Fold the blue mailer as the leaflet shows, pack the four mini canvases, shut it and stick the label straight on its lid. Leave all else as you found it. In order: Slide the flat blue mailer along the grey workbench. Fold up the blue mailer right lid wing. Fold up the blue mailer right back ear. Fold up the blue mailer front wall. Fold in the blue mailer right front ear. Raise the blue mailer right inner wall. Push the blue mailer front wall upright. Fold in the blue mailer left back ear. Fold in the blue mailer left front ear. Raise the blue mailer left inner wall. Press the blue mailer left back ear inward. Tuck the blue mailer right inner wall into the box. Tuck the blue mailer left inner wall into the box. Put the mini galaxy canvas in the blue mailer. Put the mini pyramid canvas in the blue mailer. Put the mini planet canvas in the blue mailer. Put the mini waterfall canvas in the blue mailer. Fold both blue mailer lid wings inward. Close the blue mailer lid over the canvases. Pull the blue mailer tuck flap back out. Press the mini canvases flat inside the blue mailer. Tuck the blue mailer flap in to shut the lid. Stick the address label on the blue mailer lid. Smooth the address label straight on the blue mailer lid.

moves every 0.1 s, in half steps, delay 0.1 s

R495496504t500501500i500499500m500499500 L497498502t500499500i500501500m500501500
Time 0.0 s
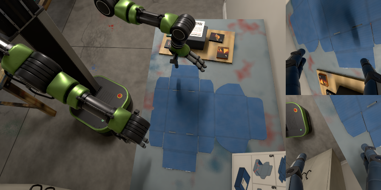C564 R463699296500600500585500448126t500425646i512574647m488574647e406612327 L533694375541588475425548546126t500575645i512426647m488426647e449631426

R518480484494512489500t500509500i500491500m500491500 L501492504490484497500t500491500i500509500m500509500
R557456453485532474500t500512500i500488500m500488500 L506480511475458494500t500488500i500512500m500512500
R588428424479550461500t500511499i500489499m500489499 L508470517462436493500t500489500i500511500m500511500
R604406408478562454500t500510499i500490499m500490499 L504460525454424495500t500489500i500511500m500511500
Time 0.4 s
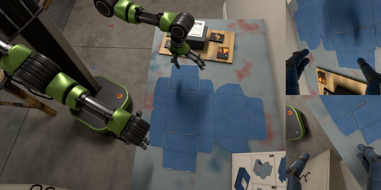C564 R468695292507600496580492441111t500435646i512563647m488563647e406612326 L533692376546585474421552533112t500565646i512436647m488436647e447633428

R603394404480568450500t500511500i500489500m500489500 L495454531450420500500t500489500i500511500m500511500
R595386400482572446500t500512500i500488500m500488500 L485450534448418504500t500493500i500505500m500505500
R576392408489576446500t500512500i500488500m500488500 L475446534446420511500i500504500m500504500
R553402418495580444500t500512500i500488500m500488500 L463442535444422515500t500496500i500504500m500504500
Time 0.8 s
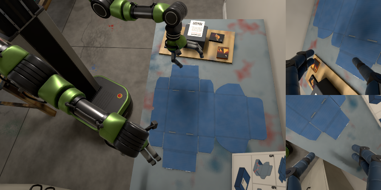C564 R486679276528593478548467419084t500449645i512550647m488550647e406608321 L533685380557578476418554482091t500554646i512446647m488446647e440641436

R519428438505582444500t500512500i500488500m500488500 L451438534441426521500
R483456463515582446500t500508500i500493500m500493500 L439434533440428527500t500496500i500504500m500504500
R446484498523576450500t500505500i500495500m500495500 L427428532438432534500t500496500i500504500m500504500
R411504531529568456500t500505500i500495500m500495500 L416424528437436539500t500496500i500504500m500504500
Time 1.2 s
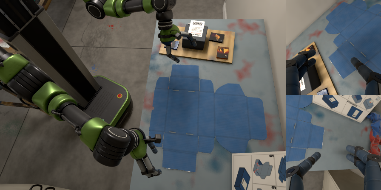C564 R489668266541584465497463407060t500461645i512538647m488538647e398618321 L526675386559577475431532436083t500550646i512451647m488451647e430647444

R385512566531558462500t500505500i500495500m500495500 L426436521448452534500t500496500i500504500m500504500
R365510590534550465500t500505500i500495500m500495500 L450458513467472522500t500496500i500504500m500504500
R358496611533542468500t500505500i500495500m500495500 L475480506483488510500t500496500i500505500m500505500
R355480620530534470500t500505500i500495500m500495500 Lt500496500i500505500m500505500
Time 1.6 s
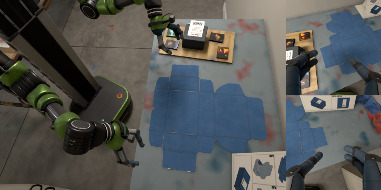C564 R472669275547581465461483410049t500467646i512533647m488533647e378639331 L515666388553579469447502415073t500546646i512455647m488455647e420652450

R383474604523524478500t500505500i500495500m500495500 Lt500496500i500505500m500505500
R424480569t500505500i500495500m500495500 Lt500495500i500505500m500505500
Rt500505500i500495500m500495500 Lt500495500i500505500m500505500
Rt500505500i500495500m500495500 Lt500495500i500505500m500505500
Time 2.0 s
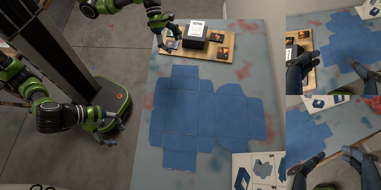C564 R456666289552579467448499414038t500472646i512528647m488528647e358651346 L515666389552579468448500415064t500541646i512460647m488460647e419652450

R495500504t500505500i500495500m500495500 Lt500495500i500505500m500505500
Rt500505500i500495500m500495500 Lt500495500i500505500m500505500
Rt500505500i500495500m500495500 Lt500495500i500505500m500505500
Rt500505500i500495500m500495500 Lt500494500i500505500m500505500
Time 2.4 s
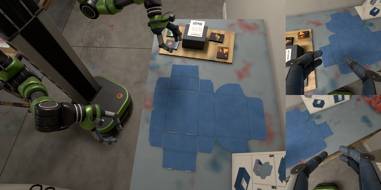C564 R455666290552579468448500415025t500479646i512521647m488521647e356652348 L515666388552579468448500415051t500534646i512467647m488467647e419652450

Rt500505500i500495500m500495500 Lt500494500i500505500m500505500
R495498504t500505500i500495500m500495500 L496496505t500494500i500506500m500506500
Rt500505500i500495500m500495500 Lt500494500i500506500m500506500
Rt500505500i500495500m500495500 Lt500494500i500506500m500506500
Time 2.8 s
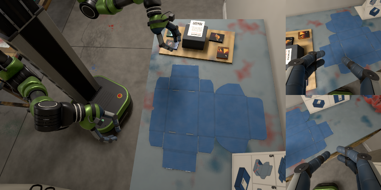C564 R455666291552579468448500415013t500485646i512515647m488515647e356652348 L515666389552579468448500415037t500527646i512473647m488473647e419652450

Rt500505500i500495500m500495500 Lt500494500i500506500m500506500
Rt500505500i500495500m500495500 Lt500494500i500506500m500506500
Rt500505500i500495500m500495500 Lt500494500i500506500m500506500
Rt500505500i500495500m500495500 Lt500494500i500506500m500506500
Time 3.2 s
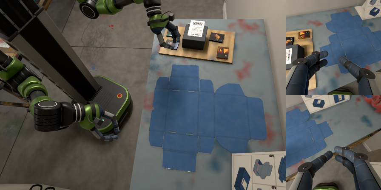C564 R454666291552579468448500415001t500491646i512510647m488510647e356652348 L515666389552579468448500415023t500520646i512480647m488480647e419652450

Rt500503499i500497499m500497499 Lt500494500i500506500m500506500
Rt500512494i500490496m500490496 Lt500494500i500506500m500506500
R498502501t500522487i500483491m500483491 L498504501t500494500i500506500m500506500
R498516501t500523485i500481490m500481490e500518500 L498516501t500494500i500506500m500506500e502518499
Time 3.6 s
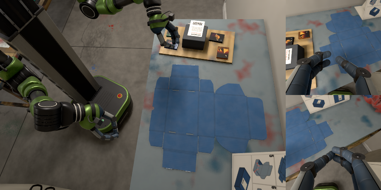C564 R454666291552579468448500415000t500497644i512504646m488504646e356652348 L515666389552579468448500415009t500513646i512487647m488487647e419652450

R498534501t500515492i500487494m500487494e500536500 L497534500t500494500i500506500m500506500e502536499
R497552502t500507496i500493497m500493497e500552500 L497552500t500495499i500506499m500506499e500552500
R498558501t500501499i500498499m500498499e500556500 L498558501t500495498i500504498m500504498e500556500
R498554501t500497501i500502500m500502500e502556499 L498554501t500487493i500511495m500511495e502556499
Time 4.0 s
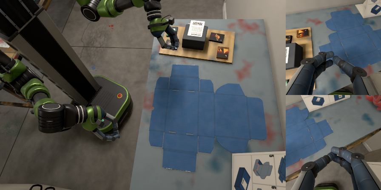C564 R454671291552579468448500415000t500499643i512503645m488503645e356656348 L515672389552579468448500415000t500506646i512494647m488494647e419656450

R497540500e503548498 L498540501t500478487i500517491m500517491e503548498
Ri500501500m500501500 Lt500481489i500515493m500515493
L498508501t500489494i500509496m500509496
R498502501 Lt500496498i500503499m500503499
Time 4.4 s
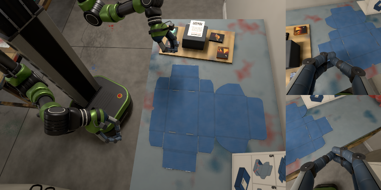C564 R454678291552579468448500415000t500497643i512505646m488505646e356664348 L515678389552579468448500415000t500501643i512497645m488497645e419664450

Lt500503501i500498501m500498501
hold
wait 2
B502495504
B506486513
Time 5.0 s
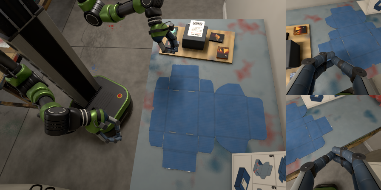C564 R454678291552579468448500415000t500497643i512505646m488505646e356665348 L515678389552579468448500415000t500504644i512495646m488495646e419665450

B510474524
R497502492502500499500 Lt500499500 B515463533
Ri500499500 B519454542
Rm500499500 Li500501500m500501500 B523447548
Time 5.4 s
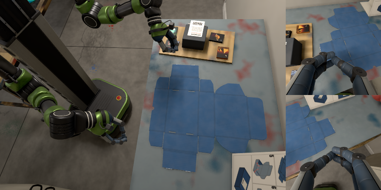C564 R461678288554579471453499411000t500497643i512505646m488505646e359665338 L515678390554579471453499412000t500504644i512495646m488495646e416665444

B525443553
Lt500499500 B526441555
B526441555
B525443552
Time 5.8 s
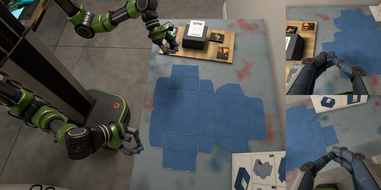C564 R477678280558579480468500405000t500497644i512505646m488505646e369665314 L515678389558579480467500406000t500504644i512495646m488495646e409665428

B522449548
B518456541
B514465533
B510475523
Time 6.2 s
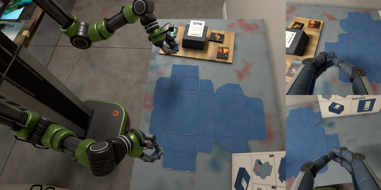C564 R494678275560579489481501402000t500497644i512505646m488505646e382665295 L516678388560579488481500402000t500503644i512495646m488495646e404665413

B505488512
hold
hold
hold
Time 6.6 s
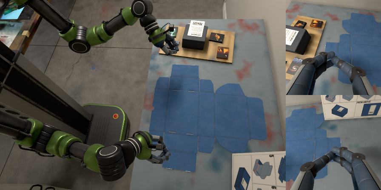C564 R499678275560579492486500401000t500497644i512505646m488505646e386665289 L516678389561579491485500401000t500503644i512495646m488495646e403665408

hold
hold
hold
Rt500501500
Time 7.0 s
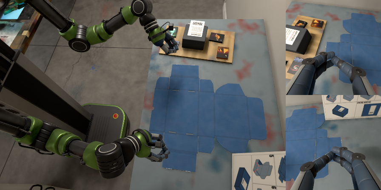C564 R499678276560579491486500401000t500497644i512505646m488505646e386665289 L516678390561579491485500401000t500503644i512495646m488495646e404665408

hold
hold
R528520494499500496500 L529522498499500496500
R559544486500500493500 L561544495500500493500
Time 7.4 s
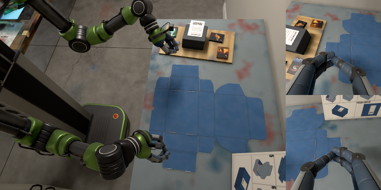C564 R499678276560579491486500401000t500497644i512505646m488505646e386665289 L516678389561579491485500401000t500503644i512495646m488495646e404665408

R586564481498500491500 L588564491498500491500
R594572480497502490500 L598572492498500491500
R596574481496502488500 L600572493499500488500
R593572481498502487500 L598572494499500488500
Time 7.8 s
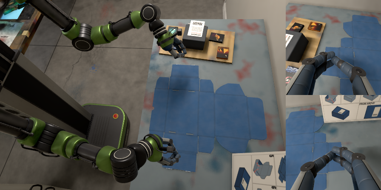C564 R510686273563577491486500401000t500497644i512505646m488505646e392663287 L527687388563577490485500401000t500503644i512495646m488495646e410662408

R593572481498500487500 L596570496498500487500
R592572479498500487500 L595572494499500488500
R586578481499500488500 L590576493499500488500
R572582483498502491500 L577582493498500491500
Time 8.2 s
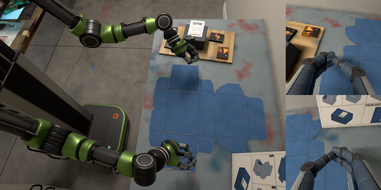C564 R524697271568573490485500401000t500497644i512505646m488505646e402658285 L541697387567573489485500401000t500503644i512495646m488495646e422657408

R544584489 L548584497500500493500
R519580496 L520580500
R500564500m500499500 L500566503
R493546500499500498500 L494546502
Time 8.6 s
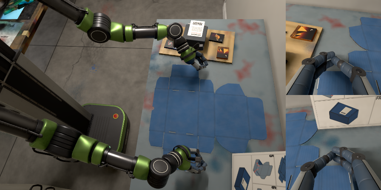C564 R535712268571570489485500401000t500497644i512505646m488505646e412652282 L554712386571570489485500401000t500503644i512495646m488495646e433650408

R493528500 L493528500
hold
L497504500
hold
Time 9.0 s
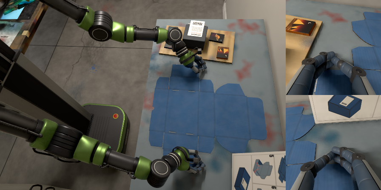C564 R535718268571569489485500401000t500497644i512505646m488505646e414651281 L553718387571569489485500401000t500503644i512495646m488495646e435649408

Ri500499500
hold
R496502501 L494502499
R485500504501500502500 L483502500500500503500
R468500507501500504500 L465502503499500506500
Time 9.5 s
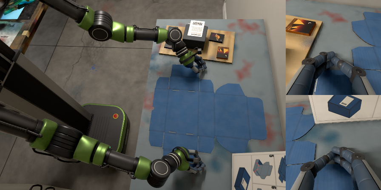C564 R535718268571569489485500401000t500497644i512505646m488504646e414651281 L553718387571569489485500401000t500503644i512495646m488495646e435649408

R444500509503500510500 L443502507501500512500
R427502512504500515500 L426502511502500516500
R417502512504500519500 L415502513503500520500
R415502513503500520500t500499500 L414502515503500520500
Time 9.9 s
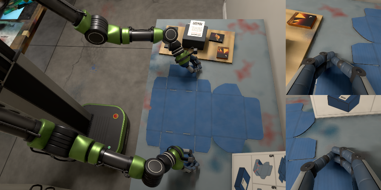C564 R527718269568573489485500401000t500497644i512505646m488505646e408655283 L545718388567573489485500401000t500503644i512495646m488495646e428654408

R415502513504500522500t500499500 L414504515504500522500
R412502513504500522500t500501500 L414504515504500522500
R412502513504500522500t500501500 L411504514504500522500
R412502513502500523500 L411504514502500523500
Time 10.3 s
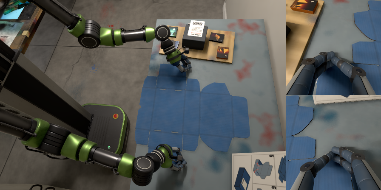C564 R514718271559580491485500401000t500496644i512505646m488504646e398660286 L532718390559580491485500401000t500504644i512495646m488496646e418659409

R412502513502500523500 L411504514502500523500
R415504513504500522500 L414504515504500522500m500501500
R424504512503500518500 L424504512504500519500
R437504509504500515500 L436504511504500515500
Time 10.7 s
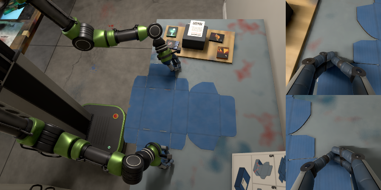C564 R501718273550586492485500401000t500496644i512505646m488504646e390664288 L519718392550586492484500401000t500504644i512495646m488496646e409663409

R447504509501500512500 L446504508501498512500
R456504508502500509500 L456504508502498509500
R466502505 L466504505500500507500
R480502503501500504500
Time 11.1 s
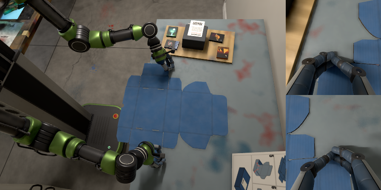C564 R493718274545589493485500401000t500496644i512505646m488504646e384665290 L511718393545589493485500401000t500504644i512495646m488496646e403665409

hold
hold
hold
R498490501490484493500t500499500m500501500 L474474485498508497500
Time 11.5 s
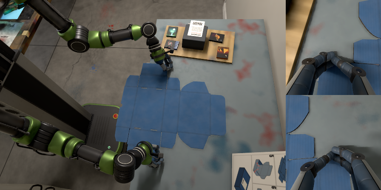C564 R492718275544590493485500401000t500496644i512505646m488504646e383666290 L510718393544590493484500401000t500504644i512495646m488496646e402665409

R501478502478466484500t500496500i500502500m500503500 L451448467496518491500
R508468504469450475500t500491501i500507500m500508501 L426432448495522486500i500502499
R514462505466444471500i500506501m500506501 L408432436494524485500
R519462506466442471500t500490501i500509501m500508501 L399444428495520486500
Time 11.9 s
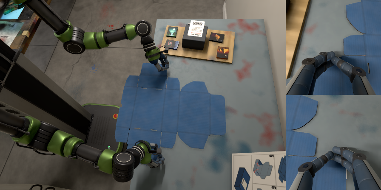C564 R493715275553585492503489401001t500491645i512508646m488509646e382666290 L503711388547587488476499403000t500504644i512495646m488495646e396667408

R526464505463442470500t500495500i500505500m500505500 L395452426496520488500
R533466508464442472500t500494500i500507500m500506500 L394460424496518491500
R538470507464442472500 L394464424496518491500
R540472507464442472500t500495500i500506500m500505500 L391468424496516491500
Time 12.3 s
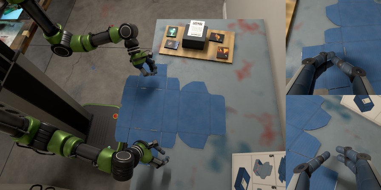C564 R497709276568573496530468410016t500483645i512516646m488516647e383666290 L486703376551584481466499406000t500504644i512495646m488495646e380668407

R542472509463442470500t500496500m500505500 L391470424496516491500
R542476509463442470500t500496500i500505500m500505500 L388474424494518489500
R544478509463442470500t500496500i500504500m500505500 L388478424493520488500
R544480509464442472500t500496500i500504500m500504500 L391488427492526486500
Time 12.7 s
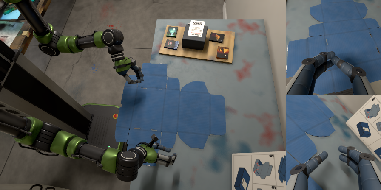C564 R505705277579561506548445432026t500478645i512521647m488521647e387665289 L469699363554580474458499409000t500504644i512495646m488495646e365667409

R544484509464442472500t500496500i500504500m500504500 L400498432492528483500
R543486508464442472500t500496500i500504500m500504500 L428502454493524488500
R540490507464442472500t500496500i500504500m500504500
R538492507464442472500t500496500i500504500m500504500 L483500490
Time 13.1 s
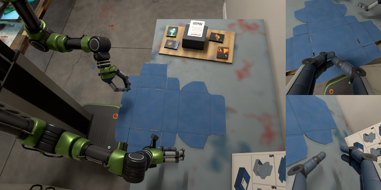C564 R512702279583551521555426462036t500473645i512526647m488526647e392663287 L455698353556575464446500416000t500504644i512495646m488495646e353665415

R536494505463442470500t500496500i500504500m500504500 L495500496499502498500
R531498505463442470500t500496500i500505500m500504500
R525502504463442470500t500496500i500504500m500504500
R517506502464442472500t500496500i500504500m500504500
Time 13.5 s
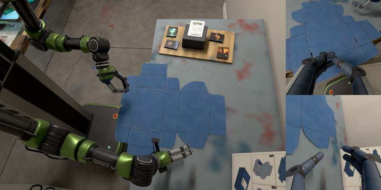C564 R518702280581543539549413495045t500468645i512531647m488531647e398660285 L454698352556574463445500417000t500504644i512495646m488495646e352664416

R511508502465446473500i500503500
R506506501474460479500m500502500
hold
hold
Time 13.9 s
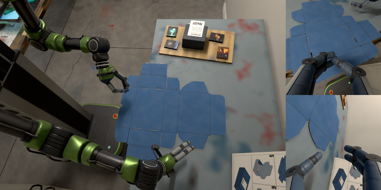C564 R520703281575540553534409522052t500465645i512534647m488534647e403658283 L454698352556574463445500417000t500504644i512495646m488495646e351664416

hold
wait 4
R500498500 L500500500
hold
L500500500
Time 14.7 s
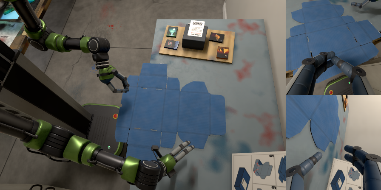C564 R520703281574540554532408524052t500465645i512534647m488534647e403657283 L454698352556574463445500417000t500504644i512495646m488495646e351664416

hold
hold
R505512504502498499500 L489536496493504490500
R512528506502498496500 L481574492487506482500
R518540507504496495500 L474602489483508478500
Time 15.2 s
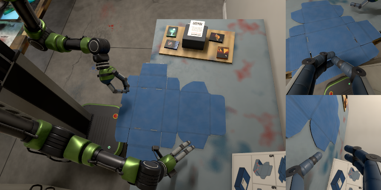C564 R521704281574540555532408524052t500465645i512534647m488534647e403657283 L454701351557573461444500417000t500504644i512495646m488495646e351664416

R518542507504498492500 L474602492483508478500
R512530506504498495500 L481586494490506483500
L489566498
L494552499
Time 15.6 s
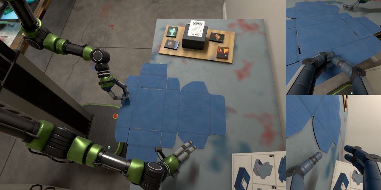C564 R524710282574536556529407522052t500465645i512534647m488534647e407655282 L451716350563563453440500420000t500504644i512495646m488495646e347663418

R501500504 L498542501499500498500
R512500519 L497530502
R527500537 L498516501
R538498551500498500500
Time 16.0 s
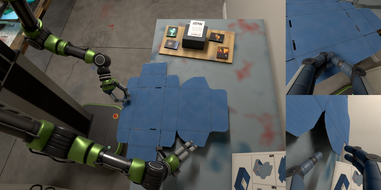C564 R525710283574536557529407522052t500465645i512534647m488534647e408655282 L450722350563561453440500420000t500504644i512495646m488495646e348663417

R544498559
R545498561
R544498559500498497500i500499500m500499500
R533494548505496494500t500504500i500497500m500497500
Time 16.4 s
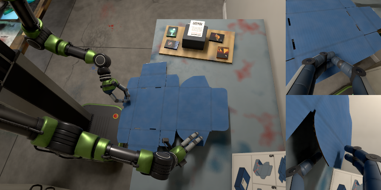C564 R532711292574536557528407522052t500465645i512534647m488534647e414651284 L451723350563561453440500420000t500504644i512495646m488496646e348663417

R523490535509496488500t500503500
R510488517514494482500t500506499i500495499m500495499
R500486507518494477500t500514497i500488498m500488498
R494484499521494474500t500502500i500498500m500498500
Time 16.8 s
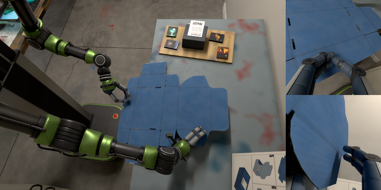C564 R536709298574528561521404518043t500470645i512530646m488530646e419648285 L451723350563562453440500420000t500504644i512495646m488496646e348663417

R493484498521494474500t500510498i500492499m500491499 L498494501499500498500
R493486498516496481500t500495502i500503501m500503501 L506462501494500492500
L516430498488500484500
Ri500504501 L543424491481500474500
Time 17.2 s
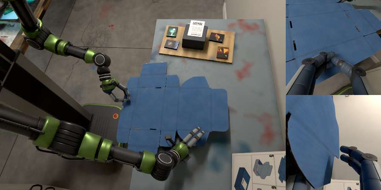C564 R535707298575513565510401509030t500477644i512524646m488523646e419648283 L451721350564561452440500420000t500504644i512495646m488496646e347663417

L568438481475500466500
Rt500499500 L592458474471500462500
Rt500499500 L603474468471500462500
L607490460476500468500
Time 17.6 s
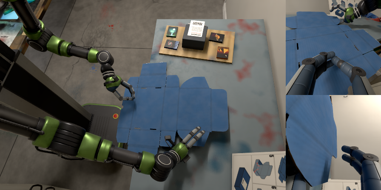C564 R535707297575511565508401507040t500470646i512528647m488528647e418648282 L462710346573541445440500420000t500504644i512495646m488496646e350664415

L604506455483498478500
Rt500501500 L583518461
L555526469
L528532484499500498500
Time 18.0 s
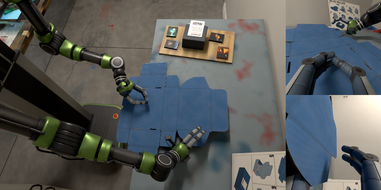C564 R535707297575511565508401507041t500470646i512528647m488528647e418648283 L478711340578526443441500420000t500504644i512495646m488496646e366668410

Rt500501500 L511534492
Rt500501500 L503524498
R498498501 L500514500
Rt500501500
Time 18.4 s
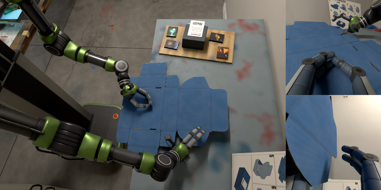C564 R535707297575511565508401507040t500470646i512528647m488528647e418648283 L481716338578526442440500420000t500504644i512495646m488496646e371668409

hold
hold
Rt500502500
hold
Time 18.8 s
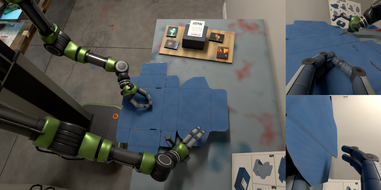C564 R535707297575511565508401507040t500471646i512528647m488528647e418648282 L481716338578526442440500420000t500504644i512495646m488496646e372668409

L498506501
Rt500501499 L498516501
R491492502496494491500t500503499i500498500m500498500 L498522501
R482480503488486477500t500508498i500495499m500495499
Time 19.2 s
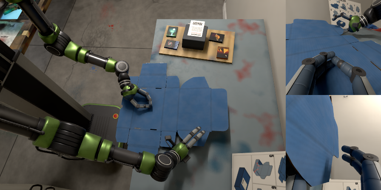C564 R535707297575511565508401507039t500471645i512528647m488528647e418648282 L481717338578526442440500420000t500504644i512495646m488496646e372668409

R474470505480476463500t500515495i500489497m500489497
R468462507475470454500t500524491i500482495m500482495
R462452509470464453500t500524490i500483494m500483494
R456442508467458455500t500491504i500506503m500506503
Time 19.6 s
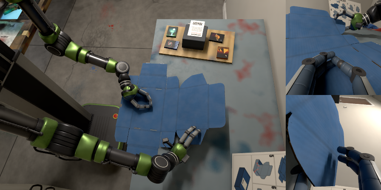C564 R531702299567504574487402517009t500488640i512514643m488514643e415650282 L481718338578525442440500420000t500504645i512496646m488496646e373668408

R447432509462454459500t500482507m500512504
R438428511461454457500t500480506m500513504
R427426512459456455500t500489503i500505501m500505501
R414426515460462450500m500501500
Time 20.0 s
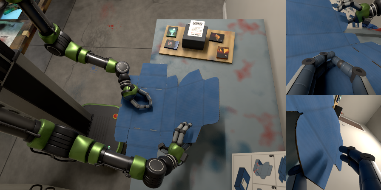C564 R523692300549507587459414530036t500470647i512522647m488524647e409654283 L481718338578525442440500420000t500504645i512496646m488496646e373668408

R400432517462468449500t500501500m500499500
R388440521463474450500t500504499
R380454522464482455500t500506499
R375468523466486458500t500507499
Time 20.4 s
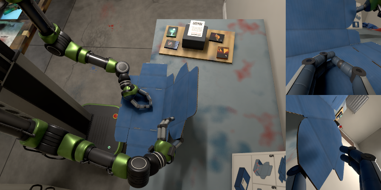C564 R507682303537515592432437538038t500468647i512523647m488523647e396661286 L481718338578525442440500420000t500504645i512496646m488497646e373668408

R372484523467490459500t500506499i500501500m500501500 Lm500499500
R374496522471492462500t500506498 Lt500499499
R377508522473494468500t500502498i500504500m500503500
R380518522476494471500i500503500
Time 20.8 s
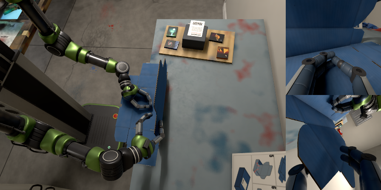C564 R487679306536524590419461543034t500473646i512524647m488524647e375667293 L481718338578525442440500420000t500504644i512496646m488496645e373668408

R392524523478498477500t500499499i500504500m500504500
R408530521481502482500t500499500
R426532518485506484500t500498500i500503500m500503500
R432532516486508485500t500498500m500502500
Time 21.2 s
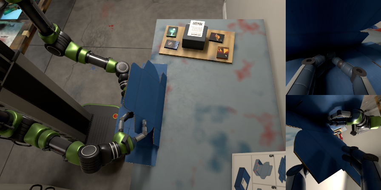C564 R471683309539531587415477547040t500470645i512528647m488528647e356668300 L481718338578525442440500420000t500504644i512496646m488496645e373668408

R466518508492506493500
R518488494502504503500
R569464476509504516500
R601454462512504523500
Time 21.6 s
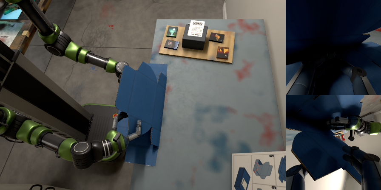C564 R467685310543532585415481550044t500468645i512529647m488529647e347667303 L481718338578525442440500420000t500504644i512496646m488496646e373668408

R613460451512506529500t500501500
R616468441511506532500
R609482432509510533500t500502500i500498500m500498500
R597500420504510532500t500507499i500494499m500494499 Lt500499500
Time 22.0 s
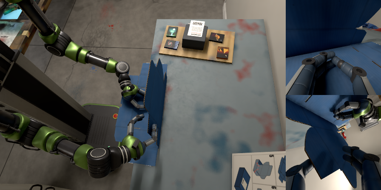C564 R485679302540532586421465550044t500469645i512529647m488529647e366668296 L481718338578525442440500420000t500504644i512496646m488496645e373668408

R586516408501512532500t500514496i500489497m500489497
R576528401497514530500t500521493i500484495m500484495
R558528414498512524500t500497501i500502501m500502501
R535520444t500490504
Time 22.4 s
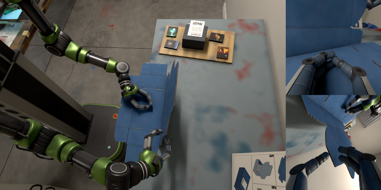C564 R499682288539538584431452554015t500485641i512517643m488517643e385665287 L481718338578525442440500420000t500504644i512496646m488496645e373668408

R515510474498504507500t500488504i500509503m500509503
hold
hold
hold
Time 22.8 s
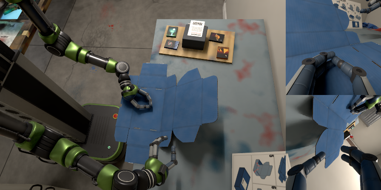C564 R502684282540540583435449556036t500472645i512526647m488526647e391662283 L481718338578525442440500420000t500504644i512496646m488496645e373668408

hold
Rt500504501i500500501m500500501
Rt500520502i500500505m500500505
Rt500540499i500489507m500489507
Rt500555488i500484507m500484507
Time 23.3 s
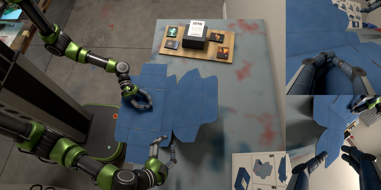C564 R502684282540541582435449556026t500484648i512527650m488527650e391662283 L481718338578525442440500420000t500504644i512496646m488496645e373668408

Rt500547483i500484504m500484504 Lt500500499
Ri500489501m500489501
Rt500519488
Rt500522485
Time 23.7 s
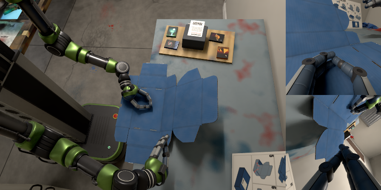C564 R502684282540541582435449556000t500520644i512522657m488522657e391662283 L481718338578525442440500420000t500505644i512496646m488496645e373668408

Rt500520485i500489499m500488499 Lt500499500
R504502492500504507500t500518486m500489499 L498500507507498512500
R512506479503512520500t500517486i500490499m500489499 L502484516521492532500
R520516470505520534500i500492499m500492499 L506474525530482550500
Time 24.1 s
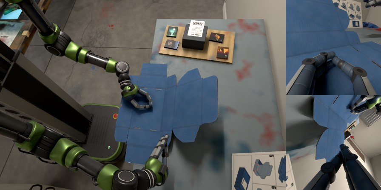C564 R503685282540541582436448557000t500521644i512524658m488524658e391662283 L481718338577528443441500420000t500505644i512496646m488496645e373668408

R523528468505524541500t500518485i500491499m500491499 L510472530531474562500
R520542473507526542500 L515476526525468566500
R519554478505526544500t500520482 L515484524521466569500
R518564487505526544500t500519484 L517488520520464570500
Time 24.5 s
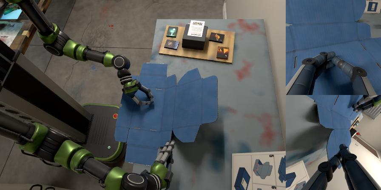C564 R506690277540547579457434562000t500520643i512523658m488523658e397660281 L483715342569560459452495412000t500504644i512496646m488495646e371668409

R515572494506526545500t500517485i500492499m500492499 L517492520520464570500
R510578503506526545500t500517485 L517496520515468571500
R504580509506526545500t500518484 L517506520509476573500m500501500
R499580516503526545500t500518484i500494499 L513514518504484562500
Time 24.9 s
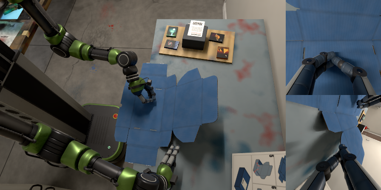C564 R509701276539554575483424563000t500518643i512522658m488522658e404656279 L485715346546586477472489405000t500504644i512496646m488495646e381668405

R496576521503526545500m500494499 L508522514501492544500t500499500
R489570528503526545500t500518484 L502528509499498526500
R482560533505528544500t500518483m500495500 L499532506
R481546532505522536500 L497530502
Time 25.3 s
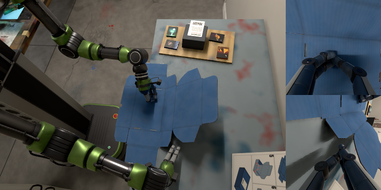C564 R508714279535561571511422561000t500517643i512521658m488521658e410653279 L486718348525594479480484403000t500505644i512496646m488497645e393667402

R487528520504514525500i500496500 L494528499
Lm500497503
Rt500518484m500497500 Lt500488494i500509496m500505500
R500502500t500517484m500498500 Lt500478486i500517491m500513495
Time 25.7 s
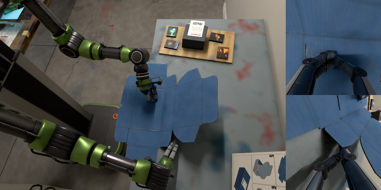C564 R506719282532564570526423558000t500518641i512522658m488522658e413651280 L487719348524595478480483404000t500505644i512496646m488499643e394667402

Rt500517484m500496500 Lt500473482i500521488m500517492
Rm500495499
Li500518489
Rt500516485m500498500 Lt500477486
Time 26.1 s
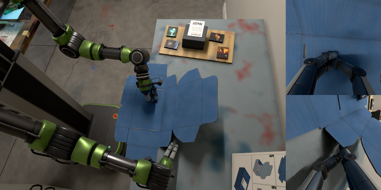C564 R506719282532564570527423558000t500519640i512522658m488522658e413651280 L487719348524595478480483404000t500500641i512500644m488503641e394667402

R500500500i500496500m500493499 Lt500478486
Rt500515486
Rm500491499
R500498500t500515487i500497500m500494499
hold
Rt500515488m500492499
Ri500495500
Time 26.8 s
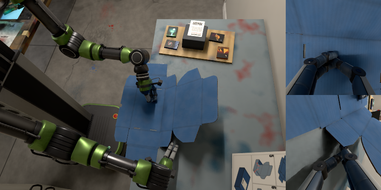C564 R506719282532564570527423558000t500520639i512523658m488522657e413651280 L487719347524594478480483404000t500499641i512501644m488503641e394667402

R497498502
R479496506t500514489m500494500
R459494508i500498500m500494500
R441492511i500496500m500496500
R433488517
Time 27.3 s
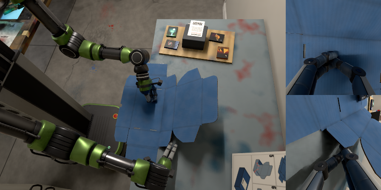C564 R504718282532564570527423558000t500520640i512524658m488524658e410653281 L487719347524594478480483404000t500499641i512501644m488503641e394667402

R427474529500500500500t500513490i500497499m500496500
R427462542
R439454563i500495499
R460454580i500492498
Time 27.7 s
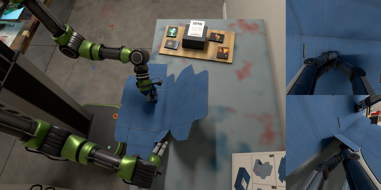C564 R493715286533564569527423558000t500521640i512523657m488525658e398660285 L487719347524594478480483404000t500499641i512501644m488503641e394667402

R491462592t500511491
R519476593i500493499
R541492582i500491498m500495499
R552504566i500494500
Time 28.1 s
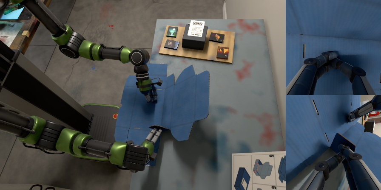C564 R489709298533565569527424559000t500522640i512521656m488525658e392663290 L487719347524594478480483404000t500499641i512501644m488503641e394667402

R551516549i500491499m500495499
R546522535i500494500m500492498
R530520523
hold
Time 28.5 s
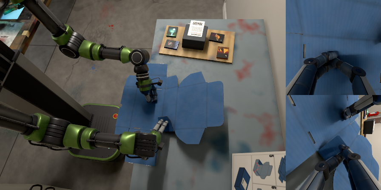C564 R497711307532564570527423558000t500522640i512521657m488523657e399660292 L487719347524594478480483404000t500499641i512501644m488503641e394667402

hold
R500498500i500493499m500490498
R487486482i500493498m500493499
R473476463t500511492m500490498
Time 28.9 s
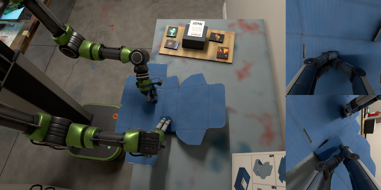C564 R499712309532564570527423558000t500522640i512522657m488522656e401660292 L487719347524594478480483404000t500499641i512501644m488503641e394667402

R467470442m500494500
R466472428i500491498m500490499
R477480415t500511491i500490498m500493500
R485488409i500494500
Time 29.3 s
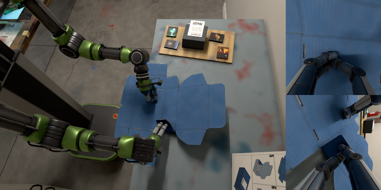C564 R495708301533564569527423558000t500522640i512521656m488523657e397661290 L487719347524594478480483404000t500499641i512501644m488503641e394667402

R493494430i500490498
Ri500494500
Rt500511490i500492499m500492499
hold
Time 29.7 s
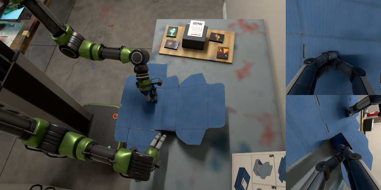C564 R493707289532564570527423558000t500522640i512521657m488524657e398660286 L487719347524594478480483404000t500499641i512501644m488503641e394667402

Ri500493500
Ri500493499m500492498
Rt500511491i500493499
Ri500495499
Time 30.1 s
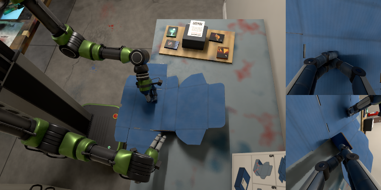C564 R493707289532564570527423558000t500522640i512523658m488523657e398660286 L487719347524594478480483404000t500499641i512501644m488503641e394667402

Ri500493498m500492498
R500500503m500491498
Rt500511492m500494500
Rm500494500
Rt500511491i500490498m500490499
Ri500494499m500491499
Ri500490498m500492499
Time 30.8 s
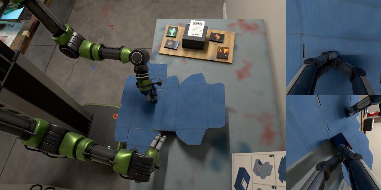C564 R493707289532564570527423558000t500523639i512521656m488523657e398660286 L487719347524594478480483404000t500499641i512501644m488503641e394667402

Ri500494500
R474496509502506499500t500511490i500489499
R429492525505516496500i500493500m500492498
R387488542508524494500
R359484552510530493500i500493499m500492498
R352486563514530492500t500511491m500493499
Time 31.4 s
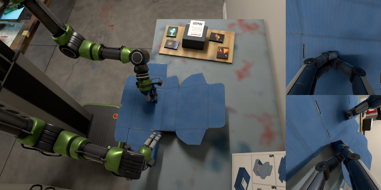C564 R485706292538563568530422555000t500523639i512522657m488522656e387664289 L487719347524595478480483404000t500499641i512501644m488503641e394667402

R359496575517526490500
R369508588521520484500i500493498
R374520599522516483500t500511492m500489498
R379526605524512482500i500493498m500493500
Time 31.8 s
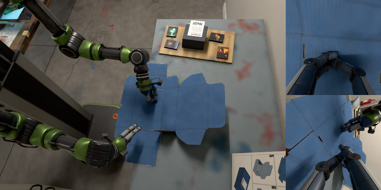C564 R466705301550556566533417546000t500523639i512522657m488522656e358668299 L487719347524594478480483404000t500499641i512501644m488503641e394667402

R380530607524512482500i500490497
R384538606526508478500i500494499m500490499
R391552601528504477500m500492499
R402570596529496476500t500510491
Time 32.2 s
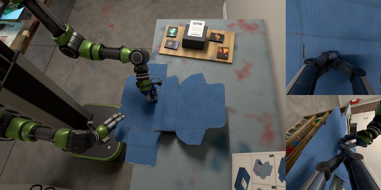C564 R447709317559543568528410533000t500523639i512521656m488524657e331663304 L487719347524594478480483404000t500499641i512501644m488503641e395667402

R415588586531492475500i500494500
R438604571529490476500t500510492m500492498
R465614556524494479500i500489498
R498608544520500483500t500510492i500493499m500491498
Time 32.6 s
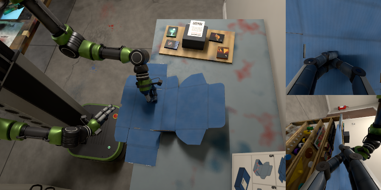C564 R431719333562523575515403517000t500523639i512522657m488524657e319658301 L487719347525594478480483404000t500499641i512501644m488503641e395667402

R527590532515506486500i500491498m500493499
R555560524510512490500t500510492i500494499
R579532516507518492500t500510493i500490497
R578512511506518495500i500494498
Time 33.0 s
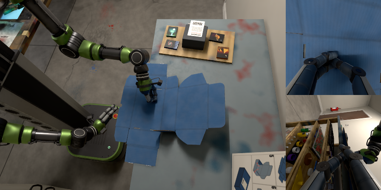C564 R432736340565507576504400505000t500524639i512521656m488523656e328662297 L487719347524594478480483404000t500499641i512501644m488503641e395667402

R555502507503512498500i500494499m500492500
Rt500509492
Ri500493500m500489499
Rm500491499
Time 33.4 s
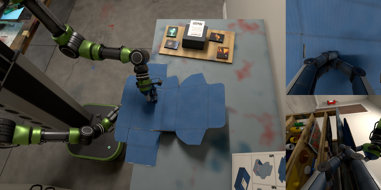C564 R442737341570503571502400502000t500525639i512522656m488525657e336665295 L487719347524594478480483404000t500499641i512501644m488503641e394667402

Ri500493500m500491498
Ri500490499
R500490500500502500500t500509493i500493499
R498468501500506500500i500492499m500490498
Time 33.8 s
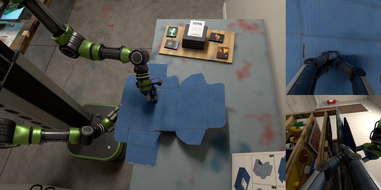C564 R442737341571503571502400503000t500524639i512522657m488523657e336665295 L487719347524594478480483404000t500499641i512501644m488503641e395667402

R497452502500508500500m500493499
R497444502t500510493i500492498m500489498
R498446501500506500500i500492498m500493500
R504446502498508501500i500492498
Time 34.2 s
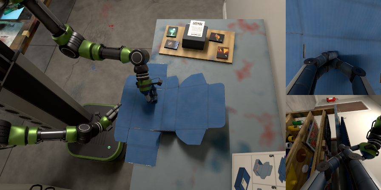C564 R442731341573504569503400503000t500524640i512522657m488522656e332663293 L487719347524594478480483404000t500499641i512501644m488503641e395667402

R510448500497510502500i500493499m500491499
R518446497495510504500i500494499m500493499
R524446492492510509500t500509493
R530446483486512515500t500509492i500493500m500494499
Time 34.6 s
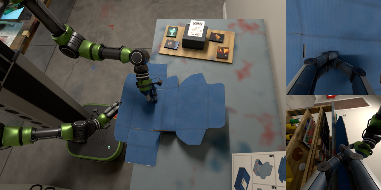C564 R443724341576506565504400504000t500524640i512521656m488520657e327662291 L487719347524594478480483404000t500499641i512501644m488503641e395667402

R538444474481512524500i500494500m500493499
R547446465475512531500i500493500m500491499 Li500516490
R556450458472510536500t500510491m500491500
R565460454470510540500t500510491i500493500
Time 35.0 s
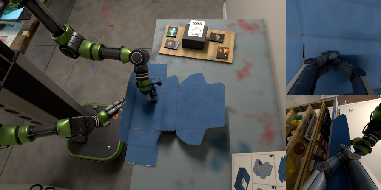C564 R448716338577520560516402512000t500523640i512522657m488519657e327661291 L487719347525594478480483404000t500499641i512501644m488503641e395667402

R568474454471508539500t500510491
R567488460473506538500i500495500m500497500
R547494465477502532500t500511492i500497500m500496499
R509490468482496526500t500511492i500495499m500496499
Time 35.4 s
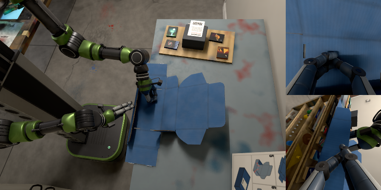C564 R457711332573544552536410526000t500521640i512523658m488522658e338665294 L487719347525594478480483404000t500499641i512501644m488503641e395667402

R468490464484488519500i500495499m500498499
R433494453488480517500i500498499m500492498
R412504439488476514500i500497499
R402516428490472513500t500509494i500496498m500491498
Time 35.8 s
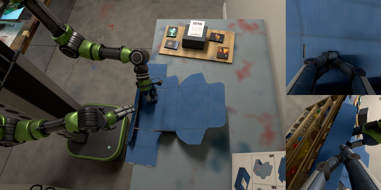C564 R455710326564557551545418536000t500523639i512523657m488523657e342666296 L487719347524594478480483404000t500499641i512501644m488503641e394667402

R417520435491474512500i500495498m500493498
R443518457t500509493i500494498m500490497
Rt500508493i500496499m500493499
Rm500493500
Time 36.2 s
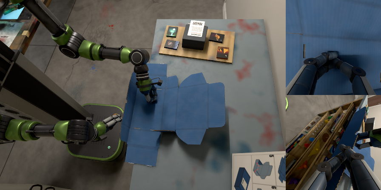C564 R442712315554563555544423546000t500525639i512522656m488522656e334664300 L487719347525594478480483404000t500499641i512501644m488503641e395667402

Rt500507493i500495500
Rm500488498
Rm500492499
R500500500i500496500
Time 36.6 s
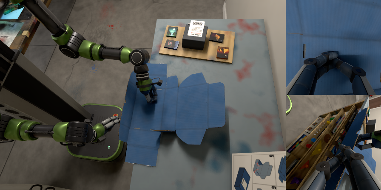C564 R441713315552564556544423547000t500524639i512522656m488522657e334664300 L487719347524594478480483404000t500499641i512501644m488503641e395667402

R496498495500498500500i500496501m500491497
R478492471500490500500t500509494i500496500m500493498
R461486441502482499500i500496500m500490497
R460494413504476499500i500497499m500495499
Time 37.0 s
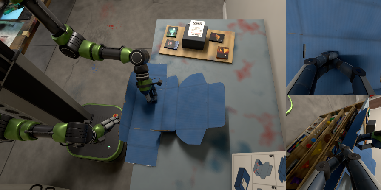C564 R440713313552564557543423548000t500523639i512523657m488520656e333664301 L487719347524594478480483404000t500499641i512501644m488503641e395667402

R472508399504472499500
R503530403505470496500m500494500
R532546419505472494500t500508494i500495499
R555540447504484495500i500495498m500493500
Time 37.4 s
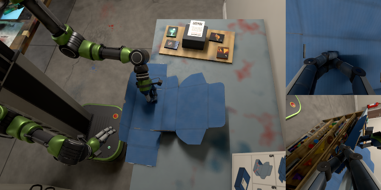C564 R435713299544562565535422551000t500525639i512524657m488522656e339665308 L487719347525594478480483404000t500499641i512501644m488503641e395667402

R567522470500498497500
R578498491500510500500m500489498
R588480507500514500500t500508495i500495500m500490498
R590466530502506499500
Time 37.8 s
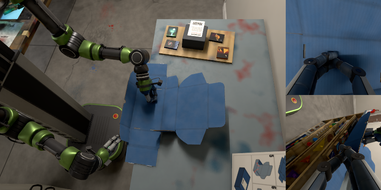C564 R444718293541560569531420551000t500525639i512522655m488523657e351668303 L487719347524594478480483404000t500499641i512501644m488503641e394667402

R584460552503494498500m500493498
R563460575503482498500i500495500m500489497
R536466588503476498500t500507494i500493500m500493499
R504478589503478498500t500507493i500496501m500493500
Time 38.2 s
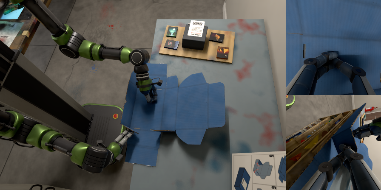C564 R458712299541559569530419551000t500525640i512523656m488522656e359668299 L487719347524594478480483404000t500499641i512501644m488503641e394667402

R478490581503484498500
R463502567502490499500i500496500m500492500
R459512553m500490499
R471512534i500495499m500491500
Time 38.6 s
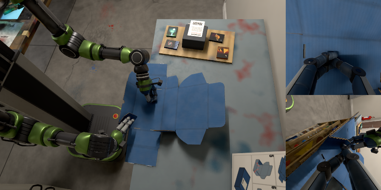C564 R457710312535558574524418552000t500524640i512525658m488522657e358668298 L487719347524594478480483404000t500499641i512501644m488503641e394667402

Ri500496499m500493500
Rt500509494i500497499m500492499
R499500498i500496499m500493499
R507492480500502500500m500494498
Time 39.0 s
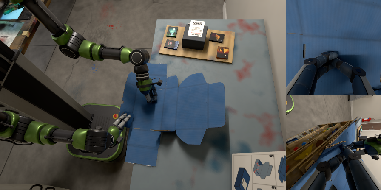C564 R453711316534558574524418553000t500523640i512523657m488524658e354668299 L487719347524594478480483404000t500499641i512501644m488503641e395667402

R518484457500504500500i500495499m500496498
R521478437500508500500m500495498
R517478425498510501500t500508495m500494498
R499482418498514501500m500492498
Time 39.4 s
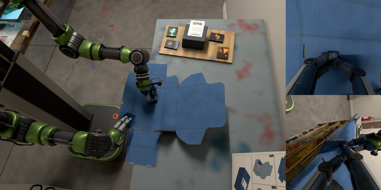C564 R455710311536557574525418552000t500525639i512524657m488524656e356668299 L487719347524594478480483404000t500499641i512501644m488503641e395667402

R483488418497516502500i500493499m500494500
R482494439497514502500t500506494i500494499
Ri500493499
R495498486i500494499m500494500
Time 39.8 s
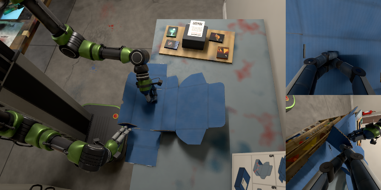C564 R454707298541558570529419551000t500526639i512524657m488524657e357668299 L487719347524594478480483404000t500499641i512501644m488503641e394667402

Rt500507494i500494500m500494499
Ri500493500m500495499
hold
R498500497502498499500i500495500m500495499
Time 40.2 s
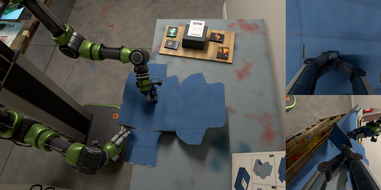C564 R454707296541559569530419551000t500525639i512524657m488523657e357668300 L487719347524594478480483404000t500499641i512501644m488503641e394667402

R487506472511494494500i500496499m500494499
R474514442520488490500m500493499
R464532425529482486500m500495500
R459550425532478483500i500494499
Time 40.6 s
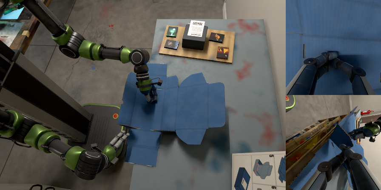C564 R452708293541555573527416548000t500525639i512524657m488523656e358668300 L487719347524594478480483404000t500499641i512501644m488503641e395667402

R461570441534478482500i500494498
R464586462532480483500m500495500
R475600484529488486500i500495499m500495499
R489606498525498486500t500508495
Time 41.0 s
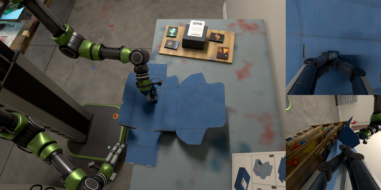C564 R446717283535536586514407533000t500525639i512523656m488524657e364668296 L487719347524594478480483404000t500499641i512501644m488503641e394667402

R509596506520506490500i500495500
R528578507517512492500m500495499
R553550501512514493500i500494500m500493498
R565528497509514496500i500494500m500494498
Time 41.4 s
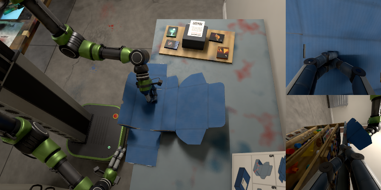C564 R446732283537522590508402520000t500526639i512524656m488524657e370668290 L487719347524594478480483404000t500499641i512501644m488503641e394667402

R554512495504512499500i500494500m500494499
R533504498
R513502500500504500500m500494500
Rm500494500
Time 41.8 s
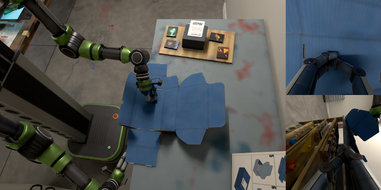C564 R455736282543517588508401515000t500526639i512525657m488524656e376666285 L487719347524594478480483404000t500499641i512501644m488503641e394667402

Ri500494499m500494500
Rt500507495m500492500
R500496500i500494498m500493500
R498480501t500507495i500494499m500494500
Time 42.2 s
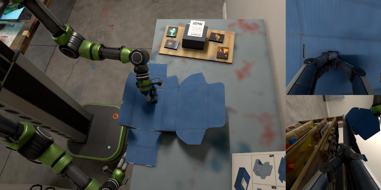C564 R456736282544517588507401515000t500526640i512525657m488525657e376666285 L487719347524594478480483404000t500499641i512501644m488503641e394667402

R498462501i500493499m500495499
R498450501i500494500
R498444501502500499500
R500442500503500498500i500494500m500492498
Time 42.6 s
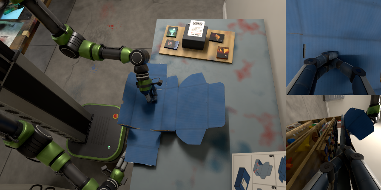C564 R456731282544517588508402516000t500526640i512525657m488525657e374667287 L487719347524594478480483404000t500499641i512501644m488503641e394667402

R499440498505500496500i500494500m500490498
R504436495506502498500m500492499
R508428491504504499500t500507495m500494500
R515416496500506500500i500495499
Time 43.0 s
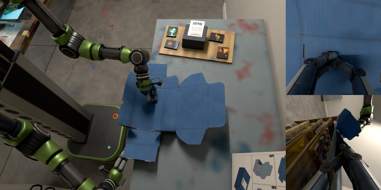C564 R456721281545515588507401513000t500526640i512525657m488524656e371667289 L487719347524594478480483404000t500499641i512501644m488503641e394667402

R523406508497508502500t500507495m500494500
R533400528491510504500m500494500
R542398546486510508500i500495499m500494500
R549404569480510513500t500509493i500494499m500494500
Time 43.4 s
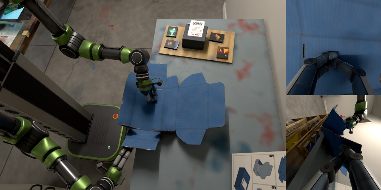C564 R460707282549518585509402516000t500526640i512524657m488525657e369668291 L487719347524594478480483404000t500499641i512501644m488503641e394667402

R555414584472510516500t500507495i500495500m500494500
R557430600466506521500i500493500m500494499
R556448608461504524500i500493500m500494499
R544472612464504522500t500509493i500494500
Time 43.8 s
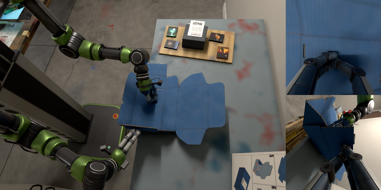C564 R468694295550537579519407531000t500526640i512524657m488526658e367668295 L487719347524594478480483404000t500499641i512501644m488503641e395667402

R531492612472506519500t500507495i500495500m500494498
R520506607478508514500m500494499
R514512602481508512500t500509493m500494499
R510512594483508510500t500507495i500495500m500492500
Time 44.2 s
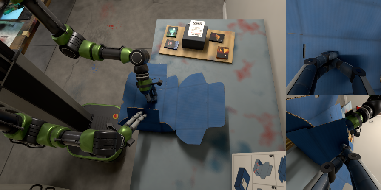C564 R474693312547554570530416545000t500526640i512526658m488525657e370668296 L487719347524594478480483404000t500499641i512501644m488503641e394667402

R510514587486508511500t500508494i500495499m500493500
R509514578487506510500t500507496i500494499
R508512564490502507500t500509494i500492498m500494500
R504510532494500505500t500508495i500490498m500495500
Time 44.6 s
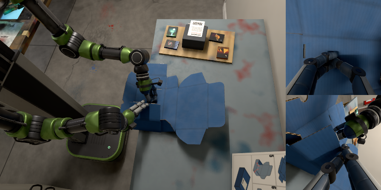C564 R475696325547562563537422550000t500525641i512528658m488524657e372668298 L487719347524594478480483404000t500499641i512501644m488503641e394667402

R500508500t500507495i500492498
R495508469t500505496m500493500
R491508452t500505497i500493499m500494500
R490508443498502501500t500505496i500492499m500494500
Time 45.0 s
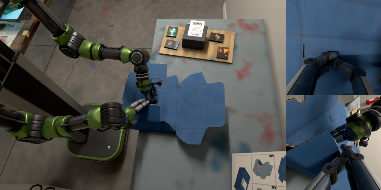C564 R475697326546564562538423552000t500527640i512526657m488530658e373668298 L487719347524594478480483404000t500499641i512501644m488503641e394667402

R489508438498504501500t500506496m500492499
R489508438500506500500i500492500m500492499
R487508440500506500500i500493500m500491498
R487512440t500505496i500493500
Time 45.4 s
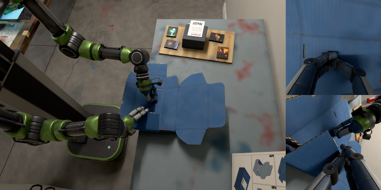C564 R474698317547564561539423551000t500526641i512526657m488529658e371668297 L487719347524594478480483404000t500499641i512501644m488503641e394667402

R487514440i500494500
R490520443498504501500t500505497m500489497
R489520448500506500500t500506496m500487497
R489506451500510500500i500493499m500490498
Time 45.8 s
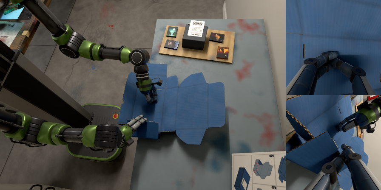C564 R472700307548564560540423550000t500527640i512528658m488525656e370668296 L487719347524594478480483404000t500499641i512501644m488503641e394667402

R487484450502512499500t500505497m500491499
R488452447503514498500t500504497m500491500
R485426444504516495500i500493498m500491500
R485408444505516494500t500505497i500493499m500491500
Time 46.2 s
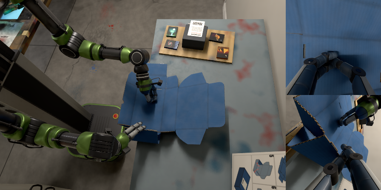C564 R471696299552563558542422546000t500527640i512527657m488525657e368668296 L487719347524594478480483404000t500499641i512501644m488503641e394667402

R487404445507514492500t500507495i500493499m500490499
R491428462i500493500m500491500
R494458479t500505496i500492500
Ri500493500
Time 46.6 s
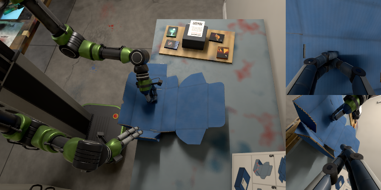C564 R469683291558559555543419541000t500526641i512526657m488527658e369668295 L487719347524594478480483404000t500499641i512501644m488503641e394667402

Rt500507495i500494500m500490499
Rm500492499
Rm500492498
R500498503499496498500i500496500m500490498
R500496507488474494500t500509494i500495500m500490497
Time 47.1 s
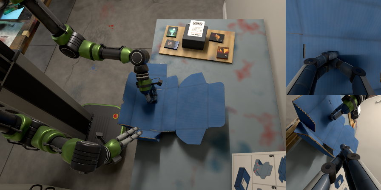C564 R469682290559559556542419541000t500524642i512526658m488526658e369668295 L487719347524594478480483404000t500499641i512501644m488503641e394667402

R499492516474448489500
R495492531465430486500i500492499m500493497
R492496546459420485500m500494498
R488504564458416484500t500506496i500493499
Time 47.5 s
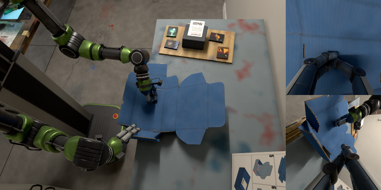C564 R469681292549562561528422556000t500526641i512528658m488523656e372668294 L487719347524594478480483404000t500499641i512501644m488503641e394667402

R485512576458416484500i500494500
R480518587458416484500m500493500
R478524594458416484500t500506496i500494500
R477528600457414482500i500492499m500493500
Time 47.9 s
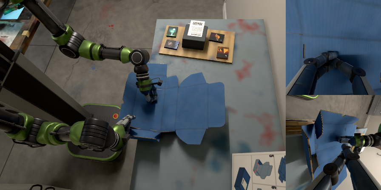C564 R465683305523575562485440578000t500526641i512529658m488524656e373668296 L487719347524594478480483404000t500499641i512501644m488503641e394667402

R478532601457414482500m500493500
R478536598457416482500i500493498m500493500
R478538594458416484500m500493500
R481538584460416483500t500506495i500494499m500493500
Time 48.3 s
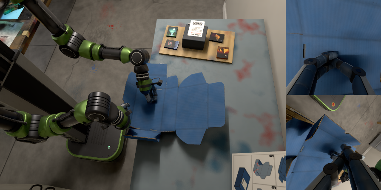C564 R462689321504587548444462573000t500526641i512526657m488526658e371668298 L487719347524594478480483404000t500499641i512501644m488503641e394667402

R483538575460416483500i500493499m500493500
R486538558460416483500i500493500m500493500
R489536543461420484500t500508495m500492499
R494526525472442489500t500509493i500494500m500492499
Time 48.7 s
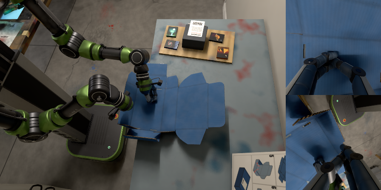C564 R459695331495596527413483545000t500525641i512525657m488527658e369668300 L487719347524594478480483404000t500499641i512501644m488503641e394667402

R498514514t500508494i500495500m500494499
R499506506495486496500t500507495m500494498
Rt500508494m500493499
hold
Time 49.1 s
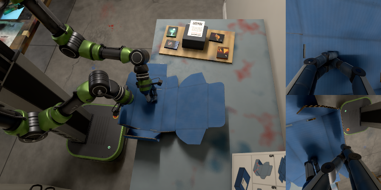C564 R458698333494599516405490528000t500526641i512527658m488525657e368668300 L487719347524594478480483404000t500499641i512501644m488503641e394667402

Rt500507494i500494500m500492499
Rt500504497i500490500m500488499
Rt500490506i500499500m500498501
Rt500459515i500520498m500521499
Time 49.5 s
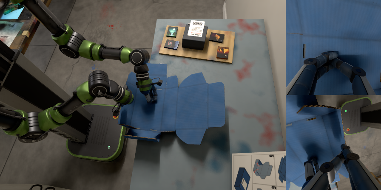C564 R458698333494599516405490528000t500524641i512526658m488523657e368668300 L487719347524594478480483404000t500499641i512501644m488503641e394667402

Rt500428512i500540493m500538495
Rt500414501i500542491m500548490
Rt500435490i500534490
Rt500463490m500521493
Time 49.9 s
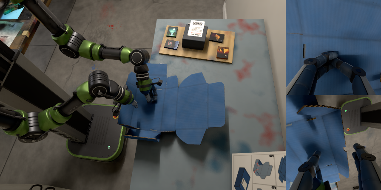C564 R458698333494598516405490528080t500460656i512558654m488556654e368668300 L487719347524594478480483404000t500499641i512501644m488503641e394667402

Ri500509497m500508497 Lt500479486
Ri500502499 Li500515491m500512494
R500504500
R500530500t500501500m500500499
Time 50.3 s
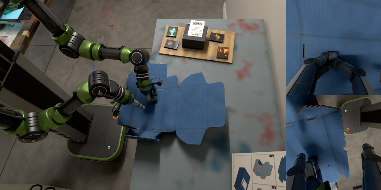C564 R458698333494598516405490528126t500423646i512576647m488575648e368668300 L487719347524594478480483404000t500499641i512501644m488503641e394667402

R503558500i500499499 Li500516490
R503582500m500500499 Lm500513493
R507586500
R525562496502500506500
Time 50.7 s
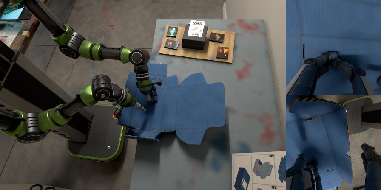C564 R459707333494598516405489528126t500424646i512574647m488575647e367668300 L487719347524594478480483404000t500499641i512501644m488503641e394667402

R544530492504500515500t500501500m500499500
R562504489507500522500
R566494488509500528500
R556498491509500526500
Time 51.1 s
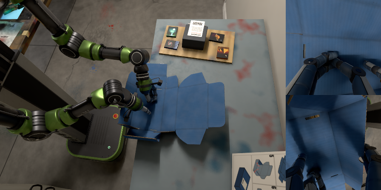C564 R465712332486597519406481528126t500425646i512576646m488575647e373668301 L487719347524594478480483404000t500499641i512501644m488503641e395667402

R541508492507500520500i500496501 Lt500478486
R525520494i500494503
R512528496m500497501
R505526496i500490505
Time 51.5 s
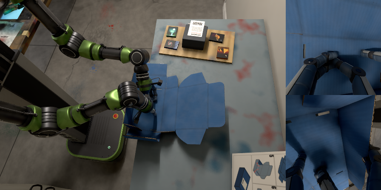C564 R471713332475594523409469527126t500425646i512582643m488578645e386665304 L487719347524594478480483404000t500499641i512501644m488503641e394667402

Ri500486506m500493503
Ri500484507m500492503
Rt500498499i500482508m500491504
Ri500480508m500490504
Ri500478509m500489505
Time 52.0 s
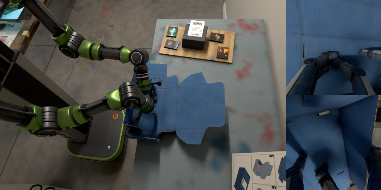C564 R472713331475594522409469527126t500426646i512583642m488579644e387665304 L487719347525594478480483404000t500499641i512501644m488503641e395666402

Ri500476509m500488505 L494516505503504498500
Rt500497499i500475509m500487505 L496496515512520476500
Ri500474509m500487505 L502474529522540449500
Rt500497498i500474509m500487505 L514454542532558429500
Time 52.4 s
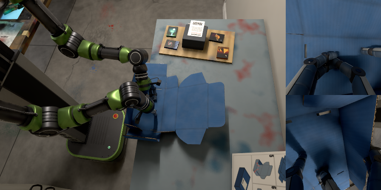C564 R472713331475594523409469527126t500426646i512580643m488577645e387665304 L486719349529593479474487404000t500499641i512500644m488504641e394667402

Ri500474509m500487505 L525440551535568419500
Rt500496498i500474509 L537440560536574421500
Ri500475508m500488504 L546448568538578424500
L555456577539580429500
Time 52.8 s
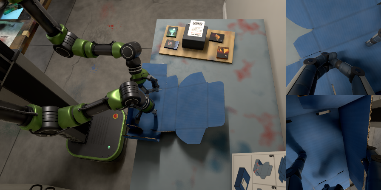C564 R472713332475594523409469528126t500425645i512572647m488570648e387665304 L491710358559578479443522421000t500498641i512500644m488503642e386668405

Rm500498501 L561464582540584433500
Rt500502501i500495502m500507498 L565470584541586437500
R493514498501500504500t500503501i500498501m500509497 L568476584541590442500t500484490i500513493m500510495
Rt500504502i500501500m500508497 L569484583541592447500t500490494i500508496m500505498
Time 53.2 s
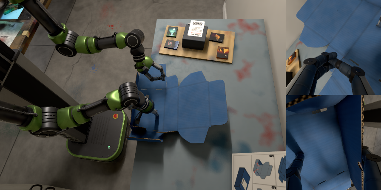C564 R473714331477595522408472527126t500421643i512560651m488568649e386665304 L501704370572559463430559460000t500498641i512500644m488503642e387668406

Ri500502499 L571492582541596452500t500495497i500503498m500500501
Rt500505503i500504499 L569500573541598457500t500501500i500498500m500496502
Rt500505502i500505498 L566506565539602461500t500505502i500496502m500493503
Rt500505502i500506498 L559512553538604467500
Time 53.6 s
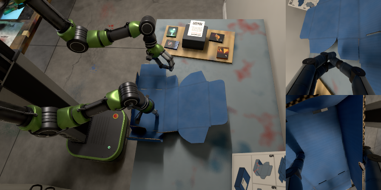C564 R473714331478595522408473527126t500422644i512565650m488574647e386665303 L513702382560552439441580511000t500500642i512497645m488501643e401665408

Rt500506503i500505498 L553518541537606473500t500504501i500497501m500493503
Ri500505499 L544526522536606478500t500504501
Rt500506503i500504499 L533530508534602482500t500505501m500493503
Rt500507503i500503499 L519524498524576489500i500497501
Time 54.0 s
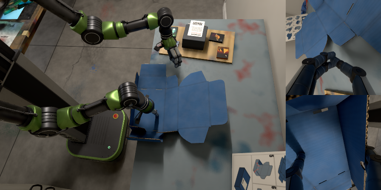C564 R473714331479595521408473527126t500423645i512573647m488574647e385665303 L521706388528558424473581552000t500501642i512497645m488500643e422657412

L508512497515544494500t500505501m500492503
R490512500t500507503 Lt500505501i500496501
Ri500499500 L499500498t500505501m500491503
Rt500508503 Lt500506502
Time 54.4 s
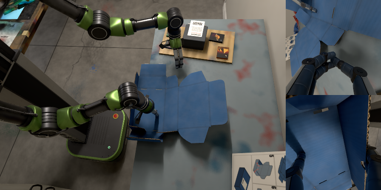C564 R473714331479595521407473527126t500423645i512576646m488574647e385665303 L522709388510564424491577563000t500502641i512497645m488501643e432651412

Lt500506502m500490504
Rt500509503i500499500 Lt500505500i500498501m500492503
Rt500509503i500498500 Lt500498501i500498503m500490506
Rt500509503 Lt500484499i500498506m500481512
Rt500510503 Lt500470492i500497508m500481513
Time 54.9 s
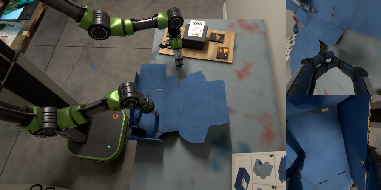C564 R473714331479595521408473527126t500423645i512574646m488574647e385665303 L522709388510564424492577564000t500501641i512492648m488500644e432650412

Ri500499501 Lt500467487i500497507m500488509
Rt500510504 Li500500503m500499503
Rt500510504 Lt500483489i500502501m500504501
Rt500511504 Li500503500m500505500
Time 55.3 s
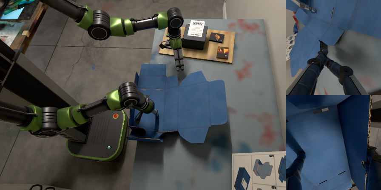C564 R473714331479595521408473527126t500424644i512575646m488574647e385665303 L522709388510564424492577564000t500480640i512478657m488477657e432650412

Rt500511505 Lt500487489i500503500m500507500
L500502497i500506500m500506500
Rt500511505 L512520499m500507500
L521542494i500507499m500507499
Rt500512504i500497501 L517560472t500488490
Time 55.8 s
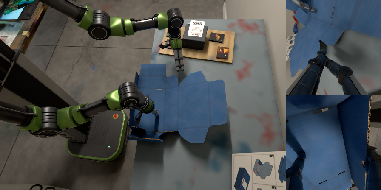C564 R473714331479595521408473527126t500424645i512575646m488574647e385665303 L523709388510564424492577564000t500479640i512475658m488474658e433650412

L501564452i500508498m500507499
Ri500497502 L475544456i500509498m500508499
L454518475t500487490i500509498m500509498
L438498494t500487491i500509498m500509498
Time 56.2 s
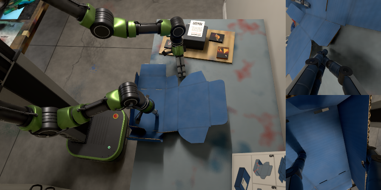C564 R473714331479595521408473527126t500425645i512574646m488574647e385665303 L525718384509564424492577563000t500480640i512477657m488474658e436647410

L431488501i500510498m500509498
L423476497i500507499m500509497
L418464487i500512498
Ri500497501 L424454465t500488491i500510499m500506497
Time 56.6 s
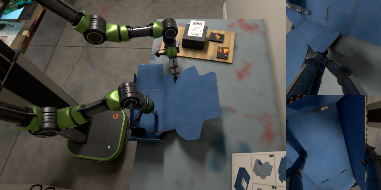C564 R473714331479595521408473527126t500427646i512574647m488574647e385665303 L515717382510564424491577564000t500479640i512478656m488475658e425655409

R491514502t500508503 L437450442i500512499m500508498
L460460420i500508500
Rt500507503 L482474406t500490492i500508499
L505492406m500507499
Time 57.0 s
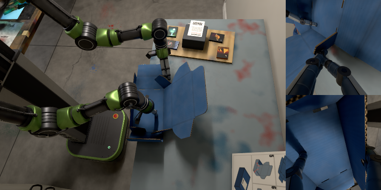C564 R473714331479595521408473527126t500427646i512574647m488574647e385665303 L504711375510565424492576564000t500477640i512477657m488477656e413661407

Ri500498500 L519510416i500508499
Rt500506503 L524524432i500508498m500506500
Rt500506502 L522528449t500490492
L515522469
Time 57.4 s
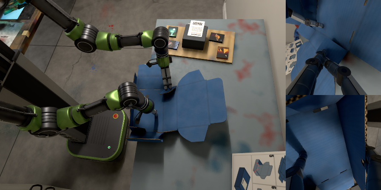C564 R473714331479595521408473528126t500427647i512572647m488574647e385665303 L506711361510564424492577564000t500477640i512476657m488477656e416660402

Rt500505502 L508512484m500510499
Rt500504502i500501500 Li500511498m500508499
L498500501i500508499m500509499
Rt500504501 L496486521i500507500
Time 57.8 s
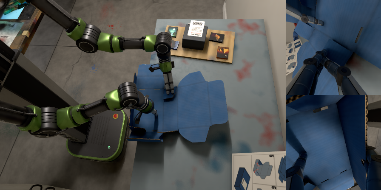C564 R473714331479595521408474528126t500427647i512573647m488574647e385665303 L508714357510564424492577564000t500477639i512477656m488476657e418659401

Rt500504501 L492474543t500491491i500507500
L495468564m500509500
Rt500503501 L500470577
L511480589t500490492m500508500
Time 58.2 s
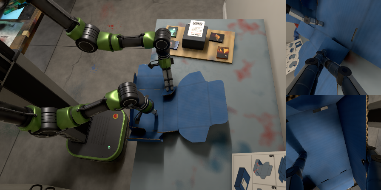C564 R473714331479595521408473527126t500426646i512574646m488574647e385665303 L507711363510564424492577564000t500478639i512476657m488476657e417659403

L518488591
Rt500503501 L516494568t500489492i500507499m500507499
L509498538m500508498
Lm500508498
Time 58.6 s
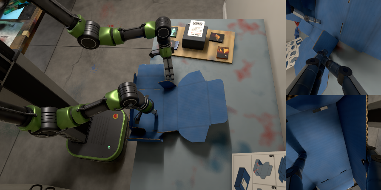C564 R473714331479595521408473527126t500426646i512574646m488574647e385665303 L509708376510564424492577564000t500479640i512477657m488475658e419659407

Rt500502501 Lt500488492m500509498
Lm500509497
Ri500498501
Rt500502501 Li500507500m500506497
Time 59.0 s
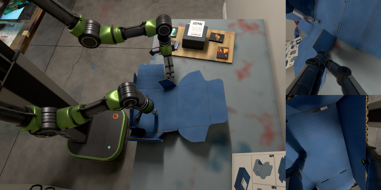C564 R473714331479595521408473527126t500426646i512574646m488574647e385665303 L509708378510564424492577564000t500478640i512477657m488475658e419658408

Lm500509498
Lm500508499
Rt500502501 L502500499i500511498
Li500507499
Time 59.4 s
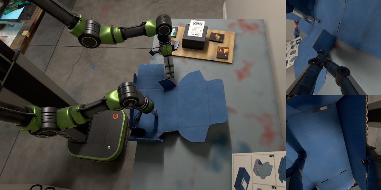C564 R473714331479595521408473527126t500425646i512574647m488574647e385665303 L510708378510564424492577564000t500477640i512473658m488477656e419658408

Lt500491493i500505499
Li500504499m500508500
Rt500501501 Lt500491494
Li500505499m500511499
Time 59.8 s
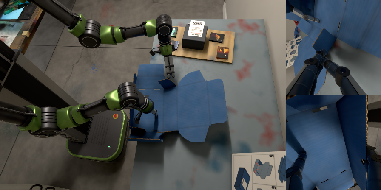C564 R473714331479595521408473527126t500425646i512574647m488574647e385665303 L510708378510564424492577564000t500476639i512474657m488476657e420658408

L499500498i500506499m500509499
L482488509500498500500
Rt500501500 L450468527497496500500m500509498
L417456542497494500500
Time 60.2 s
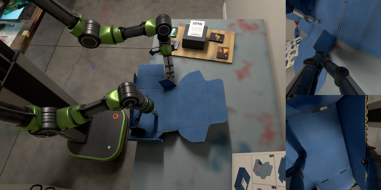C564 R473714331479595521408473527126t500426646i512574647m488574647e385665303 L509707379510564424491577564000t500475640i512475657m488475657e419659408

L387460546497492500500i500506500
L373472544497494500500t500492493i500507500m500509499
L365486540497494500500i500506500m500512498
Rt500501500 L362496536496494501500i500506500m500509500
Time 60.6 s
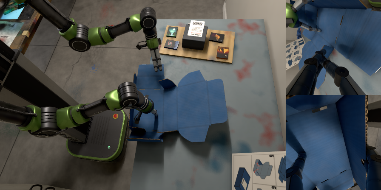C564 R473714331479595521408473527126t500425646i512574647m488574647e385665303 L492701386514563424489577562000t500475639i512474657m488475657e404664409

Ri500499500 L359508532496494501500m500512499
L360520527496494501500t500492492i500506499m500509500
L362532523497494500500i500505499m500509499
L381550511497492500500t500491492i500505499
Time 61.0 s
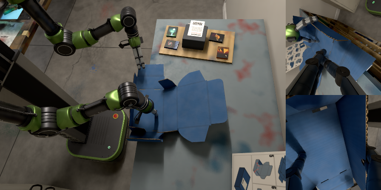C564 R473714331478595521408473527126t500425645i512574647m488574647e385665303 L470703391517562423487579560000t500476639i512474657m488475658e382668408

L415574496497490500500m500508499
Rt500501501 L459580485496490501500t500490493i500505499m500509498
L507562482497490500500i500506499
L543538481500490500500i500505499
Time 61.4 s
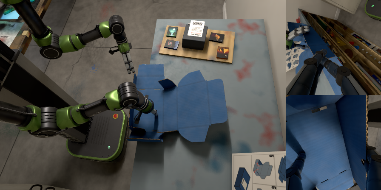C564 R472714331478595522408473527126t500424645i512574646m488574647e385665303 L457713391521560423484580558000t500476639i512475657m488476657e365668404

L569518476500490500500m500510498
L580506463500496500500i500506499m500508498
Ri500500501 L584496445497510500500t500491494i500506500m500511497
L575488427497526500500t500491493m500508499
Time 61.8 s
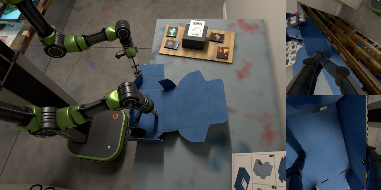C564 R472714331479595521408473527126t500425645i512574646m488574647e385665303 L467717387524560423482580557000t500475639i512475657m488477656e371668406

L558484410496540498500i500507500
L534482405496542498500i500507499
Ri500497501 L505484409497536500500t500492492i500505499
L483488423497524500500i500505499m500512498
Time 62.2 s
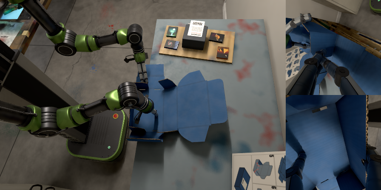C564 R473714331479595521408473527126t500425646i512576646m488574647e385665303 L476714373509558419494581558000t500475639i512475657m488476656e385668407

Ri500496501 L467492439i500506499m500508500
L466496458i500506499
L476498475i500505499m500508499
Li500506499m500508498
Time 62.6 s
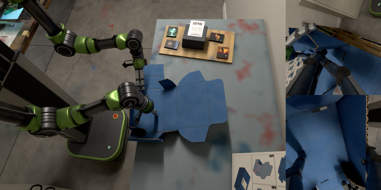C564 R473714331479595521408473527126t500425645i512574647m488574647e385665303 L472713364503558418498582558000t500476639i512476656m488476657e385668406

Li500505500
L509500516500498500500m500510498
L529498543500494500500t500491493m500507498
L537492580501484502500i500505499
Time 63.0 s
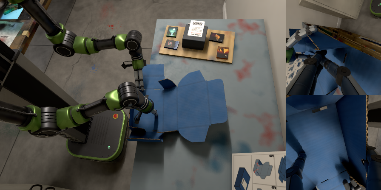C564 R473714331479595521408473527126t500425645i512574647m488574647e385665303 L472713364503557418498582557000t500476639i512475657m488478656e384668406

L527486607503472500500m500507499
L514486602504470502500t500491493
L503490570503478500500i500506499m500507500
Li500507498
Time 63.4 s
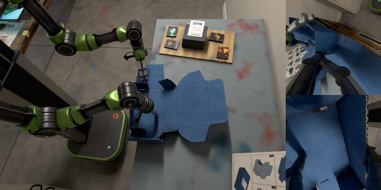C564 R473714331479595521408473528126t500425646i512574647m488574647e385665303 L476711379513558420490581557000t500475639i512475656m488477656e385668407

Li500506499m500508499
Lt500491493
Ri500499501 Lm500511497
Lm500508498
L489502518494498499500
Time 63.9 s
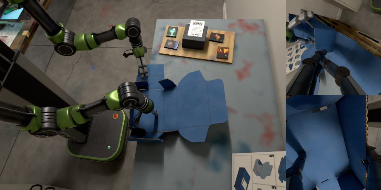C564 R473714331479595521408473527126t500425646i512574647m488574647e385665303 L476711382516558420489581557000t500475639i512475656m488477656e384668408

L468504554485494496500i500506500
L443512580475490494500t500491494m500507498
L422522590468486491500
L410540580466486491500i500506499
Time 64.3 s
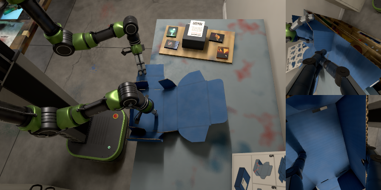C564 R473714331479595521408473527126t500425646i512575647m488574647e385665303 L472711388519553417488585552000t500475639i512474657m488477655e380668407

L408562561463486490500t500492493i500508499m500508499
Ri500497501 L426584538464484489500i500507499m500508500
Ri500497500 L451602514467480489500t500493493
L483602498476476491500t500492492i500507499
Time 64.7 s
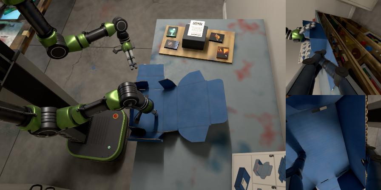C564 R472714331478595521408473527126t500425645i512574647m488574647e385665303 L459719399528534410490594533000t500474638i512474657m488476656e371668403

Rt500502501 L509590488480474493500i500508498
L535564487485474494500t500492493i500506499m500508499
L558540487489474496500t500491493i500506499
L560520490495478496500
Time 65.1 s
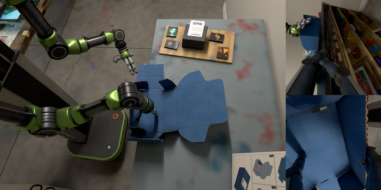C564 R473714331479595521408473527126t500425646i512572647m488574647e385665303 L459734398541520411491598519000t500475638i512476656m488477656e372668403

Ri500500501 L544508495m500508498
Ri500501501 L522502496499492498500
hold
Lt500492494i500506500
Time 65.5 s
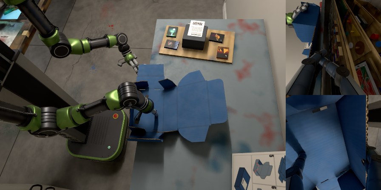C564 R473714331479595521408473528126t500425646i512574646m488574647e385665303 L466736397549517415491598515000t500474638i512475656m488477656e374668405

hold
L500500500
Ri500497501 L500490500t500492493i500508498
L500472500i500506499
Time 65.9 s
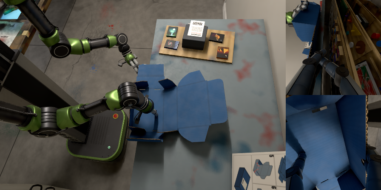C564 R473714331478595521408473527126t500425646i512576646m488574647e385665303 L467736397550517415492599515000t500474639i512474657m488477655e374668405

L500456500t500492492i500506499m500507500
Ri500497500 L500448500i500506499
Rt500502500 L500446500497502500500
L500444500496504498500m500508499
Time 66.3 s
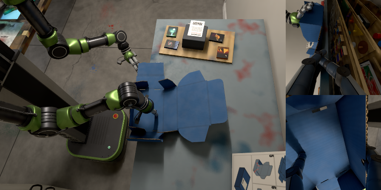C564 R473714331479595521408473527126t500425646i512573647m488574647e385665303 L467730397550517415491598515000t500475638i512475656m488477656e372668404

L504440499495506496500t500491493i500506499
L508436497495506496500m500508498
Ri500500501 L514428492497506500500
L518418484500506500500t500491493
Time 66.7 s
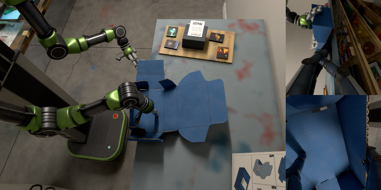C564 R473714331478595521408473527126t500425645i512573646m488574647e385665303 L467720397548515413493599513000t500475638i512477655m488477656e371668403

Rt500502502 L526406471505506504500i500505500
Rm500499500 L531398455509508506500m500507498
Rt500503502 L536398438516508508500t500491494i500505500
Ri500496502 L540406420523510510500t500491493
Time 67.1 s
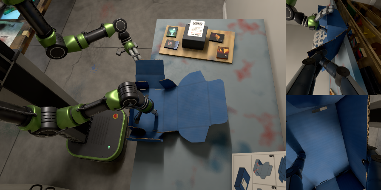C564 R473714331479595521408473528126t500424645i512575646m488574647e385665303 L471706393544519412492598517000t500475638i512476656m488478655e370668404

L537420420527508512500m500507499
Rt500504502 L530436430530504513500i500506499m500507500
L522456476531496515500
L516472538531488515500t500492492
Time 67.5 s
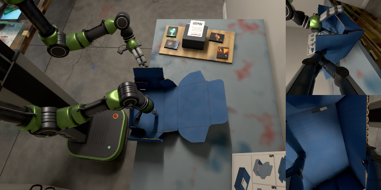C564 R473714331478595521408473528126t500424646i512575646m488573647e385665303 L477694381539535415486594531000t500474638i512475656m488476656e374668406

Rt500504501i500496501 L514484592529482516500i500506499
L509488623529478516500t500492493
Ri500496501 L506490612522482513500
L502494576514488509500i500506499
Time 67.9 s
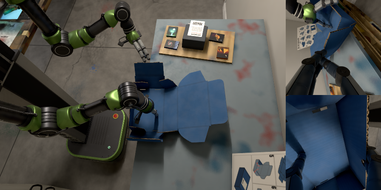C564 R473714331479595521408473528126t500424645i512573647m488573647e385665303 L479691395543551426475586544000t500475638i512476656m488477656e378668407

Lm500508498
L500498513504498502500
Ri500498501
Rt500504502
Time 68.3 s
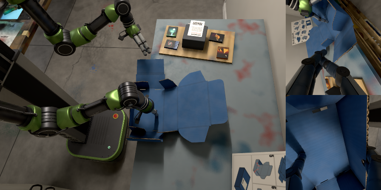C564 R473714331479595521408473528126t500425645i512573647m488573647e385665303 L479691402544555430470583547000t500475638i512476656m488478655e381668408

Lt500491494
L502492499508514494500
Ri500498501 L508478497522540486500
L518468484534566479500t500492493
L528464467542582473500m500508499
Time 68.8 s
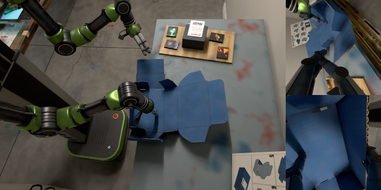C564 R473714331479595521408473528126t500425645i512574647m488573647e385665303 L480690402541557429476582552000t500474638i512475656m488477655e382668408

L537468445545588474500t500492492i500506500m500508500
L544474425546588471500t500492493m500508499
L548482407546588471500
L551488395546588471500
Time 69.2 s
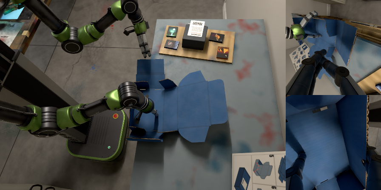C564 R473714331479595521408473528126t500425645i512574647m488573647e385665303 L484685395517570431516567572000t500474638i512474656m488476656e394667409

L551494387547590470500i500506499
L550502386547590470500
L545510389547590470500i500506498
Rt500504502 L540514396546588471500t500492494
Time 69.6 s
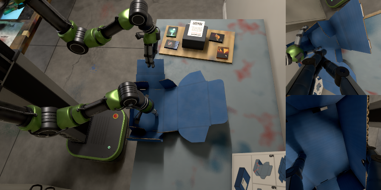C564 R473714331479595521408473528126t500425646i512574647m488573647e385665303 L492684379498585448561543567000t500474638i512475656m488477655e404664404

L533520411546588471500i500506499m500508498
L523526428545588469500t500492494i500506499
L515526449538574474500
Rt500504501 L507516470524548482500i500507500
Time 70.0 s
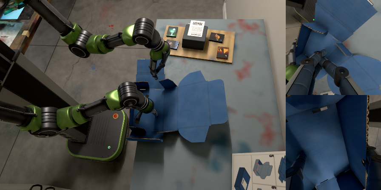C564 R473714331479595521408473528126t500425646i512574647m488573647e385665303 L498688365493596474592517536000t500473638i512475655m488477655e409662397

hold
Lt500492493m500508499
Li500506499m500508500
hold
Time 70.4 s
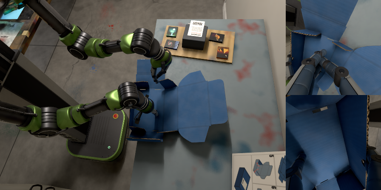C564 R473714331479595521408473527126t500425645i512574646m488574647e385665303 L499690361496599486598507517000t500473638i512475656m488477655e408662395

hold
Lt500497497i500500499m500498500
Lt500515508i500489500m500490500
Rt500505502 Lt500548518i500470498m500467497
Ri500498502 Lt500580515i500456494m500454493
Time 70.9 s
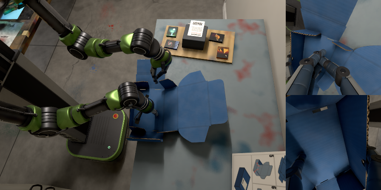C564 R473714331479595521408473527126t500425645i512574646m488573647e385665303 L499690361496599485598507517000t500480641i512470656m488471656e408662395

Lt500584500i500460491m500458490
Lt500558492i500476493m500476492
Lt500528492i500487495m500489495
Ri500494502 Lt500513495i500495498
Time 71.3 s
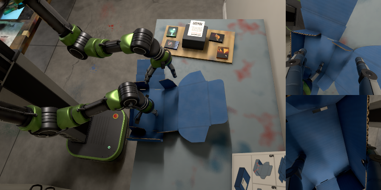C564 R473714331478595521408473527126t500425645i512577646m488573647e385665303 L499690361496599485598507517126t500569649i512427648m488426648e408662395

Ri500493502 Lm500499499
L502514499i500500499
Ri500494502 L503540498t500502499m500501500
L505562496i500501499
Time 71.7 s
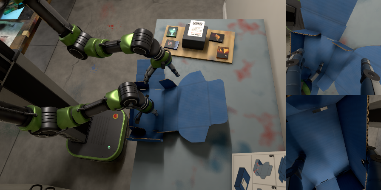C564 R473714331478595521408473527126t500425645i512574647m488573647e385665303 L499691361496599485598507517126t500577646i512425647m488424646e408662395

L504574495
Rt500505503i500496501 L496564495
L483546498
L470520500t500499499i500501500m500501500
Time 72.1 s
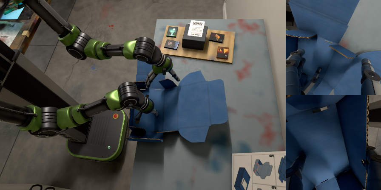C564 R473714331479595521408473528126t500425646i512573647m488573647e385665303 L500701360495599486598507517126t500578645i512425646m488425646e407663396

Ri500498501 L458498501
L454486502t500498500
L451480501
Rt500505501i500498501 L448482501t500498501
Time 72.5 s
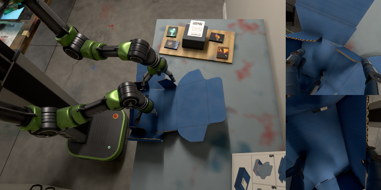C564 R473714331479595521408473528126t500425646i512573647m488573647e385665303 L494701361496599485598506517126t500577644i512426646m488426647e402665397

L446486501t500497501
Ri500498501 L444490499500500503500
L446494501499500506500t500497501
Ri500498501 L447498499499500508500t500497502
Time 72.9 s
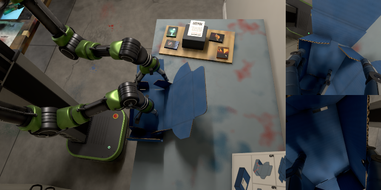C564 R473714331479595521408473527126t500425645i512574647m488573647e385665303 L485699361496599485598506517126t500576645i512426646m488426647e395666399

L451502501499500508500t500497502
L458506501t500496502
L467512502
L476516501501502494500
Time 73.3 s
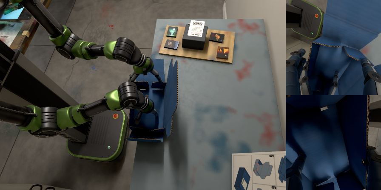C564 R473714331479595521408473527126t500425645i512574646m488574647e385665303 L478699361493599485598510517126t500576646i512426646m488426647e390667401

L484522499502502486500
L489526498503500478500
L492526499504500472500
L493526498505498474500
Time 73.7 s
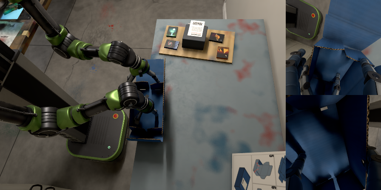C564 R473714331479595521408473527126t500425645i512574646m488574647e385665303 L475702361501599486599501517126t500574646i512426646m488426647e384668403

L498518494505492476500t500499500
Rt500505503 L500512490505486484500t500502499
L502506486503480490500
L504502482502476496500
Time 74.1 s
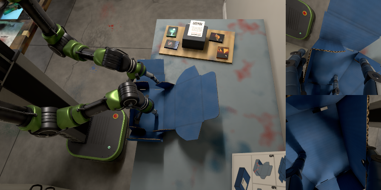C564 R473714331479595521408473527126t500425646i512574647m488574647e385665303 L475705360514599489597489522126t500574646i512426646m488426647e379668406

L506500481502472499500
L504500485502476499500
L502500489
Rt500505501 L501500494
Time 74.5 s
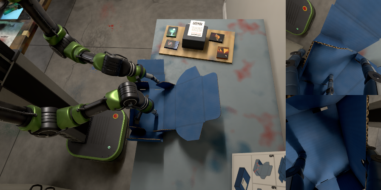C564 R473714331479595521408473527126t500425646i512574647m488574647e385665303 L476706358516598492593488534126t500575646i512426646m488424646e381668404

Lm500502501
hold
Rt500505502 Lm500503502
Lm500504502
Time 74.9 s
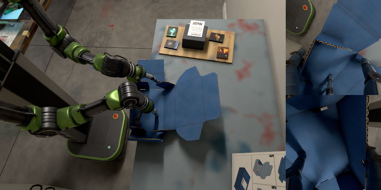C564 R473714331479595521408473527126t500425645i512574647m488574647e385665304 L476706357516598493593487536126t500575646i512426646m488423645e381668404

Lm500505502
hold
L500494500m500506502
L498474501
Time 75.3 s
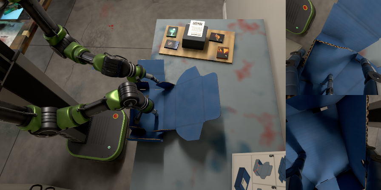C564 R473714331478595521408473527126t500425645i512574647m488573647e385665303 L476706357516598492593487536126t500575646i512426646m488424646e381668404

L501450502
L514428502500500503500m500505502
L533420501498504507500
L558426504495514514500
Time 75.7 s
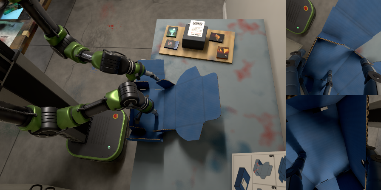C564 R473714331479595521408473527126t500425645i512574647m488574647e385665303 L477698358516598492593488536126t500575646i512426646m488427647e382668403

L576440508492524523500m500499500
L588448514492532529500m500497499
L585454517492532526500
L560468513493524518500
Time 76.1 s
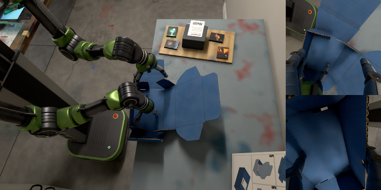C564 R473714331479595521408473527126t500425645i512574647m488574647e385665303 L488689359502599487597501524126t500575646i512426646m488427647e396666397

Ri500499501 L530482507
Rt500504502
hold
hold
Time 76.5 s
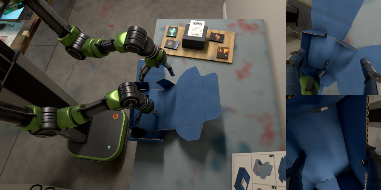C564 R473714331479595521408473527126t500425646i512575647m488574647e385665303 L494686360496599485598507516126t500575646i512426646m488427647e405663395

Ri500497501
L502506499
L506530498
Ri500497501 L509556498
L510576500
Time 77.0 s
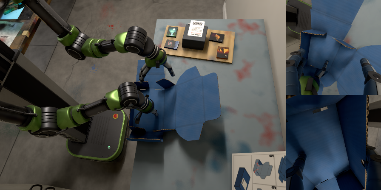C564 R473714331479595521408473527126t500425646i512574647m488574647e385665303 L494687360496599485598507516126t500575646i512426646m488427647e405663395

L506576501
L493560500
L481540502
Ri500498500
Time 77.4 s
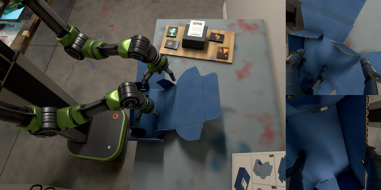C564 R473714331479595521408473527126t500425646i512574647m488574647e385665303 L495697360495599485598507516126t500575646i512426646m488427647e403664396

L487510500
hold
hold
Ri500500501
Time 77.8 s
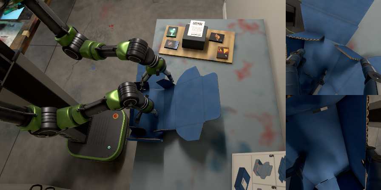C564 R473714331479595521408473527126t500425646i512572647m488574647e385665303 L493701360496599485598507516126t500575645i512426646m488427647e401665397

hold
L493498500
Rt500504501 L478494501
L464490502
L452490503
L447492502501500502500
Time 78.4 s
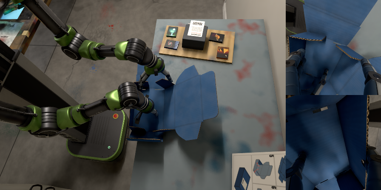C564 R473714331479595521408473527126t500425645i512575646m488574647e385665303 L491700360496599485598506516126t500576645i512426646m488427647e399665398

L447494502501500504500
L448496501500500507500t500498501
Rt500505502i500497501 L453500500499500508500
L458504501499500508500
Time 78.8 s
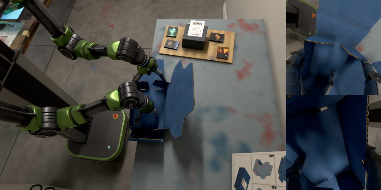C564 R473714331478595521408473527126t500425645i512575647m488574647e385665303 L482699361495599485598507516126t500577645i512426646m488427647e393667400

L466510501498500504500t500497501
L471516502500500497500
L480520500503500488500t500496502
Ri500497500 L487524500504500479500
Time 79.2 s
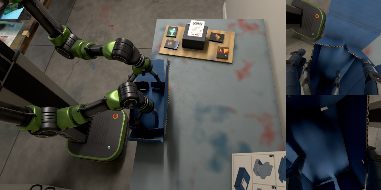C564 R473714331478595521408473527126t500425645i512574647m488574647e385665303 L477700361493599485598509516126t500576645i512426646m488427647e388667402

Rt500505503 L492526499505500474500
L494528499504498472500
L496526495503494478500t500497501
Ri500500501 L500520493502488483500
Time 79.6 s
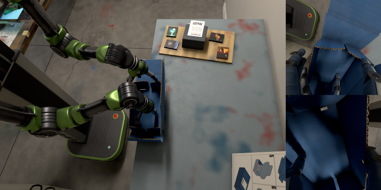C564 R473714331479595521408473527126t500425646i512572646m488574647e385665303 L475703361507599487598495517126t500576645i512426646m488427647e381668405

L502514486501482492500t500496501
Ri500500501 L504510485503476498500
L504508482501472502500
L505506484502474503500t500496502
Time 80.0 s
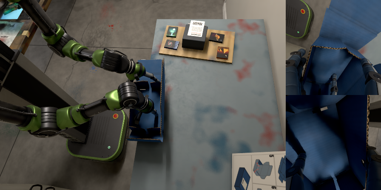C564 R473714331479595521408473527126t500425646i512574646m488574647e385665303 L475705359516598489596487523126t500576645i512426646m488427647e379668406

L503506488500482503500
Rt500505501
hold
Rt500506501 Lt500495502
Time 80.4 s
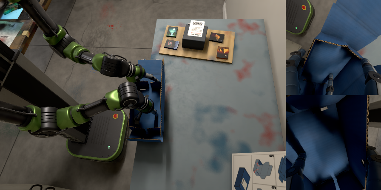C564 R473714331479595521408473527126t500425646i512574647m488574647e385665303 L476705357518598492593486535126t500576645i512426646m488424646e381668404

Rt500506502 Lm500503501
hold
Lt500495502
R490508500 Lm500504501
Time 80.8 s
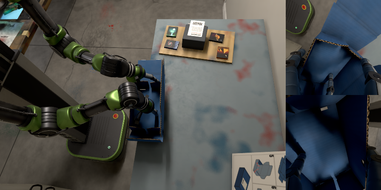C564 R473714331478595522408473527126t500425645i512574647m488574647e386665303 L476705357518598492593486535126t500576645i512426646m488424646e381668404

R488492501t500506503 Lm500504502
R486472501t500507503i500497501
R482442499i500498500 Lt500495502m500505502
R482416496t500500499m500499500
R478400494t500497498i500501499 Lm500506502
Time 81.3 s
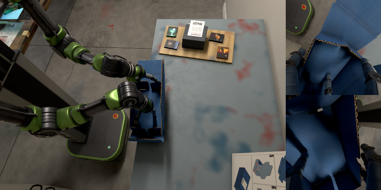C564 R471711331476595522408470527125t500430647i512572647m488574647e385665303 L476705357518598492593486535126t500575645i512426646m488424646e381668404

R476396485t500497499i500501500 Lt500495502
R480400463501502502500t500505502i500495502m500494502 Lm500505502
R485410436502506503500t500503500i500495500m500495500
R489420416506510505500t500507502i500494502m500494502
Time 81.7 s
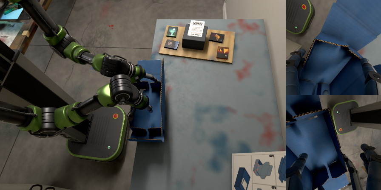C564 R468695329476594522409470527125t500429646i512571647m488571647e386665303 L476705357518598492592486535126t500575645i512426646m488425646e381668404

R492428402508514507500t500497498i500503499m500502499 Lm500506503
R493436393510520507500t500501499i500498499m500498499
R495444389512524509500
R497454385514528509500t500503499i500498499m500497499 Lt500495503
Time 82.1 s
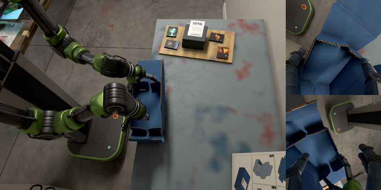C564 R467684317475593527411467531119t500432647i512568648m488568648e389664299 L476705357518598492592486535126t500575645i512426646m488425646e381668404

R499464381516534511500t500503499i500497499m500496499
R501476377520540513500t500504500i500496500m500496500 Lm500507502
R502488376524548515500t500509500i500491500m500495500
R504502378528554517500t500505500i500495500m500495500
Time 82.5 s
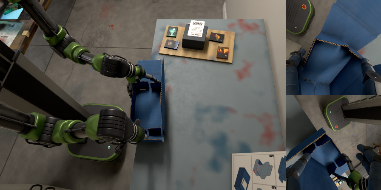C564 R467676296476588541421458544109t500436646i512563647m488562646e392663293 L476705357518598492592486535126t500575646i512426646m488426647e381668404

R506516384530560520500t500509500i500491500m500490500 Lt500494501
R506530398531566522500t500504500i500496500m500495500
R508540417533568521500t500504500i500496500m500495500
R508550437533570521500t500504500i500496500m500495500
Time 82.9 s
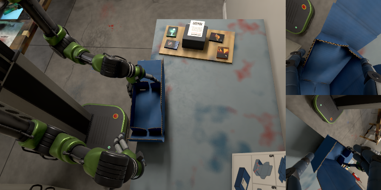C564 R468678278484578561442442558092t500445646i512554647m488554647e395661284 L476705357518598493592486535126t500575645i512426646m488426646e381668404

R508556457533570521500t500504500i500496500m500495500
R508564477533570521500t500505500i500495500m500495500
R508568497533570521500t500505500i500495500m500495500
R508574517533570521500t500505500i500495500m500495500
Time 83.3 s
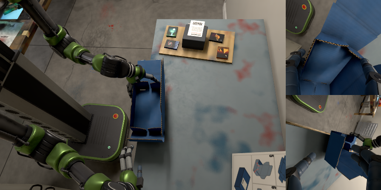C564 R470686269502563577474426562083t500449646i512550647m488549646e393661279 L476705357518598492592486535126t500575645i512426646m488426646e381668404

R505576534534570522500t500505500i500495500m500495500 Lm500506503
R505578551536570521500t500505500i500495500m500495500
R505574556532564519500t500505500i500495500m500495500 Lt500495503
R502552543522546513500t500502500i500499500m500498500
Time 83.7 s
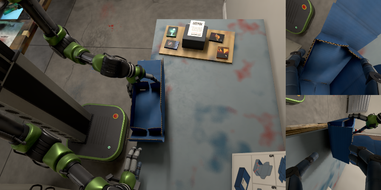C564 R472697273527550583505414550071t500455646i512544647m488543646e386664282 L476705357518598492593486535126t500575645i512426646m488425647e381668404

Rt500510499i500492500m500492500
Rt500502500i500499500m500499500 Lt500495502m500507502
R501502504i500499500
Rt500497500i500501500
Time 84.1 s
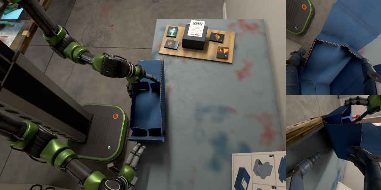C564 R472704278540544580519410539059t500462645i512539647m488538646e380666286 L476705357518598492593486535126t500575646i512426646m488426647e381668404

hold
hold
R509496518500496500500 Lm500506502
R517490537498494501500
R517482557496494501500
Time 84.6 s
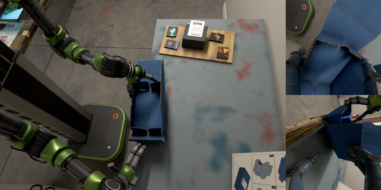C564 R473704279540544581519410539063t500460645i512540647m488540646e380666286 L476705357518598493592486535126t500575646i512426646m488426647e381668404

R513474570491496502500
R507472580487496500500
R507476582483494498500t500499500i500501500m500501500
R512486583479492488500
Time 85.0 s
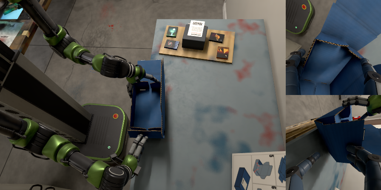C564 R475701289537547580519412543063t500460645i512540647m488540646e380666289 L476705357518598493592486535126t500575646i512426646m488426647e381668404

R518494581477488480500 Lm500505502
R519500576470486477500
R516502568464488482500i500501500
R510504557454492489500
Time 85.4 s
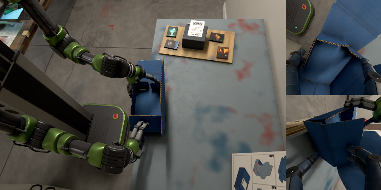C564 R478700301537554576509417555064t500459645i512540647m488540646e377667293 L476705357518598493592486535126t500575646i512426646m488426647e381668404

R506504545448496497500i500500499
R502506533444496502500t500505500i500496500m500496500
R502508523444498505500t500512498i500491499m500491499
R502514519445498506500t500521496i500484498m500483498 Lt500496501
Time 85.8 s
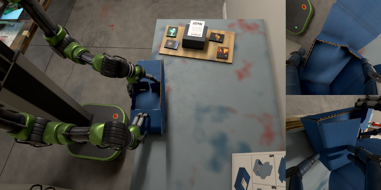C564 R479701309536571560504434575063t500460645i512540646m488540646e375667296 L476705357518598493592486535126t500575646i512426646m488426647e381668404

R501520514445498506500t500523494i500480497m500481497
R501528514442498506500t500512498i500489499m500491499
R500534513444498505500t500506500i500493500m500497500
R498528511460498503500t500498502i500499501m500504502 Lt500495502
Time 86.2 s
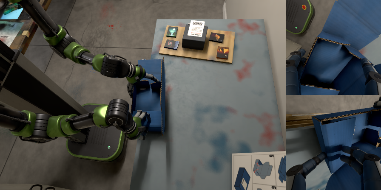C564 R479704310533587536505460592031t500476642i512527645m488522644e378667299 L476705357518598493593486535126t500576645i512426646m488427647e381668404

R499522508477500502500 Lm500503501
R499512506t500498501i500502501m500504501
Rt500499501i500502501 Lm500502501
Rt500498501i500502501m500503501 Lt500494503
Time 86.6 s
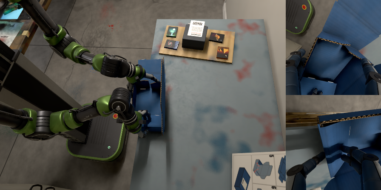C564 R479707311532593520505477597035t500473644i512527646m488525646e379667301 L476705357517598492593486535126t500576645i512426646m488428647e381668404

Ri500502500 Lm500502501
Ri500501500m500501500
R499510498500500500500i500499500m500499500
R499516498i500499500m500499499
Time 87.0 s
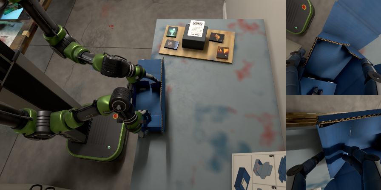C564 R479708311532593520505478597040t500471645i512530646m488528647e379667301 L476705357518598492593486535126t500575645i512426646m488427647e381668404

R500522497497500500500
R499522496496502501500 Lm500502500
R499520496t500505499i500496500m500496500
R498518494494500499500 Lm500501500
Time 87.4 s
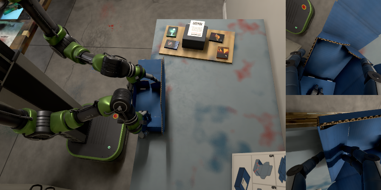C564 R479710311532593519505479598040t500471645i512529646m488527646e379667301 L476705357518598493593486535126t500575646i512426646m488427647e381668404

R500516493493500500500t500505499
R500516493490500500500t500504500i500496500m500497500
R499514496484500502500t500503500m500497500 Lm500501501
R499512496478500501500t500504499i500495499m500496499
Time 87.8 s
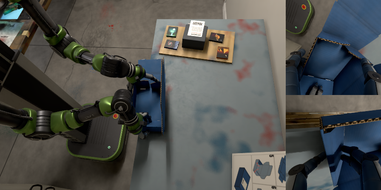C564 R479713309532593516505482598031t500477644i512527646m488524646e379667301 L476705357518598493592486535126t500575646i512426646m488427647e381668404

R498508497481500502500t500504499i500494499m500495499 Lm500501501
Rt500505499i500494499m500494499
R498502497493500500500t500505499i500495499
R498502497t500505499i500494499m500494499
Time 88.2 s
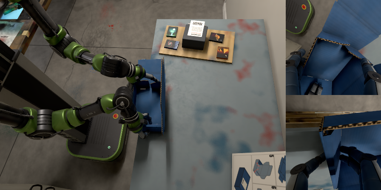C564 R480714309531595507505491599023t500481644i512522645m488520645e379667302 L476705357518598492592486535126t500575646i512426646m488426647e381668404

R498502497496500501500t500506498i500494499m500493499
R499502498496500501500t500506498i500492498
Rt500507498m500492498
R498502497496500501500t500508498i500491498m500491498
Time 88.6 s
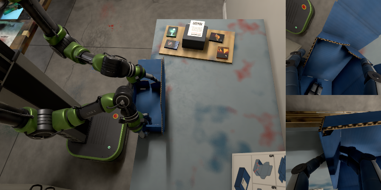C564 R480714309531595505505493600021t500483643i512521646m488519646e380666302 L476705357518598492592486535126t500575646i512426646m488426647e381668404

Rt500509497i500491498 Lt500494502m500502500
R498504497496500501500t500510496i500490497m500490497
Rt500510496i500489497m500489497
Rt500511496
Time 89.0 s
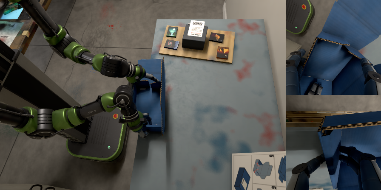C564 R480714309531595503505495600020t500483644i512521646m488519646e380666302 L476705357518598492592486535126t500575646i512426646m488426646e381668404

Rt500512495i500488497m500488496
Lt500495502
Rt500513494i500487496m500487495 Lm500501501
hold
Rt500515494i500486496m500486496
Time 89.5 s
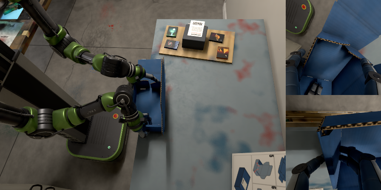C564 R480714309531595503505496600019t500483643i512521645m488518645e380666303 L476705357518598492592486535126t500575645i512426646m488426646e381668404

hold
R498502497500502500500t500516493i500485495m500485495 Lm500502501
R498504494509502498500
R498504494519500498500t500517492i500484495m500484494
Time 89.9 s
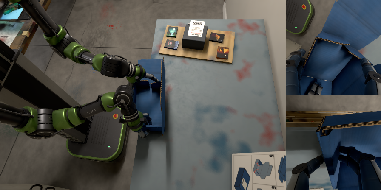C564 R480714309531595503505495600018t500484643i512520645m488518645e380666302 L476705357518598492592486535126t500575645i512426646m488425647e381668404

R497504492526500498500
R497504492532500499500t500518492i500483495m500483494 Lm500503501
R498502494532500499500t500519492i500483494m500482493 Lt500495502
R498502494532500499500t500518491i500482493m500480492
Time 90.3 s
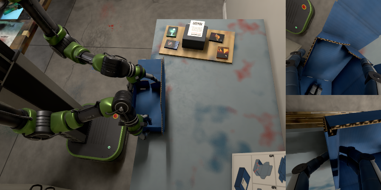C564 R480714308532593516505481598017t500485642i512520646m488519646e378667301 L476705357518598492592486535126t500575645i512426646m488426647e381668404

R498502494533500498500
R498502494534500499500t500518491i500480492m500478490
R498502497534500499500
R498502497532500499500t500519492i500481492m500477490
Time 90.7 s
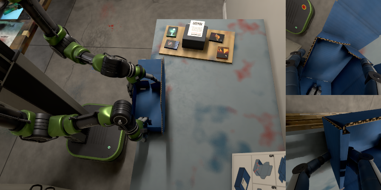C564 R479715307533589532505464593011t500488641i512516645m488517645e377667299 L476705357518598493593486535126t500575645i512426646m488426647e381668404

R497500500523502498500
Rt500517493i500488495m500480492
Ri500487495m500479491
Ri500487494
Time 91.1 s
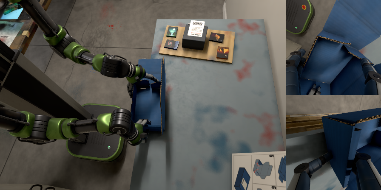C564 R479715307534584542505454588004t500491640i512511644m488513645e375667298 L476705357518598493593486535126t500575645i512426646m488426647e381668404

Rt500517492m500478489
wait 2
R501502504496500501500t500512495i500491496m500483492 Lm500502500
R501504504488500501500t500507498i500495497m500487494
R499508506483500500500t500504500i500497499m500489495
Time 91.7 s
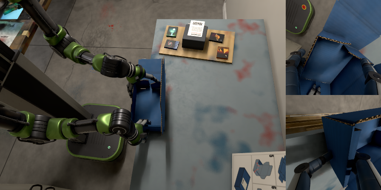C564 R479715307534585542505454589004t500491641i512511644m488513645e375667298 L476705357518598493593486535126t500575645i512426646m488426646e381668404

R500510507478500501500t500502501i500498499m500491496
R500514507478500501500t500500501i500499500 Lm500501501
R500516507477500502500t500499502i500500499
R500518507478500504500i500501500m500493497
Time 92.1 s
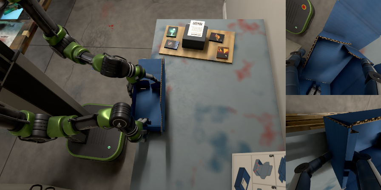C564 R479715307534589532505464593006t500490642i512512644m488513645e376667299 L476705357518598493593486535126t500575645i512426646m488426646e381668404

R499516506480500503500t500500501m500494498
R500510503484500502500t500503500i500499501m500495499
hold
hold
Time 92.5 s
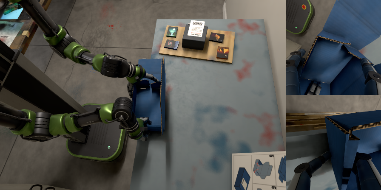C564 R479717308532592523505474597007t500488644i512512645m488512644e377667300 L476705357518598492592486535126t500575645i512426646m488426646e381668404

R500504503i500498500m500494499
Rt500503499
Lt500495503
Rt500506498i500497499m500492498
Rt500516493i500490495m500486494
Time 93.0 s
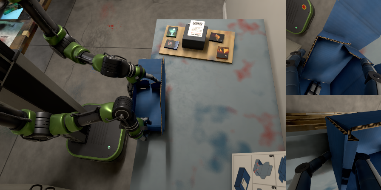C564 R479717308532592522505475597006t500488644i512511645m488511645e377667300 L476705357518598492592486535126t500575645i512426646m488426646e381668404

Rt500520490i500486493m500482491 Lt500495502
Rt500515494i500491496m500486494
Rt500509497i500495498m500491496
Rt500503499i500498499m500497499
Rt500499500i500501500m500501500
Rt500498500i500502500m500502500 Lm500502501
R500500503498500501500t500499500i500501500m500500499 Lt500495501
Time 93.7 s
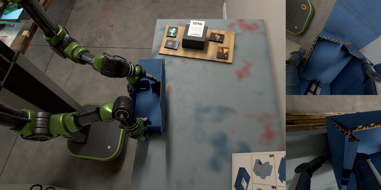C564 R479717308532592522505475597007t500488644i512511645m488512645e377667300 L476705357518598493592486535126t500575646i512426646m488426647e381668404

R501478502489500506500t500499500i500501500m500501500
R500450500476500511500
R501424502468498517500
R501410502468496521500t500497502i500504502m500503502
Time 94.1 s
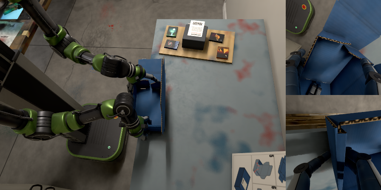C564 R480714308529595515505483598010t500486644i512513645m488514645e379667301 L476705357518598492592486535126t500575645i512426646m488426647e381668404

R502420499493494518500t500500501i500501501m500500501
R501436494522490513500t500505498i500497499m500496499 Lm500503501
R500450493546490511500t500513494i500490496m500490496 Lt500495502
R500458493556488508500t500501500i500500501m500499500
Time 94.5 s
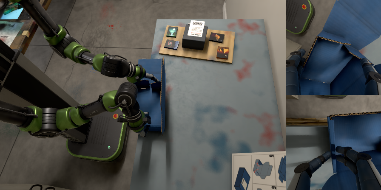C564 R480702307519597514503485599007t500488644i512513645m488512645e386665302 L476705357518598492592486535126t500575645i512426646m488426647e381668404

R500470497549490506500t500507497i500494498m500494498
R500482503537494503500t500510496i500492497m500492497
R499492508527496500500t500496503i500501502m500501502
R499496508520498500500t500495505i500502503m500502503 Lt500495503
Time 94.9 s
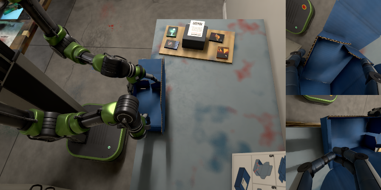C564 R480697308515591539499461592000t500497640i512506643m488506643e389664299 L476705357518598492593486535126t500575645i512426646m488426647e381668404

R498498507514498499500t500496505i500501503m500501503
Rt500501502i500497501m500497501
Rt500504500i500496500m500496500
Rt500507497i500495498m500495498
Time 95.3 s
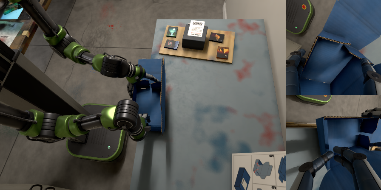C564 R480697309515587546498454589000t500492646i512507647m488507647e388664298 L476705357518598493592486535126t500575646i512426646m488426647e381668404

Rt500518490i500487493m500487493 Lm500502501
Rt500526483i500479489m500479489
R500502503t500519488i500484492m500484492 Lt500495502
R499514506t500511494i500490496m500490496
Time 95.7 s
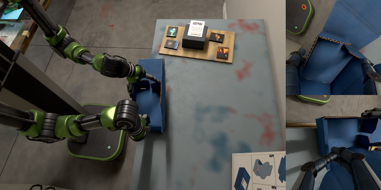C564 R480697309515587546498453588000t500499642i512503645m488503645e388664298 L476705357518598493592486535126t500575646i512426646m488426647e381668404

R499528508t500504498i500496498m500496498
R498534507500502500500t500498501i500501500m500501500 Lt500495501
R499532506t500497501i500502501m500502501 Lm500502500
R500528503i500502501
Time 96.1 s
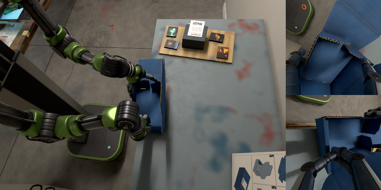C564 R480700310515587546498453588000t500498643i512503645m488503645e387665298 L476705357518598493592486535126t500575646i512426646m488426647e381668404

R498532501t500506497i500493497m500492497
R498530501t500514491i500483491m500483491
Rt500516488i500478487m500478487 Lt500494502
Rt500512491i500480489m500480488 Lm500500501
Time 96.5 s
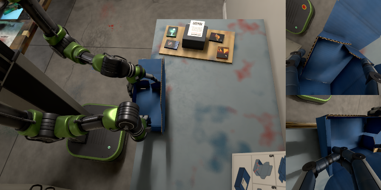C564 R480703309516587546499454589000t500507637i512504645m488504645e387665298 L476705357518598492592486535126t500575645i512426646m488427646e381668404

hold
Rt500510494m500482490
Ri500482490 Lt500495503
Rt500510495
hold
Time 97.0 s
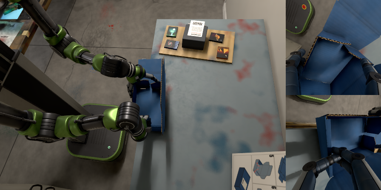C564 R480704310516587546499454589000t500509635i512502644m488502644e387665298 L476705357518598492592486535126t500575645i512426646m488425647e381668404

R497508502m500482490
R497492502t500510494i500481490m500481490
R497474502i500482490
R497462500497500500500t500504499i500487494m500487494 Lm500502500
R498456497494500499500t500491505i500500499m500500499
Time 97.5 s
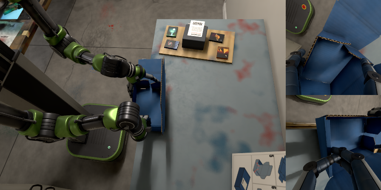C564 R480703310515587546499453588000t500508637i512501644m488501644e387665298 L476705357518598492592486535126t500575646i512426646m488425647e381668404

R496468495488502501500t500480508i500510502m500510502
R498482494483502500500t500482508i500508502m500509502 Lt500495502
R498500494473504500500t500478508i500512502m500512502
R498510497462506499500t500484506i500507502m500507502
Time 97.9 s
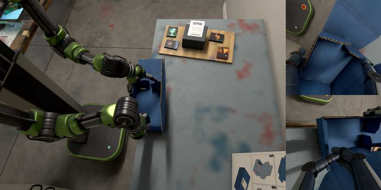C564 R480697309516590541500458591000t500502639i512505645m488505645e388664299 L476705357518598493592486535126t500575646i512426646m488426646e381668404

R497520502450508497500t500490502i500508501m500508501
R496530505442510493500m500505500
R496548508447510489500
R496560505458508487500
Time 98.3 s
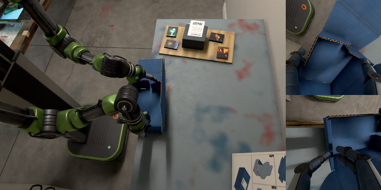C564 R480700308518597518503481598015t500484646i512516647m488515647e388665302 L476705357518598493592486535126t500575646i512426646m488426646e381668404

R498550504473504490500 Lt500495501
R498530501485502494500 Lm500501501
hold
hold
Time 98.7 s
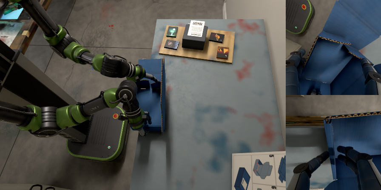C564 R480708308524597499506499600018t500482646i512517647m488517646e385665304 L476705357518598493592486535126t500575645i512426646m488426646e381668404

Lt500495502
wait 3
Lt500495503
R497500500
hold
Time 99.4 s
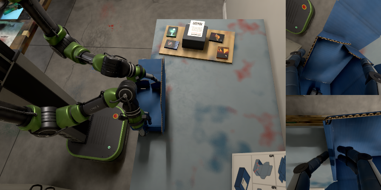C564 R479709308524597498506500600018t500482646i512517647m488517646e385665304 L476705357518598492592486535126t500575645i512426646m488426647e381668404

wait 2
Rt500501499i500499499
R499504498t500505498i500496498m500498499
R499506498t500504500i500496500m500497500
Rt500504500i500496500m500496500 Lm500502501
R498506501t500498501i500497501m500496501
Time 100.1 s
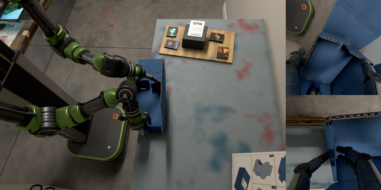C564 R479709308524597498506500600012t500486645i512514646m488516646e384665304 L476705357518598492592486535126t500575646i512426646m488426647e381668404

R498506501i500496500m500496500
R498508501i500496500m500495500 Lt500495501m500502500
R498510501i500495500m500495500
R498512501i500501500m500495500
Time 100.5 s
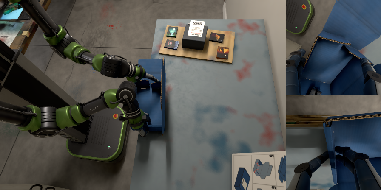C564 R479710308524597498506500600010t500484646i512511647m488511647e384665304 L476705357518598492592486535126t500575646i512426646m488426647e381668404

R500514500t500503499i500498499m500499499 Lt500495502
R499514498t500507498i500496498m500497498
R499516498t500509496i500494497m500495497
R499516498t500508497i500494498
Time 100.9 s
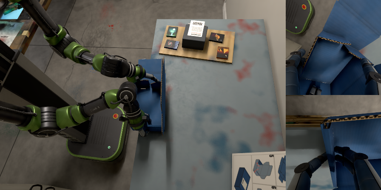C564 R479712308524597498506500600007t500486645i512510646m488509646e384665304 L476705357518598492592486535126t500575645i512426646m488426646e381668404

R497518500m500494498
R497522500
R497524500 Lm500499500
R497520500
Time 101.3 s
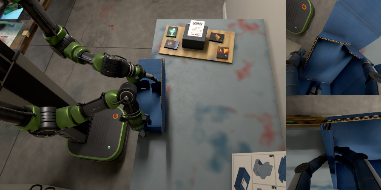C564 R479713308525597498506500600005t500487644i512509646m488509646e384665304 L476705357518598492592486535126t500575645i512426646m488427646e381668404

Lt500494503
R497512500
hold
hold
Rt500510497i500491497m500491497 Lt500495502
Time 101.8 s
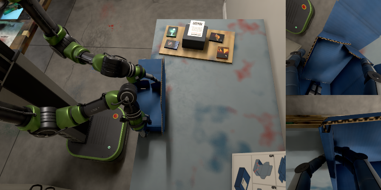C564 R479715308525597498506500600005t500487644i512509646m488509646e384665304 L476705357518598492592486536126t500575646i512426646m488426646e381668404

Rt500512495i500490496m500490496
Rt500506498i500495498m500495498
Rt500499500i500501500m500501500
Rt500498500i500502500m500502500
Rt500497500i500503500m500503500
Ri500503500m500503500
Rt500498500
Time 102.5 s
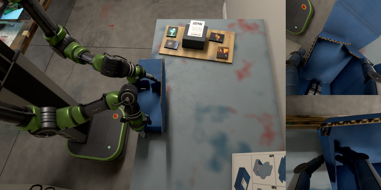C564 R479716308524597498506500600008t500485644i512511646m488510646e384666304 L476705357518598492592486536126t500575646i512426646m488425646e381668404

R498488501i500503500m500503500
R498468501501500502500i500504500m500505500
R500444500504500505500t500499501m500504501
R502424499508498507500i500503501
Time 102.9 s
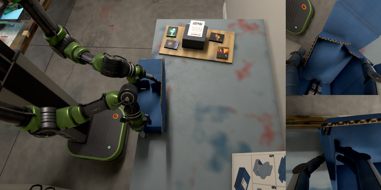C564 R479715308524597498506500600014t500483644i512514646m488514646e384665304 L476705357518598493592486536126t500575646i512426646m488425646e381668404

R500422497520496507500i500500501m500499500
R499434496536494508500t500506498i500495499m500494498
R501448494550492507500t500501500i500499500m500499500
R501456494558490507500t500509497i500493498m500494498
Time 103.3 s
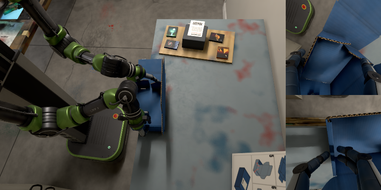C564 R479704308520598508505491599015t500483645i512515646m488515646e386665303 L476705357518598492592486536126t500575646i512426646m488425646e381668404

R500464497552490506500t500515494i500489496m500489496 Lt500496501
R500476500540492503500t500524488i500481492m500481492
R499488506528494501500t500496503i500501502m500502502
R499496508522496499500t500493506i500503504m500503504 Lm500501501
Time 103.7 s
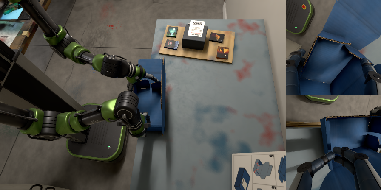C564 R480698308516592536501464593000t500498639i512505643m488505642e388664299 L476705357518598493592486535126t500575645i512426646m488425646e381668404

R499498508516498498500t500494505i500502503
Rt500500502i500497501m500498501
Rt500503500i500496500m500496500
Rt500504498i500496498m500496498 Lt500495502m500502500
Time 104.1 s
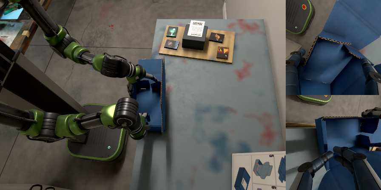C564 R480697310515588545499455589000t500491645i512507647m488508646e388665298 L476705357518598492592486535126t500575645i512426646m488425647e381668404

Rt500515492i500488494m500488494
Rt500524485i500481489m500481490
Rt500523485i500481489m500481490
R498508501t500515491i500487493m500487494 Lt500495503
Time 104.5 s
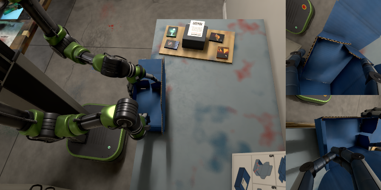C564 R480697310515588546499454589000t500498642i512502645m488502644e388665298 L476705357518598492592486535126t500575645i512426646m488426646e381668404

R499522498t500508496i500492497m500493497
R499532498t500502499i500498499m500498499
R499534498t500496502i500502501m500503501 Lm500501501
R498530501t500496501i500502501m500503501
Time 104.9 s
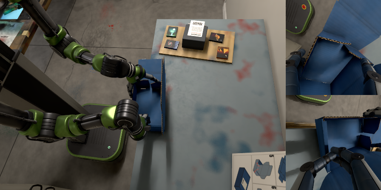C564 R480700309515588546499454589000t500498642i512502645m488502645e387665298 L476705357518598493592486535126t500575646i512426646m488426646e381668404

R498530501t500499500i500498499m500499499
R498532501501500502500t500509495i500488494m500489495
R497528502t500516489i500480488m500480489 Lt500495502
Ri500479488m500480489 Lm500500499
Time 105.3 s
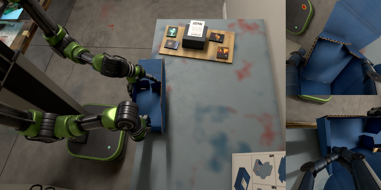C564 R480702309516588545499454589000t500503638i512505646m488505645e387665298 L476705357518598492592486535126t500576646i512426646m488426647e381668404

Rt500510494 Lm500500499
R497514502m500482490 Lt500494501m500501500
hold
Rt500509495 Lm500500501
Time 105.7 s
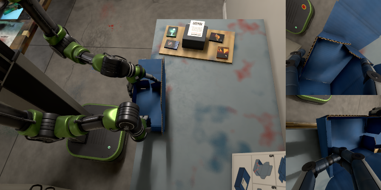C564 R480703309516587546499454589000t500508635i512502644m488502644e387665298 L476705357518598492592486535126t500575646i512426646m488426646e381668404

hold
Ri500481490 Lt500495502
R497502502t500509496m500481491
R497486502
R497470502t500510495m500481490 Lm500502500
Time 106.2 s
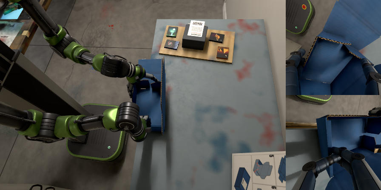C564 R480703309516587546499454589000t500508635i512502644m488502644e387665298 L476705357518598492592486535126t500575645i512426646m488425647e381668404

R497460500497500500500
R498458497494500499500t500509495i500484491m500485491 Lt500495503
R496472495490502500500t500498502i500495497m500495497 Lm500502501
R498488494483502500500t500483507i500509501m500509501
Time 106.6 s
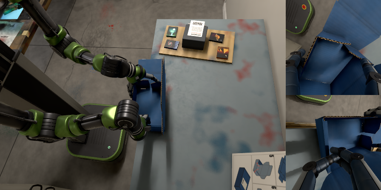C564 R480699309516588545499455589000t500507637i512501644m488501644e388665298 L476705357518598493592486535126t500575645i512426646m488426646e381668404

R498498494478504501500t500478508i500513502m500513502
R498508497467506499500i500512502
R497516502456508498500t500481507i500511502m500511502
R496526505446508495500t500491502i500507501m500507501
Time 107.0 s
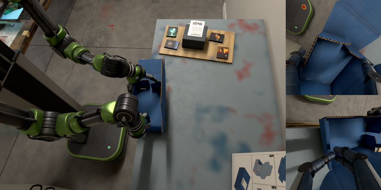C564 R480698308516592535501465594003t500490644i512511646m488511646e388664299 L476705357518598493592486535126t500575646i512426646m488426646e381668404

R498530507442510493500
R498548507450508490500i500502500m500502500
R498572504467506489500
R497576502483502490500
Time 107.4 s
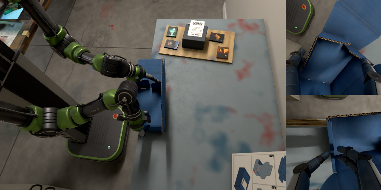C564 R479703308520598506505493600018t500482646i512517647m488517647e387665303 L476705357518598493592486535126t500575646i512426646m488426647e381668404

R497554500
hold
hold
Lt500495502
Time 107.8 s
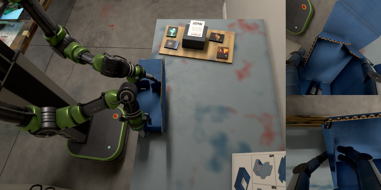C564 R479712308524597498506500600019t500482646i512517647m488517647e384665304 L476705357518598493592486535126t500575646i512426646m488426646e381668404

Lt500495501
R498500501
Rt500502499i500499499m500498499
Rt500505498i500496499m500496499 Lm500502501
Rt500501500i500499500m500499500
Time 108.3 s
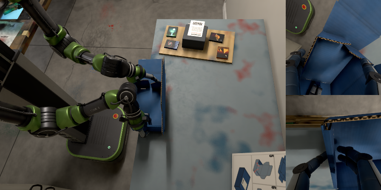C564 R479713308524597498506500600018t500482645i512517646m488517647e384665304 L476705357518598492592486535126t500575645i512426646m488426646e381668404

Rt500503499i500498499m500498499
Rt500506498i500496499m500496499
Rt500507497i500495498m500495498
Rt500506498i500496499 Lt500496503
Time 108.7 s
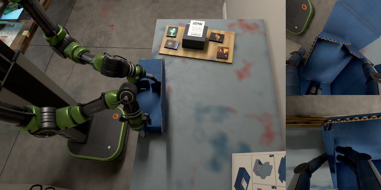C564 R479713308524597498506500600010t500486644i512513645m488513645e384665304 L476705357517598492592486535126t500575645i512426646m488426647e381668404

Ri500497499m500497499
hold
Lt500495502
hold
Rm500498500
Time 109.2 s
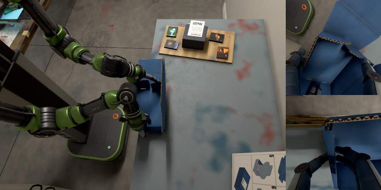C564 R479713308524597498506500600007t500487644i512511645m488511645e384665304 L476705357518598492592486535126t500575646i512426646m488426647e381668404

hold
Rt500505499
Rt500506498
Ri500497500 Lt500495501
Rm500497499
hold
Rt500506498 Lt500495502
Ri500497499
hold
R498502501t500507498
R498508501
R498512501m500497499 Lm500502500
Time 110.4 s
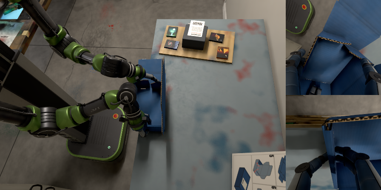C564 R479713308524597498506500600006t500488644i512511645m488511645e384665304 L476705357517598492593486535126t500575645i512426646m488426647e381668404

R500518503i500497499
R500522503 Lm500501500
R500524503
R500520503 Lt500495503
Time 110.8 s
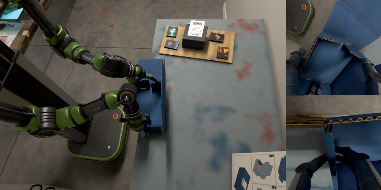C564 R479714308524597498506500600005t500488644i512511645m488511645e384665304 L476705357518598492593486535126t500575645i512426646m488427646e381668404

R498516501
Lt500494503
hold
hold
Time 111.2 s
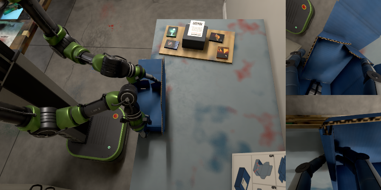C564 R479716308525597498506500600005t500488644i512511645m488510645e384665304 L476705357518598493592486535126t500575646i512426646m488427646e381668404

Lm500500501
hold
Rt500513494i500491497m500492497 Lt500494502
Rt500522488i500484493m500484493
Rt500526484i500480490m500481491
Rm500481491 Lt500495501
Lm500502500
hold
Lm500502500
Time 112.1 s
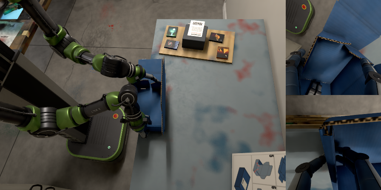C564 R479716308525597498506500600003t500490643i512510645m488510645e384665304 L476705357518598492592486535126t500575645i512426646m488426647e381668404

hold
Lm500502501
hold
Lt500495503
R498504504496500501500
R499504506486500501500 Lt500495503
R498504507477500502500
R498504507471500502500 Lt500495502
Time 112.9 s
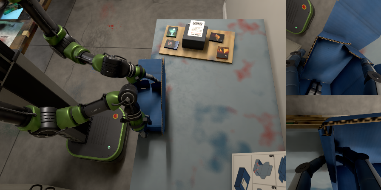C564 R479716308524597496506502600003t500489643i512510645m488509645e384665304 L476705357518598493592486535126t500575646i512426646m488426647e381668404

R498506507470500503500
R498506507470500503500
R498504507472500503500
R498504504480500503500m500484493
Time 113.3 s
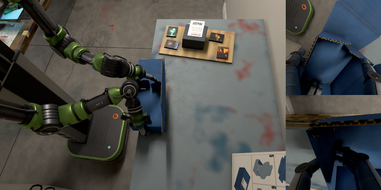C564 R480716308524595482506517598003t500488643i512509644m488508644e386665307 L476705357518598493592486535126t500575646i512426646m488426647e381668404

R497504502488500501500 Lm500501501
hold
hold
Lt500495501
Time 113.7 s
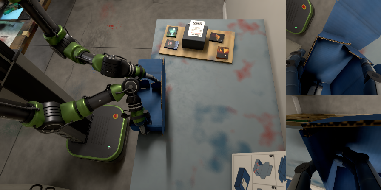C564 R480716308523594474506525597003t500488644i512509644m488507644e388664308 L476705357518598493592486535126t500575646i512426646m488425647e381668404

Lm500502500
Rt500528484i500483492m500485494
Lm500502500
Lt500496502
Rt500526485i500484493m500487494
Rt500514494i500492497m500493498
Rt500501500i500499500m500499500
Rt500499500i500501500m500501500
Rt500499499i500502500m500502500 Lm500501501
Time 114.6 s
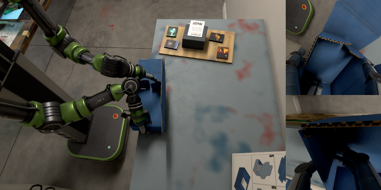C564 R479716309523594474506525597005t500486645i512509644m488508644e388664308 L476705357518598492592486535126t500575645i512426646m488426646e381668404

Rt500500499m500502500
hold
R499498498506500501500t500499500i500502500m500502500 Lt500495503
R498490497517500500500
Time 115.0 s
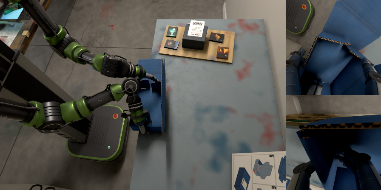C564 R479717309523594474506526596009t500484644i512511644m488510644e388664308 L476705357518598492592486536126t500575645i512426646m488426647e381668404

R496484495530500497500
R497478492540500497500
R495478494540500497500i500502501m500504501 Lt500495502
Rt500499501i500503502m500505502
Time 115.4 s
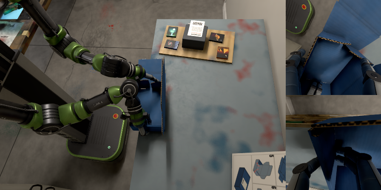C564 R479715308523596486506513599012t500483644i512513644m488511644e385665306 L476705357518598492592486535126t500575646i512426646m488426647e381668404

Ri500503502 Lt500495501
Rt500499501i500503501m500503501
hold
Rt500499500
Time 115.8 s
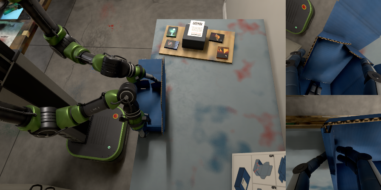C564 R479713308524597497506501600016t500482645i512516646m488516646e384665304 L476705357518598493592486535126t500575645i512426646m488426647e381668404

Rm500501500
R499480498501500502500i500501500
R500446497502500506500
R502426496513498508500t500502499i500499500m500499500
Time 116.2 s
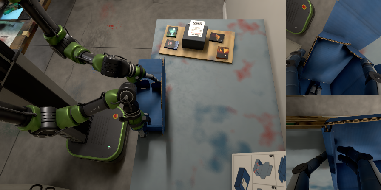C564 R479712308523597498506501600019t500481645i512517646m488517646e384665304 L476705357518598492592486535126t500575645i512426646m488426647e381668404

R502430496530494507500t500507498i500495499m500495499
R501446494546490508500t500501500i500499500m500499500
R501454492556490508500t500509497i500493498m500493498
R501462494555490507500t500500501i500499501m500499501 Lt500495502m500502500
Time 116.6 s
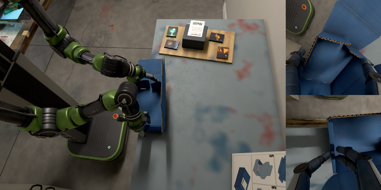C564 R479703308520598511504488599012t500485644i512515646m488515646e386665303 L476705357518598492592486535126t500575645i512426646m488426647e381668404

R502472499546492505500t500504499i500497499m500497499
R500484503536494501500t500510496i500492497m500492497
R499492506527496500500t500502502i500497501m500497501
R499502508519496498500t500499503
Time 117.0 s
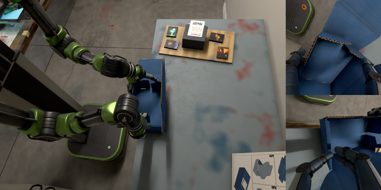C564 R480697308515591539500461592000t500493642i512509644m488509644e388664299 L476705357518598493592486535126t500575645i512426646m488426646e381668404

R497516510514498499500t500498503i500500502m500500502
R499526508t500503501i500497501m500497501 Lm500501501
R498530507t500504500i500495500m500495500
R498530504t500501500i500497500m500498500
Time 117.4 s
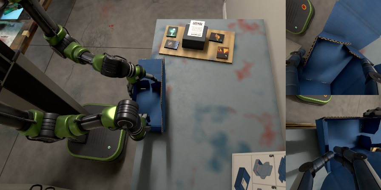C564 R480699309515588546499454589000t500495644i512508647m488508647e388665298 L476705357518598493592486535126t500575645i512426646m488426646e381668404

R498532504t500506497i500493497m500493497
R498532504t500513492i500485492m500484492 Lt500495503
Rt500520487i500477487m500477487
Ri500477487m500477487
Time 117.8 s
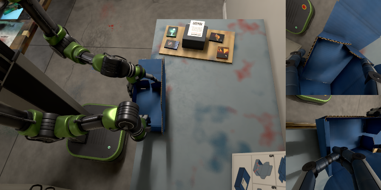C564 R480702310516587546499453588000t500505639i512505646m488505646e387665298 L476705357518598492592486535126t500576646i512426646m488426647e381668404

hold
Rt500512492i500481489 Lt500495502
Rm500481489
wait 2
R497516502
R497520502 Lt500495501
R497524502
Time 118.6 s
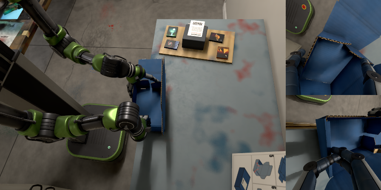C564 R480703310516587546499453589000t500508637i512502644m488502644e387665298 L476705357518598493592486535126t500575646i512426646m488426647e381668404

R497526502
Ri500481490
R496526505t500510494
hold
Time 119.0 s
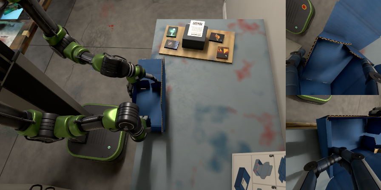C564 R480704309516587546499453589000t500510635i512502644m488502644e387665298 L476705357518598492592486535126t500575645i512426646m488426647e381668404

hold
hold
R497518502 L496484501
R496512501 L490464503i500501500
R496508501 L492448499t500490503i500508502m500506502
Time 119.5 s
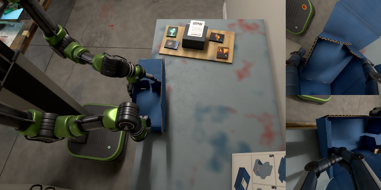C564 R480704310516587546499454589000t500512635i512502644m488501644e387665298 L476705357517598492593486535126t500574645i512426646m488427647e381668404

R496506501 L496442495t500484504i500515504m500513504
R496504501 L503448488498502501500t500474504i500522505m500521505
L505458484497506502500t500503497i500501499m500500498
L509474478492510503500t500510495i500495497
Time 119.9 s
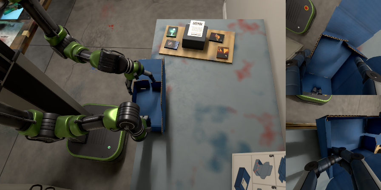C564 R480704310515587546499454589000t500511635i512501644m488501643e387665298 L475698357516598492593487536108t500561649i512437649m488435650e383668403

L509486476488516504500t500510496i500493497m500492496
L512496473486518505500t500501498i500499498m500499498
L514500472485520504500t500497499i500502499m500502499
L514502472484520505500t500496499i500503499m500504499
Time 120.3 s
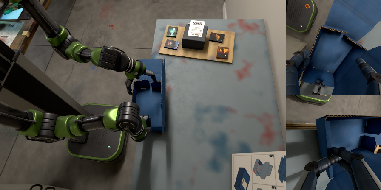C564 R480704310515587546499453588000t500511636i512501644m488501643e387665298 L477693353513598486595491529110t500563646i512437647m488435647e385668402

L514502472484520505500t500496500i500504500m500504500
L514502472484520505500t500496500i500505500m500505500
L515502469485522504500t500494500i500505500m500505500
L516502471484522505500i500505500m500505500
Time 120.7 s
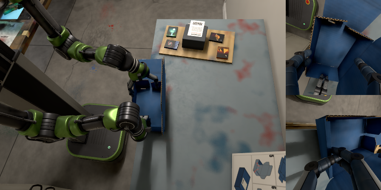C564 R480704310515587546499453588000t500511636i512501644m488501643e387665298 L479694348509597476598496519101t500558645i512442647m488440647e387668401

L513504470484520505500t500495500i500505500m500505500
L509510468482514503500t500495500i500505500m500505500
L505518466483510500500t500494500i500505500m500505500
L500526463482506499500t500495500i500505500m500505500
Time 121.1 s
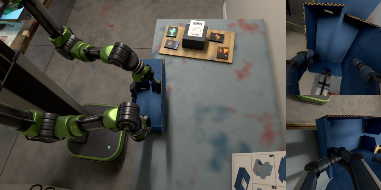C564 R480704310515587546499453588000t500511636i512501644m488501643e387665298 L482695343503594467600500508088t500552645i512448647m488446647e390667400

L497532462482502499500t500494500i500505500m500505500
L496534461479500498500i500505500m500505500
L496536461479500498500t500495500i500505500m500505500
L495536459479500498500t500495500i500505500m500505500
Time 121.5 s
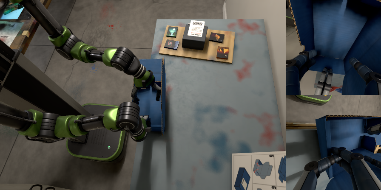C564 R480704310515587546499453588000t500511636i512501644m488501643e387665298 L482699337502591458600500506076t500545645i512454647m488452646e389667400

L495536459482500499500t500495500i500505500m500505500
L495542454486500498500t500495500i500505500m500505500
L495550449t500495500i500505500m500505500
L494554445t500496500i500505500m500505500
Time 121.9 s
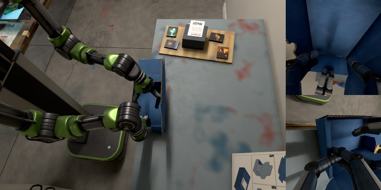C564 R480704310515587546499453588000t500511636i512501644m488501643e387665298 L481705330503586449600500506064t500540645i512459647m488457646e388668401

L494554442i500505500m500505500
L495542446m500505500
L496530451t500494500i500504500
L495516466t500488498i500508499m500507499
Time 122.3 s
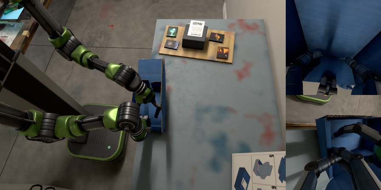C564 R480704310515587546499453588000t500511636i512501644m488501643e387665298 L481714321503585448600500506055t500536645i512465647m488463646e390667398

Lt500501500i500501500m500501500
Li500498500
hold
hold
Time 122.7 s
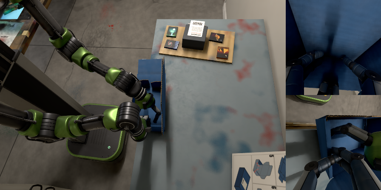C564 R480704310515587546499453588000t500511636i512501644m488501643e387665298 L480716317503585448600500506049t500533645i512468646m488466646e391667396

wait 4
L498500501
hold
hold
L499500498
L499500496
L498500491
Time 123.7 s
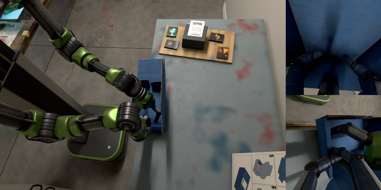C564 R480704310515587546499453588000t500511636i512501644m488501643e387665298 L480716317503585447600500506053t500536645i512466646m488466646e391667396

L498502491
L498502491
L500502490
L500502490
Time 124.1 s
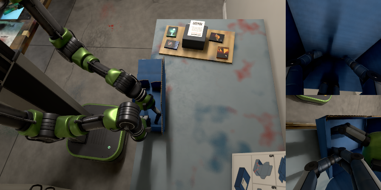C564 R480704310515587546499453588000t500511636i512501644m488501643e387665298 L480716315503585448600500506053t500536645i512466646m488466646e392667396

L500502490
R497506500m500483491 L500502490
hold
Lm500500501
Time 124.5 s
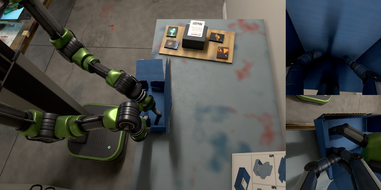C564 R480704310515587546499453588000t500510636i512500643m488500643e386665298 L480717314503585448600500506053t500536645i512466646m488465646e393666395

hold
hold
R498508501t500510493
R500512500
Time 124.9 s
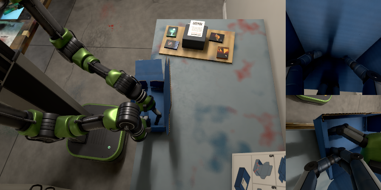C564 R480704310515587546499453589000t500510636i512500643m488500643e387665298 L481716314503585447600500505053t500536645i512466646m488466647e393666395

R500516500
R500518500
hold
Rt500509494
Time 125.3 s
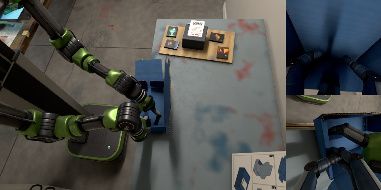C564 R480704310516587546499454589000t500511635i512500643m488500643e387665298 L480716314503585448600500505052t500536645i512466646m488467647e393666395

hold
hold
Lm500498500
hold
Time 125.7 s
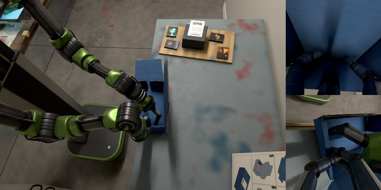C564 R480704309516587546499454589000t500511635i512500643m488500643e387665298 L480717314503585448600500506052t500536645i512466646m488466647e393666395

R501512502 L500498500
R501498502 L500498507
R500484503 L500496513
R501470504 L502496519
R501460504 L500496520m500500499
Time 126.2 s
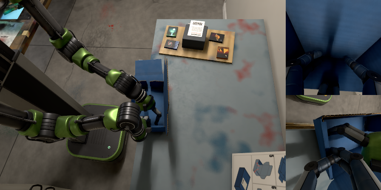C564 R480704310515588546499454589000t500510636i512499643m488499643e387665298 L481717315503585448600500506053t500536645i512466646m488465647e393666395

R498466504t500510494i500486492m500486492 L496496515m500501500
Rt500509495i500487493m500487493
R496492501t500508495i500489494m500489494
Rt500505497i500491495m500491495
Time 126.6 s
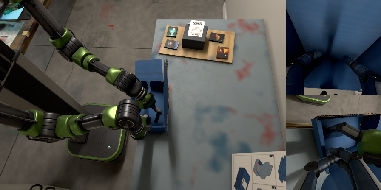C564 R480699310515587546499453589000t500509637i512497643m488497643e388665298 L481716317503585447600500506053t500536645i512466646m488466647e391667396

Rt500504498i500492496m500491496
Rt500505498i500491496
Rt500501500i500495498m500495498
Rt500494503i500500501m500500501
Rt500491505i500503503m500503503
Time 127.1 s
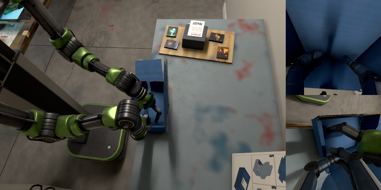C564 R480699310515587546499453588000t500508638i512497643m488497643e388665298 L481716317503585448600500506053t500536645i512466646m488466647e391667396

Rt500488506i500506504m500506504
Rt500488505i500508504m500508504
Rt500488505i500508504m500508504
hold
Rt500490505
Rt500490504
Rt500489504i500505503m500505503
hold
Rt500490504 L498498501
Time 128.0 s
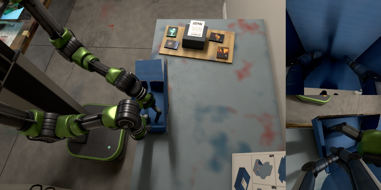C564 R480699310515587546499453588000t500504637i512499646m488499646e388665298 L481716317503585448600500506053t500536645i512466646m488466647e391667396

L498476524500498500500
Ri500507503 L499446556500494500500i500499500m500499500
Rt500491503m500507503 L499422583506492501500
L500412600511492502500t500501500i500498500
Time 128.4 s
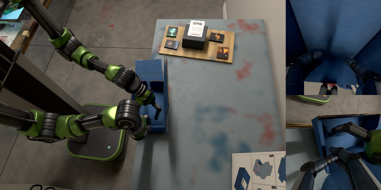C564 R480699310515587546499453588000t500503637i512498646m488498646e388665298 L481712322504585448600500508053t500536645i512466646m488466647e390667398

R497496510490486497500t500490503 L499410606521494502500m500499500
R498496521475466494500 L500412610530496503500
R498494531463448490500 L488414614521488512500
R497494537456438491500 L470416617502472523500t500501500m500499500
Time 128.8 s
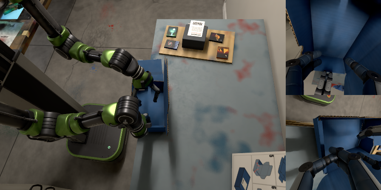C564 R480699311512590541489460591000t500502636i512498646m488498646e388665299 L481698339505590457599499511055t500536645i512464646m488465647e387668401

R497492540454436489500 L454420622484456532500
R497492540453434487500t500491503 L446426625473448538500t500501500m500499500
R495496536456434488500 L444436632470444540500
R495504531460432487500t500491503i500509504 L446444635468442541500t500501500i500499500m500499500
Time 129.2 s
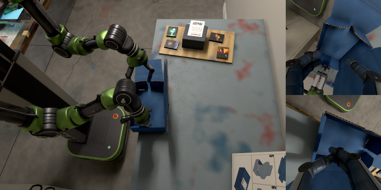C564 R480698317507598521455484588000t500501636i512497646m488497646e387665303 L475685358501587451593517532056t500537645i512464646m488464647e383668405

R497518522473428488500m500509504 L448454638468440541500
R498536511487424490500 L451466641467438542500t500501500m500499500
R497554502498428494500 L456480645467438542500i500499500m500499500
R499568498504436495500t500493503 L460494647465436543500t500501500i500499500m500499500
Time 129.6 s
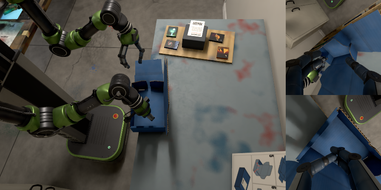C564 R479701320507599509424499565000t500497637i512503648m488501648e382666304 L467678379502577436572544554057t500538645i512464646m488464647e378668407

R499580498504454495500t500499502i500500499m500501500 L468510648463434545500m500499500
R497588500505470496500t500512496i500489494m500489494 L476528648462432546500t500501500i500498500m500498500
R497578500t500490503i500501499m500501499 L487554640462432546500
R497562500t500489504i500503501 L500580624463432545500t500502500
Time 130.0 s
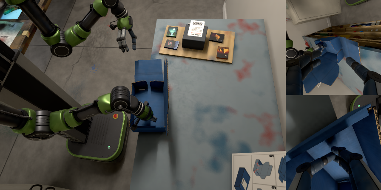C564 R479714320505599513410499543000t500497638i512502647m488501647e377667301 L462680402510563423537569562059t500539645i512462646m488462647e376668407

R497538500 L518604591467438542500t500501500
Rt500494502i500502501m500502500 L534622552470444540500t500501500m500499500
R496520498500500500500t500496502 L549630509477454532500
Rm500499499 L558628471484464525500t500501500i500499500m500499500
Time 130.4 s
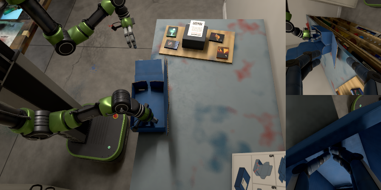C564 R479718321506599513409500542002t500484643i512501645m488506648e376667301 L465695416524552418499585553061t500540645i512462646m488461647e380668408

L563620441488474517500
Rt500498501i500504503 L565610419493482510500
Rt500508497i500495499m500490496 L552582429
Rt500519491i500487494m500482491 L531548452500494503500
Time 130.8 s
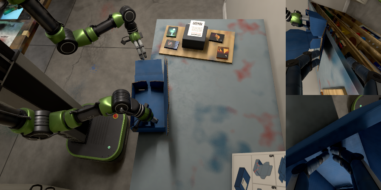C564 R479719321506599513409500542004t500482644i512501644m488505647e376667301 L475714408530548418484588545063t500540645i512461646m488461647e383668410

Rt500526486i500481489m500477486
Rt500520489i500485492m500484490
Rt500518491
hold
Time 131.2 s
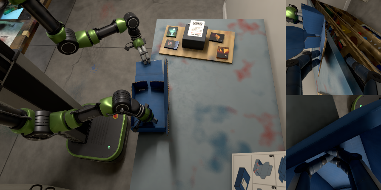C564 R479720320506599513409500542000t500492640i512495640m488495643e376667301 L478719404531548418483588545063t500540645i512461646m488461647e384668410

hold
hold
hold
L500498497
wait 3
L496498525
L491500552503500500500
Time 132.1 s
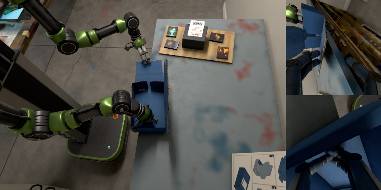C564 R479720320506599513409500542000t500493640i512495641m488495643e376667301 L478718404531548418483588545063t500540645i512461646m488461647e384668410

L487512567511500504500
L485530561520500507500
L485542531520500507500
L488546497516500505500
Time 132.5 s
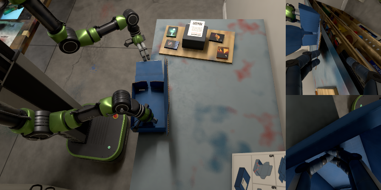C564 R479720320506599513409500542000t500493640i512495641m488495643e376667301 L477720412531552420481585549063t500540645i512461646m488460647e386668411

L492536469
L495522454
L497510462
L498502477501498502500
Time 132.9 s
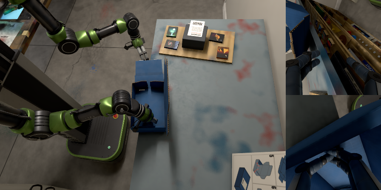C564 R479720320506599513409500542000t500493640i512495641m488495643e376667301 L475727410529558424479581554063t500540645i512461646m488460647e384668410

hold
hold
hold
hold
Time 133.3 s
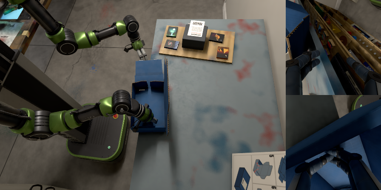C564 R479720320506599513409500542000t500493640i512495641m488495643e376667301 L475727408530559425478581555063t500540645i512461646m488460647e383668409

L504480492497502500500
L506460485496502498500
L509442476495500496500
L509436468
L507432460500500500500
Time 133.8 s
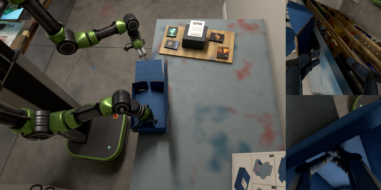C564 R479720320506599513409500542000t500493640i512495641m488495643e376667301 L476722406530557424479582553063t500540645i512461646m488460647e383668409

L507430452504500502500
L506430448507500502500
L504430445508500504500
L502436439
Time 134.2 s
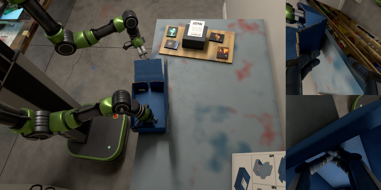C564 R479720320506599513409500542000t500493640i512495641m488495643e376667301 L478712399530558424479581554063t500540645i512461646m488460647e382668408

L501444432505502504500
L499454426504502502500i500499501
L499460421
L497462420503500500500
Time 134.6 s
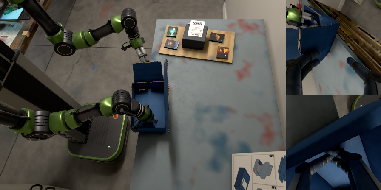C564 R479720320506599513409500542000t500493640i512495641m488495643e376667301 L478702389528562427477579557063t500540645i512461646m488460647e382668408

L496466418503500500500t500501500i500498500
L502476419498504491500m500499500
L507488420491508482500i500497500
L514504422483514468500t500501500i500496500
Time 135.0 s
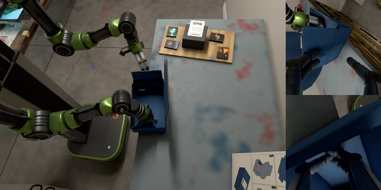C564 R479720320506599513409500542000t500493640i512495641m488495643e376667301 L478697377529563428478578559063t500541645i512461647m488460647e382668407

L517516425481516462500
L513518440502514469500
L508516454526510481500
L502512466546504491500i500497500
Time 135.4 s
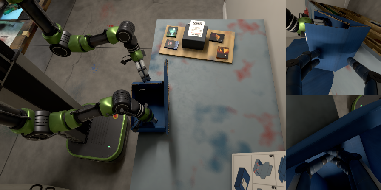C564 R479720320506599513409500542000t500493640i512495641m488495643e376667301 L481698365532552421497584554065t500542645i512460647m488460647e379668407

L500510473555502497500t500499500i500499500
L500508477559502499500t500494500i500505500m500504500
L501510482558502501500t500487498i500511499m500510499
L501516484560502503500t500478495i500519497m500518497
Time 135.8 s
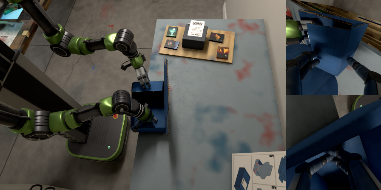C564 R479720320506599513409500542000t500493640i512495641m488495643e376667301 L481701361533570436501567574064t500540645i512459646m488460647e382668406

L499522486558502504500t500476493i500522496m500519496
L499528486558502501500t500484496i500513498m500510498
L499532486556502501500t500487498i500510499m500507500
L498526487542502499500t500493500i500505500m500501501
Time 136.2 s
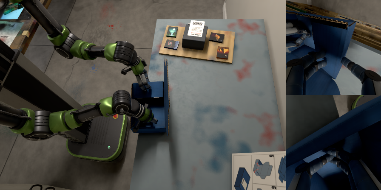C564 R480720320506599513409500542000t500493640i512494641m488495643e376667301 L481704360531587462501540592031t500525642i512475644m488479643e388668402

Lt500497501i500503500m500499501
Lt500500502i500500501m500496501
Lt500500502i500497502m500495502
L499508496501500502500t500501501i500496502m500495502
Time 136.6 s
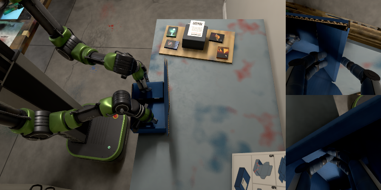C564 R480720320506599513409500542000t500493640i512494641m488495643e376667301 L481707360531592478502523597030t500525643i512477644m488479644e391667398

Li500497501m500496501
Lt500500501m500497500
Li500499500m500497500
L499504498t500501500
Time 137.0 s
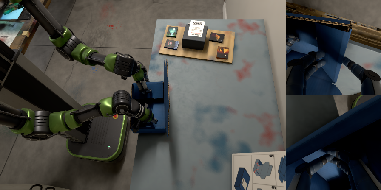C564 R480720320506599513409500542000t500493640i512494641m488495643e376667301 L481707359531593479501522598038t500528645i512472646m488474646e392667398

L499508498t500500499m500500501
L498516501m500501500
L500522503503498500500
L498526504t500501501i500499501m500501500
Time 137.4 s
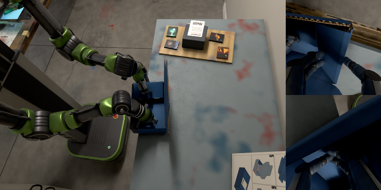C564 R480720320506599513409500542000t500493640i512494641m488495643e376667301 L481708359531593478502522597041t500530645i512471646m488473647e391667398

L499524506504498499500t500496500i500504500m500504500
L498520507506500501500
L499518508506500501500t500495499i500505499m500504499
L499516508508500501500t500496499i500505499m500504499
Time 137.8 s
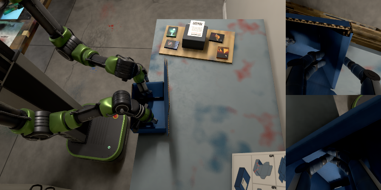C564 R480720320506599513409500542000t500493640i512494641m488495643e376667301 L481711359531593481501520598037t500527645i512472646m488475646e391667398

L498516507513500500500i500504500
L498514507520500500500t500497500m500504500
L499512506520500500500t500496500i500504500
Lt500496499i500505499m500505499
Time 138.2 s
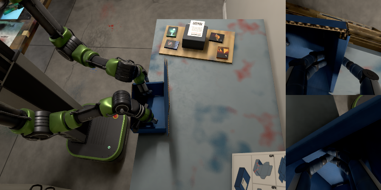C564 R480720320506599513409500542000t500493640i512494641m488495643e376667301 L481713361531594486501514599030t500524644i512475646m488478646e392667397

L498506504508498501500t500495499i500506499m500506499
Lt500495499i500506499m500506499
L498504504504500502500t500494499i500505499m500506499
L500502503503500500500t500494499i500505499m500507499
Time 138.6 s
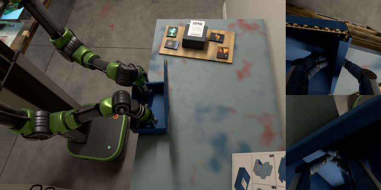C564 R480720320506599513409500542000t500493640i512494641m488495643e376667301 L481714361531595493500508600022t500519643i512479645m488481645e393666396

L500502503504500499500t500493498i500507499m500508498
Lt500492498m500509498
L500504503503500500500t500491497i500509498m500510497
L500504503503500500500t500490497m500511497
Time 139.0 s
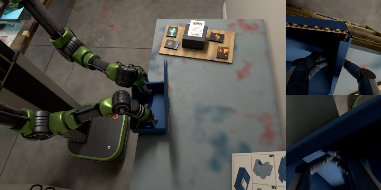C564 R480720320506599513409500542000t500493640i512494641m488495643e376667301 L481714361531595494501506600020t500518644i512480646m488482646e393666396

Lt500490496i500510497
L500504503503500500500t500489496i500511497m500512497
Lm500512496
Lt500488495i500512496m500513496
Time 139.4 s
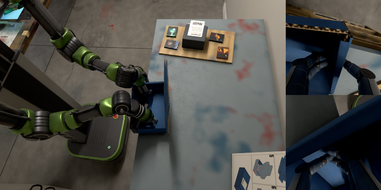C564 R480720320506599513409500541000t500493640i512494641m488495643e376667301 L481714361531595495501505600020t500518644i512480646m488482646e393666396

hold
Lt500486494i500513496m500514495
hold
Lt500485494i500513496m500514495
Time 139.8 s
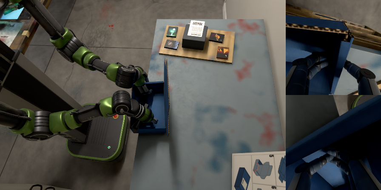C564 R480720320506599513409500541000t500493640i512494641m488495643e376667301 L481714361531595496501504600018t500518644i512481645m488483645e393666395

Lt500484493m500515495
L498504504493500500500
L498504504483500500500t500482492i500515495m500516494
L499504506476500501500
L498504507471500502500t500481492i500516495m500517494
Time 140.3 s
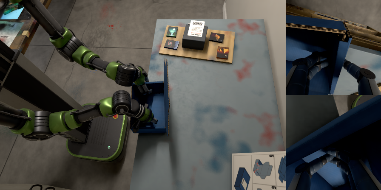C564 R480720320506599513409500542000t500493640i512494641m488495643e376667301 L481714361531595491501509600018t500517643i512481645m488483645e393666396

L498504507468500501500t500481491i500516494m500518493
L499504506466500501500i500517493m500520492
L499504506466500501500
L498504504466500501500t500481492i500519492m500522490
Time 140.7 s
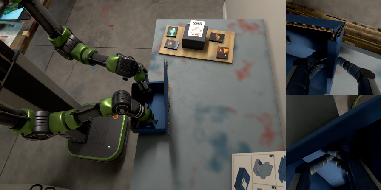C564 R480720320506599513409500542000t500493640i512494641m488495643e376667301 L481714362531592475501526597016t500515642i512482646m488482646e389667400

L498502504466498501500
L498502501466498501500m500522490
L499502498473500500500t500483492i500513494
L498500497483500500500t500482492i500513495m500520492
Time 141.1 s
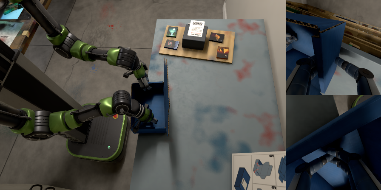C564 R480720320506599513409500542000t500493640i512494641m488495643e376667301 L481715363531586460500542591004t500511640i512491643m488488644e386668403

L499500496490500500500
hold
Li500514493m500521489
hold
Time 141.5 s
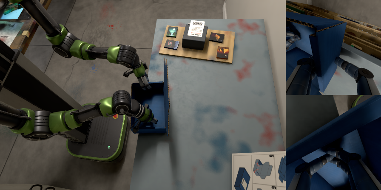C564 R480720320506599513409500542000t500493640i512494641m488495643e376667301 L481715363531584456501547588004t500511641i512491644m488488645e384668404

hold
L498502494504500499500t500485494i500512494m500518491
L500506493510500500500t500490498i500508496m500514494
L498508491517500500500t500494499i500505497m500511495
L498512491520500500500t500497500i500503498m500509496
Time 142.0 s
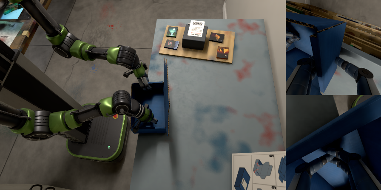C564 R480720320506599513409500542000t500493640i512494641m488495643e376667301 L481715363531586459501543590005t500511641i512491644m488488645e385668404

L498516491521500502500t500498501i500502499m500508497
L498518491521500502500t500500502i500502499m500507497
L498520491521500502500t500501502i500501499m500506497
L500516493520500500500m500505498
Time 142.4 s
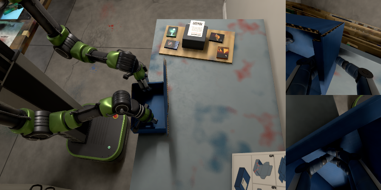C564 R480720320506599513409501542000t500493640i512494641m488495643e376667301 L481716362531590469501532595007t500513643i512490643m488489645e387668402

Li500499500m500502499
L499508496508500501500m500501500
Lt500496500i500499502m500503500
hold
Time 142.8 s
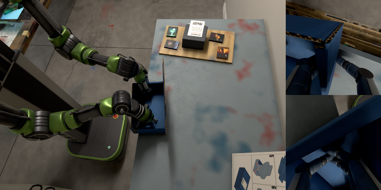C564 R480720320506599513409500542000t500493640i512494641m488495643e376667301 L481717362531592476501525597008t500514644i512490643m488490644e389667400

Lt500496499
Li500501500
Rt500516492i500490495m500488492 Lt500494498i500502499m500505498
R496510501t500514493i500491496m500489493 Lt500488495i500507497m500510496
R496512501t500512495i500492497m500490494 Lt500485493i500509496m500512495
Rt500511495i500493497m500491494 Lt500484493i500509496m500513495
Rt500510496i500494498m500491495 Li500508497
Rm500492495
hold
Rt500509496i500495498
Rm500492495
hold
B501505497
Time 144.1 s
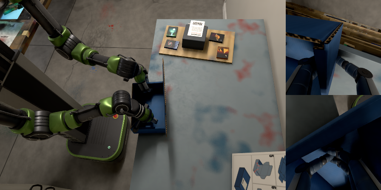C564 R480720320506599513409501542000t500492640i512494641m488496643e376667301 L481718362531592477501524597005t500513643i512492644m488491645e389667400

B502513491
B503523485
L504502502497500500500 B504533479
Rt500509497m500492496 B505542474
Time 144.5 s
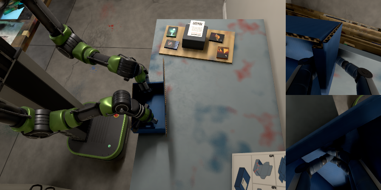C564 R480720321507599513410501544000t500492640i512494641m488496643e376667305 L482718363530592477503524597004t500512643i512491644m488490645e392667404

B506549469
Lt500487495i500510496m500514494 B507555465
B509560462
Rt500509496 B510564460
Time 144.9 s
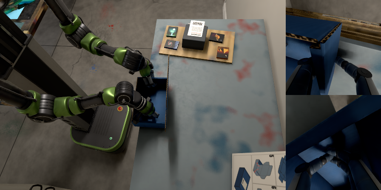C564 R482719329508599512414501552000t500492641i512494641m488496643e377667323 L488718371528592473512524596004t500512643i512491644m488490645e402667420

B510566458
B510566457
B510566457
B509564459
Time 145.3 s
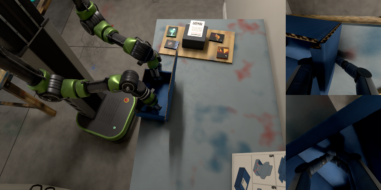C564 R487720340509599511422501562000t500492641i512494641m488496643e382667346 L498718380524592470524524594004t500512644i512491644m488490645e418667439

B508560461
B508555464
B507549468
B506542473
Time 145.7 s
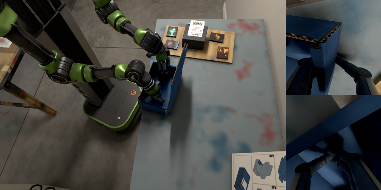C564 R492720349511599509429501571000t500492640i512494641m488496643e389667368 L508718388521592467535525590004t500512644i512491644m488490645e436667456

B504534478
B503525484
B502515490
hold
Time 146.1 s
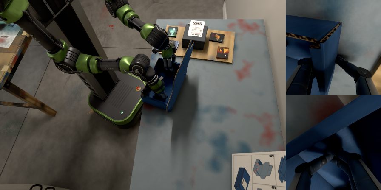C564 R496720354511599509434501575000t500492640i512494641m488496643e394667380 L515718392518592466541525588004t500512644i512491644m488490645e447667465

R496512501
Li500511495
hold
L500502500
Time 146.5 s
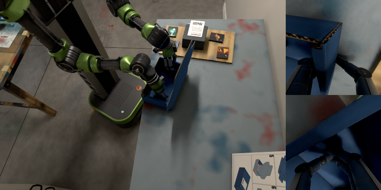C564 R496720355511599509435501576000t500492640i512494641m488496643e394667381 L515718392518592466541524588004t500512644i512491644m488490645e448667465

hold
hold
R500500500500500500500t500513494i500492496m500489493 L500500500500500500500t500485493i500511494
Rt500517491i500489494m500486491 Lt500484492i500512494m500515493
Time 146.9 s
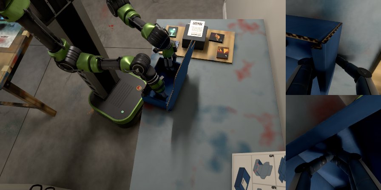C564 R496720355511599509435501576000t500492640i512494641m488496643e394667381 L515718392518592466541524588004t500512644i512491644m488490645e448667465

Ri500488494 Lt500488495i500509496m500511495
Rt500517490i500487493m500486491 Lt500497499i500503499m500503499
Lt500501500i500499500m500499500
Lt500503500i500498500m500498500
Li500498500m500498500
hold
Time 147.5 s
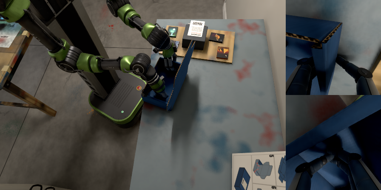C564 R497719355511599509435501576000t500493640i512495642m488495643e394667381 L515718392518592466541524588008t500514644i512489645m488488646e448667465

L499494498503500500500t500501500i500498500m500499500
Rt500514493i500489494m500488493 L499474498514502499500i500499500m500499500
R500498503t500508496i500494497m500493496 L498448497527502500500m500499500
R505488514502494499500t500502499i500499500m500498498 L498424494537504500500t500501501i500497501m500497501
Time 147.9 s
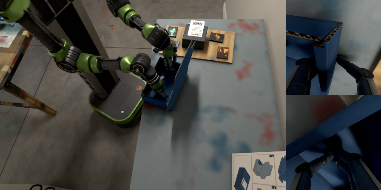C564 R497719355511599509435501576000t500493640i512495642m488495643e394667381 L515717392518593468542523588011t500516644i512488645m488487646e448667464

R516476528505488496500t500496501i500504502m500503500 L498414494535504504500t500503501i500496502m500498501
R527474547511478492500t500491504i500508504m500507503 L498422497511506514500t500499500i500499501m500502500
R538478564516470488500 L500438503484510525500t500498501i500501501m500501500
R540488577523468480500t500494502 L502450506462510533500t500495499i500503499m500504499
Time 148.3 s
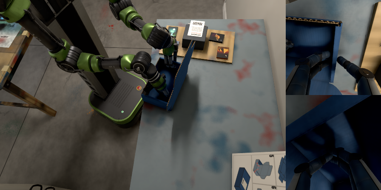C564 R499717358512599511431500572000t500489642i512498644m488499644e395667381 L515705391516597483544509590015t500517645i512485646m488485646e453665456

R541494582528472477500t500509495i500493496m500493496 L503460508455512533500t500488496i500509497m500509497
R538498581531476475500t500522488i500483490m500483490 L501472502460508527500t500479489i500517493m500517493
R536500578532482476500t500525486i500480488m500481488 L498484497470506517500t500481490i500516493m500517493
R534500572532486476500t500516492i500487493m500487493 L495492494478504511500t500506505i500497503m500497503
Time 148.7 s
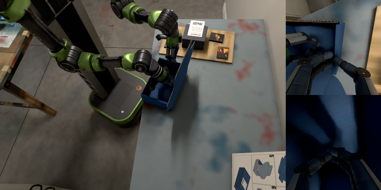C564 R505716369518595525421499561000t500489641i512499644m488499644e395667381 L515699391499594465545531584000t500508642i512491644m488491644e454666459

R527502562529490478500t500508497i500493496m500493496 L495496494482502509500t500507506i500497504m500497504
R518500544521494484500t500501500i500498499m500498499 L496498495t500505505m500499503
R508500524t500495502i500503501m500502501 Lt500499502i500502501m500502501
Rt500490504i500507503m500507503 L497500500i500501500m500501500
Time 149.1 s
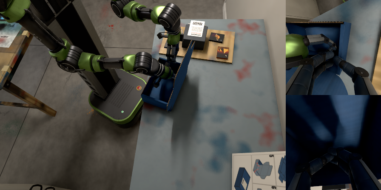C564 R510716380527587542416500555000t500493640i512497643m488497643e395667381 L515697390492588454544545578000t500508644i512493646m488493646e454666461

Rm500506503 Lt500489494i500509496m500509496
Lt500478487i500518491m500518491
Rt500509496i500493496m500492496 Lt500474482i500522488m500523487
Rt500522489i500483491m500483491 Lt500481488i500516492m500517491
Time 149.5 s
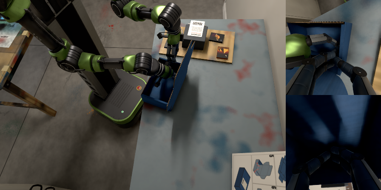C564 R511716382528585545416500554002t500483644i512503646m488503646e395667381 L515697390491587452543547577000t500503643i512497645m488497645e454666462

Rt500525486i500480488m500480488 Lt500489494i500509496m500510495
Rt500516492i500487493m500487493 L498500504t500496498i500504498m500504498
Rt500508496i500493496m500493496 L498500504500502500500t500502501i500499501m500499501
Rt500501500i500498499m500498499 Lt500505502i500497501m500497501
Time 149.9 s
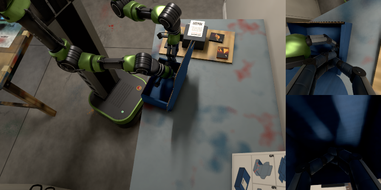C564 R511716382529585545416500554000t500493639i512496642m488496643e395667381 L515697390491587452543547577000t500501642i512498645m488499645e454666462

Rt500496502i500502501m500502501 Li500497501
Rt500490504i500507503m500507503 L498498501500500500500
Ri500506503 Lt500503501
Lm500498501
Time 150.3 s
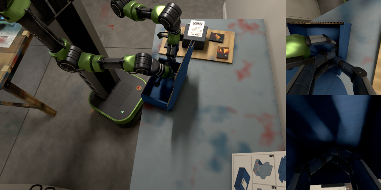C564 R511716382529585545416500554000t500489642i512499644m488499644e395667381 L515697390491587452544547577000t500503643i512496645m488497645e454666462

Rt500510496i500493497m500493497
Rt500522489i500483491m500483491
Rt500525486i500480488m500480488
Rt500517490i500486491m500486491 Lt500503500
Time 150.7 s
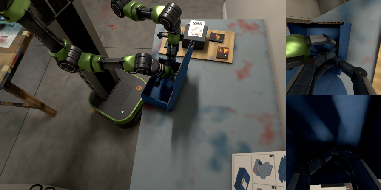C564 R511716382529585545416500554000t500491641i512498643m488498644e395667381 L515697390491587452544547577000t500504643i512496646m488497646e454666462

R498500504500498500500t500509495i500492495m500492495 L494508499
R499502508t500502499i500497498m500497498 L492522496500498500500t500501500m500499500
R500502510500496500500t500497502i500501501m500501501 L491530494t500493497i500505498m500505497
Rt500491504i500506503m500506503 L492530496t500482490i500514493m500514492
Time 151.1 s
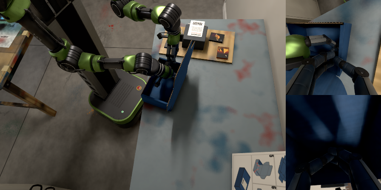C564 R511716383528585545415500553000t500493639i512497643m488497643e395667381 L514698390491587452544547577000t500507643i512495646m488496646e454666462

Rt500490504i500507503m500507503 L494526499t500476484i500520488m500520488
R498500501t500492503 L497526500t500484490i500515492m500515492
R500500503t500504498i500497498m500497498 L498520501t500494497i500508496m500508496
R501500504t500518492i500486493m500486493 Lt500500501i500504499m500504499
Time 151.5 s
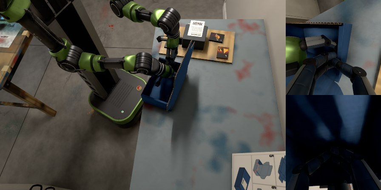C564 R511716384528585545415500552003t500483644i512503646m488503646e396667381 L514702389491587452543547577000t500497638i512499644m488499644e453666463

R502502506t500526486i500479488m500479488 Lt500491494i500512494m500512494
R503502508t500519490i500484491m500484491 Lt500486489i500517490m500517490
R504502509t500511495i500491495m500491495 Lt500487490
R504500509t500504499i500496498m500496498
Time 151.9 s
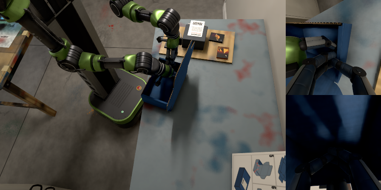C564 R512716384528585545415500552000t500493639i512496642m488496643e396667381 L514703389492587452543546577000t500496637i512499644m488499644e453666463

R502498509t500498501i500501500m500501500 L496512501t500488493m500516491
Rt500492503i500505502m500505502 L496514501
R500498503t500491503i500506503m500506503 L496518501i500516491m500517491
Rt500492503 L497520502t500488493
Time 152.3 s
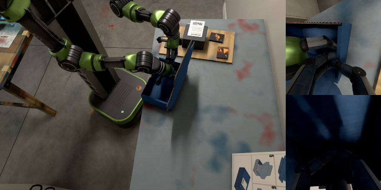C564 R512717386528585545415500552000t500490641i512499644m488499644e396667381 L514704389492587452543547577000t500495636i512499643m488500643e453666463

Rt500503499i500497499m500499500 L497520502i500517491
Rt500517492i500487493m500489494 Lt500488494
R501500502t500526486i500480488m500482489 Lm500518491
Rt500520489m500485491
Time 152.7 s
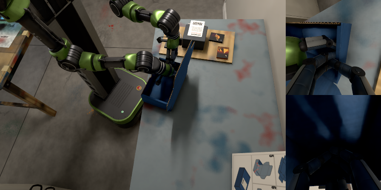C564 R512716386528585545415500552000t500489641i512498644m488498644e396667381 L514704389492587452543547577000t500493636i512499643m488499643e453666463

Rt500511495i500491495m500491495 L496518501t500489494m500519490
Rt500504499i500496498m500496498
Rt500498501i500501500m500501500
Rt500492503i500505502m500505502
Rt500491503i500506503m500507503
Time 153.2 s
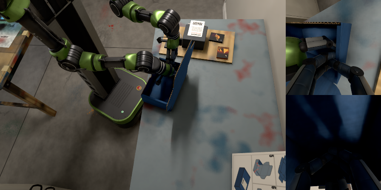C564 R512717386528585545415500552000t500491641i512498643m488498643e396667381 L514704389492587452543547577000t500492636i512499644m488499644e453666463

R496498491t500492503m500506503 L496504501
R489494478t500503499i500497499m500499500 L496488501
R481478462497500502500t500517492i500487493m500488494 L496470501
R473458448494502505500t500525486i500480488m500481488 L496454501
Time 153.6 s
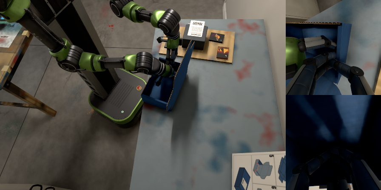C564 R512716384528585545415500552000t500486643i512500645m488501645e396667381 L514704389491588452543546577000t500493637i512500643m488500644e453666463

R464434432489502506500t500495504i500507503m500507503 L497444530505496494500t500493495i500512493m500513492
R457418419484504509500t500494505i500514504m500514504 L500446570514490485500t500502502i500504498m500504498
R452410409481508512500i500515504m500515504 L503464608520484477500t500520507i500487502m500487502
R452410401479512516500t500497502i500511502m500511502 L504484629525482474500t500523508i500484504m500487503
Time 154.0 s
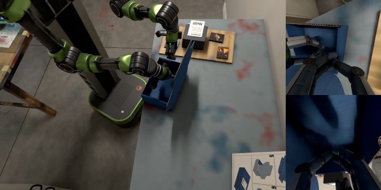C564 R507708375526588541415500553000t500489643i512502645m488502645e394667380 L514696393495589454543543579000t500494638i512500644m488501644e452667463

R448416397479516516500t500497501i500507501m500507501 L504506636527482472500i500486502m500485502
R447422395484518515500i500504500m500504500 L504518639528482471500t500519506i500489502
R443430393488522511500t500496500i500504499m500504499 L504526639528480471500t500509501i500492500m500490500
R442434391492524509500t500498500i500502499m500502499 L506528638528480471500t500514500i500486500m500486500
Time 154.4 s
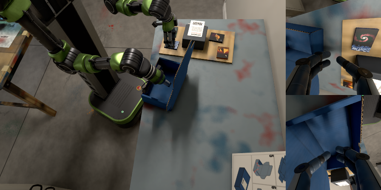C564 R498693356521593528420500561012t500484645i512514647m488514647e395667379 L515696417514594469539523589015t500517645i512484646m488485646e443668473

R439438391492524506500t500496500i500504500m500504500 L501524609523484478500t500520500i500480500m500479500
R439440391494524505500t500498500i500503500 L500514567t500523500i500477500m500477500
R439440391495524506500t500495500i500505500m500505500 Lm500483500
R440442393496524505500t500498500i500502500m500502500 L500502510t500508500i500491500
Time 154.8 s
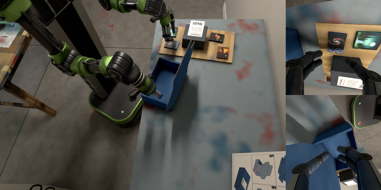C564 R489683339522595522429500571020t500481645i512518647m488518647e395667376 L516700433526595481534509594059t500539646i512463647m488463646e434668482

R440442393496524505500t500495500i500506500m500505500
R441442394496524505500
R451452417495520504500
Rm500502500
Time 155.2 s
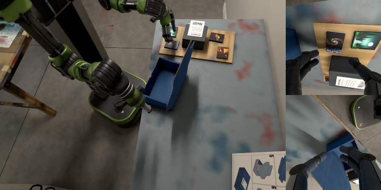C564 R480674321522596518439499579030t500476645i512523647m488523647e398666371 L516700434527595482533508594069t500544646i512458647m488457646e433668482

R484486479498506501500
hold
hold
hold
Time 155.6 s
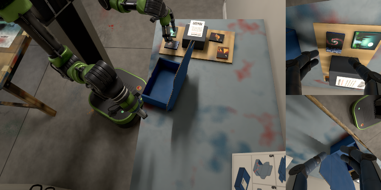C564 R478672317522596516442500582032t500475645i512524647m488524647e399665368 L516700434527595482533508594069t500544646i512458647m488457646e433668482

R498500501 L499532496511502514500i500501500m500501500
L498564491522504529500
L500580490526504538500
L501576492525502536500t500499500
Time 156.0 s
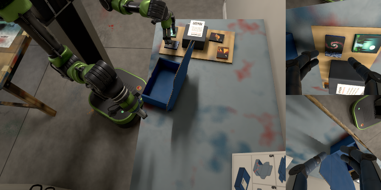C564 R477672317522596516442500582032t500475645i512524647m488524647e399665368 L516706433519598488534505594069t500544646i512458647m488458646e436668480

L502562496520502530500m500501500
L500548500515500524500t500496500i500504500m500504500
L498528501t500489500i500510500m500511500
L497514502t500497500i500503500m500503500
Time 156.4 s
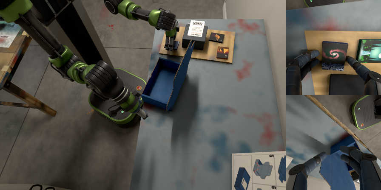C564 R478672317522596516442500582032t500475645i512524647m488524647e399665368 L516716432502600499534500594064t500541646i512460647m488460646e443668473

Lt500493499i500506500m500505500
Lt500490498i500509499m500506499
hold
Lt500492499i500510499m500508499
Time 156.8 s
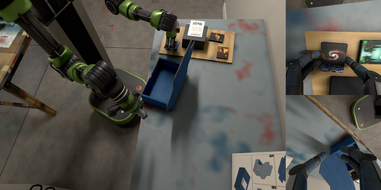C564 R477672317522596516442500582032t500475645i512524647m488524647e399665368 L516716432500600500534500594055t500535645i512463646m488465646e445668472

hold
Lt500492499
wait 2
L496478505493500488500
L495450506484500475500
L495420506476500461500
L493402500472504456500
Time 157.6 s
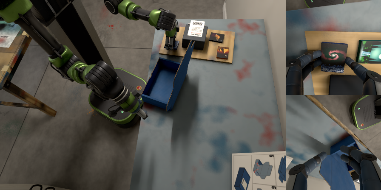C564 R478672317522596516442500582032t500475645i512524647m488524647e399665368 L516714432505600497534501594054t500536645i512465646m488465646e443668474

L496406475481524467500
L501418447494548482500
L504436422506566495500
L505452406513576500500
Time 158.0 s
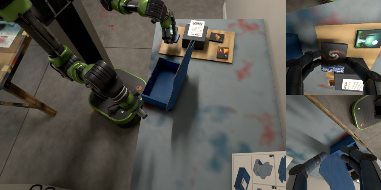C564 R477672317522596516442500582032t500475645i512524647m488524647e399665368 L516700429522596484544505590054t500536645i512465646m488465646e436668480

L502464399514578502500
L495476396516578501500
L490486396516578501500
L484492395514578502500
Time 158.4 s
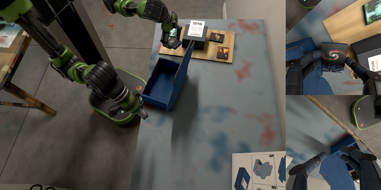C564 R478672317522596516442500582032t500475645i512524647m488524647e399665368 L517693414515598484577499564054t500536645i512465646m488465646e442668473

L481496394514578502500
L476498394515578504500
L470500395515578504500
L465500399515578504500
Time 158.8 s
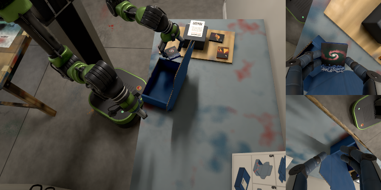C564 R478672317522596516442500582032t500475645i512524647m488524647e399665368 L514693397507599488597496526054t500536645i512465646m488465646e447667465

L460498400514578502500
L458498399514576502500
L456498398511568502500
L456502393510558503500
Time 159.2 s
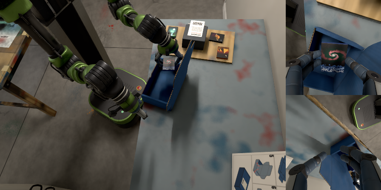C564 R478672317522596516442500582032t500475645i512524647m488524647e399665368 L508693380501600496599498483054t500536645i512465646m488465646e450666457

L455508389506538501500
L453520390
L463552413
L473582443498502501500
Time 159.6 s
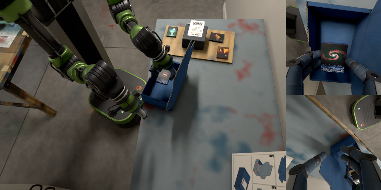C564 R478672317522596516442500582032t500475645i512524647m488524647e399665368 L501694363500600501591500459054t500536645i512465646m488465646e453662446

L484608472
L493616490
L498600501
L500574503
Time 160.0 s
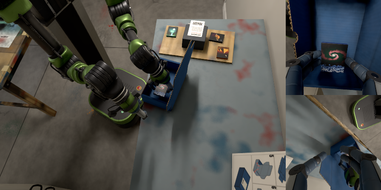C564 R477672316522596516442500582032t500475645i512524647m488524647e399665368 L498709355500600501591501458054t500536645i512465646m488465646e452661443

L500542503
L498520504
hold
hold
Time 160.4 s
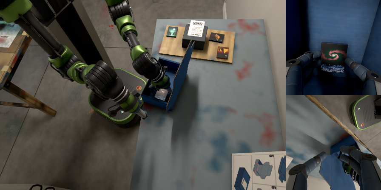C564 R478672317522596516442500582032t500475645i512524647m488524647e399665368 L498718355500600500591501458054t500536645i512465646m488465646e452661443

L500500503
hold
Lt500494499i500505499m500506499
Lt500498500i500502500m500502500
Lt500501500i500499500m500499500
Lt500502500i500498500m500498500
Lt500502500i500497500m500497500
Lt500502500
hold
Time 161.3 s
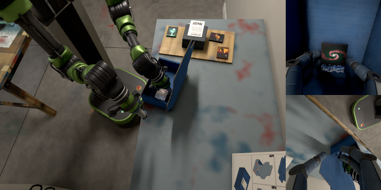C564 R478672317522596516442500582032t500475645i512524647m488524647e399665368 L498719355500600500591500458058t500538645i512463646m488463646e452662443

Li500498500m500498500
L500494503t500502500i500497500m500497500
L500464503t500502500
L500428503t500502500
L498398501
L502390509
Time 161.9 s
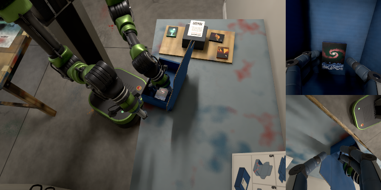C564 R478672317522596516442500582032t500475645i512524647m488524647e399665368 L498714355500600500591500458063t500540645i512460646m488460646e452662444

L517410542
L534438582t500501501
L546462615m500499501
L551470629t500501500i500499500
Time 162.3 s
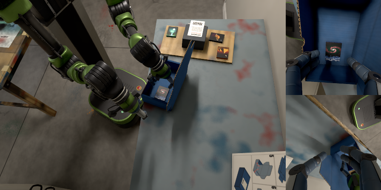C564 R477672316522596516442500582032t500475645i512524647m488524647e399665368 L500700360500600500591500458064t500541645i512460646m488460646e452662446

L554474632
L555474634500498500500t500501500m500499500
L556476633502494499500
L558476631502490499500t500501500i500499500
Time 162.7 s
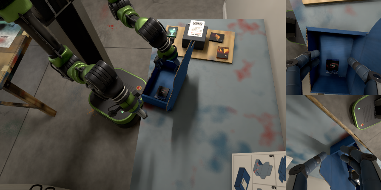C564 R478672317522596516442500582032t500475645i512524647m488524647e399665368 L509695380500600500591500458066t500542645i512459646m488459647e450666458

L564478627502488499500
L570478625500486500500i500499501
L580480617500486500500
L590480610502486499500t500501500i500499500m500499500
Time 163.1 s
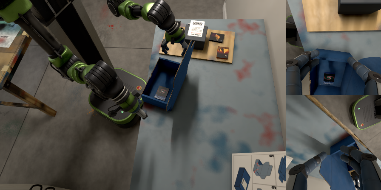C564 R478672317522596516442500582032t500475645i512524647m488524647e399665368 L519692400500600500593500463068t500543645i512458646m488458647e448667467

L604484592502488499500
L617486570502488499500i500499500
L630492540502486499500
L636496516502486499500t500501500i500499500m500499500
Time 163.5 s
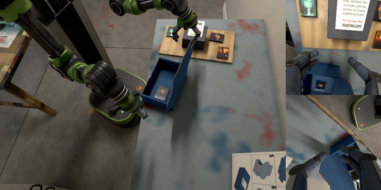C564 R478672317522596516442500582032t500475645i512524647m488524647e399665368 L534689416499600500595500470069t500544645i512458646m488458647e453667467

L639500496502486499500
L638506482499486498500i500499500m500499500
L637516473499486498500
L632528469499486498500t500501500m500499500
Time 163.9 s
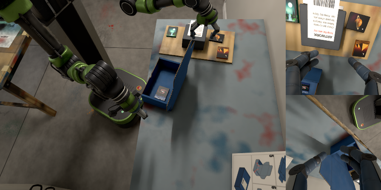C564 R478672317522596516442500582032t500475645i512524647m488524647e399665368 L557689417499600500597501478070t500544645i512457647m488457647e469662460

L624548465500486497500
L611560465500488497500
L576550471
L540530483
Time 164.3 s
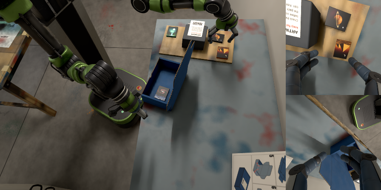C564 R478672317522596516442500582032t500475645i512524647m488524647e399665368 L577696412499600500599501485072t500545645i512456647m488457647e484654453

hold
hold
hold
hold
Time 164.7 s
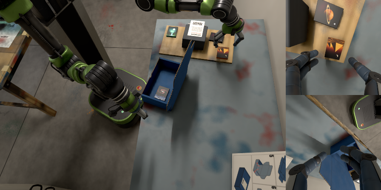C564 R478672317522596516442500582032t500475645i512524647m488524647e399665368 L583700410500600500599500487072t500545645i512456647m488456647e488651451

L500532503500510500500
L501564504500520500500
L500582507500524500500
L499578506499520498500t500499500i500501500
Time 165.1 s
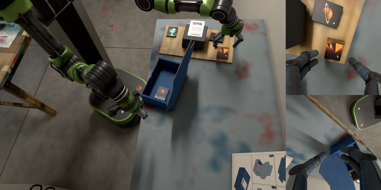C564 R478672317522596516442500582032t500475645i512524647m488524647e399665368 L583704410500600500598500482072t500545645i512456647m488456647e488651452

L498562504499512498500t500496500i500503500m500503500
L497548502t500499500i500501500m500500499
L496528501t500496500i500503500m500503500
Lt500501500i500500499m500501500
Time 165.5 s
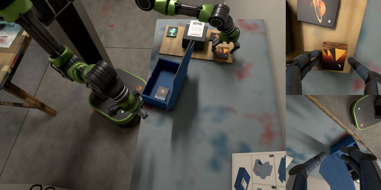C564 R478672317522596516442500582032t500475645i512524647m488524647e399665368 L583715410500600500597500474068t500543645i512458647m488458647e488651453

Lt500501500i500501500m500501500
Lt500496500i500504500m500504500
L498504501i500510500m500510500
L498504501500500500500t500495500i500505500
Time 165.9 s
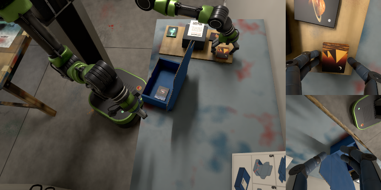C564 R477672317522596516442500582032t500475645i512524647m488524647e399665368 L583716410500600500596500474067t500542645i512458646m488458646e488651453

Lt500495500i500505500m500505500
Lt500495500i500505500m500505500
Lt500495500
Lt500495500i500505500
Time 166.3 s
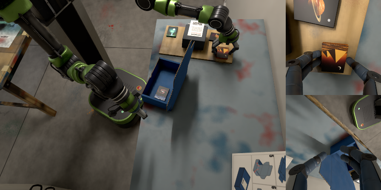C564 R478672317522596516442500582032t500475645i512524647m488524647e399665368 L583716410500600500596500473059t500539646i512464646m488462646e489651453

Lt500499500i500500501m500505500
hold
Lm500505500
Lt500496500i500502500m500501500
Lt500493499i500505500m500503500
Lt500490498i500507499m500506499
Li500508499
Lt500491499m500507499
hold
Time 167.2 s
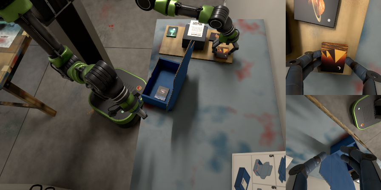C564 R478672317522596516442500582032t500475645i512524647m488524647e399665368 L583716410500600500596500473054t500536645i512465646m488465646e489651453

hold
L497482502
L497456502500496500500
L498420501500484500500
L494396502500476500500
L472386506500482500500
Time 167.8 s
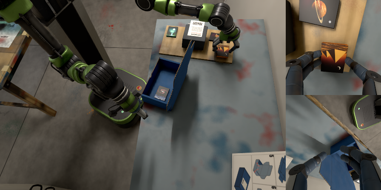C564 R478672317522596516442500582032t500475645i512524647m488524647e399665368 L583711410500600500597500476054t500536645i512465647m488465646e488652453

L443390510500494500500
L409414518500506500500
L384440524500512500500
L368466531500514500500
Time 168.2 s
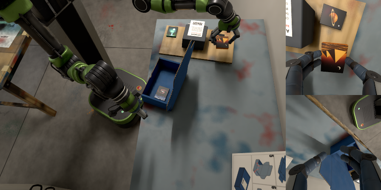C564 R478672317522596516442500582032t500475645i512524647m488524647e399665368 L576694412500600500598500482054t500536645i512465647m488465646e483655454

L361480534501516502500
L358486534501516502500
L356490528501516502500
L357494512501516502500
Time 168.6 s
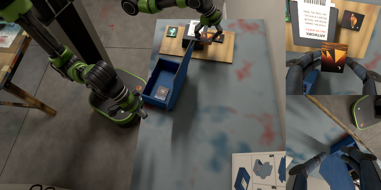C564 R478672317522596516442500582032t500475645i512524647m488524647e399665368 L555690416501600500597499474054t500536645i512465647m488465646e467663461

L360498490501516502500
L370504460500516503500
L383510430500514503500
L396512408500514503500
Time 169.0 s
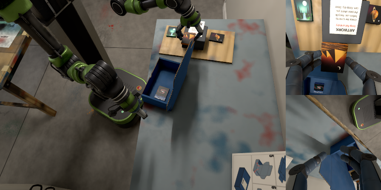C564 R478672317522596516442500582032t500475645i512524647m488524647e399665368 L534689416501600500594499466054t500536645i512465647m488465646e452667468

L407514392501514502500
L420512383
L428512377498508501500
L436514373
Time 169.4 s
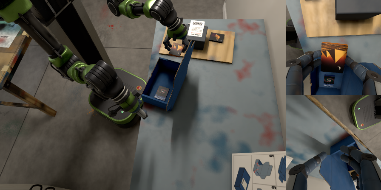C564 R478672317522596516442500582032t500475645i512524647m488524647e399665368 L518691400500600501592500460054t500536645i512465647m488465646e449667466

L444524377
L457556402
L470588433
L484612465500500500500
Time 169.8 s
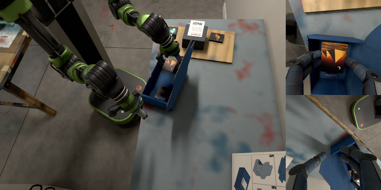C564 R478672317522596516442500582032t500475645i512524647m488524647e399665368 L510695380500600500591500458054t500536645i512465647m488465646e451666458

L492618486
L496600498i500509499
L497574502
L498544504
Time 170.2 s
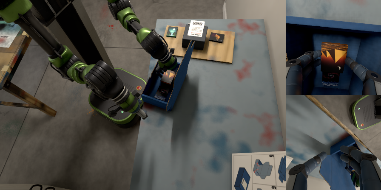C564 R478672317522596516442500582032t500475645i512524647m488524647e399665368 L508713375500600501591501458054t500536645i512465647m488465646e450666458

hold
hold
hold
hold
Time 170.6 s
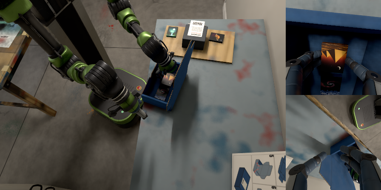C564 R477672317522596516442500582032t500475645i512524647m488524647e399665368 L507718376500600500591500458054t500536645i512465647m488465646e450666458

Lt500496500i500504500m500503500
Lt500499500i500500501m500500501
Lt500502500i500498500m500498500
Lt500503500i500497500m500497500
Li500497500
Li500497500m500497500
Lt500502500i500497500
Li500497500m500497500
L500482503t500502500i500496500m500496500
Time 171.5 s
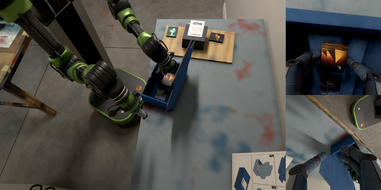C564 R478672317522596516442500582032t500475645i512524647m488524647e399665368 L508718375500600500591500458059t500539645i512463646m488462646e450666458

L500448503t500502500
L498412501t500502500i500497500m500498500
L498390501t500501500i500499500m500501500
L506394525t500501500m500501500
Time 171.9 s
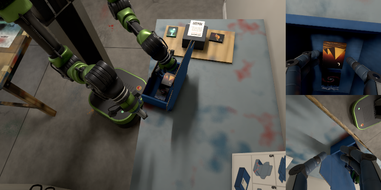C564 R478672317522596516442500582032t500475645i512524647m488524647e399665368 L508713376500600500591500458064t500541645i512460646m488459646e450666458

L522414563
L538436601m500499500
L549450623
L557458630500488500500t500501500
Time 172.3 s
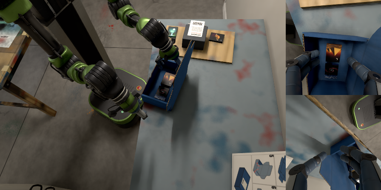C564 R477672316522596516442500582032t500475645i512524647m488524647e399665368 L510698383500600500591500458065t500541645i512459646m488460646e450666460

L564464627500468500500
L571470622500446500500t500501500i500499500
L580474615502428499500
L590480608503420500500t500501500m500499500
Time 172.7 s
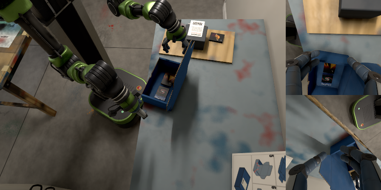C564 R478672317522596516442500582032t500475645i512524647m488524647e399665368 L520692403500600499595500470066t500542645i512459646m488459646e449667467

L600484598503414500500
L610488588502414499500t500501500i500499500
L619492576502412499500m500499500
L625498564502414499500t500501500i500499500
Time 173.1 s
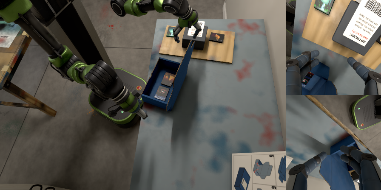C564 R478672317522596516442500582032t500475645i512524647m488524647e399665368 L535689419499600499599501515067t500543645i512459646m488459646e455666465

L631500555502414499500
L633508551502414499500t500501500i500499500m500499500
L630518550502412499500
L621536552502412499500t500501500i500499500m500499500
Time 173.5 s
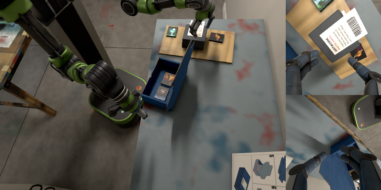C564 R478672317522596516442500582032t500475645i512524647m488524647e399665368 L556690428499600499581501558069t500544645i512458646m488458646e471661459

L608558554502414499500
L581560549503428498500
L547542533
hold
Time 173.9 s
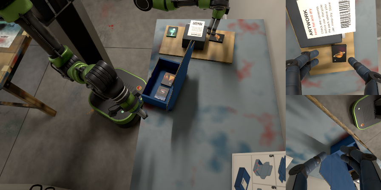C564 R478672317522596516442500582032t500475645i512524647m488524647e399665368 L574697436499600499546501589070t500544645i512457646m488457646e488653455

L505504506500492497500
hold
L498498501
hold
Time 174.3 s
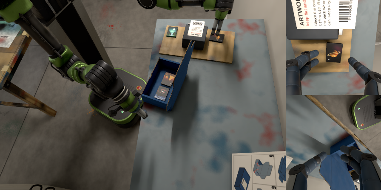C564 R478672317522596516442500582032t500475645i512524647m488524647e399665368 L577700438500600500537500593070t500544645i512457646m488457646e490651455

L500518500
L502550503
L502572503
L501578504
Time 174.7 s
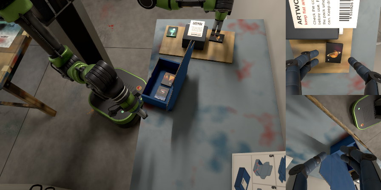C564 R478672317522596516442500582032t500475645i512524647m488524647e399665368 L577703438500600500537500593070t500544645i512457646m488457646e490651455

L498568501t500499500i500501500m500501500
L498556501
L497538500
hold
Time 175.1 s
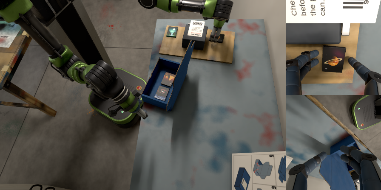C564 R478672317522596516442500582032t500475645i512524647m488524647e399665368 L577714438500600500537500593069t500544645i512458646m488458646e491650455

hold
L497506502
Lt500492500i500508500m500508500
Lt500498500i500502500m500502500
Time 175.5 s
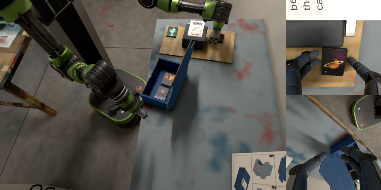C564 R477672317522596516442500582032t500475645i512524647m488524647e399665368 L577716438500600500537500593068t500544645i512458646m488458646e491650455

Lt500494500i500505500m500505500
Lt500491499i500508500m500507500
Lt500490499
Lt500491499i500509500m500508500
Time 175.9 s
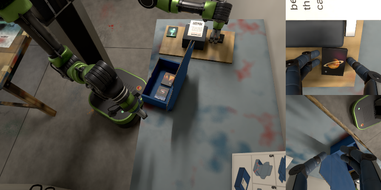C564 R477672317522596516442500582032t500475645i512524647m488524647e399665368 L577716438500600500537500593062t500539645i512460646m488461646e491650455

Lt500493499i500510499m500509499
Li500511499m500510499
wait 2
L498480504t500494499
L498454504
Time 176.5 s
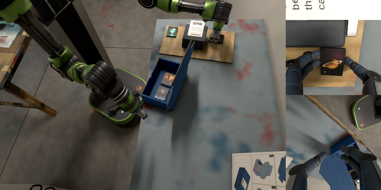C564 R477672317522596516442500582032t500475645i512524647m488524647e399665368 L577716438500600499538501593054t500534645i512462646m488463646e491650455

L500420503
L493396500500504500500
L473386498500520500500t500492499i500507499m500506499
L447390492500540500500
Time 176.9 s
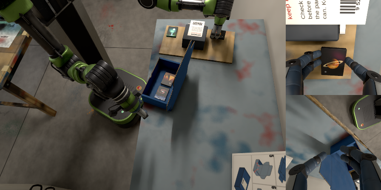C564 R478672317522596516442500582032t500475645i512524647m488524647e399665368 L577707439500600500538500593054t500535645i512464646m488465646e490651455

L414416479501556502500
L392442466501564502500
L377466452501568502500
L371480447500570500500
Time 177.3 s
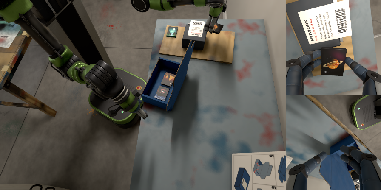C564 R478672317522596516442500582032t500475645i512524647m488524647e399665368 L567692436500600500560500580054t500535645i512464646m488465646e480657457

L371486444500570500500
L373490443500568500500
L378492436500568500500
L382496428498568501500
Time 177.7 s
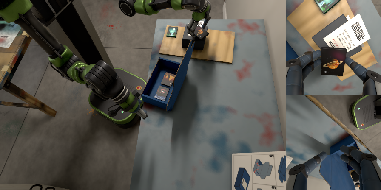C564 R478672317522596516442500582032t500475645i512524647m488524647e399665368 L547690427501600500585499552054t500535645i512464646m488465646e464664461

L389502418500568503500
L396508408500568503500
L405510399498568501500
L411512394498568501500
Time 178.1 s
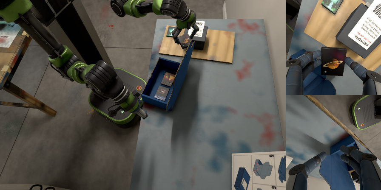C564 R478672317522596516442500582032t500475645i512524647m488524647e399665368 L529690414500600501598500517054t500535645i512464646m488465646e453667464

L419510388498568501500
L426510383498566501500
L435508379498560501500
L440504375498550501500
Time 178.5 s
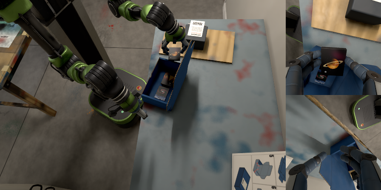C564 R478672317522596516442500582032t500475645i512524647m488524647e399665368 L516692396500600501598500480054t500535645i512464646m488465646e450667463

L443504373498534501500
L444504372
L446510373
L448520379
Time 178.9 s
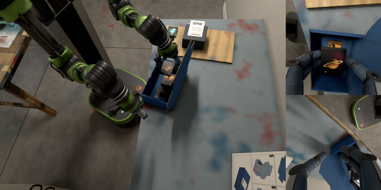C564 R478672317522596516442500582032t500475645i512524647m488524647e399665368 L507693376500600501591501459054t500535645i512464646m488465646e452665454

L458552407
L471584437
L485600469
L492598489
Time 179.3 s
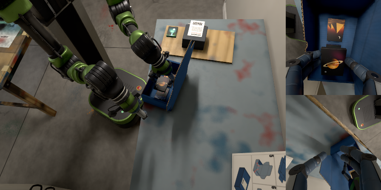C564 R477672316522596516442500582032t500475645i512524647m488524647e399665368 L500699359500600501591501458054t500535645i512464646m488465646e452662445

L496580498
L497560502
L500536503
hold
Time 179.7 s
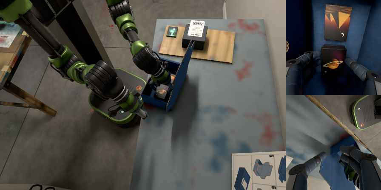C564 R478672317522596516442500582032t500475645i512524647m488524647e399665368 L499713357500600501591501458054t500535645i512464646m488465646e452662445

hold
hold
hold
hold
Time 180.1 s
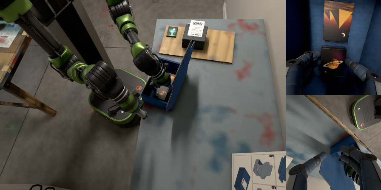C564 R477672317522596516442500582032t500475645i512524647m488524647e399665368 L499716357500600500591500458054t500535645i512464646m488465646e452662445

hold
L500498503
hold
hold
L500498503t500496500i500503500m500503500
Lt500499500i500501500m500501500
Lt500501500i500498500m500498500
L500498503t500503500i500497500m500497500
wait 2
L500482503t500502500m500498500
L500452503
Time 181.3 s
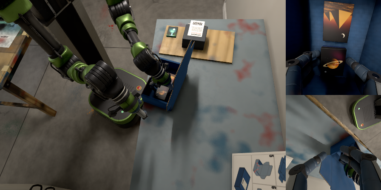C564 R478672317522596516442500582032t500475645i512524647m488524647e399665368 L499716358500600500591500458060t500539645i512461647m488462647e452662445

L500424503t500502500i500499500
L498408501m500499500
L508414524t500503500i500498500m500498500
L521434562i500498500
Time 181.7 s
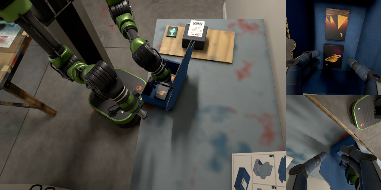C564 R478672317522596516442500582032t500475645i512524647m488524647e399665368 L500706358500600500591500458063t500540645i512461647m488461647e452662445

L537454600t500503500i500497500m500497500
L545466624
L547470630497490500500t500502500i500497500m500497500
L546472628496472498500m500498500
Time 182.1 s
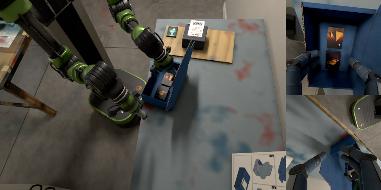C564 R477672316522596516442500582032t500475645i512524647m488524647e399665368 L504697370500600500591500458068t500543645i512458647m488458647e452664452

L540476625494452499500t500502500i500497500m500498500
L536482623492436499500i500498500
L531488622489426498500t500503500i500498500m500497500
L525496624489420498500m500498500
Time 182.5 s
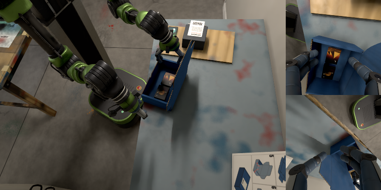C564 R478672317522596516442500582032t500475645i512524647m488524647e399665368 L511693389500600496597499477072t500545645i512456647m488456647e448667463

L520502624489418498500t500503500i500498500m500497500
L514508626489418498500i500498500
L510512624489418498500t500502500i500497500m500497500
L508514624489418498500m500498500
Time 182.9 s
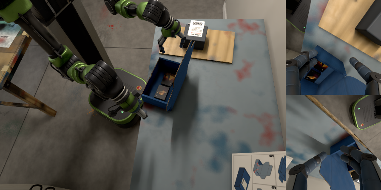C564 R478672317522596516442500582032t500475645i512524647m488524647e399665368 L515693409504599490598498521077t500548645i512454647m488453647e443668472

L508516624489418498500t500502500i500497500m500498500
L508518624490418497500m500498500
L508518624490418497500t500503500i500497500m500497500
L506516625490420497500i500498500m500498500
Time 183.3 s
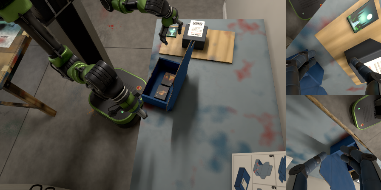C564 R478672317522596516442500582032t500475645i512524647m488524647e399665368 L516696428510599486579501562082t500550645i512451647m488451647e436668480

L506516625489420498500t500503500i500498500m500498500
L506516625489420498500m500498500
L505514604492432499500
L502508566494456499500i500499500
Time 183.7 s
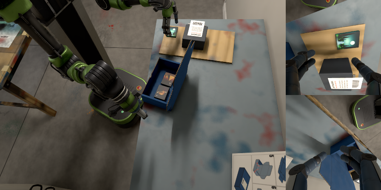C564 R478672317522596516442500582032t500475645i512524647m488524647e399665368 L518699448517597485545506589087t500553645i512449647m488449647e429668483

hold
hold
hold
hold
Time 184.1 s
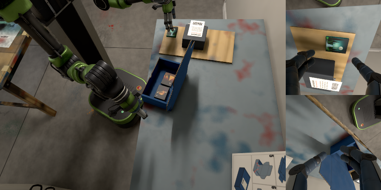C564 R478672317522596516442500582032t500475645i512524647m488524647e399665368 L518700456520597486527508596088t500553645i512448647m488448647e427667482

hold
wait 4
L501532502508500511500
L501564502516500521500
L502582503519500528500
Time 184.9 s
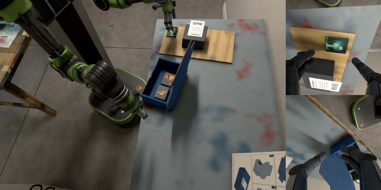C564 R478672317522596516442500582032t500475645i512524647m488524647e399665368 L518701456519597487527507596088t500553645i512448647m488448647e428667482

L503578500518500527500t500499500m500501500
L501562502514500522500
L498548501512500516500
L498528501507500510500
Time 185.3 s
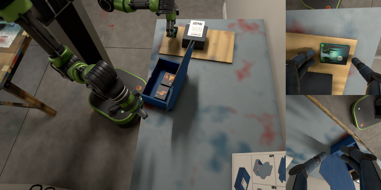C564 R478672317522596516442500582032t500475645i512524647m488524647e399665368 L519713457504600497526502596087t500553645i512448647m488448647e434668479

hold
hold
Lt500495500i500504500m500504500
Lt500494500i500511500m500510500
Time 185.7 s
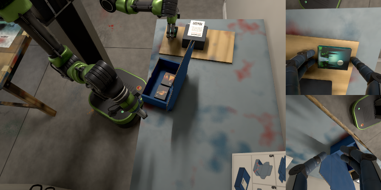C564 R478672317522596516442500582032t500475645i512524647m488524647e399665368 L518716457500600500526500597087t500553645i512448647m488449647e437668478

Lt500494500m500505500
Lt500494500i500506500m500505500
Lt500494500i500505500m500505500
Li500506500
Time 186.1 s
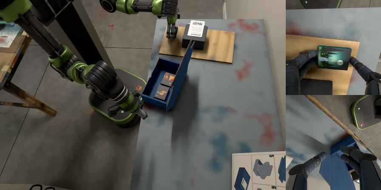C564 R478672317522596516442500582032t500475645i512524647m488524647e399665368 L518716456500600499526501597077t500547645i512453646m488452646e437668478

Li500506500m500506500
Lt500498500i500501500m500501500
Lt500495500i500504500m500504500
Lt500491500i500506500m500507500
Lt500490499i500508500m500508500
hold
Lt500491499i500510500m500509500
Lt500491500m500510500
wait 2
L497480502495500494500
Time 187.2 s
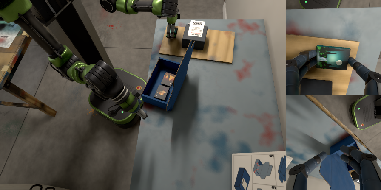C564 R478672317522596516442500582032t500475645i512524647m488524647e399665368 L518716456500600500526500597072t500543645i512454646m488454646e437668478

L495454504490500483500
L496420505481498472500
L494402499478502467500
L496410471484524475500
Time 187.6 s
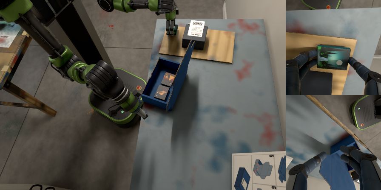C564 R478672317522596516442500582032t500475645i512524647m488524647e399665368 L519709457509599494526504597071t500543645i512455646m488455646e433668480

L497430440495550486500
L498448414506570495500
L502458402510578500500
L499464398511582502500
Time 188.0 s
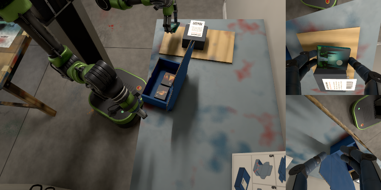C564 R477672317522596516442500582032t500475645i512524647m488524647e399665368 L518698447515598487550503586071t500543645i512455646m488455646e430668482

L497470395511582502500
L494476395510582500500
L493482393510582500500
L490490393510582500500
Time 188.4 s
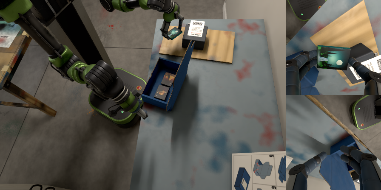C564 R478672317522596516442500582032t500475645i512524647m488524647e399665368 L518693430508599489583499556071t500543645i512455646m488455646e436668479

L492494392511582502500
L489498391511582502500
L489498391510582503500
L484498392508582501500
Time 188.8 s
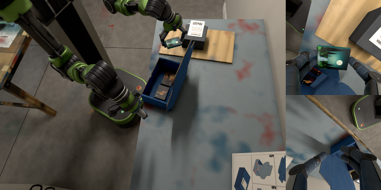C564 R478672317522596516442500582032t500475645i512524647m488524647e399665368 L517692413503600494599498514071t500543645i512455646m488455646e442668474

L482498392508580501500
L476498391508574501500
L471500387507562500500
L466508383504542502500
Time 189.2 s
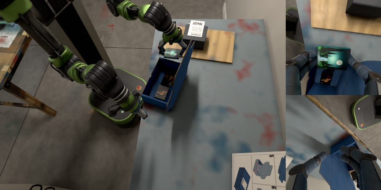C564 R478672317522596516442500582032t500475645i512524647m488524647e399665368 L514692396500600499596499471071t500543645i512455646m488455646e447668467

L461522384
L466552408
L475584436
L485600469
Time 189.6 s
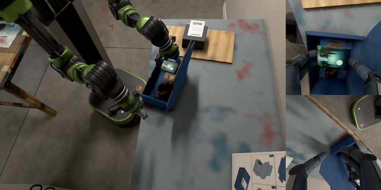C564 R478672317522596516442500582032t500475645i512524647m488524647e399665368 L509697378499600501591501458071t500543645i512455646m488455646e451666457

L493598488
L497580500
L498560501
L498536504499500498500
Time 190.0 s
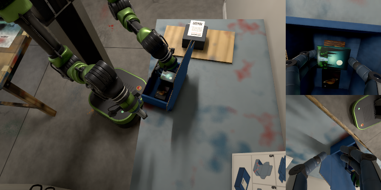C564 R478672317522596516442500582032t500475645i512524647m488524647e399665368 L508712375499600500591501458071t500543645i512455646m488455646e450666457

hold
hold
L498500501
hold
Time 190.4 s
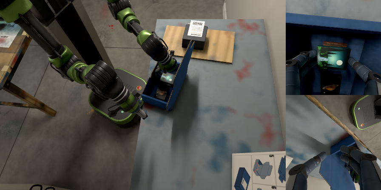C564 R478672317522596516442500582032t500475645i512524647m488524647e399665368 L508716376500600500591500458071t500543645i512455646m488455646e450666458

hold
R517476502504490499500 Lt500495500i500504500m500504500
R535458504509480498500 L500494503t500501500i500500501m500500501
R556448505512472496500 L500468503t500501500i500498500m500498500
R570452507512472496500 L501440502i500499500m500499500
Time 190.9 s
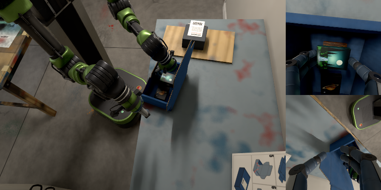C564 R481668317522596520438498578032t500475645i512524647m488524647e401664366 L508715376500600500591500458074t500545645i512454647m488454647e450666458

R580464507512474496500 L500416500t500502500i500498500m500498500
R585474507512474496500 L498406504t500501500i500499500m500499500
R586490505514470495500 L496406518497498502500t500502500i500499500m500499500
R581502502514468495500 L496410535492496506500t500499500i500503500m500503500
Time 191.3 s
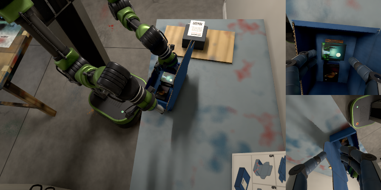C564 R493663318519594529426494567032t500475645i512524647m488524647e412659358 L508703376500600500591500458077t500546645i512452647m488452647e450666457

R558508501510476497500 L501414549489494508500t500495500
L509418556488494507500t500497500
L517422557488494507500t500496500i500503500m500503500
R501498502500498497500 L526424558488494507500t500488498i500511499m500511499
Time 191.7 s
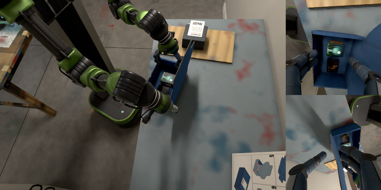C564 R503664318516592537418491557032t500475645i512524647m488524647e419654353 L508689382497600494592501461071t500543645i512455647m488455647e450666460

L535426557489492508500t500498500i500505500m500505500
L542430556487492510500t500498500i500505500m500505500
L549434553487492510500t500496500i500504500m500504500
L555436551486492508500t500488498i500508499m500508499
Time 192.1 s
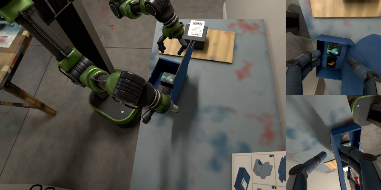C564 R503664318517591537418492557032t500475645i512524647m488524647e419654353 L514678391493599486593502464059t500538645i512462646m488462646e452666461

L562438546486492508500t500499500i500501500m500501500
R498498504 L567444543484492509500t500492499i500508499m500508499
L575448534483492510500t500500502i500503501m500503501
L578456524481490512500t500497501i500508501m500508501
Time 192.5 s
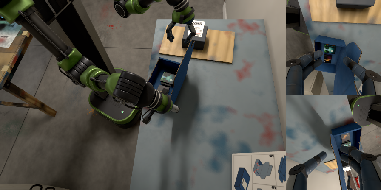C564 R503664318517591537418492557032t500475645i512524647m488524647e419654353 L524668398488597478595504468044t500529644i512468646m488468646e458665460

L580470500478490511500t500497501i500504501m500504501
L573484481478488511500t500496500i500505500m500505500
L550494477483490510500t500494499i500505499m500505499
L526498485489494506500t500486496i500511497m500511497
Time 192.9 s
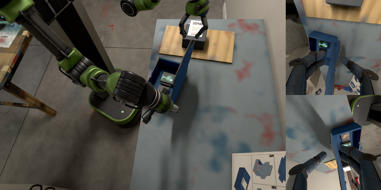C564 R503664318517591537418492557032t500475645i512524647m488524647e419654353 L535664398484593468596507472036t500527645i512473647m488473647e468662458

Lt500497499i500503499m500503499
Lt500504501i500498501m500498501
hold
hold
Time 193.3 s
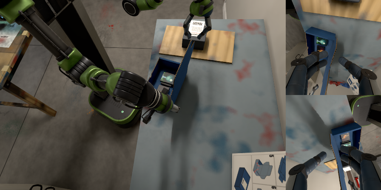C564 R503664318517591537418492557032t500475645i512524647m488524647e419654353 L538664396483591463596508475028t500522645i512478646m488478646e470661458

R504520509 L495522494t500501500i500500501m500500501
R509542518501500502500t500505499i500496499m500496499 L491542484501500502500t500495499i500504499m500504499
R511556524t500503500i500497500m500497500 L487556480t500497501i500504500m500504500
R509554526t500506498i500495499m500495499 L487554480t500495499i500505499m500505499
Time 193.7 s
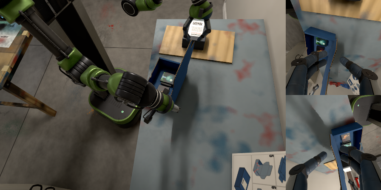C564 R503667319517591537418492557030t500476645i512524646m488523646e418655354 L538667395483591463596508475029t500524645i512477647m488477647e469662458

R507548522t500515495i500488497m500488497 L488546484t500487495i500512496m500512496
R504538519t500501500i500499500m500499500 L490538487t500497499i500502499m500502499
R502526513t500509498i500492498m500492498 L492526493t500490497i500507498m500507498
Rt500494503i500503502m500503502 Lt500486494i500511496m500511496
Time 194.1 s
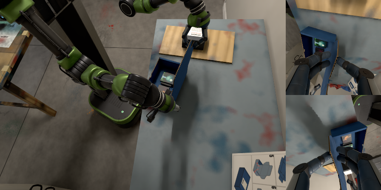C564 R505675323516591538418491557013t500485643i512516645m488516645e417657357 L536675392482591463596509475012t500515643i512485645m488485645e466663459

Rt500504499i500496499m500496499 Lt500486494i500511496m500511496
Rt500498503i500500502m500500502 L497500500t500510505i500497503m500494503
Rt500501502i500498501m500497501 Lt500506504i500495503m500498502
Rt500501502i500498501m500498501 Lt500493498i500505499m500507498
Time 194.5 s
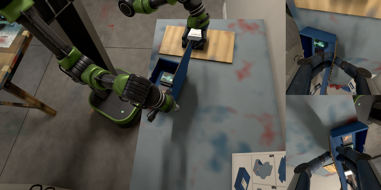C564 R505677324516591538418491557011t500486645i512514646m488514646e416657358 L536676391482591463596509475005t500511643i512490644m488488645e465663459

Rt500504500i500496500m500496500 Lt500477487i500517492m500518492
Rt500505500i500496500m500495500 Lt500476486i500519491m500520491
Rt500505500i500496500m500495500 Lt500480488m500519491
Rt500499500i500496500m500495500 Lt500481489
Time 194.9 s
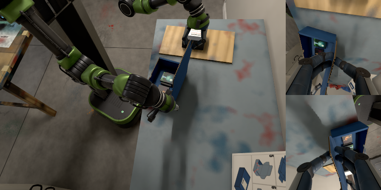C564 R505677323516591538418491557004t500489646i512510646m488510647e416657358 L536677391482591463596509474000t500506641i512494643m488491644e465663459

Rt500499499i500495500m500500499
Ri500495500
Rt500508497i500497498m500494498
Rt500519491i500490494m500484494
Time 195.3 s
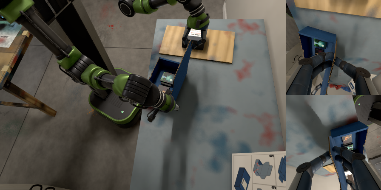C564 R505677324516591538418491557002t500489645i512506647m488510646e416657358 L536677391482591463596509474000t500507641i512494643m488491644e465663459

Rt500528484i500482489m500477489
Rt500528482i500480488m500475486
Rt500527483
Rt500526484
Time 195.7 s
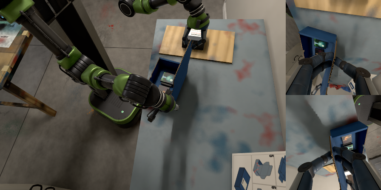C564 R505677324516591538418491557000t500493644i512505645m488508646e416657358 L536677391482591463596509474000t500507641i512494643m488491644e465663459

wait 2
R489498506501522502500 L490498503500478503500
R483498510504544505500 L480498507502456506500
R476498518505562506500 L472498509502438509500
R473498520506568508500 L467498509502430509500
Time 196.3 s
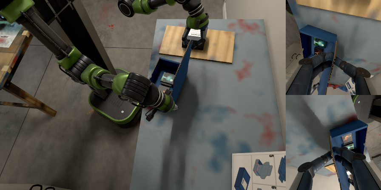C564 R505677324519591537423490563000t500493644i512505645m488508646e415658360 L535677391484591462598510483000t500507641i512494643m488491644e464664460

R474500522509570506500 L466500505497430510500
R476500525512572503500 L467502502493428510500
R478504527514572499500 L464502499491430512500t500481490m500520491
R480502530516572498500 L463504497488430511500
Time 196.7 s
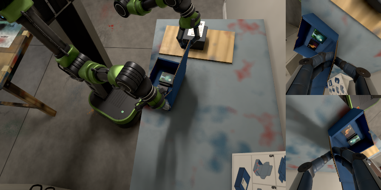C564 R501677327527591533448485584000t500493644i512505645m488508646e410661365 L531677392493590458598515516000t500507641i512494643m488491644e458665461

R478504531518570497500 L463504497488430511500
R479504533516570495500i500481490m500474486 L463506497486430511500
R482506533516568491500 L464508495483430508500
R485508534515568486500 L466510491480430503500m500521489
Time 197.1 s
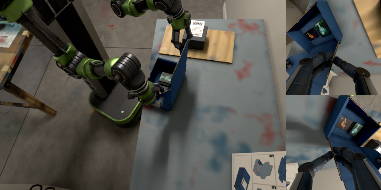C564 R498677331542587526488477596000t500493644i512505645m488508647e405664370 L525677392507587451581523553000t500507641i512494643m488491645e453666463

R488510534517568482500 L467510489478432501500
R488510534516568481500t500525485m500473484 L468512487477432500500
R489510533514568479500 L468512487474432499500
R489514533513566478500 L468516487475434496500
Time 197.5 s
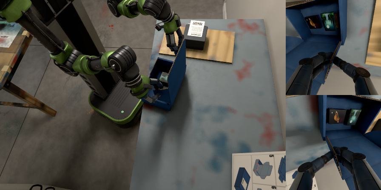C564 R496678336556581515522468592000t500493643i512505645m488509647e398666376 L520678390526581448556531577000t500506641i512494643m488490645e449667465

R479524533506554468500 L464526495471446484500t500482490m500522487
R468534531495536456500 L456536505470462470500
R458546527482516449500t500524486m500471483 L454548515473484453500
R453554520471500444500 L455556523477500442500
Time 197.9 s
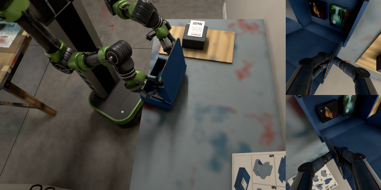C564 R494681341571571498543460581000t500494643i512505645m488509647e386668381 L515680389548570448533541585000t500506641i512494643m488490645e443668471

R454560515464490442500 L459564525479512436500t500483491m500523487
R458564511461484441500 L465566526481516434500
R463564510461484444500 L470568523482516436500
R467564509463486447500 L474568519483514440500
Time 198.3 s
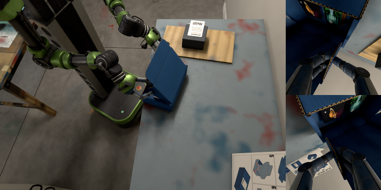C564 R487689343589545489530464588000t500494643i512505645m488510647e361666389 L509688392567544440548537580000t500505641i512494643m488489645e434667491

R475554514475488459500 L478556514487512452500t500484492m500525486
R485536514t500523487i500481490m500469482
R493518510494494489500 L492520506
hold
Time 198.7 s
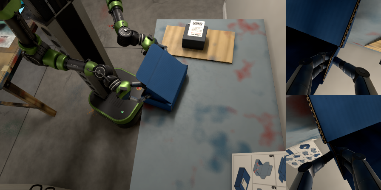C564 R483696344597520489516473595000t500494643i512505645m488509647e352664393 L506696394572520433562527574000t500506641i512494644m488489645e433665500

hold
hold
R498500501t500522487m500473484 Lt500485492m500523487
Rt500511495i500491496m500486493 Lt500493497i500507497m500512495
Rt500499500i500501500m500500501 Lt500501500i500499500m500500501
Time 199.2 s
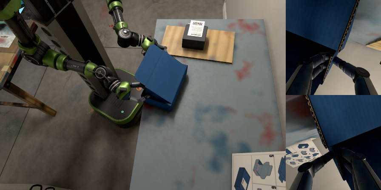C564 R483697344598519490515474596000t500493643i512505646m488509647e351663393 L506697394572518433563526573000t500506641i512494644m488489645e433665501

R498500501t500498500i500501500m500501500 Lt500502500i500498500m500499500
Rt500498500i500503500m500502500 Lm500498500
Rt500497500i500504500m500503499 Lm500499499
Rt500494500i500507500m500506499
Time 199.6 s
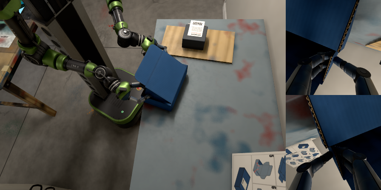C564 R483697344598519490515474595002t500490644i512507646m488511648e351663393 L506697394571518432563526573002t500508642i512491644m488487646e433665501

Rt500492501i500507500
Rt500493501m500503500
Rt500498501
Rt500498501i500503501m500502500 Lt500501500
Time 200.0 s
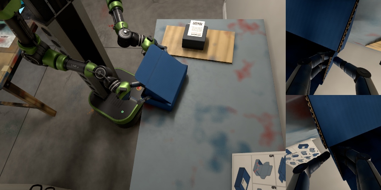C564 R483697344598519490515474595015t500483645i512514646m488516647e351663393 L506697394571519432563526573002t500508641i512491644m488486645e433665501

R490492500501500504500i500504501 L493492508502500503500t500503500i500497500m500498500
R477478500502498509500i500502500 L486480518508502507500t500502500i500499500m500501500
R464468499502496516500t500496500i500504500m500504500 L479468528511504512500t500508502i500492501m500495501
R457462499502496519500t500499500i500501500m500501500 L473462535512506513500t500506503i500495502m500498501
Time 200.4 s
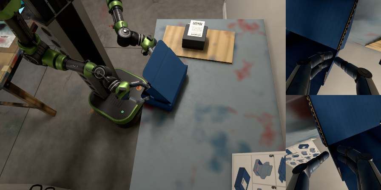C564 R482696344597521490515474595019t500481645i512518647m488518647e350663394 L505696395571520433562526574006t500510642i512490644m488485645e433665502

R454460499502494519500t500495500i500506500m500505500 L472460536512506513500t500512503i500489502m500492501
R454458499502494519500t500499500i500501500m500501500 L472460536512506513500t500507502i500495501m500496500
R456450498496488521500t500492500i500509500m500508500 L485468536497492522500t500510501i500490501m500491500
R455436496486478525500t500496500i500503500m500503500 L500478537473472535500t500504500i500496500m500497500
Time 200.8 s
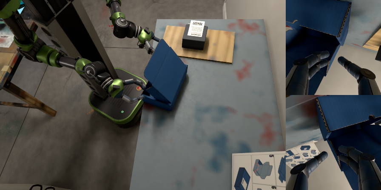C564 R475690344595530493515474595027t500477645i512521647m488521647e346661398 L501690401567530432563526574024t500521645i512481646m488479646e432662509

R462420499478468531500t500492500i500508500m500508500 L517490537453454545500t500508500i500491500m500493500
R473406500471462534500i500505500m500505500 L528496534441442549500t500503500i500497500m500499500
R492398506467456537500t500492500i500508500m500508500 L537498530438436551500t500508500i500492500m500493500
R512396509466454538500t500494500i500506500m500506500 L544498525437432552500t500502500i500498500m500498500
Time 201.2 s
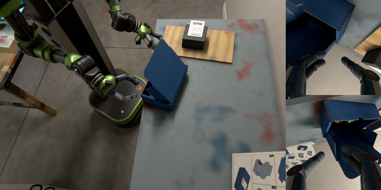C564 R469679344589545502505485599041t500470646i512528647m488528647e346660404 L502688407573532439540551576038t500528645i512473646m488473646e430662509

R530398513466454538500t500493500i500507500m500508500 L550498520437430552500t500508500i500492500m500492500
R545402514467456537500t500494500i500507500m500507500 L556498515438428551500t500502500i500498500m500498500
R558410517467458537500t500493500i500508500m500508500 L562498513441428551500t500508500i500491500m500491500
R569416519469458535500t500493500i500507500m500506500 L566496511443428550500t500502500i500498500m500498500
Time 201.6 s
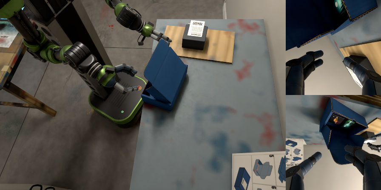C564 R472664345577563512482502598057t500462646i512536647m488536647e359665396 L510688411583536457495581558050t500534645i512467646m488468646e428664501

R577424520471460534500t500493500i500507500m500507500 L569496509444428552500t500508500i500491500m500491500
R584430522471460534500t500493500i500506500m500506500 L569496506444428552500t500502500i500498500m500498500
R590438523471460534500t500493500i500508500m500508500 L572496503445426553500t500508500i500491500m500491500
R595446524471460534500t500491500i500507500m500507500 L574496502446426555500t500502500i500499500m500499500
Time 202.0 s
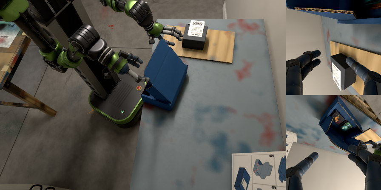C564 R483652348560579515460513591074t500454646i512545647m488544647e385668381 L521688412584550478454586520062t500540645i512461646m488461647e431667487

R599458526469460535500i500508500m500508500 L576496498449428558500t500508500i500492500m500492500
R602470526469458535500t500491500i500508500m500508500 L575496497449430558500t500502500i500499500m500499500
R604486525467456537500t500493500i500508500m500509500 L574496495448432561500t500508500i500491500m500491500
R602502524466456538500t500490500i500510500m500510500 L571498495449432565500t500504500i500498500m500498500
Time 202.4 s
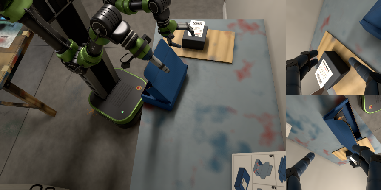C564 R499645352539591512438517576092t500444646i512554647m488554647e411662374 L533688412571570492431567473074t500546645i512456647m488456647e443668473

R597524523466456538500i500508500m500508500 L565498494450434567500t500508500i500492500m500492500
R589546519466456538500t500487499i500514499m500514499 L558500491450438570500t500509500i500490500m500490500
R565548514473464530500t500489499i500512499m500512499 L544500492460452557500i500491500
R536534508t500493500 L524498495473470538500
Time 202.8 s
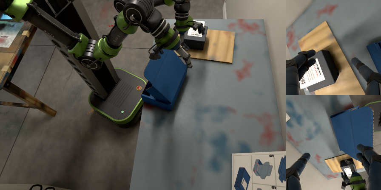C564 R514648355517599501418513556116t500432646i512566647m488566647e428654375 L543689411544589492431528433090t500554645i512448647m488448647e459666466

hold
R500502500
R497498500500498500500
L497498500
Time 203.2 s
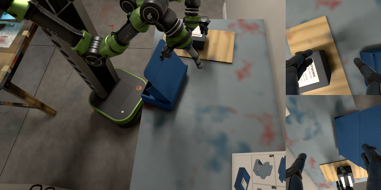C564 R519653356509599495412510546126t500425646i512574646m488574646e431653376 L546689411531594486438508422098t500558645i512443647m488443647e465664465

R499500498 L500500500
Lt500501500i500499500
R486508505 L499502486501498502500t500503500i500497500m500497500
R466522515 L495506464501492504500t500501500i500499500m500499500
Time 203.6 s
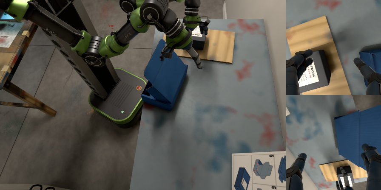C564 R519653356509600495412510546126t500425646i512574646m488574646e432652376 L546689411531594486438508422099t500558645i512443647m488443647e465664465

R446538525 L494510445500488507500t500504500i500495500m500495500
R434548529 L493514433499484508500t500502500i500499500m500499500
R429560533501500502500 L493514428499484508500t500506500i500494500m500494500
R427570532504500505500 L493516428500484510500t500503500i500499500m500499500
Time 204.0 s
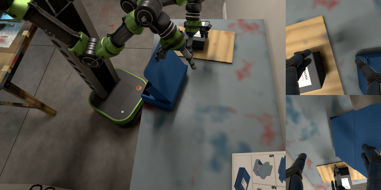C564 R513658359509599495412510546126t500425646i512574646m488574646e425657378 L546691404528595488442507419106t500562645i512439647m488439647e467663462

R429582533504500509500 L496516428500484510500t500506500i500494500m500494500
R433590530508500514500 L495516429498484511500t500502500i500498500m500498500
R440598527509500518500 L495514429497484510500t500505500i500493500m500494500
R445602523510500520500 L495514429497484510500t500502500i500498500m500498500
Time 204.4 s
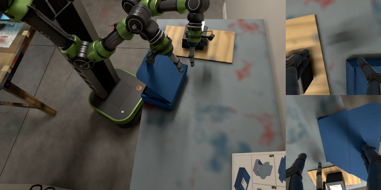C564 R502670364505600498411506546126t500425646i512574646m488574646e412663380 L546694392524597490449504414117t500568645i512434647m488434647e470661457

R456602521509500518500i500500501 L487516422500486510500t500505500i500495500m500495500
R462596516508500514500 L477520415502490513500t500502500i500499500m500499500
R470590513506500511500 L464522405506498515500t500503500i500497500m500497500
R473584510i500498501 L451524394509504518500t500501500i500499500m500499500
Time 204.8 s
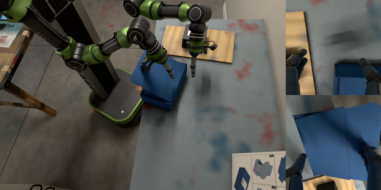C564 R495686367494600503411494546126t500425646i512576646m488574646e404665381 L544697380518598492456501410126t500572645i512429647m488429647e473658451

R476574511498502494500 L442526389511508522500t500502500i500497500m500497500
R476562511490500480500i500498500 L438526387510508523500
R476550511482500466500i500498500 L435536406508508521500i500499500
R476540511479500458500 L430550440506506515500
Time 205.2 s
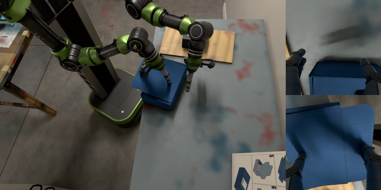C564 R491698369495600502412494547126t500425645i512573647m488574646e396667382 L536701363507600497454501411126t500574645i512426647m488426647e478652440

R478534511477500455500i500501499 L435552473
R478536511477500455500 L446538498501502504500
R480540510475500454500i500502499 L463520507
R483540508475500454500t500504502i500500499m500498501
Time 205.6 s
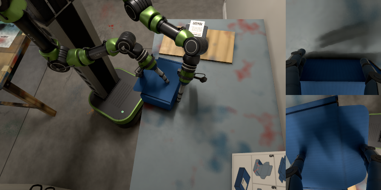C564 R488703370518598490414520546126t500423644i512572647m488574646e379668384 L526709356500600500451500413126t500575645i512426647m488426647e477650435

R490530507480498460500t500508503i500496501m500495502
R500512503486498471500t500514505i500491503m500490503
R509490498490498480500t500514505i500489504m500489504
R516476495t500513504i500489504m500488504
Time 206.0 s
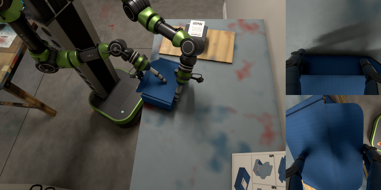C564 R487708370538590480420543542126t500426646i512572646m488574646e366667383 L524710356500600500451500413126t500575645i512426647m488426647e475652436

R521466494t500511503i500489503m500488503
R522460493t500510502i500488503m500488503
R520460493t500508502i500489503m500488503 Lt500501500
R518460494500500500500t500508501i500489502m500489502
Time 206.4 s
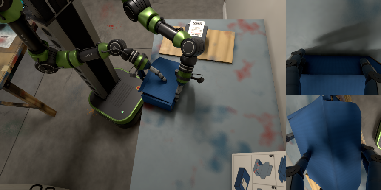C564 R489704369542588478422547541114t500437649i512567648m488569648e366667383 L524710356500600500451500413126t500574646i512426647m488426647e475652436

R516460495502500503500t500507501i500490502m500489502 Lm500501500
R516458495503500508500t500507500i500490501m500490501
R515460494504500509500t500507500i500490501m500490501
R518460494504498509500t500508500i500491501m500491501 Lm500500499
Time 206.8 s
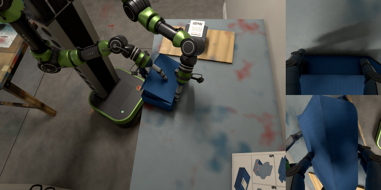C564 R492698368541589479421546542099t500444650i512560649m488561649e369668383 L524710356500600500451500413126t500575646i512426647m488427647e475652436

R521466492t500509499i500490500m500490501
R526470488504500505500t500509499i500490500m500490500
R532478486t500509498i500489499m500489499
R535484484t500511498i500488499m500488499
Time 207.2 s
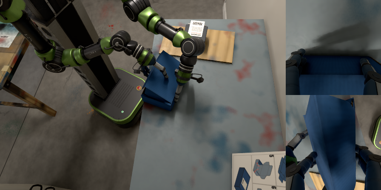C564 R494694367537591481419542542085t500451649i512553649m488554649e375668384 L524710356500600500451500413126t500575646i512426647m488428646e475652436

R538492484t500513497i500486498m500486498 Lm500498500
R538498484t500516495i500482497m500482497
R515498494t500504499i500494499m500494499
R480494510t500498502i500501501m500501501
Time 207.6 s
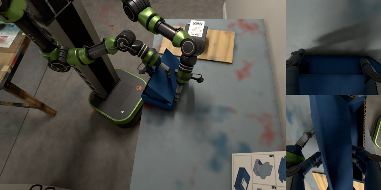C564 R500691365536591481419541543058t500465646i512539647m488541647e382668384 L524710356500600500451500413126t500575646i512426647m488426646e475652436

R443486527t500502502i500498501m500498501
R420476537499500498500t500507501i500495500m500495500
R414460539498500501500t500508500i500495500m500495500
R420444537502500506500t500508500i500495500m500495500 Lm500501500
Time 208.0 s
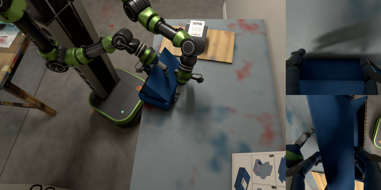C564 R495690367536591481419541543059t500463647i512539648m488540648e377668384 L524710356500600500451500413126t500575646i512426647m488426646e475652437

R439434528509500518500t500498500i500504501m500504501
R462430519517500530500t500499500i500502501m500502501
R486438508521500539500t500502499i500500501
R509450498522500543500t500504500i500496500m500497500
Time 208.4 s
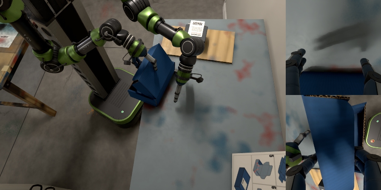C564 R484681372530594484417534544062t500463648i512541648m488542648e373668383 L524710356500600500451500413126t500575646i512426647m488427646e475652436

R522460493523500545500t500502500i500501500m500501500
R529466488523498545500t500502500m500502500
R524472489520498537500
hold
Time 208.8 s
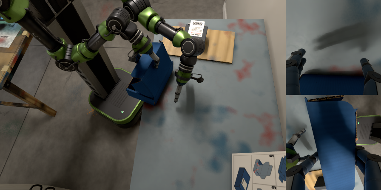C564 R486675371507600496412508547065t500461648i512543649m488544648e394667383 L524710356500600500451500413126t500575646i512426647m488427646e475652436

hold
Rt500504500m500498500
Rt500504499i500497499
Rt500505499i500496499m500497500
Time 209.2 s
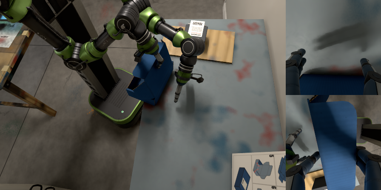C564 R488672370497600502411496546068t500461648i512545648m488546648e403665382 L524710356500600500451500413126t500575646i512426647m488427646e475652437

hold
Ri500496500m500496500
hold
Rt500505500
Ri500495501m500496500
Rt500506500
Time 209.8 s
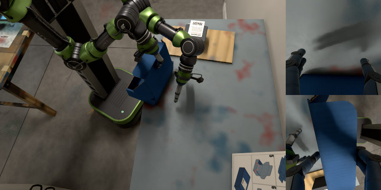C564 R488672370497600502411496546066t500461647i512544648m488545648e403665382 L524710356500600500451500413126t500575646i512426647m488427646e475652437

R498498501m500496500
Rm500496500
Rt500507499i500495500
Rm500496500
hold
Rm500495500
Rt500507499i500495500
hold
Rt500508499
Ri500495500
hold
Ri500494500
hold
hold
Rt500509499
hold
hold
Rm500495501
Rt500509500
hold
Rt500510499m500495500
Rt500510499
hold
Ri500494500
Rt500510499
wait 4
Rt500511498
Rm500495499
hold
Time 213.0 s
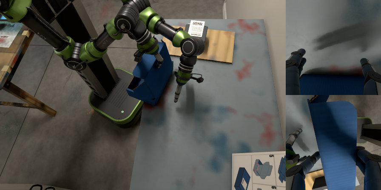C564 R488672370497600502411497546064t500462648i512543648m488544648e403665382 L524710356500600500451500413126t500575646i512426647m488427646e475652437

hold
Rt500510499i500493500m500495500
hold
hold
hold
Rm500495501
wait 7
Rt500509499m500494500
hold
hold
hold
hold
hold
hold
Rt500509500
hold
hold
hold
Rt500510499
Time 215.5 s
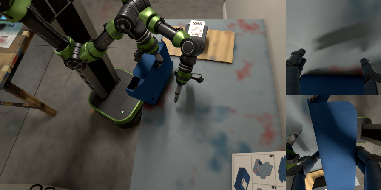C564 R488672370497600502411497546063t500462648i512542648m488543648e403665382 L524710356500600500451500413126t500575646i512426647m488427646e475652437

hold
hold
hold
hold
Rt500510498
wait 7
Ri500494501
Rm500495500
hold
hold
Ri500493500
hold
Ri500493499
Rm500495499
hold
hold
Rm500496500
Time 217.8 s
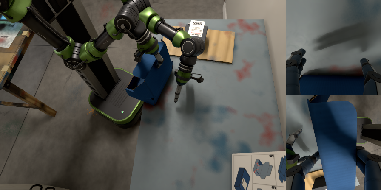C564 R488672370497600502411497546063t500462647i512542648m488543647e403665382 L524710356500600500451500413126t500575646i512426647m488427646e475652437

hold
Ri500495500
hold
Rm500497501
Rt500509499
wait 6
Rt500509500i500495501
hold
Rm500495500
hold
Ri500494500
hold
hold
Rt500508498
hold
hold
Ri500494499
Rm500495500
hold
hold
hold
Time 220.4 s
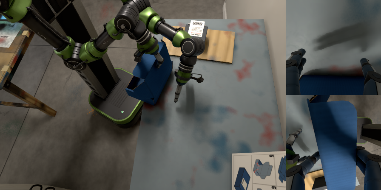C564 R488672370497600502411497546063t500462647i512542648m488543648e403665382 L524710356500600500451500413126t500575646i512426647m488427646e475652437

hold
Rt500508500
hold
Ri500495501
hold
hold
hold
hold
Rt500509499
hold
Ri500495500m500496501
hold
hold
hold
Rm500495500
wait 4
Ri500495499m500495499
hold
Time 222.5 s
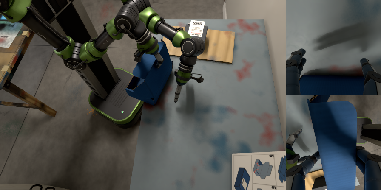C564 R488672370497600502411497546064t500462648i512543648m488544649e403665382 L524710356500600500451500413126t500575646i512426647m488427646e475652437

hold
Rm500496500
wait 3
Ri500496500
Ri500496501
hold
Rm500497501
Rt500508498
hold
hold
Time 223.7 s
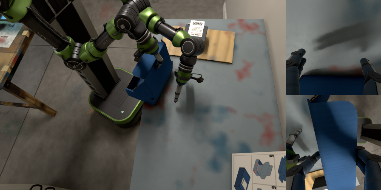C564 R488672370497600502411497546064t500463648i512543648m488544648e403665382 L524710356500600500451500413126t500575646i512426647m488427646e475652437

Rt500508499m500495500
Ri500494500
hold
Rt500508500
hold
Rt500508500
hold
hold
Ri500494500m500495499
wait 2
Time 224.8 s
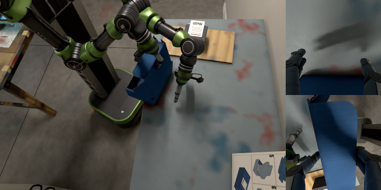C564 R488672370497600502411497546063t500462648i512543648m488543648e403665382 L524710356500600500451500413126t500575646i512426647m488427646e475652437

hold
Rt500508499m500496500
hold
Rm500496501
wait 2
L508464527
L517432557
L530418590499500498500
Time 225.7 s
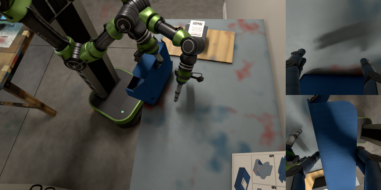C564 R488672370497600502411497546064t500462648i512543648m488544648e403665382 L524708358500600500451500413126t500575646i512426647m488427646e475652437

L538426611499498496500
L543444625497498492500
L546458633496496491500
L548466634494494489500
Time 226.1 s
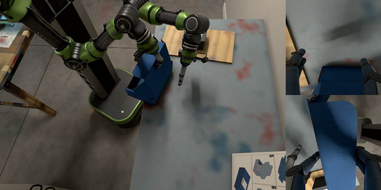C564 R488672370497600502411497546064t500462648i512542648m488544648e403665382 L531696375503600498452499412126t500575646i512426647m488427646e474656446

L547470637494494489500
L540472637496494488500
L528476638496496488500
Rm500496500 L499482636496494488500
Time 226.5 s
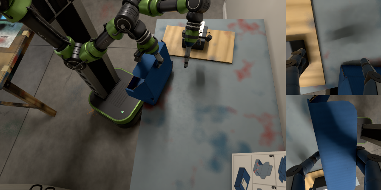C564 R488672370497600502411497546064t500462648i512542648m488544648e403665382 L538692396509599494455499411126t500575646i512426647m488427646e471661457

L465488631493494488500
L426494615493494488500
Rt500507499 L400500600493496488500
L383502587496496488500
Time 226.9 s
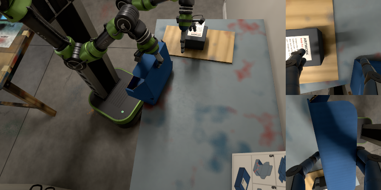C564 R488672370497600502411497546063t500462648i512542648m488544648e403665382 L533690416516598491457498410126t500575646i512426647m488427646e460666468

L375506580494494489500
L371508574494494489500
L368512564494494489500
L362516543493494488500
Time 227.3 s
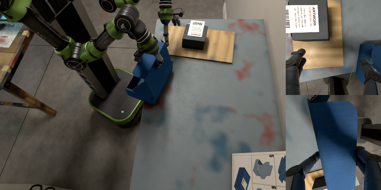C564 R488672371497600502411497546064t500462648i512542648m488543648e403665382 L514691429523597488460498408126t500575646i512426647m488427646e435668478

Ri500495500 L359522518494494489500
L361530491494496489500
L365534469
L371538451496498495500
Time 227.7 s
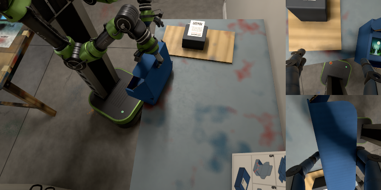C564 R488672370497600502411497546064t500462648i512542648m488543648e403665382 L492695431529595486462498407126t500575646i512426647m488427646e409662490

L378540436
L391542421499500498500
L406542403
L421540387
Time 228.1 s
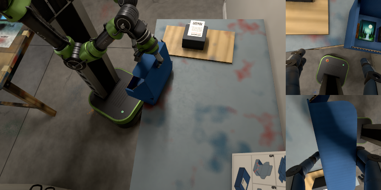C564 R488672371497600502411497546064t500462648i512542648m488543648e403665382 L474701421531594486463498407126t500575646i512426647m488427646e409656512

L436540373
L455542366
L473542370
L485532406
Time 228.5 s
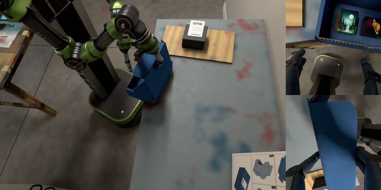C564 R488672371497600502411497546063t500462647i512542648m488543648e403665382 L465708402531594486463498407126t500575646i512426647m488427646e430661511

L493518448
L496506481
hold
Rm500497500
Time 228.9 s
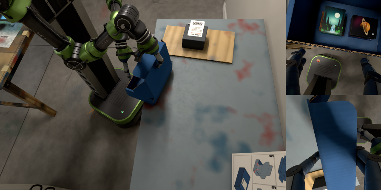C564 R488672370497600502411497546063t500462647i512542648m488543648e403665382 L464712392531594486463498407126t500575646i512426647m488427646e434665501

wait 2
Rt500507500
hold
Ri500496500
L503500498
L508500497
L512500493
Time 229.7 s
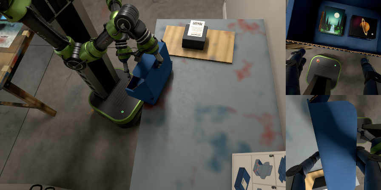C564 R488672370497600502411497546064t500462648i512542648m488544648e403665382 L464712392531594485463498407126t500575646i512426647m488427646e434665501

R500500500t500507499 L517498492
R511500494 L523498488
R525500486 L532498483
R536500481 L540500480
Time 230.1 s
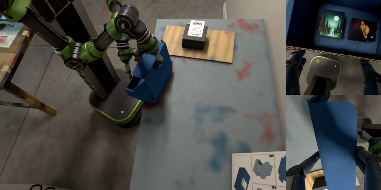C564 R488672370497600502411497546064t500462648i512543648m488544648e404665382 L466712391530594485463498407126t500575646i512426647m488427646e434666498

R543498478 L546500478
R543498478 L546498478t500499500
R545498477 L546498478
R543500478m500496500 L545498477
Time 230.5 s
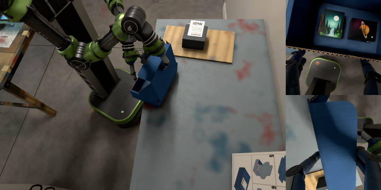C564 R495672367497600502411497546064t500462648i512543648m488544648e409663381 L473712388530594485463498407126t500575645i512426647m488427646e434667493

R543498478i500495500 L545498477
R543500478 L545498477
R545498477 L546498478
R545498477 L546500478
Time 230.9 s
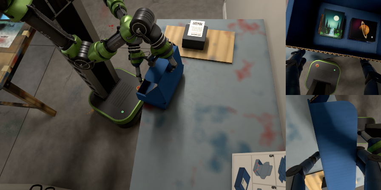C564 R502672363497600502411497546064t500462648i512543648m488544648e415661379 L481712384530594485462498407126t500575645i512426647m488427646e435668487

R543498478 L544500479
R531500485 L532500483
R517500492
hold
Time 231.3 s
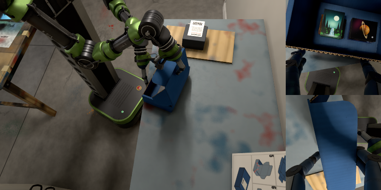C564 R509672360497600502411496546064t500462648i512543648m488544648e421659378 L488712380530594485462498407126t500575645i512426647m488427646e437668481

R500498500
hold
hold
Rt500508499
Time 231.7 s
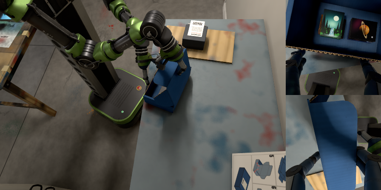C564 R510672359497600502411497546064t500462648i512543648m488544648e422658378 L489712380531594485462498407126t500575645i512426647m488427646e438668480

Lt500500501
hold
L498498501
hold
hold
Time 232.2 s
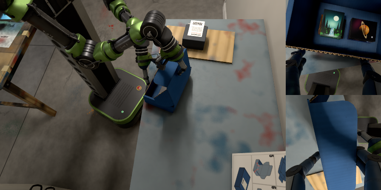C564 R510672359497600502411497546064t500462648i512543648m488544648e422658378 L489712380531594485462498407126t500575646i512426647m488427646e438668480

Lt500499500
hold
Lt500499499
hold
hold
hold
hold
Lt500501500
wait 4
Lt500500501
hold
Ri500494500
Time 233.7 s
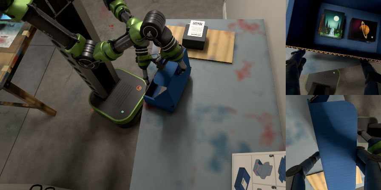C564 R510672359497600502411497546064t500462648i512543648m488544648e422658378 L489712380531594485463498407126t500575645i512426647m488427646e438668480

hold
hold
Rm500496500 Lt500500499
hold
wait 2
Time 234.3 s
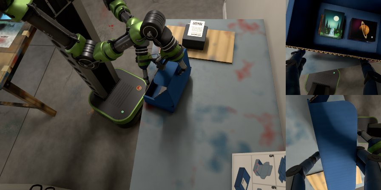C564 R510672359497600502411497546064t500462648i512543648m488544648e422658378 L489712380531594485463498407126t500574646i512426647m488427646e438668480

hold
hold
Ri500495500 Lt500501500
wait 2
R494498502t500506499i500497500m500497500 Lt500496501i500503501m500504501
R491498504t500510499i500492500m500493500 Lt500486504i500510503m500511503
R489496506t500503500i500500501m500501501 Lt500473506i500520505m500520505
R488496507t500509499i500494500m500495500 Lt500463505i500528505m500528505
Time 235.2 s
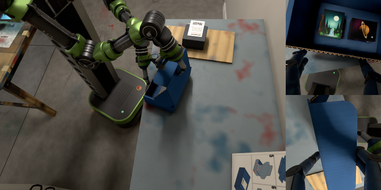C564 R510672360497600502411497546064t500462648i512542648m488543648e421658378 L489712380530594485463498407117t500567648i512432648m488433648e438668480

R488496507t500501500i500503501m500504501 Lt500469501i500524503m500524502
R488496507t500507499i500496500m500496500 L497500502t500479498i500518500m500517500
R488496507t500499500i500505501m500505501 Lt500488496i500513498m500511498
R488496507t500498500i500501500m500502500 Lt500511495i500502493m500498495
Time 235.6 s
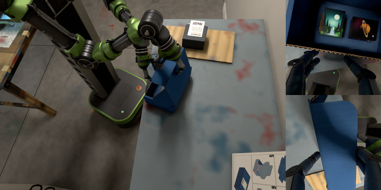C564 R508672360497600502411497546068t500460648i512545649m488546649e420659378 L489712380531594485463498407055t500531650i512458652m488461651e438668480

R488496507t500487500i500511500m500512500 Lt500523496i500489493m500486496
R489496506t500482498i500514498m500514498 L496498501t500530497i500476494m500477497
R491496504t500481497i500511498m500510498 Lt500520499i500481499
Rt500489498i500505498m500503498 Li500490501m500490499
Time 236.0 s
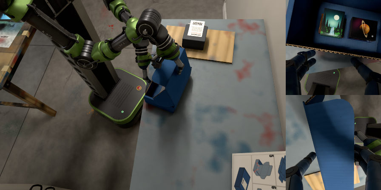C564 R507671361497600502411497546094t500446647i512556648m488558648e419659378 L488712380531594485463498407091t500554646i512446645m488447647e438668480

Rt500496499
L498500501
Rt500501500
hold
R495498494500502500500 L498498504499502498500t500497500i500503500m500502500
R479490466500512500500m500501500 L490488517496506495500t500494501i500506501m500505501
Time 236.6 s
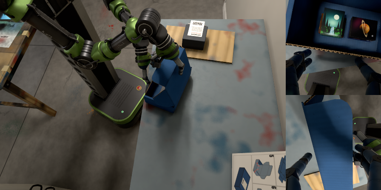C564 R506671361497600502411496546103t500439646i512559647m488559647e419660378 L488712380531594485463498407103t500561646i512440646m488441647e437668481

R463484430500524500500 L485478534493512490500t500498500i500504500m500503500
R446478401500534500500t500505501i500498500m500497500 L482470546491518484500t500496500i500505500m500504500
R437476385500540500500t500503500m500498500 L485464551490520483500t500486500i500511501m500511501
R428476377498542501500t500508501i500494501m500494501 L491460552491522482500t500497499i500503500m500503500
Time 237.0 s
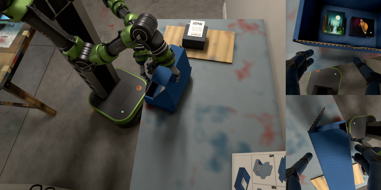C564 R501669351497600503418496557100t500441646i512558647m488558647e418660376 L487709385534592480456496410092t500555646i512446647m488446647e434668486

R428478377500542500500t500501500i500498500m500498500 L497458550491522482500t500496500i500505500m500504500
R436484398504534492500t500504500i500497500m500497500 L506458548492522483500t500488499i500511499m500511499
R452490426508526481500t500514500i500490500m500490500 L509456546491520484500t500498500i500502500m500502500
R463496453511518472500t500503499i500497499m500497499 L515454544491520484500t500498500i500501500m500501500
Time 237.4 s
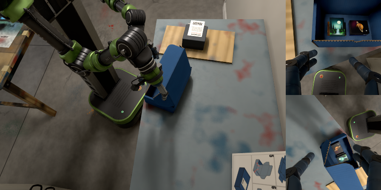C564 R491666332500600504432497573091t500446646i512554647m488554647e415660370 L487702393540587471445497416071t500544646i512456647m488455647e428666495

R471498467513514468500t500503499i500497499m500497499 L518454544491520484500t500503500m500499500
R472502476514512465500t500501500i500499500m500499500 L522454543490520483500
R473506480514512465500t500509499i500494500m500494500 L527456540491520482500t500498500i500503500m500503500
R474508485514512465500t500501500i500499500m500499500 L529456536492520483500t500496500m500502500
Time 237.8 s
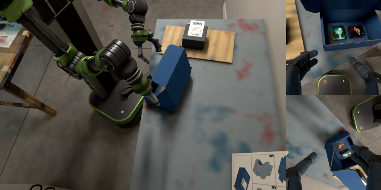C564 R487666327518598511438503579079t500453646i512549647m488549647e407663369 L490695399544581461436498423074t500545646i512455647m488455647e421664498

R474510489514512465500t500510499i500491500m500491500 L532456533492520483500t500488499i500509500m500508500
R477510492515512466500t500501500i500497500m500497500 L535456531491520484500t500499500i500501500m500501500
R479512498515514466500t500504500i500495500m500495500 L539456529491520484500t500490499i500509499m500509499
R481512502514514465500i500495500m500495500 L542456526491520484500t500501500i500502500m500503500
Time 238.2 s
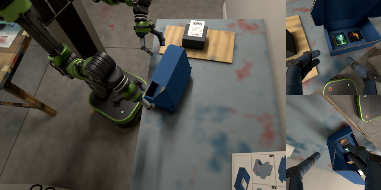C564 R484667325535592516444507582066t500460645i512543647m488543647e397666372 L494689404546576454429500430061t500538645i512461647m488459647e416663496

R484514505514514465500t500508500 L545458524491520482500t500493499i500505499m500505499
R486516505514512465500t500503500i500497500m500497500 L547460520491520482500t500500501i500502500m500503500
R488516507514512465500t500505500i500495500m500495500 L549462516491520482500t500493499i500505499m500505499
R492516509514512465500t500503500i500495500m500495500 L552464509490522480500t500499500i500503500m500503500
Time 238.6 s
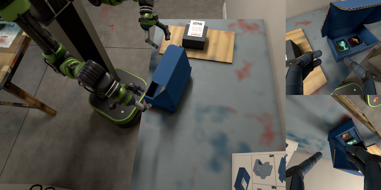C564 R481670325555581520452510587057t500464645i512538647m488538647e387668378 L503681407547568444421504439052t500534645i512465646m488465646e417665489

R494516509514512465500t500505500i500495500m500495500 L554468505490524480500t500494499i500504500m500504500
R498516511514512465500t500505500i500495500m500495500 L556472498490524480500t500485496i500511498m500511498
R501516512514512465500t500505500i500495500m500495500 L556476491487526480500t500496501i500504501m500504501
R507516512514512465500t500505500i500495500m500495500 L554484482487526480500t500500502i500503501m500504501
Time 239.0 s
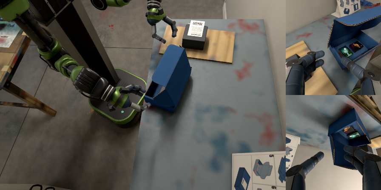C564 R481672326570568522460512591046t500469645i512532647m488532647e378668385 L511676407546560434414510450033t500523643i512473645m488473645e423667483

R511514512515512466500i500495500m500495500 L549490476490524480500t500499501i500501501m500502501
R509510508512510476500i500498500m500498500 L534496479492518486500t500490497i500507498m500508498
R504506505506506485500t500509497i500493498m500493498 L518498487t500501500i500501500m500501500
R500502503t500501500i500497500m500497500 L506498495498504497500
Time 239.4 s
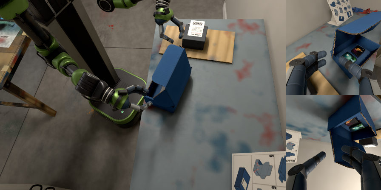C564 R483674328582554522468510594037t500474645i512528647m488528647e373668390 L519674404542552425410516460026t500520644i512477645m488477646e432668479

Rt500504499i500495499m500495499
Rt500496502i500501501m500501501
Rt500497501
R501500502t500498501i500501501m500501501 L499502498t500498500i500502500m500502500
R516510505t500504499i500497499m500497499 L505510484500498500500t500495499i500503499m500504499
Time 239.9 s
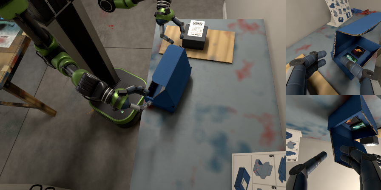C564 R483674328583552522469511594032t500475645i512525647m488525647e372668391 L519674403542551425409517461034t500526645i512475646m488475646e434668478

R532520506500498500500t500503500i500496500m500496500 L513520468t500497500i500503500m500503500
R544526509t500506499i500495499m500495499 L518526457500496500500t500495499i500504499m500504499
R549528509t500514495i500489497m500489497 L520530453498496501500t500487496i500510498m500510498
R546528511t500501500i500499500m500499500 L518528457t500497501i500503501m500503501
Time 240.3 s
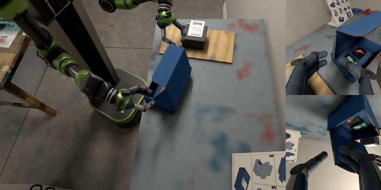C564 R487677329582552522468511594026t500479645i512522646m488522646e373668389 L521677399543551425410517460026t500522645i512478646m488479646e436668478

R537524510t500507498i500494499m500494499 L518524464t500499500i500501500m500502500
R524516509t500495503i500502502m500502502 L510516477t500490497i500508498m500509498
R512508506t500504499i500496499m500496499 Lt500503501i500500501m500499501
Rt500495502i500502501m500502501 Lt500505502m500497501
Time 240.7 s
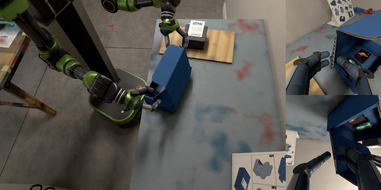C564 R494681330582552522468511594013t500485643i512516645m488516645e376668387 L524681393543551426410516459013t500514643i512484645m488485645e439668477

Rt500501502i500498501m500498501 Lt500502503i500500502m500500502
Rt500501502i500497501m500497501 Li500504500m500504500
Rt500504500 Lt500495500i500505500m500505500
Rt500506500i500495500m500495500 Lt500495500i500505500m500505500
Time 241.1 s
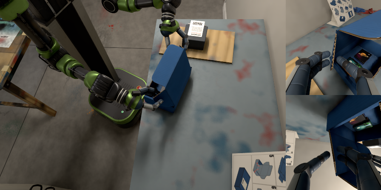C564 R495681330582552522468511594014t500484646i512515647m488515647e376668387 L524682393543551425410516459012t500515646i512485647m488486647e439668477

Rt500506500i500495500m500495500 Lt500495500i500505500m500505500
Rt500505500i500495500m500495500 Lt500495500i500505500m500505500
Ri500495500m500495500 L498498501t500495500i500505500m500503500
Rt500500499i500495500m500495500 Lt500499499i500501499
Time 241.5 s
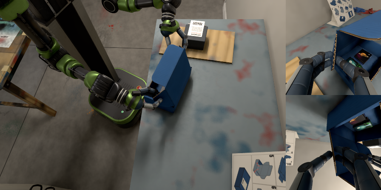C564 R495681330582552522468511594002t500490646i512510647m488510647e376668387 L525682392543551425410516459002t500509646i512491647m488491647e439668476

Rt500507497i500496498m500496498 Lt500488494i500509496m500510496
Rt500519490i500488493m500488493 Lt500478486i500517490m500519490
Rt500529483i500482489m500480489 Lt500472481i500523487m500524486
Rt500529481i500479488m500477487 Lt500473482i500522488
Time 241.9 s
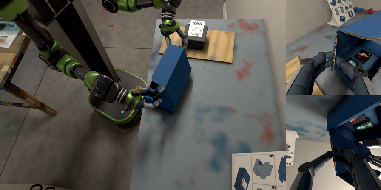C564 R495682330582552522468511594000t500492645i512507646m488508646e376668387 L525682392543551426410516459000t500507645i512493646m488492647e439668476

Rt500527482
Rt500527483 Lt500474483
hold
hold
R504496505509512506500 L498494494498488511500
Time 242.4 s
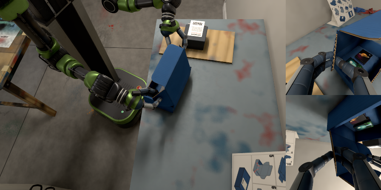C564 R495681330582552522468511594000t500494644i512507646m488508646e376668387 L525682392543551426410516459000t500506644i512493646m488493646e439668476

R508492511518526511500 L498490487497474522500
R510490517527538512500 L494490482493462528500
R510492520527546510500 L489492478489456528500
R508494524525550504500 L484494479485452524500
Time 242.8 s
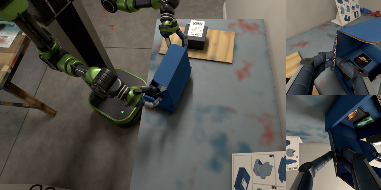C564 R496681332582555517480500598000t500494644i512507646m488507646e376668386 L525681391548554431416506446000t500506644i512493646m488492646e439668477

R508496527524552499500 L479496478483450520500
R504498529522552493500 L477498480480450513500
R503502530519550486500 L474502479476452508500
R497510532515546476500 L471510484473456498500
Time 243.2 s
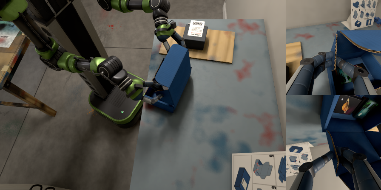C564 R497681335585553500508486599000t500494644i512507646m488507646e375668386 L523680387560554441434492426000t500507644i512493646m488492646e432668481

R488518531507538470500 L466518491470464487500
R476530528497524462500 L461530501471478474500
R465540523485508456500t500525484i500477487 L458542514474494462500
R460550520475494456500 L461554524481506454500
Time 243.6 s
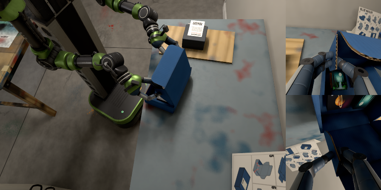C564 R495683339591539484525481595000t500494644i512507646m488508646e368668387 L518683386574541446447484416000t500507644i512493645m488492646e426666490

R460556517472484459500 L464558529486510451500
R470544517478484471500 L477544522491510462500
L486528515
R493514510
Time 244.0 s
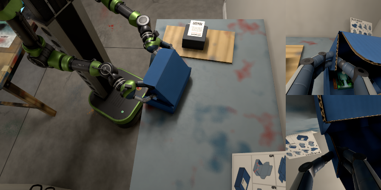C564 R490690340597517485517490598000t500494644i512507646m488507646e358665390 L513690389578519440441492420000t500507644i512494645m488492646e420664496

L498506504
hold
hold
Rt500519490i500481490m500482491 Lt500474484i500520490m500524487
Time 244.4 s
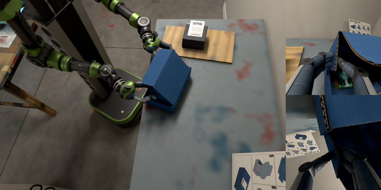C564 R489691341598515486516491598000t500494644i512508646m488507646e356665391 L513691390578516440440493420000t500507644i512494645m488492646e420664496

Rt500507497i500493497m500494497
Rt500499500i500501500m500501500
Rt500498500i500502500m500502500
Rt500497500i500503500m500503500
Rt500497500i500504500m500504500
Rt500493500i500506499m500505500
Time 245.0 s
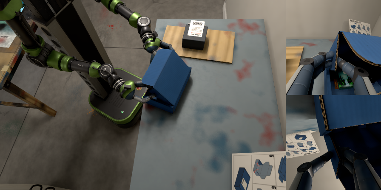C564 R489691341598516486515490598002t500491644i512510647m488510646e356665391 L513691390578516440440493420000t500507644i512494645m488492646e420664496

Rt500492501i500505500
Rt500492501i500503500m500503500
Rt500495501
R497498500i500503500m500503501 Lm500525486
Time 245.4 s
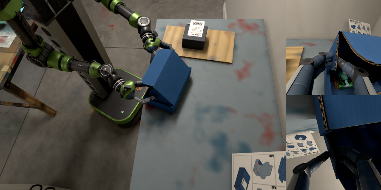C564 R489691341598516486515490598016t500482645i512515647m488515646e356665391 L513691390578516440440493420000t500507644i512494645m488492646e420664496

R484496502t500500501
R468494504t500499500i500504500m500505500
R454492505t500499500
R446492505t500497500i500504500m500504500
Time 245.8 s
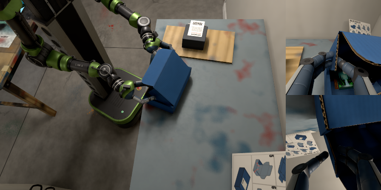C564 R488691342598516486515490598021t500480646i512518647m488518647e355665391 L513691390578516440440493420000t500507644i512494645m488492646e419664496

R442490503t500497500m500503500
R442490499498498501500t500496500i500504500m500504500
R447486492497492510500
R454480485493486518500
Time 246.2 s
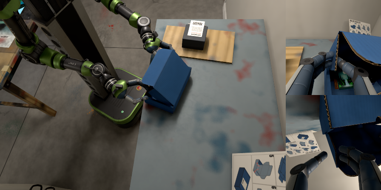C564 R479690342598516487515491598028t500476646i512522647m488522647e348662395 L513691390578516440440493420000t500507644i512494645m488492646e420664496

R464474485491480522500t500498500i500502500m500502500
R471472484490480523500
R478468487490478523500t500498500i500503500m500503500 Li500519491
R482466489489478526500t500498500i500502500m500502500
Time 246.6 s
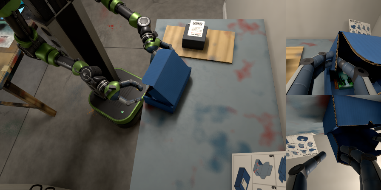C564 R473687340596526494507495600034t500474646i512525647m488525647e346660403 L513691390578516440440493420000t500507644i512494645m488492646e420664496

R485464494488474527500t500497500i500503500m500503500
R490460500487470532500
R498456507485464536500t500495500i500505500m500505500
R508448514482458546500i500504500m500504500
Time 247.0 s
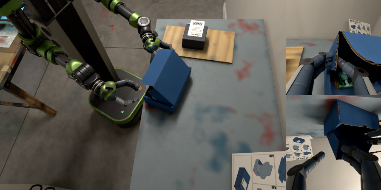C564 R470682338591540504495501600039t500471646i512528647m488528647e350661407 L513691390578516440440493420000t500507644i512494645m488492646e420664496

R520442523479450553500t500495500i500505500m500505500
R531440532477446560500t500496500i500504500m500504500
R544442539477444562500t500495500i500505500m500505500
R557448547476444565500t500496500i500505500m500505500
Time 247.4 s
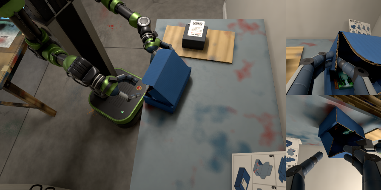C564 R472674341575564519470507595050t500466646i512533647m488533647e361665399 L513691390578516440440493420000t500507644i512494645m488492646e420664496

R568454554476444565500t500495500i500505500m500505500 Lm500526485
R576464558476444565500t500495500i500505500m500505500
R581476562476444565500t500495500i500505500m500505500
R585490564478444564500t500495500i500505500m500505500
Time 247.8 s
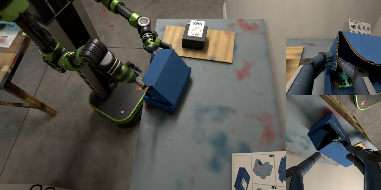C564 R481668349540588526441503580061t500460646i512538647m488538647e385668381 L513691390578516440440493420000t500507644i512494645m488492646e419664496

R585506564478446564500t500495500i500505500m500505500
R582524563478446564500t500495500i500505500m500505500
R571538555479450558500
R547544537484464539500
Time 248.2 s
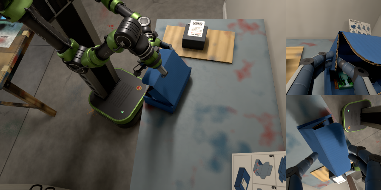C564 R494669359499598520421487559073t500454646i512544647m488544647e413662375 L513691390578516440440493420000t500507644i512494645m488492646e419664496

R523540520
R506528508
hold
R497504500500500500500
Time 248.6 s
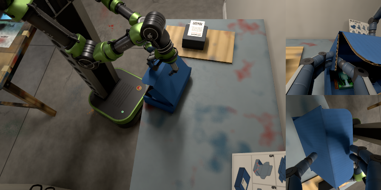C564 R500674363480597512415477548076t500453646i512546647m488546647e421658377 L513691390578516440440493420000t500507644i512494645m488492646e419664496

hold
hold
R494504502498500497500t500501500i500499500m500499500 Lt500476486i500516493m500524487
R489508506496502491500t500500499i500500499m500499500 L496500501t500489495i500508497m500511495
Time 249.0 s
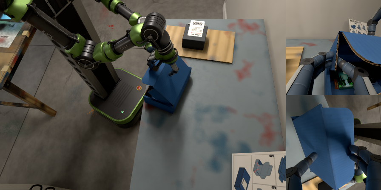C564 R500676363479597512415476548076t500453646i512546647m488546647e421658377 L513691390578516440440493420000t500507644i512494645m488492646e419664496

R484514509494502489500t500505500i500496500m500496500 L484496509t500501500i500500501m500499500
R484514509493502488500t500502500i500499500m500499500 L473494520i500499500
R486510508t500501500 L464490529t500501500i500498500m500499500
L459490535t500498499i500500499m500501499
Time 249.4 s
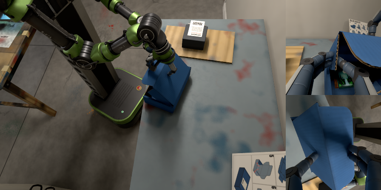C564 R499677364483598510415481549072t500455645i512544646m488544647e417660378 L512691391578516440440493420000t500509645i512493646m488491647e418663497

L460488540t500501499i500498499m500498499
R497500500 L463490545t500503499i500497500m500496500
Rm500498500 L483486555501498502500t500514500i500486501m500487501
L508484564504498505500t500508500i500494501m500495501
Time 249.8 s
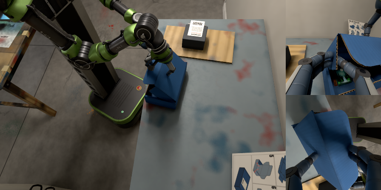C564 R497678365486599508415484549073t500455645i512544647m488546647e415661379 L505689397578517439440493421005t500512645i512491645m488489646e412660503

Rm500497500 L534480562507498510500t500514499i500488501m500490500
L553480555510498517500t500508499i500494500m500496499
L567484537516498521500t500515499i500487501m500488500
L579488519519496526500t500509499i500493500m500493500
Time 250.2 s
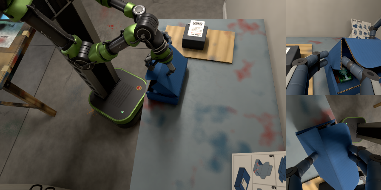C564 R497678365486599508415484549072t500455645i512544647m488544647e415661379 L509687406577522440440492420033t500528645i512479646m488479646e405659498

Rm500498500 L586490501522496529500t500513499i500487500m500487500
L585492487522496533500t500508499i500492500m500492500
L582492473523494535500t500513499i500486500m500486500
Rt500503501i500499500 L580492463525492536500t500508500i500492500m500492500
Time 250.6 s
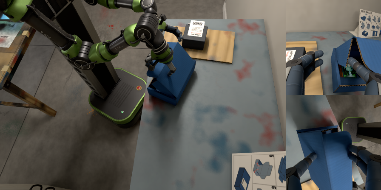C564 R498678364486599508415484550076t500451645i512544647m488544646e415661379 L521686408573539444442492419060t500544644i512467647m488467647e412663489

Rt500507501i500496500m500496500 L576494451527492537500t500514499i500487500m500487500
Rt500508500i500495500m500495500 L571496445529492538500t500507500i500494500m500494500
L565500437527494540500t500513499i500488500m500488500
Rt500508500 L560502430528494541500t500507500i500494500m500494500
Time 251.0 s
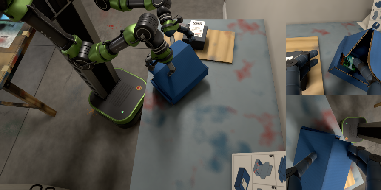C564 R498678364487599508415485550073t500452645i512541647m488544646e415661379 L534687402565560453446493416085t500556644i512454647m488454647e431668481

Rt500509500i500498500m500496500 L552504426529494543500t500513500i500488500m500487500
Ri500499500 L546504421532494546500t500506501i500494500m500494500
Rt500504500i500501500m500499500 L536506418535494547500t500511499i500488499m500488499
Rt500495500i500505500m500504500 L527510412537494550500t500506499i500493499m500493499
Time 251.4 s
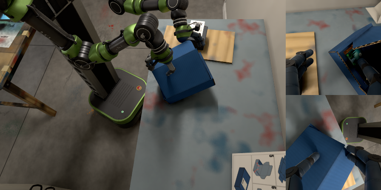C564 R498678364487599507415485550063t500459645i512539647m488540646e415661379 L543688391550579465449494414109t500569644i512443647m488443647e453667469

Rt500492501m500505500 L515514414539494549500t500511499i500487500m500487500
Rt500491501i500504500 L505510436529494536500t500508499i500491500m500491500
Rt500491500 Lt500504500
Rt500492500 Lt500498501
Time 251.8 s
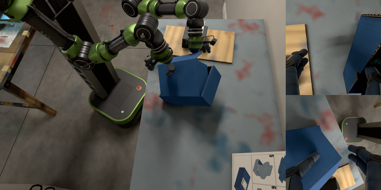C564 R498678365486599508415484550068t500458646i512543647m488544646e415661379 L547690378528594482453497412126t500581642i512430647m488430647e472660453

Rt500492500 L491500494t500495502
Lt500494503
Rt500492500 Lt500494503
Lt500494502
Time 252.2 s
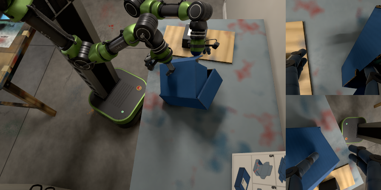C564 R497678365486599508415484550071t500456646i512544647m488544646e415661379 L547691377524596485455498411126t500579644i512429647m488429646e474658451

R499500498500500500500 L500500500500500500500t500494502
Rt500492500 Lt500494501
Rt500492500 L498498501t500495501
L496498501
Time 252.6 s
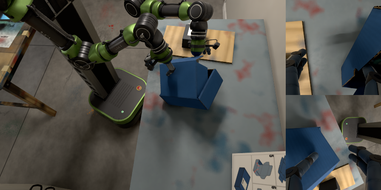C564 R497678364487599508415485550073t500454646i512544647m488544646e415661379 L547691377523596485455497411126t500574645i512429647m488429646e474658450

hold
hold
R499504506 L493502488507500502500
R499508508500498497500i500501500m500501500 L487506472512500509500t500500501i500499500m500499500
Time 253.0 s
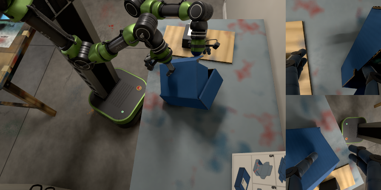C564 R497678364487599507415485550073t500454646i512544647m488544646e415662379 L547691377523596485455497411126t500571646i512429647m488429646e474658451

R491518512493496488500t500494499 L472520446515504514500
R484528512486498475500 L458534424516506518500t500501500i500499500m500499500
R475536514482498466500 L448544409514508519500t500501500
R471540514479500461500t500498500i500499500m500499500 L443546403514510519500t500503499i500499500m500499500
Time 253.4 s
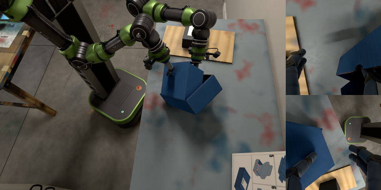C564 R496681366494600503414493550076t500452645i512544647m488545646e410663380 L544694368515599492454500411126t500572646i512427646m488427646e478654445

R471540514477500460500t500505500i500497500m500496500 L440548403513510518500
R477536512476500458500t500513500i500492500m500492500 L441548407510510517500t500503499
R488526507479498461500t500522498i500485499m500485499 L441558437508508514500t500502500
R497514502481498464500t500528495i500479497m500479497 L444562472
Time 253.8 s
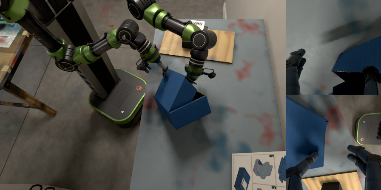C564 R493686367513599492414515550068t500456645i512542647m488541646e391668383 L536701355505600498450501414126t500575645i512426646m488426646e482647433

R503504500486498475500t500493501i500505500m500505500 L450552500
L460532513t500499500
Rt500483502 L474514512
Lt500499500
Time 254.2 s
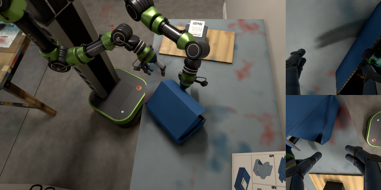C564 R493688367528595484418532547056t500463645i512536646m488536646e381668384 L528709352501600500448500415126t500576646i512426646m488426646e479647431

R498500501
hold
hold
hold
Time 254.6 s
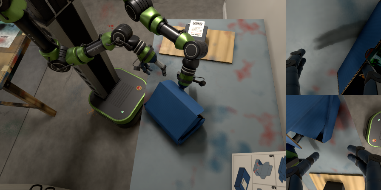C564 R494688367529594484418533547067t500457645i512542646m488542646e381668384 L526710353501600500448500415126t500575646i512426646m488426646e478648433

R476502498502506503500t500497500i500503500m500503500 L498496504490500513500i500501500m500501500
R456502495504512505500t500496500i500504500m500504500 L500492507481502524500t500497500i500503500m500503500
R440504493506518505500t500495500i500505500m500505500 L503490508471504534500t500494502i500505502m500506502
R434504492506520505500 L503486508467508537500t500497500i500503500m500503500
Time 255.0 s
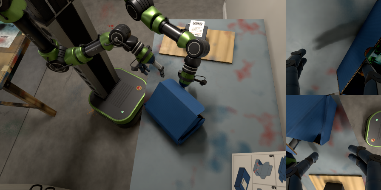C564 R490688367527595484419531550073t500454645i512544646m488544646e379668384 L526710353493600494448491415126t500573646i512429647m488429647e479648434

R433506487508522507500t500496500i500505500m500505500 L504482509466512538500t500496501i500504501m500504501
R432506483506522508500 L508476511466514535500t500486504i500511503m500511503
R434506475506522508500t500495500i500505500m500505500 L517470520472516526500t500497499i500503499m500503499
R435508466506524508500 L526464528482516513500m500501499
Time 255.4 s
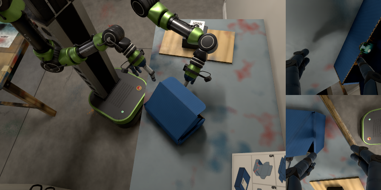C564 R479689364522596485425527560082t500450645i512549647m488549646e373668384 L527707354473594478447466423110t500563649i512436649m488436649e486645436

R436510461508524507500t500495500i500505500m500505500 L531452535490516500500t500509497i500499498m500499498
R435512456508524507500 L532442536497516492500t500499500m500501500
R441512451508522507500t500495500i500505500m500505500 L532430536502516486500t500485503i500510502m500511502
R452512449505520506500 L528424531506514485500t500496500i500504500m500503500
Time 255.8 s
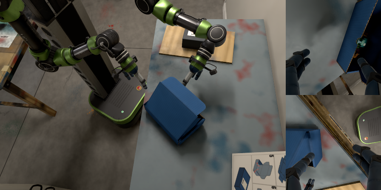C564 R469691358517598487432521570092t500445645i512554647m488554646e367667385 L531699359470592474441461430113t500567646i512437647m488437647e490643437

R467510459 L521440522506510488500t500500498m500501499
Lt500504498i500498499m500497499
R493502490 Lt500487501i500509501m500509501
R499500498500502500500 Lt500499500i500499500m500499500
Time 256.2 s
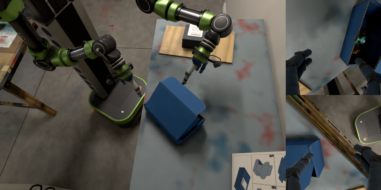C564 R464693352513598487437518575098t500442645i512557647m488557646e364667386 L535691362474594478435467432105t500562646i512441647m488440647e491643438

Lt500492500i500506500m500506500
R498498501 Lt500506499i500495499m500495499
Lm500496499
hold
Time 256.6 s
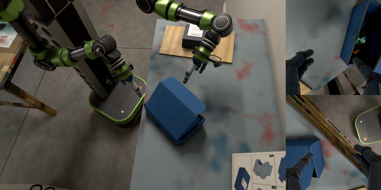C564 R464693352513598487437518576098t500442645i512557647m488557646e364667386 L535691362474594479434467432098t500558646i512443647m488443647e492643438

R494502489500502500500t500497500i500503500m500503500 L496480501500500497500t500500499i500500499m500500499
R488508467501506502500 L494450499505502494500
R482512446502510503500t500495500i500505500m500505500 L490420493509502488500t500500499i500501500
R479516431502512503500 L485404486514502485500t500493501i500506501m500507501
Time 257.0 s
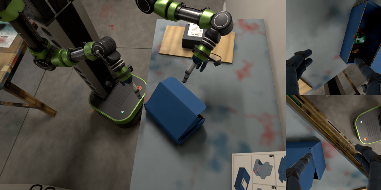C564 R463693349513598488439517577102t500440646i512559647m488559647e365667387 L535687362476595480434469432101t500560645i512442646m488442646e491643438

R485516424502510503500t500495500i500505500m500505500 L476400478514502482500t500496500i500504500m500504500
R499518418 L467404469516502481500t500491501i500506501m500506501
R511518414500502500500t500495500i500505500m500505500 L457412459517502480500t500483500i500513500m500513500
R521518412t500497500 L449424451520504477500t500498500i500502500m500502500
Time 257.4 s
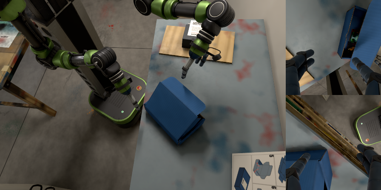C564 R462696337510599489442515580113t500434645i512565647m488565647e368667388 L532672358485598488430481431088t500552646i512447647m488448647e489642434

R530520413500498500500t500496500i500504500m500504500 L440440440522504476500t500490499i500509499m500509499
R538520414499496498500i500503500m500503500 L430462433521504474500t500505499i500498499m500498499
R548520417499494498500t500496500i500504500m500504500 L427488429521502474500t500501500i500501500m500501500
R556522418497492500500t500497500i500503500m500503500 L426512431521502474500t500503500i500499500
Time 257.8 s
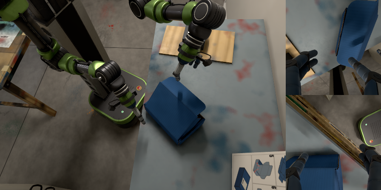C564 R467700323511599489441515579123t500429645i512570647m488570646e377668385 L523663349498600499428498431075t500546646i512454646m488454646e485638424

R565524424497488500500t500497500i500503500m500503500 L431536437519502476500t500498500i500503500m500502500
R571526432500486500500 L435554443518504477500
R575530444500484500500t500498500i500501500m500501500 L449564458514504482500t500497500m500503500
R573530458499484498500t500499500 L466566475506502491500t500501500i500499500m500500501
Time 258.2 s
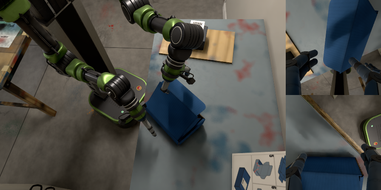C564 R478704310511599490436515576126t500426645i512574646m488574646e388668378 L512669338511599511428516433074t500546646i512455646m488455646e477636416

R565530477499486498500 L486562495495502504500t500501500i500499500m500499500
R552526499 L506554511483500518500t500501500m500499500
R539518516 L517546520473500528500i500501500m500500499
R528510521 L524544525469500533500t500499500m500501500
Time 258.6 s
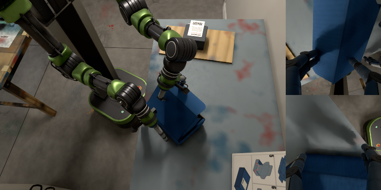C564 R488709306512599491431515571126t500425645i512574646m488574646e397666372 L510679337509599508427512433074t500546646i512455646m488455647e474638416

R520506520 L522544523466500535500t500498500i500502500m500502500
R511502512 L520542520467500537500t500494500i500505500m500504500
L514534515466500535500t500487499i500510500m500510500
L503522508469500533500t500483498i500513499m500513499
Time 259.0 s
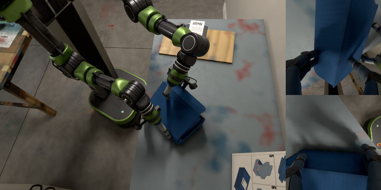C564 R491710309512599490431515571126t500425645i512574646m488574646e398666372 L513686339490599491427487433069t500543646i512458646m488457646e479642424

L497512502476500525500t500491499i500507500m500508500
L496502501485500516500t500495500i500506500m500507500
Lt500497500i500505500m500506500
hold
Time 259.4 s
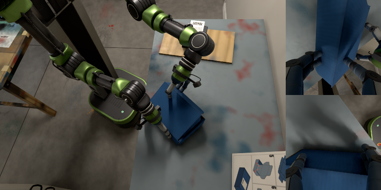C564 R491710309512599490431515571126t500425645i512574646m488574646e399666372 L513688339477595479430469436049t500532645i512467646m488465646e481643428

hold
hold
Lt500499500
L496500501t500500501i500501500m500502500
L490498497t500499500m500501500
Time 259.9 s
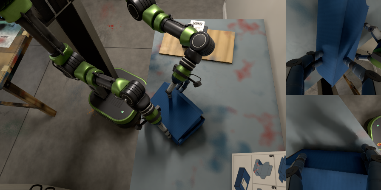C564 R491710309512599490431515571126t500425645i512574646m488574646e399666372 L513688339476595478430468436047t500532645i512469646m488467647e482643428

L484498492498498501500t500501500i500499500m500499500
L482498489493498508500t500502500i500498500m500498500
L482498489488498514500t500501500i500501500m500501500
L487504492481500522500t500501500i500501500m500500499
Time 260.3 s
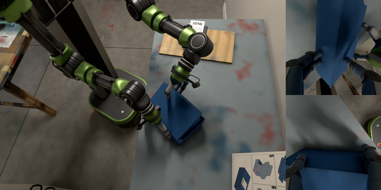C564 R491710309512599490431515571126t500425645i512574646m488574646e399666372 L512688338476594477430467436050t500532645i512466647m488465647e481644428

L493510498476500525500t500503500i500499500m500499500
L497510502480500520500
hold
hold
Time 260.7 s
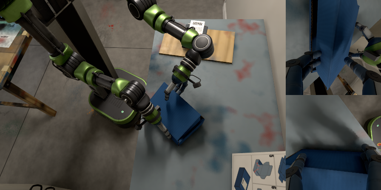C564 R491710309512599490431515571126t500425645i512574646m488574646e399666372 L510688337465588467436452441055t500535645i512464647m488463646e482644429

Rm500501501
L496502501
Li500501500m500501500
Rt500501501m500498501
L500506503500500503500t500494499i500505499m500505499
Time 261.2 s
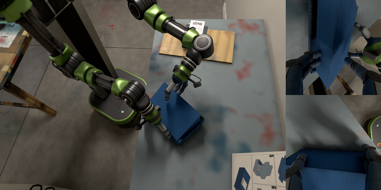C564 R491710309512599491431515571126t500425645i512574646m488576647e399666372 L510689337464587466436450441055t500535645i512464647m488463647e483644430

L501510504498500504500m500505500
Rm500497500 L502512506496500505500i500504500m500504500
L502512506495500504500
L502512506495498504500
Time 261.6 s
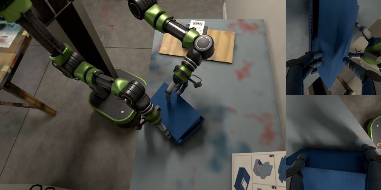C564 R491710309512599491431515571126t500425646i512574646m488575647e399666372 L511690337463586465437449442047t500530644i512467646m488466646e483644430

L502514506t500497500i500504500m500504500
Rm500499500 L502518506495500504500i500504500m500504500
L503522508497500502500t500497500i500504500m500504500
Rt500501500 L503522508503500498500t500498500
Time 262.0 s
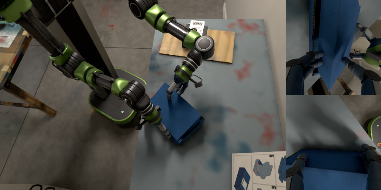C564 R491710309512599490431516571126t500425646i512574646m488573647e398666372 L511692338462585463438447442042t500528644i512469646m488468646e484644431

L503518508512500489500t500497500i500504500m500504500
Rm500501500 L502514506520500480500i500504500m500504500
L502512506527500472500
L502510506531500467500
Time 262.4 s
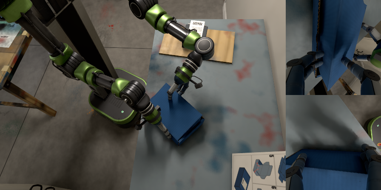C564 R491710309512599490431515571126t500425646i512574646m488573646e398666372 L512695339465587467436451440040t500527644i512470646m488469646e484644430

Rt500500499 L502508506531500465500
L502506506533500463500
L504506505533500463500
Rt500499500 L504504505534498465500t500499500i500499500m500499500
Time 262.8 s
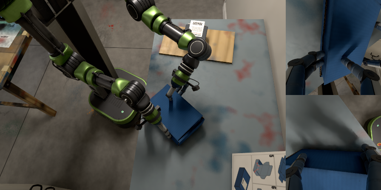C564 R491710309512599491431515571126t500426645i512574646m488574646e399666372 L513696340481597482429474434037t500526644i512473646m488471646e480644428

L504506505534498465500t500500499
L504512505534498465500t500501500i500496500m500496500
L504518505534500465500t500499500i500498500m500498500
L504524505535500464500t500500501i500497500m500498500
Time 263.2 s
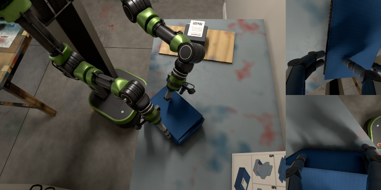C564 R491710309512599490431516571126t500425645i512574646m488574646e399666372 L514696340499600498427498432041t500530644i512472646m488470646e477642423

L504530505534498465500
L508532507527498472500i500498500
L510534510518498481500
L512536513t500501503
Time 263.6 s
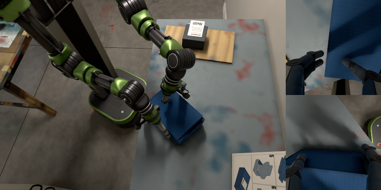C564 R490710309513599490431516571126t500425645i512574646m488574646e399665372 L513694339515598513428520433043t500528642i512469646m488469646e474640418

Lt500502504
Lt500503504
Lt500503504
L515534514506498495500t500504504
L511522512499498506500t500504504
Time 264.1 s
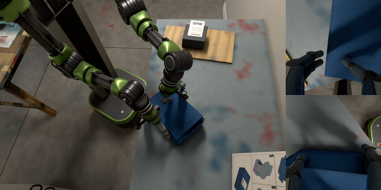C564 R490710309513599490431516571126t500425645i512574646m488574646e399666372 L513694339518597514429523434042t500528643i512469646m488469646e473639417

L510510510488498517500
L509504508479498526500t500505503i500501500
L509500508474498529500t500502501i500502500m500502500
L510500510471498532500t500497500
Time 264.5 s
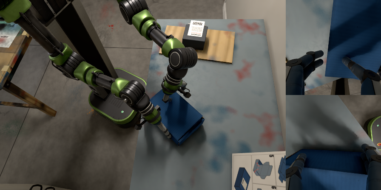C564 R491710309512599491431515571126t500425645i512574646m488574646e399666372 L513694340509599508427513433044t500530645i512469646m488469646e475641420

L508502511468500531500t500491498i500505499m500506499
L508502514465500533500t500484495i500511498m500511498
L508506514466500535500t500484495i500513498m500513498
L510508513466500535500t500505501i500500501m500500501
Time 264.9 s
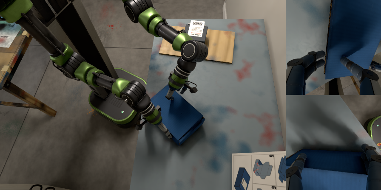C564 R492711309512599491431515571126t500425645i512574646m488574646e399666372 L515695340494600494427492432036t500525645i512472646m488472646e479643426

L509510508466500535500t500509504i500497502m500496502
L504510505471500532500
L498506501476500525500m500498501
L492498496485498516500t500501500
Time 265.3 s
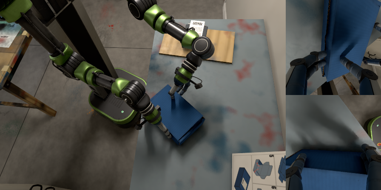C564 R491710309512599490431515571126t500425645i512574646m488574646e399666372 L515696341473593475432463437032t500525645i512476647m488476646e483643430

L488488494
L485472494m500501500
L485460494500500500500
L484452492503500498500
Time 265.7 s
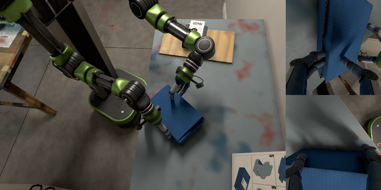C564 R491710309512599490431515571126t500425645i512574646m488574646e398666372 L514695340467589469435455439034t500526645i512475647m488474647e484644431

L484452492504500495500m500503499
L482452489505500494500m500504499
L480452487507500492500i500502499
L478452487508500491500m500504499
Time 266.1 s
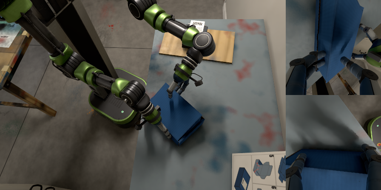C564 R491710309512599490431515570126t500425645i512574646m488574646e398666372 L512688339469590470434457438035t500526645i512474647m488474647e482644430

L476454485508500491500m500505499
Rt500500501 L482468489i500502500
Lm500505499
Li500501500
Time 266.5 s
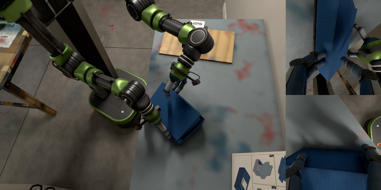C564 R491710309512599491431515570126t500425645i512574646m488574646e398666372 L510680337473593474432463436034t500526645i512476646m488474647e481644428

L496498501m500505499
Rt500501500
Lm500506499
Rm500500501 L494498499
L488490494502500499500
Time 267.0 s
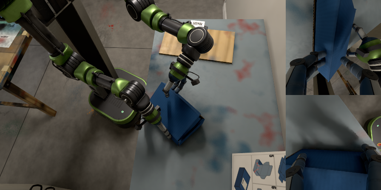C564 R491710309512599490431515570126t500425646i512574646m488574646e398666372 L509680336474593475432464436033t500526645i512476646m488474647e481644428

L482480489503500498500i500499500
L475472484505500494500m500506499
Rm500498500 L472468483507498492500
L475464484
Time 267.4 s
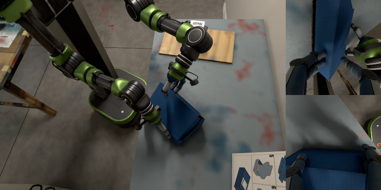C564 R491710309512599491431515570126t500425646i512574646m488576647e398666372 L508677335475594476432465436034t500526645i512475646m488475647e480643426

Rm500498500 L479462488505498496500t500501500
Rm500498500 L489456496503500498500
L499454506t500503500i500498500m500501500
L516458528503498498500t500502500
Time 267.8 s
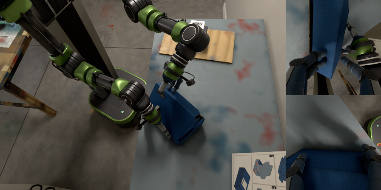C564 R491710309512599491431515570126t500425646i512574646m488574646e399666372 L505671333478595479431469434033t500526645i512475646m488477646e479642424

L529468553505494496500t500503500i500496500m500495500
Rm500500501 L538476571506492495500t500503500m500493500
L540484580507492492500t500503500i500497500m500493500
L539492586508492494500t500503500i500497500m500494500
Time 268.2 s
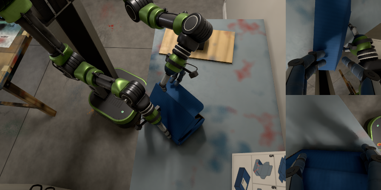C564 R491710309512599491431515570126t500425646i512574646m488573647e399666372 L508666338480596480432472432039t500530645i512472647m488475646e480643426

L535498587510492493500t500504500i500496500m500495500
L530508587510490493500t500504500i500495500m500495500
L527514587510490493500t500504500
L522524586510490493500t500505500i500495500m500495500
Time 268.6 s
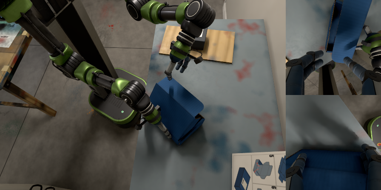C564 R491710309512599491431515571126t500425646i512574646m488574647e399666372 L514665352485597484434478428049t500534645i512468647m488468646e480647433

L518530584511490492500
Rm500500499 L510542580511488492500t500505500i500494500m500494500
L505552574513488490500i500496500
L498564564513488490500t500506500i500494500m500494500
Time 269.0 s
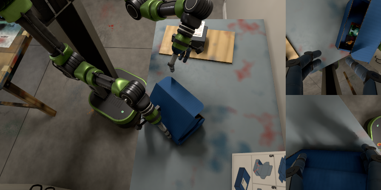C564 R491710309512599491431515571126t500425646i512574646m488573647e399666372 L518670365490599488438484423059t500539645i512463647m488463646e477652440

L493572550513488490500t500504500i500496500
Rm500501500 L485580534513488490500t500506500i500494500m500494500
L482584519510488490500t500504500i500496500
Rm500501500 L477586502510488490500t500506500i500494500m500494500
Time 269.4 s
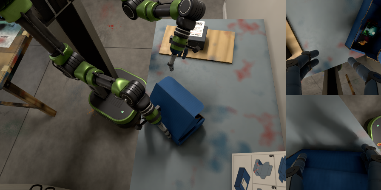C564 R491710309512599490431515571126t500425646i512574646m488573646e399666372 L518681374495600494443493418070t500544646i512457647m488457646e471658447

L476580491508490491500
L482558489
L490532493505496496500
hold
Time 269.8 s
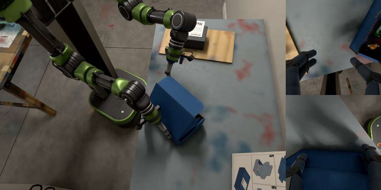C564 R491710309512599490431515571126t500425646i512574646m488574646e399666372 L514694373500600500447500415081t500550646i512452647m488452646e466660449

hold
hold
hold
L501498494501492512500t500502500i500498500m500498500
L506498488504482522500t500504500i500496500m500496500
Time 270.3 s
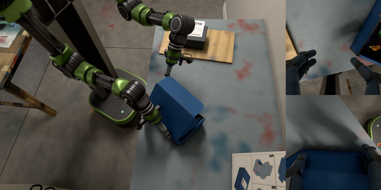C564 R491710309512599490431515571126t500425646i512574646m488574646e399666372 L514695373501600501448501415082t500550646i512451647m488451646e465660449

L511498482507474532500
L512498479508472534500t500503500i500496500m500496500
L509498478509470536500t500503500i500497500
L502496476509470536500t500504500i500496500m500496500
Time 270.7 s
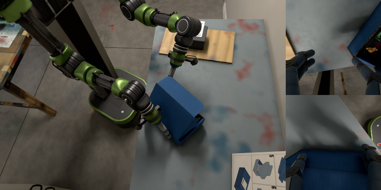C564 R491710309512599490431515571126t500425646i512574646m488574646e399666372 L515695371486599503458497409089t500554646i512448647m488448646e470658445

L495494476509470536500
Rm500499500 L486494475509470536500t500503500i500497500m500496500
L482504476507474532500
L479514476506476528500t500502500i500498500
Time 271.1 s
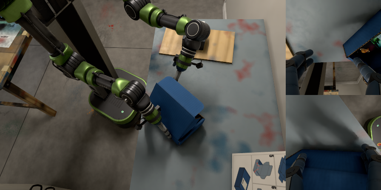C564 R491710309512599490431515571126t500425646i512574646m488574646e399666372 L514695366466594504474495403097t500558646i512444647m488444646e476654441

L476532478504482522500
L475544476503486518500t500502500i500498500m500499500
Rm500501500 L473552478502488513500t500501500
L473554478502490513500t500501500m500498500
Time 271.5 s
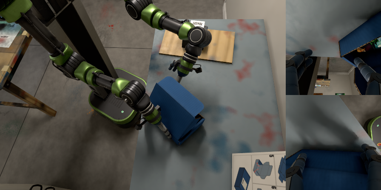C564 R491710309512599490431515571126t500425646i512574646m488573646e399666372 L511699362453588503486496401100t500559646i512442647m488442646e478652439

L470554477503490510500m500499500
L468550477502492509500
L465544476
L464536479
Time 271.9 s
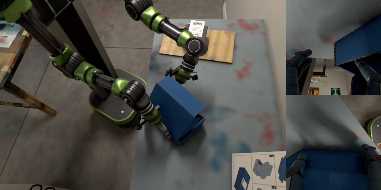C564 R491710309512599490431515571126t500425646i512574646m488575646e399666372 L506707358447585502492497400102t500560646i512441647m488441646e478651437

L472528483
L481520492
L490516497
L494512499
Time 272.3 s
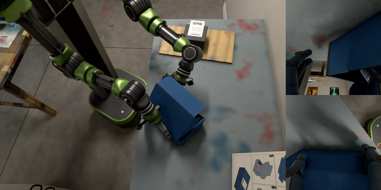C564 R491710309512599490431515571126t500425646i512574646m488575646e399666372 L502713355446584501493497400102t500560646i512441647m488441646e476651436

L497508500
L498504501
hold
Rm500499500
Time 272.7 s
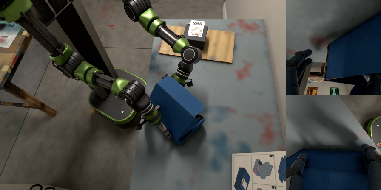C564 R491710309512599490431515571126t500425646i512574646m488574646e399666372 L501714355446584500493496400102t500560646i512441647m488441646e476651435

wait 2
L503502498
Rm500501500 L508502491
L512502486
L514502482
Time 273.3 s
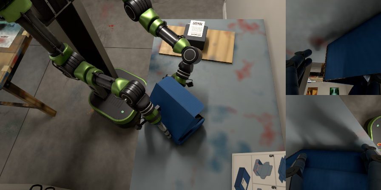C564 R491710309512599490431515571126t500425646i512574646m488574646e399666372 L502714354446584500493495400102t500560646i512441647m488441646e477650435

L514502482
L514500485
L511490494
L509478508t500501500
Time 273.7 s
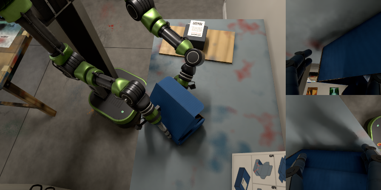C564 R491710309512599490431515571126t500425646i512574646m488575646e399666372 L505714351446584500493495400102t500560646i512441647m488441646e480646431

L510468527502498499500
L514460542t500499500m500501500
L519452548499502496500
L522442546498508491500t500501500
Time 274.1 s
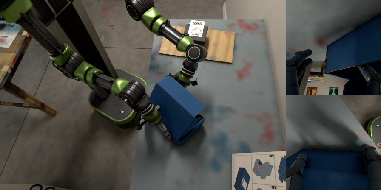C564 R491710309512599491431515571126t500425646i512574646m488574646e399666372 L507710355447585500494496400102t500561646i512441647m488441646e479648434

L522434543498512487500t500496500i500503500m500504500
L523432540498514487500t500498500i500502500m500502500
L521438539497514482500t500493501i500505501m500506501
L520448537496516481500t500498500i500502500m500502500
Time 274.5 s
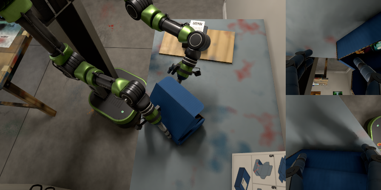C564 R491710309512599491431515571126t500425646i512574646m488574646e399666372 L511700361453588502487495401098t500558646i512443647m488444646e478651438

L518466534494522475500t500495500i500504500m500505500
L518482531493526470500t500499499i500501499m500501499
L513496530492530466500t500496500i500503500m500504500
L508502527493530463500t500488500i500509500m500510500
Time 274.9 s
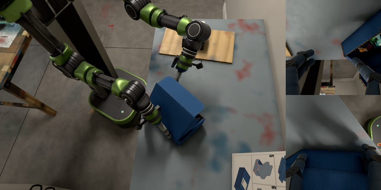C564 R491710309512599490431515571126t500425646i512574646m488574646e399666372 L514695366466594503475494403089t500554646i512447647m488448646e476654441

L500502527491530462500t500498500i500502500m500503500
L492500526491530462500t500493500i500506500m500506500
L488498527491532462500t500503500i500499500m500497500
L486498525491530464500
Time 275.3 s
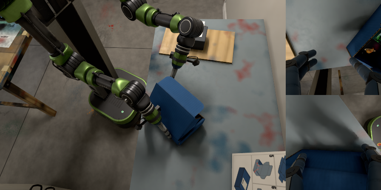C564 R491710309512599491431515571126t500425646i512574646m488574646e399666372 L515695370487599503459497409076t500546646i512452647m488454646e471657445

L489498518494522475500
hold
hold
L500500503
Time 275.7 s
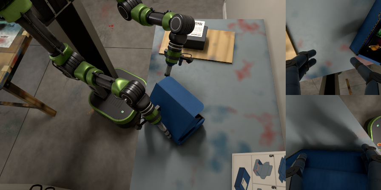C564 R491710309512599490431515571126t500425646i512574646m488574646e399666372 L514695373500600500448500415081t500549646i512451647m488451646e465661449

hold
hold
L500498497505496506500t500503500i500497500m500497500
L502496493510492513500t500505500i500496500m500495500
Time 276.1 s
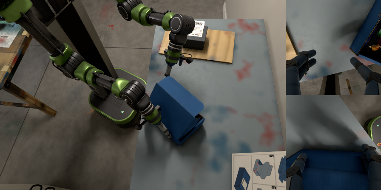C564 R491710309512599490431515571126t500425646i512574646m488574646e399666372 L514695373501600500448500415082t500550646i512451647m488451646e465661449

L506496488512488519500t500505500i500495500m500495500
L508496487514488522500t500504500i500496500m500496500
L508494487514488522500t500504500i500496500m500496500
L505494486512488523500t500505500i500495500m500495500
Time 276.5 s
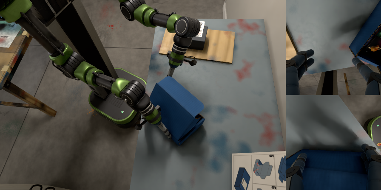C564 R491710309512599490431515571126t500425646i512574646m488574646e399666372 L515695371490599506453501412092t500555646i512446647m488446647e469658445

L501496484512484526500t500505500i500495500m500495500
L497500482513482530500t500505500i500495500m500496500
L494502479512480533500t500504500i500496500m500496500
L493506478511480534500t500504500i500496500m500496500
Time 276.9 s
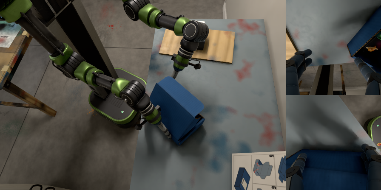C564 R491710309512599490431515571126t500425646i512574646m488574646e399666372 L515695368475596512460501408104t500561646i512440647m488440647e475654440

L486522475507480532500
L479538476503478528500
L474550475502478523500
L473554478500478517500
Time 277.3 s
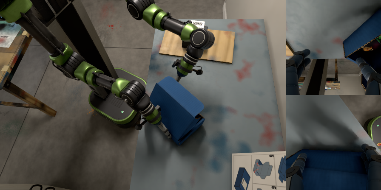C564 R491710309512599490431515571126t500425646i512574646m488574646e399666372 L512699364457589512471499404110t500564646i512437647m488437647e480649436

L474548485501478504500
L475540494501478492500
L476534501501478482500
L476530505500478477500
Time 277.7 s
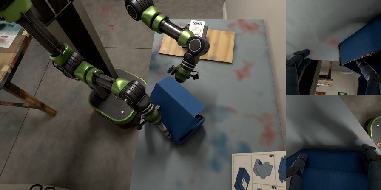C564 R491710309512599490431515571126t500425646i512574646m488574646e399666372 L508706362454588508483499402110t500564646i512437647m488437647e478650437

L476530505501478474500
L476530505501478474500
L478530504501478474500
L478530504502478476500
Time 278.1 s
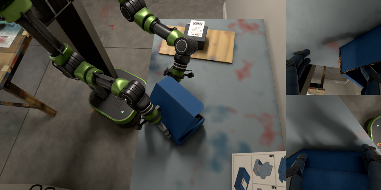C564 R491710309512599490431515571126t500425646i512574646m488574646e399666372 L505711362465594503495502400110t500564646i512437647m488437647e470657442

L478530504502478476500
L478528504502480476500
L482520503501486482500
L490510503500492490500
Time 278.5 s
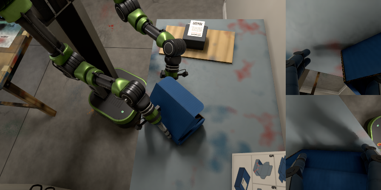C564 R491710309512599490431515571126t500425646i512574646m488574646e399666372 L502716362477597501507503400110t500564646i512437647m488437647e462661447

hold
L498500501
hold
hold
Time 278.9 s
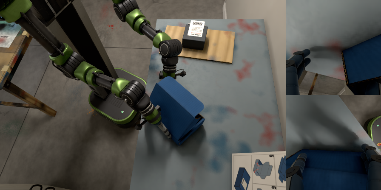C564 R491710309512599490431515571126t500425646i512574646m488574646e399666372 L502717362480598501509503400110t500564646i512437647m488437647e460662449

L501498494500504507500
L503498488501510514500
L508498481501514522500
L510498480504516525500
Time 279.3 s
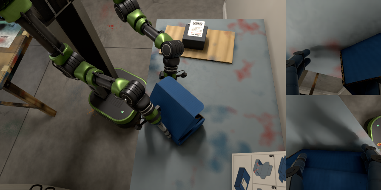C564 R491710309512599490431515571126t500425646i512574646m488574646e399666372 L502717361476597502506503400110t500564646i512437647m488437647e461661447

L509498478504514525500
L506498478504514525500
L504498479502512523500
L504496479503508520500
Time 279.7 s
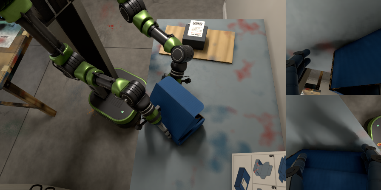C564 R491710309512599490431515571126t500425646i512574646m488574646e399666372 L503718357463593506498506400110t500564646i512437647m488437647e469656440

L502496479503504518500
L502496479503502518500
L500498477503502518500
L503494480502504516500
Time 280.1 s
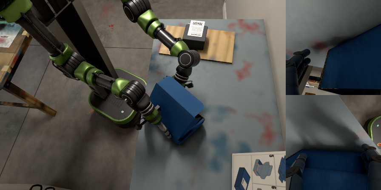C564 R491710309512599490431515571126t500425646i512574646m488574646e399666372 L503717354454588509494507400110t500564646i512437647m488437647e476649433

L508482494501508514500
L517468512498512511500
L522458526496514511500
L527452532496516511500
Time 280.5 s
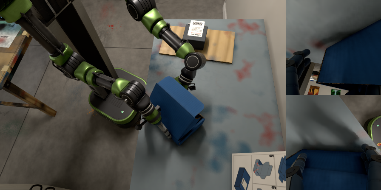C564 R491711309512599490431515571126t500425646i512574646m488574646e399666372 L505715353447584512489507401110t500564646i512437647m488437647e481643427

L526450535496518511500
L528448534496518508500
L527444537494520499500
L527438540493522488500t500501500i500499500
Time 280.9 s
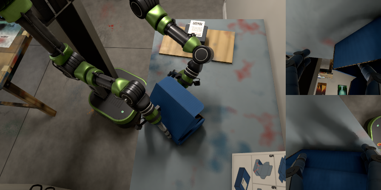C564 R491710309512599490431515571126t500425646i512574646m488574646e399666372 L509707358444582515480503402110t500564646i512437647m488437647e485641428

L522436543492522479500t500497500i500502500m500503500
L521440544491522474500t500498500m500502500
L514454542489522468500t500495501i500504501m500505501
L509470538488522464500t500486501i500511501m500512501
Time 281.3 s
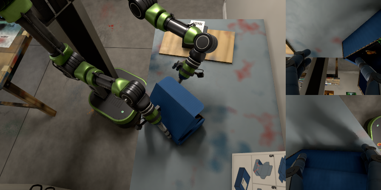C564 R491710309512599491431515571126t500425646i512574646m488574646e399666372 L514697364456588516468502405107t500562646i512439647m488439647e483645433

L505482534487520462500t500500499i500499500m500501500
L503488530485518464500t500492500i500506500m500507500
L498494527485516466500t500503499i500499499m500498499
L494498522486514471500t500496500i500502500m500503500
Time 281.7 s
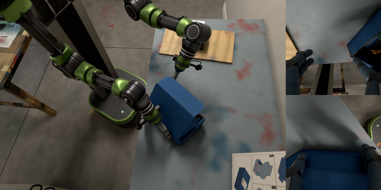C564 R491710309512599491431515571126t500425646i512574646m488574646e399666372 L515695369477596513459502409093t500555646i512444648m488446647e477652439

L490500517485514474500t500485499i500510500m500511500
L489502516485514476500t500498499i500502499m500502499
L489502516485514476500i500502499
L491502514486512478500
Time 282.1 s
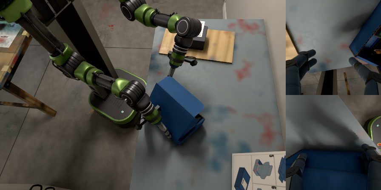C564 R491710309512599490431515571126t500425646i512574646m488574646e399666372 L515695372492600506452501412081t500548646i512449647m488451647e470657444

L493500510490508483500m500498500
L495500506
hold
hold
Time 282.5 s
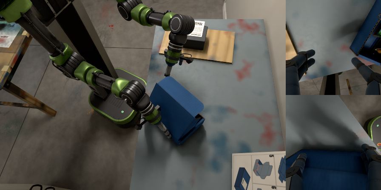C564 R491710309512599490431515571126t500425646i512574646m488574646e399666372 L514695373501600500448501415087t500553645i512449647m488448646e465660449

hold
L500498497502498506500t500503500i500497500m500498500
L502496493507496512500t500504500i500496500m500496500
L504496489509492516500t500504500i500495500m500496500
L505494486510492517500t500503500m500496500
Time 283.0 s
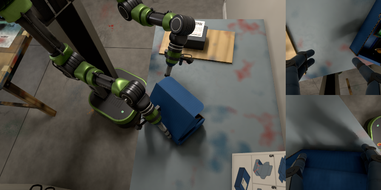C564 R491710309512599490431515571126t500425646i512574646m488574646e399666372 L514695372499600501449501414091t500555645i512447647m488446647e466660448

L506494485510492517500t500504500i500496500m500496500
L505494486510492517500t500504500i500496500m500496500
L504496485512492519500t500505500i500495500m500495500
L502498486512490519500t500504500
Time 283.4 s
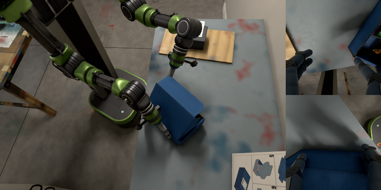C564 R491710309512599490431515571126t500425646i512574646m488574646e399666372 L515695370489599507452501412101t500559645i512442647m488442647e471657443

L502502486510490520500t500505500i500495500m500496500
L499504486510490520500t500504500m500496500
L499506486508490521500t500504500i500495500m500495500
L498510487508490521500t500504500i500496500m500496500
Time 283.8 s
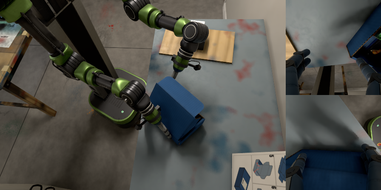C564 R491710309512599490431515571126t500425646i512574646m488574646e399666372 L515695368478597512457502410112t500565645i512436647m488437647e476653439

L496512485508490521500t500504500i500496500m500496500
L495516484507488520500t500504500i500496500m500496500
L491528482506486521500t500504500i500496500m500496500
L489538478506484521500t500504500i500496500m500496500
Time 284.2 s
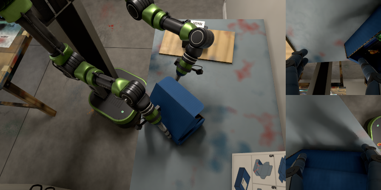C564 R491710309512599490431515571126t500425646i512574646m488574646e399666372 L514697365465593515462501408123t500570645i512431647m488431647e480648435

L485546476506482521500t500503500i500497500m500497500
L484548475506482518500t500502500
L480544477504482512500
L482538479502484503500
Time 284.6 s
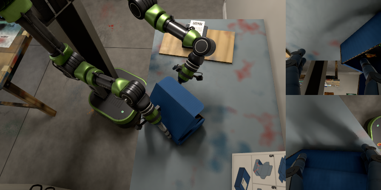C564 R491710309512599490431515571126t500425646i512574646m488574646e399666372 L512704361454587515470501404126t500575645i512426647m488426646e483644431

L481534482502484499500
L481532484502484496500
L481532484501484494500
L481532484501486494500
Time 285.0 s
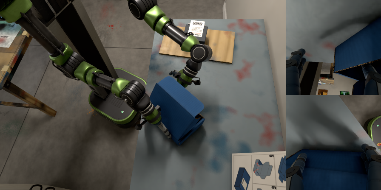C564 R491710309512599490431515571126t500425646i512574646m488574646e399666372 L510710357451586512479502402126t500575645i512426647m488426646e483644430

L482532483501486494500
L484530482502486496500
L488522481502488499500
L496512481
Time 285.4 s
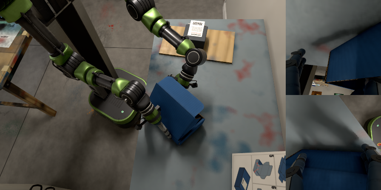C564 R491710309512599490431515571126t500425646i512574646m488574646e399666372 L507715354452587509487503401126t500575645i512426647m488426646e480646430

L498504481500496503500
L500502483498496504500
L495500484
L494500485
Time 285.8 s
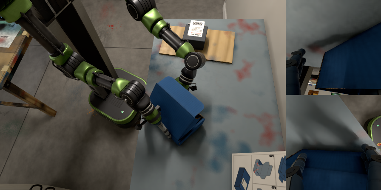C564 R491710309512599490431515571126t500425646i512574646m488574646e399666372 L507717351451587508490504401126t500575645i512426647m488426646e481643427

L492498486500498503500
L490500487498496504500
L491498484
L492500486
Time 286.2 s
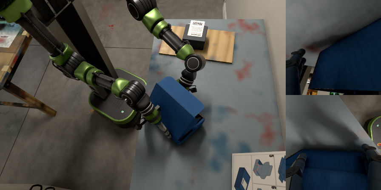C564 R491710309512599490431515571126t500425646i512574646m488574646e399666372 L506717348449586507492503400126t500575645i512426647m488426646e483641425

L493498490500498503500
L496496498t500501500
L504486512500506503500
L515474526498514501500t500503499
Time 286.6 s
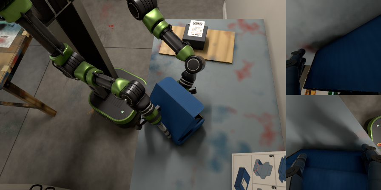C564 R491710309512599490431515570126t500425646i512574646m488574646e399666372 L505717346448585505494502400126t500573646i512426647m488426646e483639424

Rt500500499m500499500 L524462539497520502500t500503499
L532458546498520504500t500501500
Rt500499500 L533456548496522505500
L530452547497522502500t500497500i500501500m500501500
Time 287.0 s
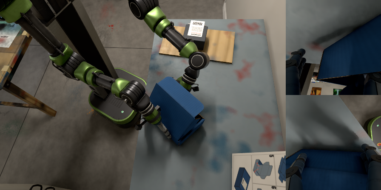C564 R491710309512599491431515571126t500426645i512574646m488574646e399666372 L508713351448585508485501401126t500576645i512426647m488426647e485639426

L527444550497524492500t500493503i500505502m500505502
Rm500501500 L521434552496526481500t500497500i500503500m500503500
L515432551494526472500t500495501i500504501m500505501
L511438549492524469500t500486504i500510503m500511503
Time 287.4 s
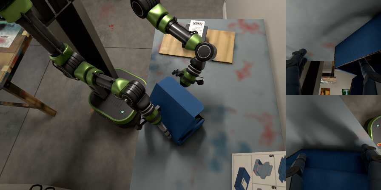C564 R491710309512599491431515571126t500424646i512574646m488574646e399666372 L513705358451586513473499404125t500571647i512429648m488429648e485642429

L506452545491522467500t500498499i500502499m500503499
L504464542489520466500
L499476538489518466500t500504497i500498498m500499498
L495484536488516467500t500500498i500502499m500502499
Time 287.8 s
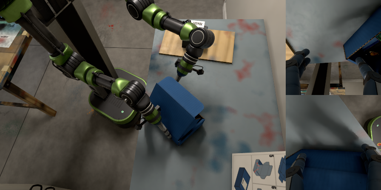C564 R491710309512599490431515571126t500424646i512574646m488574646e399666372 L516696365470594513461500408114t500566647i512434648m488436648e479650436

L491492532486516468500t500497499m500504499
Rm500499500 L489498528483514470500t500496500i500503500m500504500
L488502527483514470500t500495500i500504500m500504500
L488502524484514475500t500495500
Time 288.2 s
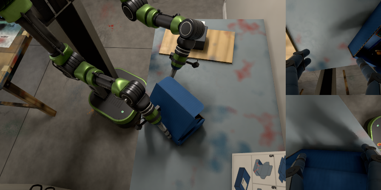C564 R491710309512599491431515571126t500424646i512574646m488574646e399666372 L515695370488599507453501412110t500564646i512436647m488439646e471656443

L490502517488510481500i500504500
Lt500497500i500502500m500503500
Lt500490501i500507501m500509501
Rm500501500 Lt500498500i500501500m500502500
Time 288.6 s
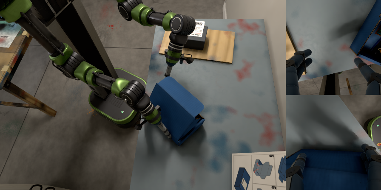C564 R491710309512599490431515571126t500424646i512574646m488573647e399666372 L514695373500600500448501415101t500559646i512440647m488442647e466660449

Lt500502500m500498500
Lt500505499
L497494502t500501499i500501499m500499499
L490470510500506500500
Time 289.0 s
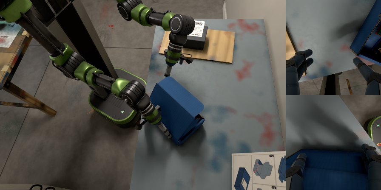C564 R491710309512599490431515571126t500424646i512574646m488575646e399666372 L514695373501600500448501415098t500558646i512442647m488443647e465661449

L482442513498510501500t500497500i500503500m500503500
L477418510498514501500t500496501m500503501
Rm500499501 L477408502498516501500t500491501i500506501m500507501
L478406487498518501500t500497500i500502500m500502500
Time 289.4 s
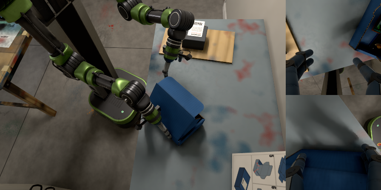C564 R491710309512599490431515571126t500424646i512574646m488574646e399666372 L512688374500600500444500417094t500556645i512445647m488445647e466660449

L478410471498518501500t500490500i500508500m500508500
L483418453498516501500t500500499i500502500m500502500
L486426441500516503500t500495500i500504500m500504500
Rm500499500 L489438428500514503500t500501500m500501500
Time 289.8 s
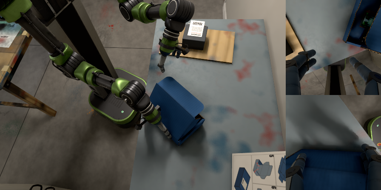C564 R491710309512599490431515571126t500424646i512574646m488574647e399666372 L509674370500600499437499423079t500547646i512451647m488452647e469657443

L492448419498514501500t500498500i500503500m500503500
L494460412498512501500t500497500i500501500m500502500
L494470408498510501500t500490499i500506500m500507500
L494480405498508501500t500499500i500500499m500501500
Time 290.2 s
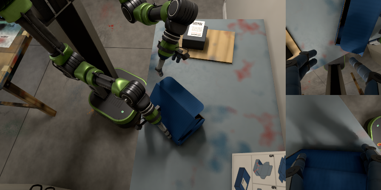C564 R491710309512599490431515571126t500424646i512574646m488574647e399666372 L508666358499600499431498428076t500546646i512453647m488454647e474650432

L496490404498508501500t500490499i500508499m500508499
L494502405t500501500i500503500m500502500
L496510411497504500500t500495500i500504500m500504500
L495512436t500504500i500501500m500499500
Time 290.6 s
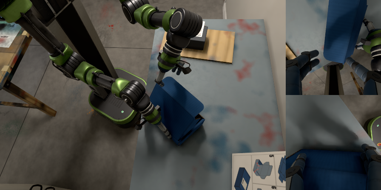C564 R491710309512599490431515571126t500424646i512574646m488574647e399666372 L507664342498600499428497431062t500538645i512458646m488460646e476641422

hold
hold
Rm500501500
hold
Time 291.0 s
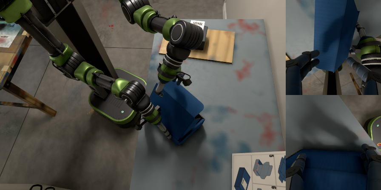C564 R491711309512599491431515571126t500424646i512574646m488573647e399666372 L507665334498600498427497432065t500542645i512459646m488459647e477637417

hold
L500518503
L500536503
L508552511502500499500
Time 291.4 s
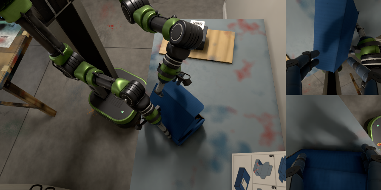C564 R491710309512599490431515571126t500424646i512574646m488574647e399666372 L507666334498600498427497432066t500542645i512459646m488459647e477637417

L517558520
L525560526500500500500
L529562528495500504500
L530562527487500512500
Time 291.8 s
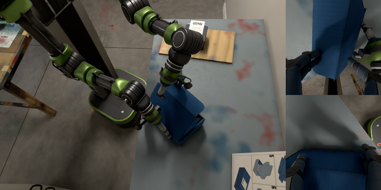C564 R491710309512599491431515571126t500424646i512574646m488575647e399666372 L509675336498600498427498432066t500542645i512459646m488459646e477639419

L528562527480500523500t500499500
L521554522472500529500t500496500i500503500m500503500
L515542516469500533500t500490500i500507500m500507500
L504526509470498530500t500480496i500515498m500515498
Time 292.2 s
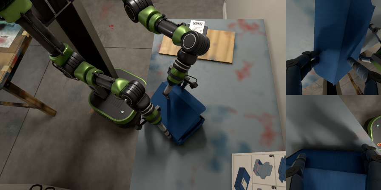C564 R491710309512599490431515571126t500424646i512574646m488575647e399666372 L513684339489599490428485433064t500541645i512460646m488459646e479642425

Rm500499500 L496512501473498528500t500479495i500516497m500517497
L490504497476500525500t500490498i500509499m500510499
L488502494480500523500t500495500i500506500m500508500
Rm500500499 L487502492482500519500t500500501i500502500m500504500
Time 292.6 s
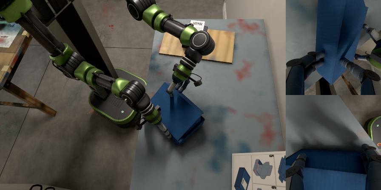C564 R491710309512599490431515571126t500424646i512574646m488574647e399666372 L513688339474593475432464436033t500522642i512473645m488472645e482644429

L486502491485500516500t500505502i500499501m500501501
Rt500501500 L486506491488500511500t500509503i500496502m500498501
L487512492492500509500m500498501
L489512496i500497501
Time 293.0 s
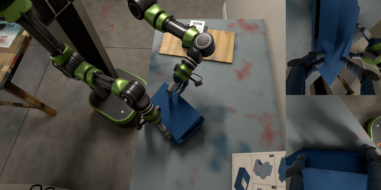C564 R491710309512599490431515570126t500425646i512574646m488573647e399666372 L511688338465588467436452440038t500526644i512472646m488471646e483644430

Rm500502500
hold
L493502500498500501500m500503500
Li500501500
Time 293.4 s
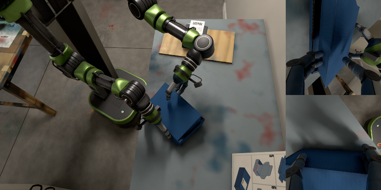C564 R491710309512599490431515570126t500425646i512574646m488574647e399666372 L511689337464586465437450441045t500530645i512469647m488468647e483644430

Lm500504500
Li500502500
Rt500500499 L496502501t500499500i500501500m500502500
L498510504t500494498i500505499m500505499
L502518506502500499500t500494499
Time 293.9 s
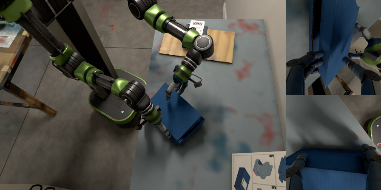C564 R491710309512599490431515570126t500425645i512574646m488574647e399666372 L511689337463586465437449441045t500530645i512469647m488468647e483644430

Rt500499500 L506524508503502498500
L507526510505502494500
L507524510510500487500
L507518510519500478500i500501500m500501500
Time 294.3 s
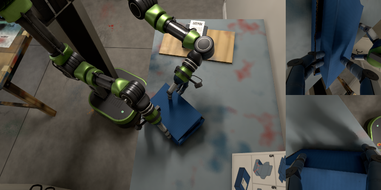C564 R491710309512599491431515570126t500425645i512574646m488574647e399666372 L512692338464587466437451441036t500524644i512472646m488471646e484644430

L503514508525500474500t500504501i500501501m500502501
L502510506529500468500t500505501i500500501m500501501
L502510506531500467500t500505501m500502501
L504508505532500466500t500505501i500499500m500500501
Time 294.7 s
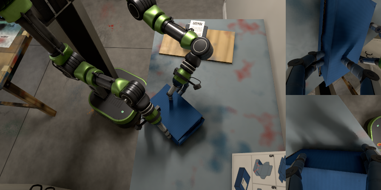C564 R491710309512599491431515570126t500425645i512574646m488574647e398666372 L513695340475594476431466436038t500527645i512472647m488472646e482644429

L504508505532500466500t500504501m500499500
L502506503531500467500i500499500
L502504503522498476500
hold
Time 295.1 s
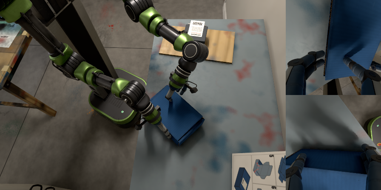C564 R491710309512599491431515571126t500425645i512574646m488574647e399666372 L514697341493599493427490432044t500532646i512471647m488471647e479643425

Rm500500499 Lt500499500
L501500502500500497500
Lt500497499
L500500503
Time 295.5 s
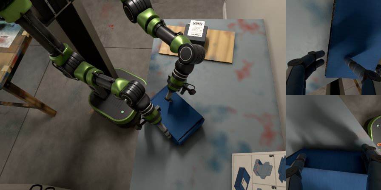C564 R491710309512599490431515571126t500425645i512574646m488574646e399666372 L515697341498600498427498431045t500533646i512471647m488471647e478643424

Lt500497499
Rm500500501 Lt500497500
hold
L500504503
L501510504t500498500
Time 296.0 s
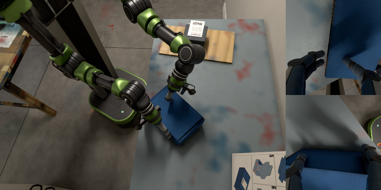C564 R491710309512599490431515571126t500425645i512574646m488575646e399666372 L515697341499600498427498431042t500531646i512471647m488471647e477643424

L501514504
L501516504
L501516504
L501516504
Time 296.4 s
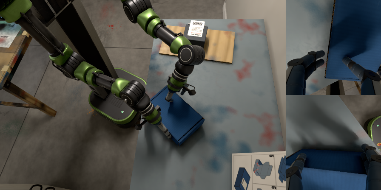C564 R491710309512599491431515571126t500425645i512574646m488574647e399666372 L515699341499600498427498431042t500530646i512471647m488471647e477643424

L501512504
hold
hold
hold
R504492492509500508500 L502480506t500498500
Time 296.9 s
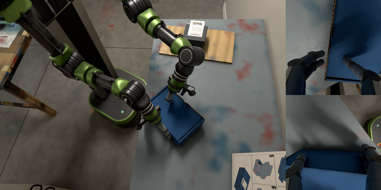C564 R491710309512599490431515571126t500425645i512574646m488574647e399666372 L515701341499600498427497431042t500530646i512471647m488471647e478643424

R508486481518500517500 L512458509500502497500t500497500
R512478473524498525500 L548450521492512489500t500499500
R512478473529498528500 L589456536482524479500i500501500m500501500
R512476476530498530500 L615464551476532471500
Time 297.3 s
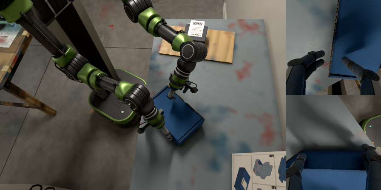C564 R492709306503600499430503571126t500425645i512574646m488574647e404664368 L519696342502600496425498434040t500528646i512471647m488471647e478643425

R514476482530500530500 L626468558473538468500t500499500
R514476485529500528500 L624474562474540465500t500500499i500501500m500501500
R513476488528500527500 L621480565474540465500t500499500
R508482491520500520500 L613484568475540464500i500501500m500502500
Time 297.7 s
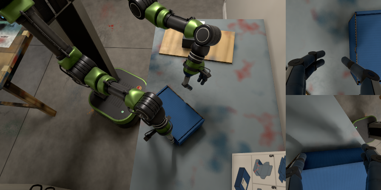C564 R494706303487598516431480569126t500425645i512574646m488574647e417657358 L539691351517596480413504450039t500528645i512472647m488472647e483644431

R505488496 L607484570475540464500t500500501m500501500
R508494507 L599482573475540464500t500496499i500504499m500504499
R515496516 L592480576477540465500t500499500i500501500m500501500
R528496527 L583482578478540464500i500501500m500501500
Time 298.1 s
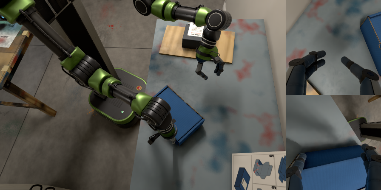C564 R496704303480595522433470568126t500425645i512574646m488574647e424651352 L557689361528588462406517469034t500526645i512474646m488474646e488646439

R537498533 L577484580478542464500
R543498538 L569488583480542463500i500501500m500501500
R544498539t500501501 L563488585480542463500i500499500m500501500
R543498541 L553488588481542464500t500496499i500502499m500503499
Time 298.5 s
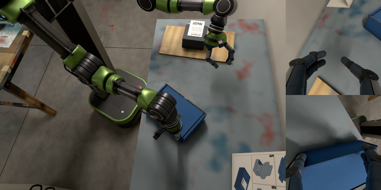C564 R502704308480595522433470568126t500424645i512574646m488574647e427650353 L569686373534576445406533488035t500526645i512475646m488475647e491647447

R543498541 L544488589481542464500t500498500i500502500m500501500
R543498541 L536488593481542464500t500495499i500503500m500503500
R543498541 L528488594481542464500t500500501i500501501m500501501
R543498541 L520486597483542463500t500497500i500502500m500503500
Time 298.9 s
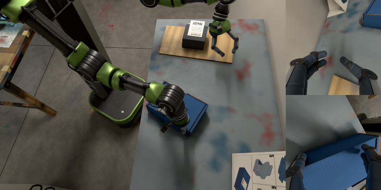C564 R509704314480595522433470568126t500425646i512574646m488574647e431648355 L577684387533563429414550504029t500523645i512477646m488477646e493649455

R539496536 L513488598484542465500t500501500i500500501m500501500
R520486520 L505490601484542465500i500501500
R498474501500502497500t500503500i500497500m500497500 L499494603484542465500t500501500i500501500
R484458492498518491500t500506502i500495502m500495502 L490496604484542465500
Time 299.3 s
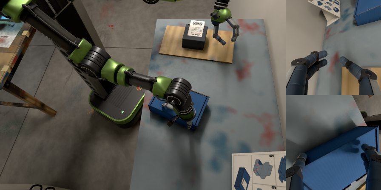C564 R514703319480595522433470568126t500425646i512574647m488574647e435645356 L579682403526549417428567517028t500523645i512477647m488478647e493651464

R479450496496534485500t500514504i500489503m500489503 L484498606485544464500t500501500
R478446504494548482500t500525505i500481504m500481504 L476502608485544464500t500497499i500503499m500503499
R480446513493556480500t500497497i500501498m500501498 L470504610485544464500t500498500i500502500m500501500
R480450520492558479500t500492496i500503497m500504497 L464506612487542465500t500496499i500504499m500504499
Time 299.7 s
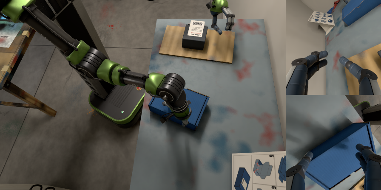C564 R512695318492597523444477580098t500444651i512559650m488559650e431649358 L577682419513538408448581526026t500522645i512479646m488479646e492652472

R479454526492558479500t500491496i500504497m500505497 L459508613487542465500t500499501i500501501m500500501
R478458531493558478500t500500498i500499499 L455514613487544465500t500497499i500503499m500503499
R479460536493558478500t500503499i500496499m500497499 L448518614488544464500t500500501i500500501m500500501
R479466538493560478500t500503499i500496499m500497499 L443522615488544464500
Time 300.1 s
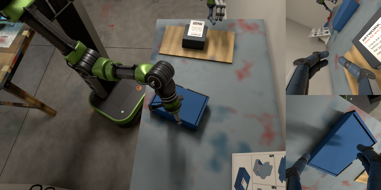C564 R510688322510598518470486594112t500435646i512563647m488564647e424655363 L571684437498530404471591529021t500520645i512482646m488481646e491653479

R478470541493560478500t500504500i500496500m500496500 L437524617488544464500i500499500m500499500
R479474543493558478500t500505500i500496500m500495500 L436530618488544464500m500501500
R481478542492558479500t500505500i500494500m500495500 L434532612488540464500t500499500
R481482539492558479500t500505500i500495500m500495500 L451526581491530474500
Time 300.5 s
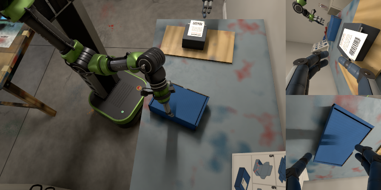C564 R507683329527596508501492600101t500440645i512558646m488559647e417659369 L561688456480525405496596526022t500520646i512481646m488481647e488654486

R483486538492558479500t500505500i500494500m500495500 L469514545
R484490532493558478500t500505500m500495500
R486496528493558478500t500505500i500494500m500495500 Li500501500
R488500521493558478500t500505500m500495500
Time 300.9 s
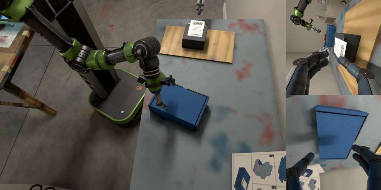C564 R505681334539592493532494594089t500446645i512551646m488553647e412662375 L556691464473524407507597523021t500519646i512481646m488482647e486655489

R490502517492556479500t500502500i500498500m500499500
R493502510494540485500t500510500i500492500m500493500
R496500505497524492500t500502500i500499500m500497500
Rt500508500i500495500m500493500
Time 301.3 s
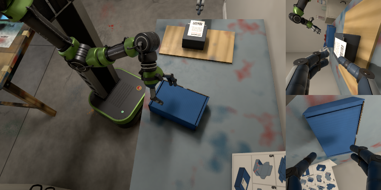C564 R504682337544587478556493582076t500453645i512545646m488548647e410663378 L556691464473524407507597523021t500519646i512482646m488482647e486655489

Rt500498500i500503500m500501500
hold
Rt500496500
Rm500501500
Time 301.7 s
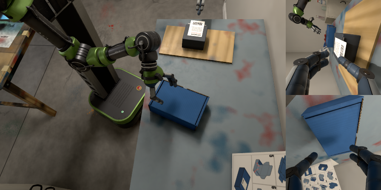C564 R504682337544587477558492581078t500452646i512547646m488547647e410663378 L556691464473524407507597523021t500519646i512482646m488482647e486655489

hold
L496498498
hold
hold
L496496498
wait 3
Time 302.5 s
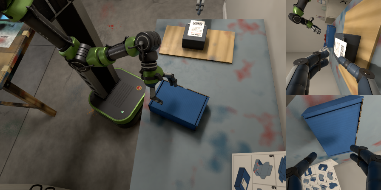C564 R504682337544587477558492581079t500451646i512547646m488547647e410663378 L556691464473524407507597523021t500519646i512482646m488482647e486655489

L498522501487500502500t500498499m500502499
L500544500473500508500i500501500
L498560491464500509500t500499500i500500501m500501500
R497500500 L493558478463500510500t500499500i500501500m500501500
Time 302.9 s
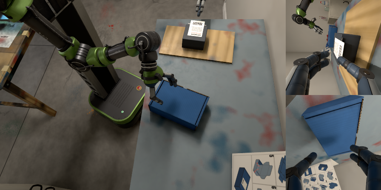C564 R504682337544587477558492581079t500451646i512547646m488547647e410663378 L556694464472516405505599515018t500518645i512482646m488483646e488654490

L489542468473500508500t500500501m500500501
L487522465t500499500i500502500m500501500
L485506464i500501500
L485500466t500498500i500502500m500502500
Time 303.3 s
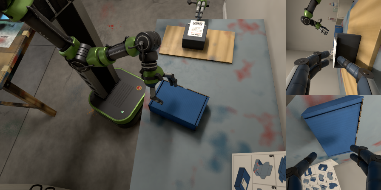C564 R504682337544587477558492581079t500451646i512547646m488547647e410663378 L555701459471501404501600500017t500518645i512483647m488484647e493650491

L489498476t500499500i500501500m500501500
Lt500498500i500501500m500501500
Lt500500501
Lt500497500i500504500m500504500
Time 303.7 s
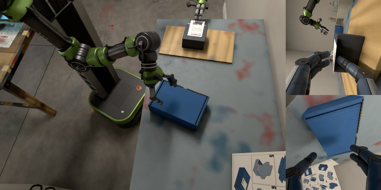C564 R504682337544587477558492581079t500451646i512547646m488547647e410663378 L554701456472501404501600501014t500516645i512484646m488485646e491652489

Lt500495500i500505500m500505500
Lt500494500i500505500
Lt500495500i500505500m500505500
Lt500495500i500505500m500505500
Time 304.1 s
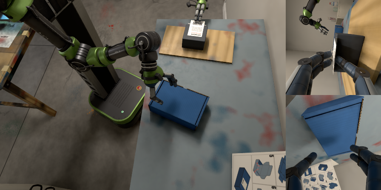C564 R504682337544587477558492581079t500451646i512547646m488547647e410663378 L554701456472501404501600501005t500511646i512489647m488489646e491652489

Lt500495500i500505500m500505500
Lt500498500i500502500m500502500
Lt500498499i500501499m500501499
hold
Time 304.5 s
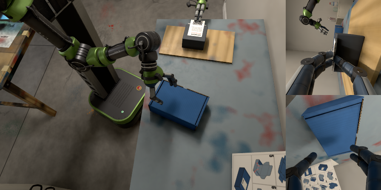C564 R504682337544587477558492581079t500451646i512547646m488547647e410663378 L554701456472501404501600501000t500508646i512492647m488492647e491652489

Lt500496498i500503499m500503499
Lt500497499
hold
hold
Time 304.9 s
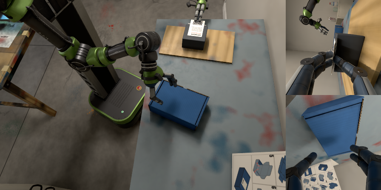C564 R504682337544587477558492581079t500451646i512547646m488547647e410663378 L554701455472501404501600501000t500507646i512492647m488493647e491652489

Ri500499500 L500490507
R494498499t500506500i500495500m500495500 L502484516
Rt500503500i500496500m500497500 L506474528
R493498500t500507500i500495500m500495500 L507468537
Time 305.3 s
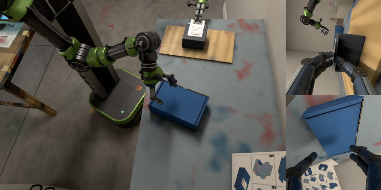C564 R504682336544587477558492581074t500454646i512545646m488545647e410663378 L554700456472501404501600501000t500508646i512493647m488493647e491652489

R494498499500498500500t500517498i500487499m500487499 L509462543
R494500499t500505500i500495500m500495500 L509460546
R493500498t500502500i500498500m500498500 L510454547
Rt500499501i500498501m500498501 L513452550
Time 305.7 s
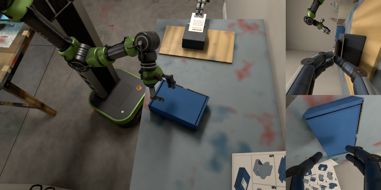C564 R504682337544587477558492581055t500464645i512537646m488537646e410663378 L556694464472501404501600501000t500508646i512493647m488493647e492651492

R493498498t500505500i500497500m500496500 L513444555
R494498499t500503500i500497500m500497500 L511440549502500499500
R493498500t500505499i500496499m500496499 L503444500502496499500
Rt500513497i500489498m500490498 L489454441502492499500
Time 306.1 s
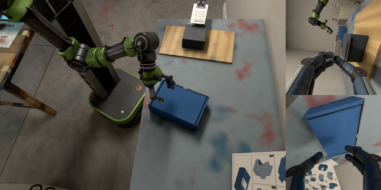C564 R503682336544587477558492581051t500466645i512534646m488535647e409663378 L558686472472501404501600501000t500508646i512493647m488493647e494648496

R493500498500498497500t500503500i500495500m500495500 L476466391502492499500
R492500496t500505500i500496500m500496500 L468474367500492500500
Rt500512497i500490498m500490498 L465480359500496500500
Rt500502501i500497501m500496501 L462484359500500500500
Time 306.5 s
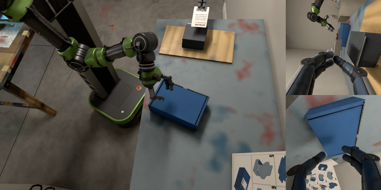C564 R502682336545586477557492582036t500474644i512527646m488528646e408664378 L556681456476503403502600503000t500508646i512493647m488493647e486655489

R496498501t500497501i500501501m500501501 L462488361502504499500
R496498501t500502500i500498500m500498500 L458492364502506499500
R493498500t500501501i500498501m500498501 L457494362502508499500
R492498499500498500500t500504500i500497500m500496500 L456494361502510499500
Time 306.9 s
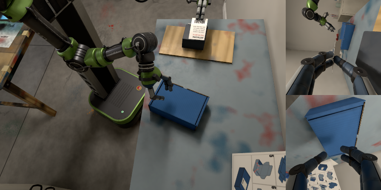C564 R502682336545586478557492582028t500478644i512523646m488524646e408664378 L550679434474504403502600504000t500508646i512493647m488493647e479660481

Rt500512496i500490497m500489497 L454494362504510499500
Rt500503501i500496500m500495500 L454494362504510499500
R494500499t500501502i500497501m500497501 L453496363504510499500
Rt500499503i500499502m500499502 L453500363503510498500
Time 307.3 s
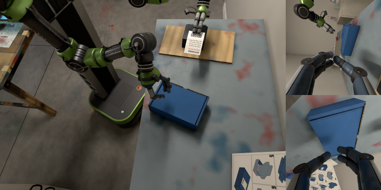C564 R501682336545586478556492582015t500485644i512517645m488517645e407664378 L544679412469506405503600506000t500508646i512493647m488493647e475661474

R494500499t500502501i500497501m500496501 L451500364503510498500
R494498499t500505500i500496500m500495500 L450502363503510498500
R494498499500498500500i500495500m500495500 L448502364504510499500
R494498499t500505498i500497499m500496499 L448502364506510498500
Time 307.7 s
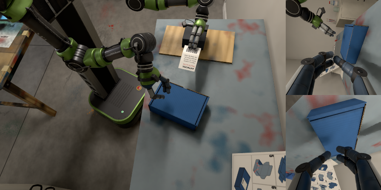C564 R501682336545586478556492582010t500487646i512515647m488513647e407664378 L536679390463508407504600507000t500508646i512493647m488493647e473662467

R494500499t500513494i500490496m500489496 L450502365506510498500
R494500499t500505500i500495500m500495500 L451502364505510496500
Rt500501502i500498501m500497501 L451504364505510496500
R496498501t500499503i500499502m500498502 L452510366503510498500
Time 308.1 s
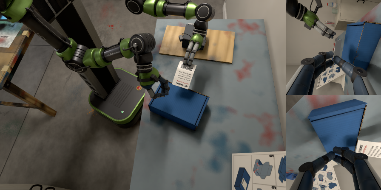C564 R500682336545587478555492583000t500495644i512508645m488506646e406664378 L529680368458512410506599510000t500508646i512493647m488493647e475660459

Ri500497501 L454516372504508499500
Rt500502499i500499499m500498499 L459524388504506499500
Rt500514493i500490495m500489494 L472538426503504498500
Rt500524485i500482490m500480489 L485548464
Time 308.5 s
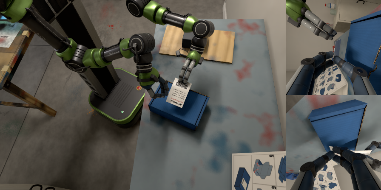C564 R500682336545587478555492583000t500495645i512506646m488505647e406664378 L522683348454514412507599512000t500508646i512493647m488493647e477656448

Rt500525484i500480490m500479489 L496540491
Rt500517490i500487494m500484492
Rt500509495i500493497m500491496
Rt500503498i500498499m500496498
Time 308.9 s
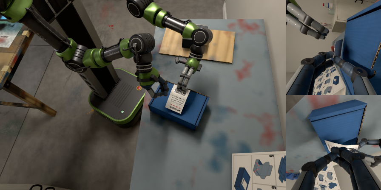C564 R500682336545587478555492583000t500500643i512503645m488501645e406664378 L521689345453514413507599512000t500508646i512493647m488493647e478654446

Rt500497501i500503501m500501500
Rm500501500
hold
Rt500499500
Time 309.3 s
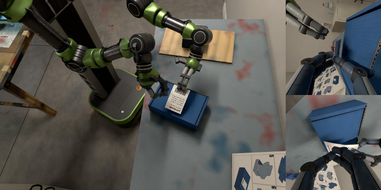C564 R500682336545587478555492583000t500497644i512505645m488503646e406664378 L521689345454514413507599512000t500508646i512493647m488493647e478654446

hold
L500498503
hold
Rm500501500
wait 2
R523518488t500499500i500500501 L498510501508500497500
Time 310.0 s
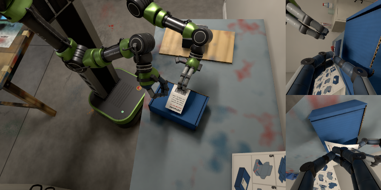C564 R500682336545587478555492583000t500496643i512505645m488504646e406664378 L521689346454514413507599512000t500508646i512493647m488493647e478654446

R546536475 L498522501514500492500
R562556466i500499500 L501530502520500490500
R562564466 L501532502520500490500
R548568474 L501522502514500492500
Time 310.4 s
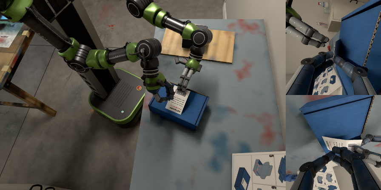C564 R507688332545587478555492583000t500496643i512505646m488504646e410663377 L522693346454522414511597519000t500508646i512493647m488493647e478654445

R532564483
R516554491 L497504502503500498500
R505542496
R500526500
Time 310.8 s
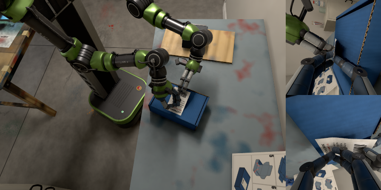C564 R513698329545587478555492583000t500496643i512505646m488504646e414661376 L522695346455528415514596524000t500508646i512493647m488493647e478654444

hold
hold
hold
hold
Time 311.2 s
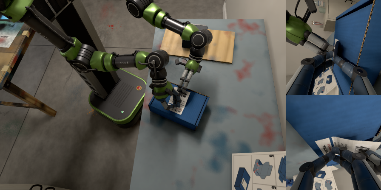C564 R513699329546586478555492583000t500496643i512504645m488504646e414661376 L522695346455528415513596524000t500508646i512493647m488493647e478654444

Lt500498499i500501500m500501500
Lt500499500i500501500m500501500
Lt500502500i500498500m500498500
Lt500503500i500497500m500497500
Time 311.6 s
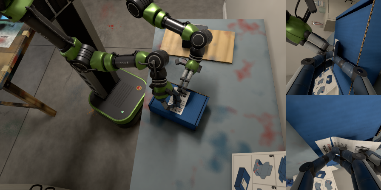C564 R513699329546586478555492583000t500496643i512504645m488504646e414661376 L522695346455528415514596524000t500508646i512493647m488493647e478654444

Lt500504500i500495500m500495500
Lt500507500i500494500m500494500
Lt500507500
Lt500506499
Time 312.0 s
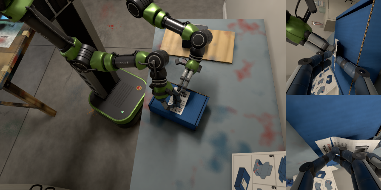C564 R513699329546586478555492583000t500496643i512504645m488504646e414661376 L522695346455528415514596524009t500514646i512487647m488488647e478654444

Li500499500
L497498500
Rm500500501 Lt500500499
Lt500499500
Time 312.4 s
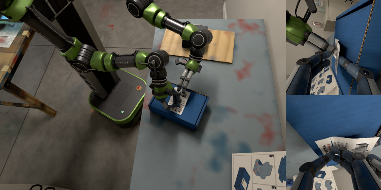C564 R513699329546586478555492583000t500496643i512504645m488504646e414661376 L522695346455528415514596524015t500518645i512486647m488486647e478654444

Lt500498500
hold
Rt500501500m500500499
Lt500499501
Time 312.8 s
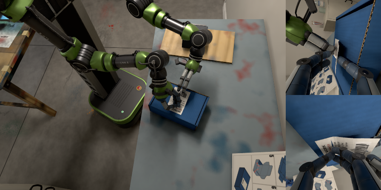C564 R513699329546586478555492583000t500495643i512504645m488503646e414661376 L522695346455528415514596524013t500516645i512486647m488486647e478654444

Lt500499501
hold
Lt500499500
L499500498
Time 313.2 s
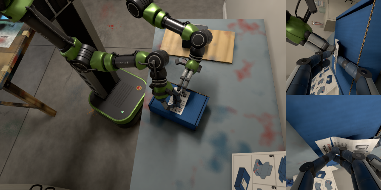C564 R513699329546586478555492583000t500496643i512504645m488504646e414661376 L522695346455528415514596524012t500515646i512486647m488486647e478654444

hold
hold
hold
hold
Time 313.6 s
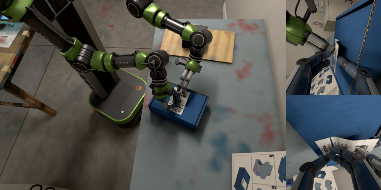C564 R513699329546586478555492583000t500496643i512504645m488504646e414661376 L522695346455528415513596524012t500515646i512486647m488486647e478654444

L503498508
L506498515
L510500523
Rm500499500 L513500528t500499499
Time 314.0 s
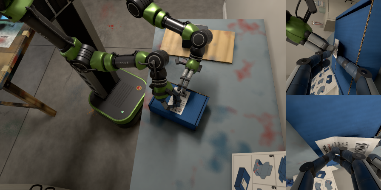C564 R513699329546586478555492583000t500496643i512504645m488504646e414661376 L522695347455528415513596524014t500517647i512486647m488486647e479654444

L515498531
L515498531t500499499
L513498528
L511498524
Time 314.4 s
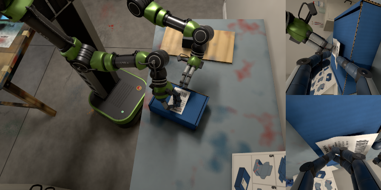C564 R513699329546586478555492583000t500496644i512504645m488504646e414661376 L525695351455528415513596524012t500515645i512486647m488486647e479654446

L508498517
L503500510
hold
hold
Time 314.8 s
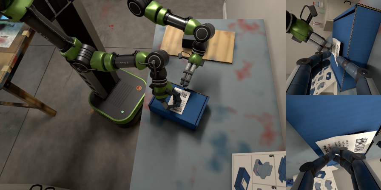C564 R513699329546586478555492583000t500496644i512504645m488504646e414661376 L526695354455528415514596524012t500515645i512486647m488486647e479655448

hold
L514490529t500503500i500497500m500497500
L529480556502500499500t500504500i500496500m500496500
L536472568503500498500t500505500i500495500m500495500
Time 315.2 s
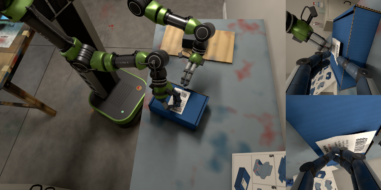C564 R513699329546586478555492583000t500496644i512504645m488504646e414661376 L527695356455528415514596524015t500517645i512485647m488485647e479655448

R496508501501500504500 L533470565505500496500
R499508496506500518500 L527468557505500496500t500505500i500495500m500495500
R503508488511500532500 L525468551508500497500
R507508482515498544500 L524468549508500497500t500505500i500495500m500495500
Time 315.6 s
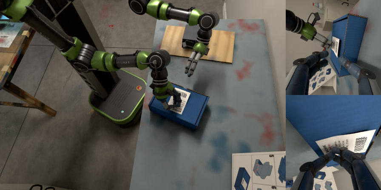C564 R513699329542588480556493583000t500496644i512505645m488504646e415661375 L533690367456531416515595527026t500522645i512479647m488479647e480656452

R510510477517498550500 L525468546508500497500
R512510476518500551500 L523466540508500497500t500505500i500495500m500495500
R510510477518500551500 L517462532t500503500
R510508487516500545500 L512460526505500496500t500505500i500494500m500494500
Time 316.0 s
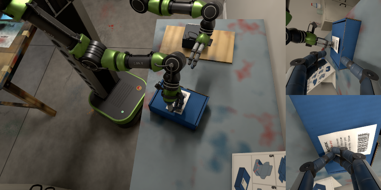C564 R515700327518598489556500583000t500496644i512504644m488504646e430653370 L537685374456535417517594531036t500527645i512474647m488474647e481656454

R513508500513500538500 L510460523505500496500t500503500i500496500m500496500
R518506521508500524500 L510458523506502495500t500505500i500495500m500495500
R523506540t500511495i500493498m500492497 L510458523
R528506554t500521487i500485492m500484491 L511458524506500498500t500505500i500495500m500495500
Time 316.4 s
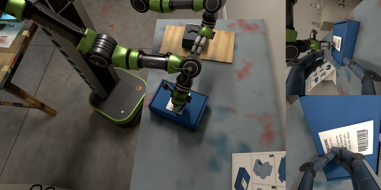C564 R517700327498600495556505583000t500495644i512504645m488502645e444641366 L539679378457538418519592533046t500532645i512469647m488469647e482655455

R528506561t500526482i500481489m500480488 L511460524506500498500t500504500
R529506563t500525484 L508472517
R527504562t500523485
R524502559t500521487m500483491
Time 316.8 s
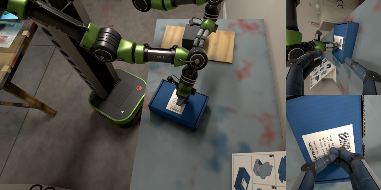C564 R522701336497600495556506583000t500501641i512500643m488498643e449637369 L541674381458541419520591536054t500536645i512465647m488465647e484655456

R516502555t500521486 L497496500
R496502548i500485491
R471502542
R452500529t500521486
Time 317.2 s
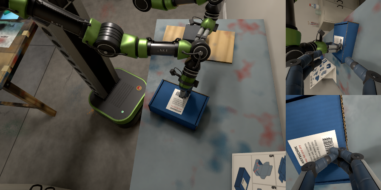C564 R525702344497600495556506583000t500501641i512500643m488497643e451634373 L541673381457541419520591536054t500537645i512465647m488465647e484654455

R445500513 L496498501
R449500488
R455500466i500484491
R460498450501500502500m500484490
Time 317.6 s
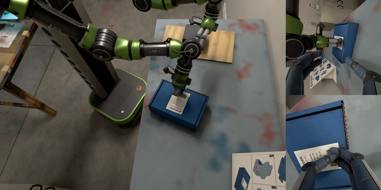C564 R518701346498600495556505583000t500502641i512500643m488497643e444643375 L541673382457541419520591536054t500537645i512465647m488465647e484654456

R464498442
R465498439
R465498439
R465498439t500516490i500489494m500489494
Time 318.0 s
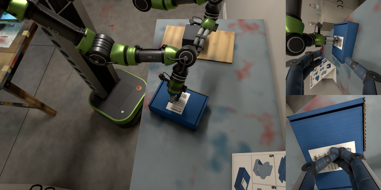C564 R513701337497600496556505583000t500502641i512500643m488497643e439646372 L541673382457541419520591536054t500537645i512465647m488465647e484654456

R465498443t500510494i500493497m500493497
R473498458t500504497i500498499m500498499
Rt500513491i500490494m500490494
Rt500521485i500483490m500483490
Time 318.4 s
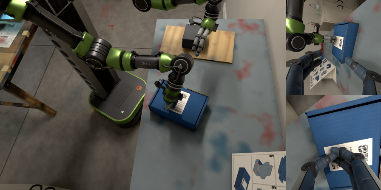C564 R509701330497600496555505583000t500501642i512502644m488499644e436648369 L541673381457541419520591536054t500537645i512465647m488465647e484654456

Rm500483490
R496500498
hold
R494496499t500520487i500484491
R492474503
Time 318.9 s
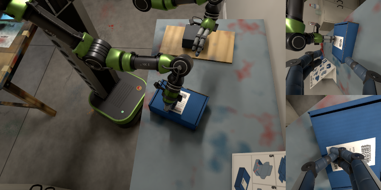C564 R508701328497600496556505583000t500502641i512501643m488498643e436648368 L541673381457541419520591536054t500537645i512465647m488465647e484654456

R488448507500500497500t500519487i500485492
R477438512497500490500t500512492i500491495m500491495
R463442517493500480500t500497500i500502501m500504501
R453452520491500474500t500483504i500514504m500516504
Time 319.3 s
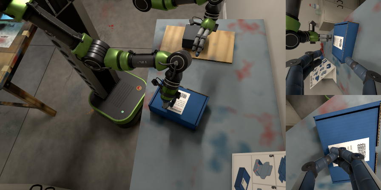C564 R506694329500600495556504583000t500501641i512501644m488499644e434650369 L541673381457541419520591536054t500537645i512465647m488465647e484654456

R448456521488500471500t500486503i500511503m500513503
R446458521488500471500t500481504i500515503m500518504
R447458519488500471500t500491502i500507501m500509502
R447458519490502470500t500491501i500508500m500509500
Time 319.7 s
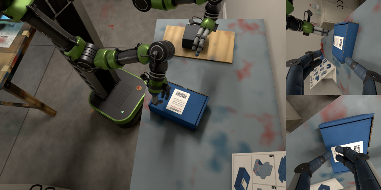C564 R498687333515598489556500583013t500484645i512515647m488514647e421658373 L540673381457541419520591536054t500537645i512465647m488465647e484654456

R447458519490502470500
R448458521490500470500t500494500i500506500m500506499
R447458522488500471500m500505500
R447458522488500471500t500495500i500505500m500505500
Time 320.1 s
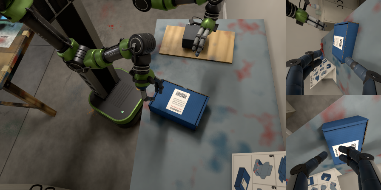C564 R491680336531594484556496583027t500477645i512521647m488521647e409664377 L541673381457541419520591536054t500537645i512465647m488465647e485654456

R450460520490500473500t500496500i500505500m500505500
R462472513492500479500t500489501i500511500m500511500
Rt500487501i500513500m500513500
Rt500490500
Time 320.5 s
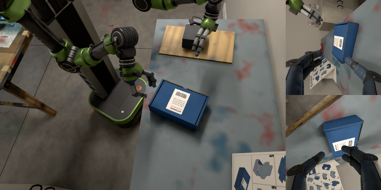C564 R484674338544587479555492583044t500469646i512530647m488530647e397667380 L540673381457541419520591536054t500537645i512465647m488465647e485654455

hold
R498498501
hold
hold
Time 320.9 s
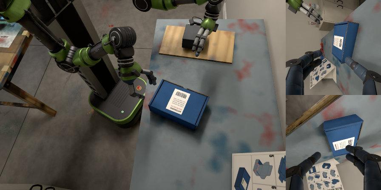C564 R484674338545587478555492583059t500461645i512537647m488537647e395667381 L541673381457541419520591536054t500537645i512465647m488465647e485654455

hold
hold
hold
hold
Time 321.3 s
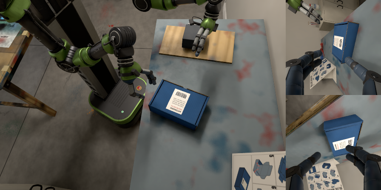C564 R484674338545587478555492583059t500461645i512537647m488537647e395667381 L540673381457541419520591536054t500537645i512465647m488465647e485654455

hold
hold
hold
hold
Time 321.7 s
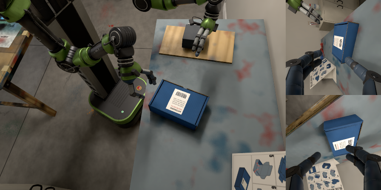C564 R484674338545587478555492583059t500461645i512537647m488537647e395667381 L541673381457541419520591536054t500537645i512465647m488465647e485654455

done
